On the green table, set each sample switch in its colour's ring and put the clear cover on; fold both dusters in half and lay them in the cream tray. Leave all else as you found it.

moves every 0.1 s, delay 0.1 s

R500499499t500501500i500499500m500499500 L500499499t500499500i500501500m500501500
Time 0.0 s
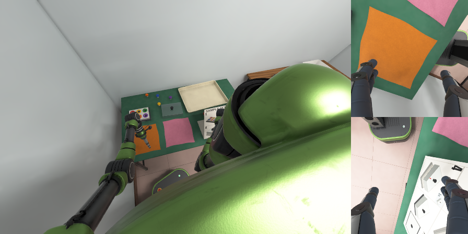C560 R588716334500600500445500583126t500425646i512574647m488574647e539657272 L440723330500600500555500416126t500575645i512426647m488426647e441642263

R505495498500498500500t500509500i500491500m500491500 L500500499500498500500t500491500i500509500m500509500
R512488496500495500500t500512500i500488500m500488500 L501501500501494500500t500488500i500512500m500512500
R522477493500489500500t500511500i500489500m500489500 L503503500501488500500t500489500i500511500m500511500
R532467491500485500500t500510499i500490499m500490499 L505504500501483500500t500489500i500511500m500511500
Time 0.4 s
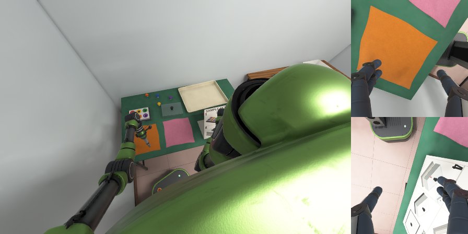C560 R592712333500600500439500579106t500438646i512561647m488561647e539657272 L441724330500600500562500422107t500563646i512439647m488439647e440642262

R539461489500481500500t500511500i500489500m500489500 L506503500501479500500t500489500i500511500m500511500
R542459488500480500500t500511500i500489500m500489500 L506501499501477500500t500489500i500511500m500511500
R538463489500482499500t500512500i500488500m500488500 L505499498501476500500t500489500i500511500m500511500
R530470490500486499500t500511500i500489500m500489500 L505497496501476500500t500489500i500511500m500511500
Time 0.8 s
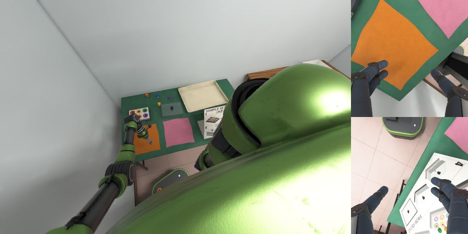C560 R605700330499600500424499565082t500450646i512549647m488549647e540657273 L442724331499600501579501438084t500551646i512450647m488450647e440644259

R519480493500491499500t500511500i500489500m500489500 L506494494500476500500t500489500i500511500m500511500
R510489496500495499500t500511500i500488500m500488500 L506492492500477499500t500489500i500511500m500511500
Rt500512500i500488500m500488500 L506490492500477499500t500489500i500512500m500512500
Rt500504499i500497499m500497499 L505490491500477499500t500496499i500503499m500503499
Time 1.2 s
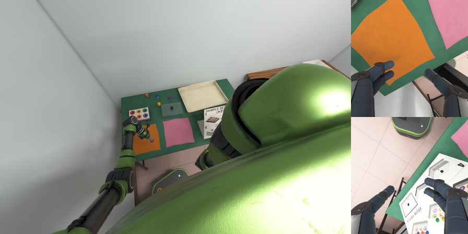C560 R610695329500600500419500559052t500465646i512534647m488534647e541657274 L445722329499600501594501466054t500536646i512465647m488465647e441648251

Rt500515497i500489498m500489498 L505490492500480499500t500485497i500511498m500511498
Rt500504499i500497499m500497499 L504492493500484499500t500497500i500502500m500502500
Rt500514497i500489498m500489498 L503494495500490499500t500487497i500511498m500511498
Rt500497501i500501501m500501501 Lt500501501i500499501m500499501
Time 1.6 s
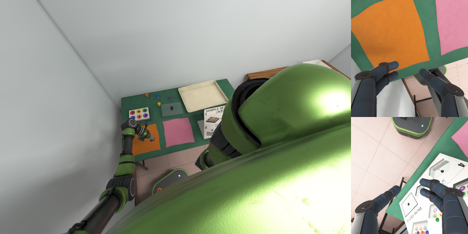C560 R610695329500600500419500559038t500473644i512528645m488528645e541657275 L446719327500600500598500482041t500528645i512471646m488471646e442651245

L500498498500498500500t500503501i500499501m500499501
Rt500493502 Li500497501m500497501
hold
hold
hold
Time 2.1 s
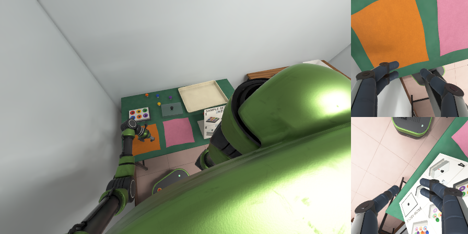C560 R610695329500600500419500559044t500469645i512530646m488530646e541657275 L446719327500600500599500484044t500531646i512470647m488470647e442651245

hold
R499499498
R499498497 L499499498
hold
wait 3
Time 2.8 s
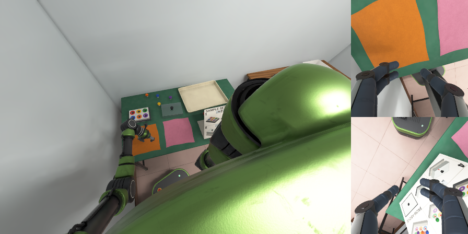C560 R610695328500600500419500559044t500469645i512530646m488530646e541657274 L446719327500600500599500484044t500531646i512470647m488470647e442651245

B502498498
B507493493
R500500500 B514486485
B521479477
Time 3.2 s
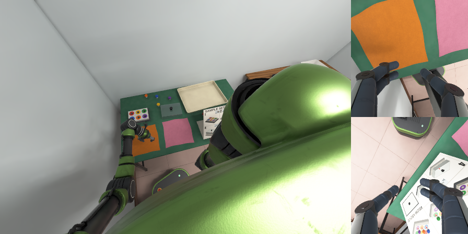C559 R610694330501600500419500559044t500469645i512530646m488530646e541657277 L446719328500600501599500484044t500531646i512470647m488470647e442651247

B528472471
B534465465
B538460460
B541457455
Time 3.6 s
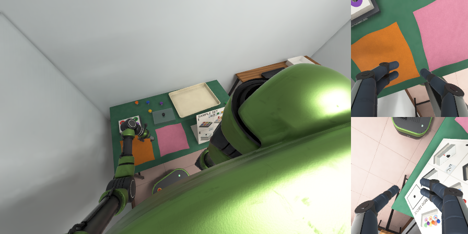C560 R610695329501600500419500559044t500469645i512530646m488530646e541657275 L446719327500600500599500484044t500531646i512470647m488470647e442651245

B543454452
B545451450
B546450449
B546451449
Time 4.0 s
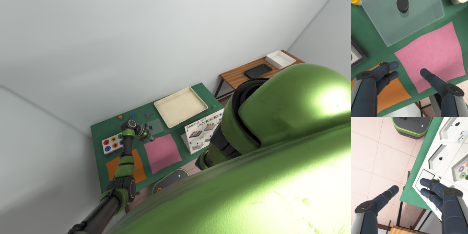C560 R610695329500600500419500559044t500469645i512530646m488530646e541657275 L446719327500600500599500484044t500531646i512470647m488470647e442651245

B545452450
B543454453
B540458457
B536463461
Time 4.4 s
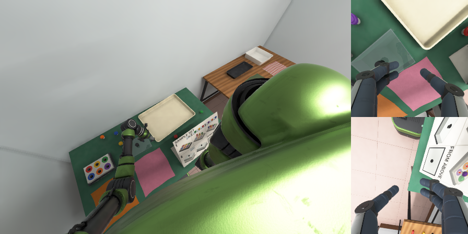C560 R610695328500600500419500559044t500469645i512530646m488530646e541657273 L446719326500600500599500484044t500531646i512470647m488470647e442651243

B531468466
B525474473
B519481480
B512488487
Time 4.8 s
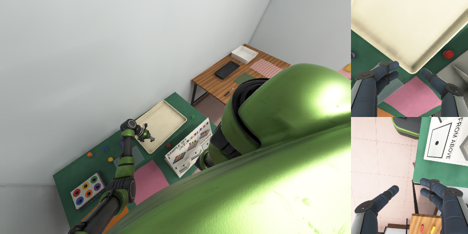C560 R609695327500600500419500559044t500469645i512530646m488530646e540657272 L445719325500600500599500484044t500531646i512470647m488470647e441651242

L499499497 B506495494
hold
hold
hold
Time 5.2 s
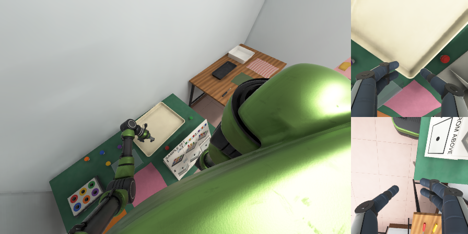C560 R609695328500600500419500559044t500469645i512530646m488530646e541657274 L446719326500600500599500484044t500531646i512470647m488470647e442651245

hold
hold
hold
hold
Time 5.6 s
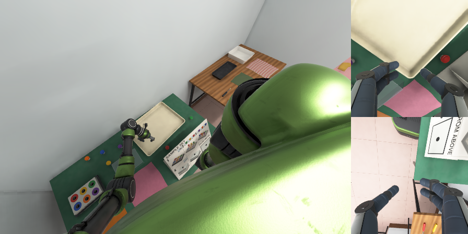C560 R609695328500600500419500559044t500469645i512530646m488530646e541657274 L446719327500600500599500484044t500531646i512470647m488470647e442651244

hold
hold
R494502507500496500500 L506501498500497500500
R489507518499492501500 L515504498500493500500
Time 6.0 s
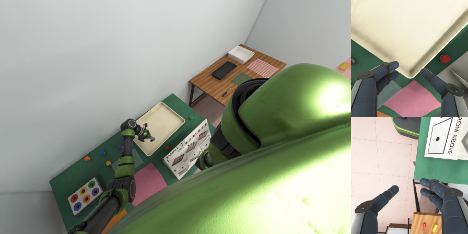C560 R609695329500600500418500558044t500469645i512530646m488530646e541657274 L446719327500600500599500485044t500531646i512470647m488470647e442651245

R481512533498487501500 L526508497500488500500
R475516543497483502500 L535510496500484499500
R470518550497480503500 L542512495500481499500
R467519552498479503500 L547514493500480499500
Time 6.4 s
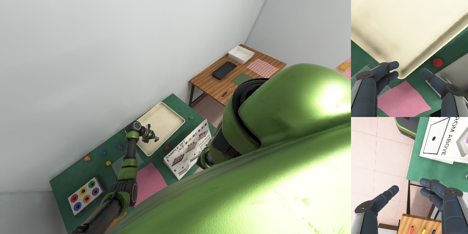C560 R602700342499600496409501542044t500469645i512530646m488530646e543657278 L457722326500600500600500502044t500531646i512470647m488470647e445653240

R466519553498478503500 L550515492500480499500
R465520553498478503500 L552517490500480500500
R465520553498478504500 L548522489501483500500
R464520552499478504500 L542527488501486500500
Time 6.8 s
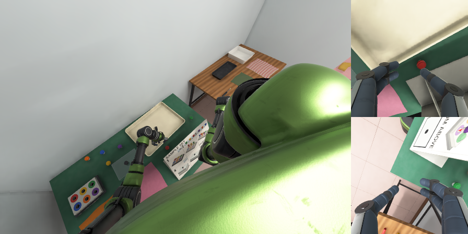C560 R590707361497600492401498517044t500469645i512530646m488530647e545656288 L474729323500600499597500525044t500531646i512470647m488470647e449654235

R462520551499478504500 L529527489
R460521549500478504500 L518524491501496500500
R458521547500478503500 L508516494
R455521544501479503500
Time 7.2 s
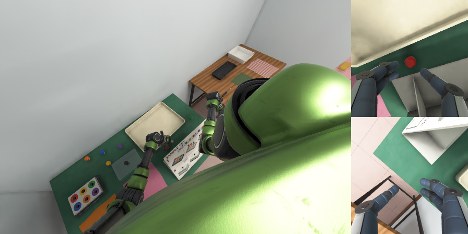C560 R576715379495599489401494491044t500469645i512530646m488530647e544653298 L482737320500600500595500532044t500531646i512470647m488470647e451654233

R452521540502480502500
R449522535503481501500
R445523528505482500500
R443524521506484499500
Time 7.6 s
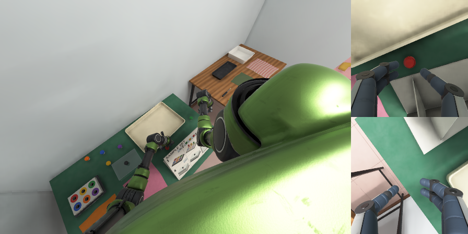C560 R559723392496599490406493468044t500469645i512530646m488530646e541651306 L482738320500600500595500532044t500531646i512470647m488470647e451654233

R445527512507487499500
R451531503507491498500
R464531495506495498500
R477527491505499498500
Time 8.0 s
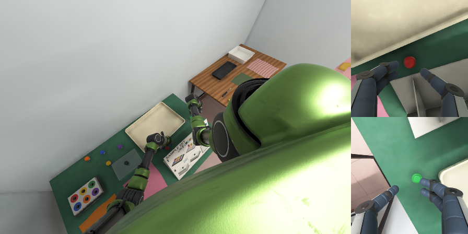C560 R542735395500600498410499456044t500469645i512530646m488530646e536650307 L483738320500600500595500532044t500531646i512470647m488470647e451654233

R489517492
hold
hold
hold
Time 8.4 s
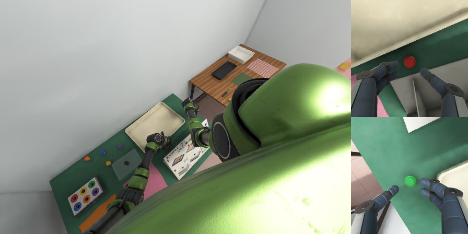C560 R540738393501600500410500456044t500469645i512530646m488530646e535651306 L483738320500600500595500532044t500531646i512470647m488470647e451654233

hold
hold
hold
R500498499
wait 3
R499507500 L500506499
R498514501 L500514499
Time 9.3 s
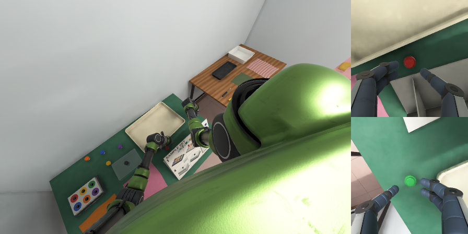C560 R540739394501600500410500456044t500469645i512530646m488530647e535651306 L483739320500600500595500532044t500531646i512470647m488470647e451654234

R498520502 L500520500
R498521501 L501521500
R499520500501500501500 L500521500
R499518498t500504500i500496500m500496500 L500520499t500496500i500504500m500504500
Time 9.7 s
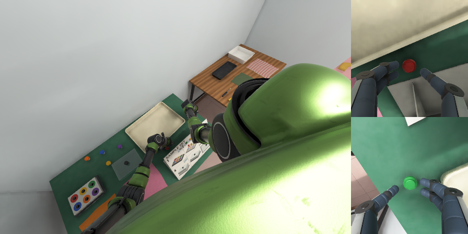C560 R539746394500600500410500456044t500469645i512530646m488530647e534648311 L483746320500600500595500532044t500531646i512470647m488470647e452653237

R500512498t500505500i500495500m500495500 L500514499t500495500i500505500m500505500
R500507498t500505500 L500508499t500495500i500505500m500505500
Rt500505500i500495500m500495500 Lt500495500i500505500m500505500
R500500499t500505500i500495500m500495500 Lt500495500i500505500m500505500
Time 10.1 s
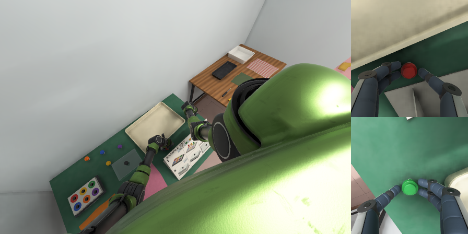C560 R539750394500600500410500456031t500475645i512524646m488524646e534647314 L483750320500600500595500532032t500525646i512476646m488476646e452653239

Rt500505500i500495500m500495500 Lt500495500i500505500m500505500
Rt500502500i500495500m500495500 Lt500495500i500505500m500505500
Rt500503499i500498499m500498499 Lt500498499i500501499m500501499
Rt500507497i500496498m500496498 Lt500494497i500504498m500504498
Rt500511496i500493497m500493497 Lt500490496i500507497m500507497
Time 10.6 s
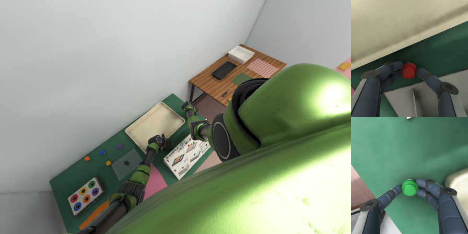C560 R539750394500600500410500456028t500477646i512522647m488522647e534647314 L483749320500600500595500532028t500523646i512478647m488478647e452653240

R500497499i500492498m500492498 L500497499t500489497i500508498m500508498
R500488499 L500488498
R499476498 L499476499t500491497i500508498
R497463498500501500500 L493464502
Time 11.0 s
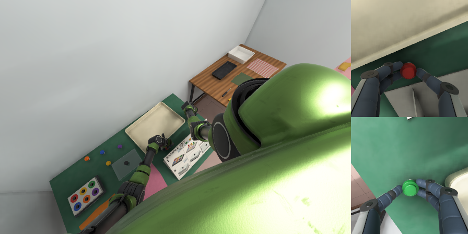C560 R539746394500600500410500457026t500478645i512522646m488522646e534648311 L483746320500600500595500532026t500521645i512478646m488478646e452653237

R492455496500503500500 L486457506501501499500
R479456491501508501500 L477455504502507499500
R465464484501514502500 L470459499503513499500
R454477479502519503500 L466468493504518501500
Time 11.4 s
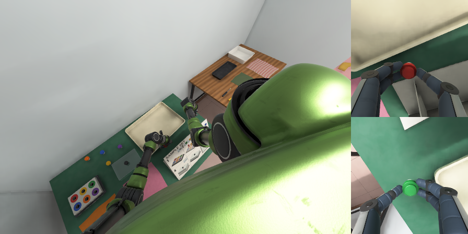C560 R535734393499600501408500462026t500478645i512522646m488522646e533651304 L478733322501600502596499528026t500521645i512478646m488478646e449655233

R449487475502522504500 L466479488504521502500
R447493474502523504500 L468486486505523503500
R447496474501523505500 L470490484506523503500
R447497475501522505500 L472491483506523504500
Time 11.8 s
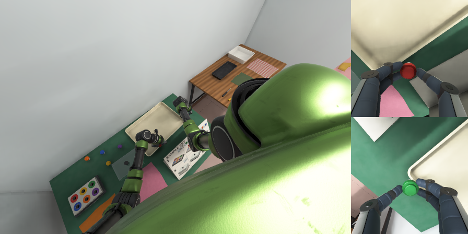C560 R518729385496600505401496486026t500478645i512522646m488522646e530652300 L467726319500600507600500503026t500521645i512478646m488478646e447656228

R448498476501522506500 L473492482506522505500
R448498476501523506500 L474493482506522505500
R448499476501523507500 L474494482507522506500
R447499476501522507500 L475494481507522506500
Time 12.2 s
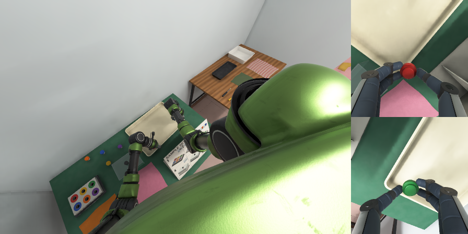C560 R500729377491599508401490513026t500478645i512522646m488522646e525652300 L457723313498599515597505477026t500521645i512478646m488478646e446656222

R447499476501522507500 L476494481507522507500
R448499476500522507500 L477494480506522508500
R449498476500522507500 L477494480506521509500
R449498476499522508500 L477494480506521509500
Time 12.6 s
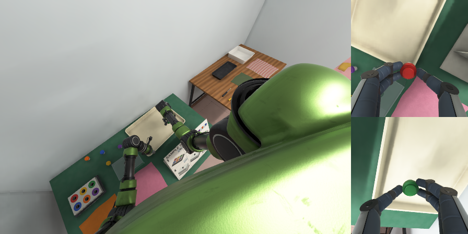C560 R479729369485598513411481541026t500478645i512522646m488522646e520651300 L448721307495596526585518450026t500521645i512478646m488478646e447657215

R449497476499522508500 L477495480506521509500
R449496476498522508500 L477494481506521510500
R450494475498523507500 L477494480505521510500
R451491473497523506500 L477494480505521511500
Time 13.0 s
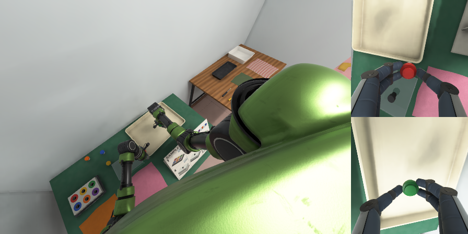C560 R461728361481597517427475563026t500478645i512522646m488522646e515650300 L440719300492594534568530433026t500521645i512478646m488478646e448657208

R452488472496523506500 L477493480505521511500
R453485470495522505500 L478493480504520511500
R453483468494522504500 L478492480503520512500
R453479465494522503500 L477491481502520512500
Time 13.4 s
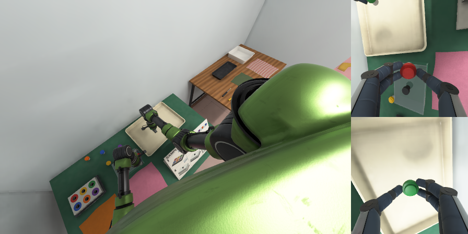C560 R445723351480597517448475582026t500478645i512521646m488522646e510648299 L431717294490590542545541421026t500521645i512478646m488478646e450656201

R453475462493522502500 L476490480502521512500
R455472460493521501500 L476488481501521512500
R456469459492520500500 L476487480499521512500
R458468458492519499500 L475485481498521512500
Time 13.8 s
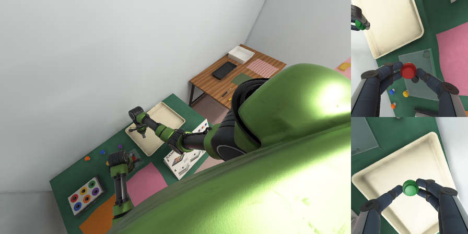C560 R429714338483598514471481594026t500478645i512521646m488522646e504646298 L423713288489588546517547414026t500521645i512478646m488478646e453655195

R459467458492519497500 L475484481497521511500
R459466457493518496500 L475482482496521511500
R460465457493518496500 L475481481494520511500t500492498i500509497m500509497
R461465457493517496500 L474479482493520510500
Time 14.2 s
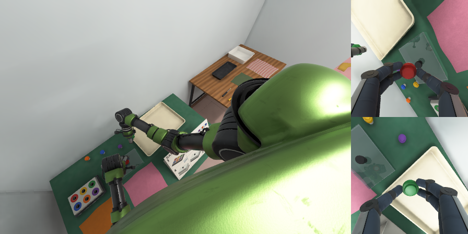C560 R416704325489599510489489599026t500478645i512521646m488522646e495642296 L415708282489588545493545411026t500521645i512478646m488478646e456655193

R462464457493517496500 L474477482493521509500
R463465458494516495500 L474476483492521508500
R465466460494516495500 L474476483491521508500
R471472467495513496500 L473475484491521508500
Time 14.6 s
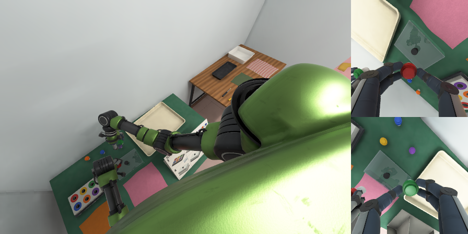C560 R403692311496600504509496600026t500478645i512521646m488522646e485637294 L406701276491591540466535413026t500522645i512479646m488479646e458655194

R478479475497510497500 L472474484490521507500
R488487485 L472474485490521506500
L472473487489521505500
R500497498499501500500 L470473488489521505500
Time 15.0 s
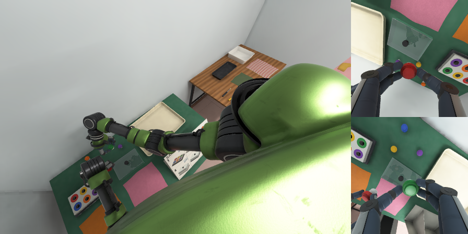C560 R395686303500600501520499598026t500478645i512521646m488522646e481633293 L396692271493595532443522421026t500522645i512479646m488479646e458655199

R501499500 L471474490490519504500
L479481493493514503500
hold
Rt500508498i500491497m500491497
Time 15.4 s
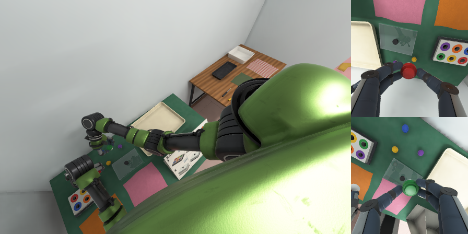C560 R395686302500600500520500598026t500478645i512521646m488522646e481633293 L387685268495597523427512433026t500522645i512479646m488479646e455656204

L501499499499500501500
hold
hold
hold
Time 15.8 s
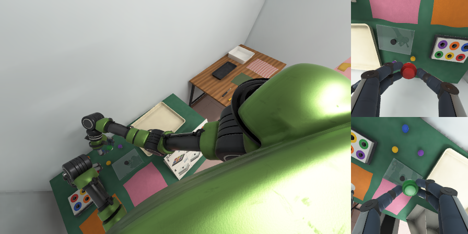C560 R395686302500600500520500598026t500478645i512521646m488521646e481633293 L386684268494597522426511433026t500522645i512479646m488479646e455656204

hold
L502499500
R503500501 L503499501
L504499501
hold
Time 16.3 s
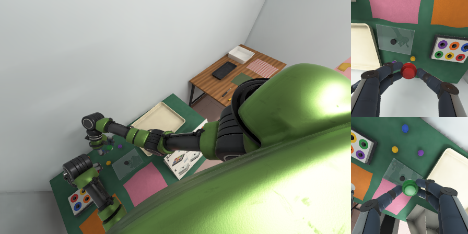C560 R395686303500600500520500598026t500478645i512521646m488521646e481633293 L386684268494597522426511433026t500522645i512479646m488479646e455656204

hold
hold
L500498500500501500500
L489490499497507500500
L476481498493514501500
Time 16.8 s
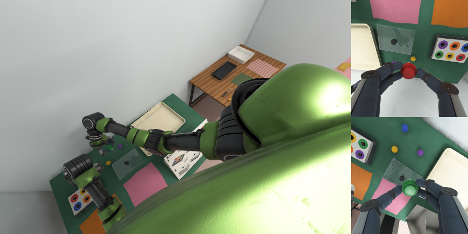C560 R395686303500600500520500598026t500478645i512521646m488521646e481633293 L386683268495598521425510435026t500522645i512479646m488479646e454656205

L466475498490519501500
L462473499488520501500
L462473500488520500500
L463473501489519500500
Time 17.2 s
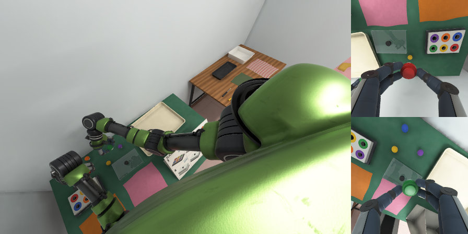C560 R395686303500600500520500598026t500478645i512521646m488521646e481633293 L375676267498599511413504450026t500522645i512479646m488479646e445657215

L470477501491516499500
L478483500493512499500
L488489500496507500500
L495495499
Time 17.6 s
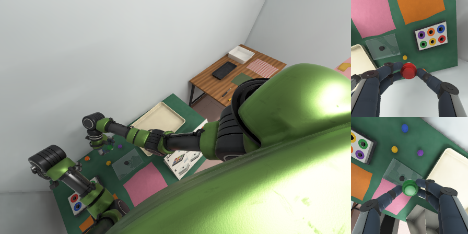C560 R396686303500600500520500598026t500478645i512521646m488521646e481633293 L365669267500600501406501466026t500522645i512479646m488479646e437656222

hold
hold
hold
B500503500
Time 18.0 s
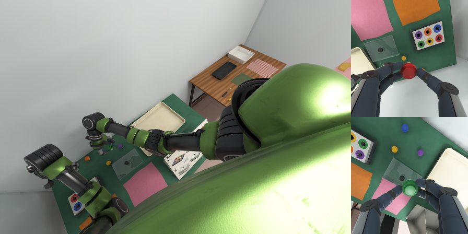C560 R395686303500600500520500598026t500478645i512521646m488521646e481633293 L364669267500600500405500468026t500522645i512479646m488479646e436656223

B499510502
B497521505
B496532507
B495541508
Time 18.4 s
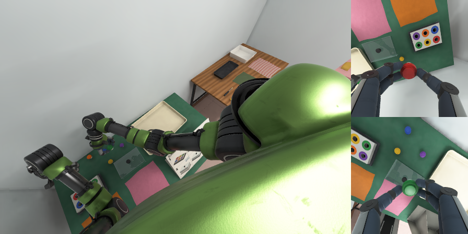C560 R395686302500600499520501598026t500478645i512521646m488521646e479633291 L363668266499600500405499468026t500522645i512479646m488479646e434656221

B494548510
B493553512
B493555512
B493555511
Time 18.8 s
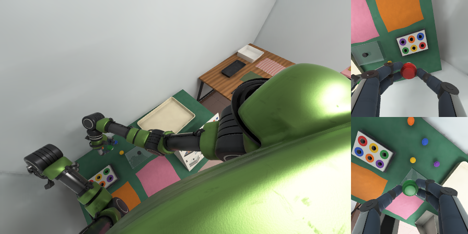C560 R396686303501600500520500598026t500478645i512521646m488521646e484633295 L364669267500600501405500468026t500522645i512479646m488479646e440656225

L503498501 B493552511
B494547510
B495540509
B496531507
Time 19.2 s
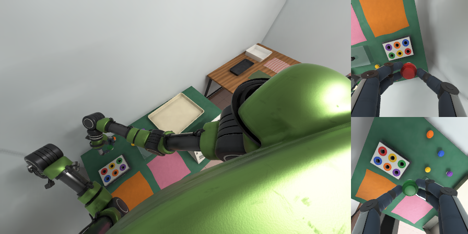C560 R396686303501600500520500598026t500478645i512521646m488521646e483634294 L364669268500600501405500468026t500522645i512479646m488479646e438656224

B497521505
B499510502
hold
hold
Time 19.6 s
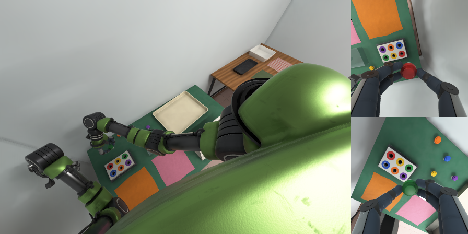C560 R396686303500600500520500598026t500478645i512521646m488521646e482634293 L365669268500600501405500468026t500522645i512479646m488479646e437656224

hold
hold
hold
hold
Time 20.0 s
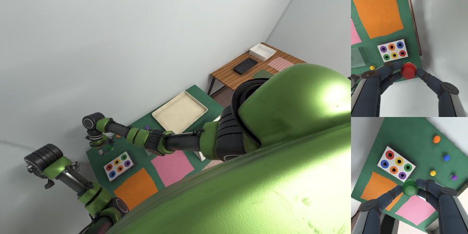C560 R395686302500600500520500598026t500478645i512521646m488521646e481633293 L363669267500600501405500468026t500522645i512479646m488479646e436656223

hold
hold
hold
L502499500
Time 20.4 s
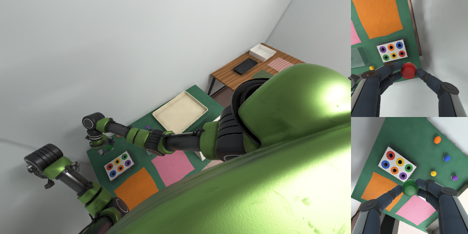C560 R396686303500600500520500598026t500478645i512521646m488521646e481633293 L364669268500600501405500468026t500522645i512479646m488479646e436656223

R501503499e498502500 L501503499e499504501
R500509498e498509500 L501510499e499510501
R501517498e499517501 L501517499e499518501
R501523500e499522501 L501523500e499523501
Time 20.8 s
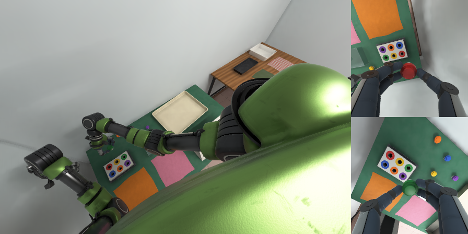C560 R395686302500600500520500598026t500478645i512521646m488521646e481633293 L363669267500600501405500468026t500522645i512479646m488479646e437656223

R502529500e499525501 L502529500e501526499
R502532501e499525501 L502531500e501527499
R502530500e499526501 L502529500e501527499
R502527500e499526501 L501526500e499526501
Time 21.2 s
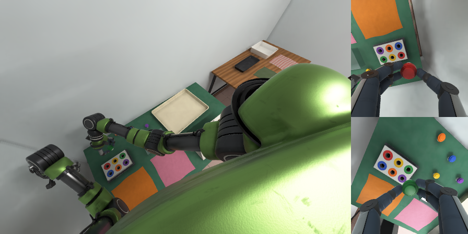C560 R395688302500600500520500598026t500478645i512521646m488521646e481633293 L364670267500600500405500468026t500522645i512479646m488479646e437656222

R502525499e499525501 L501525499e499526501
R502523499e499525501 L501524499e499525501
R502524499e499524501 L502524500e499525501
R501524500e499524501 L502524500e499525501
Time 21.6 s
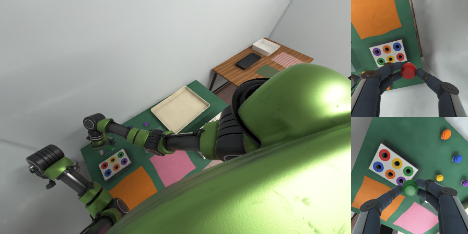C560 R395688302500600500520500598026t500478645i512521646m488521646e481633293 L363670267500600501405500468026t500522645i512479646m488479646e437656222

R501525500e499524501 L502525500e499526501
R501524500e499525501 L501524500e499526501
R502524500e499525501 L501524500e499526501
R502524500e499525501 L501524499e499526501
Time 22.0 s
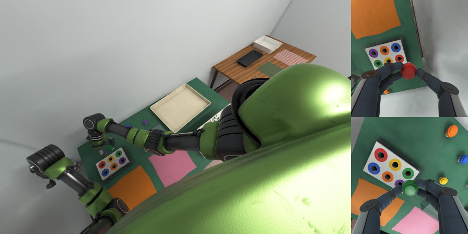C560 R395688303500600500520500598026t500478645i512521646m488521646e481633293 L363670267500600501405500468026t500522645i512479646m488479646e437656222

R502525500e499525501 L502525499e499526501
R501524499e499525501 L502524499e499526501
R501521499t500509497i500493498m500492498e499525501 L502520500e497526503
R501514499e499521501 L501514500e496521503
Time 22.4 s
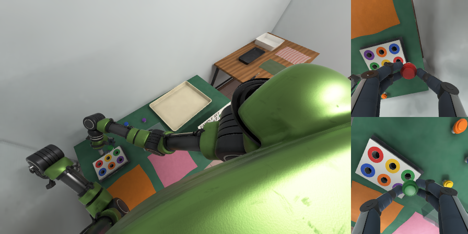C560 R395687302500600500520500598026t500478645i512521646m488521646e481633293 L364670267500600500405500468026t500522645i512479646m488479646e437656222

R501507500 L501507500
hold
hold
hold
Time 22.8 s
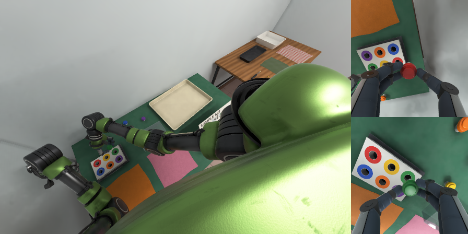C560 R395686303500600500520500598026t500478645i512521646m488521646e481633293 L364668267500600501405500468026t500522645i512479646m488479646e436656223

R504504495
R506509492
R506514492
R503516496
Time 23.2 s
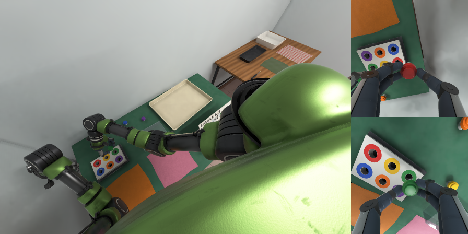C560 R396689301500600500520500598026t500478645i512521646m488521646e482635292 L364668267500600501405500468026t500522645i512479646m488479646e436656223

R502519498
R501520499
R502520500
R501519500
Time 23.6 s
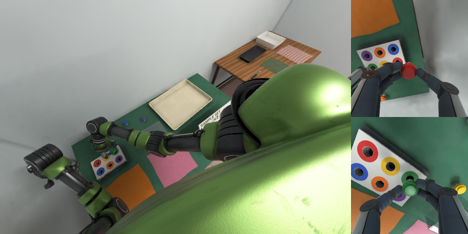C560 R396695300501600500520500598026t500478645i512521646m488521646e482635292 L364669267500600501405500468026t500522645i512479646m488479646e436656223

R502519500
R501517500t500507498i500494498m500494498
R501513500t500502500i500498500m500498500
R501507500t500499500i500501500m500501500
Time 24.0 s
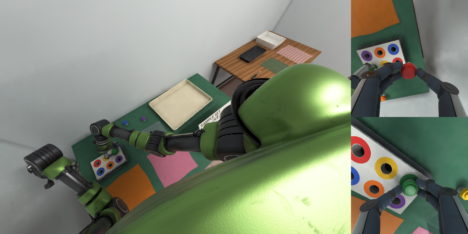C560 R396701300501600500520500598027t500478645i512521646m488521646e482634292 L363669267500600501405500468026t500522645i512479646m488479646e436656223

Rt500498500i500502500m500502500
Rt500497500i500503500m500503500
Rt500496500i500504500m500504500
Rt500493500i500508500m500508500
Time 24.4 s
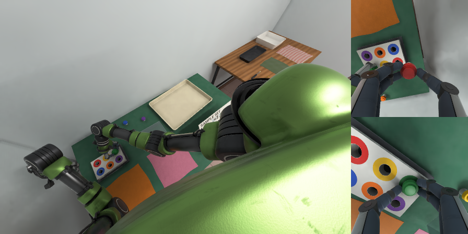C560 R396702301500600500520500598032t500475645i512524646m488524646e481634292 L363669267500600501405500468026t500522645i512479646m488479646e436656223

Rt500492500i500508500m500508500
R501498499t500493500i500508500m500508500 L502501501
R502488499t500495500 L505507506500499500500
R503477501t500499500i500502500m500502500 L508516512500497500500
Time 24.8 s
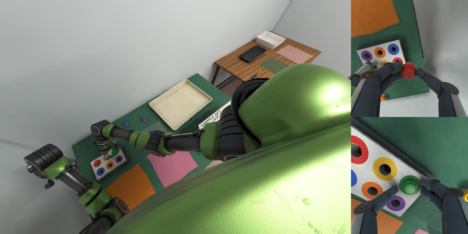C560 R397701300501600500520500598048t500467645i512532646m488532646e482634292 L364669268500600501405500468026t500522645i512479646m488479646e437656223

R507466510500504501500t500502500i500499500m500499500 L513528521500494500500
R514463522500509500500i500498500m500498500 L517539527500493500500
R523472537500516500500m500498500 L519546530500492500500
R530484549500521500500 L518547528500493500500
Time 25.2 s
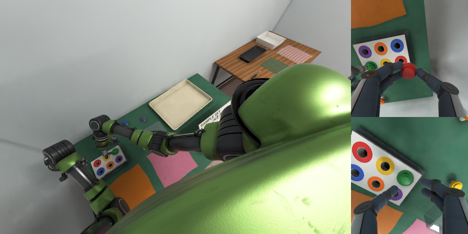C560 R401689309500600500532500595046t500468645i512531646m488531646e486637293 L369684278500600500409500460026t500522645i512479646m488479646e439656223

R534495555500523500500 L514541520500495500500
R535499557500524500500i500499500 L509533512500497500500
R534504555501523500500 L505520505
R532509550501522500500
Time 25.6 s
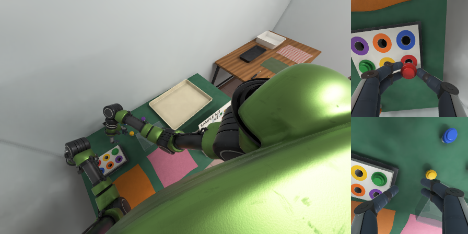C560 R411689326500600500554501584045t500468645i512531646m488531646e496642298 L372694281500600500410500456026t500522645i512479646m488479646e440656223

R523517537501516500500 Lt500490497i500507498m500507498
R514521522500510500500
R507518509
hold
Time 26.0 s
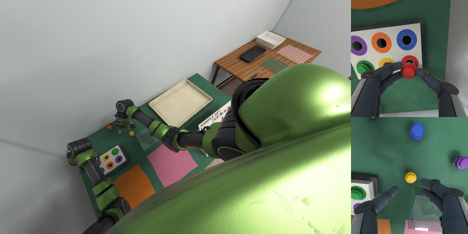C560 R417695336500600500566500575045t500468645i512530646m488531646e500644300 L372694282500600500410500456026t500522645i512479646m488479646e440656223

hold
hold
R501499500
hold
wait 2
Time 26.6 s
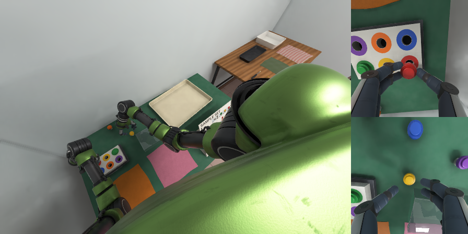C560 R417696336500600500566500575045t500468645i512530646m488531646e500644300 L372694282500600500410500456026t500522645i512479646m488479646e440656223

R500499499 L500499499
hold
L500499499
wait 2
R501506500 L500504500
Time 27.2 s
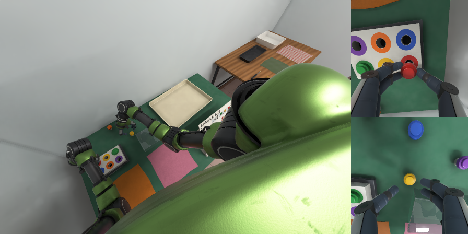C560 R417696336500600500566500575045t500468645i512530646m488531646e500644300 L372694282500600500410500456026t500522645i512479646m488479646e440656223

R501514500 L500509500
R501520499 L500513500
R501521499 L501514500
R501521499 L501513500
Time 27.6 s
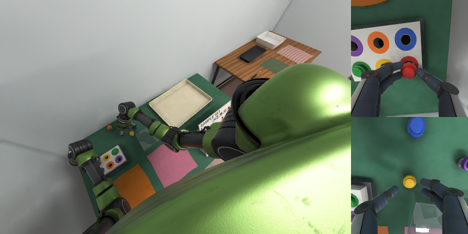C560 R417703336500600500566500575045t500468645i512530646m488531646e500644300 L371699282500600500410500456026t500522645i512479646m488479646e440656222

R501519500t500504500i500497500m500497500 L502512499t500493498i500506499m500506499
R501514500i500496500m500496500 L501508500t500498500i500502500m500502500
Rt500504500m500496500 L501505500t500501500i500499500m500499500
Rt500504500i500496500m500496500 Lt500502500i500498500m500498500
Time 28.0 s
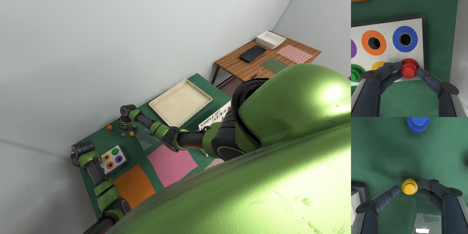C560 R417707336500600500566500575038t500472645i512527646m488528646e500643300 L371702282500600500410500456028t500523645i512478646m488478646e440656222

Rt500504500i500496500m500496500 Lt500503500i500497500m500497500
R501500499t500504500m500496500 Lt500504500i500496500m500496500
Rt500504500i500496500m500496500 Lt500508500i500494500m500493500
Rt500504500i500496500m500496500 Lt500509500
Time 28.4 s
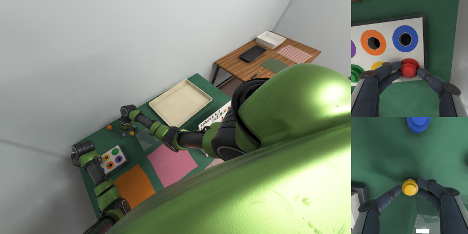C560 R417708336500600500566500575030t500477645i512523646m488523646e500643300 L371702282500600500410500456036t500527645i512473646m488474646e440656222

Rt500499500i500500501m500496500 L501498499t500508500i500496500
Rt500501500i500499500m500499500 L501490499t500505500i500497500m500497500
R501498500t500506498i500496499m500497499 L501479499t500501500i500499500m500499500
R501489500t500510497i500493498m500495498 L501466495t500498500
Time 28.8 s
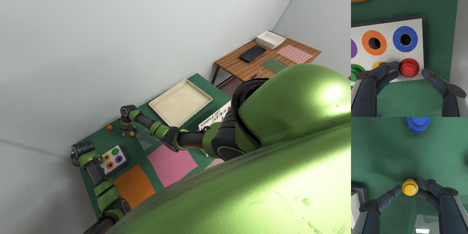C560 R417708336500600500566500575028t500477645i512523647m488522646e500643300 L371699282500600500410500456048t500534645i512470646m488469646e440656222

R500478499t500507498i500495499m500496499 L502457489m500501500
R500464498t500507498i500494498m500495498 L503455477t500498500
R498456494 L505457465
R490457483m500494498 L506460455
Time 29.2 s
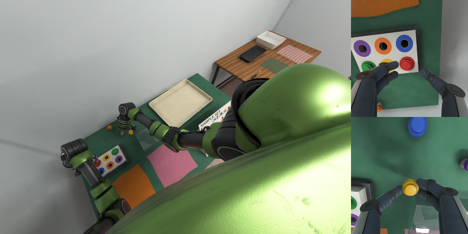C560 R417698335500600500566500575026t500479645i512522646m488522646e500644300 L372685275500600500410500456045t500532645i512470646m488470646e441656220

R480465471t500507498 L506462451
R470478459i500493499m500494499 L506464450
R465489452t500508498 L506467453
R463497448m500493499 L505473461
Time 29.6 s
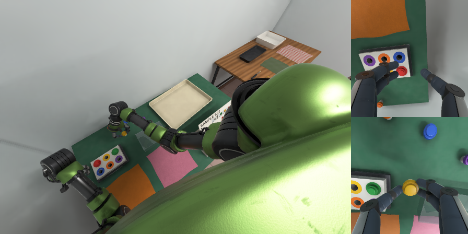C560 R408689324500600500566500575026t500479645i512522647m488522646e495642297 L374672259500600501410500456045t500532645i512470646m488470646e445657215

R462499446i500493498m500493498 L504480471
R462500446500500500500 L503487483
R462499447
R464502449t500509497i500492497m500493498
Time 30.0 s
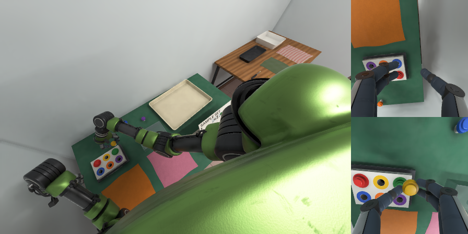C560 R392689303501600500566499575026t500479645i512522647m488521646e487639291 L374667251500600500410500456045t500532645i512470646m488470646e447657213

R467506452
R476512464
R487517478m500492498
R495513490
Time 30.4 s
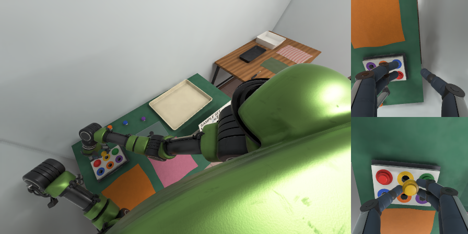C560 R385693292501600500566499575026t500479645i512522646m488521646e481634287 L375667251500600500410500456045t500532645i512470646m488470646e447657213

hold
R500501499
hold
hold
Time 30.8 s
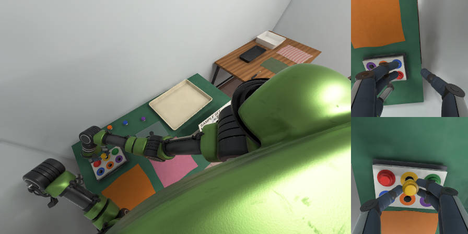C560 R384695291500600500566500575026t500479645i512522646m488521646e480634286 L375667251500600500410500456045t500532645i512470646m488470646e447657213

hold
R501506500
R501513499
R501518499
R501518499t500507498i500494499m500494498
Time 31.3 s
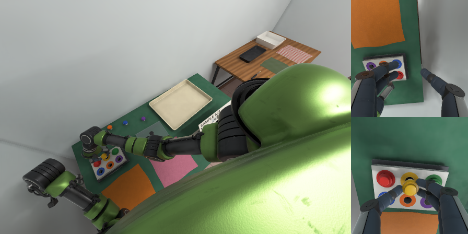C560 R384697291500600500566500575026t500479645i512522646m488521646e480634286 L375667251500600500410500456045t500532645i512470646m488470646e447657213

R501512500t500502499i500498499m500498499
R501507500t500499500i500501500m500501500
Rt500498500i500502500m500502500
Rt500497500i500503500m500503500
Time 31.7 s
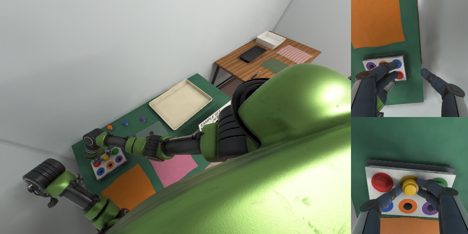C560 R384702291500600500566500575029t500477645i512523646m488522646e479633286 L375667251500600500410500456045t500532645i512470646m488470646e447657213

Rt500496500i500504500m500504500
Rt500494500i500506500m500506500
Rt500494500i500504500
R502497499
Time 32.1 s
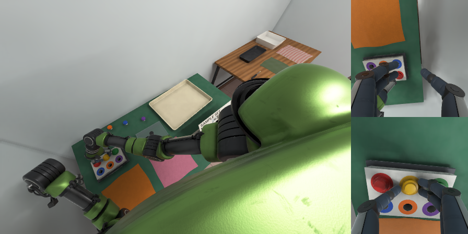C560 R384702291500600500566500575039t500472645i512528646m488527646e479633286 L375667251500600500410500456045t500532645i512470646m488470646e447657213

R502489499i500501500
R502478501m500501500 L501500502
R506468507 L501502511500501501500
R512463516 L501504523500502501500
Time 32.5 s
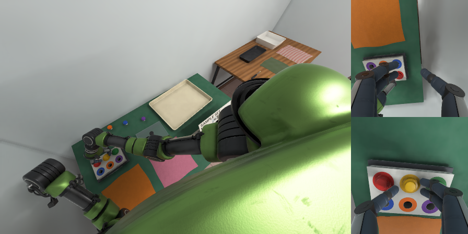C560 R384698291500600500566500575043t500469645i512529646m488530646e480634286 L375667252500600500410500456045t500532645i512470646m488470646e447657213

R521471530 L500508540500503500500
R529482543 L499511553500503500500
R534493551 L499513563500504500500
R536497554 L499513567500505500500
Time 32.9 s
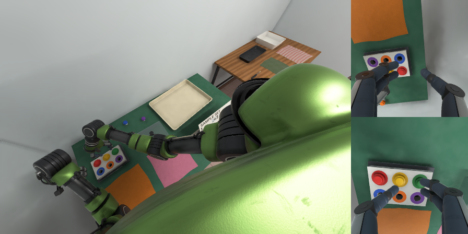C560 R391689302500600500566500575044t500469645i512530646m488530646e486638291 L374670266500600499409500459045t500532645i512470646m488470646e441656220

R537499554 L499513568501505500500
R537499553 L499513567501505500500
R537499553 L499513567501504500500
R537499553 L499513567501504500500
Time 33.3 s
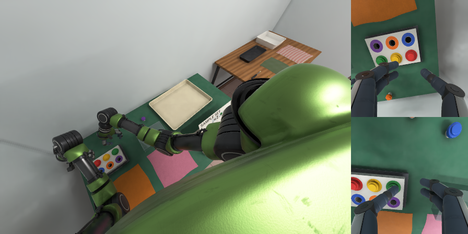C560 R403688320500600500566500575044t500469645i512530646m488530646e493641297 L373675289500600499406500465045t500532645i512470646m488470646e434654232

R537499554 L499513568501505501500
R536499554 L499514567501505501500
R536499554 L499514567501505501500
R536499554 L499514567501505500500
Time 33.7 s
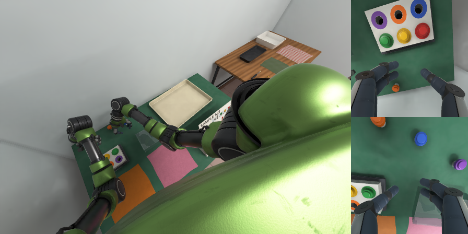C560 R417688341500600500566500575044t500469645i512530646m488530646e498641304 L372681315500600499405500470045t500532645i512470646m488470646e429648247

R537499554 L499513567501505500500
R536500553 L498514567501505500500
R535505550 L498517563501504500500
R531511545 L499522556501504500500
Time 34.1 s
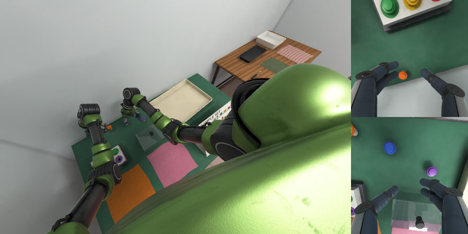C560 R427689357500600500566500575044t500469645i512530646m488530646e502639311 L372686335500600499403500475045t500532645i512470646m488470646e424638264

R522517532 L500525539
R513520518 L500526522
R506515506501499500500 L500519508
hold
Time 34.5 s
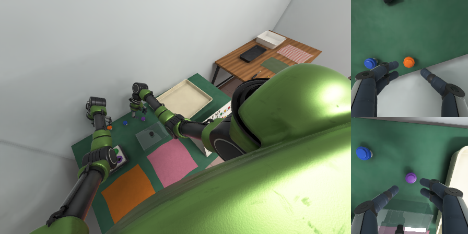C560 R434695368500600499566500575044t500469645i512530646m488530646e503638315 L371695348500600499402500478045t500532645i512470646m488470646e422629273

hold
R500500499
R500500499
hold
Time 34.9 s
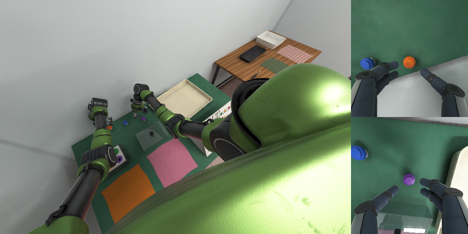C560 R435696368500600500566500575044t500469645i512530646m488530646e503638316 L371696349500600500402500478045t500532645i512470646m488470646e422629273

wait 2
R500499498 L500499498
hold
R500499498
hold
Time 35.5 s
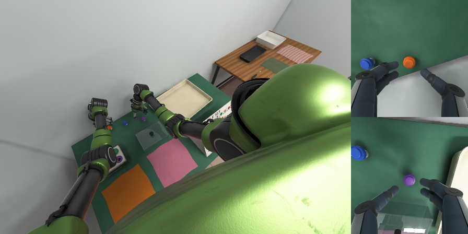C560 R435696368500600500566500575044t500469645i512530646m488530646e503638315 L371696349500600500402500478045t500532645i512470646m488470646e422629273

hold
L501506499
L501513499
L501519499
L501520499
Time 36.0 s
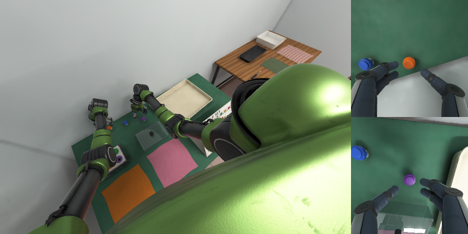C560 R434696368500600500566500575044t500469645i512530646m488530646e503638315 L371699349500600500402500478045t500532645i512470646m488470646e422629274

L501520499
L501519498500501500500t500496500i500504500m500504500
L501513498i500505500m500505500
L501507498t500495500
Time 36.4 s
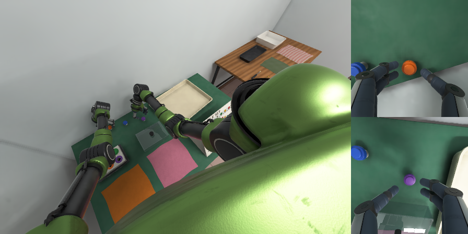C560 R435696368500600500566500575044t500469645i512530646m488530646e503638315 L371706349500600500402500479042t500530645i512471646m488472646e421627276

Lt500496500i500505500m500504500
Lt500496500i500504500m500504500
Lt500496500i500504500m500504500
Lt500496500i500504500m500504500
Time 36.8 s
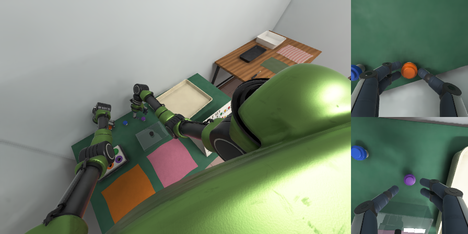C560 R435696368500600500566500575044t500469645i512530646m488530646e503638315 L371708349500600500402500479031t500525645i512477646m488477646e421626276

Lt500496500i500504500m500504500
Lt500499500i500501500m500501500
Lt500496499i500503499m500503499
L501497499t500492497i500506498m500506498
L501488499t500489496i500508497m500508497
L501475498
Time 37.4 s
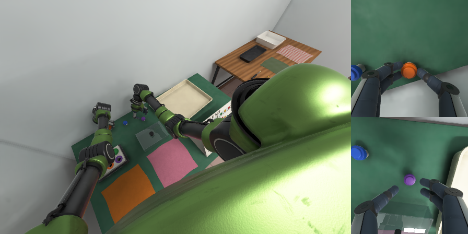C560 R435696368500600500566500575044t500469645i512530646m488530646e503638315 L371707349500600500402500479027t500522645i512479646m488479646e421627276

L501461496i500508498m500508498
L503453490
L508458475
L514468458
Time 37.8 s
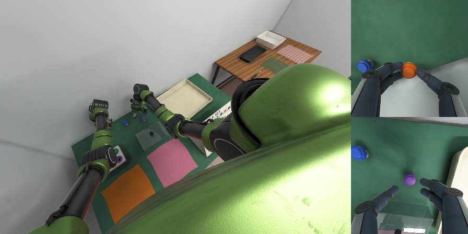C560 R435696368500600500566500575044t500469645i512530646m488530646e503638315 L372694347500600500402500479026t500522645i512479646m488479646e423633269

L518482443500500500500
L520491436
L521497432
L521500431
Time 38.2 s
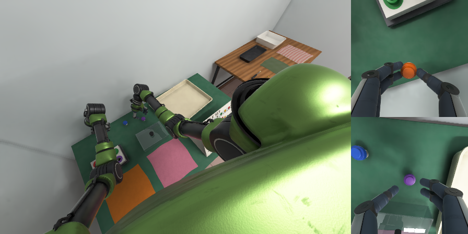C560 R435696368500600500566500575044t500469645i512530646m488530646e503638316 L377688329500600501402500479026t500522645i512479646m488479646e430647251

L521501431
L522501432
L522500432
L522500432
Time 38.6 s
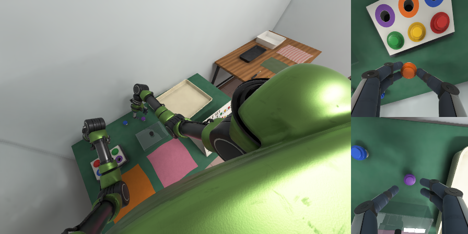C560 R434696368500600500566500575044t500469645i512530646m488530646e503638316 L385688303500600501402500479026t500522645i512479646m488479646e439655231

L521502434
L519506438
L515512454
L510518470
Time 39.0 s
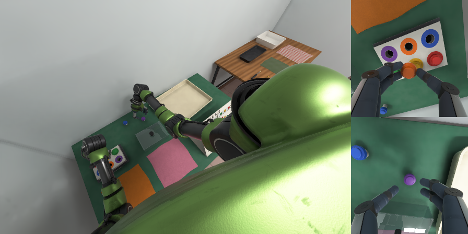C560 R434696368500600500566500575044t500469645i512530646m488530646e503638316 L391690284500600501402500479026t500522645i512479646m488479646e448657212

L505515486
hold
hold
hold
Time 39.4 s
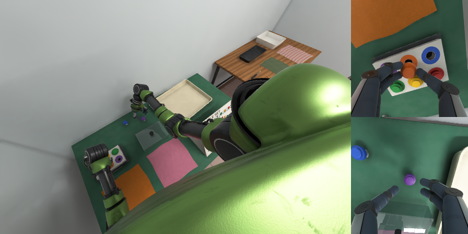C560 R434696368500600500566500575044t500469645i512530646m488530646e503638316 L393694279500600500402500479026t500522645i512479646m488479646e450657208

hold
R501506499 L501504499
R501514499 L502510500
R501520499500501500500 L502513500
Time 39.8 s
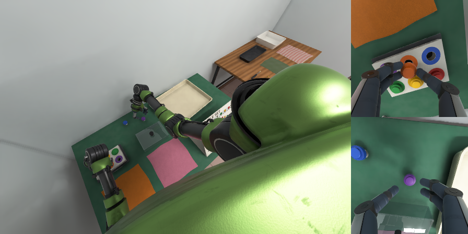C560 R434698368500600500566500575044t500469645i512530646m488530646e502638316 L393696279500600500402500479026t500522645i512479646m488479646e450657208

R501521499 L501514500
R501521499 L500513500
R501520499t500503500i500496500m500496500 L500512500t500493498i500507498m500507498
R501514498t500504500i500495500m500495500 L501508500t500498499i500502499m500502499
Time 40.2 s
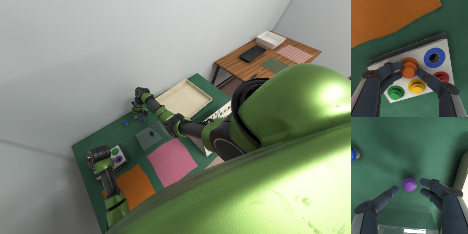C560 R434705368500600500566500575043t500469645i512529646m488529646e502637317 L393700279500600500402500479026t500522645i512479646m488479646e450657207

R501508499 L501505499t500501500i500499500m500499500
Rt500504500i500495500m500496500 Lt500502500i500498500m500498500
Rt500504500i500495500m500496500 Lt500503500i500497500m500497500
Ri500495500m500496500 Lt500504500i500496500m500496500
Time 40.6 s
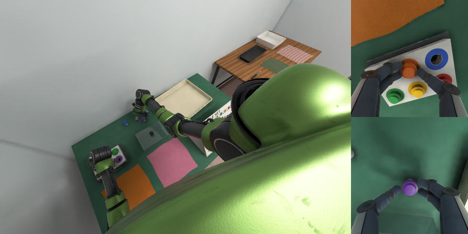C560 R434707368500600500566500575032t500474645i512523646m488524646e502637317 L393702279500600500402500479031t500524645i512477646m488477646e450657207

Rt500504500i500495500m500496500 Lt500506500i500494500m500493500
Rt500499500i500500501m500496500
Ri500501500m500495500 L500497500t500503501
Rt500503500i500497499m500499500 L500488500t500502501i500498500m500499500
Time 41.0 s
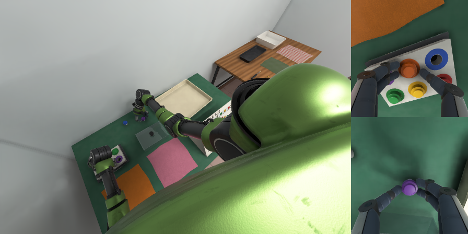C560 R434707368500600500566500575029t500474645i512522647m488520647e502637317 L393702279500600500402500479042t500530645i512471647m488470647e450657207

R501497499t500508498i500494498m500497499 L499477498
R501488499m500498499 L493465492500504500500
R501476498m500496498 L484461484500508500500
R500462496t500506498i500494498m500495498 L471467472500514500500
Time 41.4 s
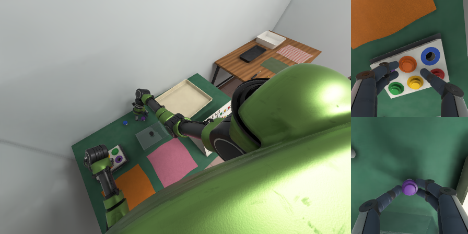C560 R435703368500600500566500575027t500477645i512521647m488520646e503638316 L390690276500600500401500484044t500531646i512470647m488470647e450657207

R497454491500501500500t500507498i500493498 L461478463500519500500
R492457477500504500500 L455487457500522501500
R486468460500506500500t500508498i500492498m500494498 L454491458500522501500
R481482446500508500500t500509498i500491498m500493498 L461493464500518501500
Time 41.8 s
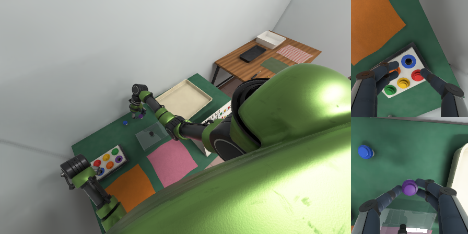C560 R432690362500600501569500572026t500477645i512520647m488520646e504641311 L376686264501600500400501506044t500531646i512470647m488470647e454657206

R479491438500508500500t500510497i500491497 L471494472500514501500
R478497435499509500500 L483497483
R477499434499509500500m500493498 L493498492499504501500
R477500434499509500500
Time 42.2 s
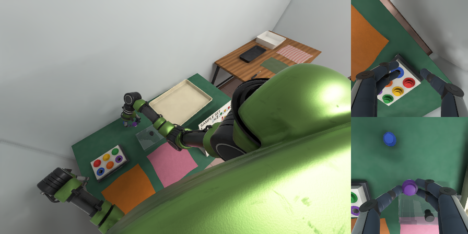C560 R424688340500600500576500565026t500477645i512520646m488520646e505646300 L368685257500600500402500518044t500531646i512470647m488470647e454657208

R477500434500509500500
R477500434500509500500
R477499434500509501500
R477499434500509501500
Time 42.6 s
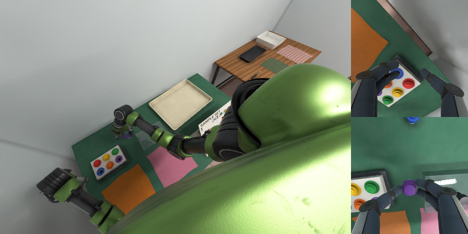C560 R416688318501600501583499556026t500477645i512520646m488520646e506649290 L368685257500600500402500519044t500531646i512470647m488470647e454657208

R478500434500509501500
R478502436500509501500
R480505440499509501500
R485512455499507500500
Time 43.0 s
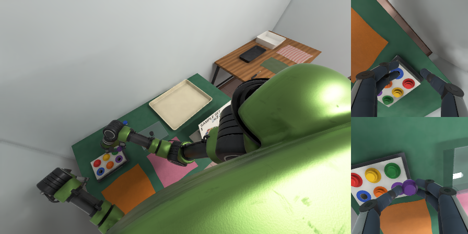C560 R408689296500600501588500547026t500477645i512520646m488520646e505650282 L368685257500600500402500519044t500531646i512470647m488470647e454657209

R491517471
R496514486
hold
R501502499500500501500 L501499500
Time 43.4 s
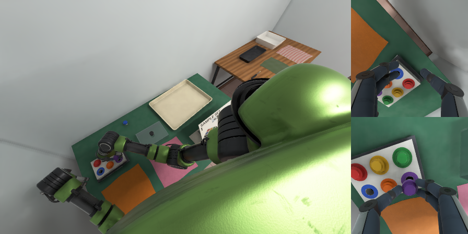C560 R405694289501600500590499544026t500477645i512520646m488520646e505650280 L368685257500600500402500519044t500531646i512470647m488470647e454657209

hold
hold
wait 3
R502500501 L502499500
L503500501
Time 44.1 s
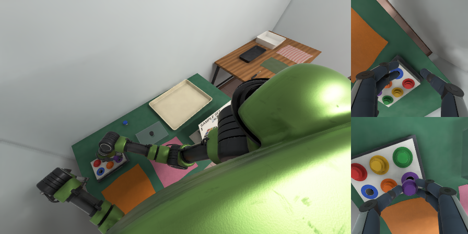C560 R405694289500600500590500544026t500477645i512520646m488520646e505650280 L368685257500600500402500519044t500531646i512470647m488470647e454657209

hold
R502499500 L502499500
hold
hold
R502506499 L498500505502501497500
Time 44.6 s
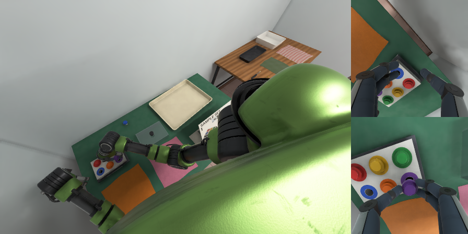C560 R405694289500600500590500544026t500477645i512520646m488520646e505650280 L369685257500600500402500519044t500531646i512470647m488470647e454657209

R502514498 L495500511505502494500
R502519498 L490500519508503489500
R501519499t500507498i500493498m500494498 L487500525511504486500
R501513500t500502499i500498499m500498499 L484500530512505484500
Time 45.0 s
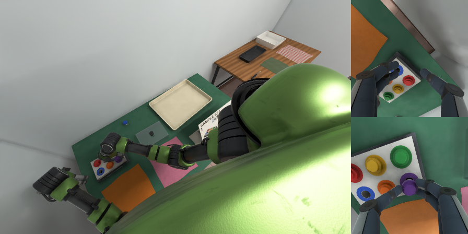C560 R405699289500600500590500544026t500477645i512520646m488520646e506650280 L366685262509599506403507521044t500531646i512470647m488470647e447657213

R501507500t500499500i500501500m500501500 L483500532514506483500
Rt500498500i500502500m500502500 L483500532514506482500
Rt500497500i500503500m500503500 L484500532515506482500
Rt500496500i500504500m500504500 L484500533515505483500
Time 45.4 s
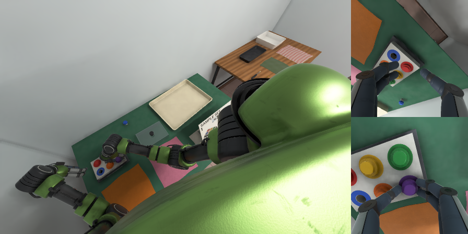C560 R406702288500600500590500544030t500475645i512522647m488522646e506650280 L361686273530593519408523530044t500531646i512470647m488470647e432655220

Rt500494500i500507500m500507500 L484501534515505484500
Rt500496500 L485501537516505484500
R501498500m500505500 L487502541516506485500
R501489500t500499501i500502500 L491502548516506487500
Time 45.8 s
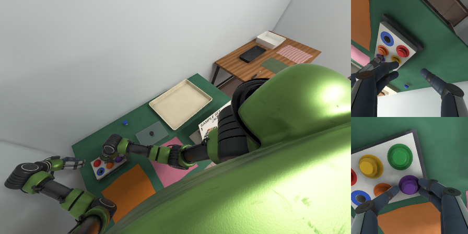C560 R406702288500600500590500544042t500470645i512529647m488528646e507651280 L356686286550581532416535541044t500531646i512470647m488470647e419651226

R503480500500500501500 L497503556515507491500
R511478505498501505500 L507503561512507497500
R521484510496501510500i500499500 L517503563508506503500
R530495515493501515500t500504499i500497499m500498500 L527502562502505509500
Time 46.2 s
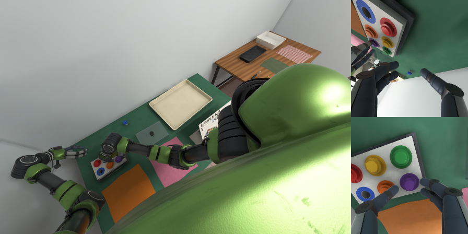C560 R408696289497600499590503543044t500469646i512530647m488530646e512652280 L356687305560569540424536554044t500531646i512470647m488470647e412647233

R536503518492501519500t500502500i500498500 L535502560497503512500
R541507522491502520500t500505499i500497500m500497500 L539500558493501515500
R545505526491503520500t500500501i500500501m500499500 L542500555490500517500
R548497531492504518500t500499500i500501500 L543501552488498517500
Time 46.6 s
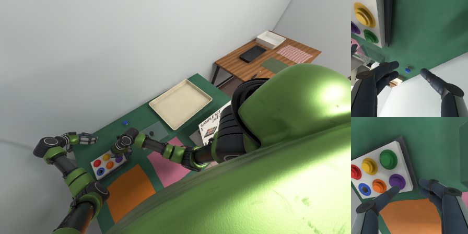C560 R421697297473596488587529540038t500473645i512527647m488528646e531656277 L368689328549580533421526555044t500531646i512470647m488470647e417647241

R549489534493506514500i500501500 L543503550487496517500
R549481537495507507500 L543505546486495517500
R546477539497508499500 L542507543486494518500
R543475540500509491500 L541508539486493518500
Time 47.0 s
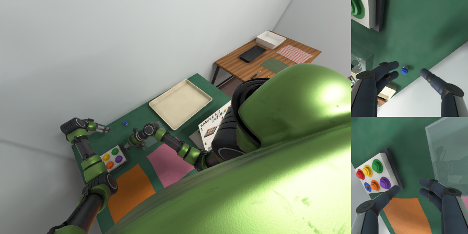C560 R437692309461591485585542531040t500471645i512528647m488528646e542657271 L382691344531593521414518547044t500531646i512470647m488470647e424646250

R540476539502509485500 L539509535486492518500
R536477537504509481500 L537509531487492517500
R532479535506509479500 L534508527488492516500
R528483532507509479500 L528506521490494513500
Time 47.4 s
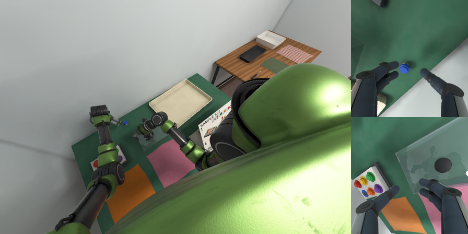C560 R448685321474596490593528523040t500471645i512528647m488528646e539657273 L393694354512599508408508538044t500531646i512470647m488470647e431641262

R524489528507508480500 L521504515492495511500
R516498520506506483500 L513503508
R509506512504504487500 L506501503
R503507505503502492500
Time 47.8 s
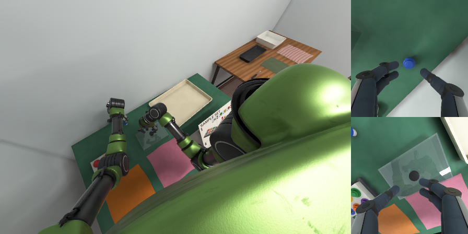C560 R457683330497600499599503516040t500471645i512528647m488528646e535657277 L399696359500600500406500533044t500531646i512470647m488470647e435637268

L500499499
hold
hold
hold
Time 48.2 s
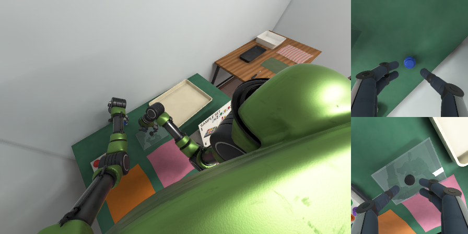C560 R457684331500600500599500515040t500471645i512528647m488528646e534657278 L400696359500600500406500533044t500531646i512470647m488470647e435637269

hold
R499500498
L499500498
R499500498
hold
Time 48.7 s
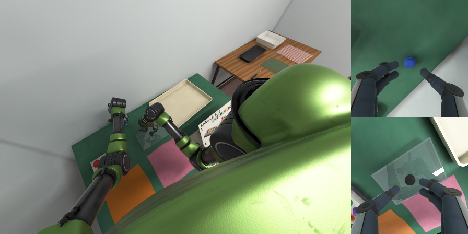C560 R457684331500600500599500515040t500471645i512528647m488528646e534657278 L399696359500600500406500533044t500531646i512470647m488470647e435637269

L500499499
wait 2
L500506499
L500513499
L500519500
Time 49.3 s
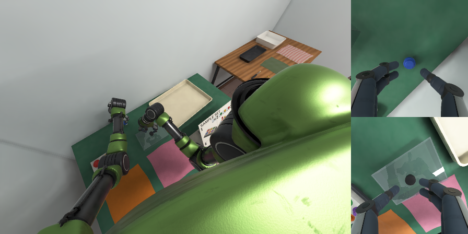C560 R456684331500600500599500515040t500471645i512528647m488528646e534657278 L399698359500600500406500533044t500531646i512470647m488470647e435637269

L500521500
L500521500
L501520499t500495500i500504500m500504500
L501514499i500505500m500505500
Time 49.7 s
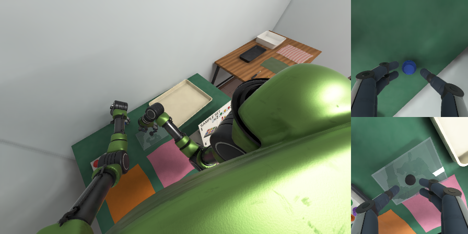C560 R457684331500600500599500515040t500471645i512528647m488528646e534657278 L399705359500600500406500533043t500530646i512471647m488471647e435636270

Lt500494500i500505500m500505500
L500502499t500494500i500505500m500505500
Lt500494500i500505500m500505500
Lt500494500i500505500m500505500
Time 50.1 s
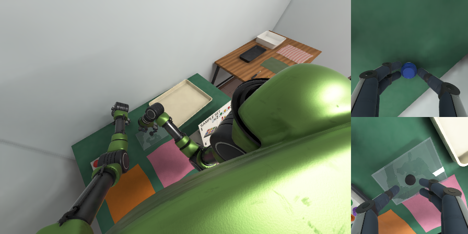C560 R457684331500600500599500515040t500471645i512528647m488528646e534657278 L399708359500600500406500533029t500523646i512477647m488477647e435636270

Lt500499500i500501500m500501500
Lt500496498i500503499m500503499
Lt500491497i500506498m500506498
Lt500488495i500508497m500509497
L500497499t500489496
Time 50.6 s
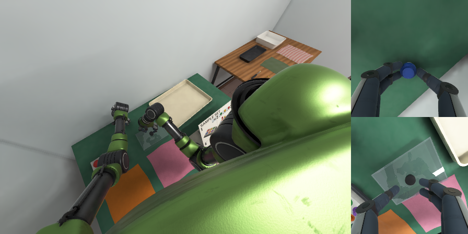C560 R457684331500600500599500515040t500471645i512528647m488528646e534657278 L399708359500600500406500533027t500521645i512478646m488478647e434636270

L501488499i500509498
L501477499m500509497
L500464497500499500500
L499456493500498500500
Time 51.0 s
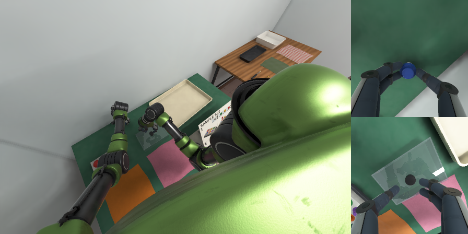C560 R457684331500600500599500515040t500471645i512528647m488528646e534657278 L399703359500600500406500533026t500520645i512478647m488478646e435637269

L496458478500495500500
L493466462500492500500
L490479447500489500500
L488490438499488500500
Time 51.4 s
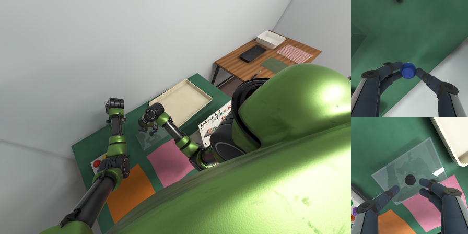C560 R456684331500600500599500515040t500471645i512528647m488528646e534657278 L397689349500600501403499525026t500520645i512478647m488478646e435643260

L487497434499487500500
L487499433499486500500
L487500433499486500500
L487500433499486500500
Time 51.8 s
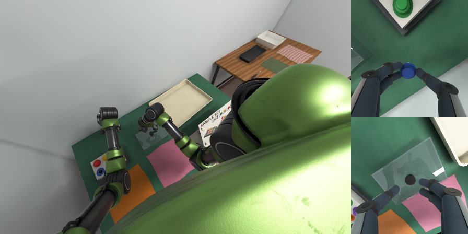C560 R457684331500600500599500515040t500471645i512528647m488528646e534657278 L393688330500600501401500511026t500520645i512478647m488478646e437651245

L487500433500486500500
L487500433500486500500
L487500433500486500500
L487500434499486500500
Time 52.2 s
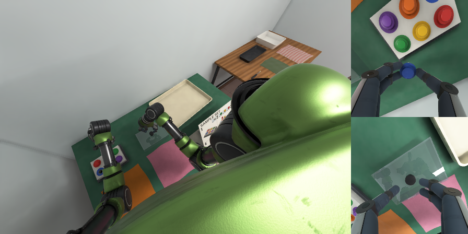C560 R456684331500600500599500515040t500471645i512528647m488528646e534657278 L388688304500600501400500492026t500520645i512478647m488478646e440655229

L488499434499487500500
L488500434499487500500
L488502436499487500500
L489506441499488500500
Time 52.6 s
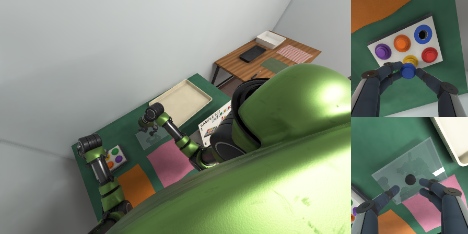C560 R456684331500600500599500515040t500471645i512528647m488528646e534657278 L384688284500600501402500479026t500520645i512478647m488478646e445657216

L492512456499491500500
L495517472500494500500
L498514487
L500508495
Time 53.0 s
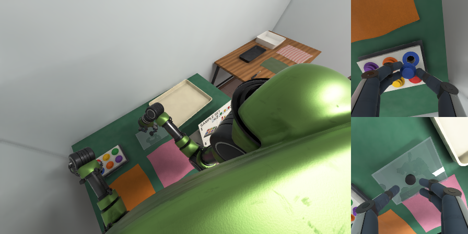C560 R456684331500600500599500515040t500471645i512528647m488528646e534657279 L381693270501600501405501469026t500520645i512478647m488478646e450657210

hold
L501500499499500501500
hold
Lt500491498i500509497
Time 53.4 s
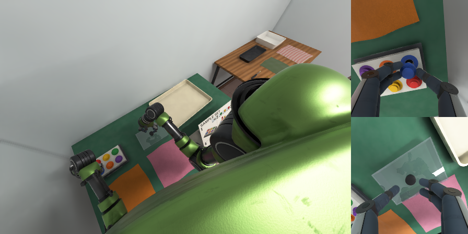C560 R456684331500600500599500515040t500471645i512528647m488528646e534657278 L381694269500600500405500468026t500520645i512478647m488478646e450657209

hold
hold
hold
L501499500
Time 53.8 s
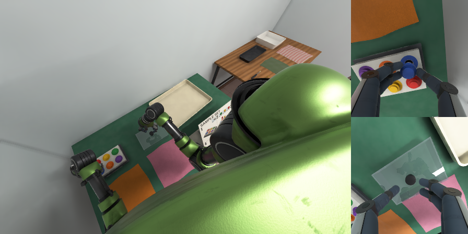C560 R456684331500600500599500515040t500471645i512528647m488528646e534657278 L381694269500600500405500468026t500521645i512478646m488478646e450657209

hold
hold
R501507499 L500505500t500486495i500512496m500511497
R501514499 L500510501t500485495m500512497
R502519499 L500513501t500484494
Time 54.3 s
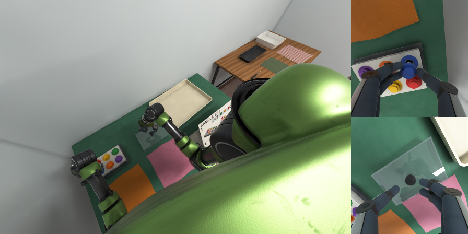C560 R456686331500600500599500515040t500471645i512528647m488528646e534657278 L381696270500600500405500468026t500521645i512479646m488478646e450657209

R502520499 L501513500m500513496
R502520499 L501513499501500500500
R502519499t500504500i500496500m500497500 L501512499t500489496i500510497m500510497
R501514499t500505500i500495500m500496500 L501509499t500496499i500503499m500503499
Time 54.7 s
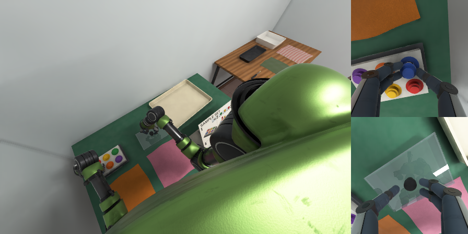C560 R457693331500600500599500515039t500471645i512527647m488527646e536657277 L381700270500600500405500468025t500521645i512479646m488478646e451657209

R501508500t500505500i500495500m500496500 L501505500t500501500i500499500m500499500
Rt500505500i500495500m500496500 Lt500502500i500498500m500498500
Rt500505500i500495500m500496500 Lt500503500i500497500m500497500
Rt500505500i500495500m500496500 Lt500503500i500496500m500496500
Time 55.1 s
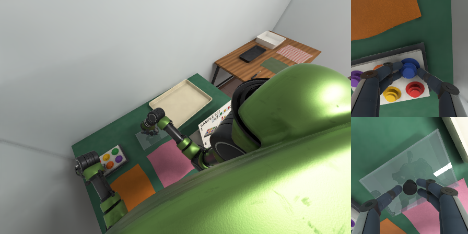C560 R457695331500600500599500515027t500478645i512521647m488522646e536657276 L381702270500600500405500468031t500524645i512477646m488476646e451657208

Rt500505500i500495500m500496500 Lt500508500i500493500m500493500
Rt500499500i500495500m500496501 Lt500506500i500495500m500495500
Rt500499500i500500499m500496501 L501498499
Rt500503499i500498499m500500499 L501489499
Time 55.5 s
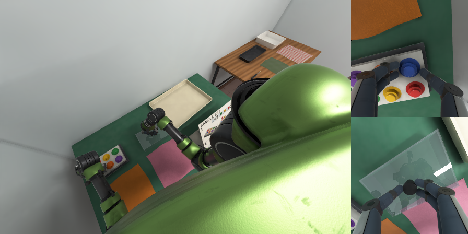C560 R457695331500600500599500515024t500478646i512519647m488519647e536657276 L381702270500600500405500468043t500530646i512471646m488470646e451657208

Rt500510497i500494498m500497498 L500478498t500504500i500496500m500496500
Rt500514495i500490497m500493497 L496465494500498500500t500511500i500489500m500489500
R501497499 L492457486500496500500m500490500
R501488499i500490497m500492498 L484458473500492500500
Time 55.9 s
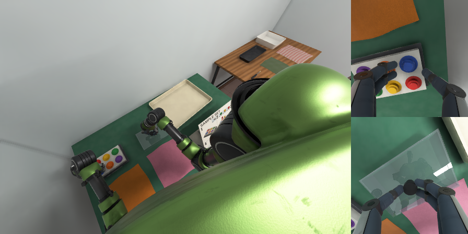C560 R457695331500600500599500515021t500481645i512519647m488519646e536657276 L380692268500600501406500466059t500539646i512463646m488462647e450657209

R500476499 L477463461500489500500
R499462499 L472469454499487500500
R495453496i500489496m500491497 L471473453499486500500
R484454488t500513496i500487496m500490497 L476479460499488500500
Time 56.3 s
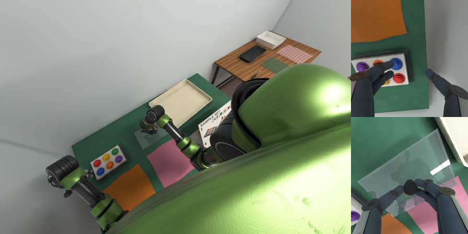C560 R456685331500600500599500515021t500481645i512519647m488519646e534657278 L371680254500600501411500454064t500541645i512460646m488460646e448657212

R471462479t500514495i500486496m500489496 L482484469500491500500
R458476471t500515494i500486495m500488495 L490491482
R449488465500499500500 L496495491
R445495462
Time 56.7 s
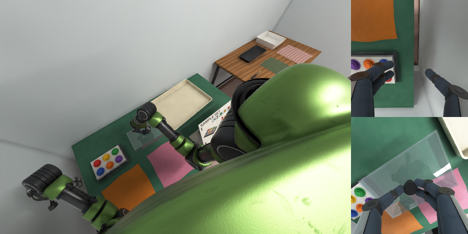C560 R444675322500600500599500515020t500481645i512518647m488518646e527656282 L366676247500600501415501447065t500541645i512460646m488460646e447657213

R444498461500498500500
R443498461
R444498461499498501500
R444498461
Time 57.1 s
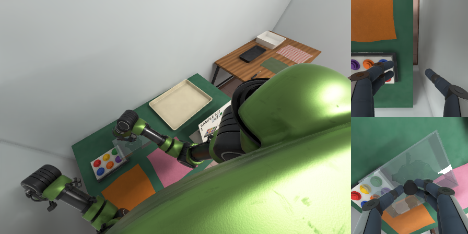C560 R424675309501600500598499517020t500481645i512518647m488518646e515653283 L366676246500600501415500447065t500541645i512460646m488460646e447657213

R444498462
R444498462500499501500
R444498462500498501500
R446500462
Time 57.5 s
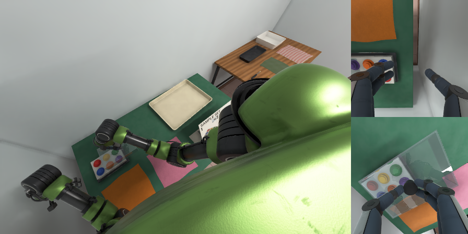C560 R404675296501600500598499519020t500481645i512518647m488518646e501648282 L366676246500600501415500447065t500541645i512460646m488460646e447657213

R450502465
R462509473500499501500
R476514483
R489512492
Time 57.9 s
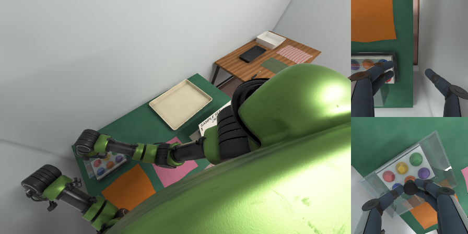C560 R390678286501600500598499520020t500481645i512518647m488518646e490642280 L366676247500600501415500447065t500541645i512460646m488460646e447657213

R497506497
hold
hold
hold
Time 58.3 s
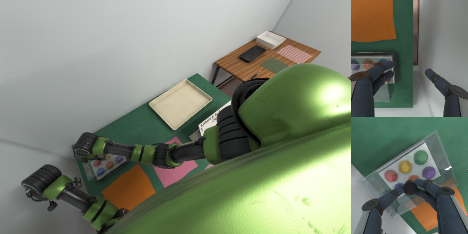C560 R388680285500600500598500520020t500481645i512518647m488518646e490642279 L366676247500600501415500447065t500541645i512460646m488460646e447657213

hold
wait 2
R503498501
hold
hold
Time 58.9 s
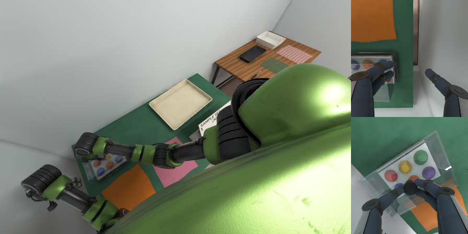C560 R389680286500600500598500520020t500481645i512518647m488518646e490642279 L366676247500600501415500447065t500541645i512460646m488460646e447657213

hold
hold
R501505499
R501511499
R501516499
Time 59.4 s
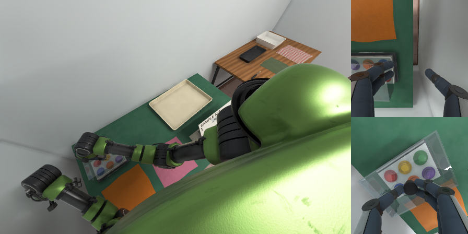C560 R389682286500600500598500520020t500481645i512518647m488518646e490642279 L366676247500600501415500447065t500541645i512460646m488460646e447657213

R501515499
R501515499
R501515499
R501515500t500514495i500485495
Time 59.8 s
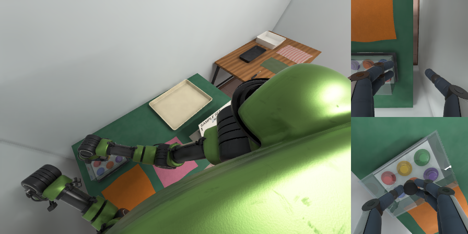C560 R389687285500600500598500520020t500481645i512518647m488518646e491643279 L366676247500600501415500447065t500541645i512460646m488460646e447657213

R501513500
R501508500
R502504500t500511496i500489496m500491497
R502502500t500504499i500496499m500497499
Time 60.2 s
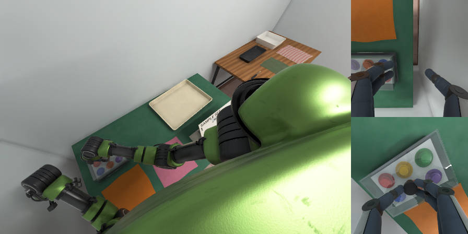C560 R389691285500600500598500520020t500481645i512518647m488518646e491643279 L366676247500600501415500447065t500541645i512460646m488460646e447657213

Rt500499500i500501500m500501500
Rt500498500i500502500m500502500
Rt500497500i500504500m500504500
Rt500497500i500505500m500505500
Rt500490500i500511500m500510501
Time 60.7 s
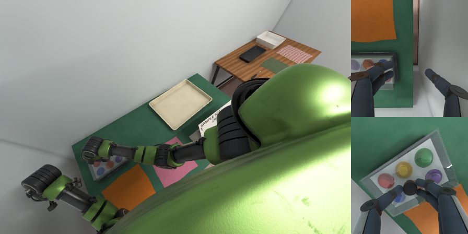C560 R389692286500600500598500520028t500477645i512522647m488522646e491643279 L366676247500600501415500447065t500541645i512460646m488460646e447657213

Rt500492500i500509500m500508501
R501498499i500506500
R501492499m500502500
R501484499
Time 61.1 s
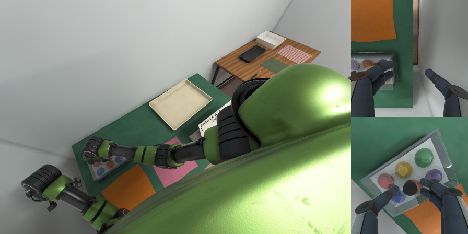C560 R388691285500600500598500520044t500469645i512530647m488530647e491643279 L366676247500600501415500447065t500541645i512460646m488460646e447657213

R501474500
R501469500
R501470500
R501475500
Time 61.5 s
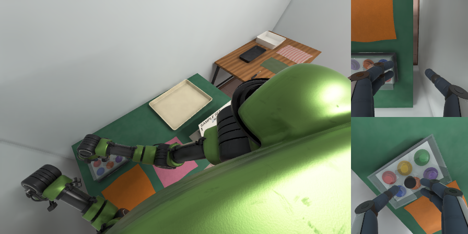C560 R388682285500600500598500520044t500469645i512530647m488530647e490642279 L366676247500600501415500447065t500541645i512460646m488460646e447657213

R502484500
hold
hold
hold
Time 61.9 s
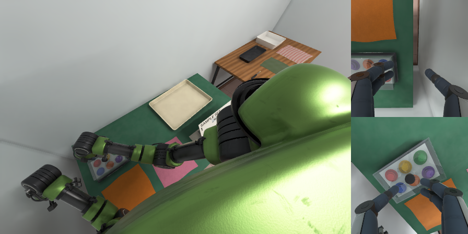C560 R389678286500600500598500520044t500469645i512530647m488530647e490642279 L366676247500600501415500447065t500541645i512460646m488460646e447657213

R501499499
R501496499e499496500 L501496500e499496501
R501489499e499489500 L501489500e499490501
R501481500e499481500 L501481500e499482501
R501473500e499476500 L501473499e498476501
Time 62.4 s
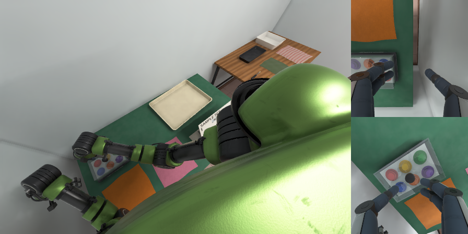C560 R389678285500600500598500520044t500469645i512530647m488530647e490642279 L366676247500600501415500447065t500541645i512460646m488460646e447657213

R502468500e498473500 L502468499e497474502
R502468500e498473500 L502467499e497474502
R501472500e499474500 L501472500e498474501
R501473500e499473500 L501473500e498474501
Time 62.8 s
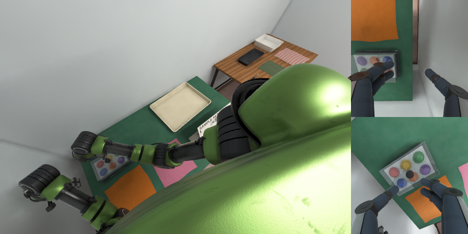C560 R389676286500600500598500520044t500469645i512530647m488530647e489642279 L366674246500600501415500447065t500541645i512460646m488460646e446657214

R501473500e499473500 L501473500e499474501
R501473499e499473500 L501473500e499474501
R502473499e499474500 L501473500e499474501
R502474499e500474500 L502474500e499474501
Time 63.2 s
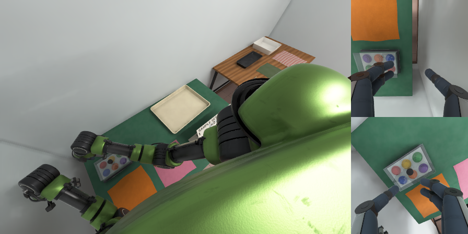C560 R388676285500600500598500520044t500469645i512530647m488530647e489642279 L366674247500600501415500447065t500541645i512460646m488460646e446657214

R502475500e500474500 L502474500e499474500
R502475500e500474500 L502475499e500474500
R501479500e500474500 L501479499e501474499
R501485500e500479500 L501485499e502479499
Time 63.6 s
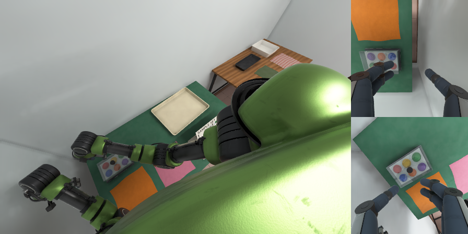C560 R389677285500600500598500520044t500469645i512530647m488530647e489642279 L366675246500600501415500447065t500541645i512460646m488460646e446657214

hold
L502497500
hold
hold
R510505501501497502500t500492500i500507500m500508500 L504502505501496501500
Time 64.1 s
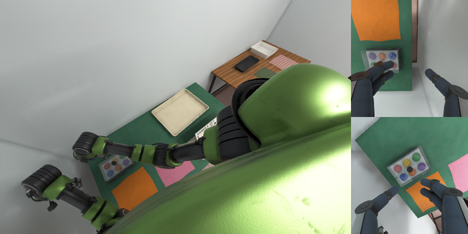C560 R388679286500600500598500520044t500469645i512530647m488530647e490642279 L366676247500600501415500447065t500541645i512460646m488460646e447657213

R520514502501495505500t500489500i500510500m500511500 L507507510503492502500
R534526504502492509500 L511515518505487502500
R544534506503490512500 L515519524507483503500
R552540507504488514500 L517523529509481503500
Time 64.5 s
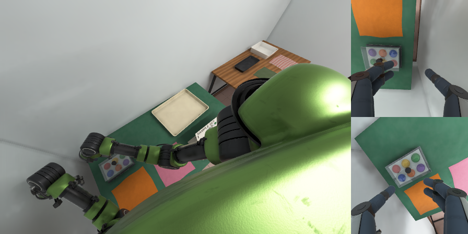C560 R396684287493600501596506527063t500459645i512539647m488539647e503649279 L368680251498600504421501438065t500541645i512460646m488460646e449657213

R554543507504488514500 L517524530510479503500
R555545508505488514500 L517526530511479502500
R554545508505488514500 L516526530511479502500
R553544508506488514500 L516526530511479501500
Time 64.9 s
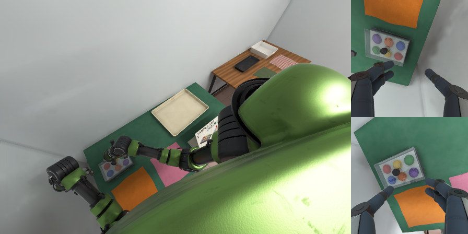C560 R412699289477597504589520541065t500459645i512540647m488540647e529656276 L373689261492599515438507422065t500541645i512460646m488460646e449657211

R550541507506488514500 L516525531511479500500
R542534506506490512500 L517525531511479499500
R532526504505493509500 L517524531512479499500
R519515502 L516524530512479499500
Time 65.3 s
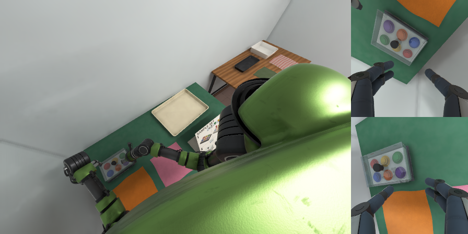C560 R428713292461592507579530554065t500459645i512540647m488540647e546657271 L378698273487596525460517410065t500541645i512460646m488460646e448657211

L516524530512479498500
R503502500 L515523529511479497500
L516522529511479496500
L516520529510479495500
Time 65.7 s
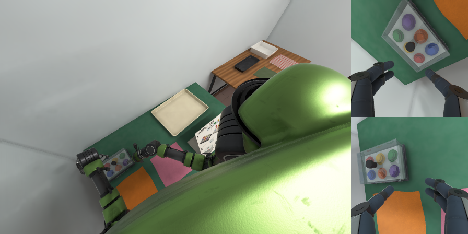C560 R431716292458591508577531556065t500459645i512540647m488540647e549657270 L383706283482593533483530406065t500541645i512460646m488460646e447657213

L517518529510479494500
L517516529509479493500
L517515529508479492500
L516513528506479491500
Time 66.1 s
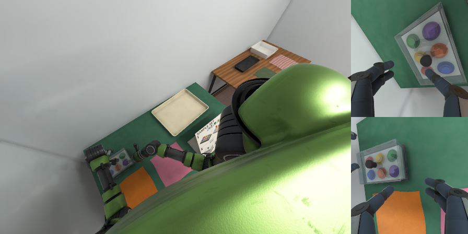C560 R431716292459591508577531556065t500459645i512540647m488540647e549657270 L389713294479590538510541409065t500541645i512460646m488460646e445657216

L516512527505479491500
L516509528505479490500
L516508527504479490500
L516506527503479490500
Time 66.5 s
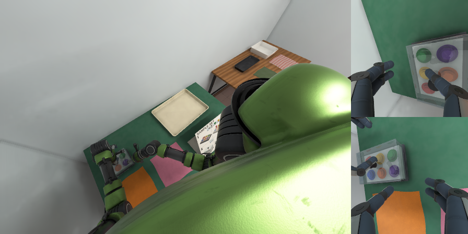C560 R431716292459591507577531556065t500459645i512540647m488540647e549657270 L394717304479590539536544418065t500541645i512460646m488460646e442656222

L516505526501479489500
L516503526500479489500
L516501526499479489500
L516500525498479489500
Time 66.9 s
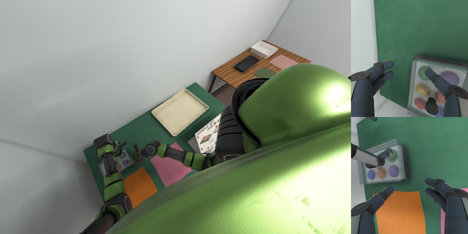C560 R431716292459591508577531556065t500459645i512540647m488540647e549657270 L400719313481592534561539431065t500541645i512460646m488460646e439655230

L516499525497479489500
L516498525496479489500
L516497525496479490500
L516496524495479490500
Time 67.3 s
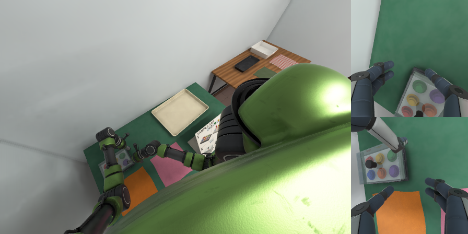C560 R431716292459591508577531556065t500459645i512540647m488540647e549657270 L406719322485596525583526450065t500541645i512460646m488460646e435652239

L516496524495480490500
L515496524494480491500
L515496524494479491500
L515496524493479492500
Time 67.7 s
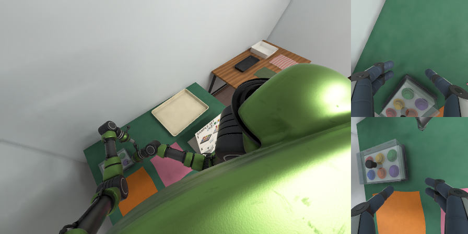C560 R431716292459591508577531556065t500459645i512540647m488540647e549657270 L410718330490598516594515468065t500541645i512460646m488460646e432648248

L516495524493479492500
L515495523492479493500
L514495522493480494500
L512496518494484495500
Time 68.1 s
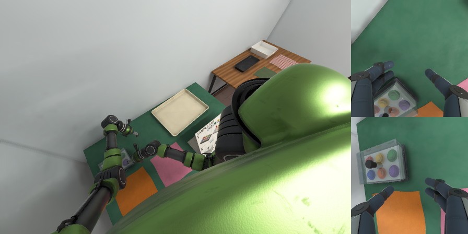C560 R431716292459591507577531556065t500459645i512540647m488540647e549656270 L416717338496600505600504492065t500541645i512460646m488460646e430643258

L510497513496488497500
L506498507497493498500
hold
L501498501500499500500
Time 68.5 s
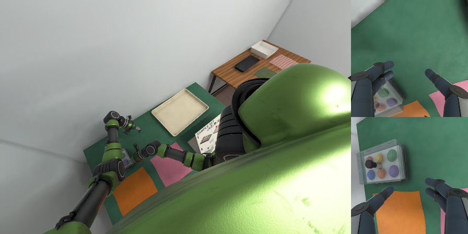C560 R431716292459591507577531556065t500459645i512540647m488540647e549656270 L419716342500600499600500505065t500541645i512460646m488460646e430641262

hold
hold
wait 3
R499500498
hold
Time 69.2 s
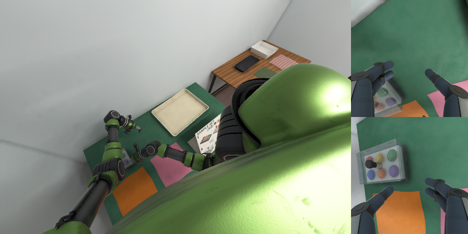C560 R431716292459591507577531556065t500459645i512540647m488540647e549656270 L419716342500600500600500506065t500541645i512460646m488460646e430641262

hold
hold
hold
B497500500
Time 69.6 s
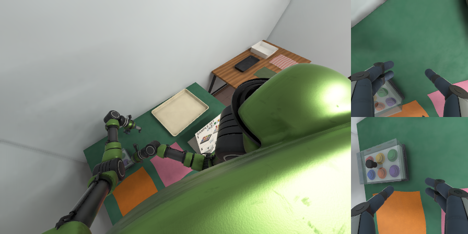C560 R431716292459591507577531556065t500459645i512540647m488540647e549657270 L419716342500600500600500506065t500541645i512460646m488460646e430641262

B488501500
L501499498 B475503500
B463504500
B453505500
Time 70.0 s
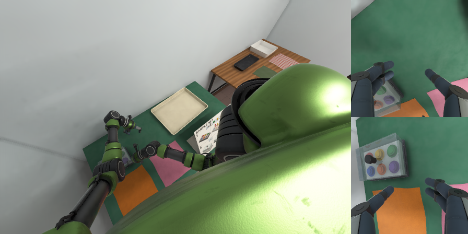C560 R432716290459591507577531556065t500459645i512540647m488540647e551656267 L420716340500600499600500506065t500541645i512460646m488460646e431641258

B444505500
B439506500
B437506500
B439506500
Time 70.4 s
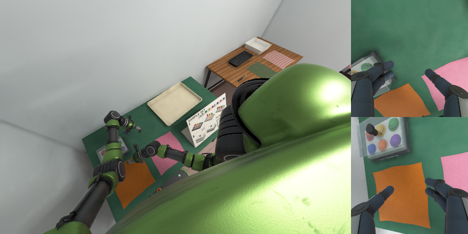C560 R431716292458591508577531556065t500459645i512540647m488540647e547657273 L419716342500600500600500506065t500541645i512460646m488460646e428641265

B443506500
B449505500
B457504500
B468503500
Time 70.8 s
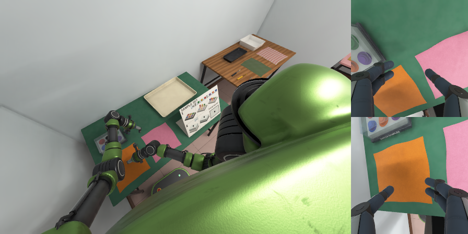C560 R431716293458591508577531556065t500459645i512540647m488540647e548657271 L418716343500600500600500506065t500541645i512460646m488460646e429641264

B480502500
hold
hold
R498501502 L497502502 B500500500
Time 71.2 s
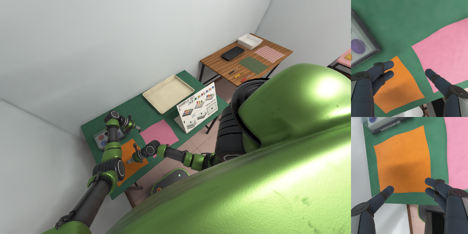C560 R431716292459591508577531556065t500459645i512540647m488540647e548657270 L418716343500600500600500506065t500541645i512460646m488460646e429641263

R495502497500499496500 L492502494500496500500
R491502489500499492500 L486500483500491500500
R485503481499498487500 L477501472501485500500
R477506478498497483500 L467504466501481500500
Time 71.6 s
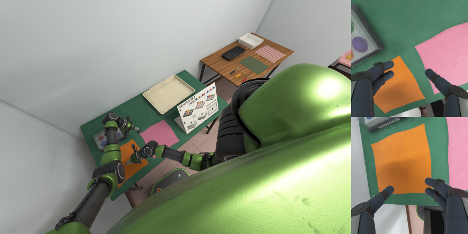C560 R428717289465594507578525557065t500459645i512540647m488540647e543657271 L414716338500600500599500514065t500541645i512460646m488460646e429643257

R472509477497496480500 L459507463500478500500
R470512477497496478500 L456508462500477500500
R472521478497496479500 L456508461500476500500
R477529480497496482500 L458509460500476500500
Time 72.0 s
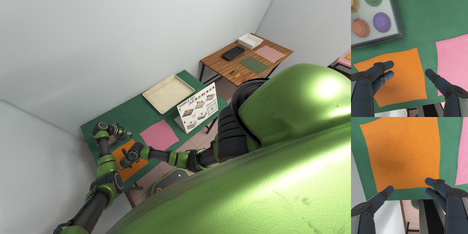C560 R419722281489599502580507560065t500459645i512540647m488540647e524656276 L400719326500600500592500540065t500541645i512460646m488460646e428649245

R486532485498497488500 L462517463500478501500
R494529492 L468527468500481501500
R499519497499500498500 L479532479500488501500
L490531489
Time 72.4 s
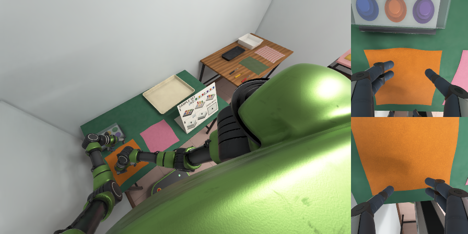C560 R416732278500600500579500562065t500459645i512540647m488540647e512653277 L388729315500600500579500561065t500541645i512460646m488460646e427651239

R501502500 L497521496499498501500
R501500500
hold
L502499499500500500500
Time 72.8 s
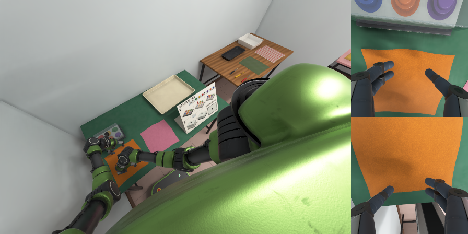C560 R416733278500600500579500562065t500459645i512540647m488540647e512652277 L387733314500600499579501562065t500541645i512460646m488460646e426650239

hold
hold
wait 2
R502499500 L501499501
R502499500 L502499501
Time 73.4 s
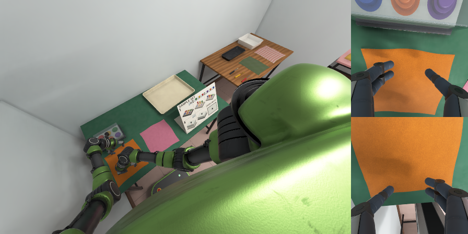C560 R416733278500600500579500562065t500459645i512540647m488540647e512653277 L387733314500600499579500562065t500541645i512460646m488460646e426650239

hold
R501499500
hold
hold
R501506498500499500500 L501506498
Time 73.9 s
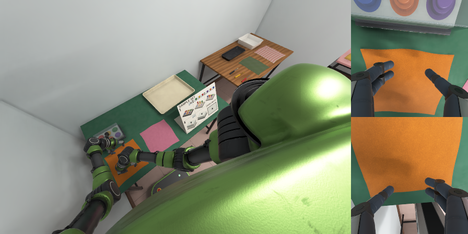C560 R416733278500600500579500562065t500459645i512540647m488540647e512653277 L387733314500600499579500562065t500541645i512460646m488460646e426650240

R502514497501499500500 L502514496500499501500
R502521495501499499500 L502521495
R502524495 L502524495
R502522496 L502522496
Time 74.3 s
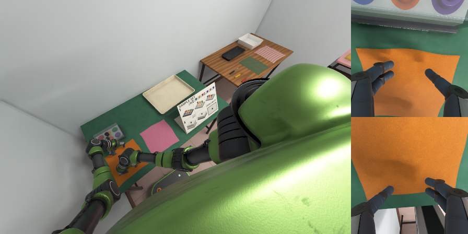C560 R416739277501600501578499562065t500459645i512540647m488540647e509652277 L388739313499600499578501562065t500541645i512460646m488460646e425650240

R502518498 L502518498
R501511499 L501511499
R502506500
R501502500
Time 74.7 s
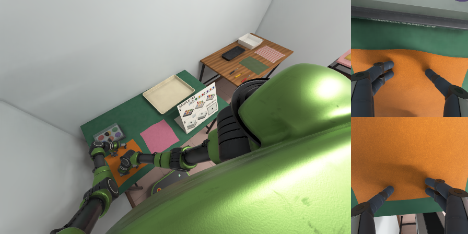C560 R416744276501600501578499562064t500459645i512540647m488540647e507651277 L388744312499600499578501562065t500541645i512460646m488460646e424649242

hold
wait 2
Rt500505500i500495500m500495500 Lt500495500i500505500m500505500
hold
Li500505500m500505500
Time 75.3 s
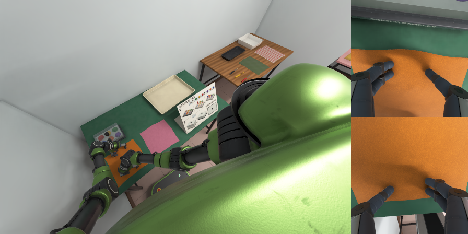C560 R416744276501600501578499562063t500459645i512539647m488539647e507651277 L388744313499600500578501562062t500541645i512462646m488461647e423649242

Rt500505500i500495500m500495500 Lt500495500i500505500m500505500
Rt500505500i500495500m500495500 Lt500495500i500505500m500505500
Rt500505500i500495500m500495500 Lt500495500i500505500m500505500
Rt500505500i500495500m500495500 Lt500495500i500505500m500505500
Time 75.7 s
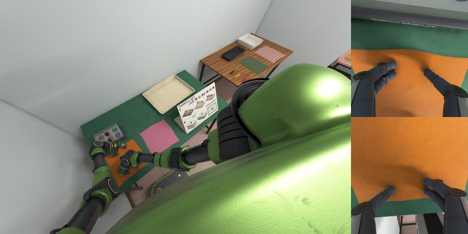C560 R416744276501600501578499562056t500463646i512536647m488535647e507651277 L388744313499600500578501562053t500537646i512468646m488466647e423649242

Rt500505500i500494500m500495500 Lt500495500i500505500m500505500
Rt500505500m500494500 Lt500495500i500505500m500505500
Rt500505500i500494500 Lt500495500i500505500m500505500
Rt500505500i500494500m500494500 Lt500495500i500505500m500505500
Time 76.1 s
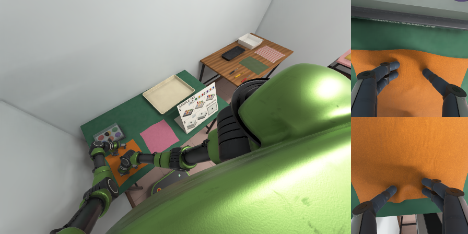C560 R416744276501600501578499562050t500465646i512533647m488532647e507651277 L388744313499600500578501562046t500535646i512473646m488471647e423649242

Rt500505500i500494500m500494500 Lt500495500i500504500m500505500
Rt500505499i500493499m500494499 Lt500494500i500504500m500505500
Rt500506500i500493499m500493499 Li500504501m500505500
Ri500493499 Lt500499500i500504501m500505500
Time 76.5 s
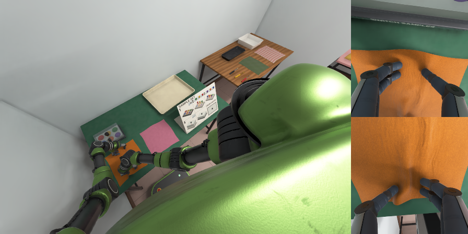C560 R416744276501600501578499562042t500469645i512529647m488527647e507651277 L388744313499600500578501562039t500533646i512478646m488476647e423649242

Rt500505500i500494500m500495500 Li500505500m500505500
Rt500506500i500495500m500495500 Li500506500m500505500
Ri500495500m500495500 L501501499i500507500m500505500
Rt500501500i500494500m500495500 Li500506500m500505500
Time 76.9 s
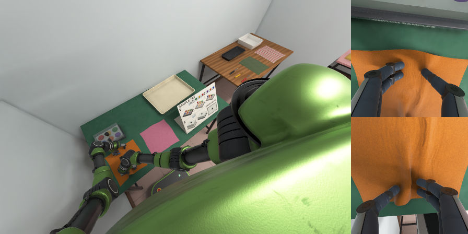C560 R416744276501600500578499562033t500471646i512521647m488521647e507651277 L388744313499600500578501562034t500534646i512483647m488482647e424649242

Ri500495500m500495500 Li500507499m500505500
Ri500495500m500495500 Li500502499m500505500
Ri500494500m500495500 Lm500506500
Ri500495500m500495500 Lm500506500
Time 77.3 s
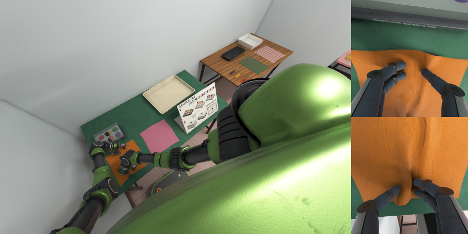C560 R416744277501600500578499562027t500471646i512515647m488515647e507651277 L387744313499600500578501563030t500533646i512485647m488488647e424649242

Ri500494500m500495500 Lm500506500
Ri500494500m500495500 Lm500506500
Ri500494500m500495500 Lt500492498i500505498m500506497
Ri500494500m500495500 Lt500480494i500514495m500515493
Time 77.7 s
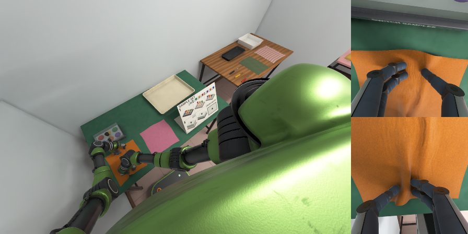C560 R416744277501600500578499562021t500471646i512508647m488509647e507651278 L387744313499600499578501562025t500531646i512486646m488492647e423649242

Ri500494500m500495500 Lt500469488i500522490m500522488
Ri500493499m500494499 Lt500472488i500521490m500520489
Ri500498499m500494500 Lt500482492i500516493m500515493
Rt500508498i500493497m500496498 Lm500515493
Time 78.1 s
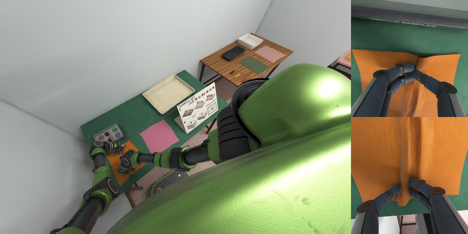C560 R416743276501600501578499562016t500471646i512506648m488503647e507651277 L388744312499600499578501562000t500509638i512503640m488505641e423649242

Rt500520493i500484492m500488493 Lt500487494i500511495
Rt500530487i500478487m500481488 Lt500485493i500512494m500516491
Rt500527487i500479488m500481489 Lt500484493
Li500512494
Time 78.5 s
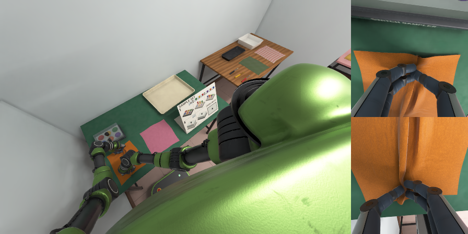C560 R416744276501600501578499562000t500482643i512497643m488497643e507651277 L388744312499600499578501562000t500510640i512505641m488507642e424649242

Lt500483492
Li500513493
Rt500524489 Lt500483491
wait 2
R501496500 L501496500
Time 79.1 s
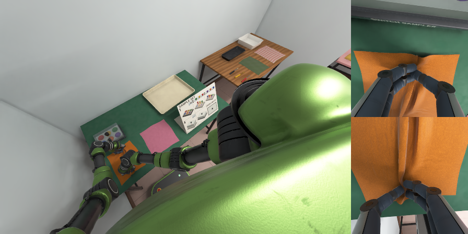C560 R416744276501600501578499562000t500482643i512496644m488496643e507651277 L388744312499600499578501562000t500510640i512506642m488507643e424649242

R501491500 L501492499
R501485499 L501485500i500513492
R502479499i500482489 L501479500t500483491
R502474499500499501500 L501473500
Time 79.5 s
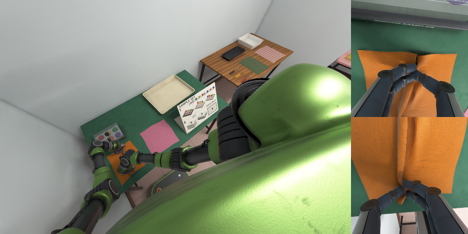C560 R416739276501600501578499562000t500482643i512496644m488496643e509652277 L388739312499600500578501562000t500509640i512506642m488507642e425650240

R502470500 L502470499
R501471500 L501471499500500499500
R501475500 L501475500
R501484500 L501484500
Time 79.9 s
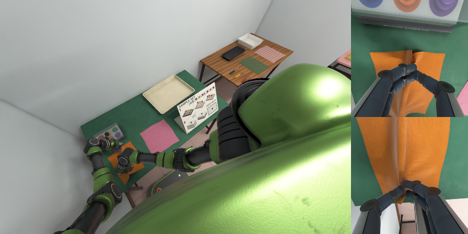C560 R416729276500600500578500563000t500482643i512495644m488496643e513653276 L388730312500600500578500562000t500509640i512506642m488507642e427651237

R501492500 L501491500t500506505i500494505m500493504
Li500490505m500489504
Lt500504504
Lt500499502
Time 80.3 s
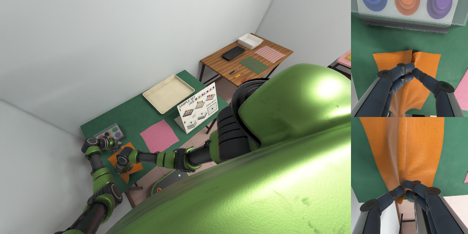C560 R416728276500600500578499563000t500482643i512495644m488496643e514653276 L388728312500600499578500562000t500514645i512498646m488499646e428651237

Lt500497501
Lt500501500i500489500m500489500
Lt500511500i500481500m500481500
Lt500520500i500477500m500476500
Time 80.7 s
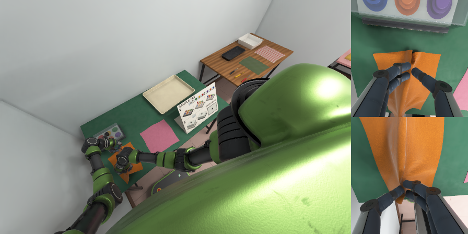C560 R416728276500600500578499563000t500482643i512495644m488496643e513653276 L388728312500600499578500562010t500516645i512489646m488489646e428652237

Lt500519500i500478500m500478500
Lt500512500i500486500m500486500
hold
hold
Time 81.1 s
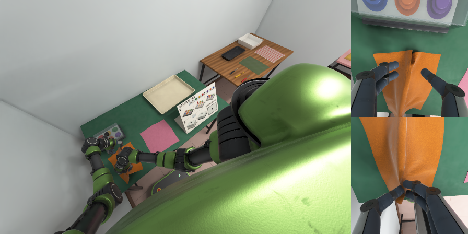C560 R416728276500600500578499563000t500482643i512495644m488496643e513653276 L388728312500600499578500562049t500534646i512468647m488468646e428651237

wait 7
L501501499
L501510497
L501520496500500501500
L501530494
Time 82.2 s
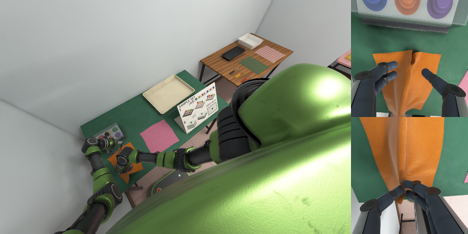C560 R416728276500600500578499563000t500482643i512495644m488496643e513653276 L388730312500600499578500562050t500534646i512467647m488467646e427651237

L501533494
L501531494500500501500
L501524496
L501515498
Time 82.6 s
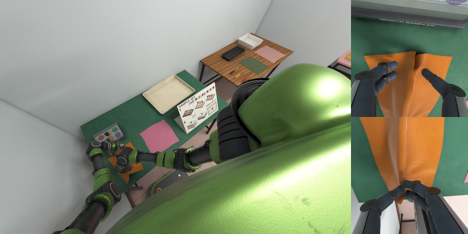C560 R416728276500600500578499563000t500482643i512495644m488496643e514653276 L388741310499600499578501562050t500534646i512467647m488467646e425650239

hold
hold
Rt500524488m500483489
hold
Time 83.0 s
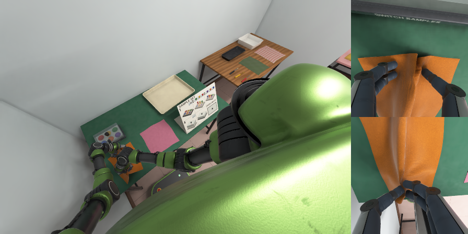C560 R416728276500600501578499563000t500482643i512495643m488496643e513653277 L388744310499600500578501562050t500534645i512467647m488467646e425650240

hold
Lt500495500i500505500m500505500
hold
Li500505500
L501501499t500501500i500505500m500505500
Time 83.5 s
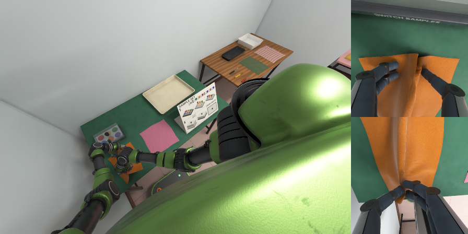C560 R416728276500600500578499563000t500482643i512495643m488496643e513653276 L388744310499600500578501562044t500532646i512471647m488472646e424650240

Lt500501500i500505500
Li500505500m500504500
Li500505500m500504500
Li500505500m500504500
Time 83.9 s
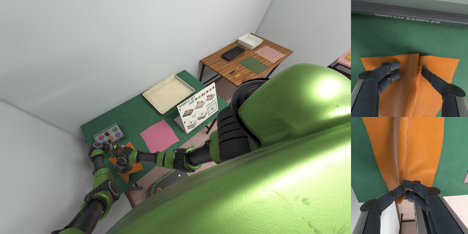C560 R416728277500600501578499563000t500482643i512495643m488496643e513653277 L388744310499600500578501562042t500534645i512473647m488476646e425650240

Li500506500m500504500
Lm500504500
Li500502499m500504500
Lm500504500
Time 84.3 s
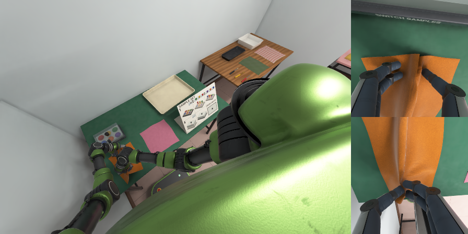C560 R416728277500600500578499563000t500482643i512495643m488496643e513653277 L387744310499600499578501563040t500534646i512474647m488480646e425650240

Lm500504500
Lm500504500
Lm500504500
Lm500504500
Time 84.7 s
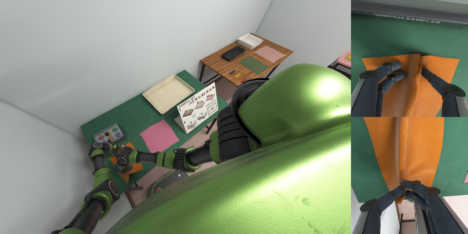C560 R416728276500600500578499563000t500482643i512495643m488496643e513653277 L388744310499600500578501562036t500533645i512476646m488485647e425650240

Lm500505500
Lm500505500
Lm500506500
Lt500493499i500504499m500506498
Lt500480495i500514497m500514494
Lt500470489i500522493m500523489
Lt500471488i500523492m500522489
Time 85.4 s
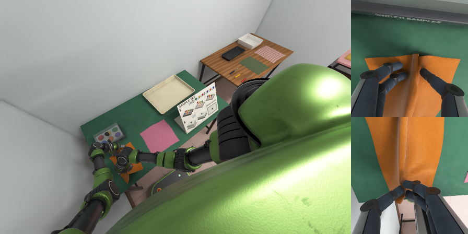C560 R416728276500600500578499563000t500482643i512495643m488496643e513653277 L388744310499600499578501562016t500522643i512483645m488495644e425650240

Lt500480491i500518493m500517492
Li500511496m500516493
Lt500485494m500517493
Lt500484493i500509497m500518492
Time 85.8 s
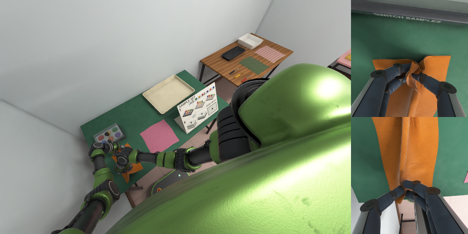C560 R416728276500600501578499563000t500482643i512495643m488496643e513653276 L388744310499600499578501562000t500511640i512498641m488501643e425650240

Lt500483492i500509496
Lt500482491i500510495m500519490
L501499500t500481491i500510495
L501496500m500519490
L500491500
L500484501t500480490i500511494m500520489
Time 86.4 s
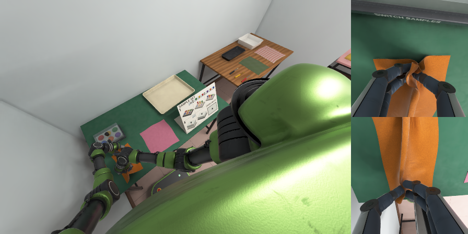C560 R416728276500600500578499563000t500482643i512495643m488496643e513653276 L388743310499600499578501562000t500511641i512499642m488502644e425650239

L499477501i500512494
L499472502
L499469502501500499500t500479489m500521488
L499471502
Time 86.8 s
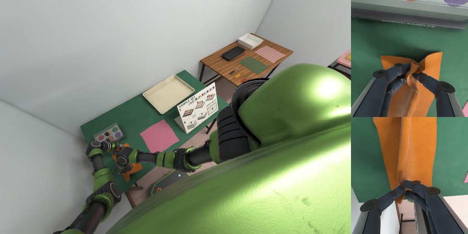C560 R416728276500600500578499563000t500482643i512495643m488496643e513653276 L387736311499600500578501562000t500511642i512499642m488502644e427651237

L499476502
L500485501
hold
hold
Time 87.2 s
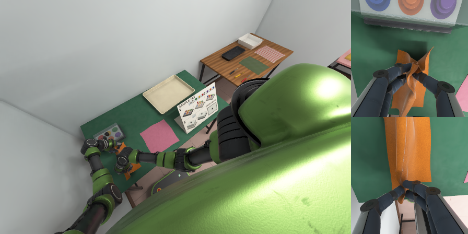C560 R416728276500600500578499563000t500482643i512495643m488496643e513653276 L387729311500600500578500562000t500511642i512499642m488502645e428652236

hold
L501499500
R501497500 L501497500
R501490499 L501490500
R501481499 L501480501
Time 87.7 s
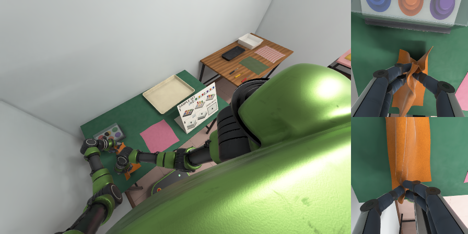C560 R416727276500600500578499563000t500482643i512495643m488496643e514653276 L387728311500600500578500562000t500511642i512499642m488502645e428652236

R501469499 L502468501
R500460500 L502459502
R500453502 L502454503
R500451505 L502451505
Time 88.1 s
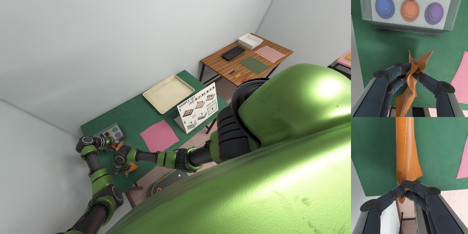C560 R416715276500600501578500563000t500482643i512495643m488496643e515654276 L387715312500600501578500562000t500511642i512499642m488502645e429652235

R500451509 L501451509
R500454512500500500500 L500454512500499500500
R499463513 L500463513
R500473511 L500473511
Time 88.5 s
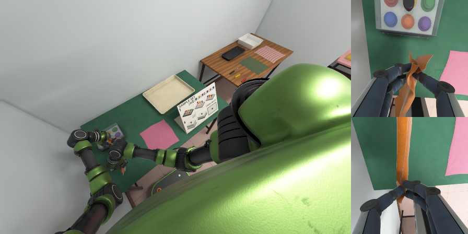C560 R415700280500600500578500563000t500482643i512495643m488496643e514653277 L386700316500600501578500563000t500511642i512499642m488502645e428651237

R501485507 L501484507
R501493503 L501493503
hold
hold
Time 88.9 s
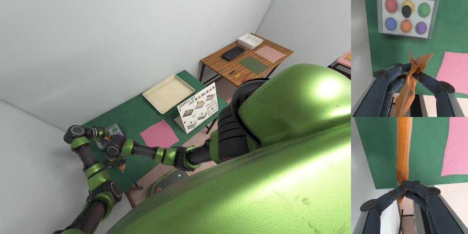C560 R415696282500600500578500563000t500482643i512495643m488496643e513653278 L386696317500600500578500563000t500511642i512499642m488502645e427651239

hold
hold
hold
hold
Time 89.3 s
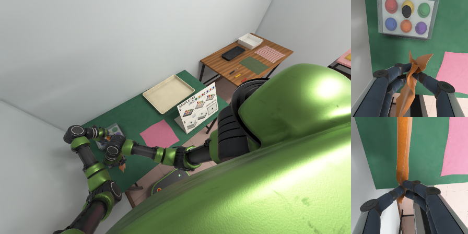C560 R415696282500600500578500563000t500482643i512495643m488496643e513653278 L386696318500600500578500563000t500511642i512499642m488502645e427651239

hold
hold
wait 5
B502498499
B506493498
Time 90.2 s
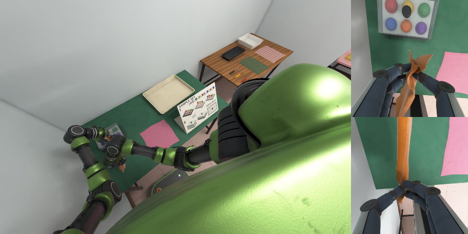C560 R415696282500600500578500563000t500482643i512495643m488496643e513653278 L386696318500600501578500563000t500511642i512499642m488502645e427651239

B511487495
B517481493
B522475491
B527469489
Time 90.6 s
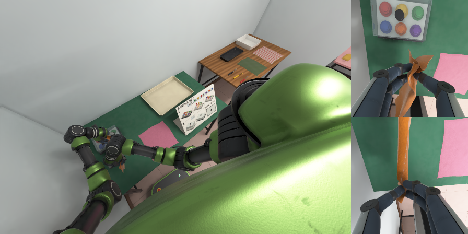C560 R415696283500600501578499563000t500482643i512495643m488496643e514653282 L387696319500600501578500563000t500511642i512499642m488502645e428651243

B530464487
B534459485
R502499499 B537455484
B541452482
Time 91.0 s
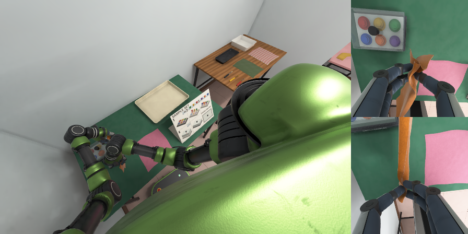C560 R416696282500600501578500563000t500482643i512495643m488496643e515653282 L387696318500600501578500563000t500511642i512499642m488502645e428651243

B543450481
B544448481
B545447481
B545446480
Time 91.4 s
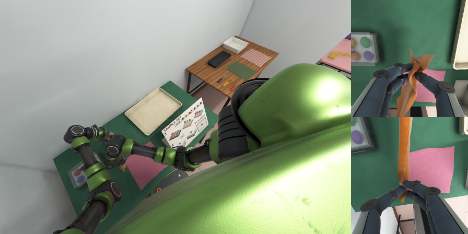C560 R415696282500600500578500563000t500482643i512495643m488496643e515653281 L387696318500600500578500563000t500511642i512499642m488502645e428651243

B545446480
B544447481
B543449481
B541452482
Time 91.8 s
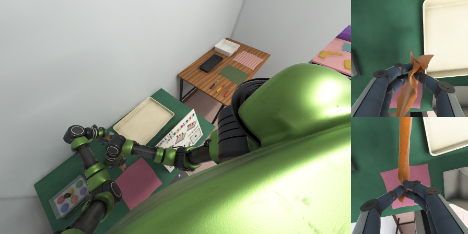C560 R415696282500600500578500563000t500482643i512495643m488496643e515653281 L386696317500600500578500563000t500511642i512499642m488502645e428651242

B539455483
B536459485
B532463487
B527468488
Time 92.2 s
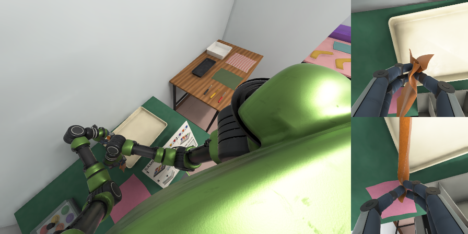C560 R415696281500600500578500563000t500482643i512495643m488496643e513653276 L386696317500600500578500563000t500511642i512499642m488502645e427651238

B522473490
B518479492
B513485495
B508491497
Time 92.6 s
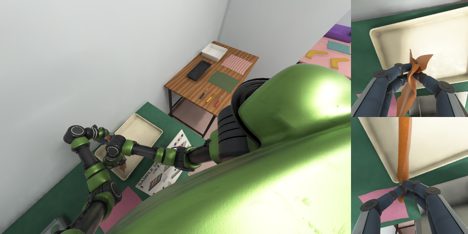C560 R415696281500600500578500563000t500482643i512495643m488496643e513653277 L386696317499600500578500563000t500511642i512499642m488502645e426651238

hold
hold
hold
hold
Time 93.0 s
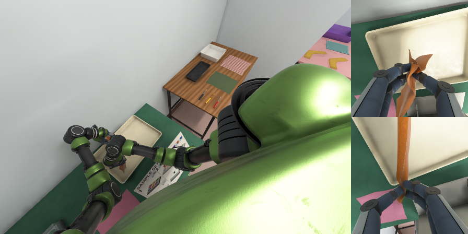C560 R415696282500600501578500563000t500482643i512495643m488496643e514653278 L387696317500600501578500563000t500511642i512499642m488502645e427651239

hold
hold
hold
hold
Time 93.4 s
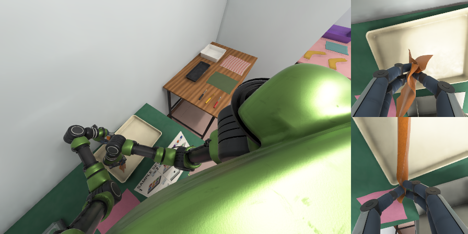C560 R415696282500600500578500563000t500482643i512495643m488496643e513653278 L386696318500600500578500563000t500511642i512499642m488502645e427651239

hold
R506502509501497501500 L502502506501497501500
R510505523501494502500 L503505516501494502500
R517509540502490503500 L505508529502490503500
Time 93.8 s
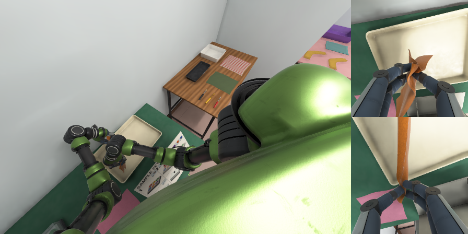C560 R417697285499600501576500565000t500482643i512495643m488496643e514653279 L387697320499600501576500565000t500511642i512499642m488502645e427650240

R521512552502487503500 L506511538503487503500
R523513558503486504500 L507513542504486504500
R522515559504485504500m500483490 L507515541504485504500
R520521552504487503500 L506520536504487504500
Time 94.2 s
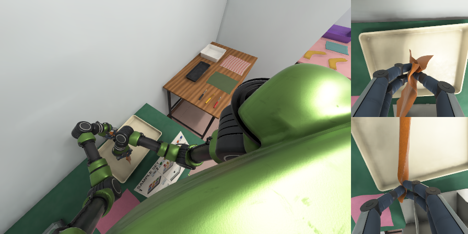C560 R422701301495600503566501575000t500482643i512495643m488496643e517654282 L388701331495600503566501575000t500511642i512499642m488502645e427649245

R516528542503489502500 L505527528503489503500
R510533526502493501500 L503533517503493502500
R504536512 L500536507502496501500
R498536499502498500500m500483490 L497536497502499500500
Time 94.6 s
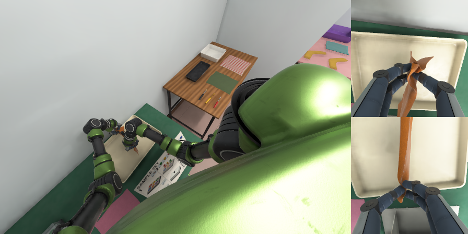C560 R427712315492600505557500582000t500482643i512495643m488496643e517653285 L389712340492600505556500583000t500511642i512499642m488502645e427647248

R494533490503499499500 L493533489503500499500
R490527482505500497500 L489526482505500497500
R487521477506501496500 L486521476507500496500
R484517474507501496500 L484517474507500496500
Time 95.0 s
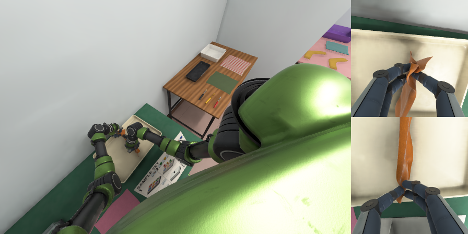C560 R424722311494599509556496583000t500483643i512494643m488495643e515653284 L386722337494599509556496583000t500511642i512499642m488502645e426648245

R484516473507500496500 L484516473507500496500
R484515474507500496500 L484515475507500495500
R485516475507500495500 L485516475507500495500
R485516476507500495500 L485517477507501495500
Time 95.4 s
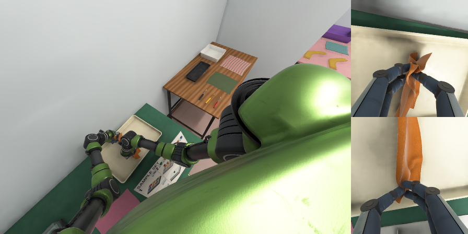C560 R419727303500598518556486582000t500483643i512494643m488495643e509651282 L381727329499598518556486582000t500511642i512499642m488502645e424650240

R487517477507500495500 L486517477507501496500
R487517478507501496500 L486517478507500496500
R488517479507501496500 L487517479507500496500i500513493
R489517480506500497500 L488516481506500496500
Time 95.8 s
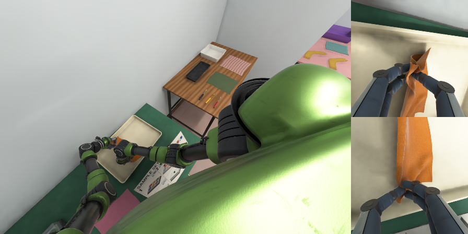C560 R414734296506596526555475580000t500483643i512494643m488495643e500648280 L376734321505596526555476580000t500511642i512499642m488502645e420649238

R489515481505500498500 L489515482505500497500
R490514483503500499500 L491514483
R492511485 L492512485
R495507489 L494507490
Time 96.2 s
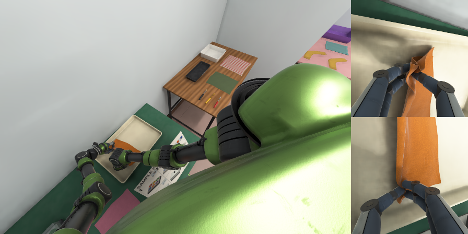C560 R410740289509594531555469578000t500483643i512494643m488495643e492643278 L371740315508595531554469578000t500511642i512499642m488502645e416648238

R498503494i500484490 L497503494i500512494m500520488
R498500495498500501500t500517493i500494495m500494495 L498500495498500501500t500487494i500505497m500510493
R498500494496500502500t500504500i500514502m500513502 L497499494497500502500t500501501i500490503m500490500
R496499493496500503500t500494503i500527504m500523503 L497498492496500503500t500512504i500479504m500481501
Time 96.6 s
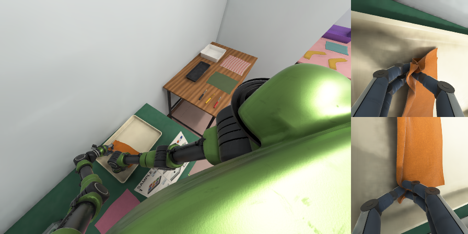C560 R408741287508595530555471578000t500484642i512497643m488498643e490642277 L370741313508595530555471579000t500510641i512497643m488500645e415647238

R496499492495499503500t500491503i500526503m500527503 L496499491495500503500t500515504i500478504m500481501
R494499490495499504500i500520502m500520502 L495499489495500504500t500513503i500485502m500480501
R493498488494500505500i500509501m500510501 L493498488494499504500t500505501i500494501m500489501
R492494485492500505500 L492493486492499505500
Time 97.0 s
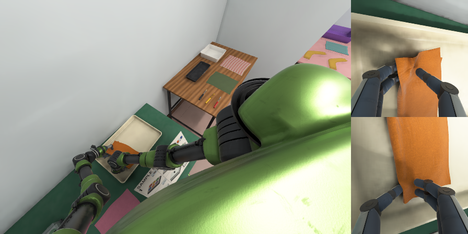C560 R406741284504597524555478580030t500476645i512523647m488523646e490642277 L368741309504597524556478580030t500524645i512477647m488478646e417648236

R492487485492499506500 L491486485491499506500
R493475487492499505500 L493475487492500505500
R496465491494500504500 L496465490494500504500
R497461494495500503500 L498462494495500503500
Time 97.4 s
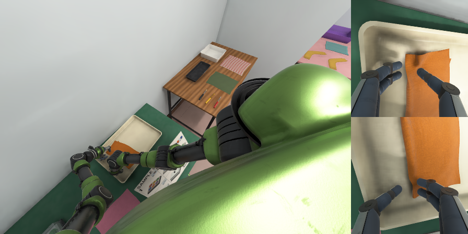C560 R403736279499599516556488582031t500476645i512524647m488523647e494645277 L365736305498599516556488582031t500524646i512477647m488477646e421651233

R499466496496500503500 L499466495496500503500
R500478497 L500477497
hold
R501496499
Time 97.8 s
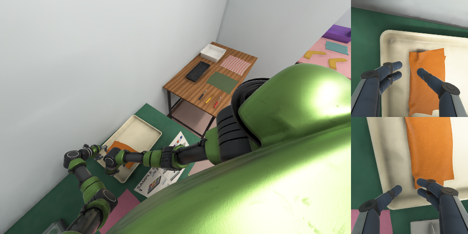C560 R402725278495599512556493582031t500476645i512524647m488523647e497647277 L364725303495599512556493582031t500524646i512477647m488477646e423652231

hold
hold
hold
hold
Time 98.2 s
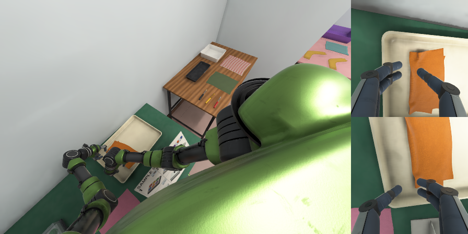C560 R402725278496599512556493582031t500476645i512524647m488523647e498647277 L364725303495599512556493582031t500524646i512477647m488477646e424652231

hold
L501499499
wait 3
R503503505498501501500
R505507510495503502500
R508514518491506503500
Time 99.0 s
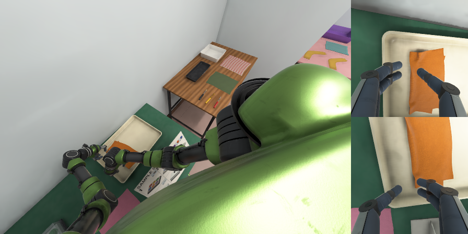C560 R402726278495599510557494582031t500476645i512524647m488523647e498647278 L364725303495599512556493582031t500524646i512477647m488477646e424652231

R510518523488507504500
R512520527487508504500
R513521527487509504500
R511522523488508503500
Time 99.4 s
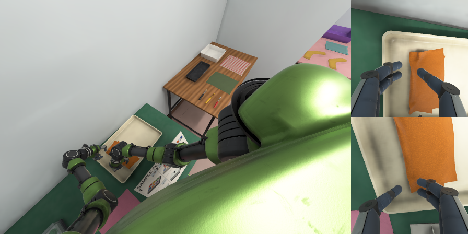C560 R405732286492600497563507577031t500476645i512524647m488523647e500647283 L364725303495599512556493582031t500524646i512477647m488477646e424652231

R508522517491506503500
R505519510495503502500
R503516505
R502511501
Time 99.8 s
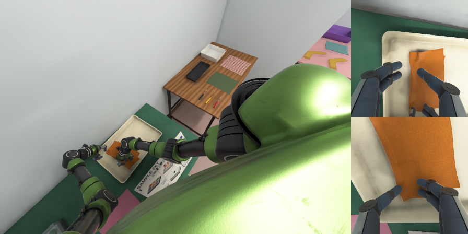C560 R407739291488599488568517571031t500476645i512524647m488523647e498646287 L364725303495599512556493582031t500524646i512477647m488477646e424652231

hold
R502501500500500500500
R502500500
Rm500499500
Ri500499499
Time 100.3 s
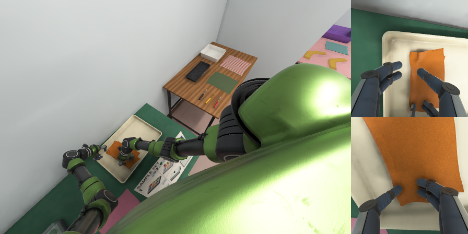C560 R407742292488599488568517571030t500476645i512523646m488523647e496645288 L364725303495599512556493582031t500524646i512477647m488477646e424652231

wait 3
Rm500501500
R501499499
hold
hold
R502500499
R501500498
R500500494
R498500490
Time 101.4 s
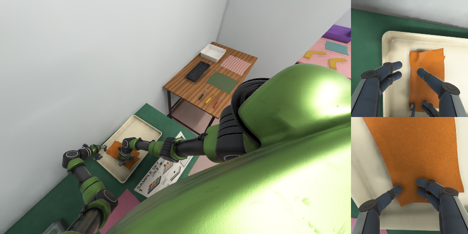C560 R407742291488599488568517571030t500476645i512522646m488523646e496645287 L364725303495599512556493582031t500524646i512477647m488477646e424652231

R497500486i500501501
R496500486
R497500489m500501501
hold
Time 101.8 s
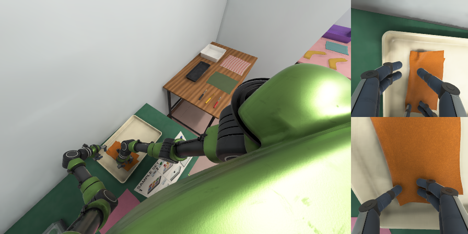C560 R405742287488599488568517571030t500476645i512523647m488523646e495644286 L364725303495599512556493582031t500524646i512477647m488477646e424652231

hold
R502500499
hold
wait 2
R502497499
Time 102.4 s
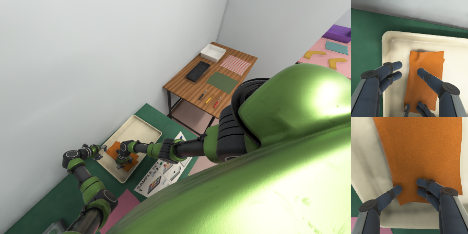C560 R405742286488599488568517571030t500476645i512523647m488523647e495644286 L364725303495599512556493582031t500524646i512477647m488477646e424652231

R502493500
R501485500
R502476500 L503499500t500504500i500496500m500496500
R504464501 L508499499500503500500t500508500i500492500m500492500
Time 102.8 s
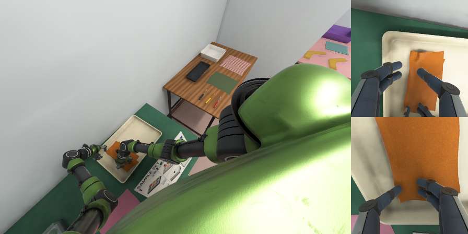C560 R405738286488599488568517571031t500476645i512523647m488524647e499646285 L364725303495599512556493582032t500525646i512476647m488476646e424652231

R508457504m500499499 L515500499499507501500
R519456512501500499500 L525501499498512501500
R531462520502500497500 L533501499497516502500
R542471527503500496500 L538501499497519502500
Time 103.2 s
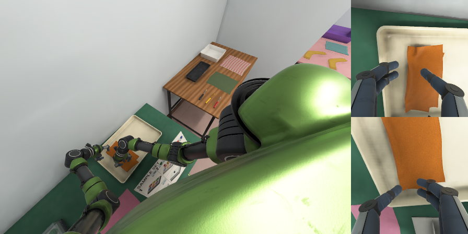C560 R411724290489599489568516572030t500476645i512523647m488522646e509651283 L370725303496599510566495575046t500532646i512469647m488469646e427653230

R549478531504500496500 L542502498496521501500
R552482533504500496500 L543502498496521501500
R553484534504500496500 L543502498496522501500
R553485534504500496500 L542502498497522501500
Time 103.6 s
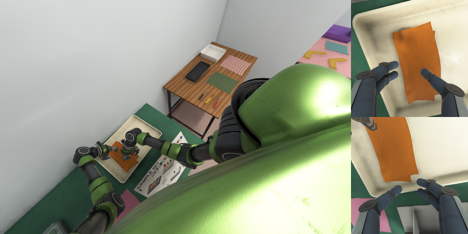C560 R427717301493600493569510572030t500476645i512523647m488523646e521655281 L384726302496600507582499557046t500532646i512469647m488469646e432654228

R553485534504500496500 L542502499497522500500
R551485533504500496500 L542502498497521500500
R548486531504500496500 L542502499496521500500
R540489526504500496500 L542502498496521500500
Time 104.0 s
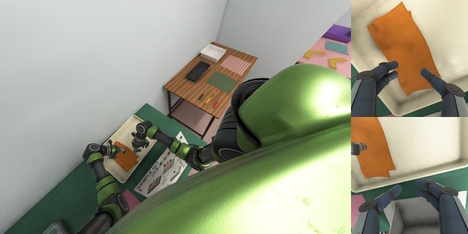C560 R444711312497600498569504572030t500476645i512523647m488523646e531656279 L398727302496600504594502534046t500532646i512469647m488469646e436655227

R531492519 L542503498497522500500
R518495512 L540508498497521500500
L537514498497519499500
R502499501 L527520498498514499500
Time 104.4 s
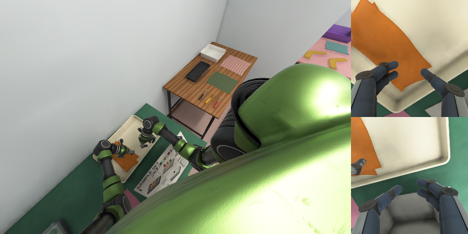C560 R452709318500600500569500572030t500476645i512523647m488523646e533657278 L412730301497600501600503509046t500532646i512469647m488469646e439656226

L516522499499508499500
L507516499
L503508500500501500500
hold
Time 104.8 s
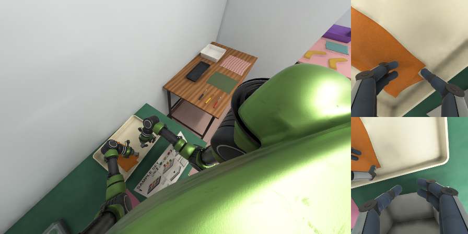C560 R452710318500600500569500572030t500476645i512523647m488523646e533657278 L416736301498600500600502502046t500532646i512469647m488469646e439655227

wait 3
L500499499
hold
L499499498
hold
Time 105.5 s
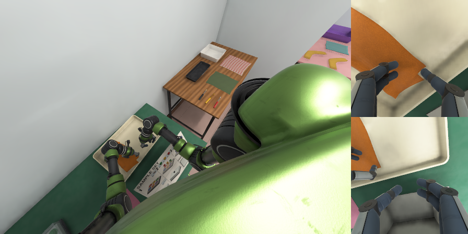C560 R452710318500600500569500572030t500476645i512523647m488523646e533657278 L416736301497600500600503502046t500532646i512469647m488469646e439655227

hold
hold
L500507499
L500515498
L499519498
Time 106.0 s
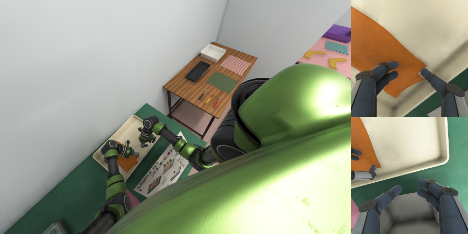C560 R452709318500600500569500572030t500476645i512523647m488523646e533657278 L416737301497600500600503502046t500532646i512469647m488469646e439655228

L500517498
L500512499
hold
hold
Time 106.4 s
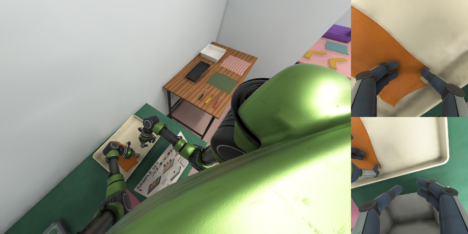C560 R452710318500600500569500572030t500476645i512523647m488523646e533657278 L416743300498600500600502502046t500532646i512469647m488469646e438655229

hold
hold
hold
L499501499t500495500i500505500m500505500
L498501499
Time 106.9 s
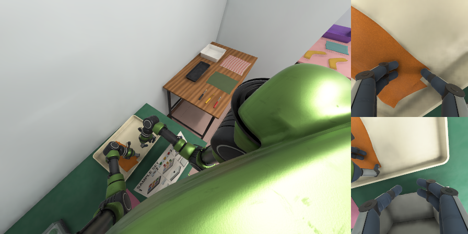C560 R452710318500600500569500572030t500476645i512523647m488523646e533657278 L415743301497600500600503502043t500530645i512470647m488471646e438655230

L496501499t500495500i500505500
L496501499t500495500i500505500m500505500
L496501498t500495500i500505500m500505500
L496501498t500495500i500505500
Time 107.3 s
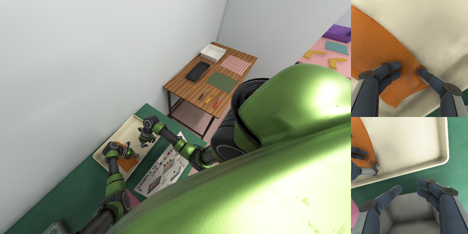C560 R452710318500600500569500572030t500476645i512523647m488523646e533657278 L414743301497600500600503502033t500526645i512475646m488476646e437655230

L496501499t500495500i500505500m500504500
L496501499t500495500i500505500m500504500
L496501499t500495500i500504500m500504500
L496501498t500495500i500504500m500504500
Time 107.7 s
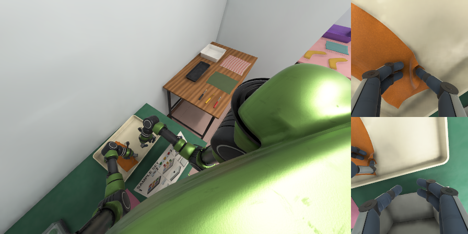C560 R452709318500600500569500572030t500476645i512523647m488523646e533657278 L412743301498600500600502502022t500520645i512481646m488481646e437655231

L496501498t500495500i500504500m500504500
L496501499t500495500i500504500m500504500
L496501499t500495500m500504500
L496500499t500495500i500503501m500504501
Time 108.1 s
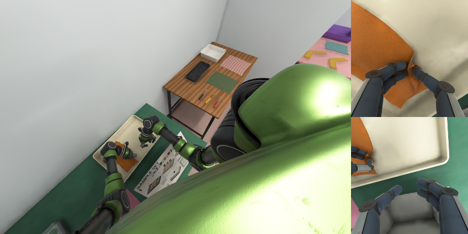C560 R452710318500600500569500572030t500476645i512523647m488523646e533657278 L411743300498600500600502502012t500515645i512486646m488486646e436654231

L496500498t500495500i500503501m500503501
L496500499t500495500i500503500m500504500
L497501499t500495500i500504500m500505500
Lt500495500i500504500
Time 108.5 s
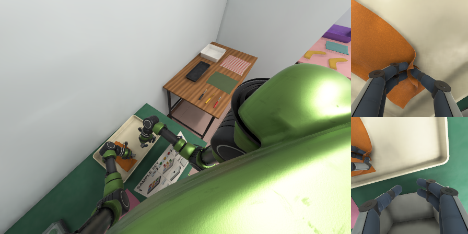C560 R452710318500600500569500572030t500476645i512523647m488523646e533657278 L410743300497600500600503502002t500509646i512490646m488491646e436654232

Lt500495500m500504500
Lt500494500i500504501m500505500
Lt500496499i500504500
Lt500499499i500506500m500506500
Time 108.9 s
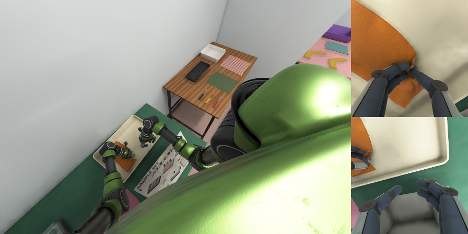C560 R452710318500600500569500572030t500476645i512523647m488523646e533657278 L409742301497600500600503502000t500508647i512493647m488493648e435654232

Li500507499m500502499
L501499498i500507499
L502491496t500489496i500507497m500508497
L502481493t500478488i500515492m500517492
L501475487500501500500t500469480i500522486m500524486
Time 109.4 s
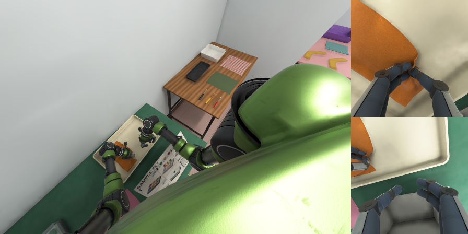C560 R452710318500600500569500572030t500476645i512523647m488523646e533657278 L410740299497600500600503502000t500508646i512495647m488495647e437655230

L501474480500502500500t500468478i500524485m500525485
R501499499 L500477475500503500500t500469480
L499483474500504500500
L499496478499505500500
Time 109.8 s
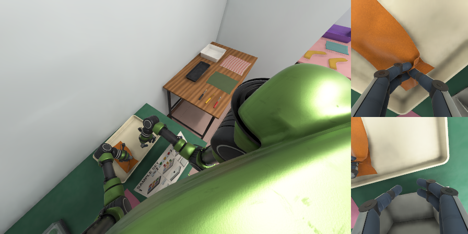C560 R452709318500600500569500572030t500476645i512523647m488523646e533657278 L409732291497600501600503498000t500506645i512495647m488496646e440656223

L500507485499506500500
L502514496499506500500
L506516505500506500500
L507516511500505500500
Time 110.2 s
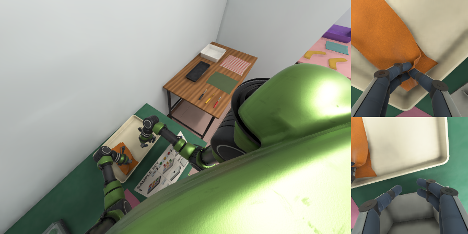C560 R452709318500600500569500572030t500476645i512523647m488523646e533657278 L410736290498600500600502492000t500506645i512495647m488496646e441656222

L508514510500504500500
L505509507
L503504503
hold
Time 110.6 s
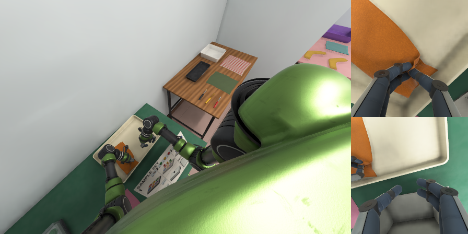C560 R452709318500600500569500572030t500476645i512523647m488523646e533657278 L411739292498600500599502489000t500506645i512495646m488496647e439656225

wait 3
L502499499t500472481i500522487m500523487
Lt500486491i500508494m500509494
L503499499t500510498i500487499m500487499
L502499499t500524500i500477500m500477500
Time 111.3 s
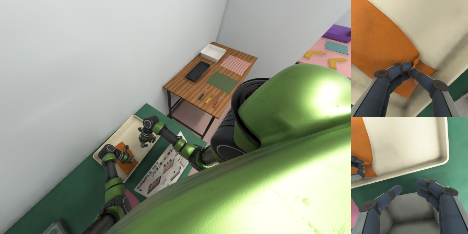C560 R452709318500600500569500572030t500476645i512523647m488523646e533657278 L412739292498600500599502489000t500507644i512495646m488495646e440656225

Lt500527502i500473501m500473501
L501499499t500519502i500482501m500482501
L501498499t500507500i500492500m500492500
Lt500501500
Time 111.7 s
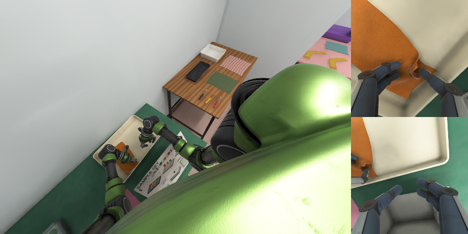C560 R452709318500600500569500572030t500476645i512523647m488523646e533657278 L412739292498600500599502489045t500532646i512470646m488470646e440656225

hold
L502499500
hold
L501497499
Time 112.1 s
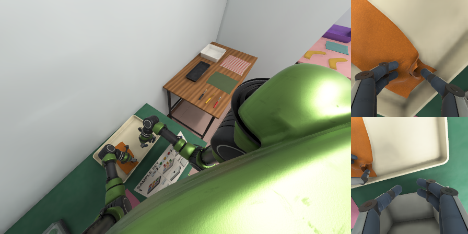C560 R452709318500600500569500572030t500476645i512523647m488523646e533657278 L412739292498600500599502489046t500532645i512469646m488469646e440656225

L500490500
L499482501
L497474503500496500500
L496471505500490500500
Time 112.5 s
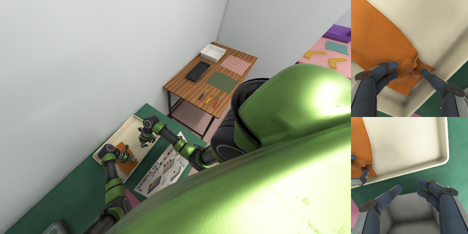C560 R452709318500600500569500572030t500476645i512523647m488523646e533657278 L412735293498600500599502489046t500532645i512469646m488469646e440656224

L496470506500485500500
L496471507501481500500
L496473507501480500500
L495475507501481500500
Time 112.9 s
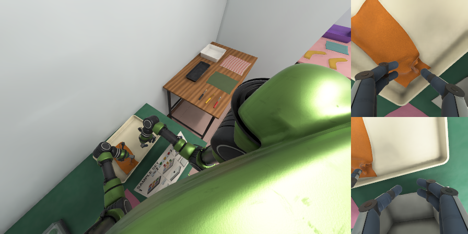C560 R452709318500600500569500572030t500476645i512523647m488523646e533657278 L410724295498600500599502510046t500532645i512469646m488469646e441656222

L496480506500484500500
L498485505500488500500
L499491503
hold
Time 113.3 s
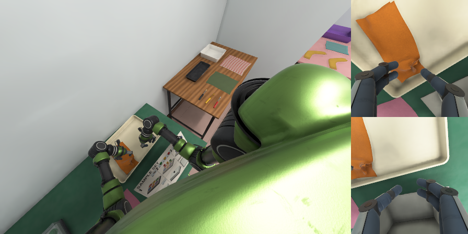C560 R452709318500600500569500572030t500476645i512523647m488523646e533657278 L409719297498600500597502525046t500532645i512469646m488469646e441656221

hold
hold
L502504498500503500500t500496500i500504500m500504500
L504510496500508500500t500495500
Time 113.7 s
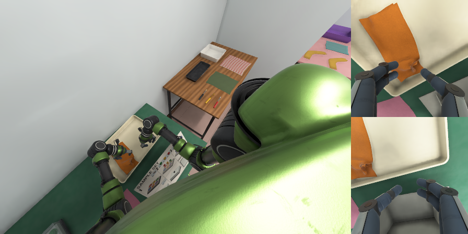C560 R452709318500600500569500572030t500476645i512523647m488523646e533657278 L409719297498600500597502525045t500531645i512470646m488470646e441656221

L506518494500514499500i500504500m500504500
L507523492500519499500t500493498i500505499m500505499
L508526492500521499500t500499500i500501500m500501500
L509528491500522499500
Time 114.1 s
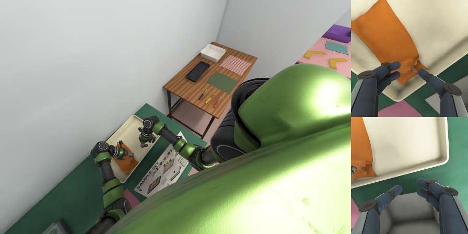C560 R452709318500600500569500572030t500476645i512523647m488523646e533657278 L411727295499600500600501502034t500525645i512474646m488475646e441656223

L507528492500519499500
L505527494500515499500
L501524497500510499500t500501500
L497521499500505500500
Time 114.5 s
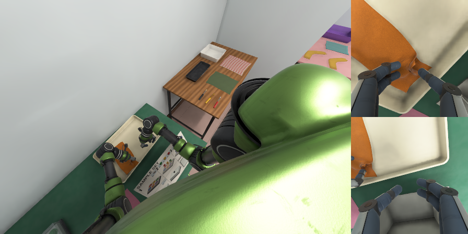C560 R452709318500600500569500572030t500476645i512523647m488523646e533657278 L413735293500600500599500486036t500527645i512474646m488474646e439656225

L493515500
L490509500
L487504501
L486502502
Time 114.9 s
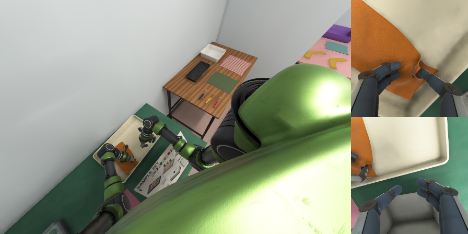C560 R452709318500600500569500572030t500476645i512523647m488523646e533657278 L410740294500600500599500485036t500527645i512474646m488474646e437655228

L487502501
L488502502
L492501501
L496500500
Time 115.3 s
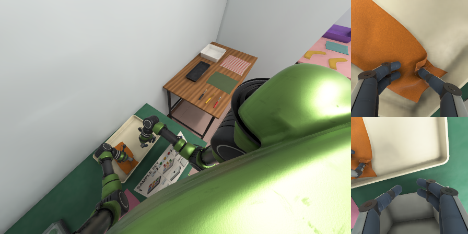C560 R452709318500600500569500572030t500476645i512523647m488523646e533657278 L405741294500600500599500485036t500527645i512474646m488474646e435654231

hold
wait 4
L501500500
hold
hold
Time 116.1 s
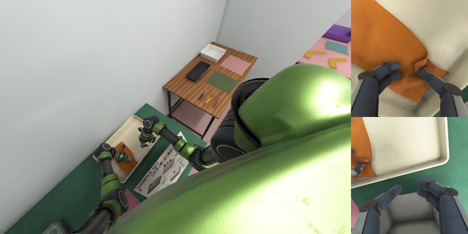C560 R452709318500600500569500572030t500476645i512523647m488523646e533657278 L405741294500600500599500485036t500527645i512474646m488474646e434654231

hold
L502502499
L502504499
L502505499
L501505500
hold
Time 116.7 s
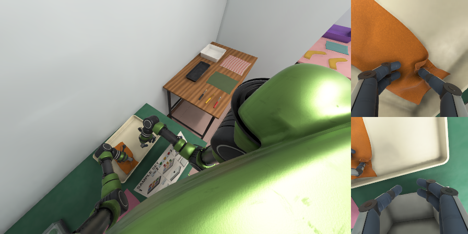C560 R452709318500600500569500572030t500476645i512523647m488523646e533657278 L405742294500600500599500485036t500527645i512474646m488474646e434654231

L501502500
L501502499
hold
Lt500501501
Li500500501
Lm500500501
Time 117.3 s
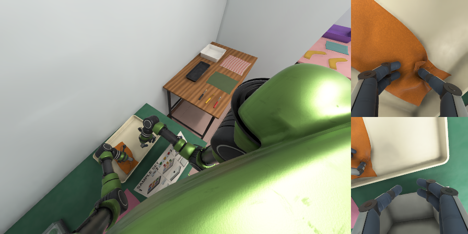C560 R452709318500600500569500572030t500476645i512523647m488523646e533657278 L405743295500600500599500485036t500527645i512474647m488474647e434654232

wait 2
L500502499500500499500
L501502499t500504500i500497500m500497500
L502502499500501500500t500505500m500496500
L504502498t500507500i500493500m500493500
L505502498500502501500t500507500i500493500m500493500
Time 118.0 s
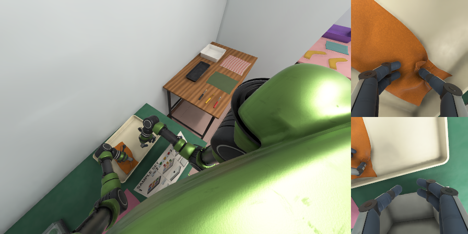C560 R452709318500600500569500572030t500476645i512523647m488523646e533657278 L405743295501600500599499484040t500530645i512473646m488473646e434654232

L505502497500502501500t500508500i500491500m500491500
L505502497500502502500t500508500i500492500m500491500
Lt500507501i500493501
L503502498m500495501
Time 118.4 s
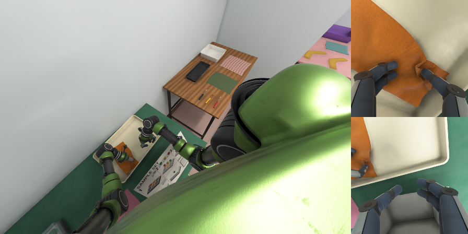C560 R452709318500600500569500572030t500476645i512523647m488523646e533657278 L407743294499600500598501482055t500536645i512464646m488464646e435654231

Lt500502500i500498500m500498500
Lt500493499i500506499m500507499
Lt500485497i500513498m500514498
Lt500478495i500518497m500518497
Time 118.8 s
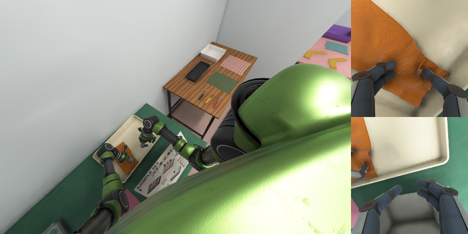C560 R452709318500600500569500572030t500476645i512523647m488523646e533657278 L407743294499600500598501482046t500531644i512468646m488468646e435654231

Lt500484497m500513498
Lt500493499i500508499m500507499
Lt500500502i500503501m500503501
Lt500502502m500501501
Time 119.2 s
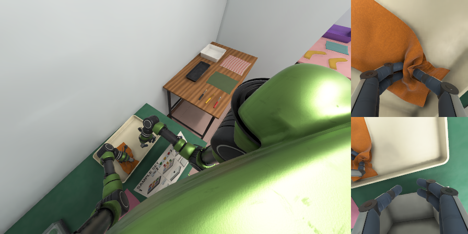C560 R452709318500600500569500572030t500476645i512523647m488523646e533657278 L407743294498600500598502482019t500517642i512481645m488480644e435654231

Lt500503502i500500501m500500501
Lt500503502m500500501
Lt500503502i500499501m500499501
Lt500503502
hold
Lt500507502i500496501m500496501
L501501499500501500500t500522504i500480503m500481503
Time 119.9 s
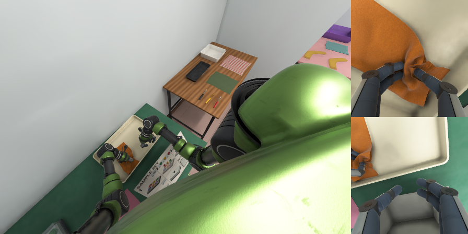C560 R452709318500600500569500572030t500476645i512523647m488523646e533657278 L407743294499600500598501482022t500518644i512480646m488479646e435654231

L500501499500502500500t500539503i500464502m500464502
L500502499500503500500t500542501i500462500m500462500
L499504499500504500500t500538497i500467497m500468497
L499504500500504500500t500527494i500484497m500483497
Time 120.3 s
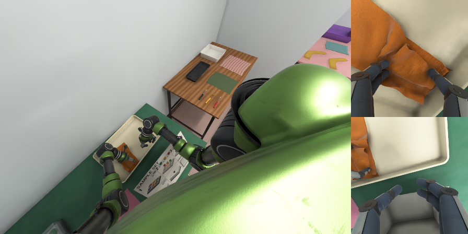C560 R452709318500600500569500572030t500476645i512523647m488523646e533657278 L407742294499600500598501479100t500558647i512442648m488441648e434654232

L498503501500505501500t500519494m500490497
L498501501500504501500
L498500501500504500500t500495502i500502501m500501500
L498500501500503500500t500484505i500507502m500507502
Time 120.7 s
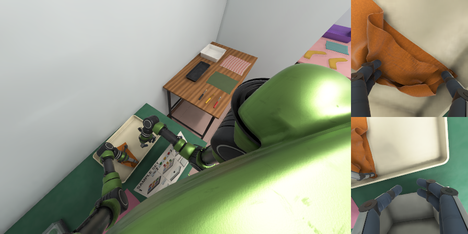C560 R452709318500600500569500572030t500476645i512523647m488523646e533657278 L406743295499600500597501474123t500574642i512435646m488434646e434654233

L498500501500503500500t500479505i500511502m500512502
L498500501500503500500t500481503i500512502m500512502
L497501501t500487502i500508501m500508501
L497502501500502501500t500493500i500505500
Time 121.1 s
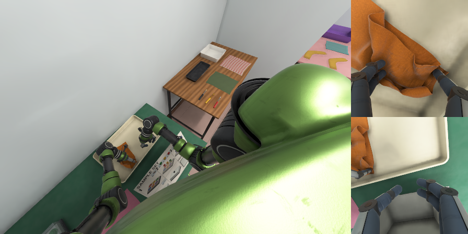C560 R452709318500600500569500572030t500476645i512523647m488523646e533657278 L405742295500600500596501471094t500556647i512444648m488445648e433653234

L497503500500502501500t500497500m500502500
L497503500t500499499i500501499
L497502500500502500500i500501499m500500499
L497502501500502500500
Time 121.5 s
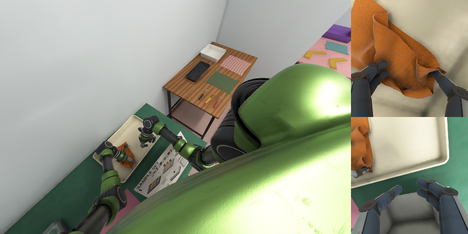C560 R452709318500600500569500572030t500476645i512523647m488523646e533657278 L404743296499600500595501469091t500555646i512447647m488448648e432653235

L498502501500502500500m500500499
L498502501t500498500i500501500
L497502501500502500500
hold
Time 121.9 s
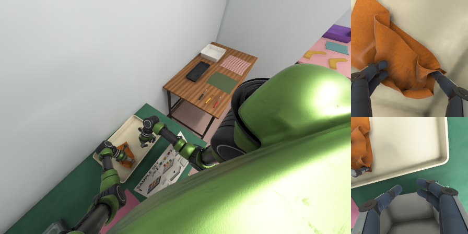C560 R452709318500600500569500572030t500476645i512523647m488523646e533657278 L403743296499600500594501467090t500555645i512448647m488448647e431652236

L497501501m500501500
L497501501500501500500t500498500
L497502501
L497502500500501500500t500498500i500501500
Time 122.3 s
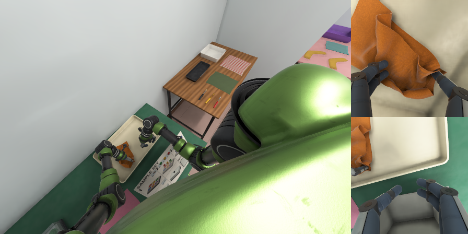C560 R452709318500600500569500572030t500476645i512523647m488523646e533657278 L402743297499600500594501466089t500554645i512448646m488449646e430652237

L498500500
L499498500t500498500m500501500
L499493500500498500500
L499487500500494500500t500498500i500501500
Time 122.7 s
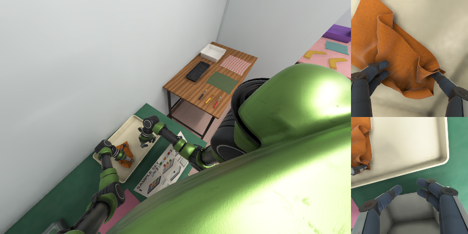C560 R452709318500600500569500572030t500476645i512523647m488523646e533657278 L402742297500600500594500466086t500553645i512449646m488449646e430652237

L499479500500489500500t500490500i500507500m500507500
L499473500501483500500t500478499i500516500m500516500
L497469501501480500500t500467495i500526498m500526498
L496468503500478500500t500466491i500529495m500529495
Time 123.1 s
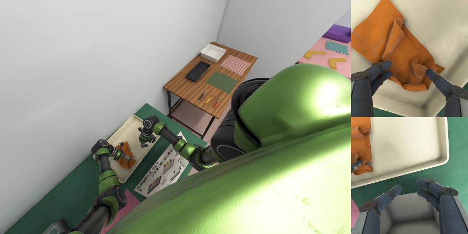C560 R452709318500600500569500572030t500476645i512523647m488523646e533657278 L401733298499600501599501485041t500526643i512469646m488469646e433653233

L494469504500477500500t500507501i500498500m500498500
L494471505500476500500
L495478504500480500500
Lm500494501
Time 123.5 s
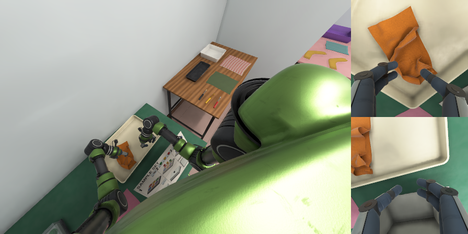C560 R452709318500600500569500572030t500476645i512523647m488523646e533657278 L399724299499600500600501509056t500537645i512464646m488464646e434654230

L500494500
hold
hold
hold
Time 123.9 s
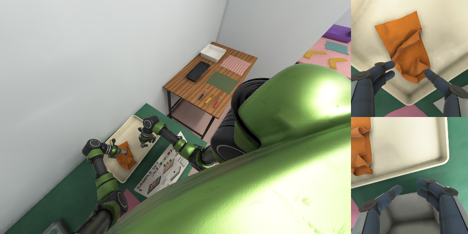C560 R452709318500600500569500572030t500476645i512523647m488523646e533657278 L398723299499600500599501513060t500539645i512462646m488462647e434654229

L504508499500501500500t500494500i500506500m500505500
L508518499t500490500i500510500
L513528498500502500500t500495500i500505500m500505500
L514532498500503500500t500495500i500505500m500505500
L513533498500503499500i500503500m500505500
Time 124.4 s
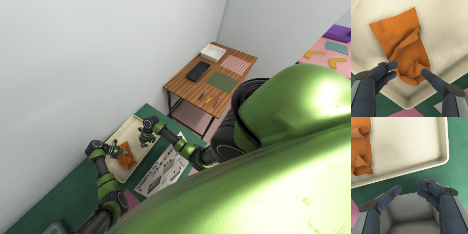C560 R452709318500600500569500572030t500476645i512523647m488523646e533657278 L401729299499600500599501512047t500532645i512469646m488467647e435654230

L510530499i500502500m500502500
L507525499t500490498i500508499m500508499
L504520499t500497500i500502500m500503500
L501512499t500491498i500507499m500508498
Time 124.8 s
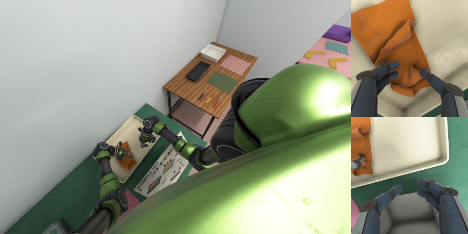C560 R452709318500600500569500572030t500476645i512523647m488523646e533657278 L404740299500600500600500509034t500525644i512475646m488473646e434654232

Lt500505501i500497500m500499500
Lt500505501
Li500496501m500496501
hold
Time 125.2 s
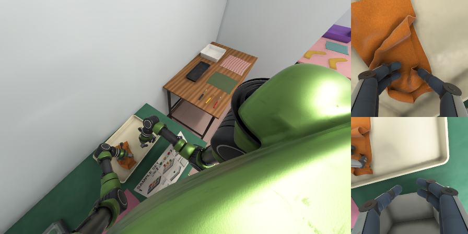C560 R452709318500600500569500572030t500476645i512523647m488523646e533657278 L404742299500600500600500509038t500528645i512473646m488474646e433654232

hold
Lt500495500i500505500m500505500
L501500500
Li500505500m500505500
Lt500495500i500505500m500505500
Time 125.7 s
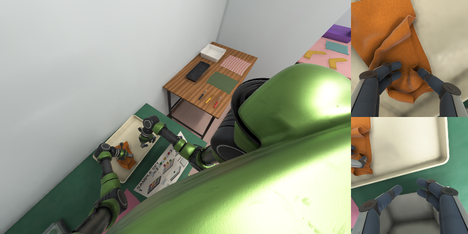C560 R452709318500600500569500572030t500476645i512523647m488523646e533657278 L404742299500600500600500510031t500524645i512476647m488477647e433654232

Li500505500m500505500
Lt500495500i500505500m500505500
Lt500495500i500505500m500505500
Lt500495500i500505500m500505500
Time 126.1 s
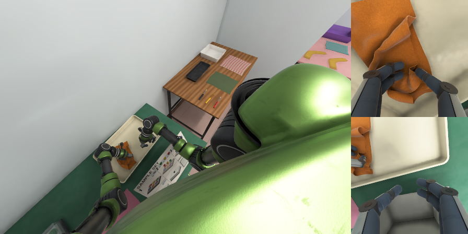C560 R452709318500600500569500572030t500476645i512523647m488523646e533657278 L404742299500600500600500509019t500518645i512483647m488483647e433654232

Lt500495500i500505500m500505500
Lt500495500i500505500m500505500
Lt500495500i500505500m500505500
Lt500495500i500505500m500505500
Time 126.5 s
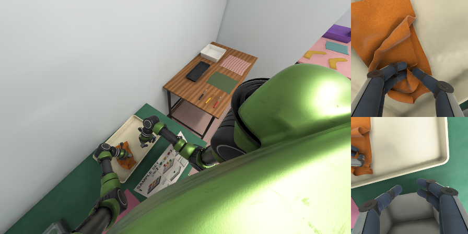C560 R452709318500600500569500572030t500476645i512523647m488523646e533657278 L404742299500600500600500509009t500513645i512487647m488488647e433654232

Lt500495500i500505500m500505500
Lt500495500i500505500m500505500
Lt500495500i500506500m500506500
Lt500495500i500506500m500506500
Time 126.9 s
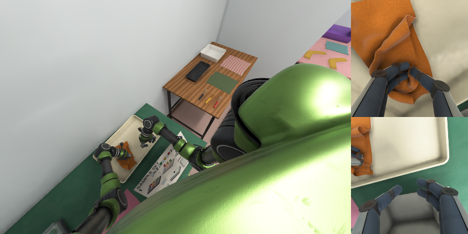C560 R452709318500600500569500572030t500476645i512523647m488523646e533657278 L404742299500600500600500509000t500509646i512493647m488492648e433654232

Lt500494499i500506499m500507499
Lt500497498i500503498m500504498
Lt500485492i500513494m500514493
Lt500474485i500521489m500522488
Lt500467479i500527485m500528484
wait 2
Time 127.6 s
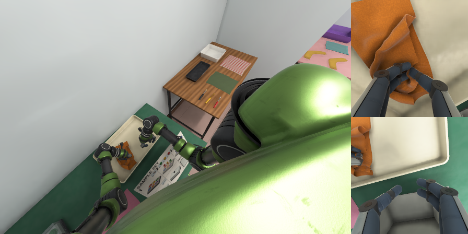C560 R452709318500600500569500572030t500476645i512523647m488523646e533657278 L404742299500600500600500509000t500505645i512495647m488494647e433654232

Lt500471481
hold
hold
hold
L501500499
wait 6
L500498500
L500496500500497500500
L498492500500494500500
L496487499500490500500
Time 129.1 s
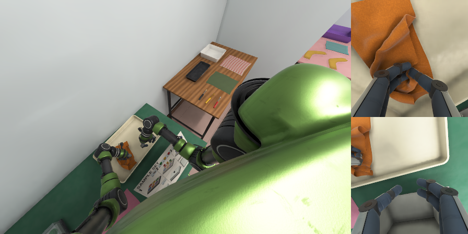C560 R452709318500600500569500572030t500476645i512523647m488523646e533657278 L404741299500600500599500512000t500505645i512495647m488494647e434654231

L492483499501487500500
L487479500501485501500
L480476500500484501500
L474475500500484500500t500472481
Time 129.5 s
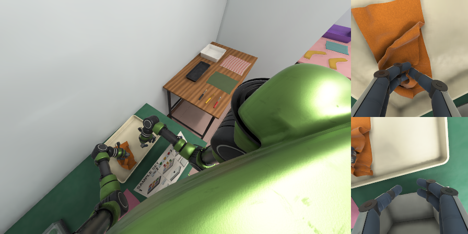C560 R452709318500600500569500572030t500476645i512523647m488523646e533657278 L401736299500600500597500526000t500504644i512495647m488494647e435655229

L469475500500484500500
L467477501500485500500
L472482500500488500500
L483488500
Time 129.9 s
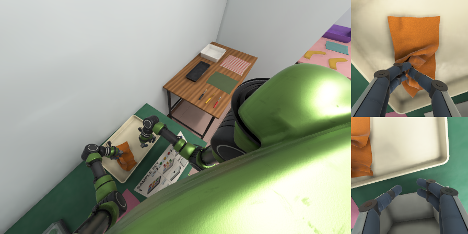C560 R452709318500600500569500572030t500476645i512523647m488523646e533657278 L390728299500600500590500544000t500504644i512495647m488494647e431654229

hold
L499498499
hold
hold
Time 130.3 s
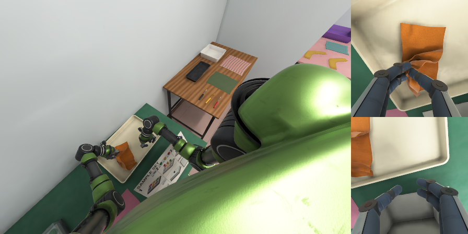C560 R453709318500600500569500572030t500476645i512523647m488523646e533657278 L387726299500600500588500547000t500504644i512495647m488494647e431654230

hold
hold
hold
R494503493500498500500t500491500i500508499m500509500 L498499501500496500500
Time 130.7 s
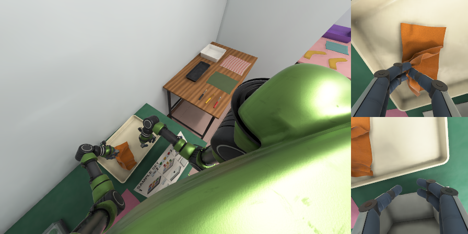C560 R453709318500600500569500572030t500476645i512523647m488523646e533657278 L387726299500600500588500547000t500504644i512495647m488494647e431654230

R486507486500497500500t500488500i500512499m500513500 L495498501500492500500
R477512478500495499500i500511500 L489498502500487500500
R470516472499493499500 L485498503500483500500
R466518468499492499500 L483497504500480500500m500526485
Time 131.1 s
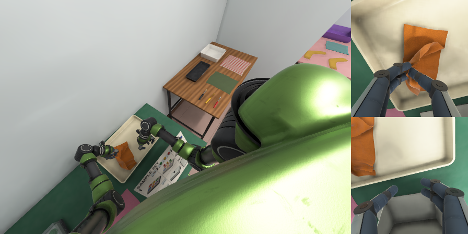C560 R447712313501600500566500575052t500465645i512534646m488534646e530656279 L385726300500600500583500556000t500504644i512495647m488494647e430654230

R465519467499491500500 L483497504500480500500
R465519467499492500500 L486497503500483501500
R465519467499492500500 L490497502500487501500
R465519467499492500500 L495498501
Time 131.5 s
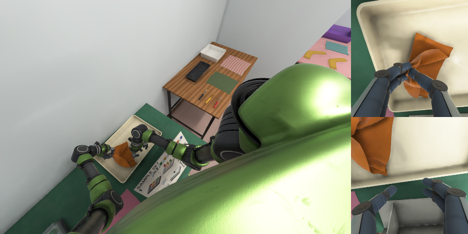C560 R435719302502600499558500581054t500464645i512535647m488535646e521655281 L379725301500600500569500573000t500504644i512495647m488494647e429653230

R467520468499492500500
R470523471499494500500 L500499500
R474526476499496500500
R481526482
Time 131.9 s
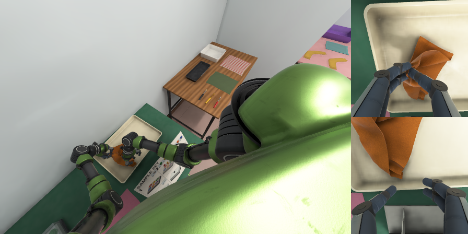C560 R423727291503600498551500586054t500464645i512535647m488535646e510651282 L378725302500600500565500576000t500504644i512495647m488495647e429653230

R487523487
R494515492500499501500
hold
hold
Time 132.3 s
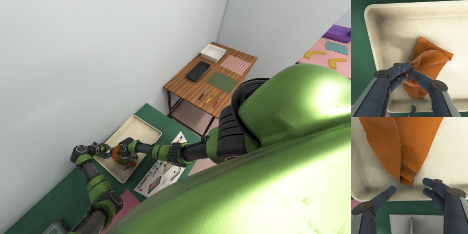C560 R419734287503600498549500587054t500464645i512535647m488535646e505649282 L378725302500600500566500575000t500504644i512495647m488495647e429653230

hold
hold
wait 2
R500499501
L501499500500499500500
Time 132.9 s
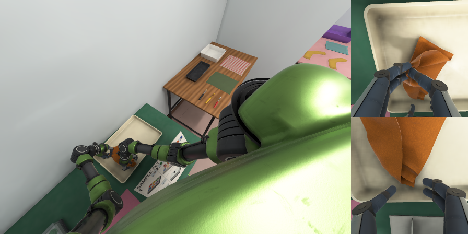C560 R419734287503600498549500587054t500464645i512535647m488535646e505649282 L378725302500600500566500575000t500504644i512495647m488495647e429653230

hold
hold
hold
R503501501t500502500i500497500m500498500
R504503502t500511500i500489500m500490500
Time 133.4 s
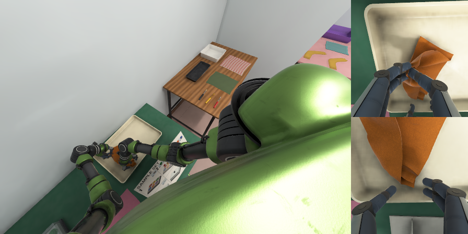C560 R419735288503600498549500587052t500465645i512534647m488534646e504649283 L378725302500600500565500576000t500504644i512495647m488495647e429653230

R506504504501500500500t500504499i500497499m500497500
R506505505t500514496i500489497m500489498
R506504505501500499500t500504500i500495500m500495500
R505505504i500497501
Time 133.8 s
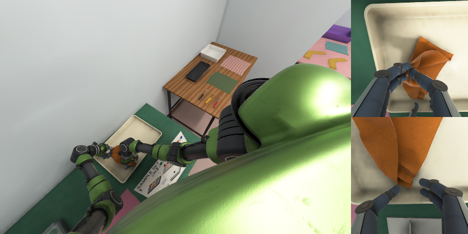C560 R420736289503600499549500587032t500476643i512525645m488526645e505650283 L378725302500600500565500576000t500504644i512495647m488495647e429653230

R503508502t500500501i500499500
R502512501t500514496i500489497m500489497
R502513500t500503500i500497500m500497500
R502512500t500509498i500492499m500492499
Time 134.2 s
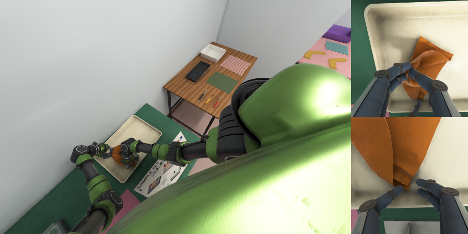C560 R421740290504600499549499587019t500483643i512519645m488519645e503649284 L378725302500600500565500576000t500504644i512495647m488495647e429653230

R501509500t500492503i500505502m500505502
R501506500t500493502
R501503500m500505501
hold
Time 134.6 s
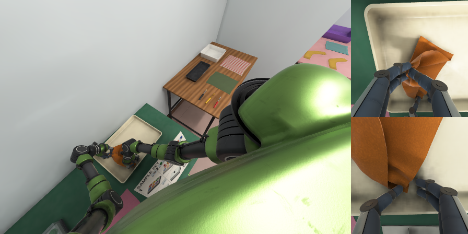C560 R421743290504600499549499587029t500477645i512523647m488523647e502648284 L378725302500600500565500576000t500504644i512495647m488495647e429653230

hold
Rt500504500i500495500m500495500
hold
Rt500504500i500495500m500495500
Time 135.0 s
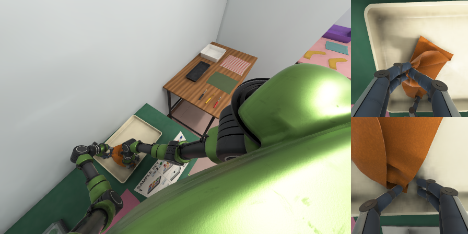C560 R421743290504600499549499587023t500479645i512519647m488520647e502648284 L378725302500600500565500576000t500504644i512495647m488495647e429653230

Rt500504500i500495500m500495500
Rt500504500i500495500m500495500
Rt500504500i500495500m500495500
Rt500504501i500495500m500495500
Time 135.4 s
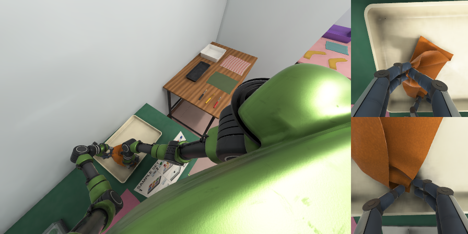C560 R421743290504600499549499587014t500484645i512514647m488514647e502648284 L378725302500600500565500576000t500504644i512495647m488495647e429653230

Rt500504501i500495500m500495500
Rt500504500i500495500m500495500
Rt500505500i500495500m500495500
Rt500505500i500495500m500495500
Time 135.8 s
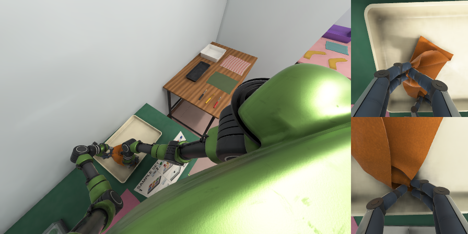C560 R421743290504600499549499587004t500488645i512509647m488509647e502648284 L378725302500600500565500576000t500504644i512495647m488495647e429653230

Rt500504500i500495500m500495500
Rt500505500i500494500m500494500
Rt500505500i500494499m500493499
Rt500506500i500494499m500493499
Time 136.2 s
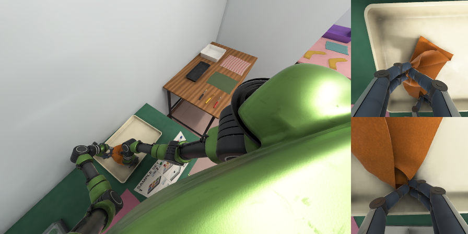C560 R421743290504600499549499587000t500493646i512505647m488504647e502648284 L378725302500600500565500576000t500504644i512495647m488495647e429653230

Rt500506499
Rt500508496i500493497m500494497
Rt500519489i500483492m500484492
Rt500529481i500475486m500475486
Rt500531479i500474485m500473484
Rt500529480
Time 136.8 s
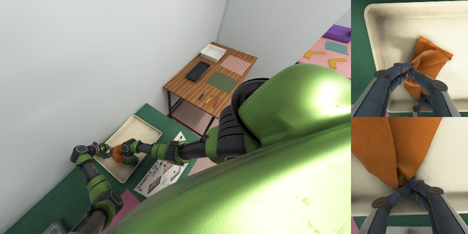C560 R421743290504600499549499587000t500500643i512501646m488500646e502648284 L378725302500600500565500576000t500504644i512495647m488495647e429653230

Rt500524483m500478486
Rt500523484
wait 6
Rm500480487
R501499500
R501497500501501501500
R500493500
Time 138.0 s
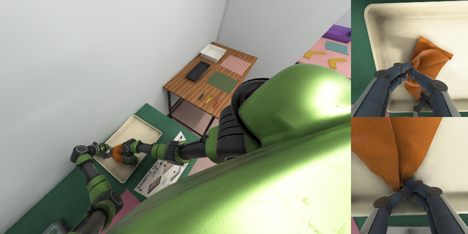C560 R421743290504600499550499587000t500501642i512500645m488498645e502648284 L378725302500600500565500576000t500504644i512495647m488495647e429653230

R500488501501502501500
R498484504500503501500
R496481507500504502500
R494479510500504502500
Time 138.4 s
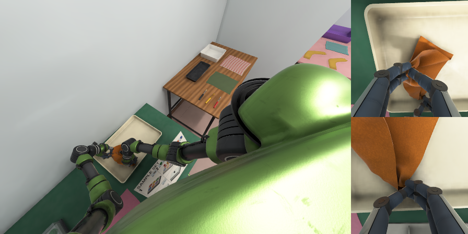C560 R420738291502600500552499585000t500501642i512500645m488498645e505649283 L378725302500600500565500576000t500504644i512495647m488495647e429653230

R492479512500504502500
R492483511
R495490507
R498495503
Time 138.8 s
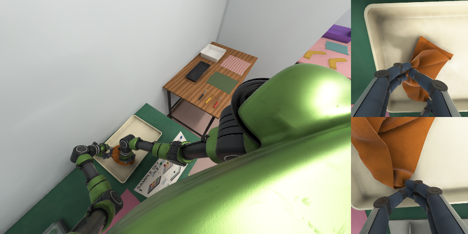C560 R417732295500600500555500583000t500501642i512499645m488498645e505649284 L378725302500600500565500576000t500504644i512495647m488495647e429653230

hold
hold
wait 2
R503489500501500502500 L501491508501499501500
R503477500 L501483516501498502500
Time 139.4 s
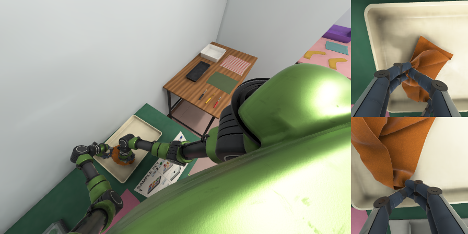C560 R417731295500600500555500583000t500501642i512499645m488498645e505649284 L378724302500600500565500576000t500504644i512495647m488495647e429653230

R504466500502500503500 L500475525502496503500
R504459500502500503500 L500471529502495503500
R505456500503500503500 L500469532503494503500
R506455501502500503500 L501467532503495503500
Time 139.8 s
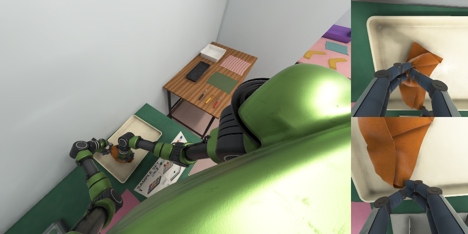C560 R418718295496600502555500583000t500501642i512499645m488498645e511652282 L378715312496600502561500579000t500504644i512495647m488495647e428652233

R507456503502500503500 L501466531503495503500t500473482
R508456505502500503500 L503465529502496503500
R509457508502500503500 L505463527502497503500
R511458510502500503500 L507462525502498503500
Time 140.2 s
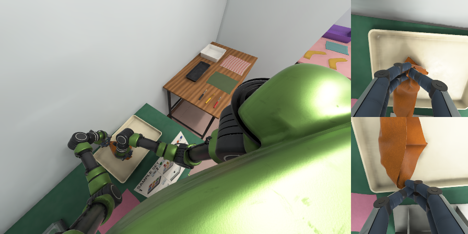C560 R419705296493600505555500583000t500501642i512499645m488498645e516653281 L378705321493600504557500582000t500504644i512495647m488495647e427651238

R513459513502500503500 L509461523503498503500
R515460515502500503500 L510460522503499503500
R517462518502500503500 L513462522502500503500
R519466521502500502500 L515465523501500503500
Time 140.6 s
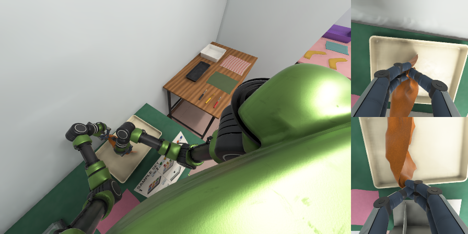C560 R423691301489599507555500583000t500501642i512499645m488498645e519654281 L380692329490599507555500583000t500504644i512495647m488495647e427650242

R522472524 L519471526501500502500
R524479527501500501500 L522476530
R526486530 L525484531
R526491531 L526489532
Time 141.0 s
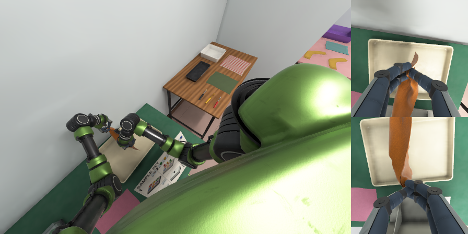C560 R430682310487599508555500583000t500501642i512499645m488498645e521654283 L386683339487599508556500583000t500504644i512495647m488495647e427647248

R525494528 L525494529
R522496524 L521495525501500500500
R514498515 L514497516
R507498507
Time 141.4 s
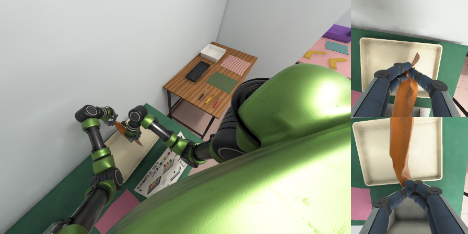C560 R438680319487599508555501583000t500501642i512499645m488498645e523655284 L394680348487599508556500583000t500504644i512495647m488495647e428645253

hold
hold
hold
hold
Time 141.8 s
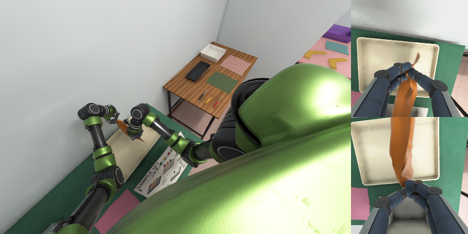C560 R439680320487599508555500583000t500501642i512499645m488498645e523655284 L395680349487599509556500583000t500504644i512495647m488495647e428645254

hold
hold
hold
hold
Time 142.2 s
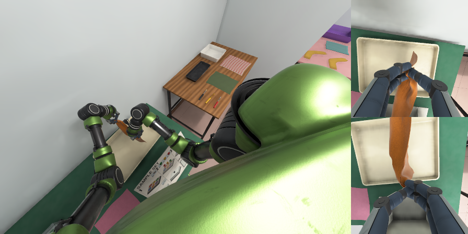C560 R439680320487599508555500583000t500501642i512499645m488498645e523655284 L395680349487599509556500583000t500504644i512495647m488495647e428645253

hold
hold
hold
hold
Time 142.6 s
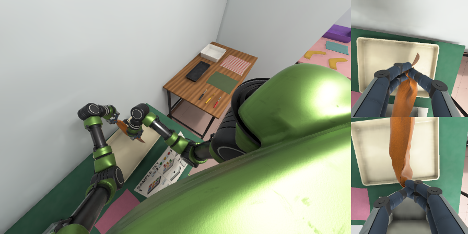C560 R439680320487599508555500583000t500501642i512499645m488498645e523655284 L395680349487599509556500583000t500504644i512495647m488495647e428645253

hold
hold
hold
hold
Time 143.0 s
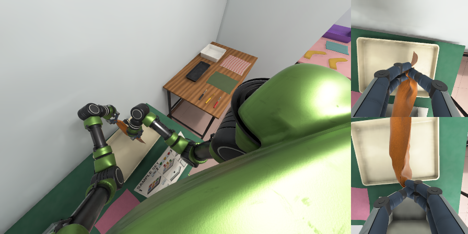C560 R439680320487599508555500583000t500501642i512499645m488498645e523655284 L395680349487599509556500583000t500504644i512495647m488495647e428645253

hold
hold
hold
hold
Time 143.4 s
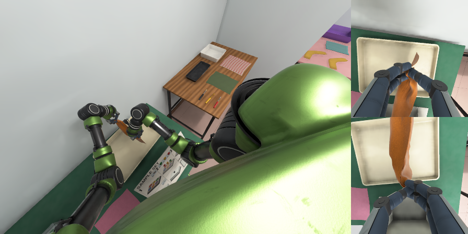C560 R439680320487599508555500583000t500501642i512499645m488498645e523655284 L395680349487599509556500583000t500504644i512495647m488495647e428645253

hold
hold
hold
hold
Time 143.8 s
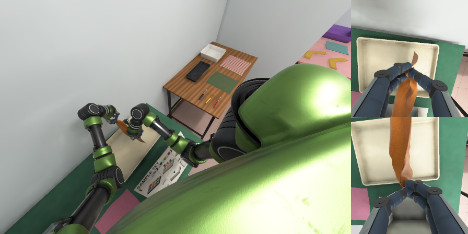C560 R439680320487599508555500583000t500501642i512499645m488498645e523655284 L395680349487599509556500583000t500504644i512495647m488495647e428645253

hold
hold
hold
hold
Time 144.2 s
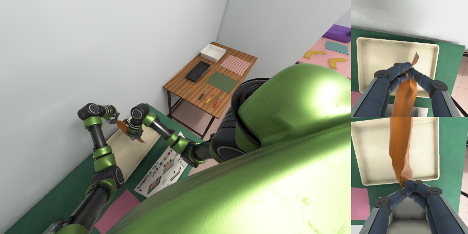C560 R439680320487599508555500583000t500501642i512499645m488498645e523655284 L395680349487599509556500583000t500504644i512495647m488495647e428645253

hold
hold
hold
hold
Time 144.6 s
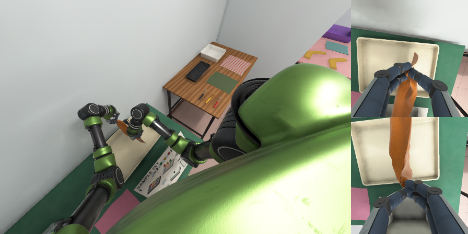C560 R439680320487599508555500583000t500501642i512499645m488498645e523655284 L395680349487599509556500583000t500504644i512495647m488495647e428645253

hold
hold
hold
hold
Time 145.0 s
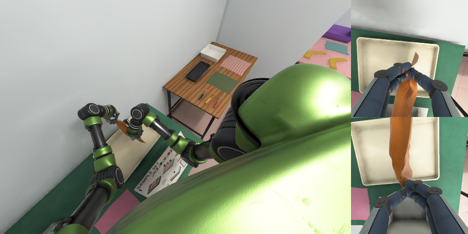C560 R439680320487599508555500583000t500501642i512499645m488498645e523655284 L395680349487599509556500583000t500504644i512495647m488495647e428645253

R502510496 L501510497
R503520492499500499500 L499520495499500499500
R502531486499500498500 L496531490498500498500
R498535483499500498500 L492535485498500498500
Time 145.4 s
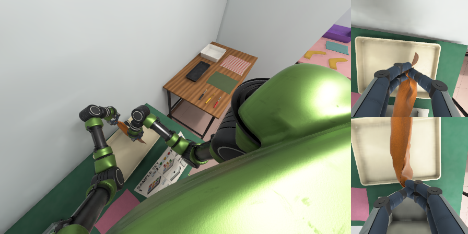C560 R439687317488599507555500583000t500501642i512499645m488497645e525655283 L394687348489599507556500583000t500504644i512495647m488495647e428646252

R493538479499500497500 L488538481499500498500
R488537476498500497500 L485537477499500497500
R484536474 L483536475
R481534473498500498500 L481533473499500498500
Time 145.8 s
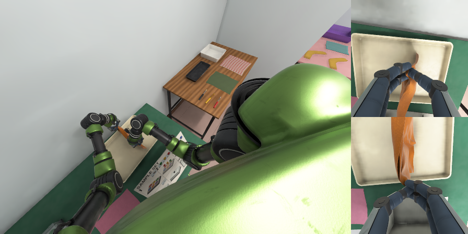C560 R436699311492599506555500583000t500501642i512499645m488497645e525655281 L390699341491599506556500583000t500504644i512495647m488495647e427648248

R480532472 L480533472498500498500
R480531471499500499500 L480532471
R480531471499500498500 L480531471499499498500
R480531471500500498500 L480531471500499497500
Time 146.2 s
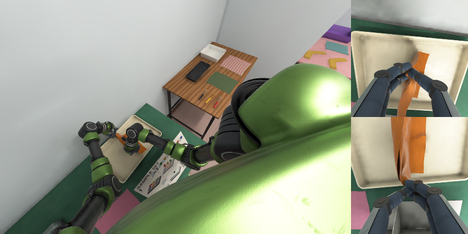C560 R428711300495600504555499583000t500501642i512499645m488497645e522655280 L382712331494600504555499583000t500504644i512495647m488495647e426649244

R479531471500500497500 L480531471500500496500
R479531470501500496500 L479531471501500496500
R479530471501500496500 L479530471501500496500
R480530471502500496500 L480530471502500495500
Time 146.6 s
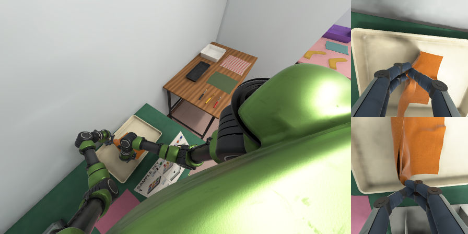C560 R421721291499600505555496583000t500501642i512499645m488497645e514653280 L375721322499600505555496583000t500503644i512495647m488495647e423649241

R481529472502500496500 L481528472502500495500
R482527474501500496500 L482527474501500496500
R484525476501500496500 L484525476501500497500
R485524478500501497500 L485524478501500497500
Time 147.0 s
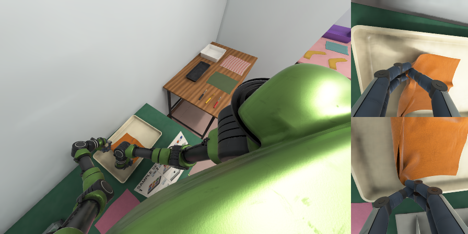C560 R414732282505600507555491583000t500501642i512499645m488497645e504650279 L368732312505600507555491583000t500503644i512495647m488495647e417648240

R486522479500500497500 L486522479500500497500
R487519481500500498500 L487518481500500497500
R489516483500500498500 L488515483
R491513485 L490512485499500499500
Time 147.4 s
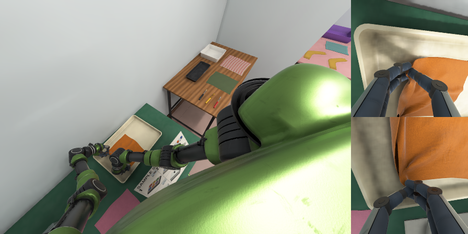C560 R410738276508599507555489583000t500501642i512499645m488497645e493644278 L364739307508599508555489583000t500503644i512495647m488495647e411645241

R495507490 L494507490
R498503495499500500500 L498503495
hold
hold
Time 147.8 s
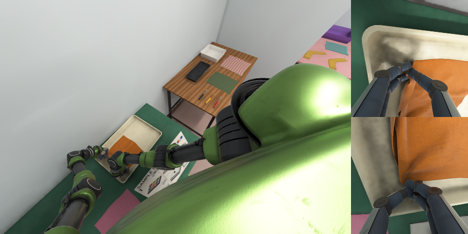C560 R408741273509599507555490583000t500501642i512499645m488497645e489642278 L362741304508599507555490583000t500503644i512495647m488495647e408643242

hold
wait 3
L502498500
hold
L502498500
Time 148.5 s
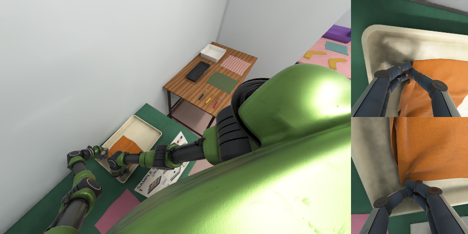C560 R408741273509599507555490583000t500501642i512499645m488497645e489641278 L362741304508599507555490583000t500503644i512495647m488495647e409643242

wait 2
R501499499t500519487i500483490m500484490 L501498499t500477486i500521488m500522488
Rt500502496i500500496m500501497 L500498499t500494495i500505495m500506495
R500498498499500501500t500481502i500519500m500515500 L500498498499500500500t500515501i500486499m500487499
Rt500475503i500525501m500521501 Lt500522502i500483500m500483500
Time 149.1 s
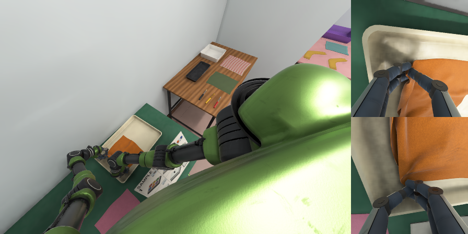C560 R408740273508599506555490583000t500494642i512508644m488504644e489641278 L362741304508599506555490583003t500509643i512490645m488489646e408643242

Rt500474504m500519502 L501498498t500525503i500478501m500480500
R501499498499500501500t500485502m500517502 L501498498499500501500t500514502i500487501m500487501
R500499498t500494501i500505501 Lt500505500i500494500m500495500
L500499498i500499500
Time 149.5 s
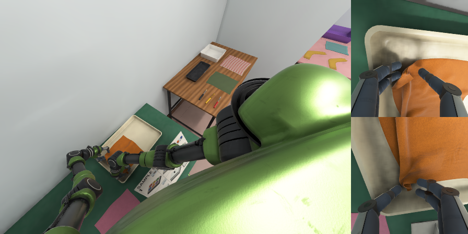C560 R408740273508600505555491583033t500474645i512524646m488523646e489642278 L362740303508600505555491583037t500528646i512474647m488474647e409643241

R500498499 Lt500499500
R501498499499500501500 L500498498499500501500
R500498498m500501500
R501498499499500501500 L501497499
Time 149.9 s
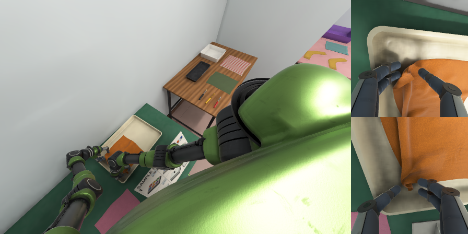C560 R407740272507600504555493583035t500473646i512525647m488525646e489642278 L361740303507600504555493583036t500527646i512474647m488474646e409643241

R501491500499500502500 L502490500499500502500
R501482502498500503500t500496500i500504500m500504500 L503482500498500503500
R501475505497500504500t500488500i500513500m500513500 L505475502497500504500
R502471509497500505500t500486500i500515500m500514500 L507472504497500505500t500504500i500496500m500496500
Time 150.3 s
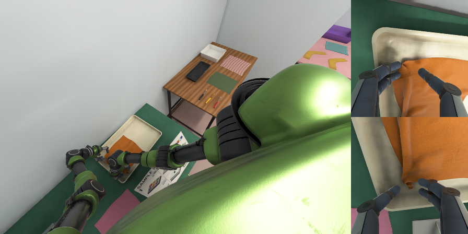C560 R407735273504600502555496583043t500469646i512529647m488529647e494644278 L362736303504600502555496583036t500527646i512474647m488474646e413646239

R504475517498500504500i500511500m500511500 L512474511t500513500i500488500m500488500
R506479525499500503500 L517478518498500503500t500514500i500486500m500486500
R508485533 L521484524
R509489536 L522488527
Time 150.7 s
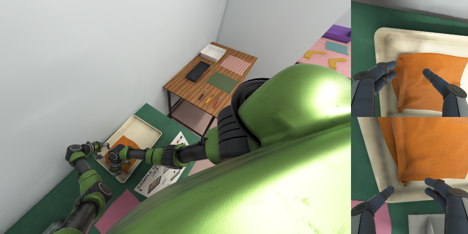C560 R408727282500600500556500583064t500459646i512540647m488540647e500648280 L367728310500600500555500583062t500540646i512461647m488461647e419648239

R509493533 L521492525
R509495527 L518494521
R506496517 L513496513
R504497508500500500500 L507497506
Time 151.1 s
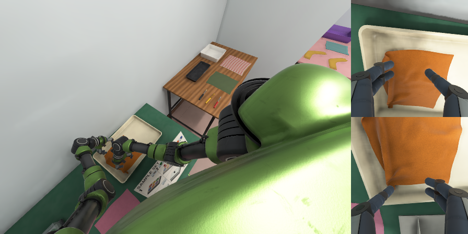C560 R411726290500600500556500583064t500459646i512540647m488540647e502648283 L372726316500600499555500583064t500541646i512460647m488460646e421648241

hold
R501499500 L501499500
hold
hold
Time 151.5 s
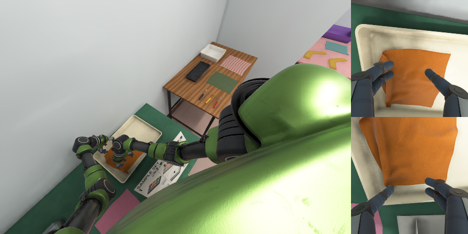C560 R411726291500600500556500583064t500459646i512540647m488540647e502648284 L373726316500600500555500583064t500541646i512460647m488460646e421648241

R501510499500501500500 L501510500500501501500
R500522498500502500500 L501521500500502501500
R499533496501502500500 L501532500500503501500
R498537496501503500500 L501536500500503501500
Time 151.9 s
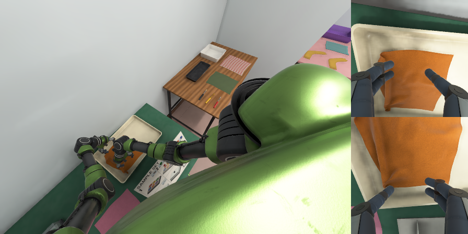C560 R410734290500600500557499582064t500459646i512540647m488540647e499647284 L372734317500600499557501582064t500541646i512460647m488460646e419647243

R499534497 L501534500
R500527498 L501527500500502500500
R501516499 L501516499
R501508500 L501508499
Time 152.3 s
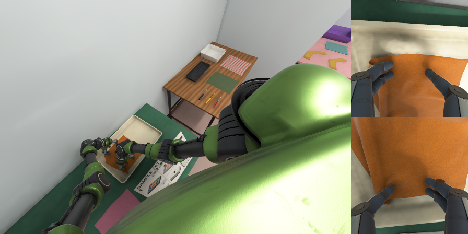C560 R410742289501600501559499581064t500459646i512540647m488540647e493643285 L372742317500600499559501581064t500541646i512460647m488460646e414643248

L502502499
hold
hold
Lt500501500
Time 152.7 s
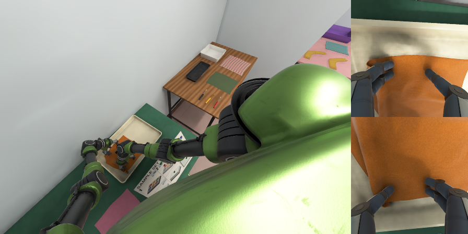C560 R409743290500600501558499581064t500459645i512540647m488540647e492643285 L372743317499600500559501581065t500541646i512460646m488460646e413643249

hold
Rt500499500i500501500m500501500
Rt500505500i500495500m500495500 Lt500495500i500505500m500505500
hold
Lm500505500
Rt500505500i500495500m500495500 Lt500495500i500505500m500505500
Rt500505500i500495500m500495500 Lt500495500i500505500m500505500
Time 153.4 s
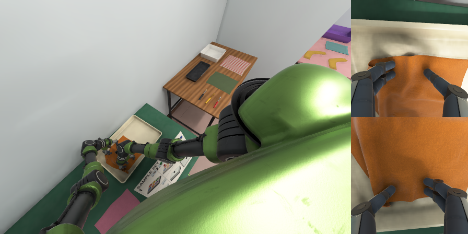C560 R409743290500600501558499581057t500463645i512536647m488536646e492643285 L372743317499600500559501581057t500538646i512464646m488464646e413643249

Rt500505500i500495500m500495500 Lt500495500i500505500m500505500
Rt500505500i500495500m500495500 Lt500495500i500505500m500505500
Rt500505500i500495500m500495500 Lt500495500i500505500m500505500
Rt500505500i500495500m500495500 Lt500495500i500505500m500505500
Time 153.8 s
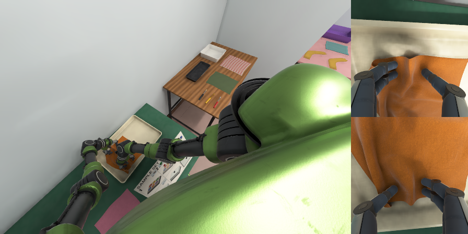C560 R409743290500600501558499581046t500468645i512531647m488531646e492643285 L372743317500600500559500581046t500532645i512469646m488470647e413643249

Rt500505500i500495500m500495500 Lt500495500i500505500m500505500
Rt500505500i500495500m500495500 Lt500495500i500505500m500505500
Rt500505500i500495500m500495500 Lt500495500i500505500m500505500
Rt500505500i500495500m500495500 Lt500495500i500504500m500505500
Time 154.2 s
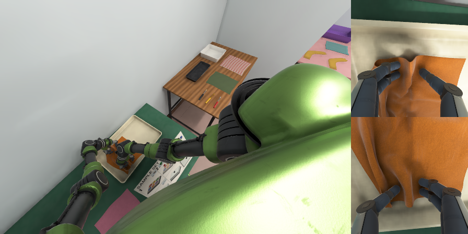C560 R409743290500600501558499581036t500473645i512526647m488526646e492643285 L372743317500600500559500581035t500527645i512475646m488475647e413643249

Rt500504500i500495500m500495500 Lt500495500i500504500m500505500
Rt500504500i500495500m500496500 Lt500495500i500504500m500505500
Rt500504500i500495500m500496500 Lt500495500i500504500m500505500
Rt500504500i500495500m500496500 Lt500496500i500504500m500505500
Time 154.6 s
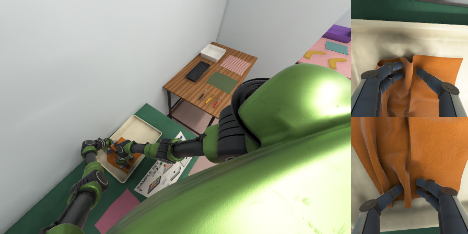C560 R409743290500600501558499581025t500478645i512520647m488520646e492643285 L372743317500600500559500581024t500521645i512479646m488481647e413643249

Rt500504500i500495500m500496500 Lt500496500i500504500m500505500
Rt500504500i500495500m500496500 Lt500496500i500504500m500505500
Rt500504500i500495500m500496500 Lt500496500i500504500m500505500
Ri500495500m500496500 Lt500496500i500504500m500505500
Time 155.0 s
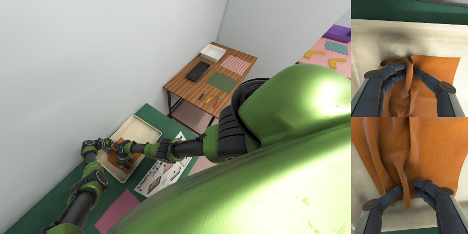C560 R409743290500600501558499581014t500484645i512514646m488515646e492643285 L372743317500600500559501581013t500516645i512485646m488487646e413643249

Rt500503500i500495500m500496500 Lt500496500i500504500m500505500
Rt500503500i500495500m500496500 Lt500496500m500505500
Rt500503500i500495500m500496500 Lt500496500i500504500m500505500
R502500499t500503501i500495501m500496501 Lt500496500m500505500
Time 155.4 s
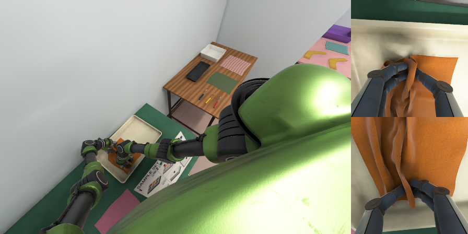C560 R409743290500600501558499581006t500487645i512509646m488511646e492643285 L372743317500600500559501581005t500512645i512488646m488492646e413643249

Rt500503501m500496501 Li500503500m500505500
Rt500504500i500495500m500496500 Lt500496501i500504501m500505500
Rt500505500i500494500m500495500 Lm500506500
Rt500505500m500494500 Lt500497500i500505500m500501499
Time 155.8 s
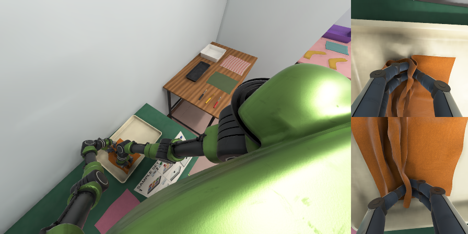C560 R409743290500600501558499581000t500489646i512505648m488507647e492643285 L372742317500600500559501581000t500509646i512492647m488494648e413643249

Rt500501500i500498499 Lt500500499i500506500
Rt500508497i500492497m500494498 Li500507500
R502502500500500499500t500520490i500483491m500485492 Lt500497499i500502499m500503499
Rt500530482i500474486m500477487 Lt500485493i500508495m500511495
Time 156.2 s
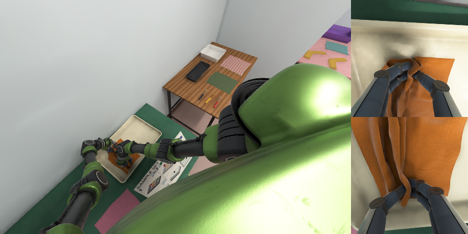C560 R409742290500600501558499581000t500489646i512505648m488505648e492643285 L372743317499600500559501581000t500510646i512496647m488494647e413643249

Rt500532479i500473484m500475485 Lt500474486i500516490m500519490
Lt500469480i500523486m500525486
hold
hold
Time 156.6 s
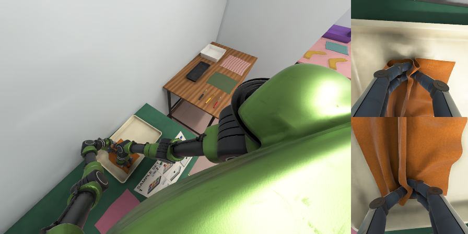C560 R409743290501600501558499581000t500492645i512502647m488504647e491642285 L372743317499600500559501581000t500507645i512496646m488495646e413643249

hold
R503497500 L501496499
R503493500 L501492499
R503485500 L501484500
R502478499 L502478500
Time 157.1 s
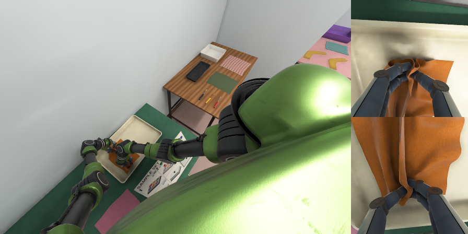C560 R410741290501600501558499581000t500492645i512502647m488504647e494644285 L372741316500600499559501581000t500507645i512496646m488496646e415644247

R502473499t500530481 L502472499
R502470499499500501500 L502470499
R502472499 L501471499
R501475500 L501475500
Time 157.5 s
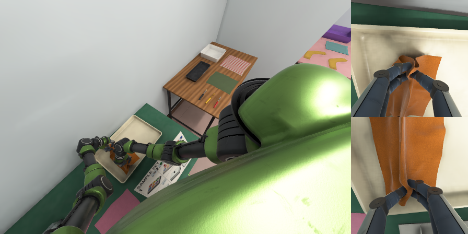C560 R410731290500600500558500581000t500492645i512502647m488504647e499647283 L372731317499600500559501581000t500507645i512496646m488496646e419647243

R501484500 L501483500
R501491500 L501491500
hold
L501499499501500500500
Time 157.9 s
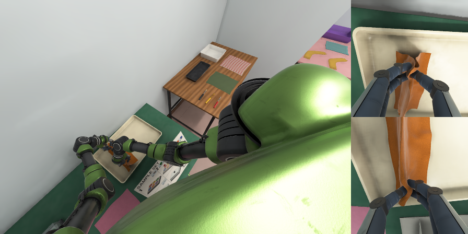C560 R410727290500600500558500581000t500492645i512502647m488504647e501648283 L372727317500600499559501581000t500507645i512496646m488496646e420648242

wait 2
L501499500
hold
R502498500 L501497500
R502489501 L502488501
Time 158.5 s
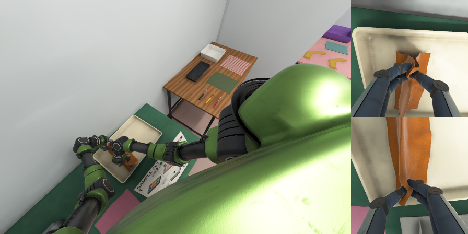C560 R410727290500600500558500581000t500492645i512502647m488504647e501648283 L372727317500600500559500581000t500507645i512496646m488496646e420648242

R504478502 L503477502
R505466505 L506466505
R508459509 L508459509
R512460516501500501500 L512459516501499501500
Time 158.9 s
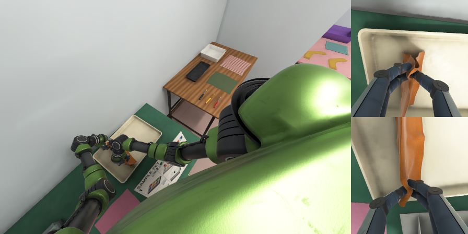C560 R411720291500600500558500581000t500492645i512502647m488504647e504649283 L373720318499600500559500581000t500507645i512496646m488496646e422649241

R518465522502499502500 L517465522501499502500
R522474529502499503500 L521474527502499503500
R525482533503498504500 L523481531502499504500
R525487535503498504500 L524486533503498504500
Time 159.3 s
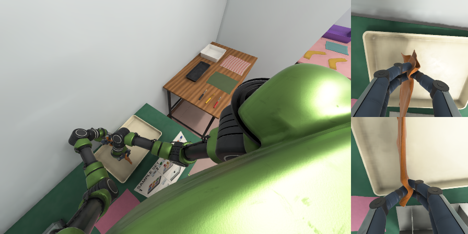C560 R416708299497600502558500582000t500492645i512502647m488504647e511652284 L378708325497600502558500581000t500507645i512496646m488496646e424649243

R526490535503498504500 L524489533503498504500
R523491531503499503500 L522491530503498503500
R520493526502499502500 L519493525503499503500
R513495516 L513495516
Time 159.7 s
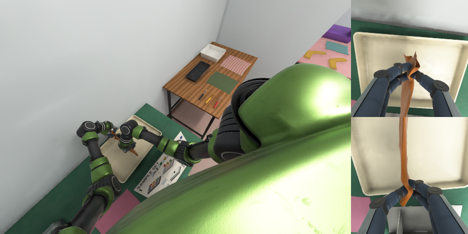C560 R424705311492600505556500583000t500492645i512502647m488504647e516653284 L386705337492600505556500583000t500507645i512496646m488496646e427648246

R507497508501500501500
hold
hold
hold
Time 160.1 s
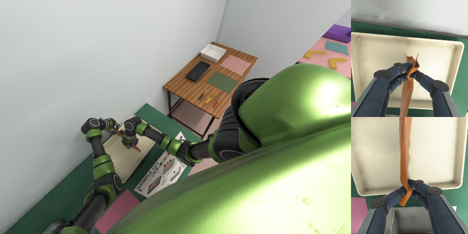C560 R426704314491599506556500583000t500492645i512502647m488504647e518653285 L388704339491599506556500583000t500507645i512496646m488496646e427648247

hold
hold
hold
L500500499
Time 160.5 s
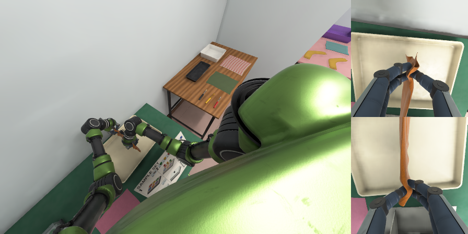C560 R426704314491599506556500583000t500492645i512502647m488504647e518653285 L388704339491599506556500583000t500507645i512496646m488496646e427648247

hold
hold
hold
R501500499
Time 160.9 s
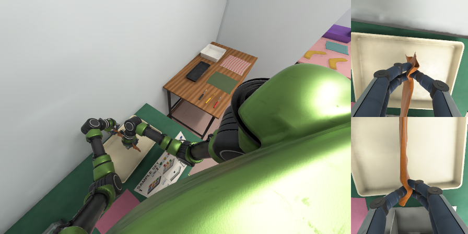C560 R426704314491599506556500583000t500492645i512502647m488504647e518653285 L388704339491599506556500583000t500507645i512496646m488496646e427648247

hold
hold
R501509499 L501508499
R500520498 L500519498
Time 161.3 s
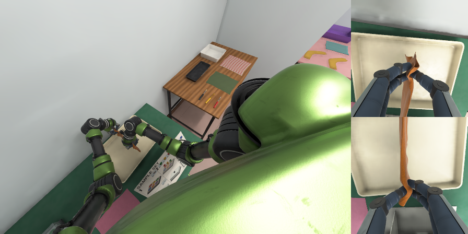C560 R426704314491599506556500583000t500492645i512502647m488504647e517653285 L388704339491599506556500583000t500507645i512496646m488496646e427648247

R500531497 L499531497
R498537496 L498537496
R495537490502500499500 L494537491502500499500
R490533484504500497500 L490533484504500498500
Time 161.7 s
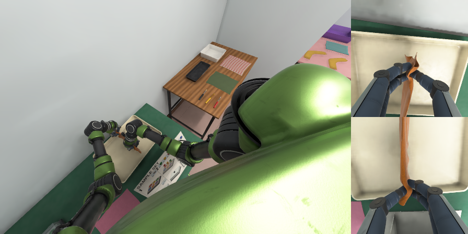C560 R425715313491599506556500583000t500492645i512502647m488504647e517653285 L387715338491599506556500583000t500507645i512496646m488496646e426648247

R486527476506500496500 L486527476506500496500
R483521472507500495500 L483522472507500495500
R482518470508500495500 L482518471508500495500
R482517471508501495500 L482518471508501495500
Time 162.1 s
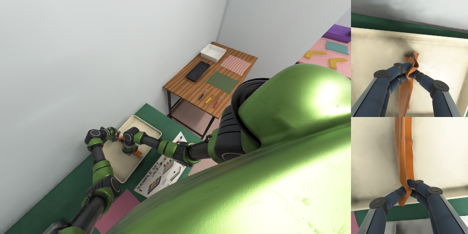C560 R420724305497599513556491582000t500492645i512502647m488504647e511652283 L382724331496599513556491582000t500507645i512496646m488496646e425649241

R484518472508501496500 L483518473508501495500
R484518474508501496500 L483518474508500495500
R485519475508500495500 L484519475508500495500
R485520476508500495500 L485519476508500495500
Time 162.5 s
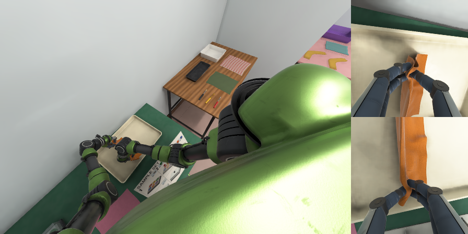C560 R414732295504597523556479580000t500492645i512502647m488504647e503649280 L376732321504597523556479580000t500507645i512496646m488496646e422650238

R486519477507500496500 L486519478507501496500
R487518479506500497500 L487518479506500497500
R489515481504500498500 L489516481504500498500
R491512484 L491513484
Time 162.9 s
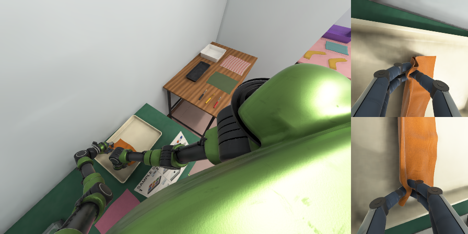C560 R409738289508595530555470578000t500492645i512502647m488504647e492644278 L371738315508595530555471578000t500507645i512496646m488496646e417648237

R495507489 L494507490
L498503494
L501500498500500500500
hold
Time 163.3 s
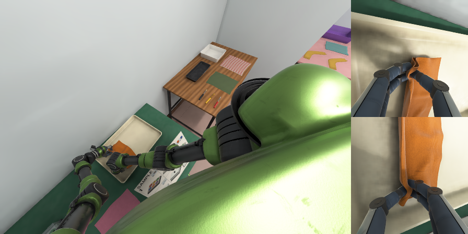C560 R407741286509595531554469578000t500492645i512502647m488504647e489641277 L369741311508595531555469578000t500507645i512496646m488496646e414647237

hold
hold
hold
R499489497497500501500 L498489497498500501500
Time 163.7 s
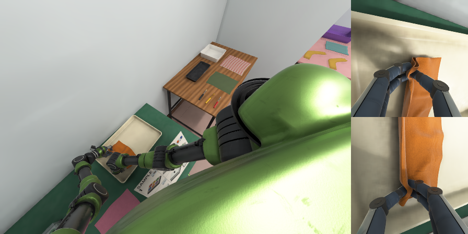C560 R407741286508595531554469578000t500492645i512502647m488504647e488641277 L369741311509595531555469578000t500507645i512496646m488496646e414647237

R497478493495500502500 L496477493495500503500
R494466490492500504500 L494465489492499505500
R493459487490500504500 L493458486491499506500
R491456484490499505500 L491456484491499507500
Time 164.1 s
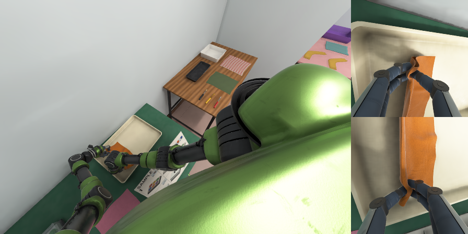C560 R405729282504597522556479581000t500492645i512502647m488504647e494645277 L366729308503597523556479580000t500507645i512496646m488496646e420651233

R489456481491499505500 L489456481491499506500
R486459477492499505500 L486459477492499505500
R484460474493500505500 L483460475493499505500
R482463472494500505500 L482463472494500504500
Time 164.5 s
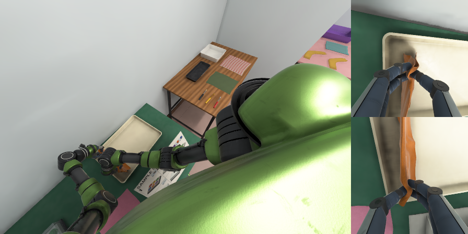C560 R400717275499599514556489582000t500492645i512502647m488504647e496646276 L362717301497599515556489582000t500507645i512496646m488496646e424652229

R482466470495500505500 L481466470494500504500
R480473468496500505500 L480473468494500503500
R480480467496499504500 L479480467495500503500
R481489469497500503500 L480488469496500502500
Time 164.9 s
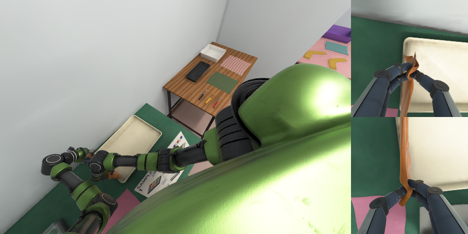C560 R393707265493599508556497583000t500492645i512502647m488504647e493644274 L354707290493599509556497583000t500507645i512496646m488496646e423653227

R484494473497500502500 L483494473497500502500
R490498482498500502500 L489497483
R496498491
L500499498
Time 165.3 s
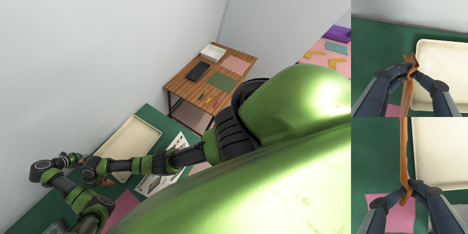C560 R388706258491599506556500583000t500492645i512502647m488504647e489642272 L350706283492599506556499583000t500507645i512496646m488496646e422652226

hold
hold
hold
hold
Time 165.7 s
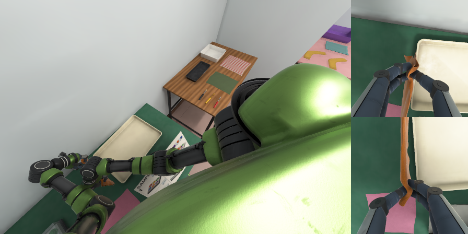C560 R388706257491599506556500583000t500492645i512502647m488504647e489642272 L350706283492599506556500583000t500507645i512496646m488496646e422652226

hold
hold
hold
hold
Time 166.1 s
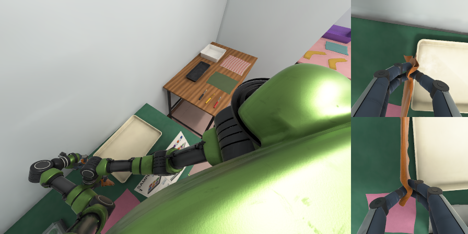C560 R388706258491599506556500583000t500492645i512502647m488504647e489642272 L350706283492599506556500583000t500507645i512496646m488496646e422652226

hold
hold
R499508497 L499508497
R498517494 L497517494
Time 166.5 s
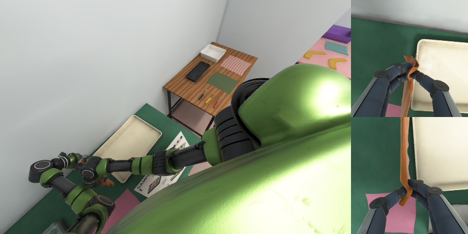C560 R388706257491599506556500583000t500492645i512502647m488504647e489642272 L350707283492599506556500583000t500507645i512496646m488496646e422652226

R499525495 L498525495
R502526500 L502526500
R509522511499500500500 L509522511499500501500
R516516521498500501500 L516515521498500502500
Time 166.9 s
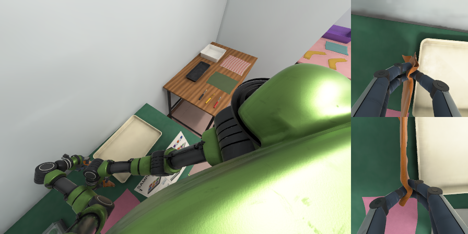C560 R388715258491599505556500583000t500492645i512502647m488504647e488641272 L350715283492599506556500583000t500507645i512496646m488496646e422652226

R521510528497500501500 L521510529498499502500
R523507532497500501500 L523506532498499502500
R523507532496500501500 L523506533497500502500
R523510532496499501500 L523508532496500502500
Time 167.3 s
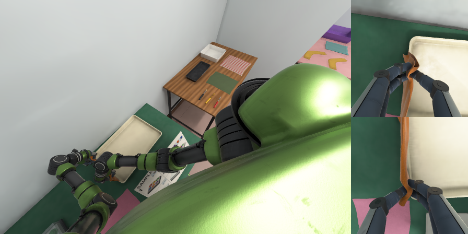C560 R395719267490600502556504583000t500492645i512502647m488504647e494645276 L356719293489599502556504583000t500507645i512496646m488496646e424652229

R521513530495500502500 L522513531496500503500
R521518529494500502500 L521518529495499503500
R521521528493500502500 L520520528494499503500
R520522528492499502500 L520522527493500503500
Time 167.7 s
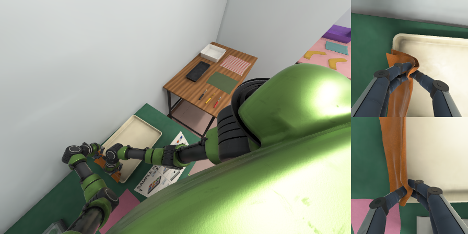C560 R402725279488599494555512583000t500492645i512502647m488504647e500648280 L364725304486599495555512583000t500507645i512496646m488496646e425652234

R520523527492499502500 L519522527493500504500
R519524527492500503500 L519523527493500505500
R519523526492500503500 L519522526494500505500
R519521525492500503500 L519521525494500505500
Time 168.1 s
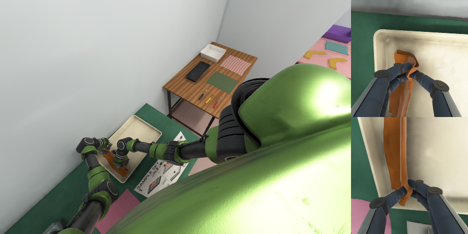C560 R408734288485598484554522581000t500492645i512502647m488504647e501648285 L370734313481597486554522581000t500507645i512496646m488496646e423649241

R518519524493499503500 L518519524494500505500
R517517523493500503500 L517516523495500505500
R515514521495500502500 L516513521497500504500
R514510518496500502500 L514510518498500504500
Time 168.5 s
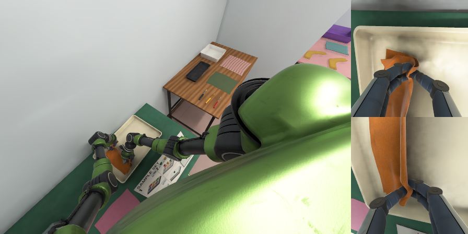C560 R414739295482595476553530579000t500492645i512502647m488504647e500646291 L375740321476595481553530580000t500507645i512496646m488496646e423645250

R510506511 L509506512
R505502505
hold
hold
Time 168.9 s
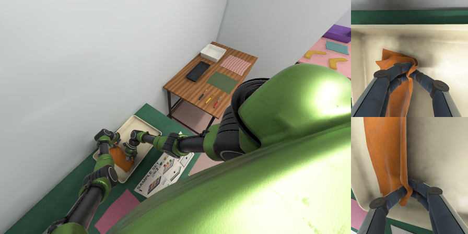C560 R415741297481595475553531579000t500492645i512502647m488504647e500645293 L377741323474594480552531579000t500507645i512496646m488496646e422643254

hold
L501499499
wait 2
R502499500 L502498500
R503499502502500499500t500527483i500478486m500479487 L502498502501500499500t500474484i500520489m500521489
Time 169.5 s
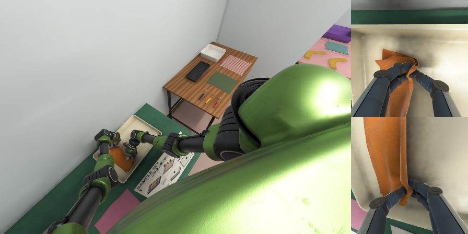C560 R415741297481595475553531579000t500492645i512502647m488504647e500645293 L377741323474595480552531580000t500507645i512496646m488496646e422643254

R505499504503500498500t500513492i500493494m500493494 L504499504503500498500t500489492i500506495m500507495
R506499506504500497500t500493499i500513499m500511499 L505499506504500498500t500508500i500489500m500489500
R506499506504500497500t500484501i500519500m500518500 L506499507505500497500t500517501i500482501m500482501
R506499508505500497500t500481502i500521500m500520501 L507499508505500497500t500519502i500480501m500480501
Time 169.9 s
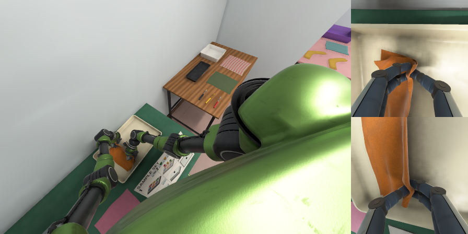C560 R416741299484596479554526580007t500487644i512511646m488512645e501646292 L378741325476596484553527581008t500513644i512488646m488488646e422643254

R508499510506500497500t500488501i500513500m500512501 L508499509506500496500t500512501i500487501m500487501
R509496513507500496500i500506500 L510496512507500495500i500495500m500495500
R511490514508500495500i500501500 L511489513508501494500
R510479513509500495500m500500501 L510479513508501494500
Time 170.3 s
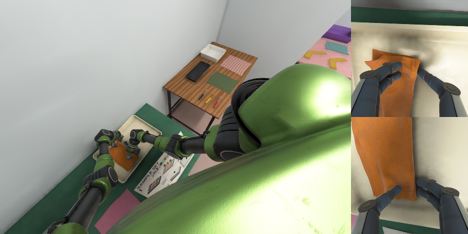C560 R420739304489599488555516582031t500475645i512523646m488523646e504648291 L382739330483598493555516582031t500525645i512476646m488476646e423644253

R508467508509500496500t500501500 L507467508507500494500t500499500
R505460504508501497500m500499500 L504460505506500495500
R503462502507501498500 L503462501505500496500
R502471501505500499500 L502471500503500497500
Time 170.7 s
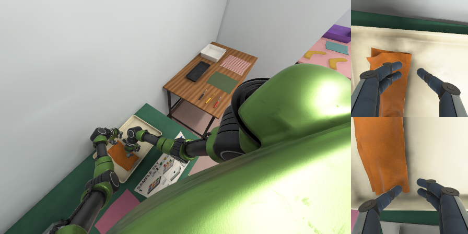C560 R421728306492600496556508583030t500476645i512523646m488523647e511651287 L383728332488599499555507583031t500524645i512476646m488476646e425647248

L502484500
R502494500
R501498500 L501498500
hold
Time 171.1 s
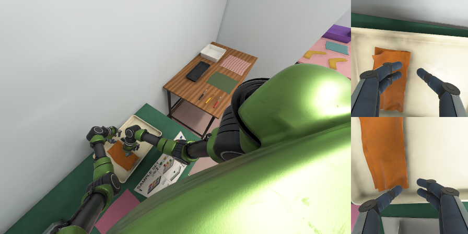C560 R421724307493600498555505583030t500476645i512523646m488523647e512652286 L383724332490599500555506583031t500524645i512476646m488476646e425647247

hold
hold
hold
hold
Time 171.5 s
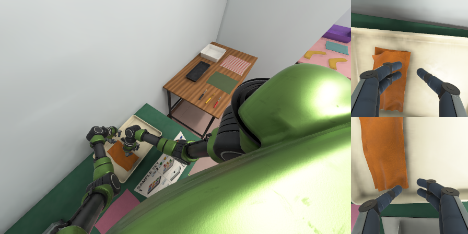C560 R421724307493600498555505583030t500476645i512523646m488523647e512652286 L383724332490599500555506583031t500524645i512476646m488476646e425647247

R500500499
hold
hold
R501499499
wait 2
R498498492501500500500t500495501i500504501m500504500 L498505491502500497500
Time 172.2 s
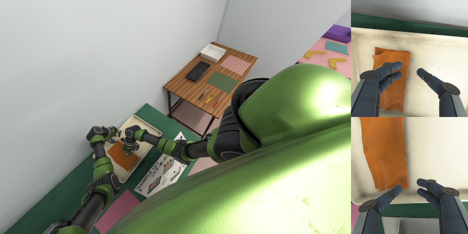C560 R421724306493600498555505583030t500476645i512523646m488523647e512652286 L383724332490599500555505583031t500524645i512476646m488476646e425647247

R495496485t500487501i500512501m500513500 L495513481503500494500
R492495479502500499500t500483500i500517500m500517500 L491521469504501491500
R491494477 L489525463505501490500
R490494476502500498500 L487526463505500490500
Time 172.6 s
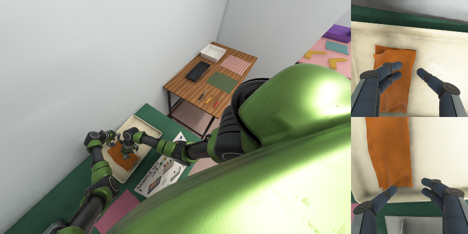C560 R419723301494600500555503583059t500461645i512538647m488537647e511652284 L381730324499600504556497583031t500524645i512476646m488476646e423648243

R490494476502501499500i500503500 L486527467504500491500
R491494477502501499500t500499500 L485524476502500494500
R493495480502500499500 L484519486
R495497486 L484513493
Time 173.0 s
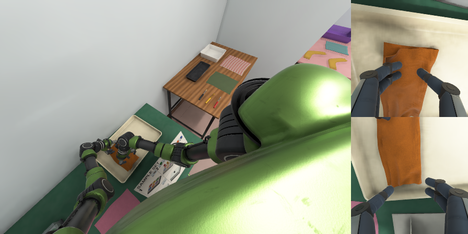C560 R415721293495600503556500583065t500459645i512541647m488540647e510651282 L376739315507599508555489583030t500524645i512476646m488476646e417647242

R498498493 L484507496
L486505497
L488504498
L493502498
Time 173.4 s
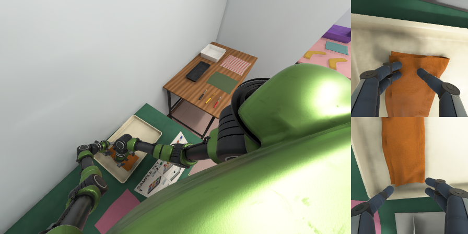C560 R415721292496600503556500583065t500458645i512541647m488540647e509651281 L370742314507599508555490583030t500524645i512477646m488477646e411643246

hold
Li500499501
L502499500
L502492500
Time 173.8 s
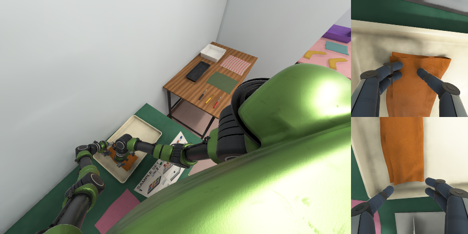C560 R415721292496600503556500583065t500458645i512541647m488540647e509651282 L369742314507599508555490583029t500524645i512478646m488477646e410642246

L503482500t500505500i500493501m500494501
L505472502500500502500t500514500i500485500m500486500
L508464504499500504500t500517500i500483500m500483500
L513461507498500506500
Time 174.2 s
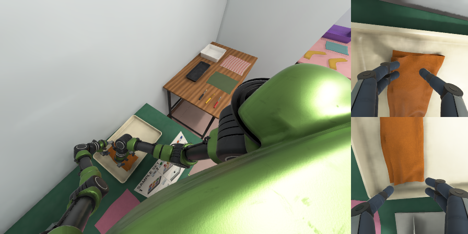C560 R415721292496600503556500583065t500458645i512541647m488540647e510651281 L370734315505600507556491583052t500535645i512466647m488466647e416646242

L515461509497500507500i500494500
L515467509497500507500
L512473507497500506500m500499500
L508484504498500504500
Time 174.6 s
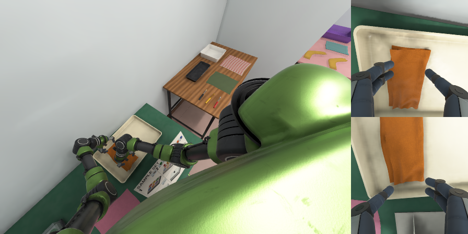C560 R414721292496600503556500583065t500458645i512541647m488540647e509651282 L374723318497600504556498583065t500541645i512460647m488460646e423650238

L505492502
hold
L501498500
hold
hold
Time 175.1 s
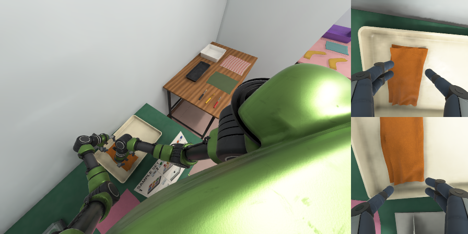C560 R415721292496600503556500583065t500458645i512541647m488540647e509651282 L375721318496600503556500583065t500541645i512460647m488460646e425650238

hold
B500501500
B497506503
B492517509
B487530515
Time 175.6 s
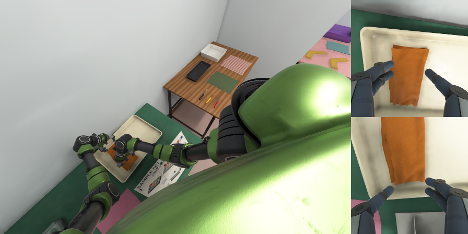C560 R414721290495600502556501583065t500458645i512541647m488540647e508651279 L374721317495600503556501583065t500541645i512460647m488460646e423650236

B483541520
B479549524
B476554527
B475555528
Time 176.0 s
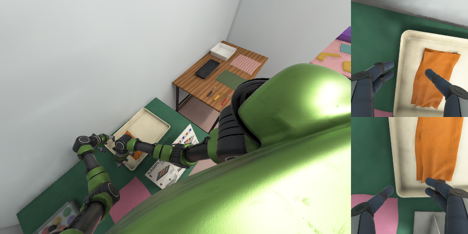C560 R415721291496600503556500583065t500458645i512541647m488540647e510651281 L375721318496600503556500583065t500541645i512460647m488460646e425650238

B476553527
B478549525
B481542522
B486532517
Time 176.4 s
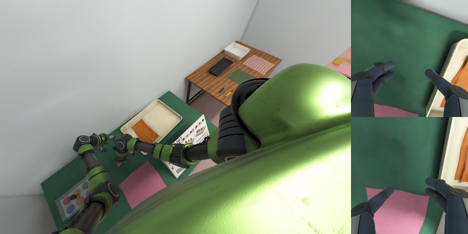C560 R415721292496600503556500583065t500458645i512541647m488540647e510651283 L376721319496600503556500583065t500541645i512460647m488460646e426650239

B491521511
B496509505
hold
hold
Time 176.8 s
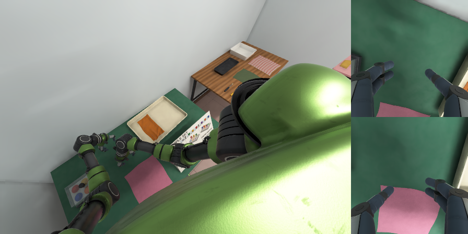C560 R415721292496600503556500583065t500458645i512541647m488540647e510651282 L376721319496600503556500583065t500541645i512460647m488460646e425650239

R509500493500501500500 L510500495500501500500 B500501500
R514501483500503500500 L518501485500502500500
R524502470500504499500 L530502475500504499500
R533503464499506499500 L541503469499506499500
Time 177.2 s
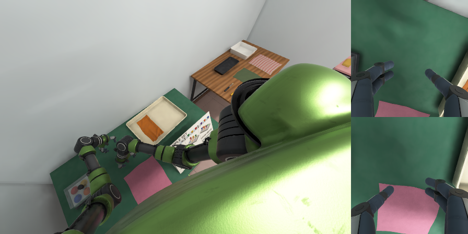C560 R420721286496600503558500581065t500458645i512541647m488540647e515653279 L382722313496600503559500581065t500541645i512460647m488459646e429652234

R541504460499507499500 L550504468499507499500
R545504460499508500500 L554504467499508499500
R546504459499507500500 L555504467499508499500
R546505457498507499500 L554505466498508499500
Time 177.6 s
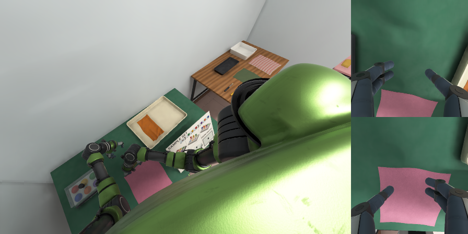C560 R434723272497600502565500576065t500458645i512541647m488540647e530657274 L399723302497600502566500575065t500541645i512460647m488460646e440656221

R544505456498507499500 L554505465498507499500
R544505456499508499500 L553505464499507499500
R544505457499508499500 L553505464499507499500
R544507458499508499500 L552507465499507499500
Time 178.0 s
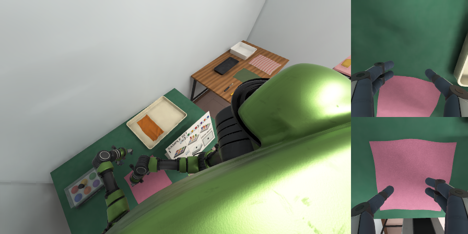C560 R448725259498600501571500570065t500458645i512541647m488540647e546657273 L415725292498600501571501570065t500541645i512460647m488460646e451657208

R541511461498507499500 L550511468499507499500
R537515465499506500500 L545515471499506499500
R529517472499505500500 L535517477499505499500
R521516479 L525516483500504499500
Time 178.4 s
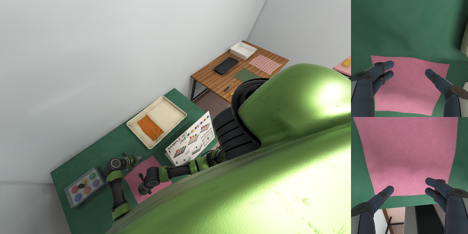C560 R461730246499600500577501564065t500458645i512541647m488540647e556655277 L431730281499600500577501564065t500541645i512460647m488460646e456655195

R512511488499502499500 L514511490
R506506494 L507506495500501499500
hold
hold
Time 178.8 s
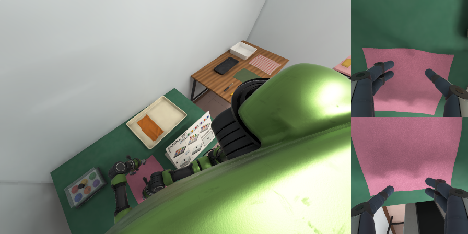C560 R463732244500600500578500563065t500458645i512541647m488540647e557655279 L434732279499600500578501563065t500541645i512460647m488459646e457654193

hold
R499507498 L501507499
R499515496 L501515498
R498523494501500500500 L501522497499501501500
R498526493 L501525497
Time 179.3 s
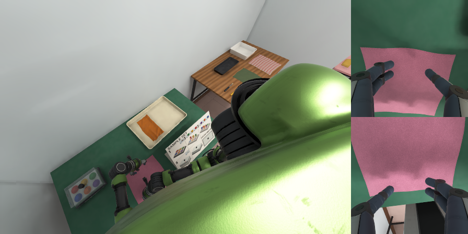C560 R463735243500600500578500563065t500458645i512541647m488540647e555656278 L434735279500600499578501563065t500541645i512460647m488459646e456655194

R498524495 L501523497
R499519497 L501519498
R500512499500500499500 L501512498
R500506499 L501507499
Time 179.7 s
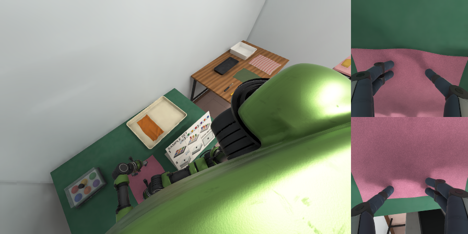C560 R462743241500600500578500563065t500458645i512541647m488540647e552656277 L435743278499600499578502562065t500541645i512460647m488460646e456655195

hold
hold
hold
Rt500505500i500495500m500495500 Lt500495501i500505500m500505500
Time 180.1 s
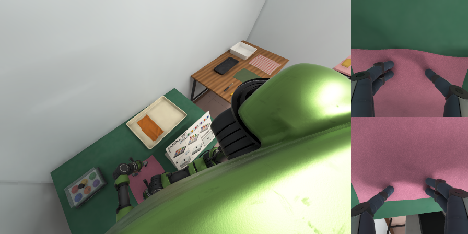C560 R462744241501600501578499563065t500459645i512541647m488540646e551656277 L434744278499600499578501562065t500541645i512460647m488459646e455655196

hold
Rt500505500 Lm500505500
Rt500505500i500495500m500495500 Lt500495500i500505500m500505500
Rt500505500i500495500m500495500 Li500505500m500505500
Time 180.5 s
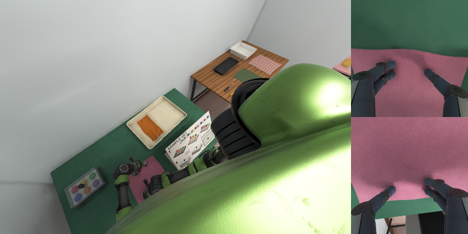C560 R462744241501600501578499563058t500463645i512538647m488538647e551656277 L434744278499600499578501562058t500539646i512464647m488465647e455655195

Rt500505500i500495500m500495500 Lt500500499i500505500m500505500
Rt500505500i500495500m500495500 Li500505500m500505500
Rt500505500i500495500m500495500 Li500505500m500505500
Rt500505500i500495500m500495500 Li500505500m500505500
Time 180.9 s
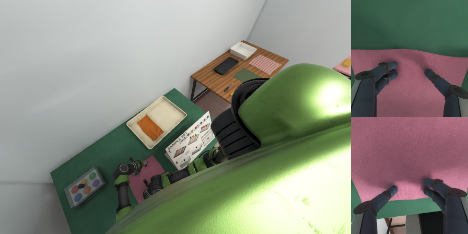C560 R462744241501600501578499563051t500468645i512536647m488536647e551656277 L434744278499600499578501562054t500540645i512469647m488470647e455655196

Rt500505500i500495500m500495500 Lt500500501i500505500m500505500
R501501500t500505500i500495500m500495500 Li500506500m500505500
Rt500505500i500495500m500495500 Lm500505500
Rt500505500i500494500m500495500 Li500506500m500505500
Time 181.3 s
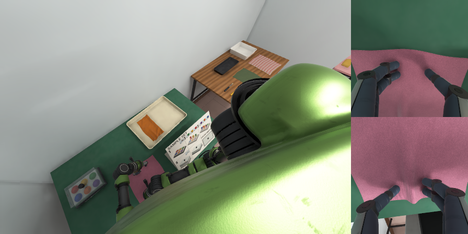C560 R462744241501600501578499563043t500473646i512533647m488533647e551656277 L434744278499600499578501562048t500540646i512473647m488476647e455655196

Rt500505500m500494500 Li500506500m500505500
Rt500505500i500494500 Li500506500m500505500
Rt500506500m500494500 Li500507499m500505500
Ri500494499m500494499 Li500507499m500505500
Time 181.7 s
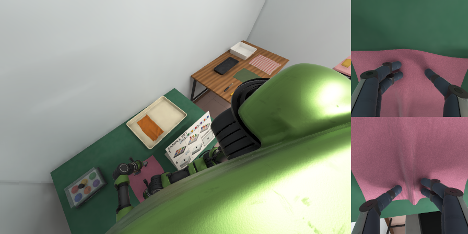C560 R462744241501600501578499563036t500477646i512531647m488530647e551656277 L434744278499600499578501562044t500541646i512477647m488482647e455655196

Rt500506499i500493499m500494499 Li500502499m500505500
Rt500506499m500494499 Lm500505500
Rt500506500i500495500m500495500 Lm500505500
Rt500505500i500495500m500496500 Lm500505500
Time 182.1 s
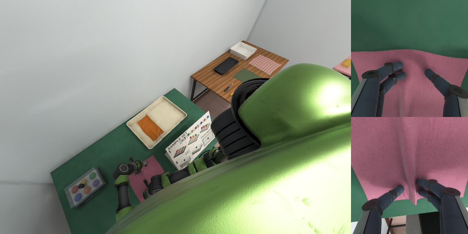C560 R462744241501600500578499563025t500482646i512524647m488523646e551656277 L435744278499600499578501562041t500540646i512478646m488487647e455655196

Rt500505500i500495500m500496500 Lm500505500
Rt500507499i500495500m500495500 Lm500506500
Ri500495500
Rt500506499i500495500m500495500 Lt500494499i500504499m500506498
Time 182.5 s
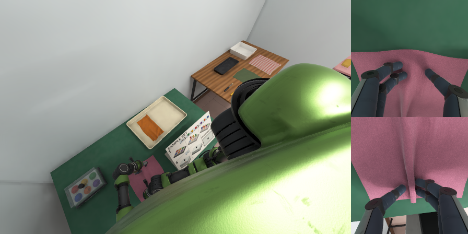C560 R462744241500600500578499563016t500486646i512519647m488519646e551656278 L434744278499600499578501562041t500541646i512478646m488489648e455655196

Rt500506500i500495500m500495500 L501502500t500480496i500514496m500514493
Rt500505500i500495500m500495500 Lt500469491i500522492m500523488
Rt500505500i500495500m500495500 Lt500468489i500523491m500523488
Rt500506500i500494500m500494500 Lt500477491i500519493m500518492
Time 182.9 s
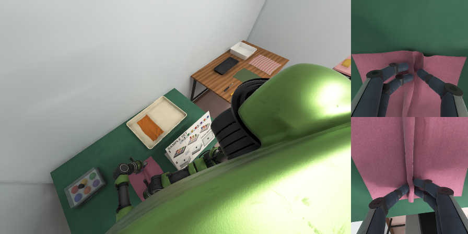C560 R462744241501600500578499563008t500491646i512517647m488515647e551656277 L434744278499600499578502562000t500514639i512497640m488507639e455655195

Rt500506500i500498500m500494500 Lt500486495i500513496m500514495
Rt500507499i500498499m500494499
Rm500493499 Lt500485494i500511496
Rm500493499 Lt500484493i500511495m500513493
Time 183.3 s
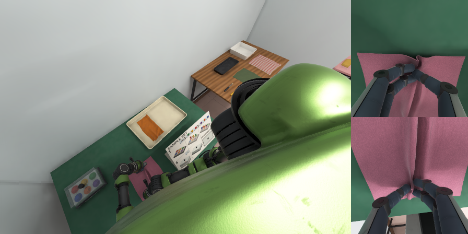C560 R462743241501600500578499563003t500494647i512516647m488511647e551656277 L435744278499600499578502562000t500513640i512502641m488509641e455655196

Rt500504499 Lt500483492i500512494
Rt500510496i500494498m500494498 Lt500482492i500512494
Rt500521488i500484494m500485493
Rt500530480i500476490m500477488
Rt500531477i500476488m500475486 Lt500482491i500513493m500513491
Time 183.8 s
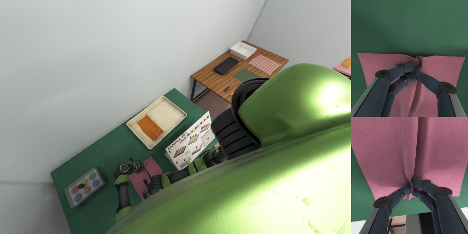C560 R462744241501600500578499563000t500496646i512513646m488510647e551656277 L434744278499600499578502562000t500513641i512503642m488509642e455655196

Rt500531478
hold
Ri500477489m500475487
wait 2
R501498499 L500496500
R501493499 L500492500
R501486499500500501500 L500485500
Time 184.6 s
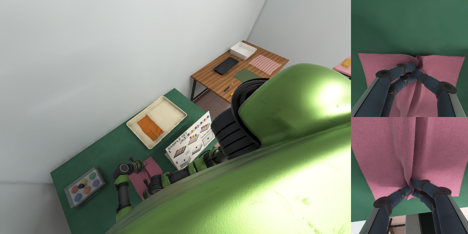C560 R462743241501600500578499563000t500498645i512511646m488510646e552656277 L435743278499600499578502562000t500513641i512503642m488509642e456655195

R501479499 L500479500501500500500t500482491
R501474500 L500473500
R502471500 L500470500i500513492
R501472500499500500500 L500471501
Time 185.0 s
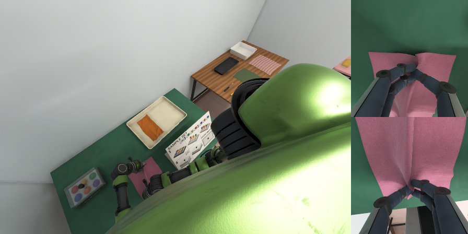C560 R462735241500600500578500563000t500498645i512511646m488510646e555656278 L435735278499600499578501562000t500512641i512503642m488509642e457654193

R501475499 L500475501
R501483499 L500483501
hold
hold
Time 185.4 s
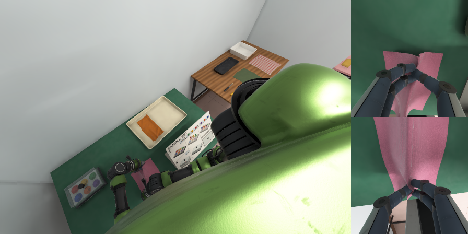C560 R462728241500600500578500563000t500498645i512511646m488510646e556655279 L435729278499600499578501562000t500512641i512503642m488509642e457654191

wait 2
R500501499t500529480 L500500501501499500500
R500502499t500515492i500491497m500489496 L500501501t500494500i500499501m500499501
R501503499t500473508i500526507m500525507 L500503500t500527510i500465511m500459512
R501505499t500439504i500557503m500550504 L500505500t500557506i500434508m500425507
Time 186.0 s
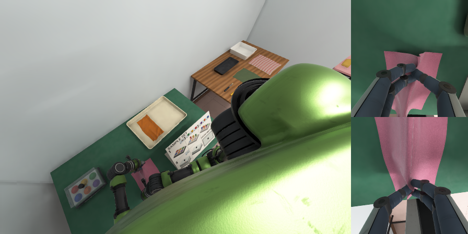C560 R462729241500600500578500563000t500497645i512511646m488510646e556655279 L435729278499600500578501563000t500513642i512502643m488507643e458654191

R501506500t500431500i500553501m500560499 L500506500t500556502i500429501m500431502
R500506500t500450493i500541494m500545494 L500506500t500536496m500452494
R500506500 L500506500t500517496m500477494
R500506500m500509497 L501506500t500508498
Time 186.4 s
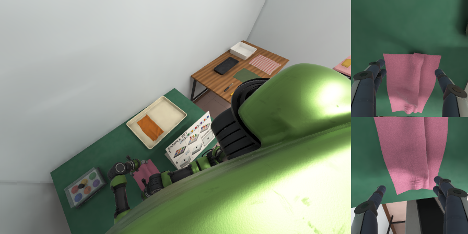C560 R462731241500600500578500563121t500430647i512568648m488569648e556655279 L434731278499600500578501563121t500570647i512431649m488433649e457654192

R502509501t500497499 L502509500
R504512503 L504511501499500500500t500501499m500498499
R505514505501500500500 L504513501
R505514505 L504514502
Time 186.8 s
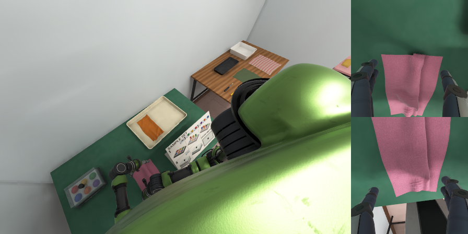C560 R463734242500600500578500563126t500425645i512574647m488574646e556655278 L435734278499600499578501563126t500575646i512427647m488426647e456654193

R505514505 L504514502500500501500
R505514504501500499500 L504514502
R503512503 L503512501500500501500
R502511501 L502511500
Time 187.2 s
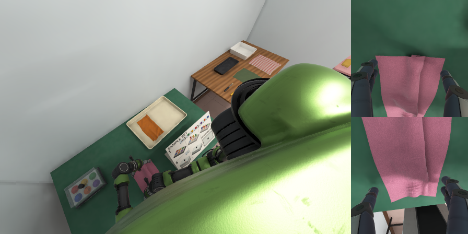C560 R464739244501600501578499563126t500425645i512574647m488574646e555656278 L436739279498600499578502563126t500575645i512427647m488426647e455655194

R501510500 L501510500
R500509500 L501509500
R500508499 L500508500
R500507499 L500507499
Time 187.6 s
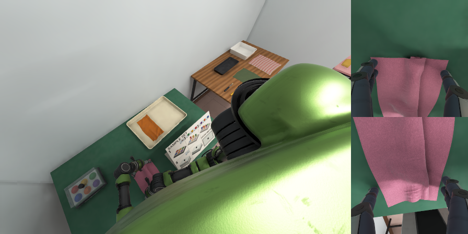C560 R465742244501600501578498563126t500425645i512574647m488574646e554656278 L437742279498600499578502563126t500575645i512427647m488426647e455655195

L500505499
R500502500
hold
hold
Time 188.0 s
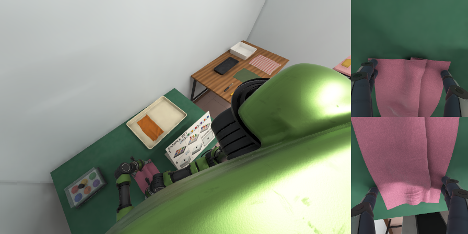C560 R464744244501600501577498563126t500425645i512574647m488574646e554656278 L436744279499600499578502563126t500575645i512427647m488426647e455655195

hold
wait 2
R501500500499500501500 Lt500499501
hold
hold
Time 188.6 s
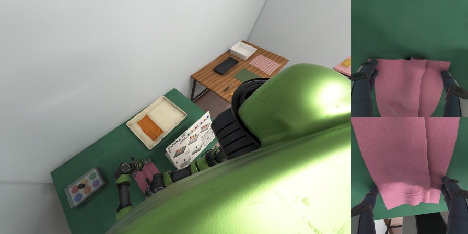C560 R465744244501600500578499563126t500425645i512574647m488574646e555656278 L436744279499600499578501563126t500575645i512427647m488426647e455655195

L501501500499500500500
hold
hold
hold
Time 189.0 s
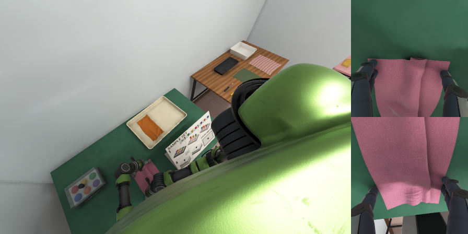C560 R465744244500600500577500563126t500425645i512574647m488574646e555656278 L436744279499600499578501563126t500575646i512427647m488426647e455655196

Ri500501500
hold
Lt500500499
hold
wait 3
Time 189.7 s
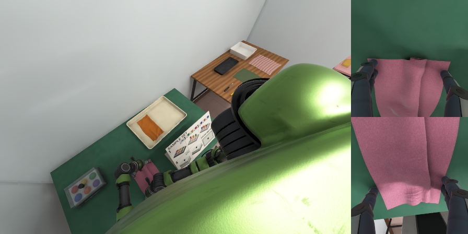C560 R465744244500600500577499563126t500425645i512574647m488574646e555656278 L437744279499600499578501563126t500575645i512426647m488426647e455655196

L500500499500500500500
hold
Lt500500501
Ri500502499
R500499499
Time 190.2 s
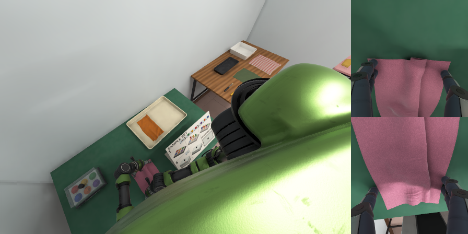C560 R465744244500600500577499563126t500425645i512574647m488574646e555656278 L436744279499600499578501563126t500575646i512427647m488426647e455655195

R500495499 L501496500
R500490500 L501490500
R501481500i500499500 L501481500
R501474500t500505500i500495500m500495500 L501474500t500496500i500504500m500504500
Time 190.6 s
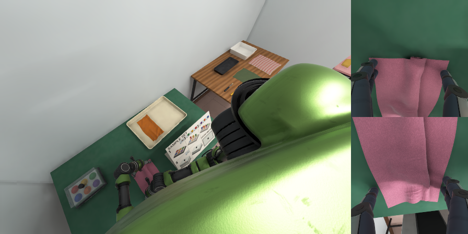C560 R465741244500600500577500563126t500425645i512575646m488574646e556656278 L437741279499600499578501563126t500575646i512426647m488426647e455655194

R501475499t500513500i500487500m500488500 L501476499t500488500i500512500m500512500
R500481499t500512500i500487500m500488500 L500480499
R500485500t500511500i500488500m500489500 L500485500t500490499i500510499m500510499
R500488500t500511500i500488500m500489500 L500488500t500490499i500510499m500510499
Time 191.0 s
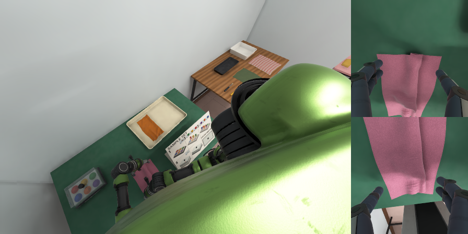C560 R465734244500600500578500563105t500438646i512560646m488560647e558655279 L436734279499600499578501563107t500563646i512439647m488438647e456654192

R500492500t500512500i500487500m500488500 L501492500t500489500i500511500m500511500
Rt500511500i500488500m500488500 Lt500489500i500512500m500512500
Rt500511500i500488500m500488500 Lt500488500i500512500m500513500
Rt500511500i500488500m500488500 Lt500489500i500512500m500512500
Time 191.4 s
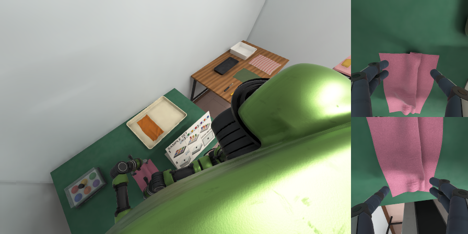C560 R465732244500600500578500563077t500452646i512546646m488546647e558655279 L437732279499600499578501563080t500549646i512453647m488453647e456654192

Rt500510500i500495500m500495500 Lt500489500i500510500m500510500
Rt500505500i500495500m500495500
Rt500501500i500499500m500499500 Lt500497500i500503500
Rt500504500i500495500m500495500 Lt500492498i500507499m500507499
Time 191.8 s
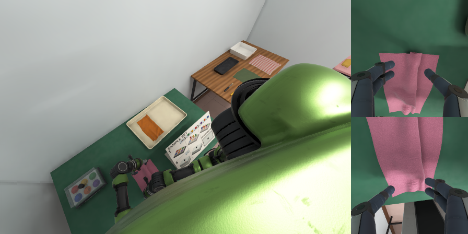C560 R465732244500600500578500563062t500460646i512539646m488539647e558655279 L437732279499600499578501563061t500539646i512462647m488462647e456654192

R503503500t500502500i500498500m500498500 L502504500500499500500t500499500i500501500m500501500
R508511502500498500500t500507499i500495500m500495500 L506511500500497501500
R513519503500496500500t500500499i500501500m500499500 L510519501500496501500
R515525504501494500500t500499500i500501500 L512525501500495501500
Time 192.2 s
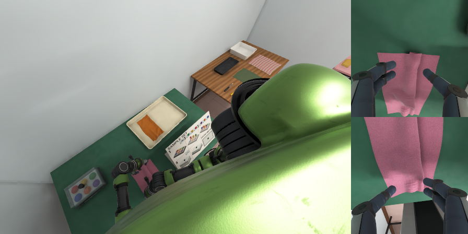C560 R467735244500600500576500565054t500465645i512535647m488536647e559655279 L438735279499600499576502565057t500538646i512464647m488463646e455654192

R513526503501495500500m500501500 L510526501500495500500
R508523502 L506523500
R504517501 L503516500
L501509500
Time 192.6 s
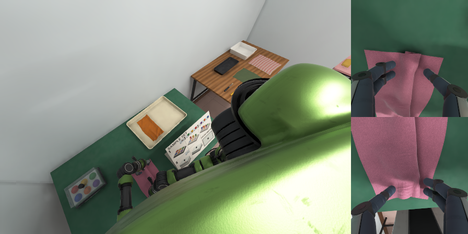C560 R470743245500600501573499568057t500462646i512537646m488536647e559655279 L441743280499600498573502568058t500538646i512463647m488463647e454655193

R500504500
hold
Rm500501500 L500501499
hold
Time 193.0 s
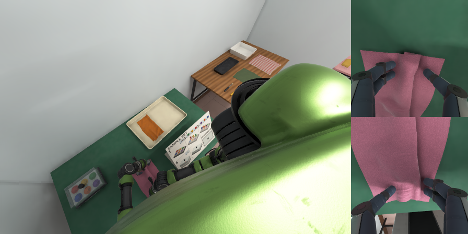C560 R470744245500600501573499568057t500463645i512537646m488537647e559655279 L441744280499600499573501568058t500538646i512463647m488463647e454655193

Rt500499500
hold
Rt500495500i500504500m500505500 Lt500505500i500495500m500496500
Rt500485500i500512500m500515500 Lt500515500i500485500m500487500
Rt500473499i500520500m500526499 Lt500526499i500474499m500480500
R501501500t500464497i500527500m500536497 Lt500535497i500465497m500476500
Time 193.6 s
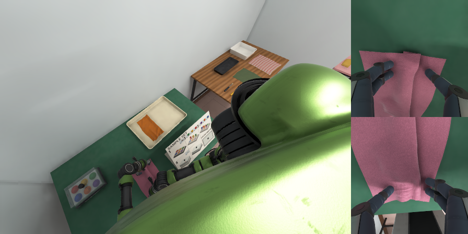C560 R470744245500600501573499568091t500444646i512550647m488553647e559655279 L441744280499600499573501568091t500555646i512446647m488449647e454655193

Rt500470497i500531498m500538494 Lt500537494i500460493m500474500
Rt500488500i500528496m500526495 Lt500528494i500481498m500481500
Rt500498501i500524493m500505500 Lt500510498i500499501m500490499
Ri500506499m500493504 Lt500494503i500509504
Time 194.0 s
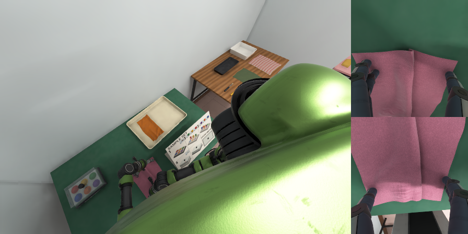C560 R470744245500600501573499568126t500423644i512581644m488584642e559655279 L441744280499600499573502568126t500586640i512419644m488426647e454655193

Rt500502501i500495502m500491504 Lt500490505
Rt500502501i500490504 Lt500492503
Rm500497501 Lt500496502
Rt500502501i500497501 Lt500496501
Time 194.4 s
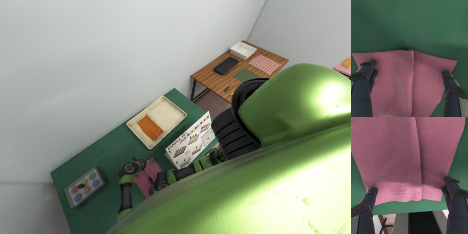C560 R470744245500600501573499568126t500425645i512575646m488574646e559655279 L441744280499600499573502568126t500576645i512425646m488426646e454655193

Lt500497501
Lt500497501
Rt500501501
Lt500498501
hold
hold
Rt500502501 Lt500498501
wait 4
R500500500500500500500
Rt500501500 L500500500500500500500
hold
hold
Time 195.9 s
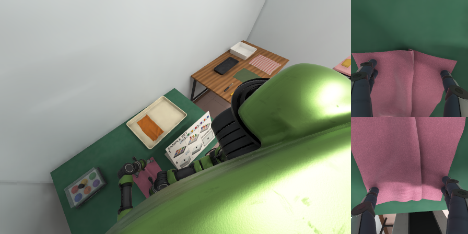C560 R470744245500600500573500568126t500425646i512574646m488574646e559655279 L441744280499600499573501568126t500575646i512425646m488426646e454655193

Lt500498501
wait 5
L500501499
hold
hold
hold
R501501500
hold
Rt500499500
R500501500t500500501
Rt500501500
R500501500
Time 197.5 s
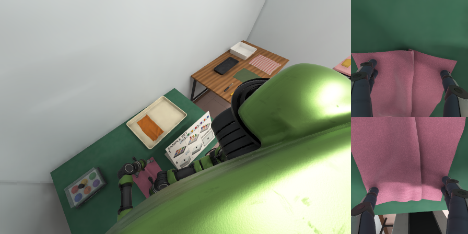C560 R470744245500600500573500568126t500425646i512574647m488574646e559655279 L441744280499600499573501568126t500575646i512425646m488426646e454655193

Rt500500499 Lt500499500
hold
L500500500501500500500
R500500500501500498500 L500499500502500498500
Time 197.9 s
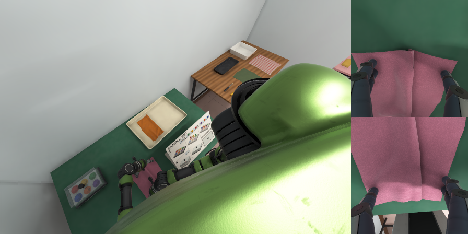C560 R470744246500600501573499568126t500424645i512574647m488574646e559655279 L441744280500600500573500568126t500575645i512425646m488426646e454655193

R500500500502500497500 L500498499503500497500t500498501
R500499499503500497500t500501501 L500498499504500496500
R498500498503500497500 L499499499t500501500
R496500496 L498499498i500501500
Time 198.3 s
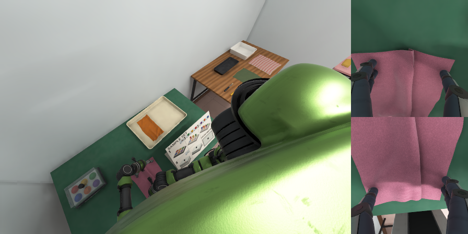C560 R470743245503600503573496568126t500425645i512574647m488574646e558655279 L440743280503600503573495568126t500574646i512425646m488425646e455654192

R494501494t500501501 L497500496
R490502491 L495501495i500501501
R488503488 L494501494
R486503486t500494497 L493501493
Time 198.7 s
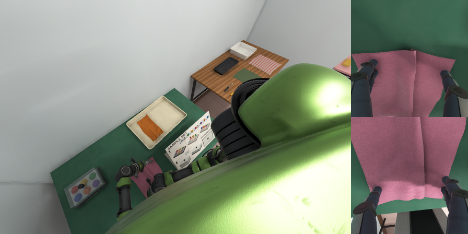C560 R467743243503600503573496568124t500433649i512574647m488574646e554656278 L439743278503600504573495568126t500575646i512428648m488426646e456654192

R485504485t500490496 L492501492i500499499
R484504485t500489495 L492501491i500497498
R484503485t500489495 L492502491i500494497
R484503486t500489495 L492502492i500492497
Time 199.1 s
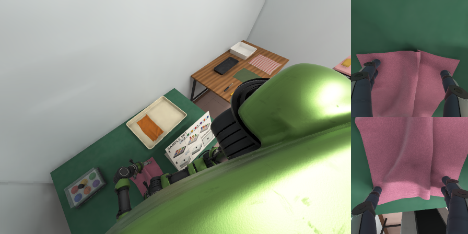C560 R462743238503600503573496568126t500426646i512574647m488574646e549656277 L437743276503600504573495568126t500575646i512430648m488426646e458654191

R485501486t500493497 L492501493
R486501486 L493500493i500495498
R487501487 L494501493
R490500490t500499500 L495501494
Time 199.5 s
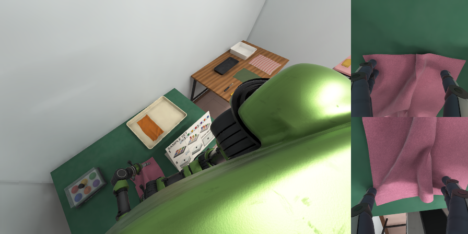C560 R458744234504600503573495568126t500421644i512574647m488574646e543657275 L434743274503600504573495568126t500575646i512424645m488428647e459654192

R493500492 L496501496i500501501m500497500
Rt500501500 Li500502501m500496499
R498500498t500502501 Li500503501m500494498
Rt500503501 Li500502501m500492497
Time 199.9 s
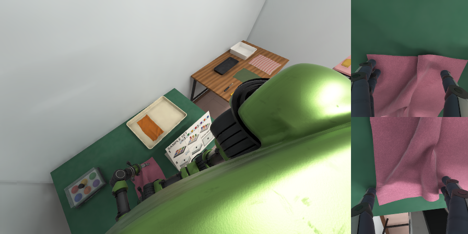C560 R456744232504600504573495568126t500421644i512574647m488574646e541657274 L434743273503600503573495568126t500575646i512425646m488431649e460654192

hold
Rt500503502 Lm500491497
Rt500503502 Lm500492497
Rt500504502 Lm500494497
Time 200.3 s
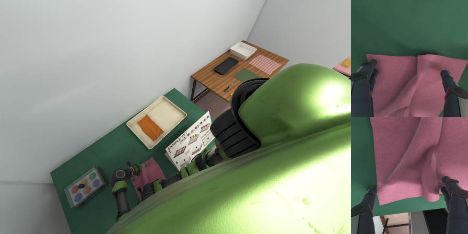C560 R456743232504600504573495568126t500423645i512574647m488574646e541657274 L434743273503600503573495568126t500575646i512426647m488424647e460654192

hold
hold
Rt500503501 Lm500502501
Rt500504501 L501500500m500504502
R501498500 L501497500m500504502
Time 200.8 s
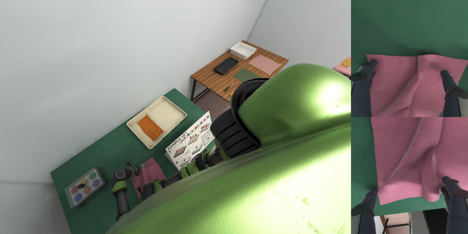C560 R456743233504600504573495568126t500424645i512574647m488574646e541657274 L434743273503600504573495568126t500575646i512426647m488422645e460654192

R501493500 L501493500m500503501
R501485500 L500485500
R501476500t500502500i500497500m500497500 L500477500t500497500i500503500m500504500
R504474503500501501500t500510499i500489500m500489500 L503474501500502500500t500489500i500511500m500511500
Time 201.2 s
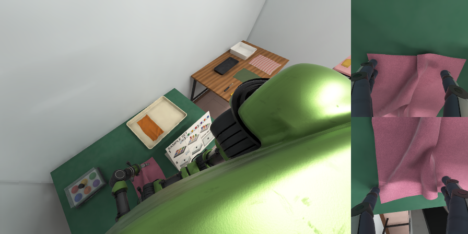C560 R456740233504600504573494568126t500427646i512574647m488574647e543657275 L434740273504600504573495568126t500575646i512426647m488426647e461653190

R508475506499503501500t500511499i500488500m500488500 L505476502499504501500t500488500i500511500m500512500
R511483509499504502500t500510500i500489500m500489500 L507483504499505502500t500489500i500511500m500511500
R512491510499505502500t500511500i500489500m500489500 L507491505498505502500t500489499i500510499m500511499
R512497510499505502500t500512500i500489500m500489500 L508496505498505502500t500489500i500511500m500511500
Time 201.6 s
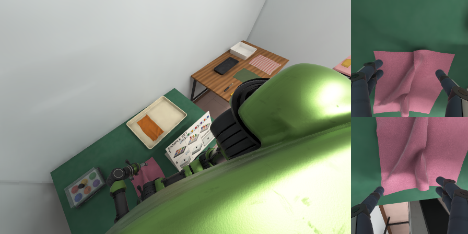C560 R458733235503600503576496565104t500439646i512560647m488560647e549657277 L435733274502600503576496565105t500562646i512440647m488440647e460653189

R512499510498506502500t500511500i500489500m500489500 L507499505498505502500t500489500i500511500m500511500
R513499510498506502500t500511500i500489500m500489500 L507499504498506502500t500488500i500512500m500512500
R513499510498505502500t500511500i500489500m500489500 L507499504499506501500t500489500i500511500m500512500
R510499507499504501500t500511500i500489500m500489500 L506500503499504501500t500489500i500511500m500512500
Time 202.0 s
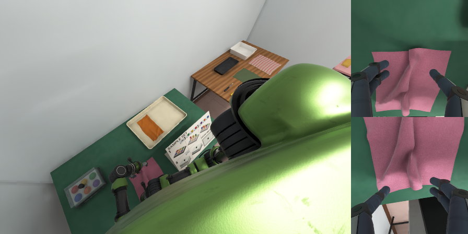C560 R463732238500600500580499560076t500453646i512547647m488547647e555656279 L437732276500600500580500560077t500547646i512453647m488454647e458653189

Rt500511500i500488500m500488500 Lt500488500i500512500m500512500
Rt500511500i500488500m500488500 Lt500488500i500512500m500512500
R500500500t500503499i500498499m500498499 Lt500497500i500502500m500503500
Rt500513497i500490498m500490498 Lt500488497i500510498m500510498
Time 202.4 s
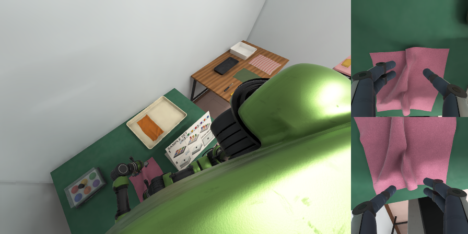C560 R464732239500600500581500558050t500466646i512533647m488533647e557655280 L438732276499600500581501558050t500534646i512467647m488468647e457654190

Rt500501500i500499500m500499500 Lt500498500i500501500m500501500
Rt500511498i500491499m500491499 Lt500488497i500509498m500509498
R500503500t500499501i500500501m500500501 L500502499t500502501i500501501m500499501
R500510500t500498501 L500509499
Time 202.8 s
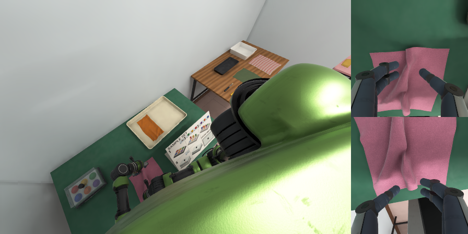C560 R464732240500600500581500558037t500474644i512528646m488528646e557655280 L438732276499600500581501558036t500526644i512472646m488473646e457654190

R500517500i500502501m500502501 L500517500499500501500i500498501
R500524499501500499500 L501524500
R500526499 L500525500
R501523499 L500522500
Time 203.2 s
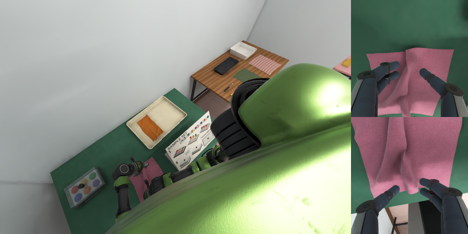C560 R464740240501600501581499558042t500470646i512529647m488529647e554656279 L438739276499600499582502558042t500530645i512471647m488471647e456654192

R501517500 L500517500
R501510500 L501510499
L501505500
hold
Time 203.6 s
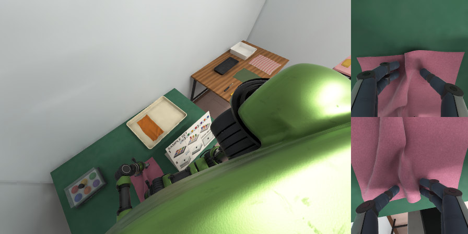C560 R464744239501600500581499558042t500471645i512529647m488530647e553656278 L438744276499600499581502558042t500530645i512471647m488471647e455655193

Rt500499500
Rm500499500
hold
Ri500499499 Li500501500m500501500
Rt500502500i500497499m500497499 Lt500498501i500503500m500503500
Rt500504500i500495500m500495500 Lt500496500i500505500m500505500
Lt500495500m500505500
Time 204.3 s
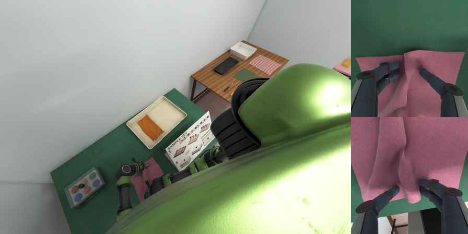C560 R464744239501600500581499558039t500471645i512527646m488528646e552656279 L438744276499600499581502558040t500529646i512472647m488473647e455655193

Rt500505500i500496500m500495500 Lt500494500i500505500m500505500
Rt500505500i500495500m500495500 Li500506500m500505500
Rt500505500i500495500m500495500 Lt500494500m500506500
Rt500505500i500495500m500494500 Lt500494500i500506500m500506500
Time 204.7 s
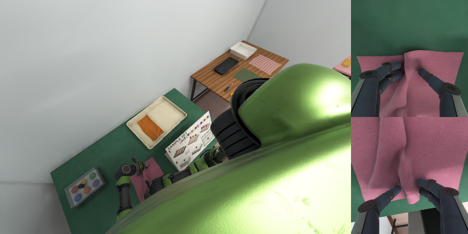C560 R464744239501600500581499558032t500475646i512521647m488527647e552656278 L438744276499600499581501558031t500526646i512477647m488479647e455655193

Rt500505500i500495500 Lt500493500i500506500m500506500
Rt500506500i500495500m500499500 Lt500493499i500506500m500506500
Rt500506500i500495500m500499499 Lt500492499i500506500m500506500
Rt500506499i500495500 L499502498499500501500t500492499i500506500m500506500
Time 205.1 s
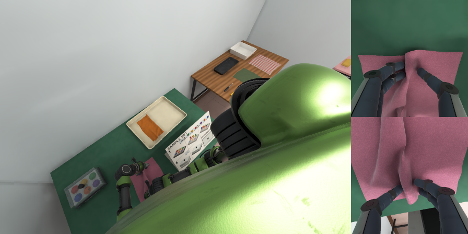C560 R464743239501600500581499558026t500479646i512516647m488527647e552656278 L438744277499600499581501558023t500523646i512482647m488485647e455655193

Rt500501499i500495500 Li500506499m500506499
Ri500495500 Lt500493499i500507499m500506499
Ri500495500 Lt500493500m500505500
R502502501i500495500 Li500506500m500505500
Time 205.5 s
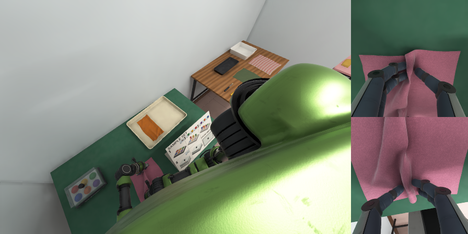C560 R464744239500600500582499558023t500479645i512512647m488525646e553656279 L438744277499600499581502558011t500518646i512489647m488492646e455655193

Ri500494500 Lt500493499i500505500m500505500
Lt500492499i500505500m500505500
Rt500508497i500493497m500494499 Lt500492499i500505500m500505500
Rt500520491i500485492m500484495 Lt500493499i500505500m500505500
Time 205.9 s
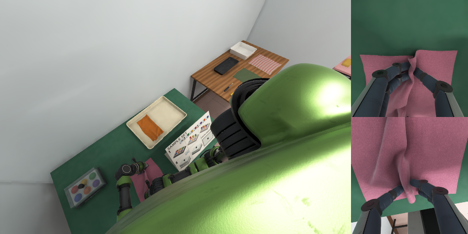C560 R464744240501600501582499558014t500484644i512507646m488523646e552656278 L438743277499600499581502558002t500514647i512495647m488497647e455655193

Rt500529485i500477487m500476491 Lt500492499i500505500
Ri500481490m500480493 Lt500491498i500505499
Rt500518491i500482491 Lt500492497i500504498m500506498
Ri500481490 Lt500479490i500513493m500515492
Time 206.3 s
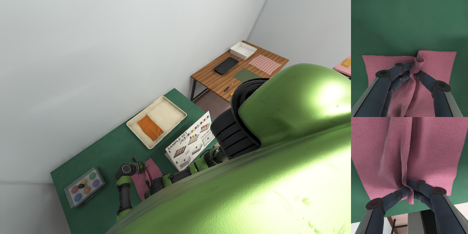C560 R464744240501600501581499558000t500494640i512503644m488508641e552656278 L438743277499600499582502558000t500512647i512498646m488497648e455655193

Rt500518491i500480490m500491497 Lt500470483i500520489m500523487
Rt500518490 Lt500467479i500523486m500526484
Ri500479489m500490496
Rt500519490i500478489
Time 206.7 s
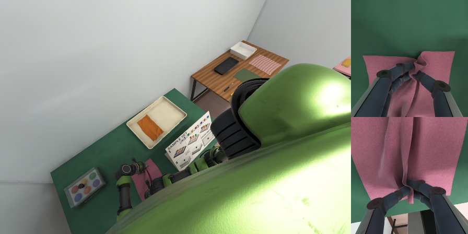C560 R464744240501600501581499558000t500494641i512503645m488508642e552656278 L438744276498600499582502558000t500511646i512500646m488498647e455655193

hold
Rt500519489m500489495
Rt500520488i500477488
Rm500488495
R500499500 L500500499
R500496500 L500497499
R500491500 L500492499500500500500
R500484499i500477487 L500484499
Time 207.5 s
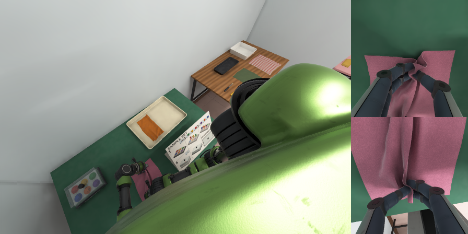C560 R464742240501600501581499558000t500494641i512503646m488507643e553656279 L439742276499600499582502558000t500511646i512500645m488498647e456654193

R501477499 L500477499
R501472499499500501500 L500472499501500500500
R501471500 L500471500501500499500
R501473500 L500472500
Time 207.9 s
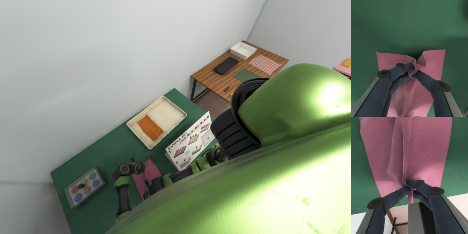C560 R464734240500600500581500558000t500494641i512503646m488507643e556655280 L438734276499600500582501558000t500511646i512500645m488498647e457654190

R500478500 L501478500
R500486500 L501486499
hold
L500498500
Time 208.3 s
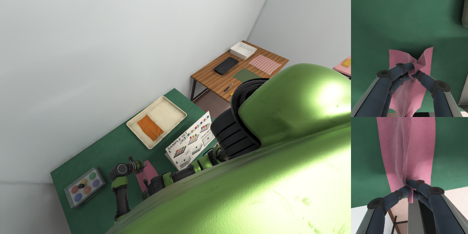C560 R464728240500600500581500558000t500494641i512503646m488507643e557655280 L438728276499600500582501558000t500511646i512500645m488498647e458653189

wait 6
L501500500
hold
hold
L500500500
hold
R500499499
R500492499 L500492500
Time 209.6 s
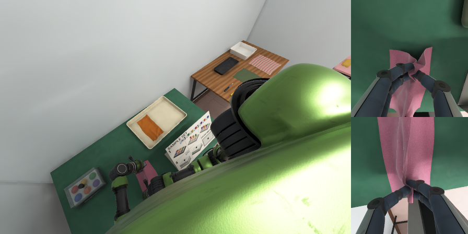C560 R464728240500600500581500558000t500494641i512503646m488507643e557655280 L438728276499600500582501558000t500511646i512500645m488498647e457653189

R500481500 L500481500
R500468502 L499467502
R499457505500499501500 L498457504500499500500
R495453514500498501500 L493453512500498500500
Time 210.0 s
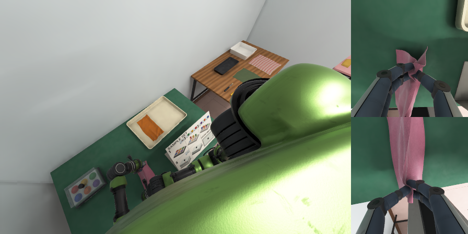C560 R464717241499600500581501559000t500494641i512503646m488507643e559655281 L438717277500600500581500558000t500511646i512500645m488498647e458653188

R491454524501497501500 L487454521500497500500
R485463537501495501500 L479463533500495501500
R480474548501494501500 L473474542500494501500
R477485556501493501500 L468485548501493502500
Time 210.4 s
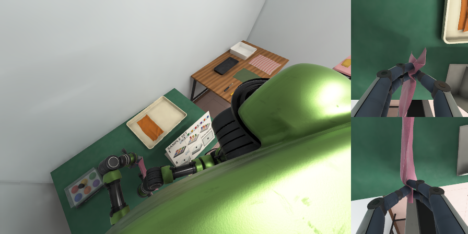C560 R459706251498600500578501562000t500494641i512502646m488507643e559655277 L432706287499600500578501562000t500511646i512500645m488498647e454655197

R476493560501492501500 L466493552501492502500
R475498561502492501500 L466497553501492502500
R475500561502492502500 L466499553501492502500
R475500561502492502500 L466499552502492502500
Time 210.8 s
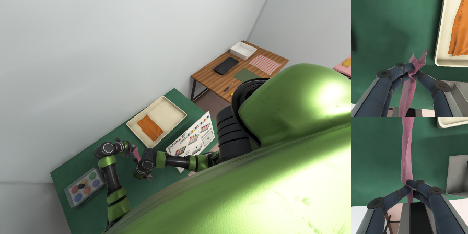C560 R450704275496600501571502570000t500494641i512502646m488507643e551656272 L419704307497600501572502570000t500511646i512500645m488498647e446657215

R475499561502492502500 L466499552502492502500
R476499560502492501500 L467499551502492502500
R477499558502492501500 L469499548502492502500
R481499549502493501500 L474499541502493501500
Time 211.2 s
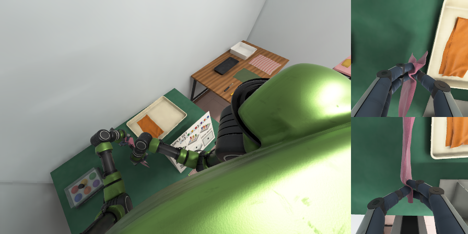C560 R443704293495600502565502576000t500494641i512502646m488507643e537657274 L409704322495600502565502576000t500511646i512500645m488498647e438655231

R485499537501495501500 L480499531502495501500
R491499522 L488498519501497501500
hold
hold
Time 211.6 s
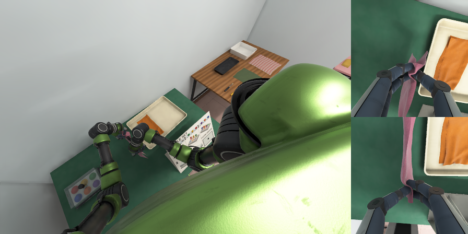C560 R439704303494600502562502579000t500494641i512502645m488507643e530656277 L403704330494600502562502579000t500511646i512500645m488498647e435652238

hold
R501499499501500500500
hold
hold
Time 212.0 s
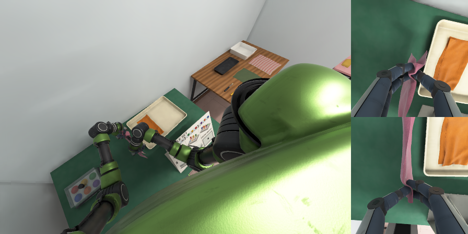C560 R438704303494600503562501579000t500494641i512502645m488507643e530656278 L403704331494600503562502579000t500511646i512500645m488498647e434652238

hold
hold
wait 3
B500499499
B502493496
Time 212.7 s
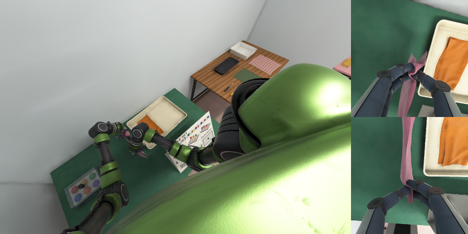C560 R439704303494600503562501579000t500494641i512502645m488507643e530656278 L403704331494600503562502579000t500511646i512500645m488498647e435652238

B507483490
B511471482
B515461476
R505500504499500501500 B518452471
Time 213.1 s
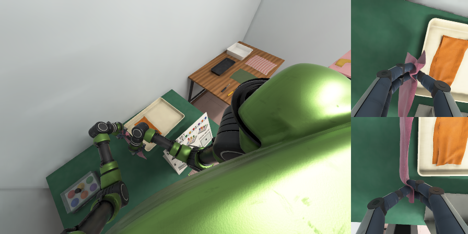C559 R440704305494600503562501579000t500494641i512502645m488507643e532656280 L404704332494600503562501579000t500511646i512500645m488498647e436652241

R503500502 B520445467
B521441463
B522440462
B521441463
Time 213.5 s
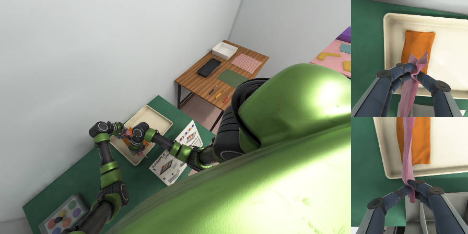C560 R439704303494600502562502579000t500494641i512502646m488507643e533656279 L403704331494600502562502579000t500511646i512500645m488498647e437652241

B520444465
B519448468
B517455472
B513464477
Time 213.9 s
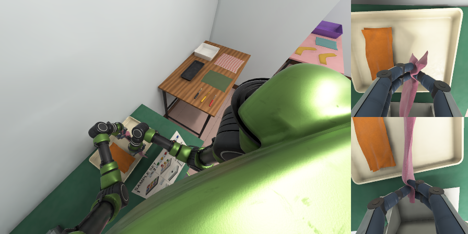C560 R438704302494600502561502579000t500494641i512502646m488507643e532656278 L403704330494600502562502579000t500511646i512500645m488498647e436652240

B509475484
L498499496 B505486491
hold
hold
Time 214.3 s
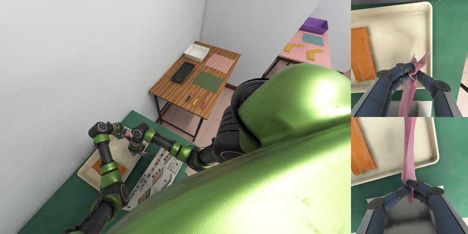C560 R437704302493600502561502579000t500494641i512502646m488507643e529656276 L402704329493600502562502579000t500511646i512500645m488498647e433652236

hold
hold
L502500502500500500500
hold
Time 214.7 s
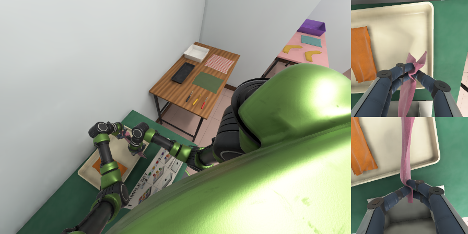C560 R439704303494600503562502579000t500494641i512502646m488507643e531656278 L403704331494600503562502579000t500511646i512500645m488498647e435652239

hold
hold
hold
hold
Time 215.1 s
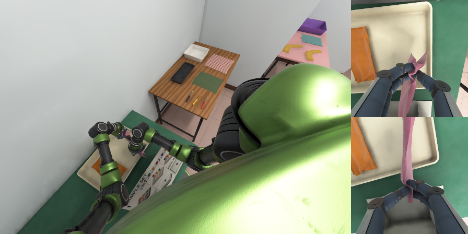C560 R438704303494600503562502579000t500494641i512502646m488507643e530656277 L403704331494600503562502579000t500511646i512500645m488498647e434652238

hold
L501499500
L501499500
hold
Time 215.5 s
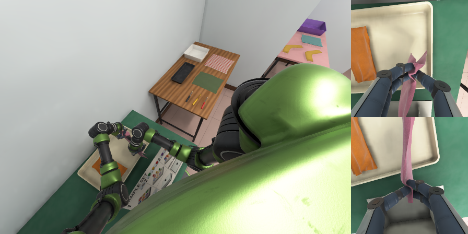C560 R438704303494600503561502579000t500494641i512502646m488507643e530656278 L403704331494600503562502579000t500511646i512500645m488498647e435652238

hold
hold
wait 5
R497500511500498500500 L495500508500498500500
R493500524501496501500 L489500519501496501500
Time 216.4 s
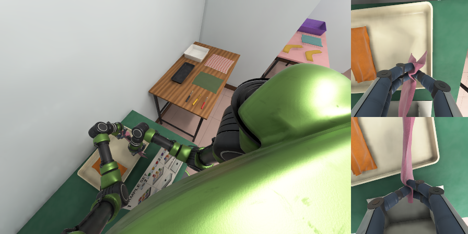C560 R438704303494600503561502579000t500494641i512502646m488507643e530656278 L403704331494600503562502579000t500511646i512500645m488498647e434652239

R488501540501494501500 L482501532501493501500
R486502551502492501500 L478502540502492502500
R484503557502491501500 L476502544502491502500
R484505557502491501500 L476504543502491502500
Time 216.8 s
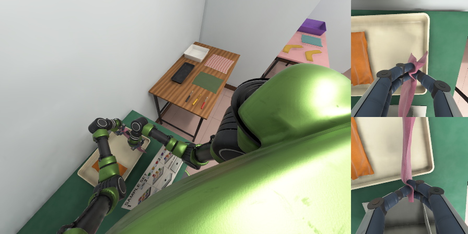C560 R434705317493600503555501583000t500494641i512502646m488507643e520654286 L397705342493600503555501583000t500511646i512500645m488498647e429647250

R485514547502492501500 L478513536502492501500
R486524533502493501500 L481523524502494501500
R488532511503496500500 L484531506503496500500
R488534492504498499500 L487533489504498499500
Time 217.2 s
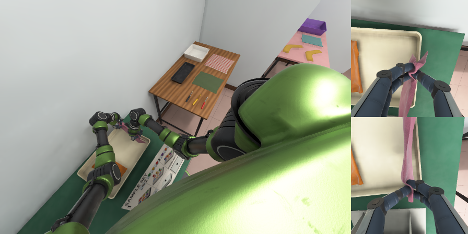C560 R428712332491600504547500588000t500494641i512502646m488507643e511650294 L389712353491600504547500588000t500511646i512500645m488498647e424641259

R487530476506500498500 L486530475506499498500
R485525468507500497500 L485526468508500497500
R484523466508501497500 L484523465508500497500
R483522466508501497500 L483522466509500496500
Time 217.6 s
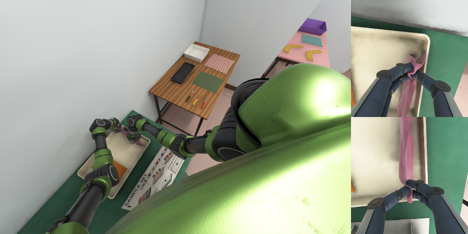C560 R424721325494599511546493588000t500494641i512502646m488507643e508650291 L384721346494599511547493588000t500511646i512500645m488498647e423644252

R484523467509501496500 L484523468509501496500
R485523469509500496500 L485524469509501496500
R486523470509500496500 L486523471509501496500
R487523471509500496500 L486523471509500495500
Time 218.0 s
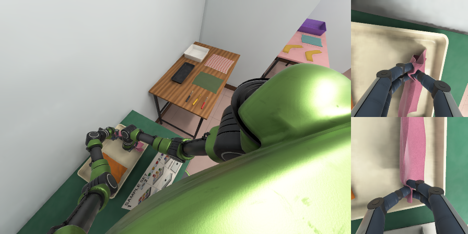C560 R418730315500598521547482587000t500494641i512502646m488507643e504648287 L379730336499598521547482586000t500510646i512500645m488498647e421647245

R487521473509501496500 L487521473508500496500
R488520474507500497500 L488520474507500496500
R489518477505500498500 L489518477505500498500
R492515480503500499500 L491515480503500499500
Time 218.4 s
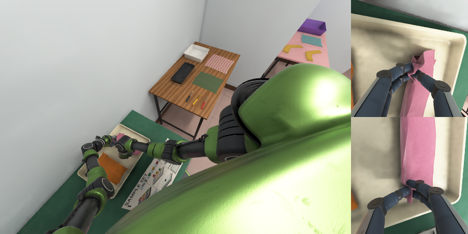C560 R414737306504595530546471584000t500494641i512502646m488507643e496645284 L374737327504595530546471584000t500510646i512500645m488498647e417647242

R495509487 L495509487
hold
R501501498 L501501498
hold
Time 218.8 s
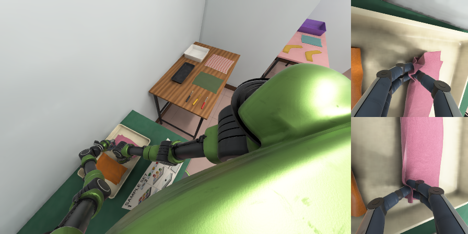C560 R412741302505594532546469583000t500494641i512502646m488507643e493643283 L372741323505595532545469584000t500510646i512500645m488498647e416646241

hold
hold
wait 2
L501497500
hold
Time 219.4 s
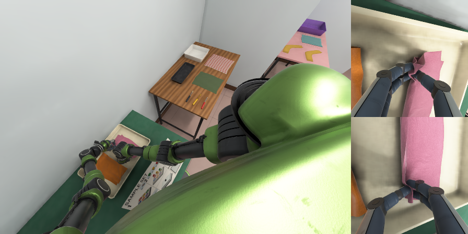C560 R412741302505595532546469583000t500494641i512502646m488507643e493643283 L372741323505595532545469584000t500510646i512500645m488498647e416646241

L502498499
L502499499
hold
hold
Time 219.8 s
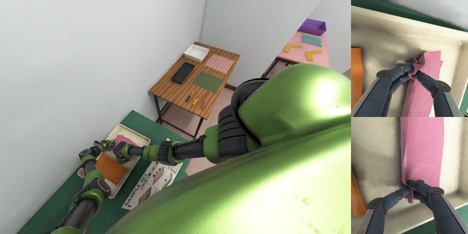C560 R412741302505595532546469583000t500494641i512502646m488507643e493643283 L372741323505595532545469584000t500510646i512500645m488498647e416647241

R501499499 L501499499
R500499498499500500500 L500499498t500469481m500525485
R499499496498500501500t500512494i500487493m500495498 L499498496498500501500t500478487i500511492m500515490
R498499494496500502500t500496501i500506499m500506502 L498498494496500502500t500498496i500492499m500495497
R497499492496500503500t500484504i500517501m500515504 L497498492495500502500t500512500i500480501m500481500
R497499491495500503500t500481505i500519501m500516504 L497499491495500503500t500516501i500477502m500479501
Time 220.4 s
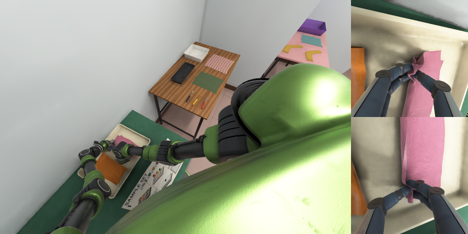C560 R411741300504595529546472584000t500493641i512506646m488510644e492643283 L371740321504596529546472584000t500510644i512496644m488496645e417647240

R496499489494499503500t500484503i500517501m500511502 L496499489495500503500i500481502m500482501
R495498487493499504500t500493501i500509500 L495498487494500504500t500506501i500492501m500492501
R493493485492499504500t500498500i500503500m500501500 L493493485492499504500i500498500m500498500
R493485484491500505500t500501500 L493485483491499505500
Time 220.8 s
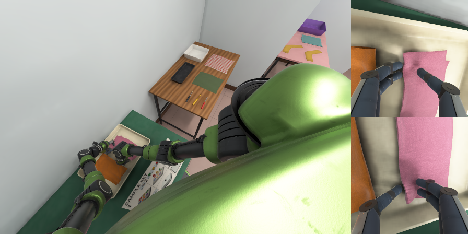C560 R408740296499598521546481587031t500475645i512523646m488523646e493643283 L369740317499598522547481586031t500525646i512476647m488477647e418648238

R494473486492500504500t500501500 L494472486491499504500
R497463489493500504500 L497463489493500504500
R498462493495499503500 L498461493495500503500
R500468495496500502500 L500468495496500502500
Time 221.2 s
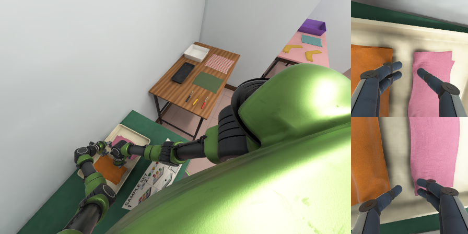C560 R406732292495599514547490588030t500476645i512523646m488523646e498646282 L367731313495599514547490588031t500524646i512477647m488477647e424651234

R500480498 L500479497
R500490499499500500500
hold
L501499500
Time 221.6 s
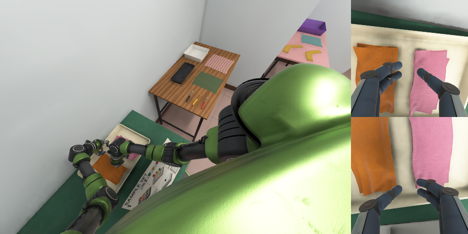C560 R406725291494599511547493588030t500476645i512523646m488523646e499647282 L366725312494599511547493588031t500524646i512477647m488477647e424652233

hold
R502499500
R504500504500499500500 L503500505501499501500
R508503511501498499500 L506502513503498502500
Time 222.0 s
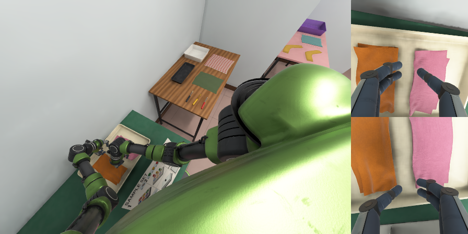C560 R406725291494599511546493588030t500476645i512523646m488523646e499647282 L366725312494599511547493588031t500524646i512477647m488477647e424652234

R514506521501496498500 L510505524505496503500
R519509530502494496500 L513507533507494505500
R523511536502492495500 L515508540508493506500
R524511539502492495500 L517509543509492506500
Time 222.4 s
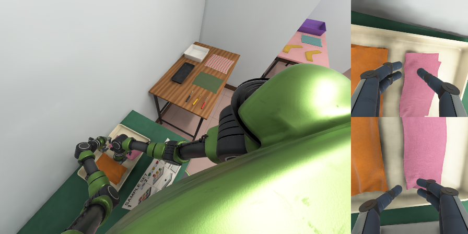C560 R411728300497599513540490591030t500476645i512523646m488523646e500647285 L370727322488598517542489590031t500524646i512477647m488477647e426651236

R524511540502492495500 L517509544510492506500
R524511539502492495500 L517510543510493505500
R525512539502491495500 L517510543510493505500
R525512539502491495500 L517509544511493505500
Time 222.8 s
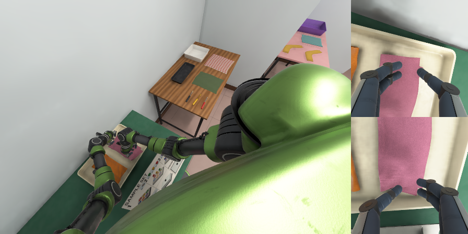C560 R419732314501599515530486594030t500476645i512523646m488523646e499646290 L375731338481594527535481592031t500524646i512477647m488477647e427650241

R522513535502492495500 L515511540510494505500
R518516528502494496500 L512515532508495504500
R512519518501496497500 L509518520505496502500
R507519509 L505518510
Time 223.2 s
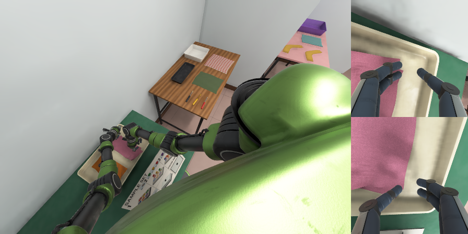C560 R425738324505599516522483596030t500476645i512523646m488523646e496643295 L379736350474590534530474592031t500524646i512477647m488477647e426646250

R503515503 L502514503
R502509500 L501509499
hold
R501501499
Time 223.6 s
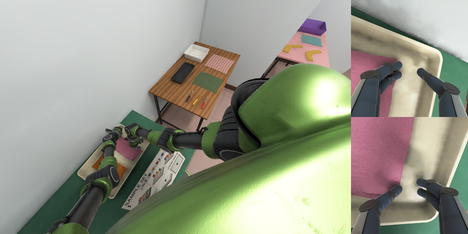C560 R426742325506598517521483596029t500477645i512523646m488523646e493640298 L379740351474590535529473592031t500524646i512477647m488477647e424643254

hold
Rt500499501
L501499500
Rt500498501
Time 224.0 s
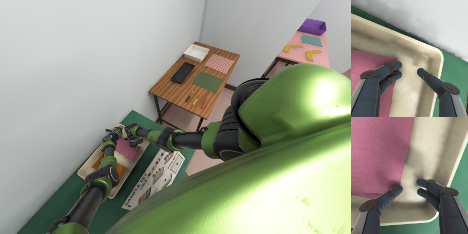C560 R426742325505598516521483596029t500477645i512523646m488523646e492640298 L379740351474590535529473592031t500524646i512477647m488477647e423643255

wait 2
Rt500497501
R503501499 L501499499
R504501497
R506501496t500497501
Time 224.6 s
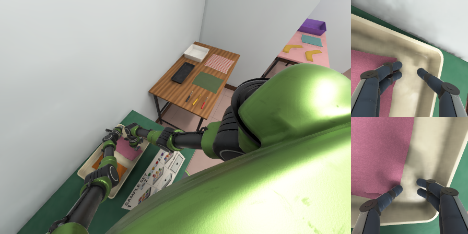C560 R426742325505599516521483596029t500477645i512523646m488523646e493640298 L379740351474590535529473592030t500524646i512477647m488478646e423643255

R508501494 Lm500499500
R510501493t500496501
R510501493
R510501493
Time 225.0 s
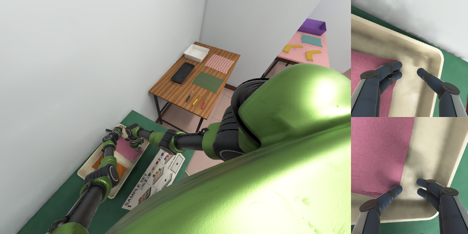C560 R428742324505598517521483596030t500476645i512523646m488523646e497643296 L379740351474590535529473592030t500524646i512477647m488478646e423643255

R507501494 Lm500499501
R506501495
hold
Lm500498501
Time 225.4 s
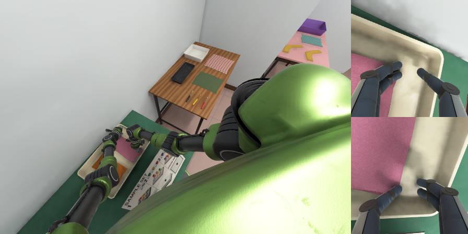C560 R429742323505598517521483596030t500476646i512523646m488523646e499645294 L379740351474590535529473592030t500524646i512477647m488478647e423643255

hold
hold
R502493498 L501490499
R502483497t500492500i500504500m500504500 L502480498500501500500t500504500i500496500m500494500
R501470494499502501500t500485500i500513500m500513500 L504467490497502499500t500512500i500488500m500486500
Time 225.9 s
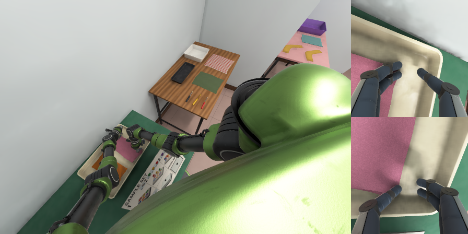C560 R430740322505598517521483596034t500473646i512524646m488524647e501646293 L379738351474590535529473592032t500525646i512476647m488475647e425645252

R500460489498504502500i500515500m500514500 L505459480494504497500t500514500i500486500m500486500
R500454484497506503500t500492500i500511500m500511500 L506454470490505496500
R499451482497506504500 L506454466488505495500
R499450481496506504500 L505454465488505495500
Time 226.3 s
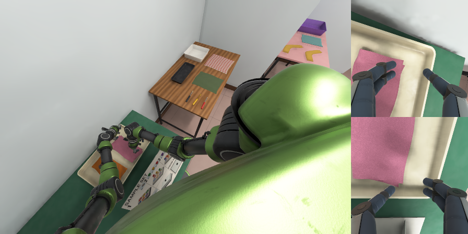C560 R429725318503599514527486595059t500461646i512537647m488537647e508650289 L381724343480594528533480592059t500538646i512463647m488462647e430651240

R498452482496506504500 L505455467488505494500
R498459484496506504500 L505461471490505495500
R499468487497505503500 L504469477492504496500
R500480491 L503480486495503497500
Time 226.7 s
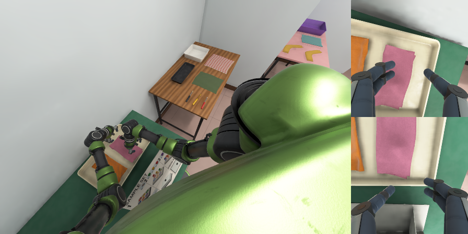C560 R428711312499600509534492594060t500460646i512538647m488538647e513652286 L383710332487598517538489592060t500539646i512462647m488462647e432653235

L502490493
hold
R501499500
R501499500
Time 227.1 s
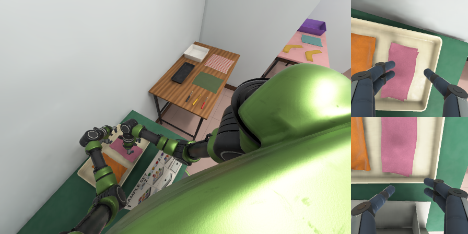C560 R428708311499600509535492593060t500460646i512538647m488538647e513652286 L383708331488598515539490592060t500539646i512462647m488462647e432653235

hold
hold
hold
R501499499
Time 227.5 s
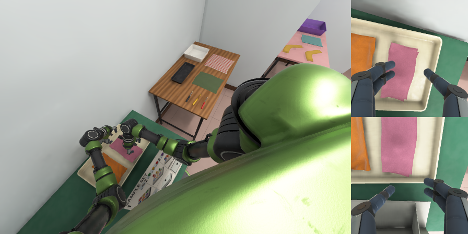C560 R428708311499600509535492593060t500460646i512538647m488538647e513652286 L383708331488598515539490592060t500539646i512462647m488462647e432653235

hold
hold
hold
hold
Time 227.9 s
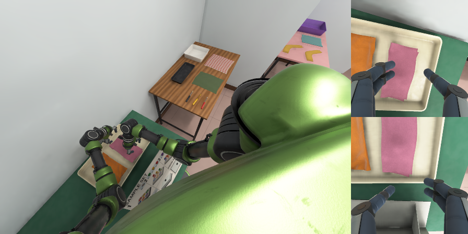C560 R428708311499600509535492593060t500460646i512538647m488538647e513652286 L383708331488598515539490592060t500539646i512462647m488462647e432653235

done
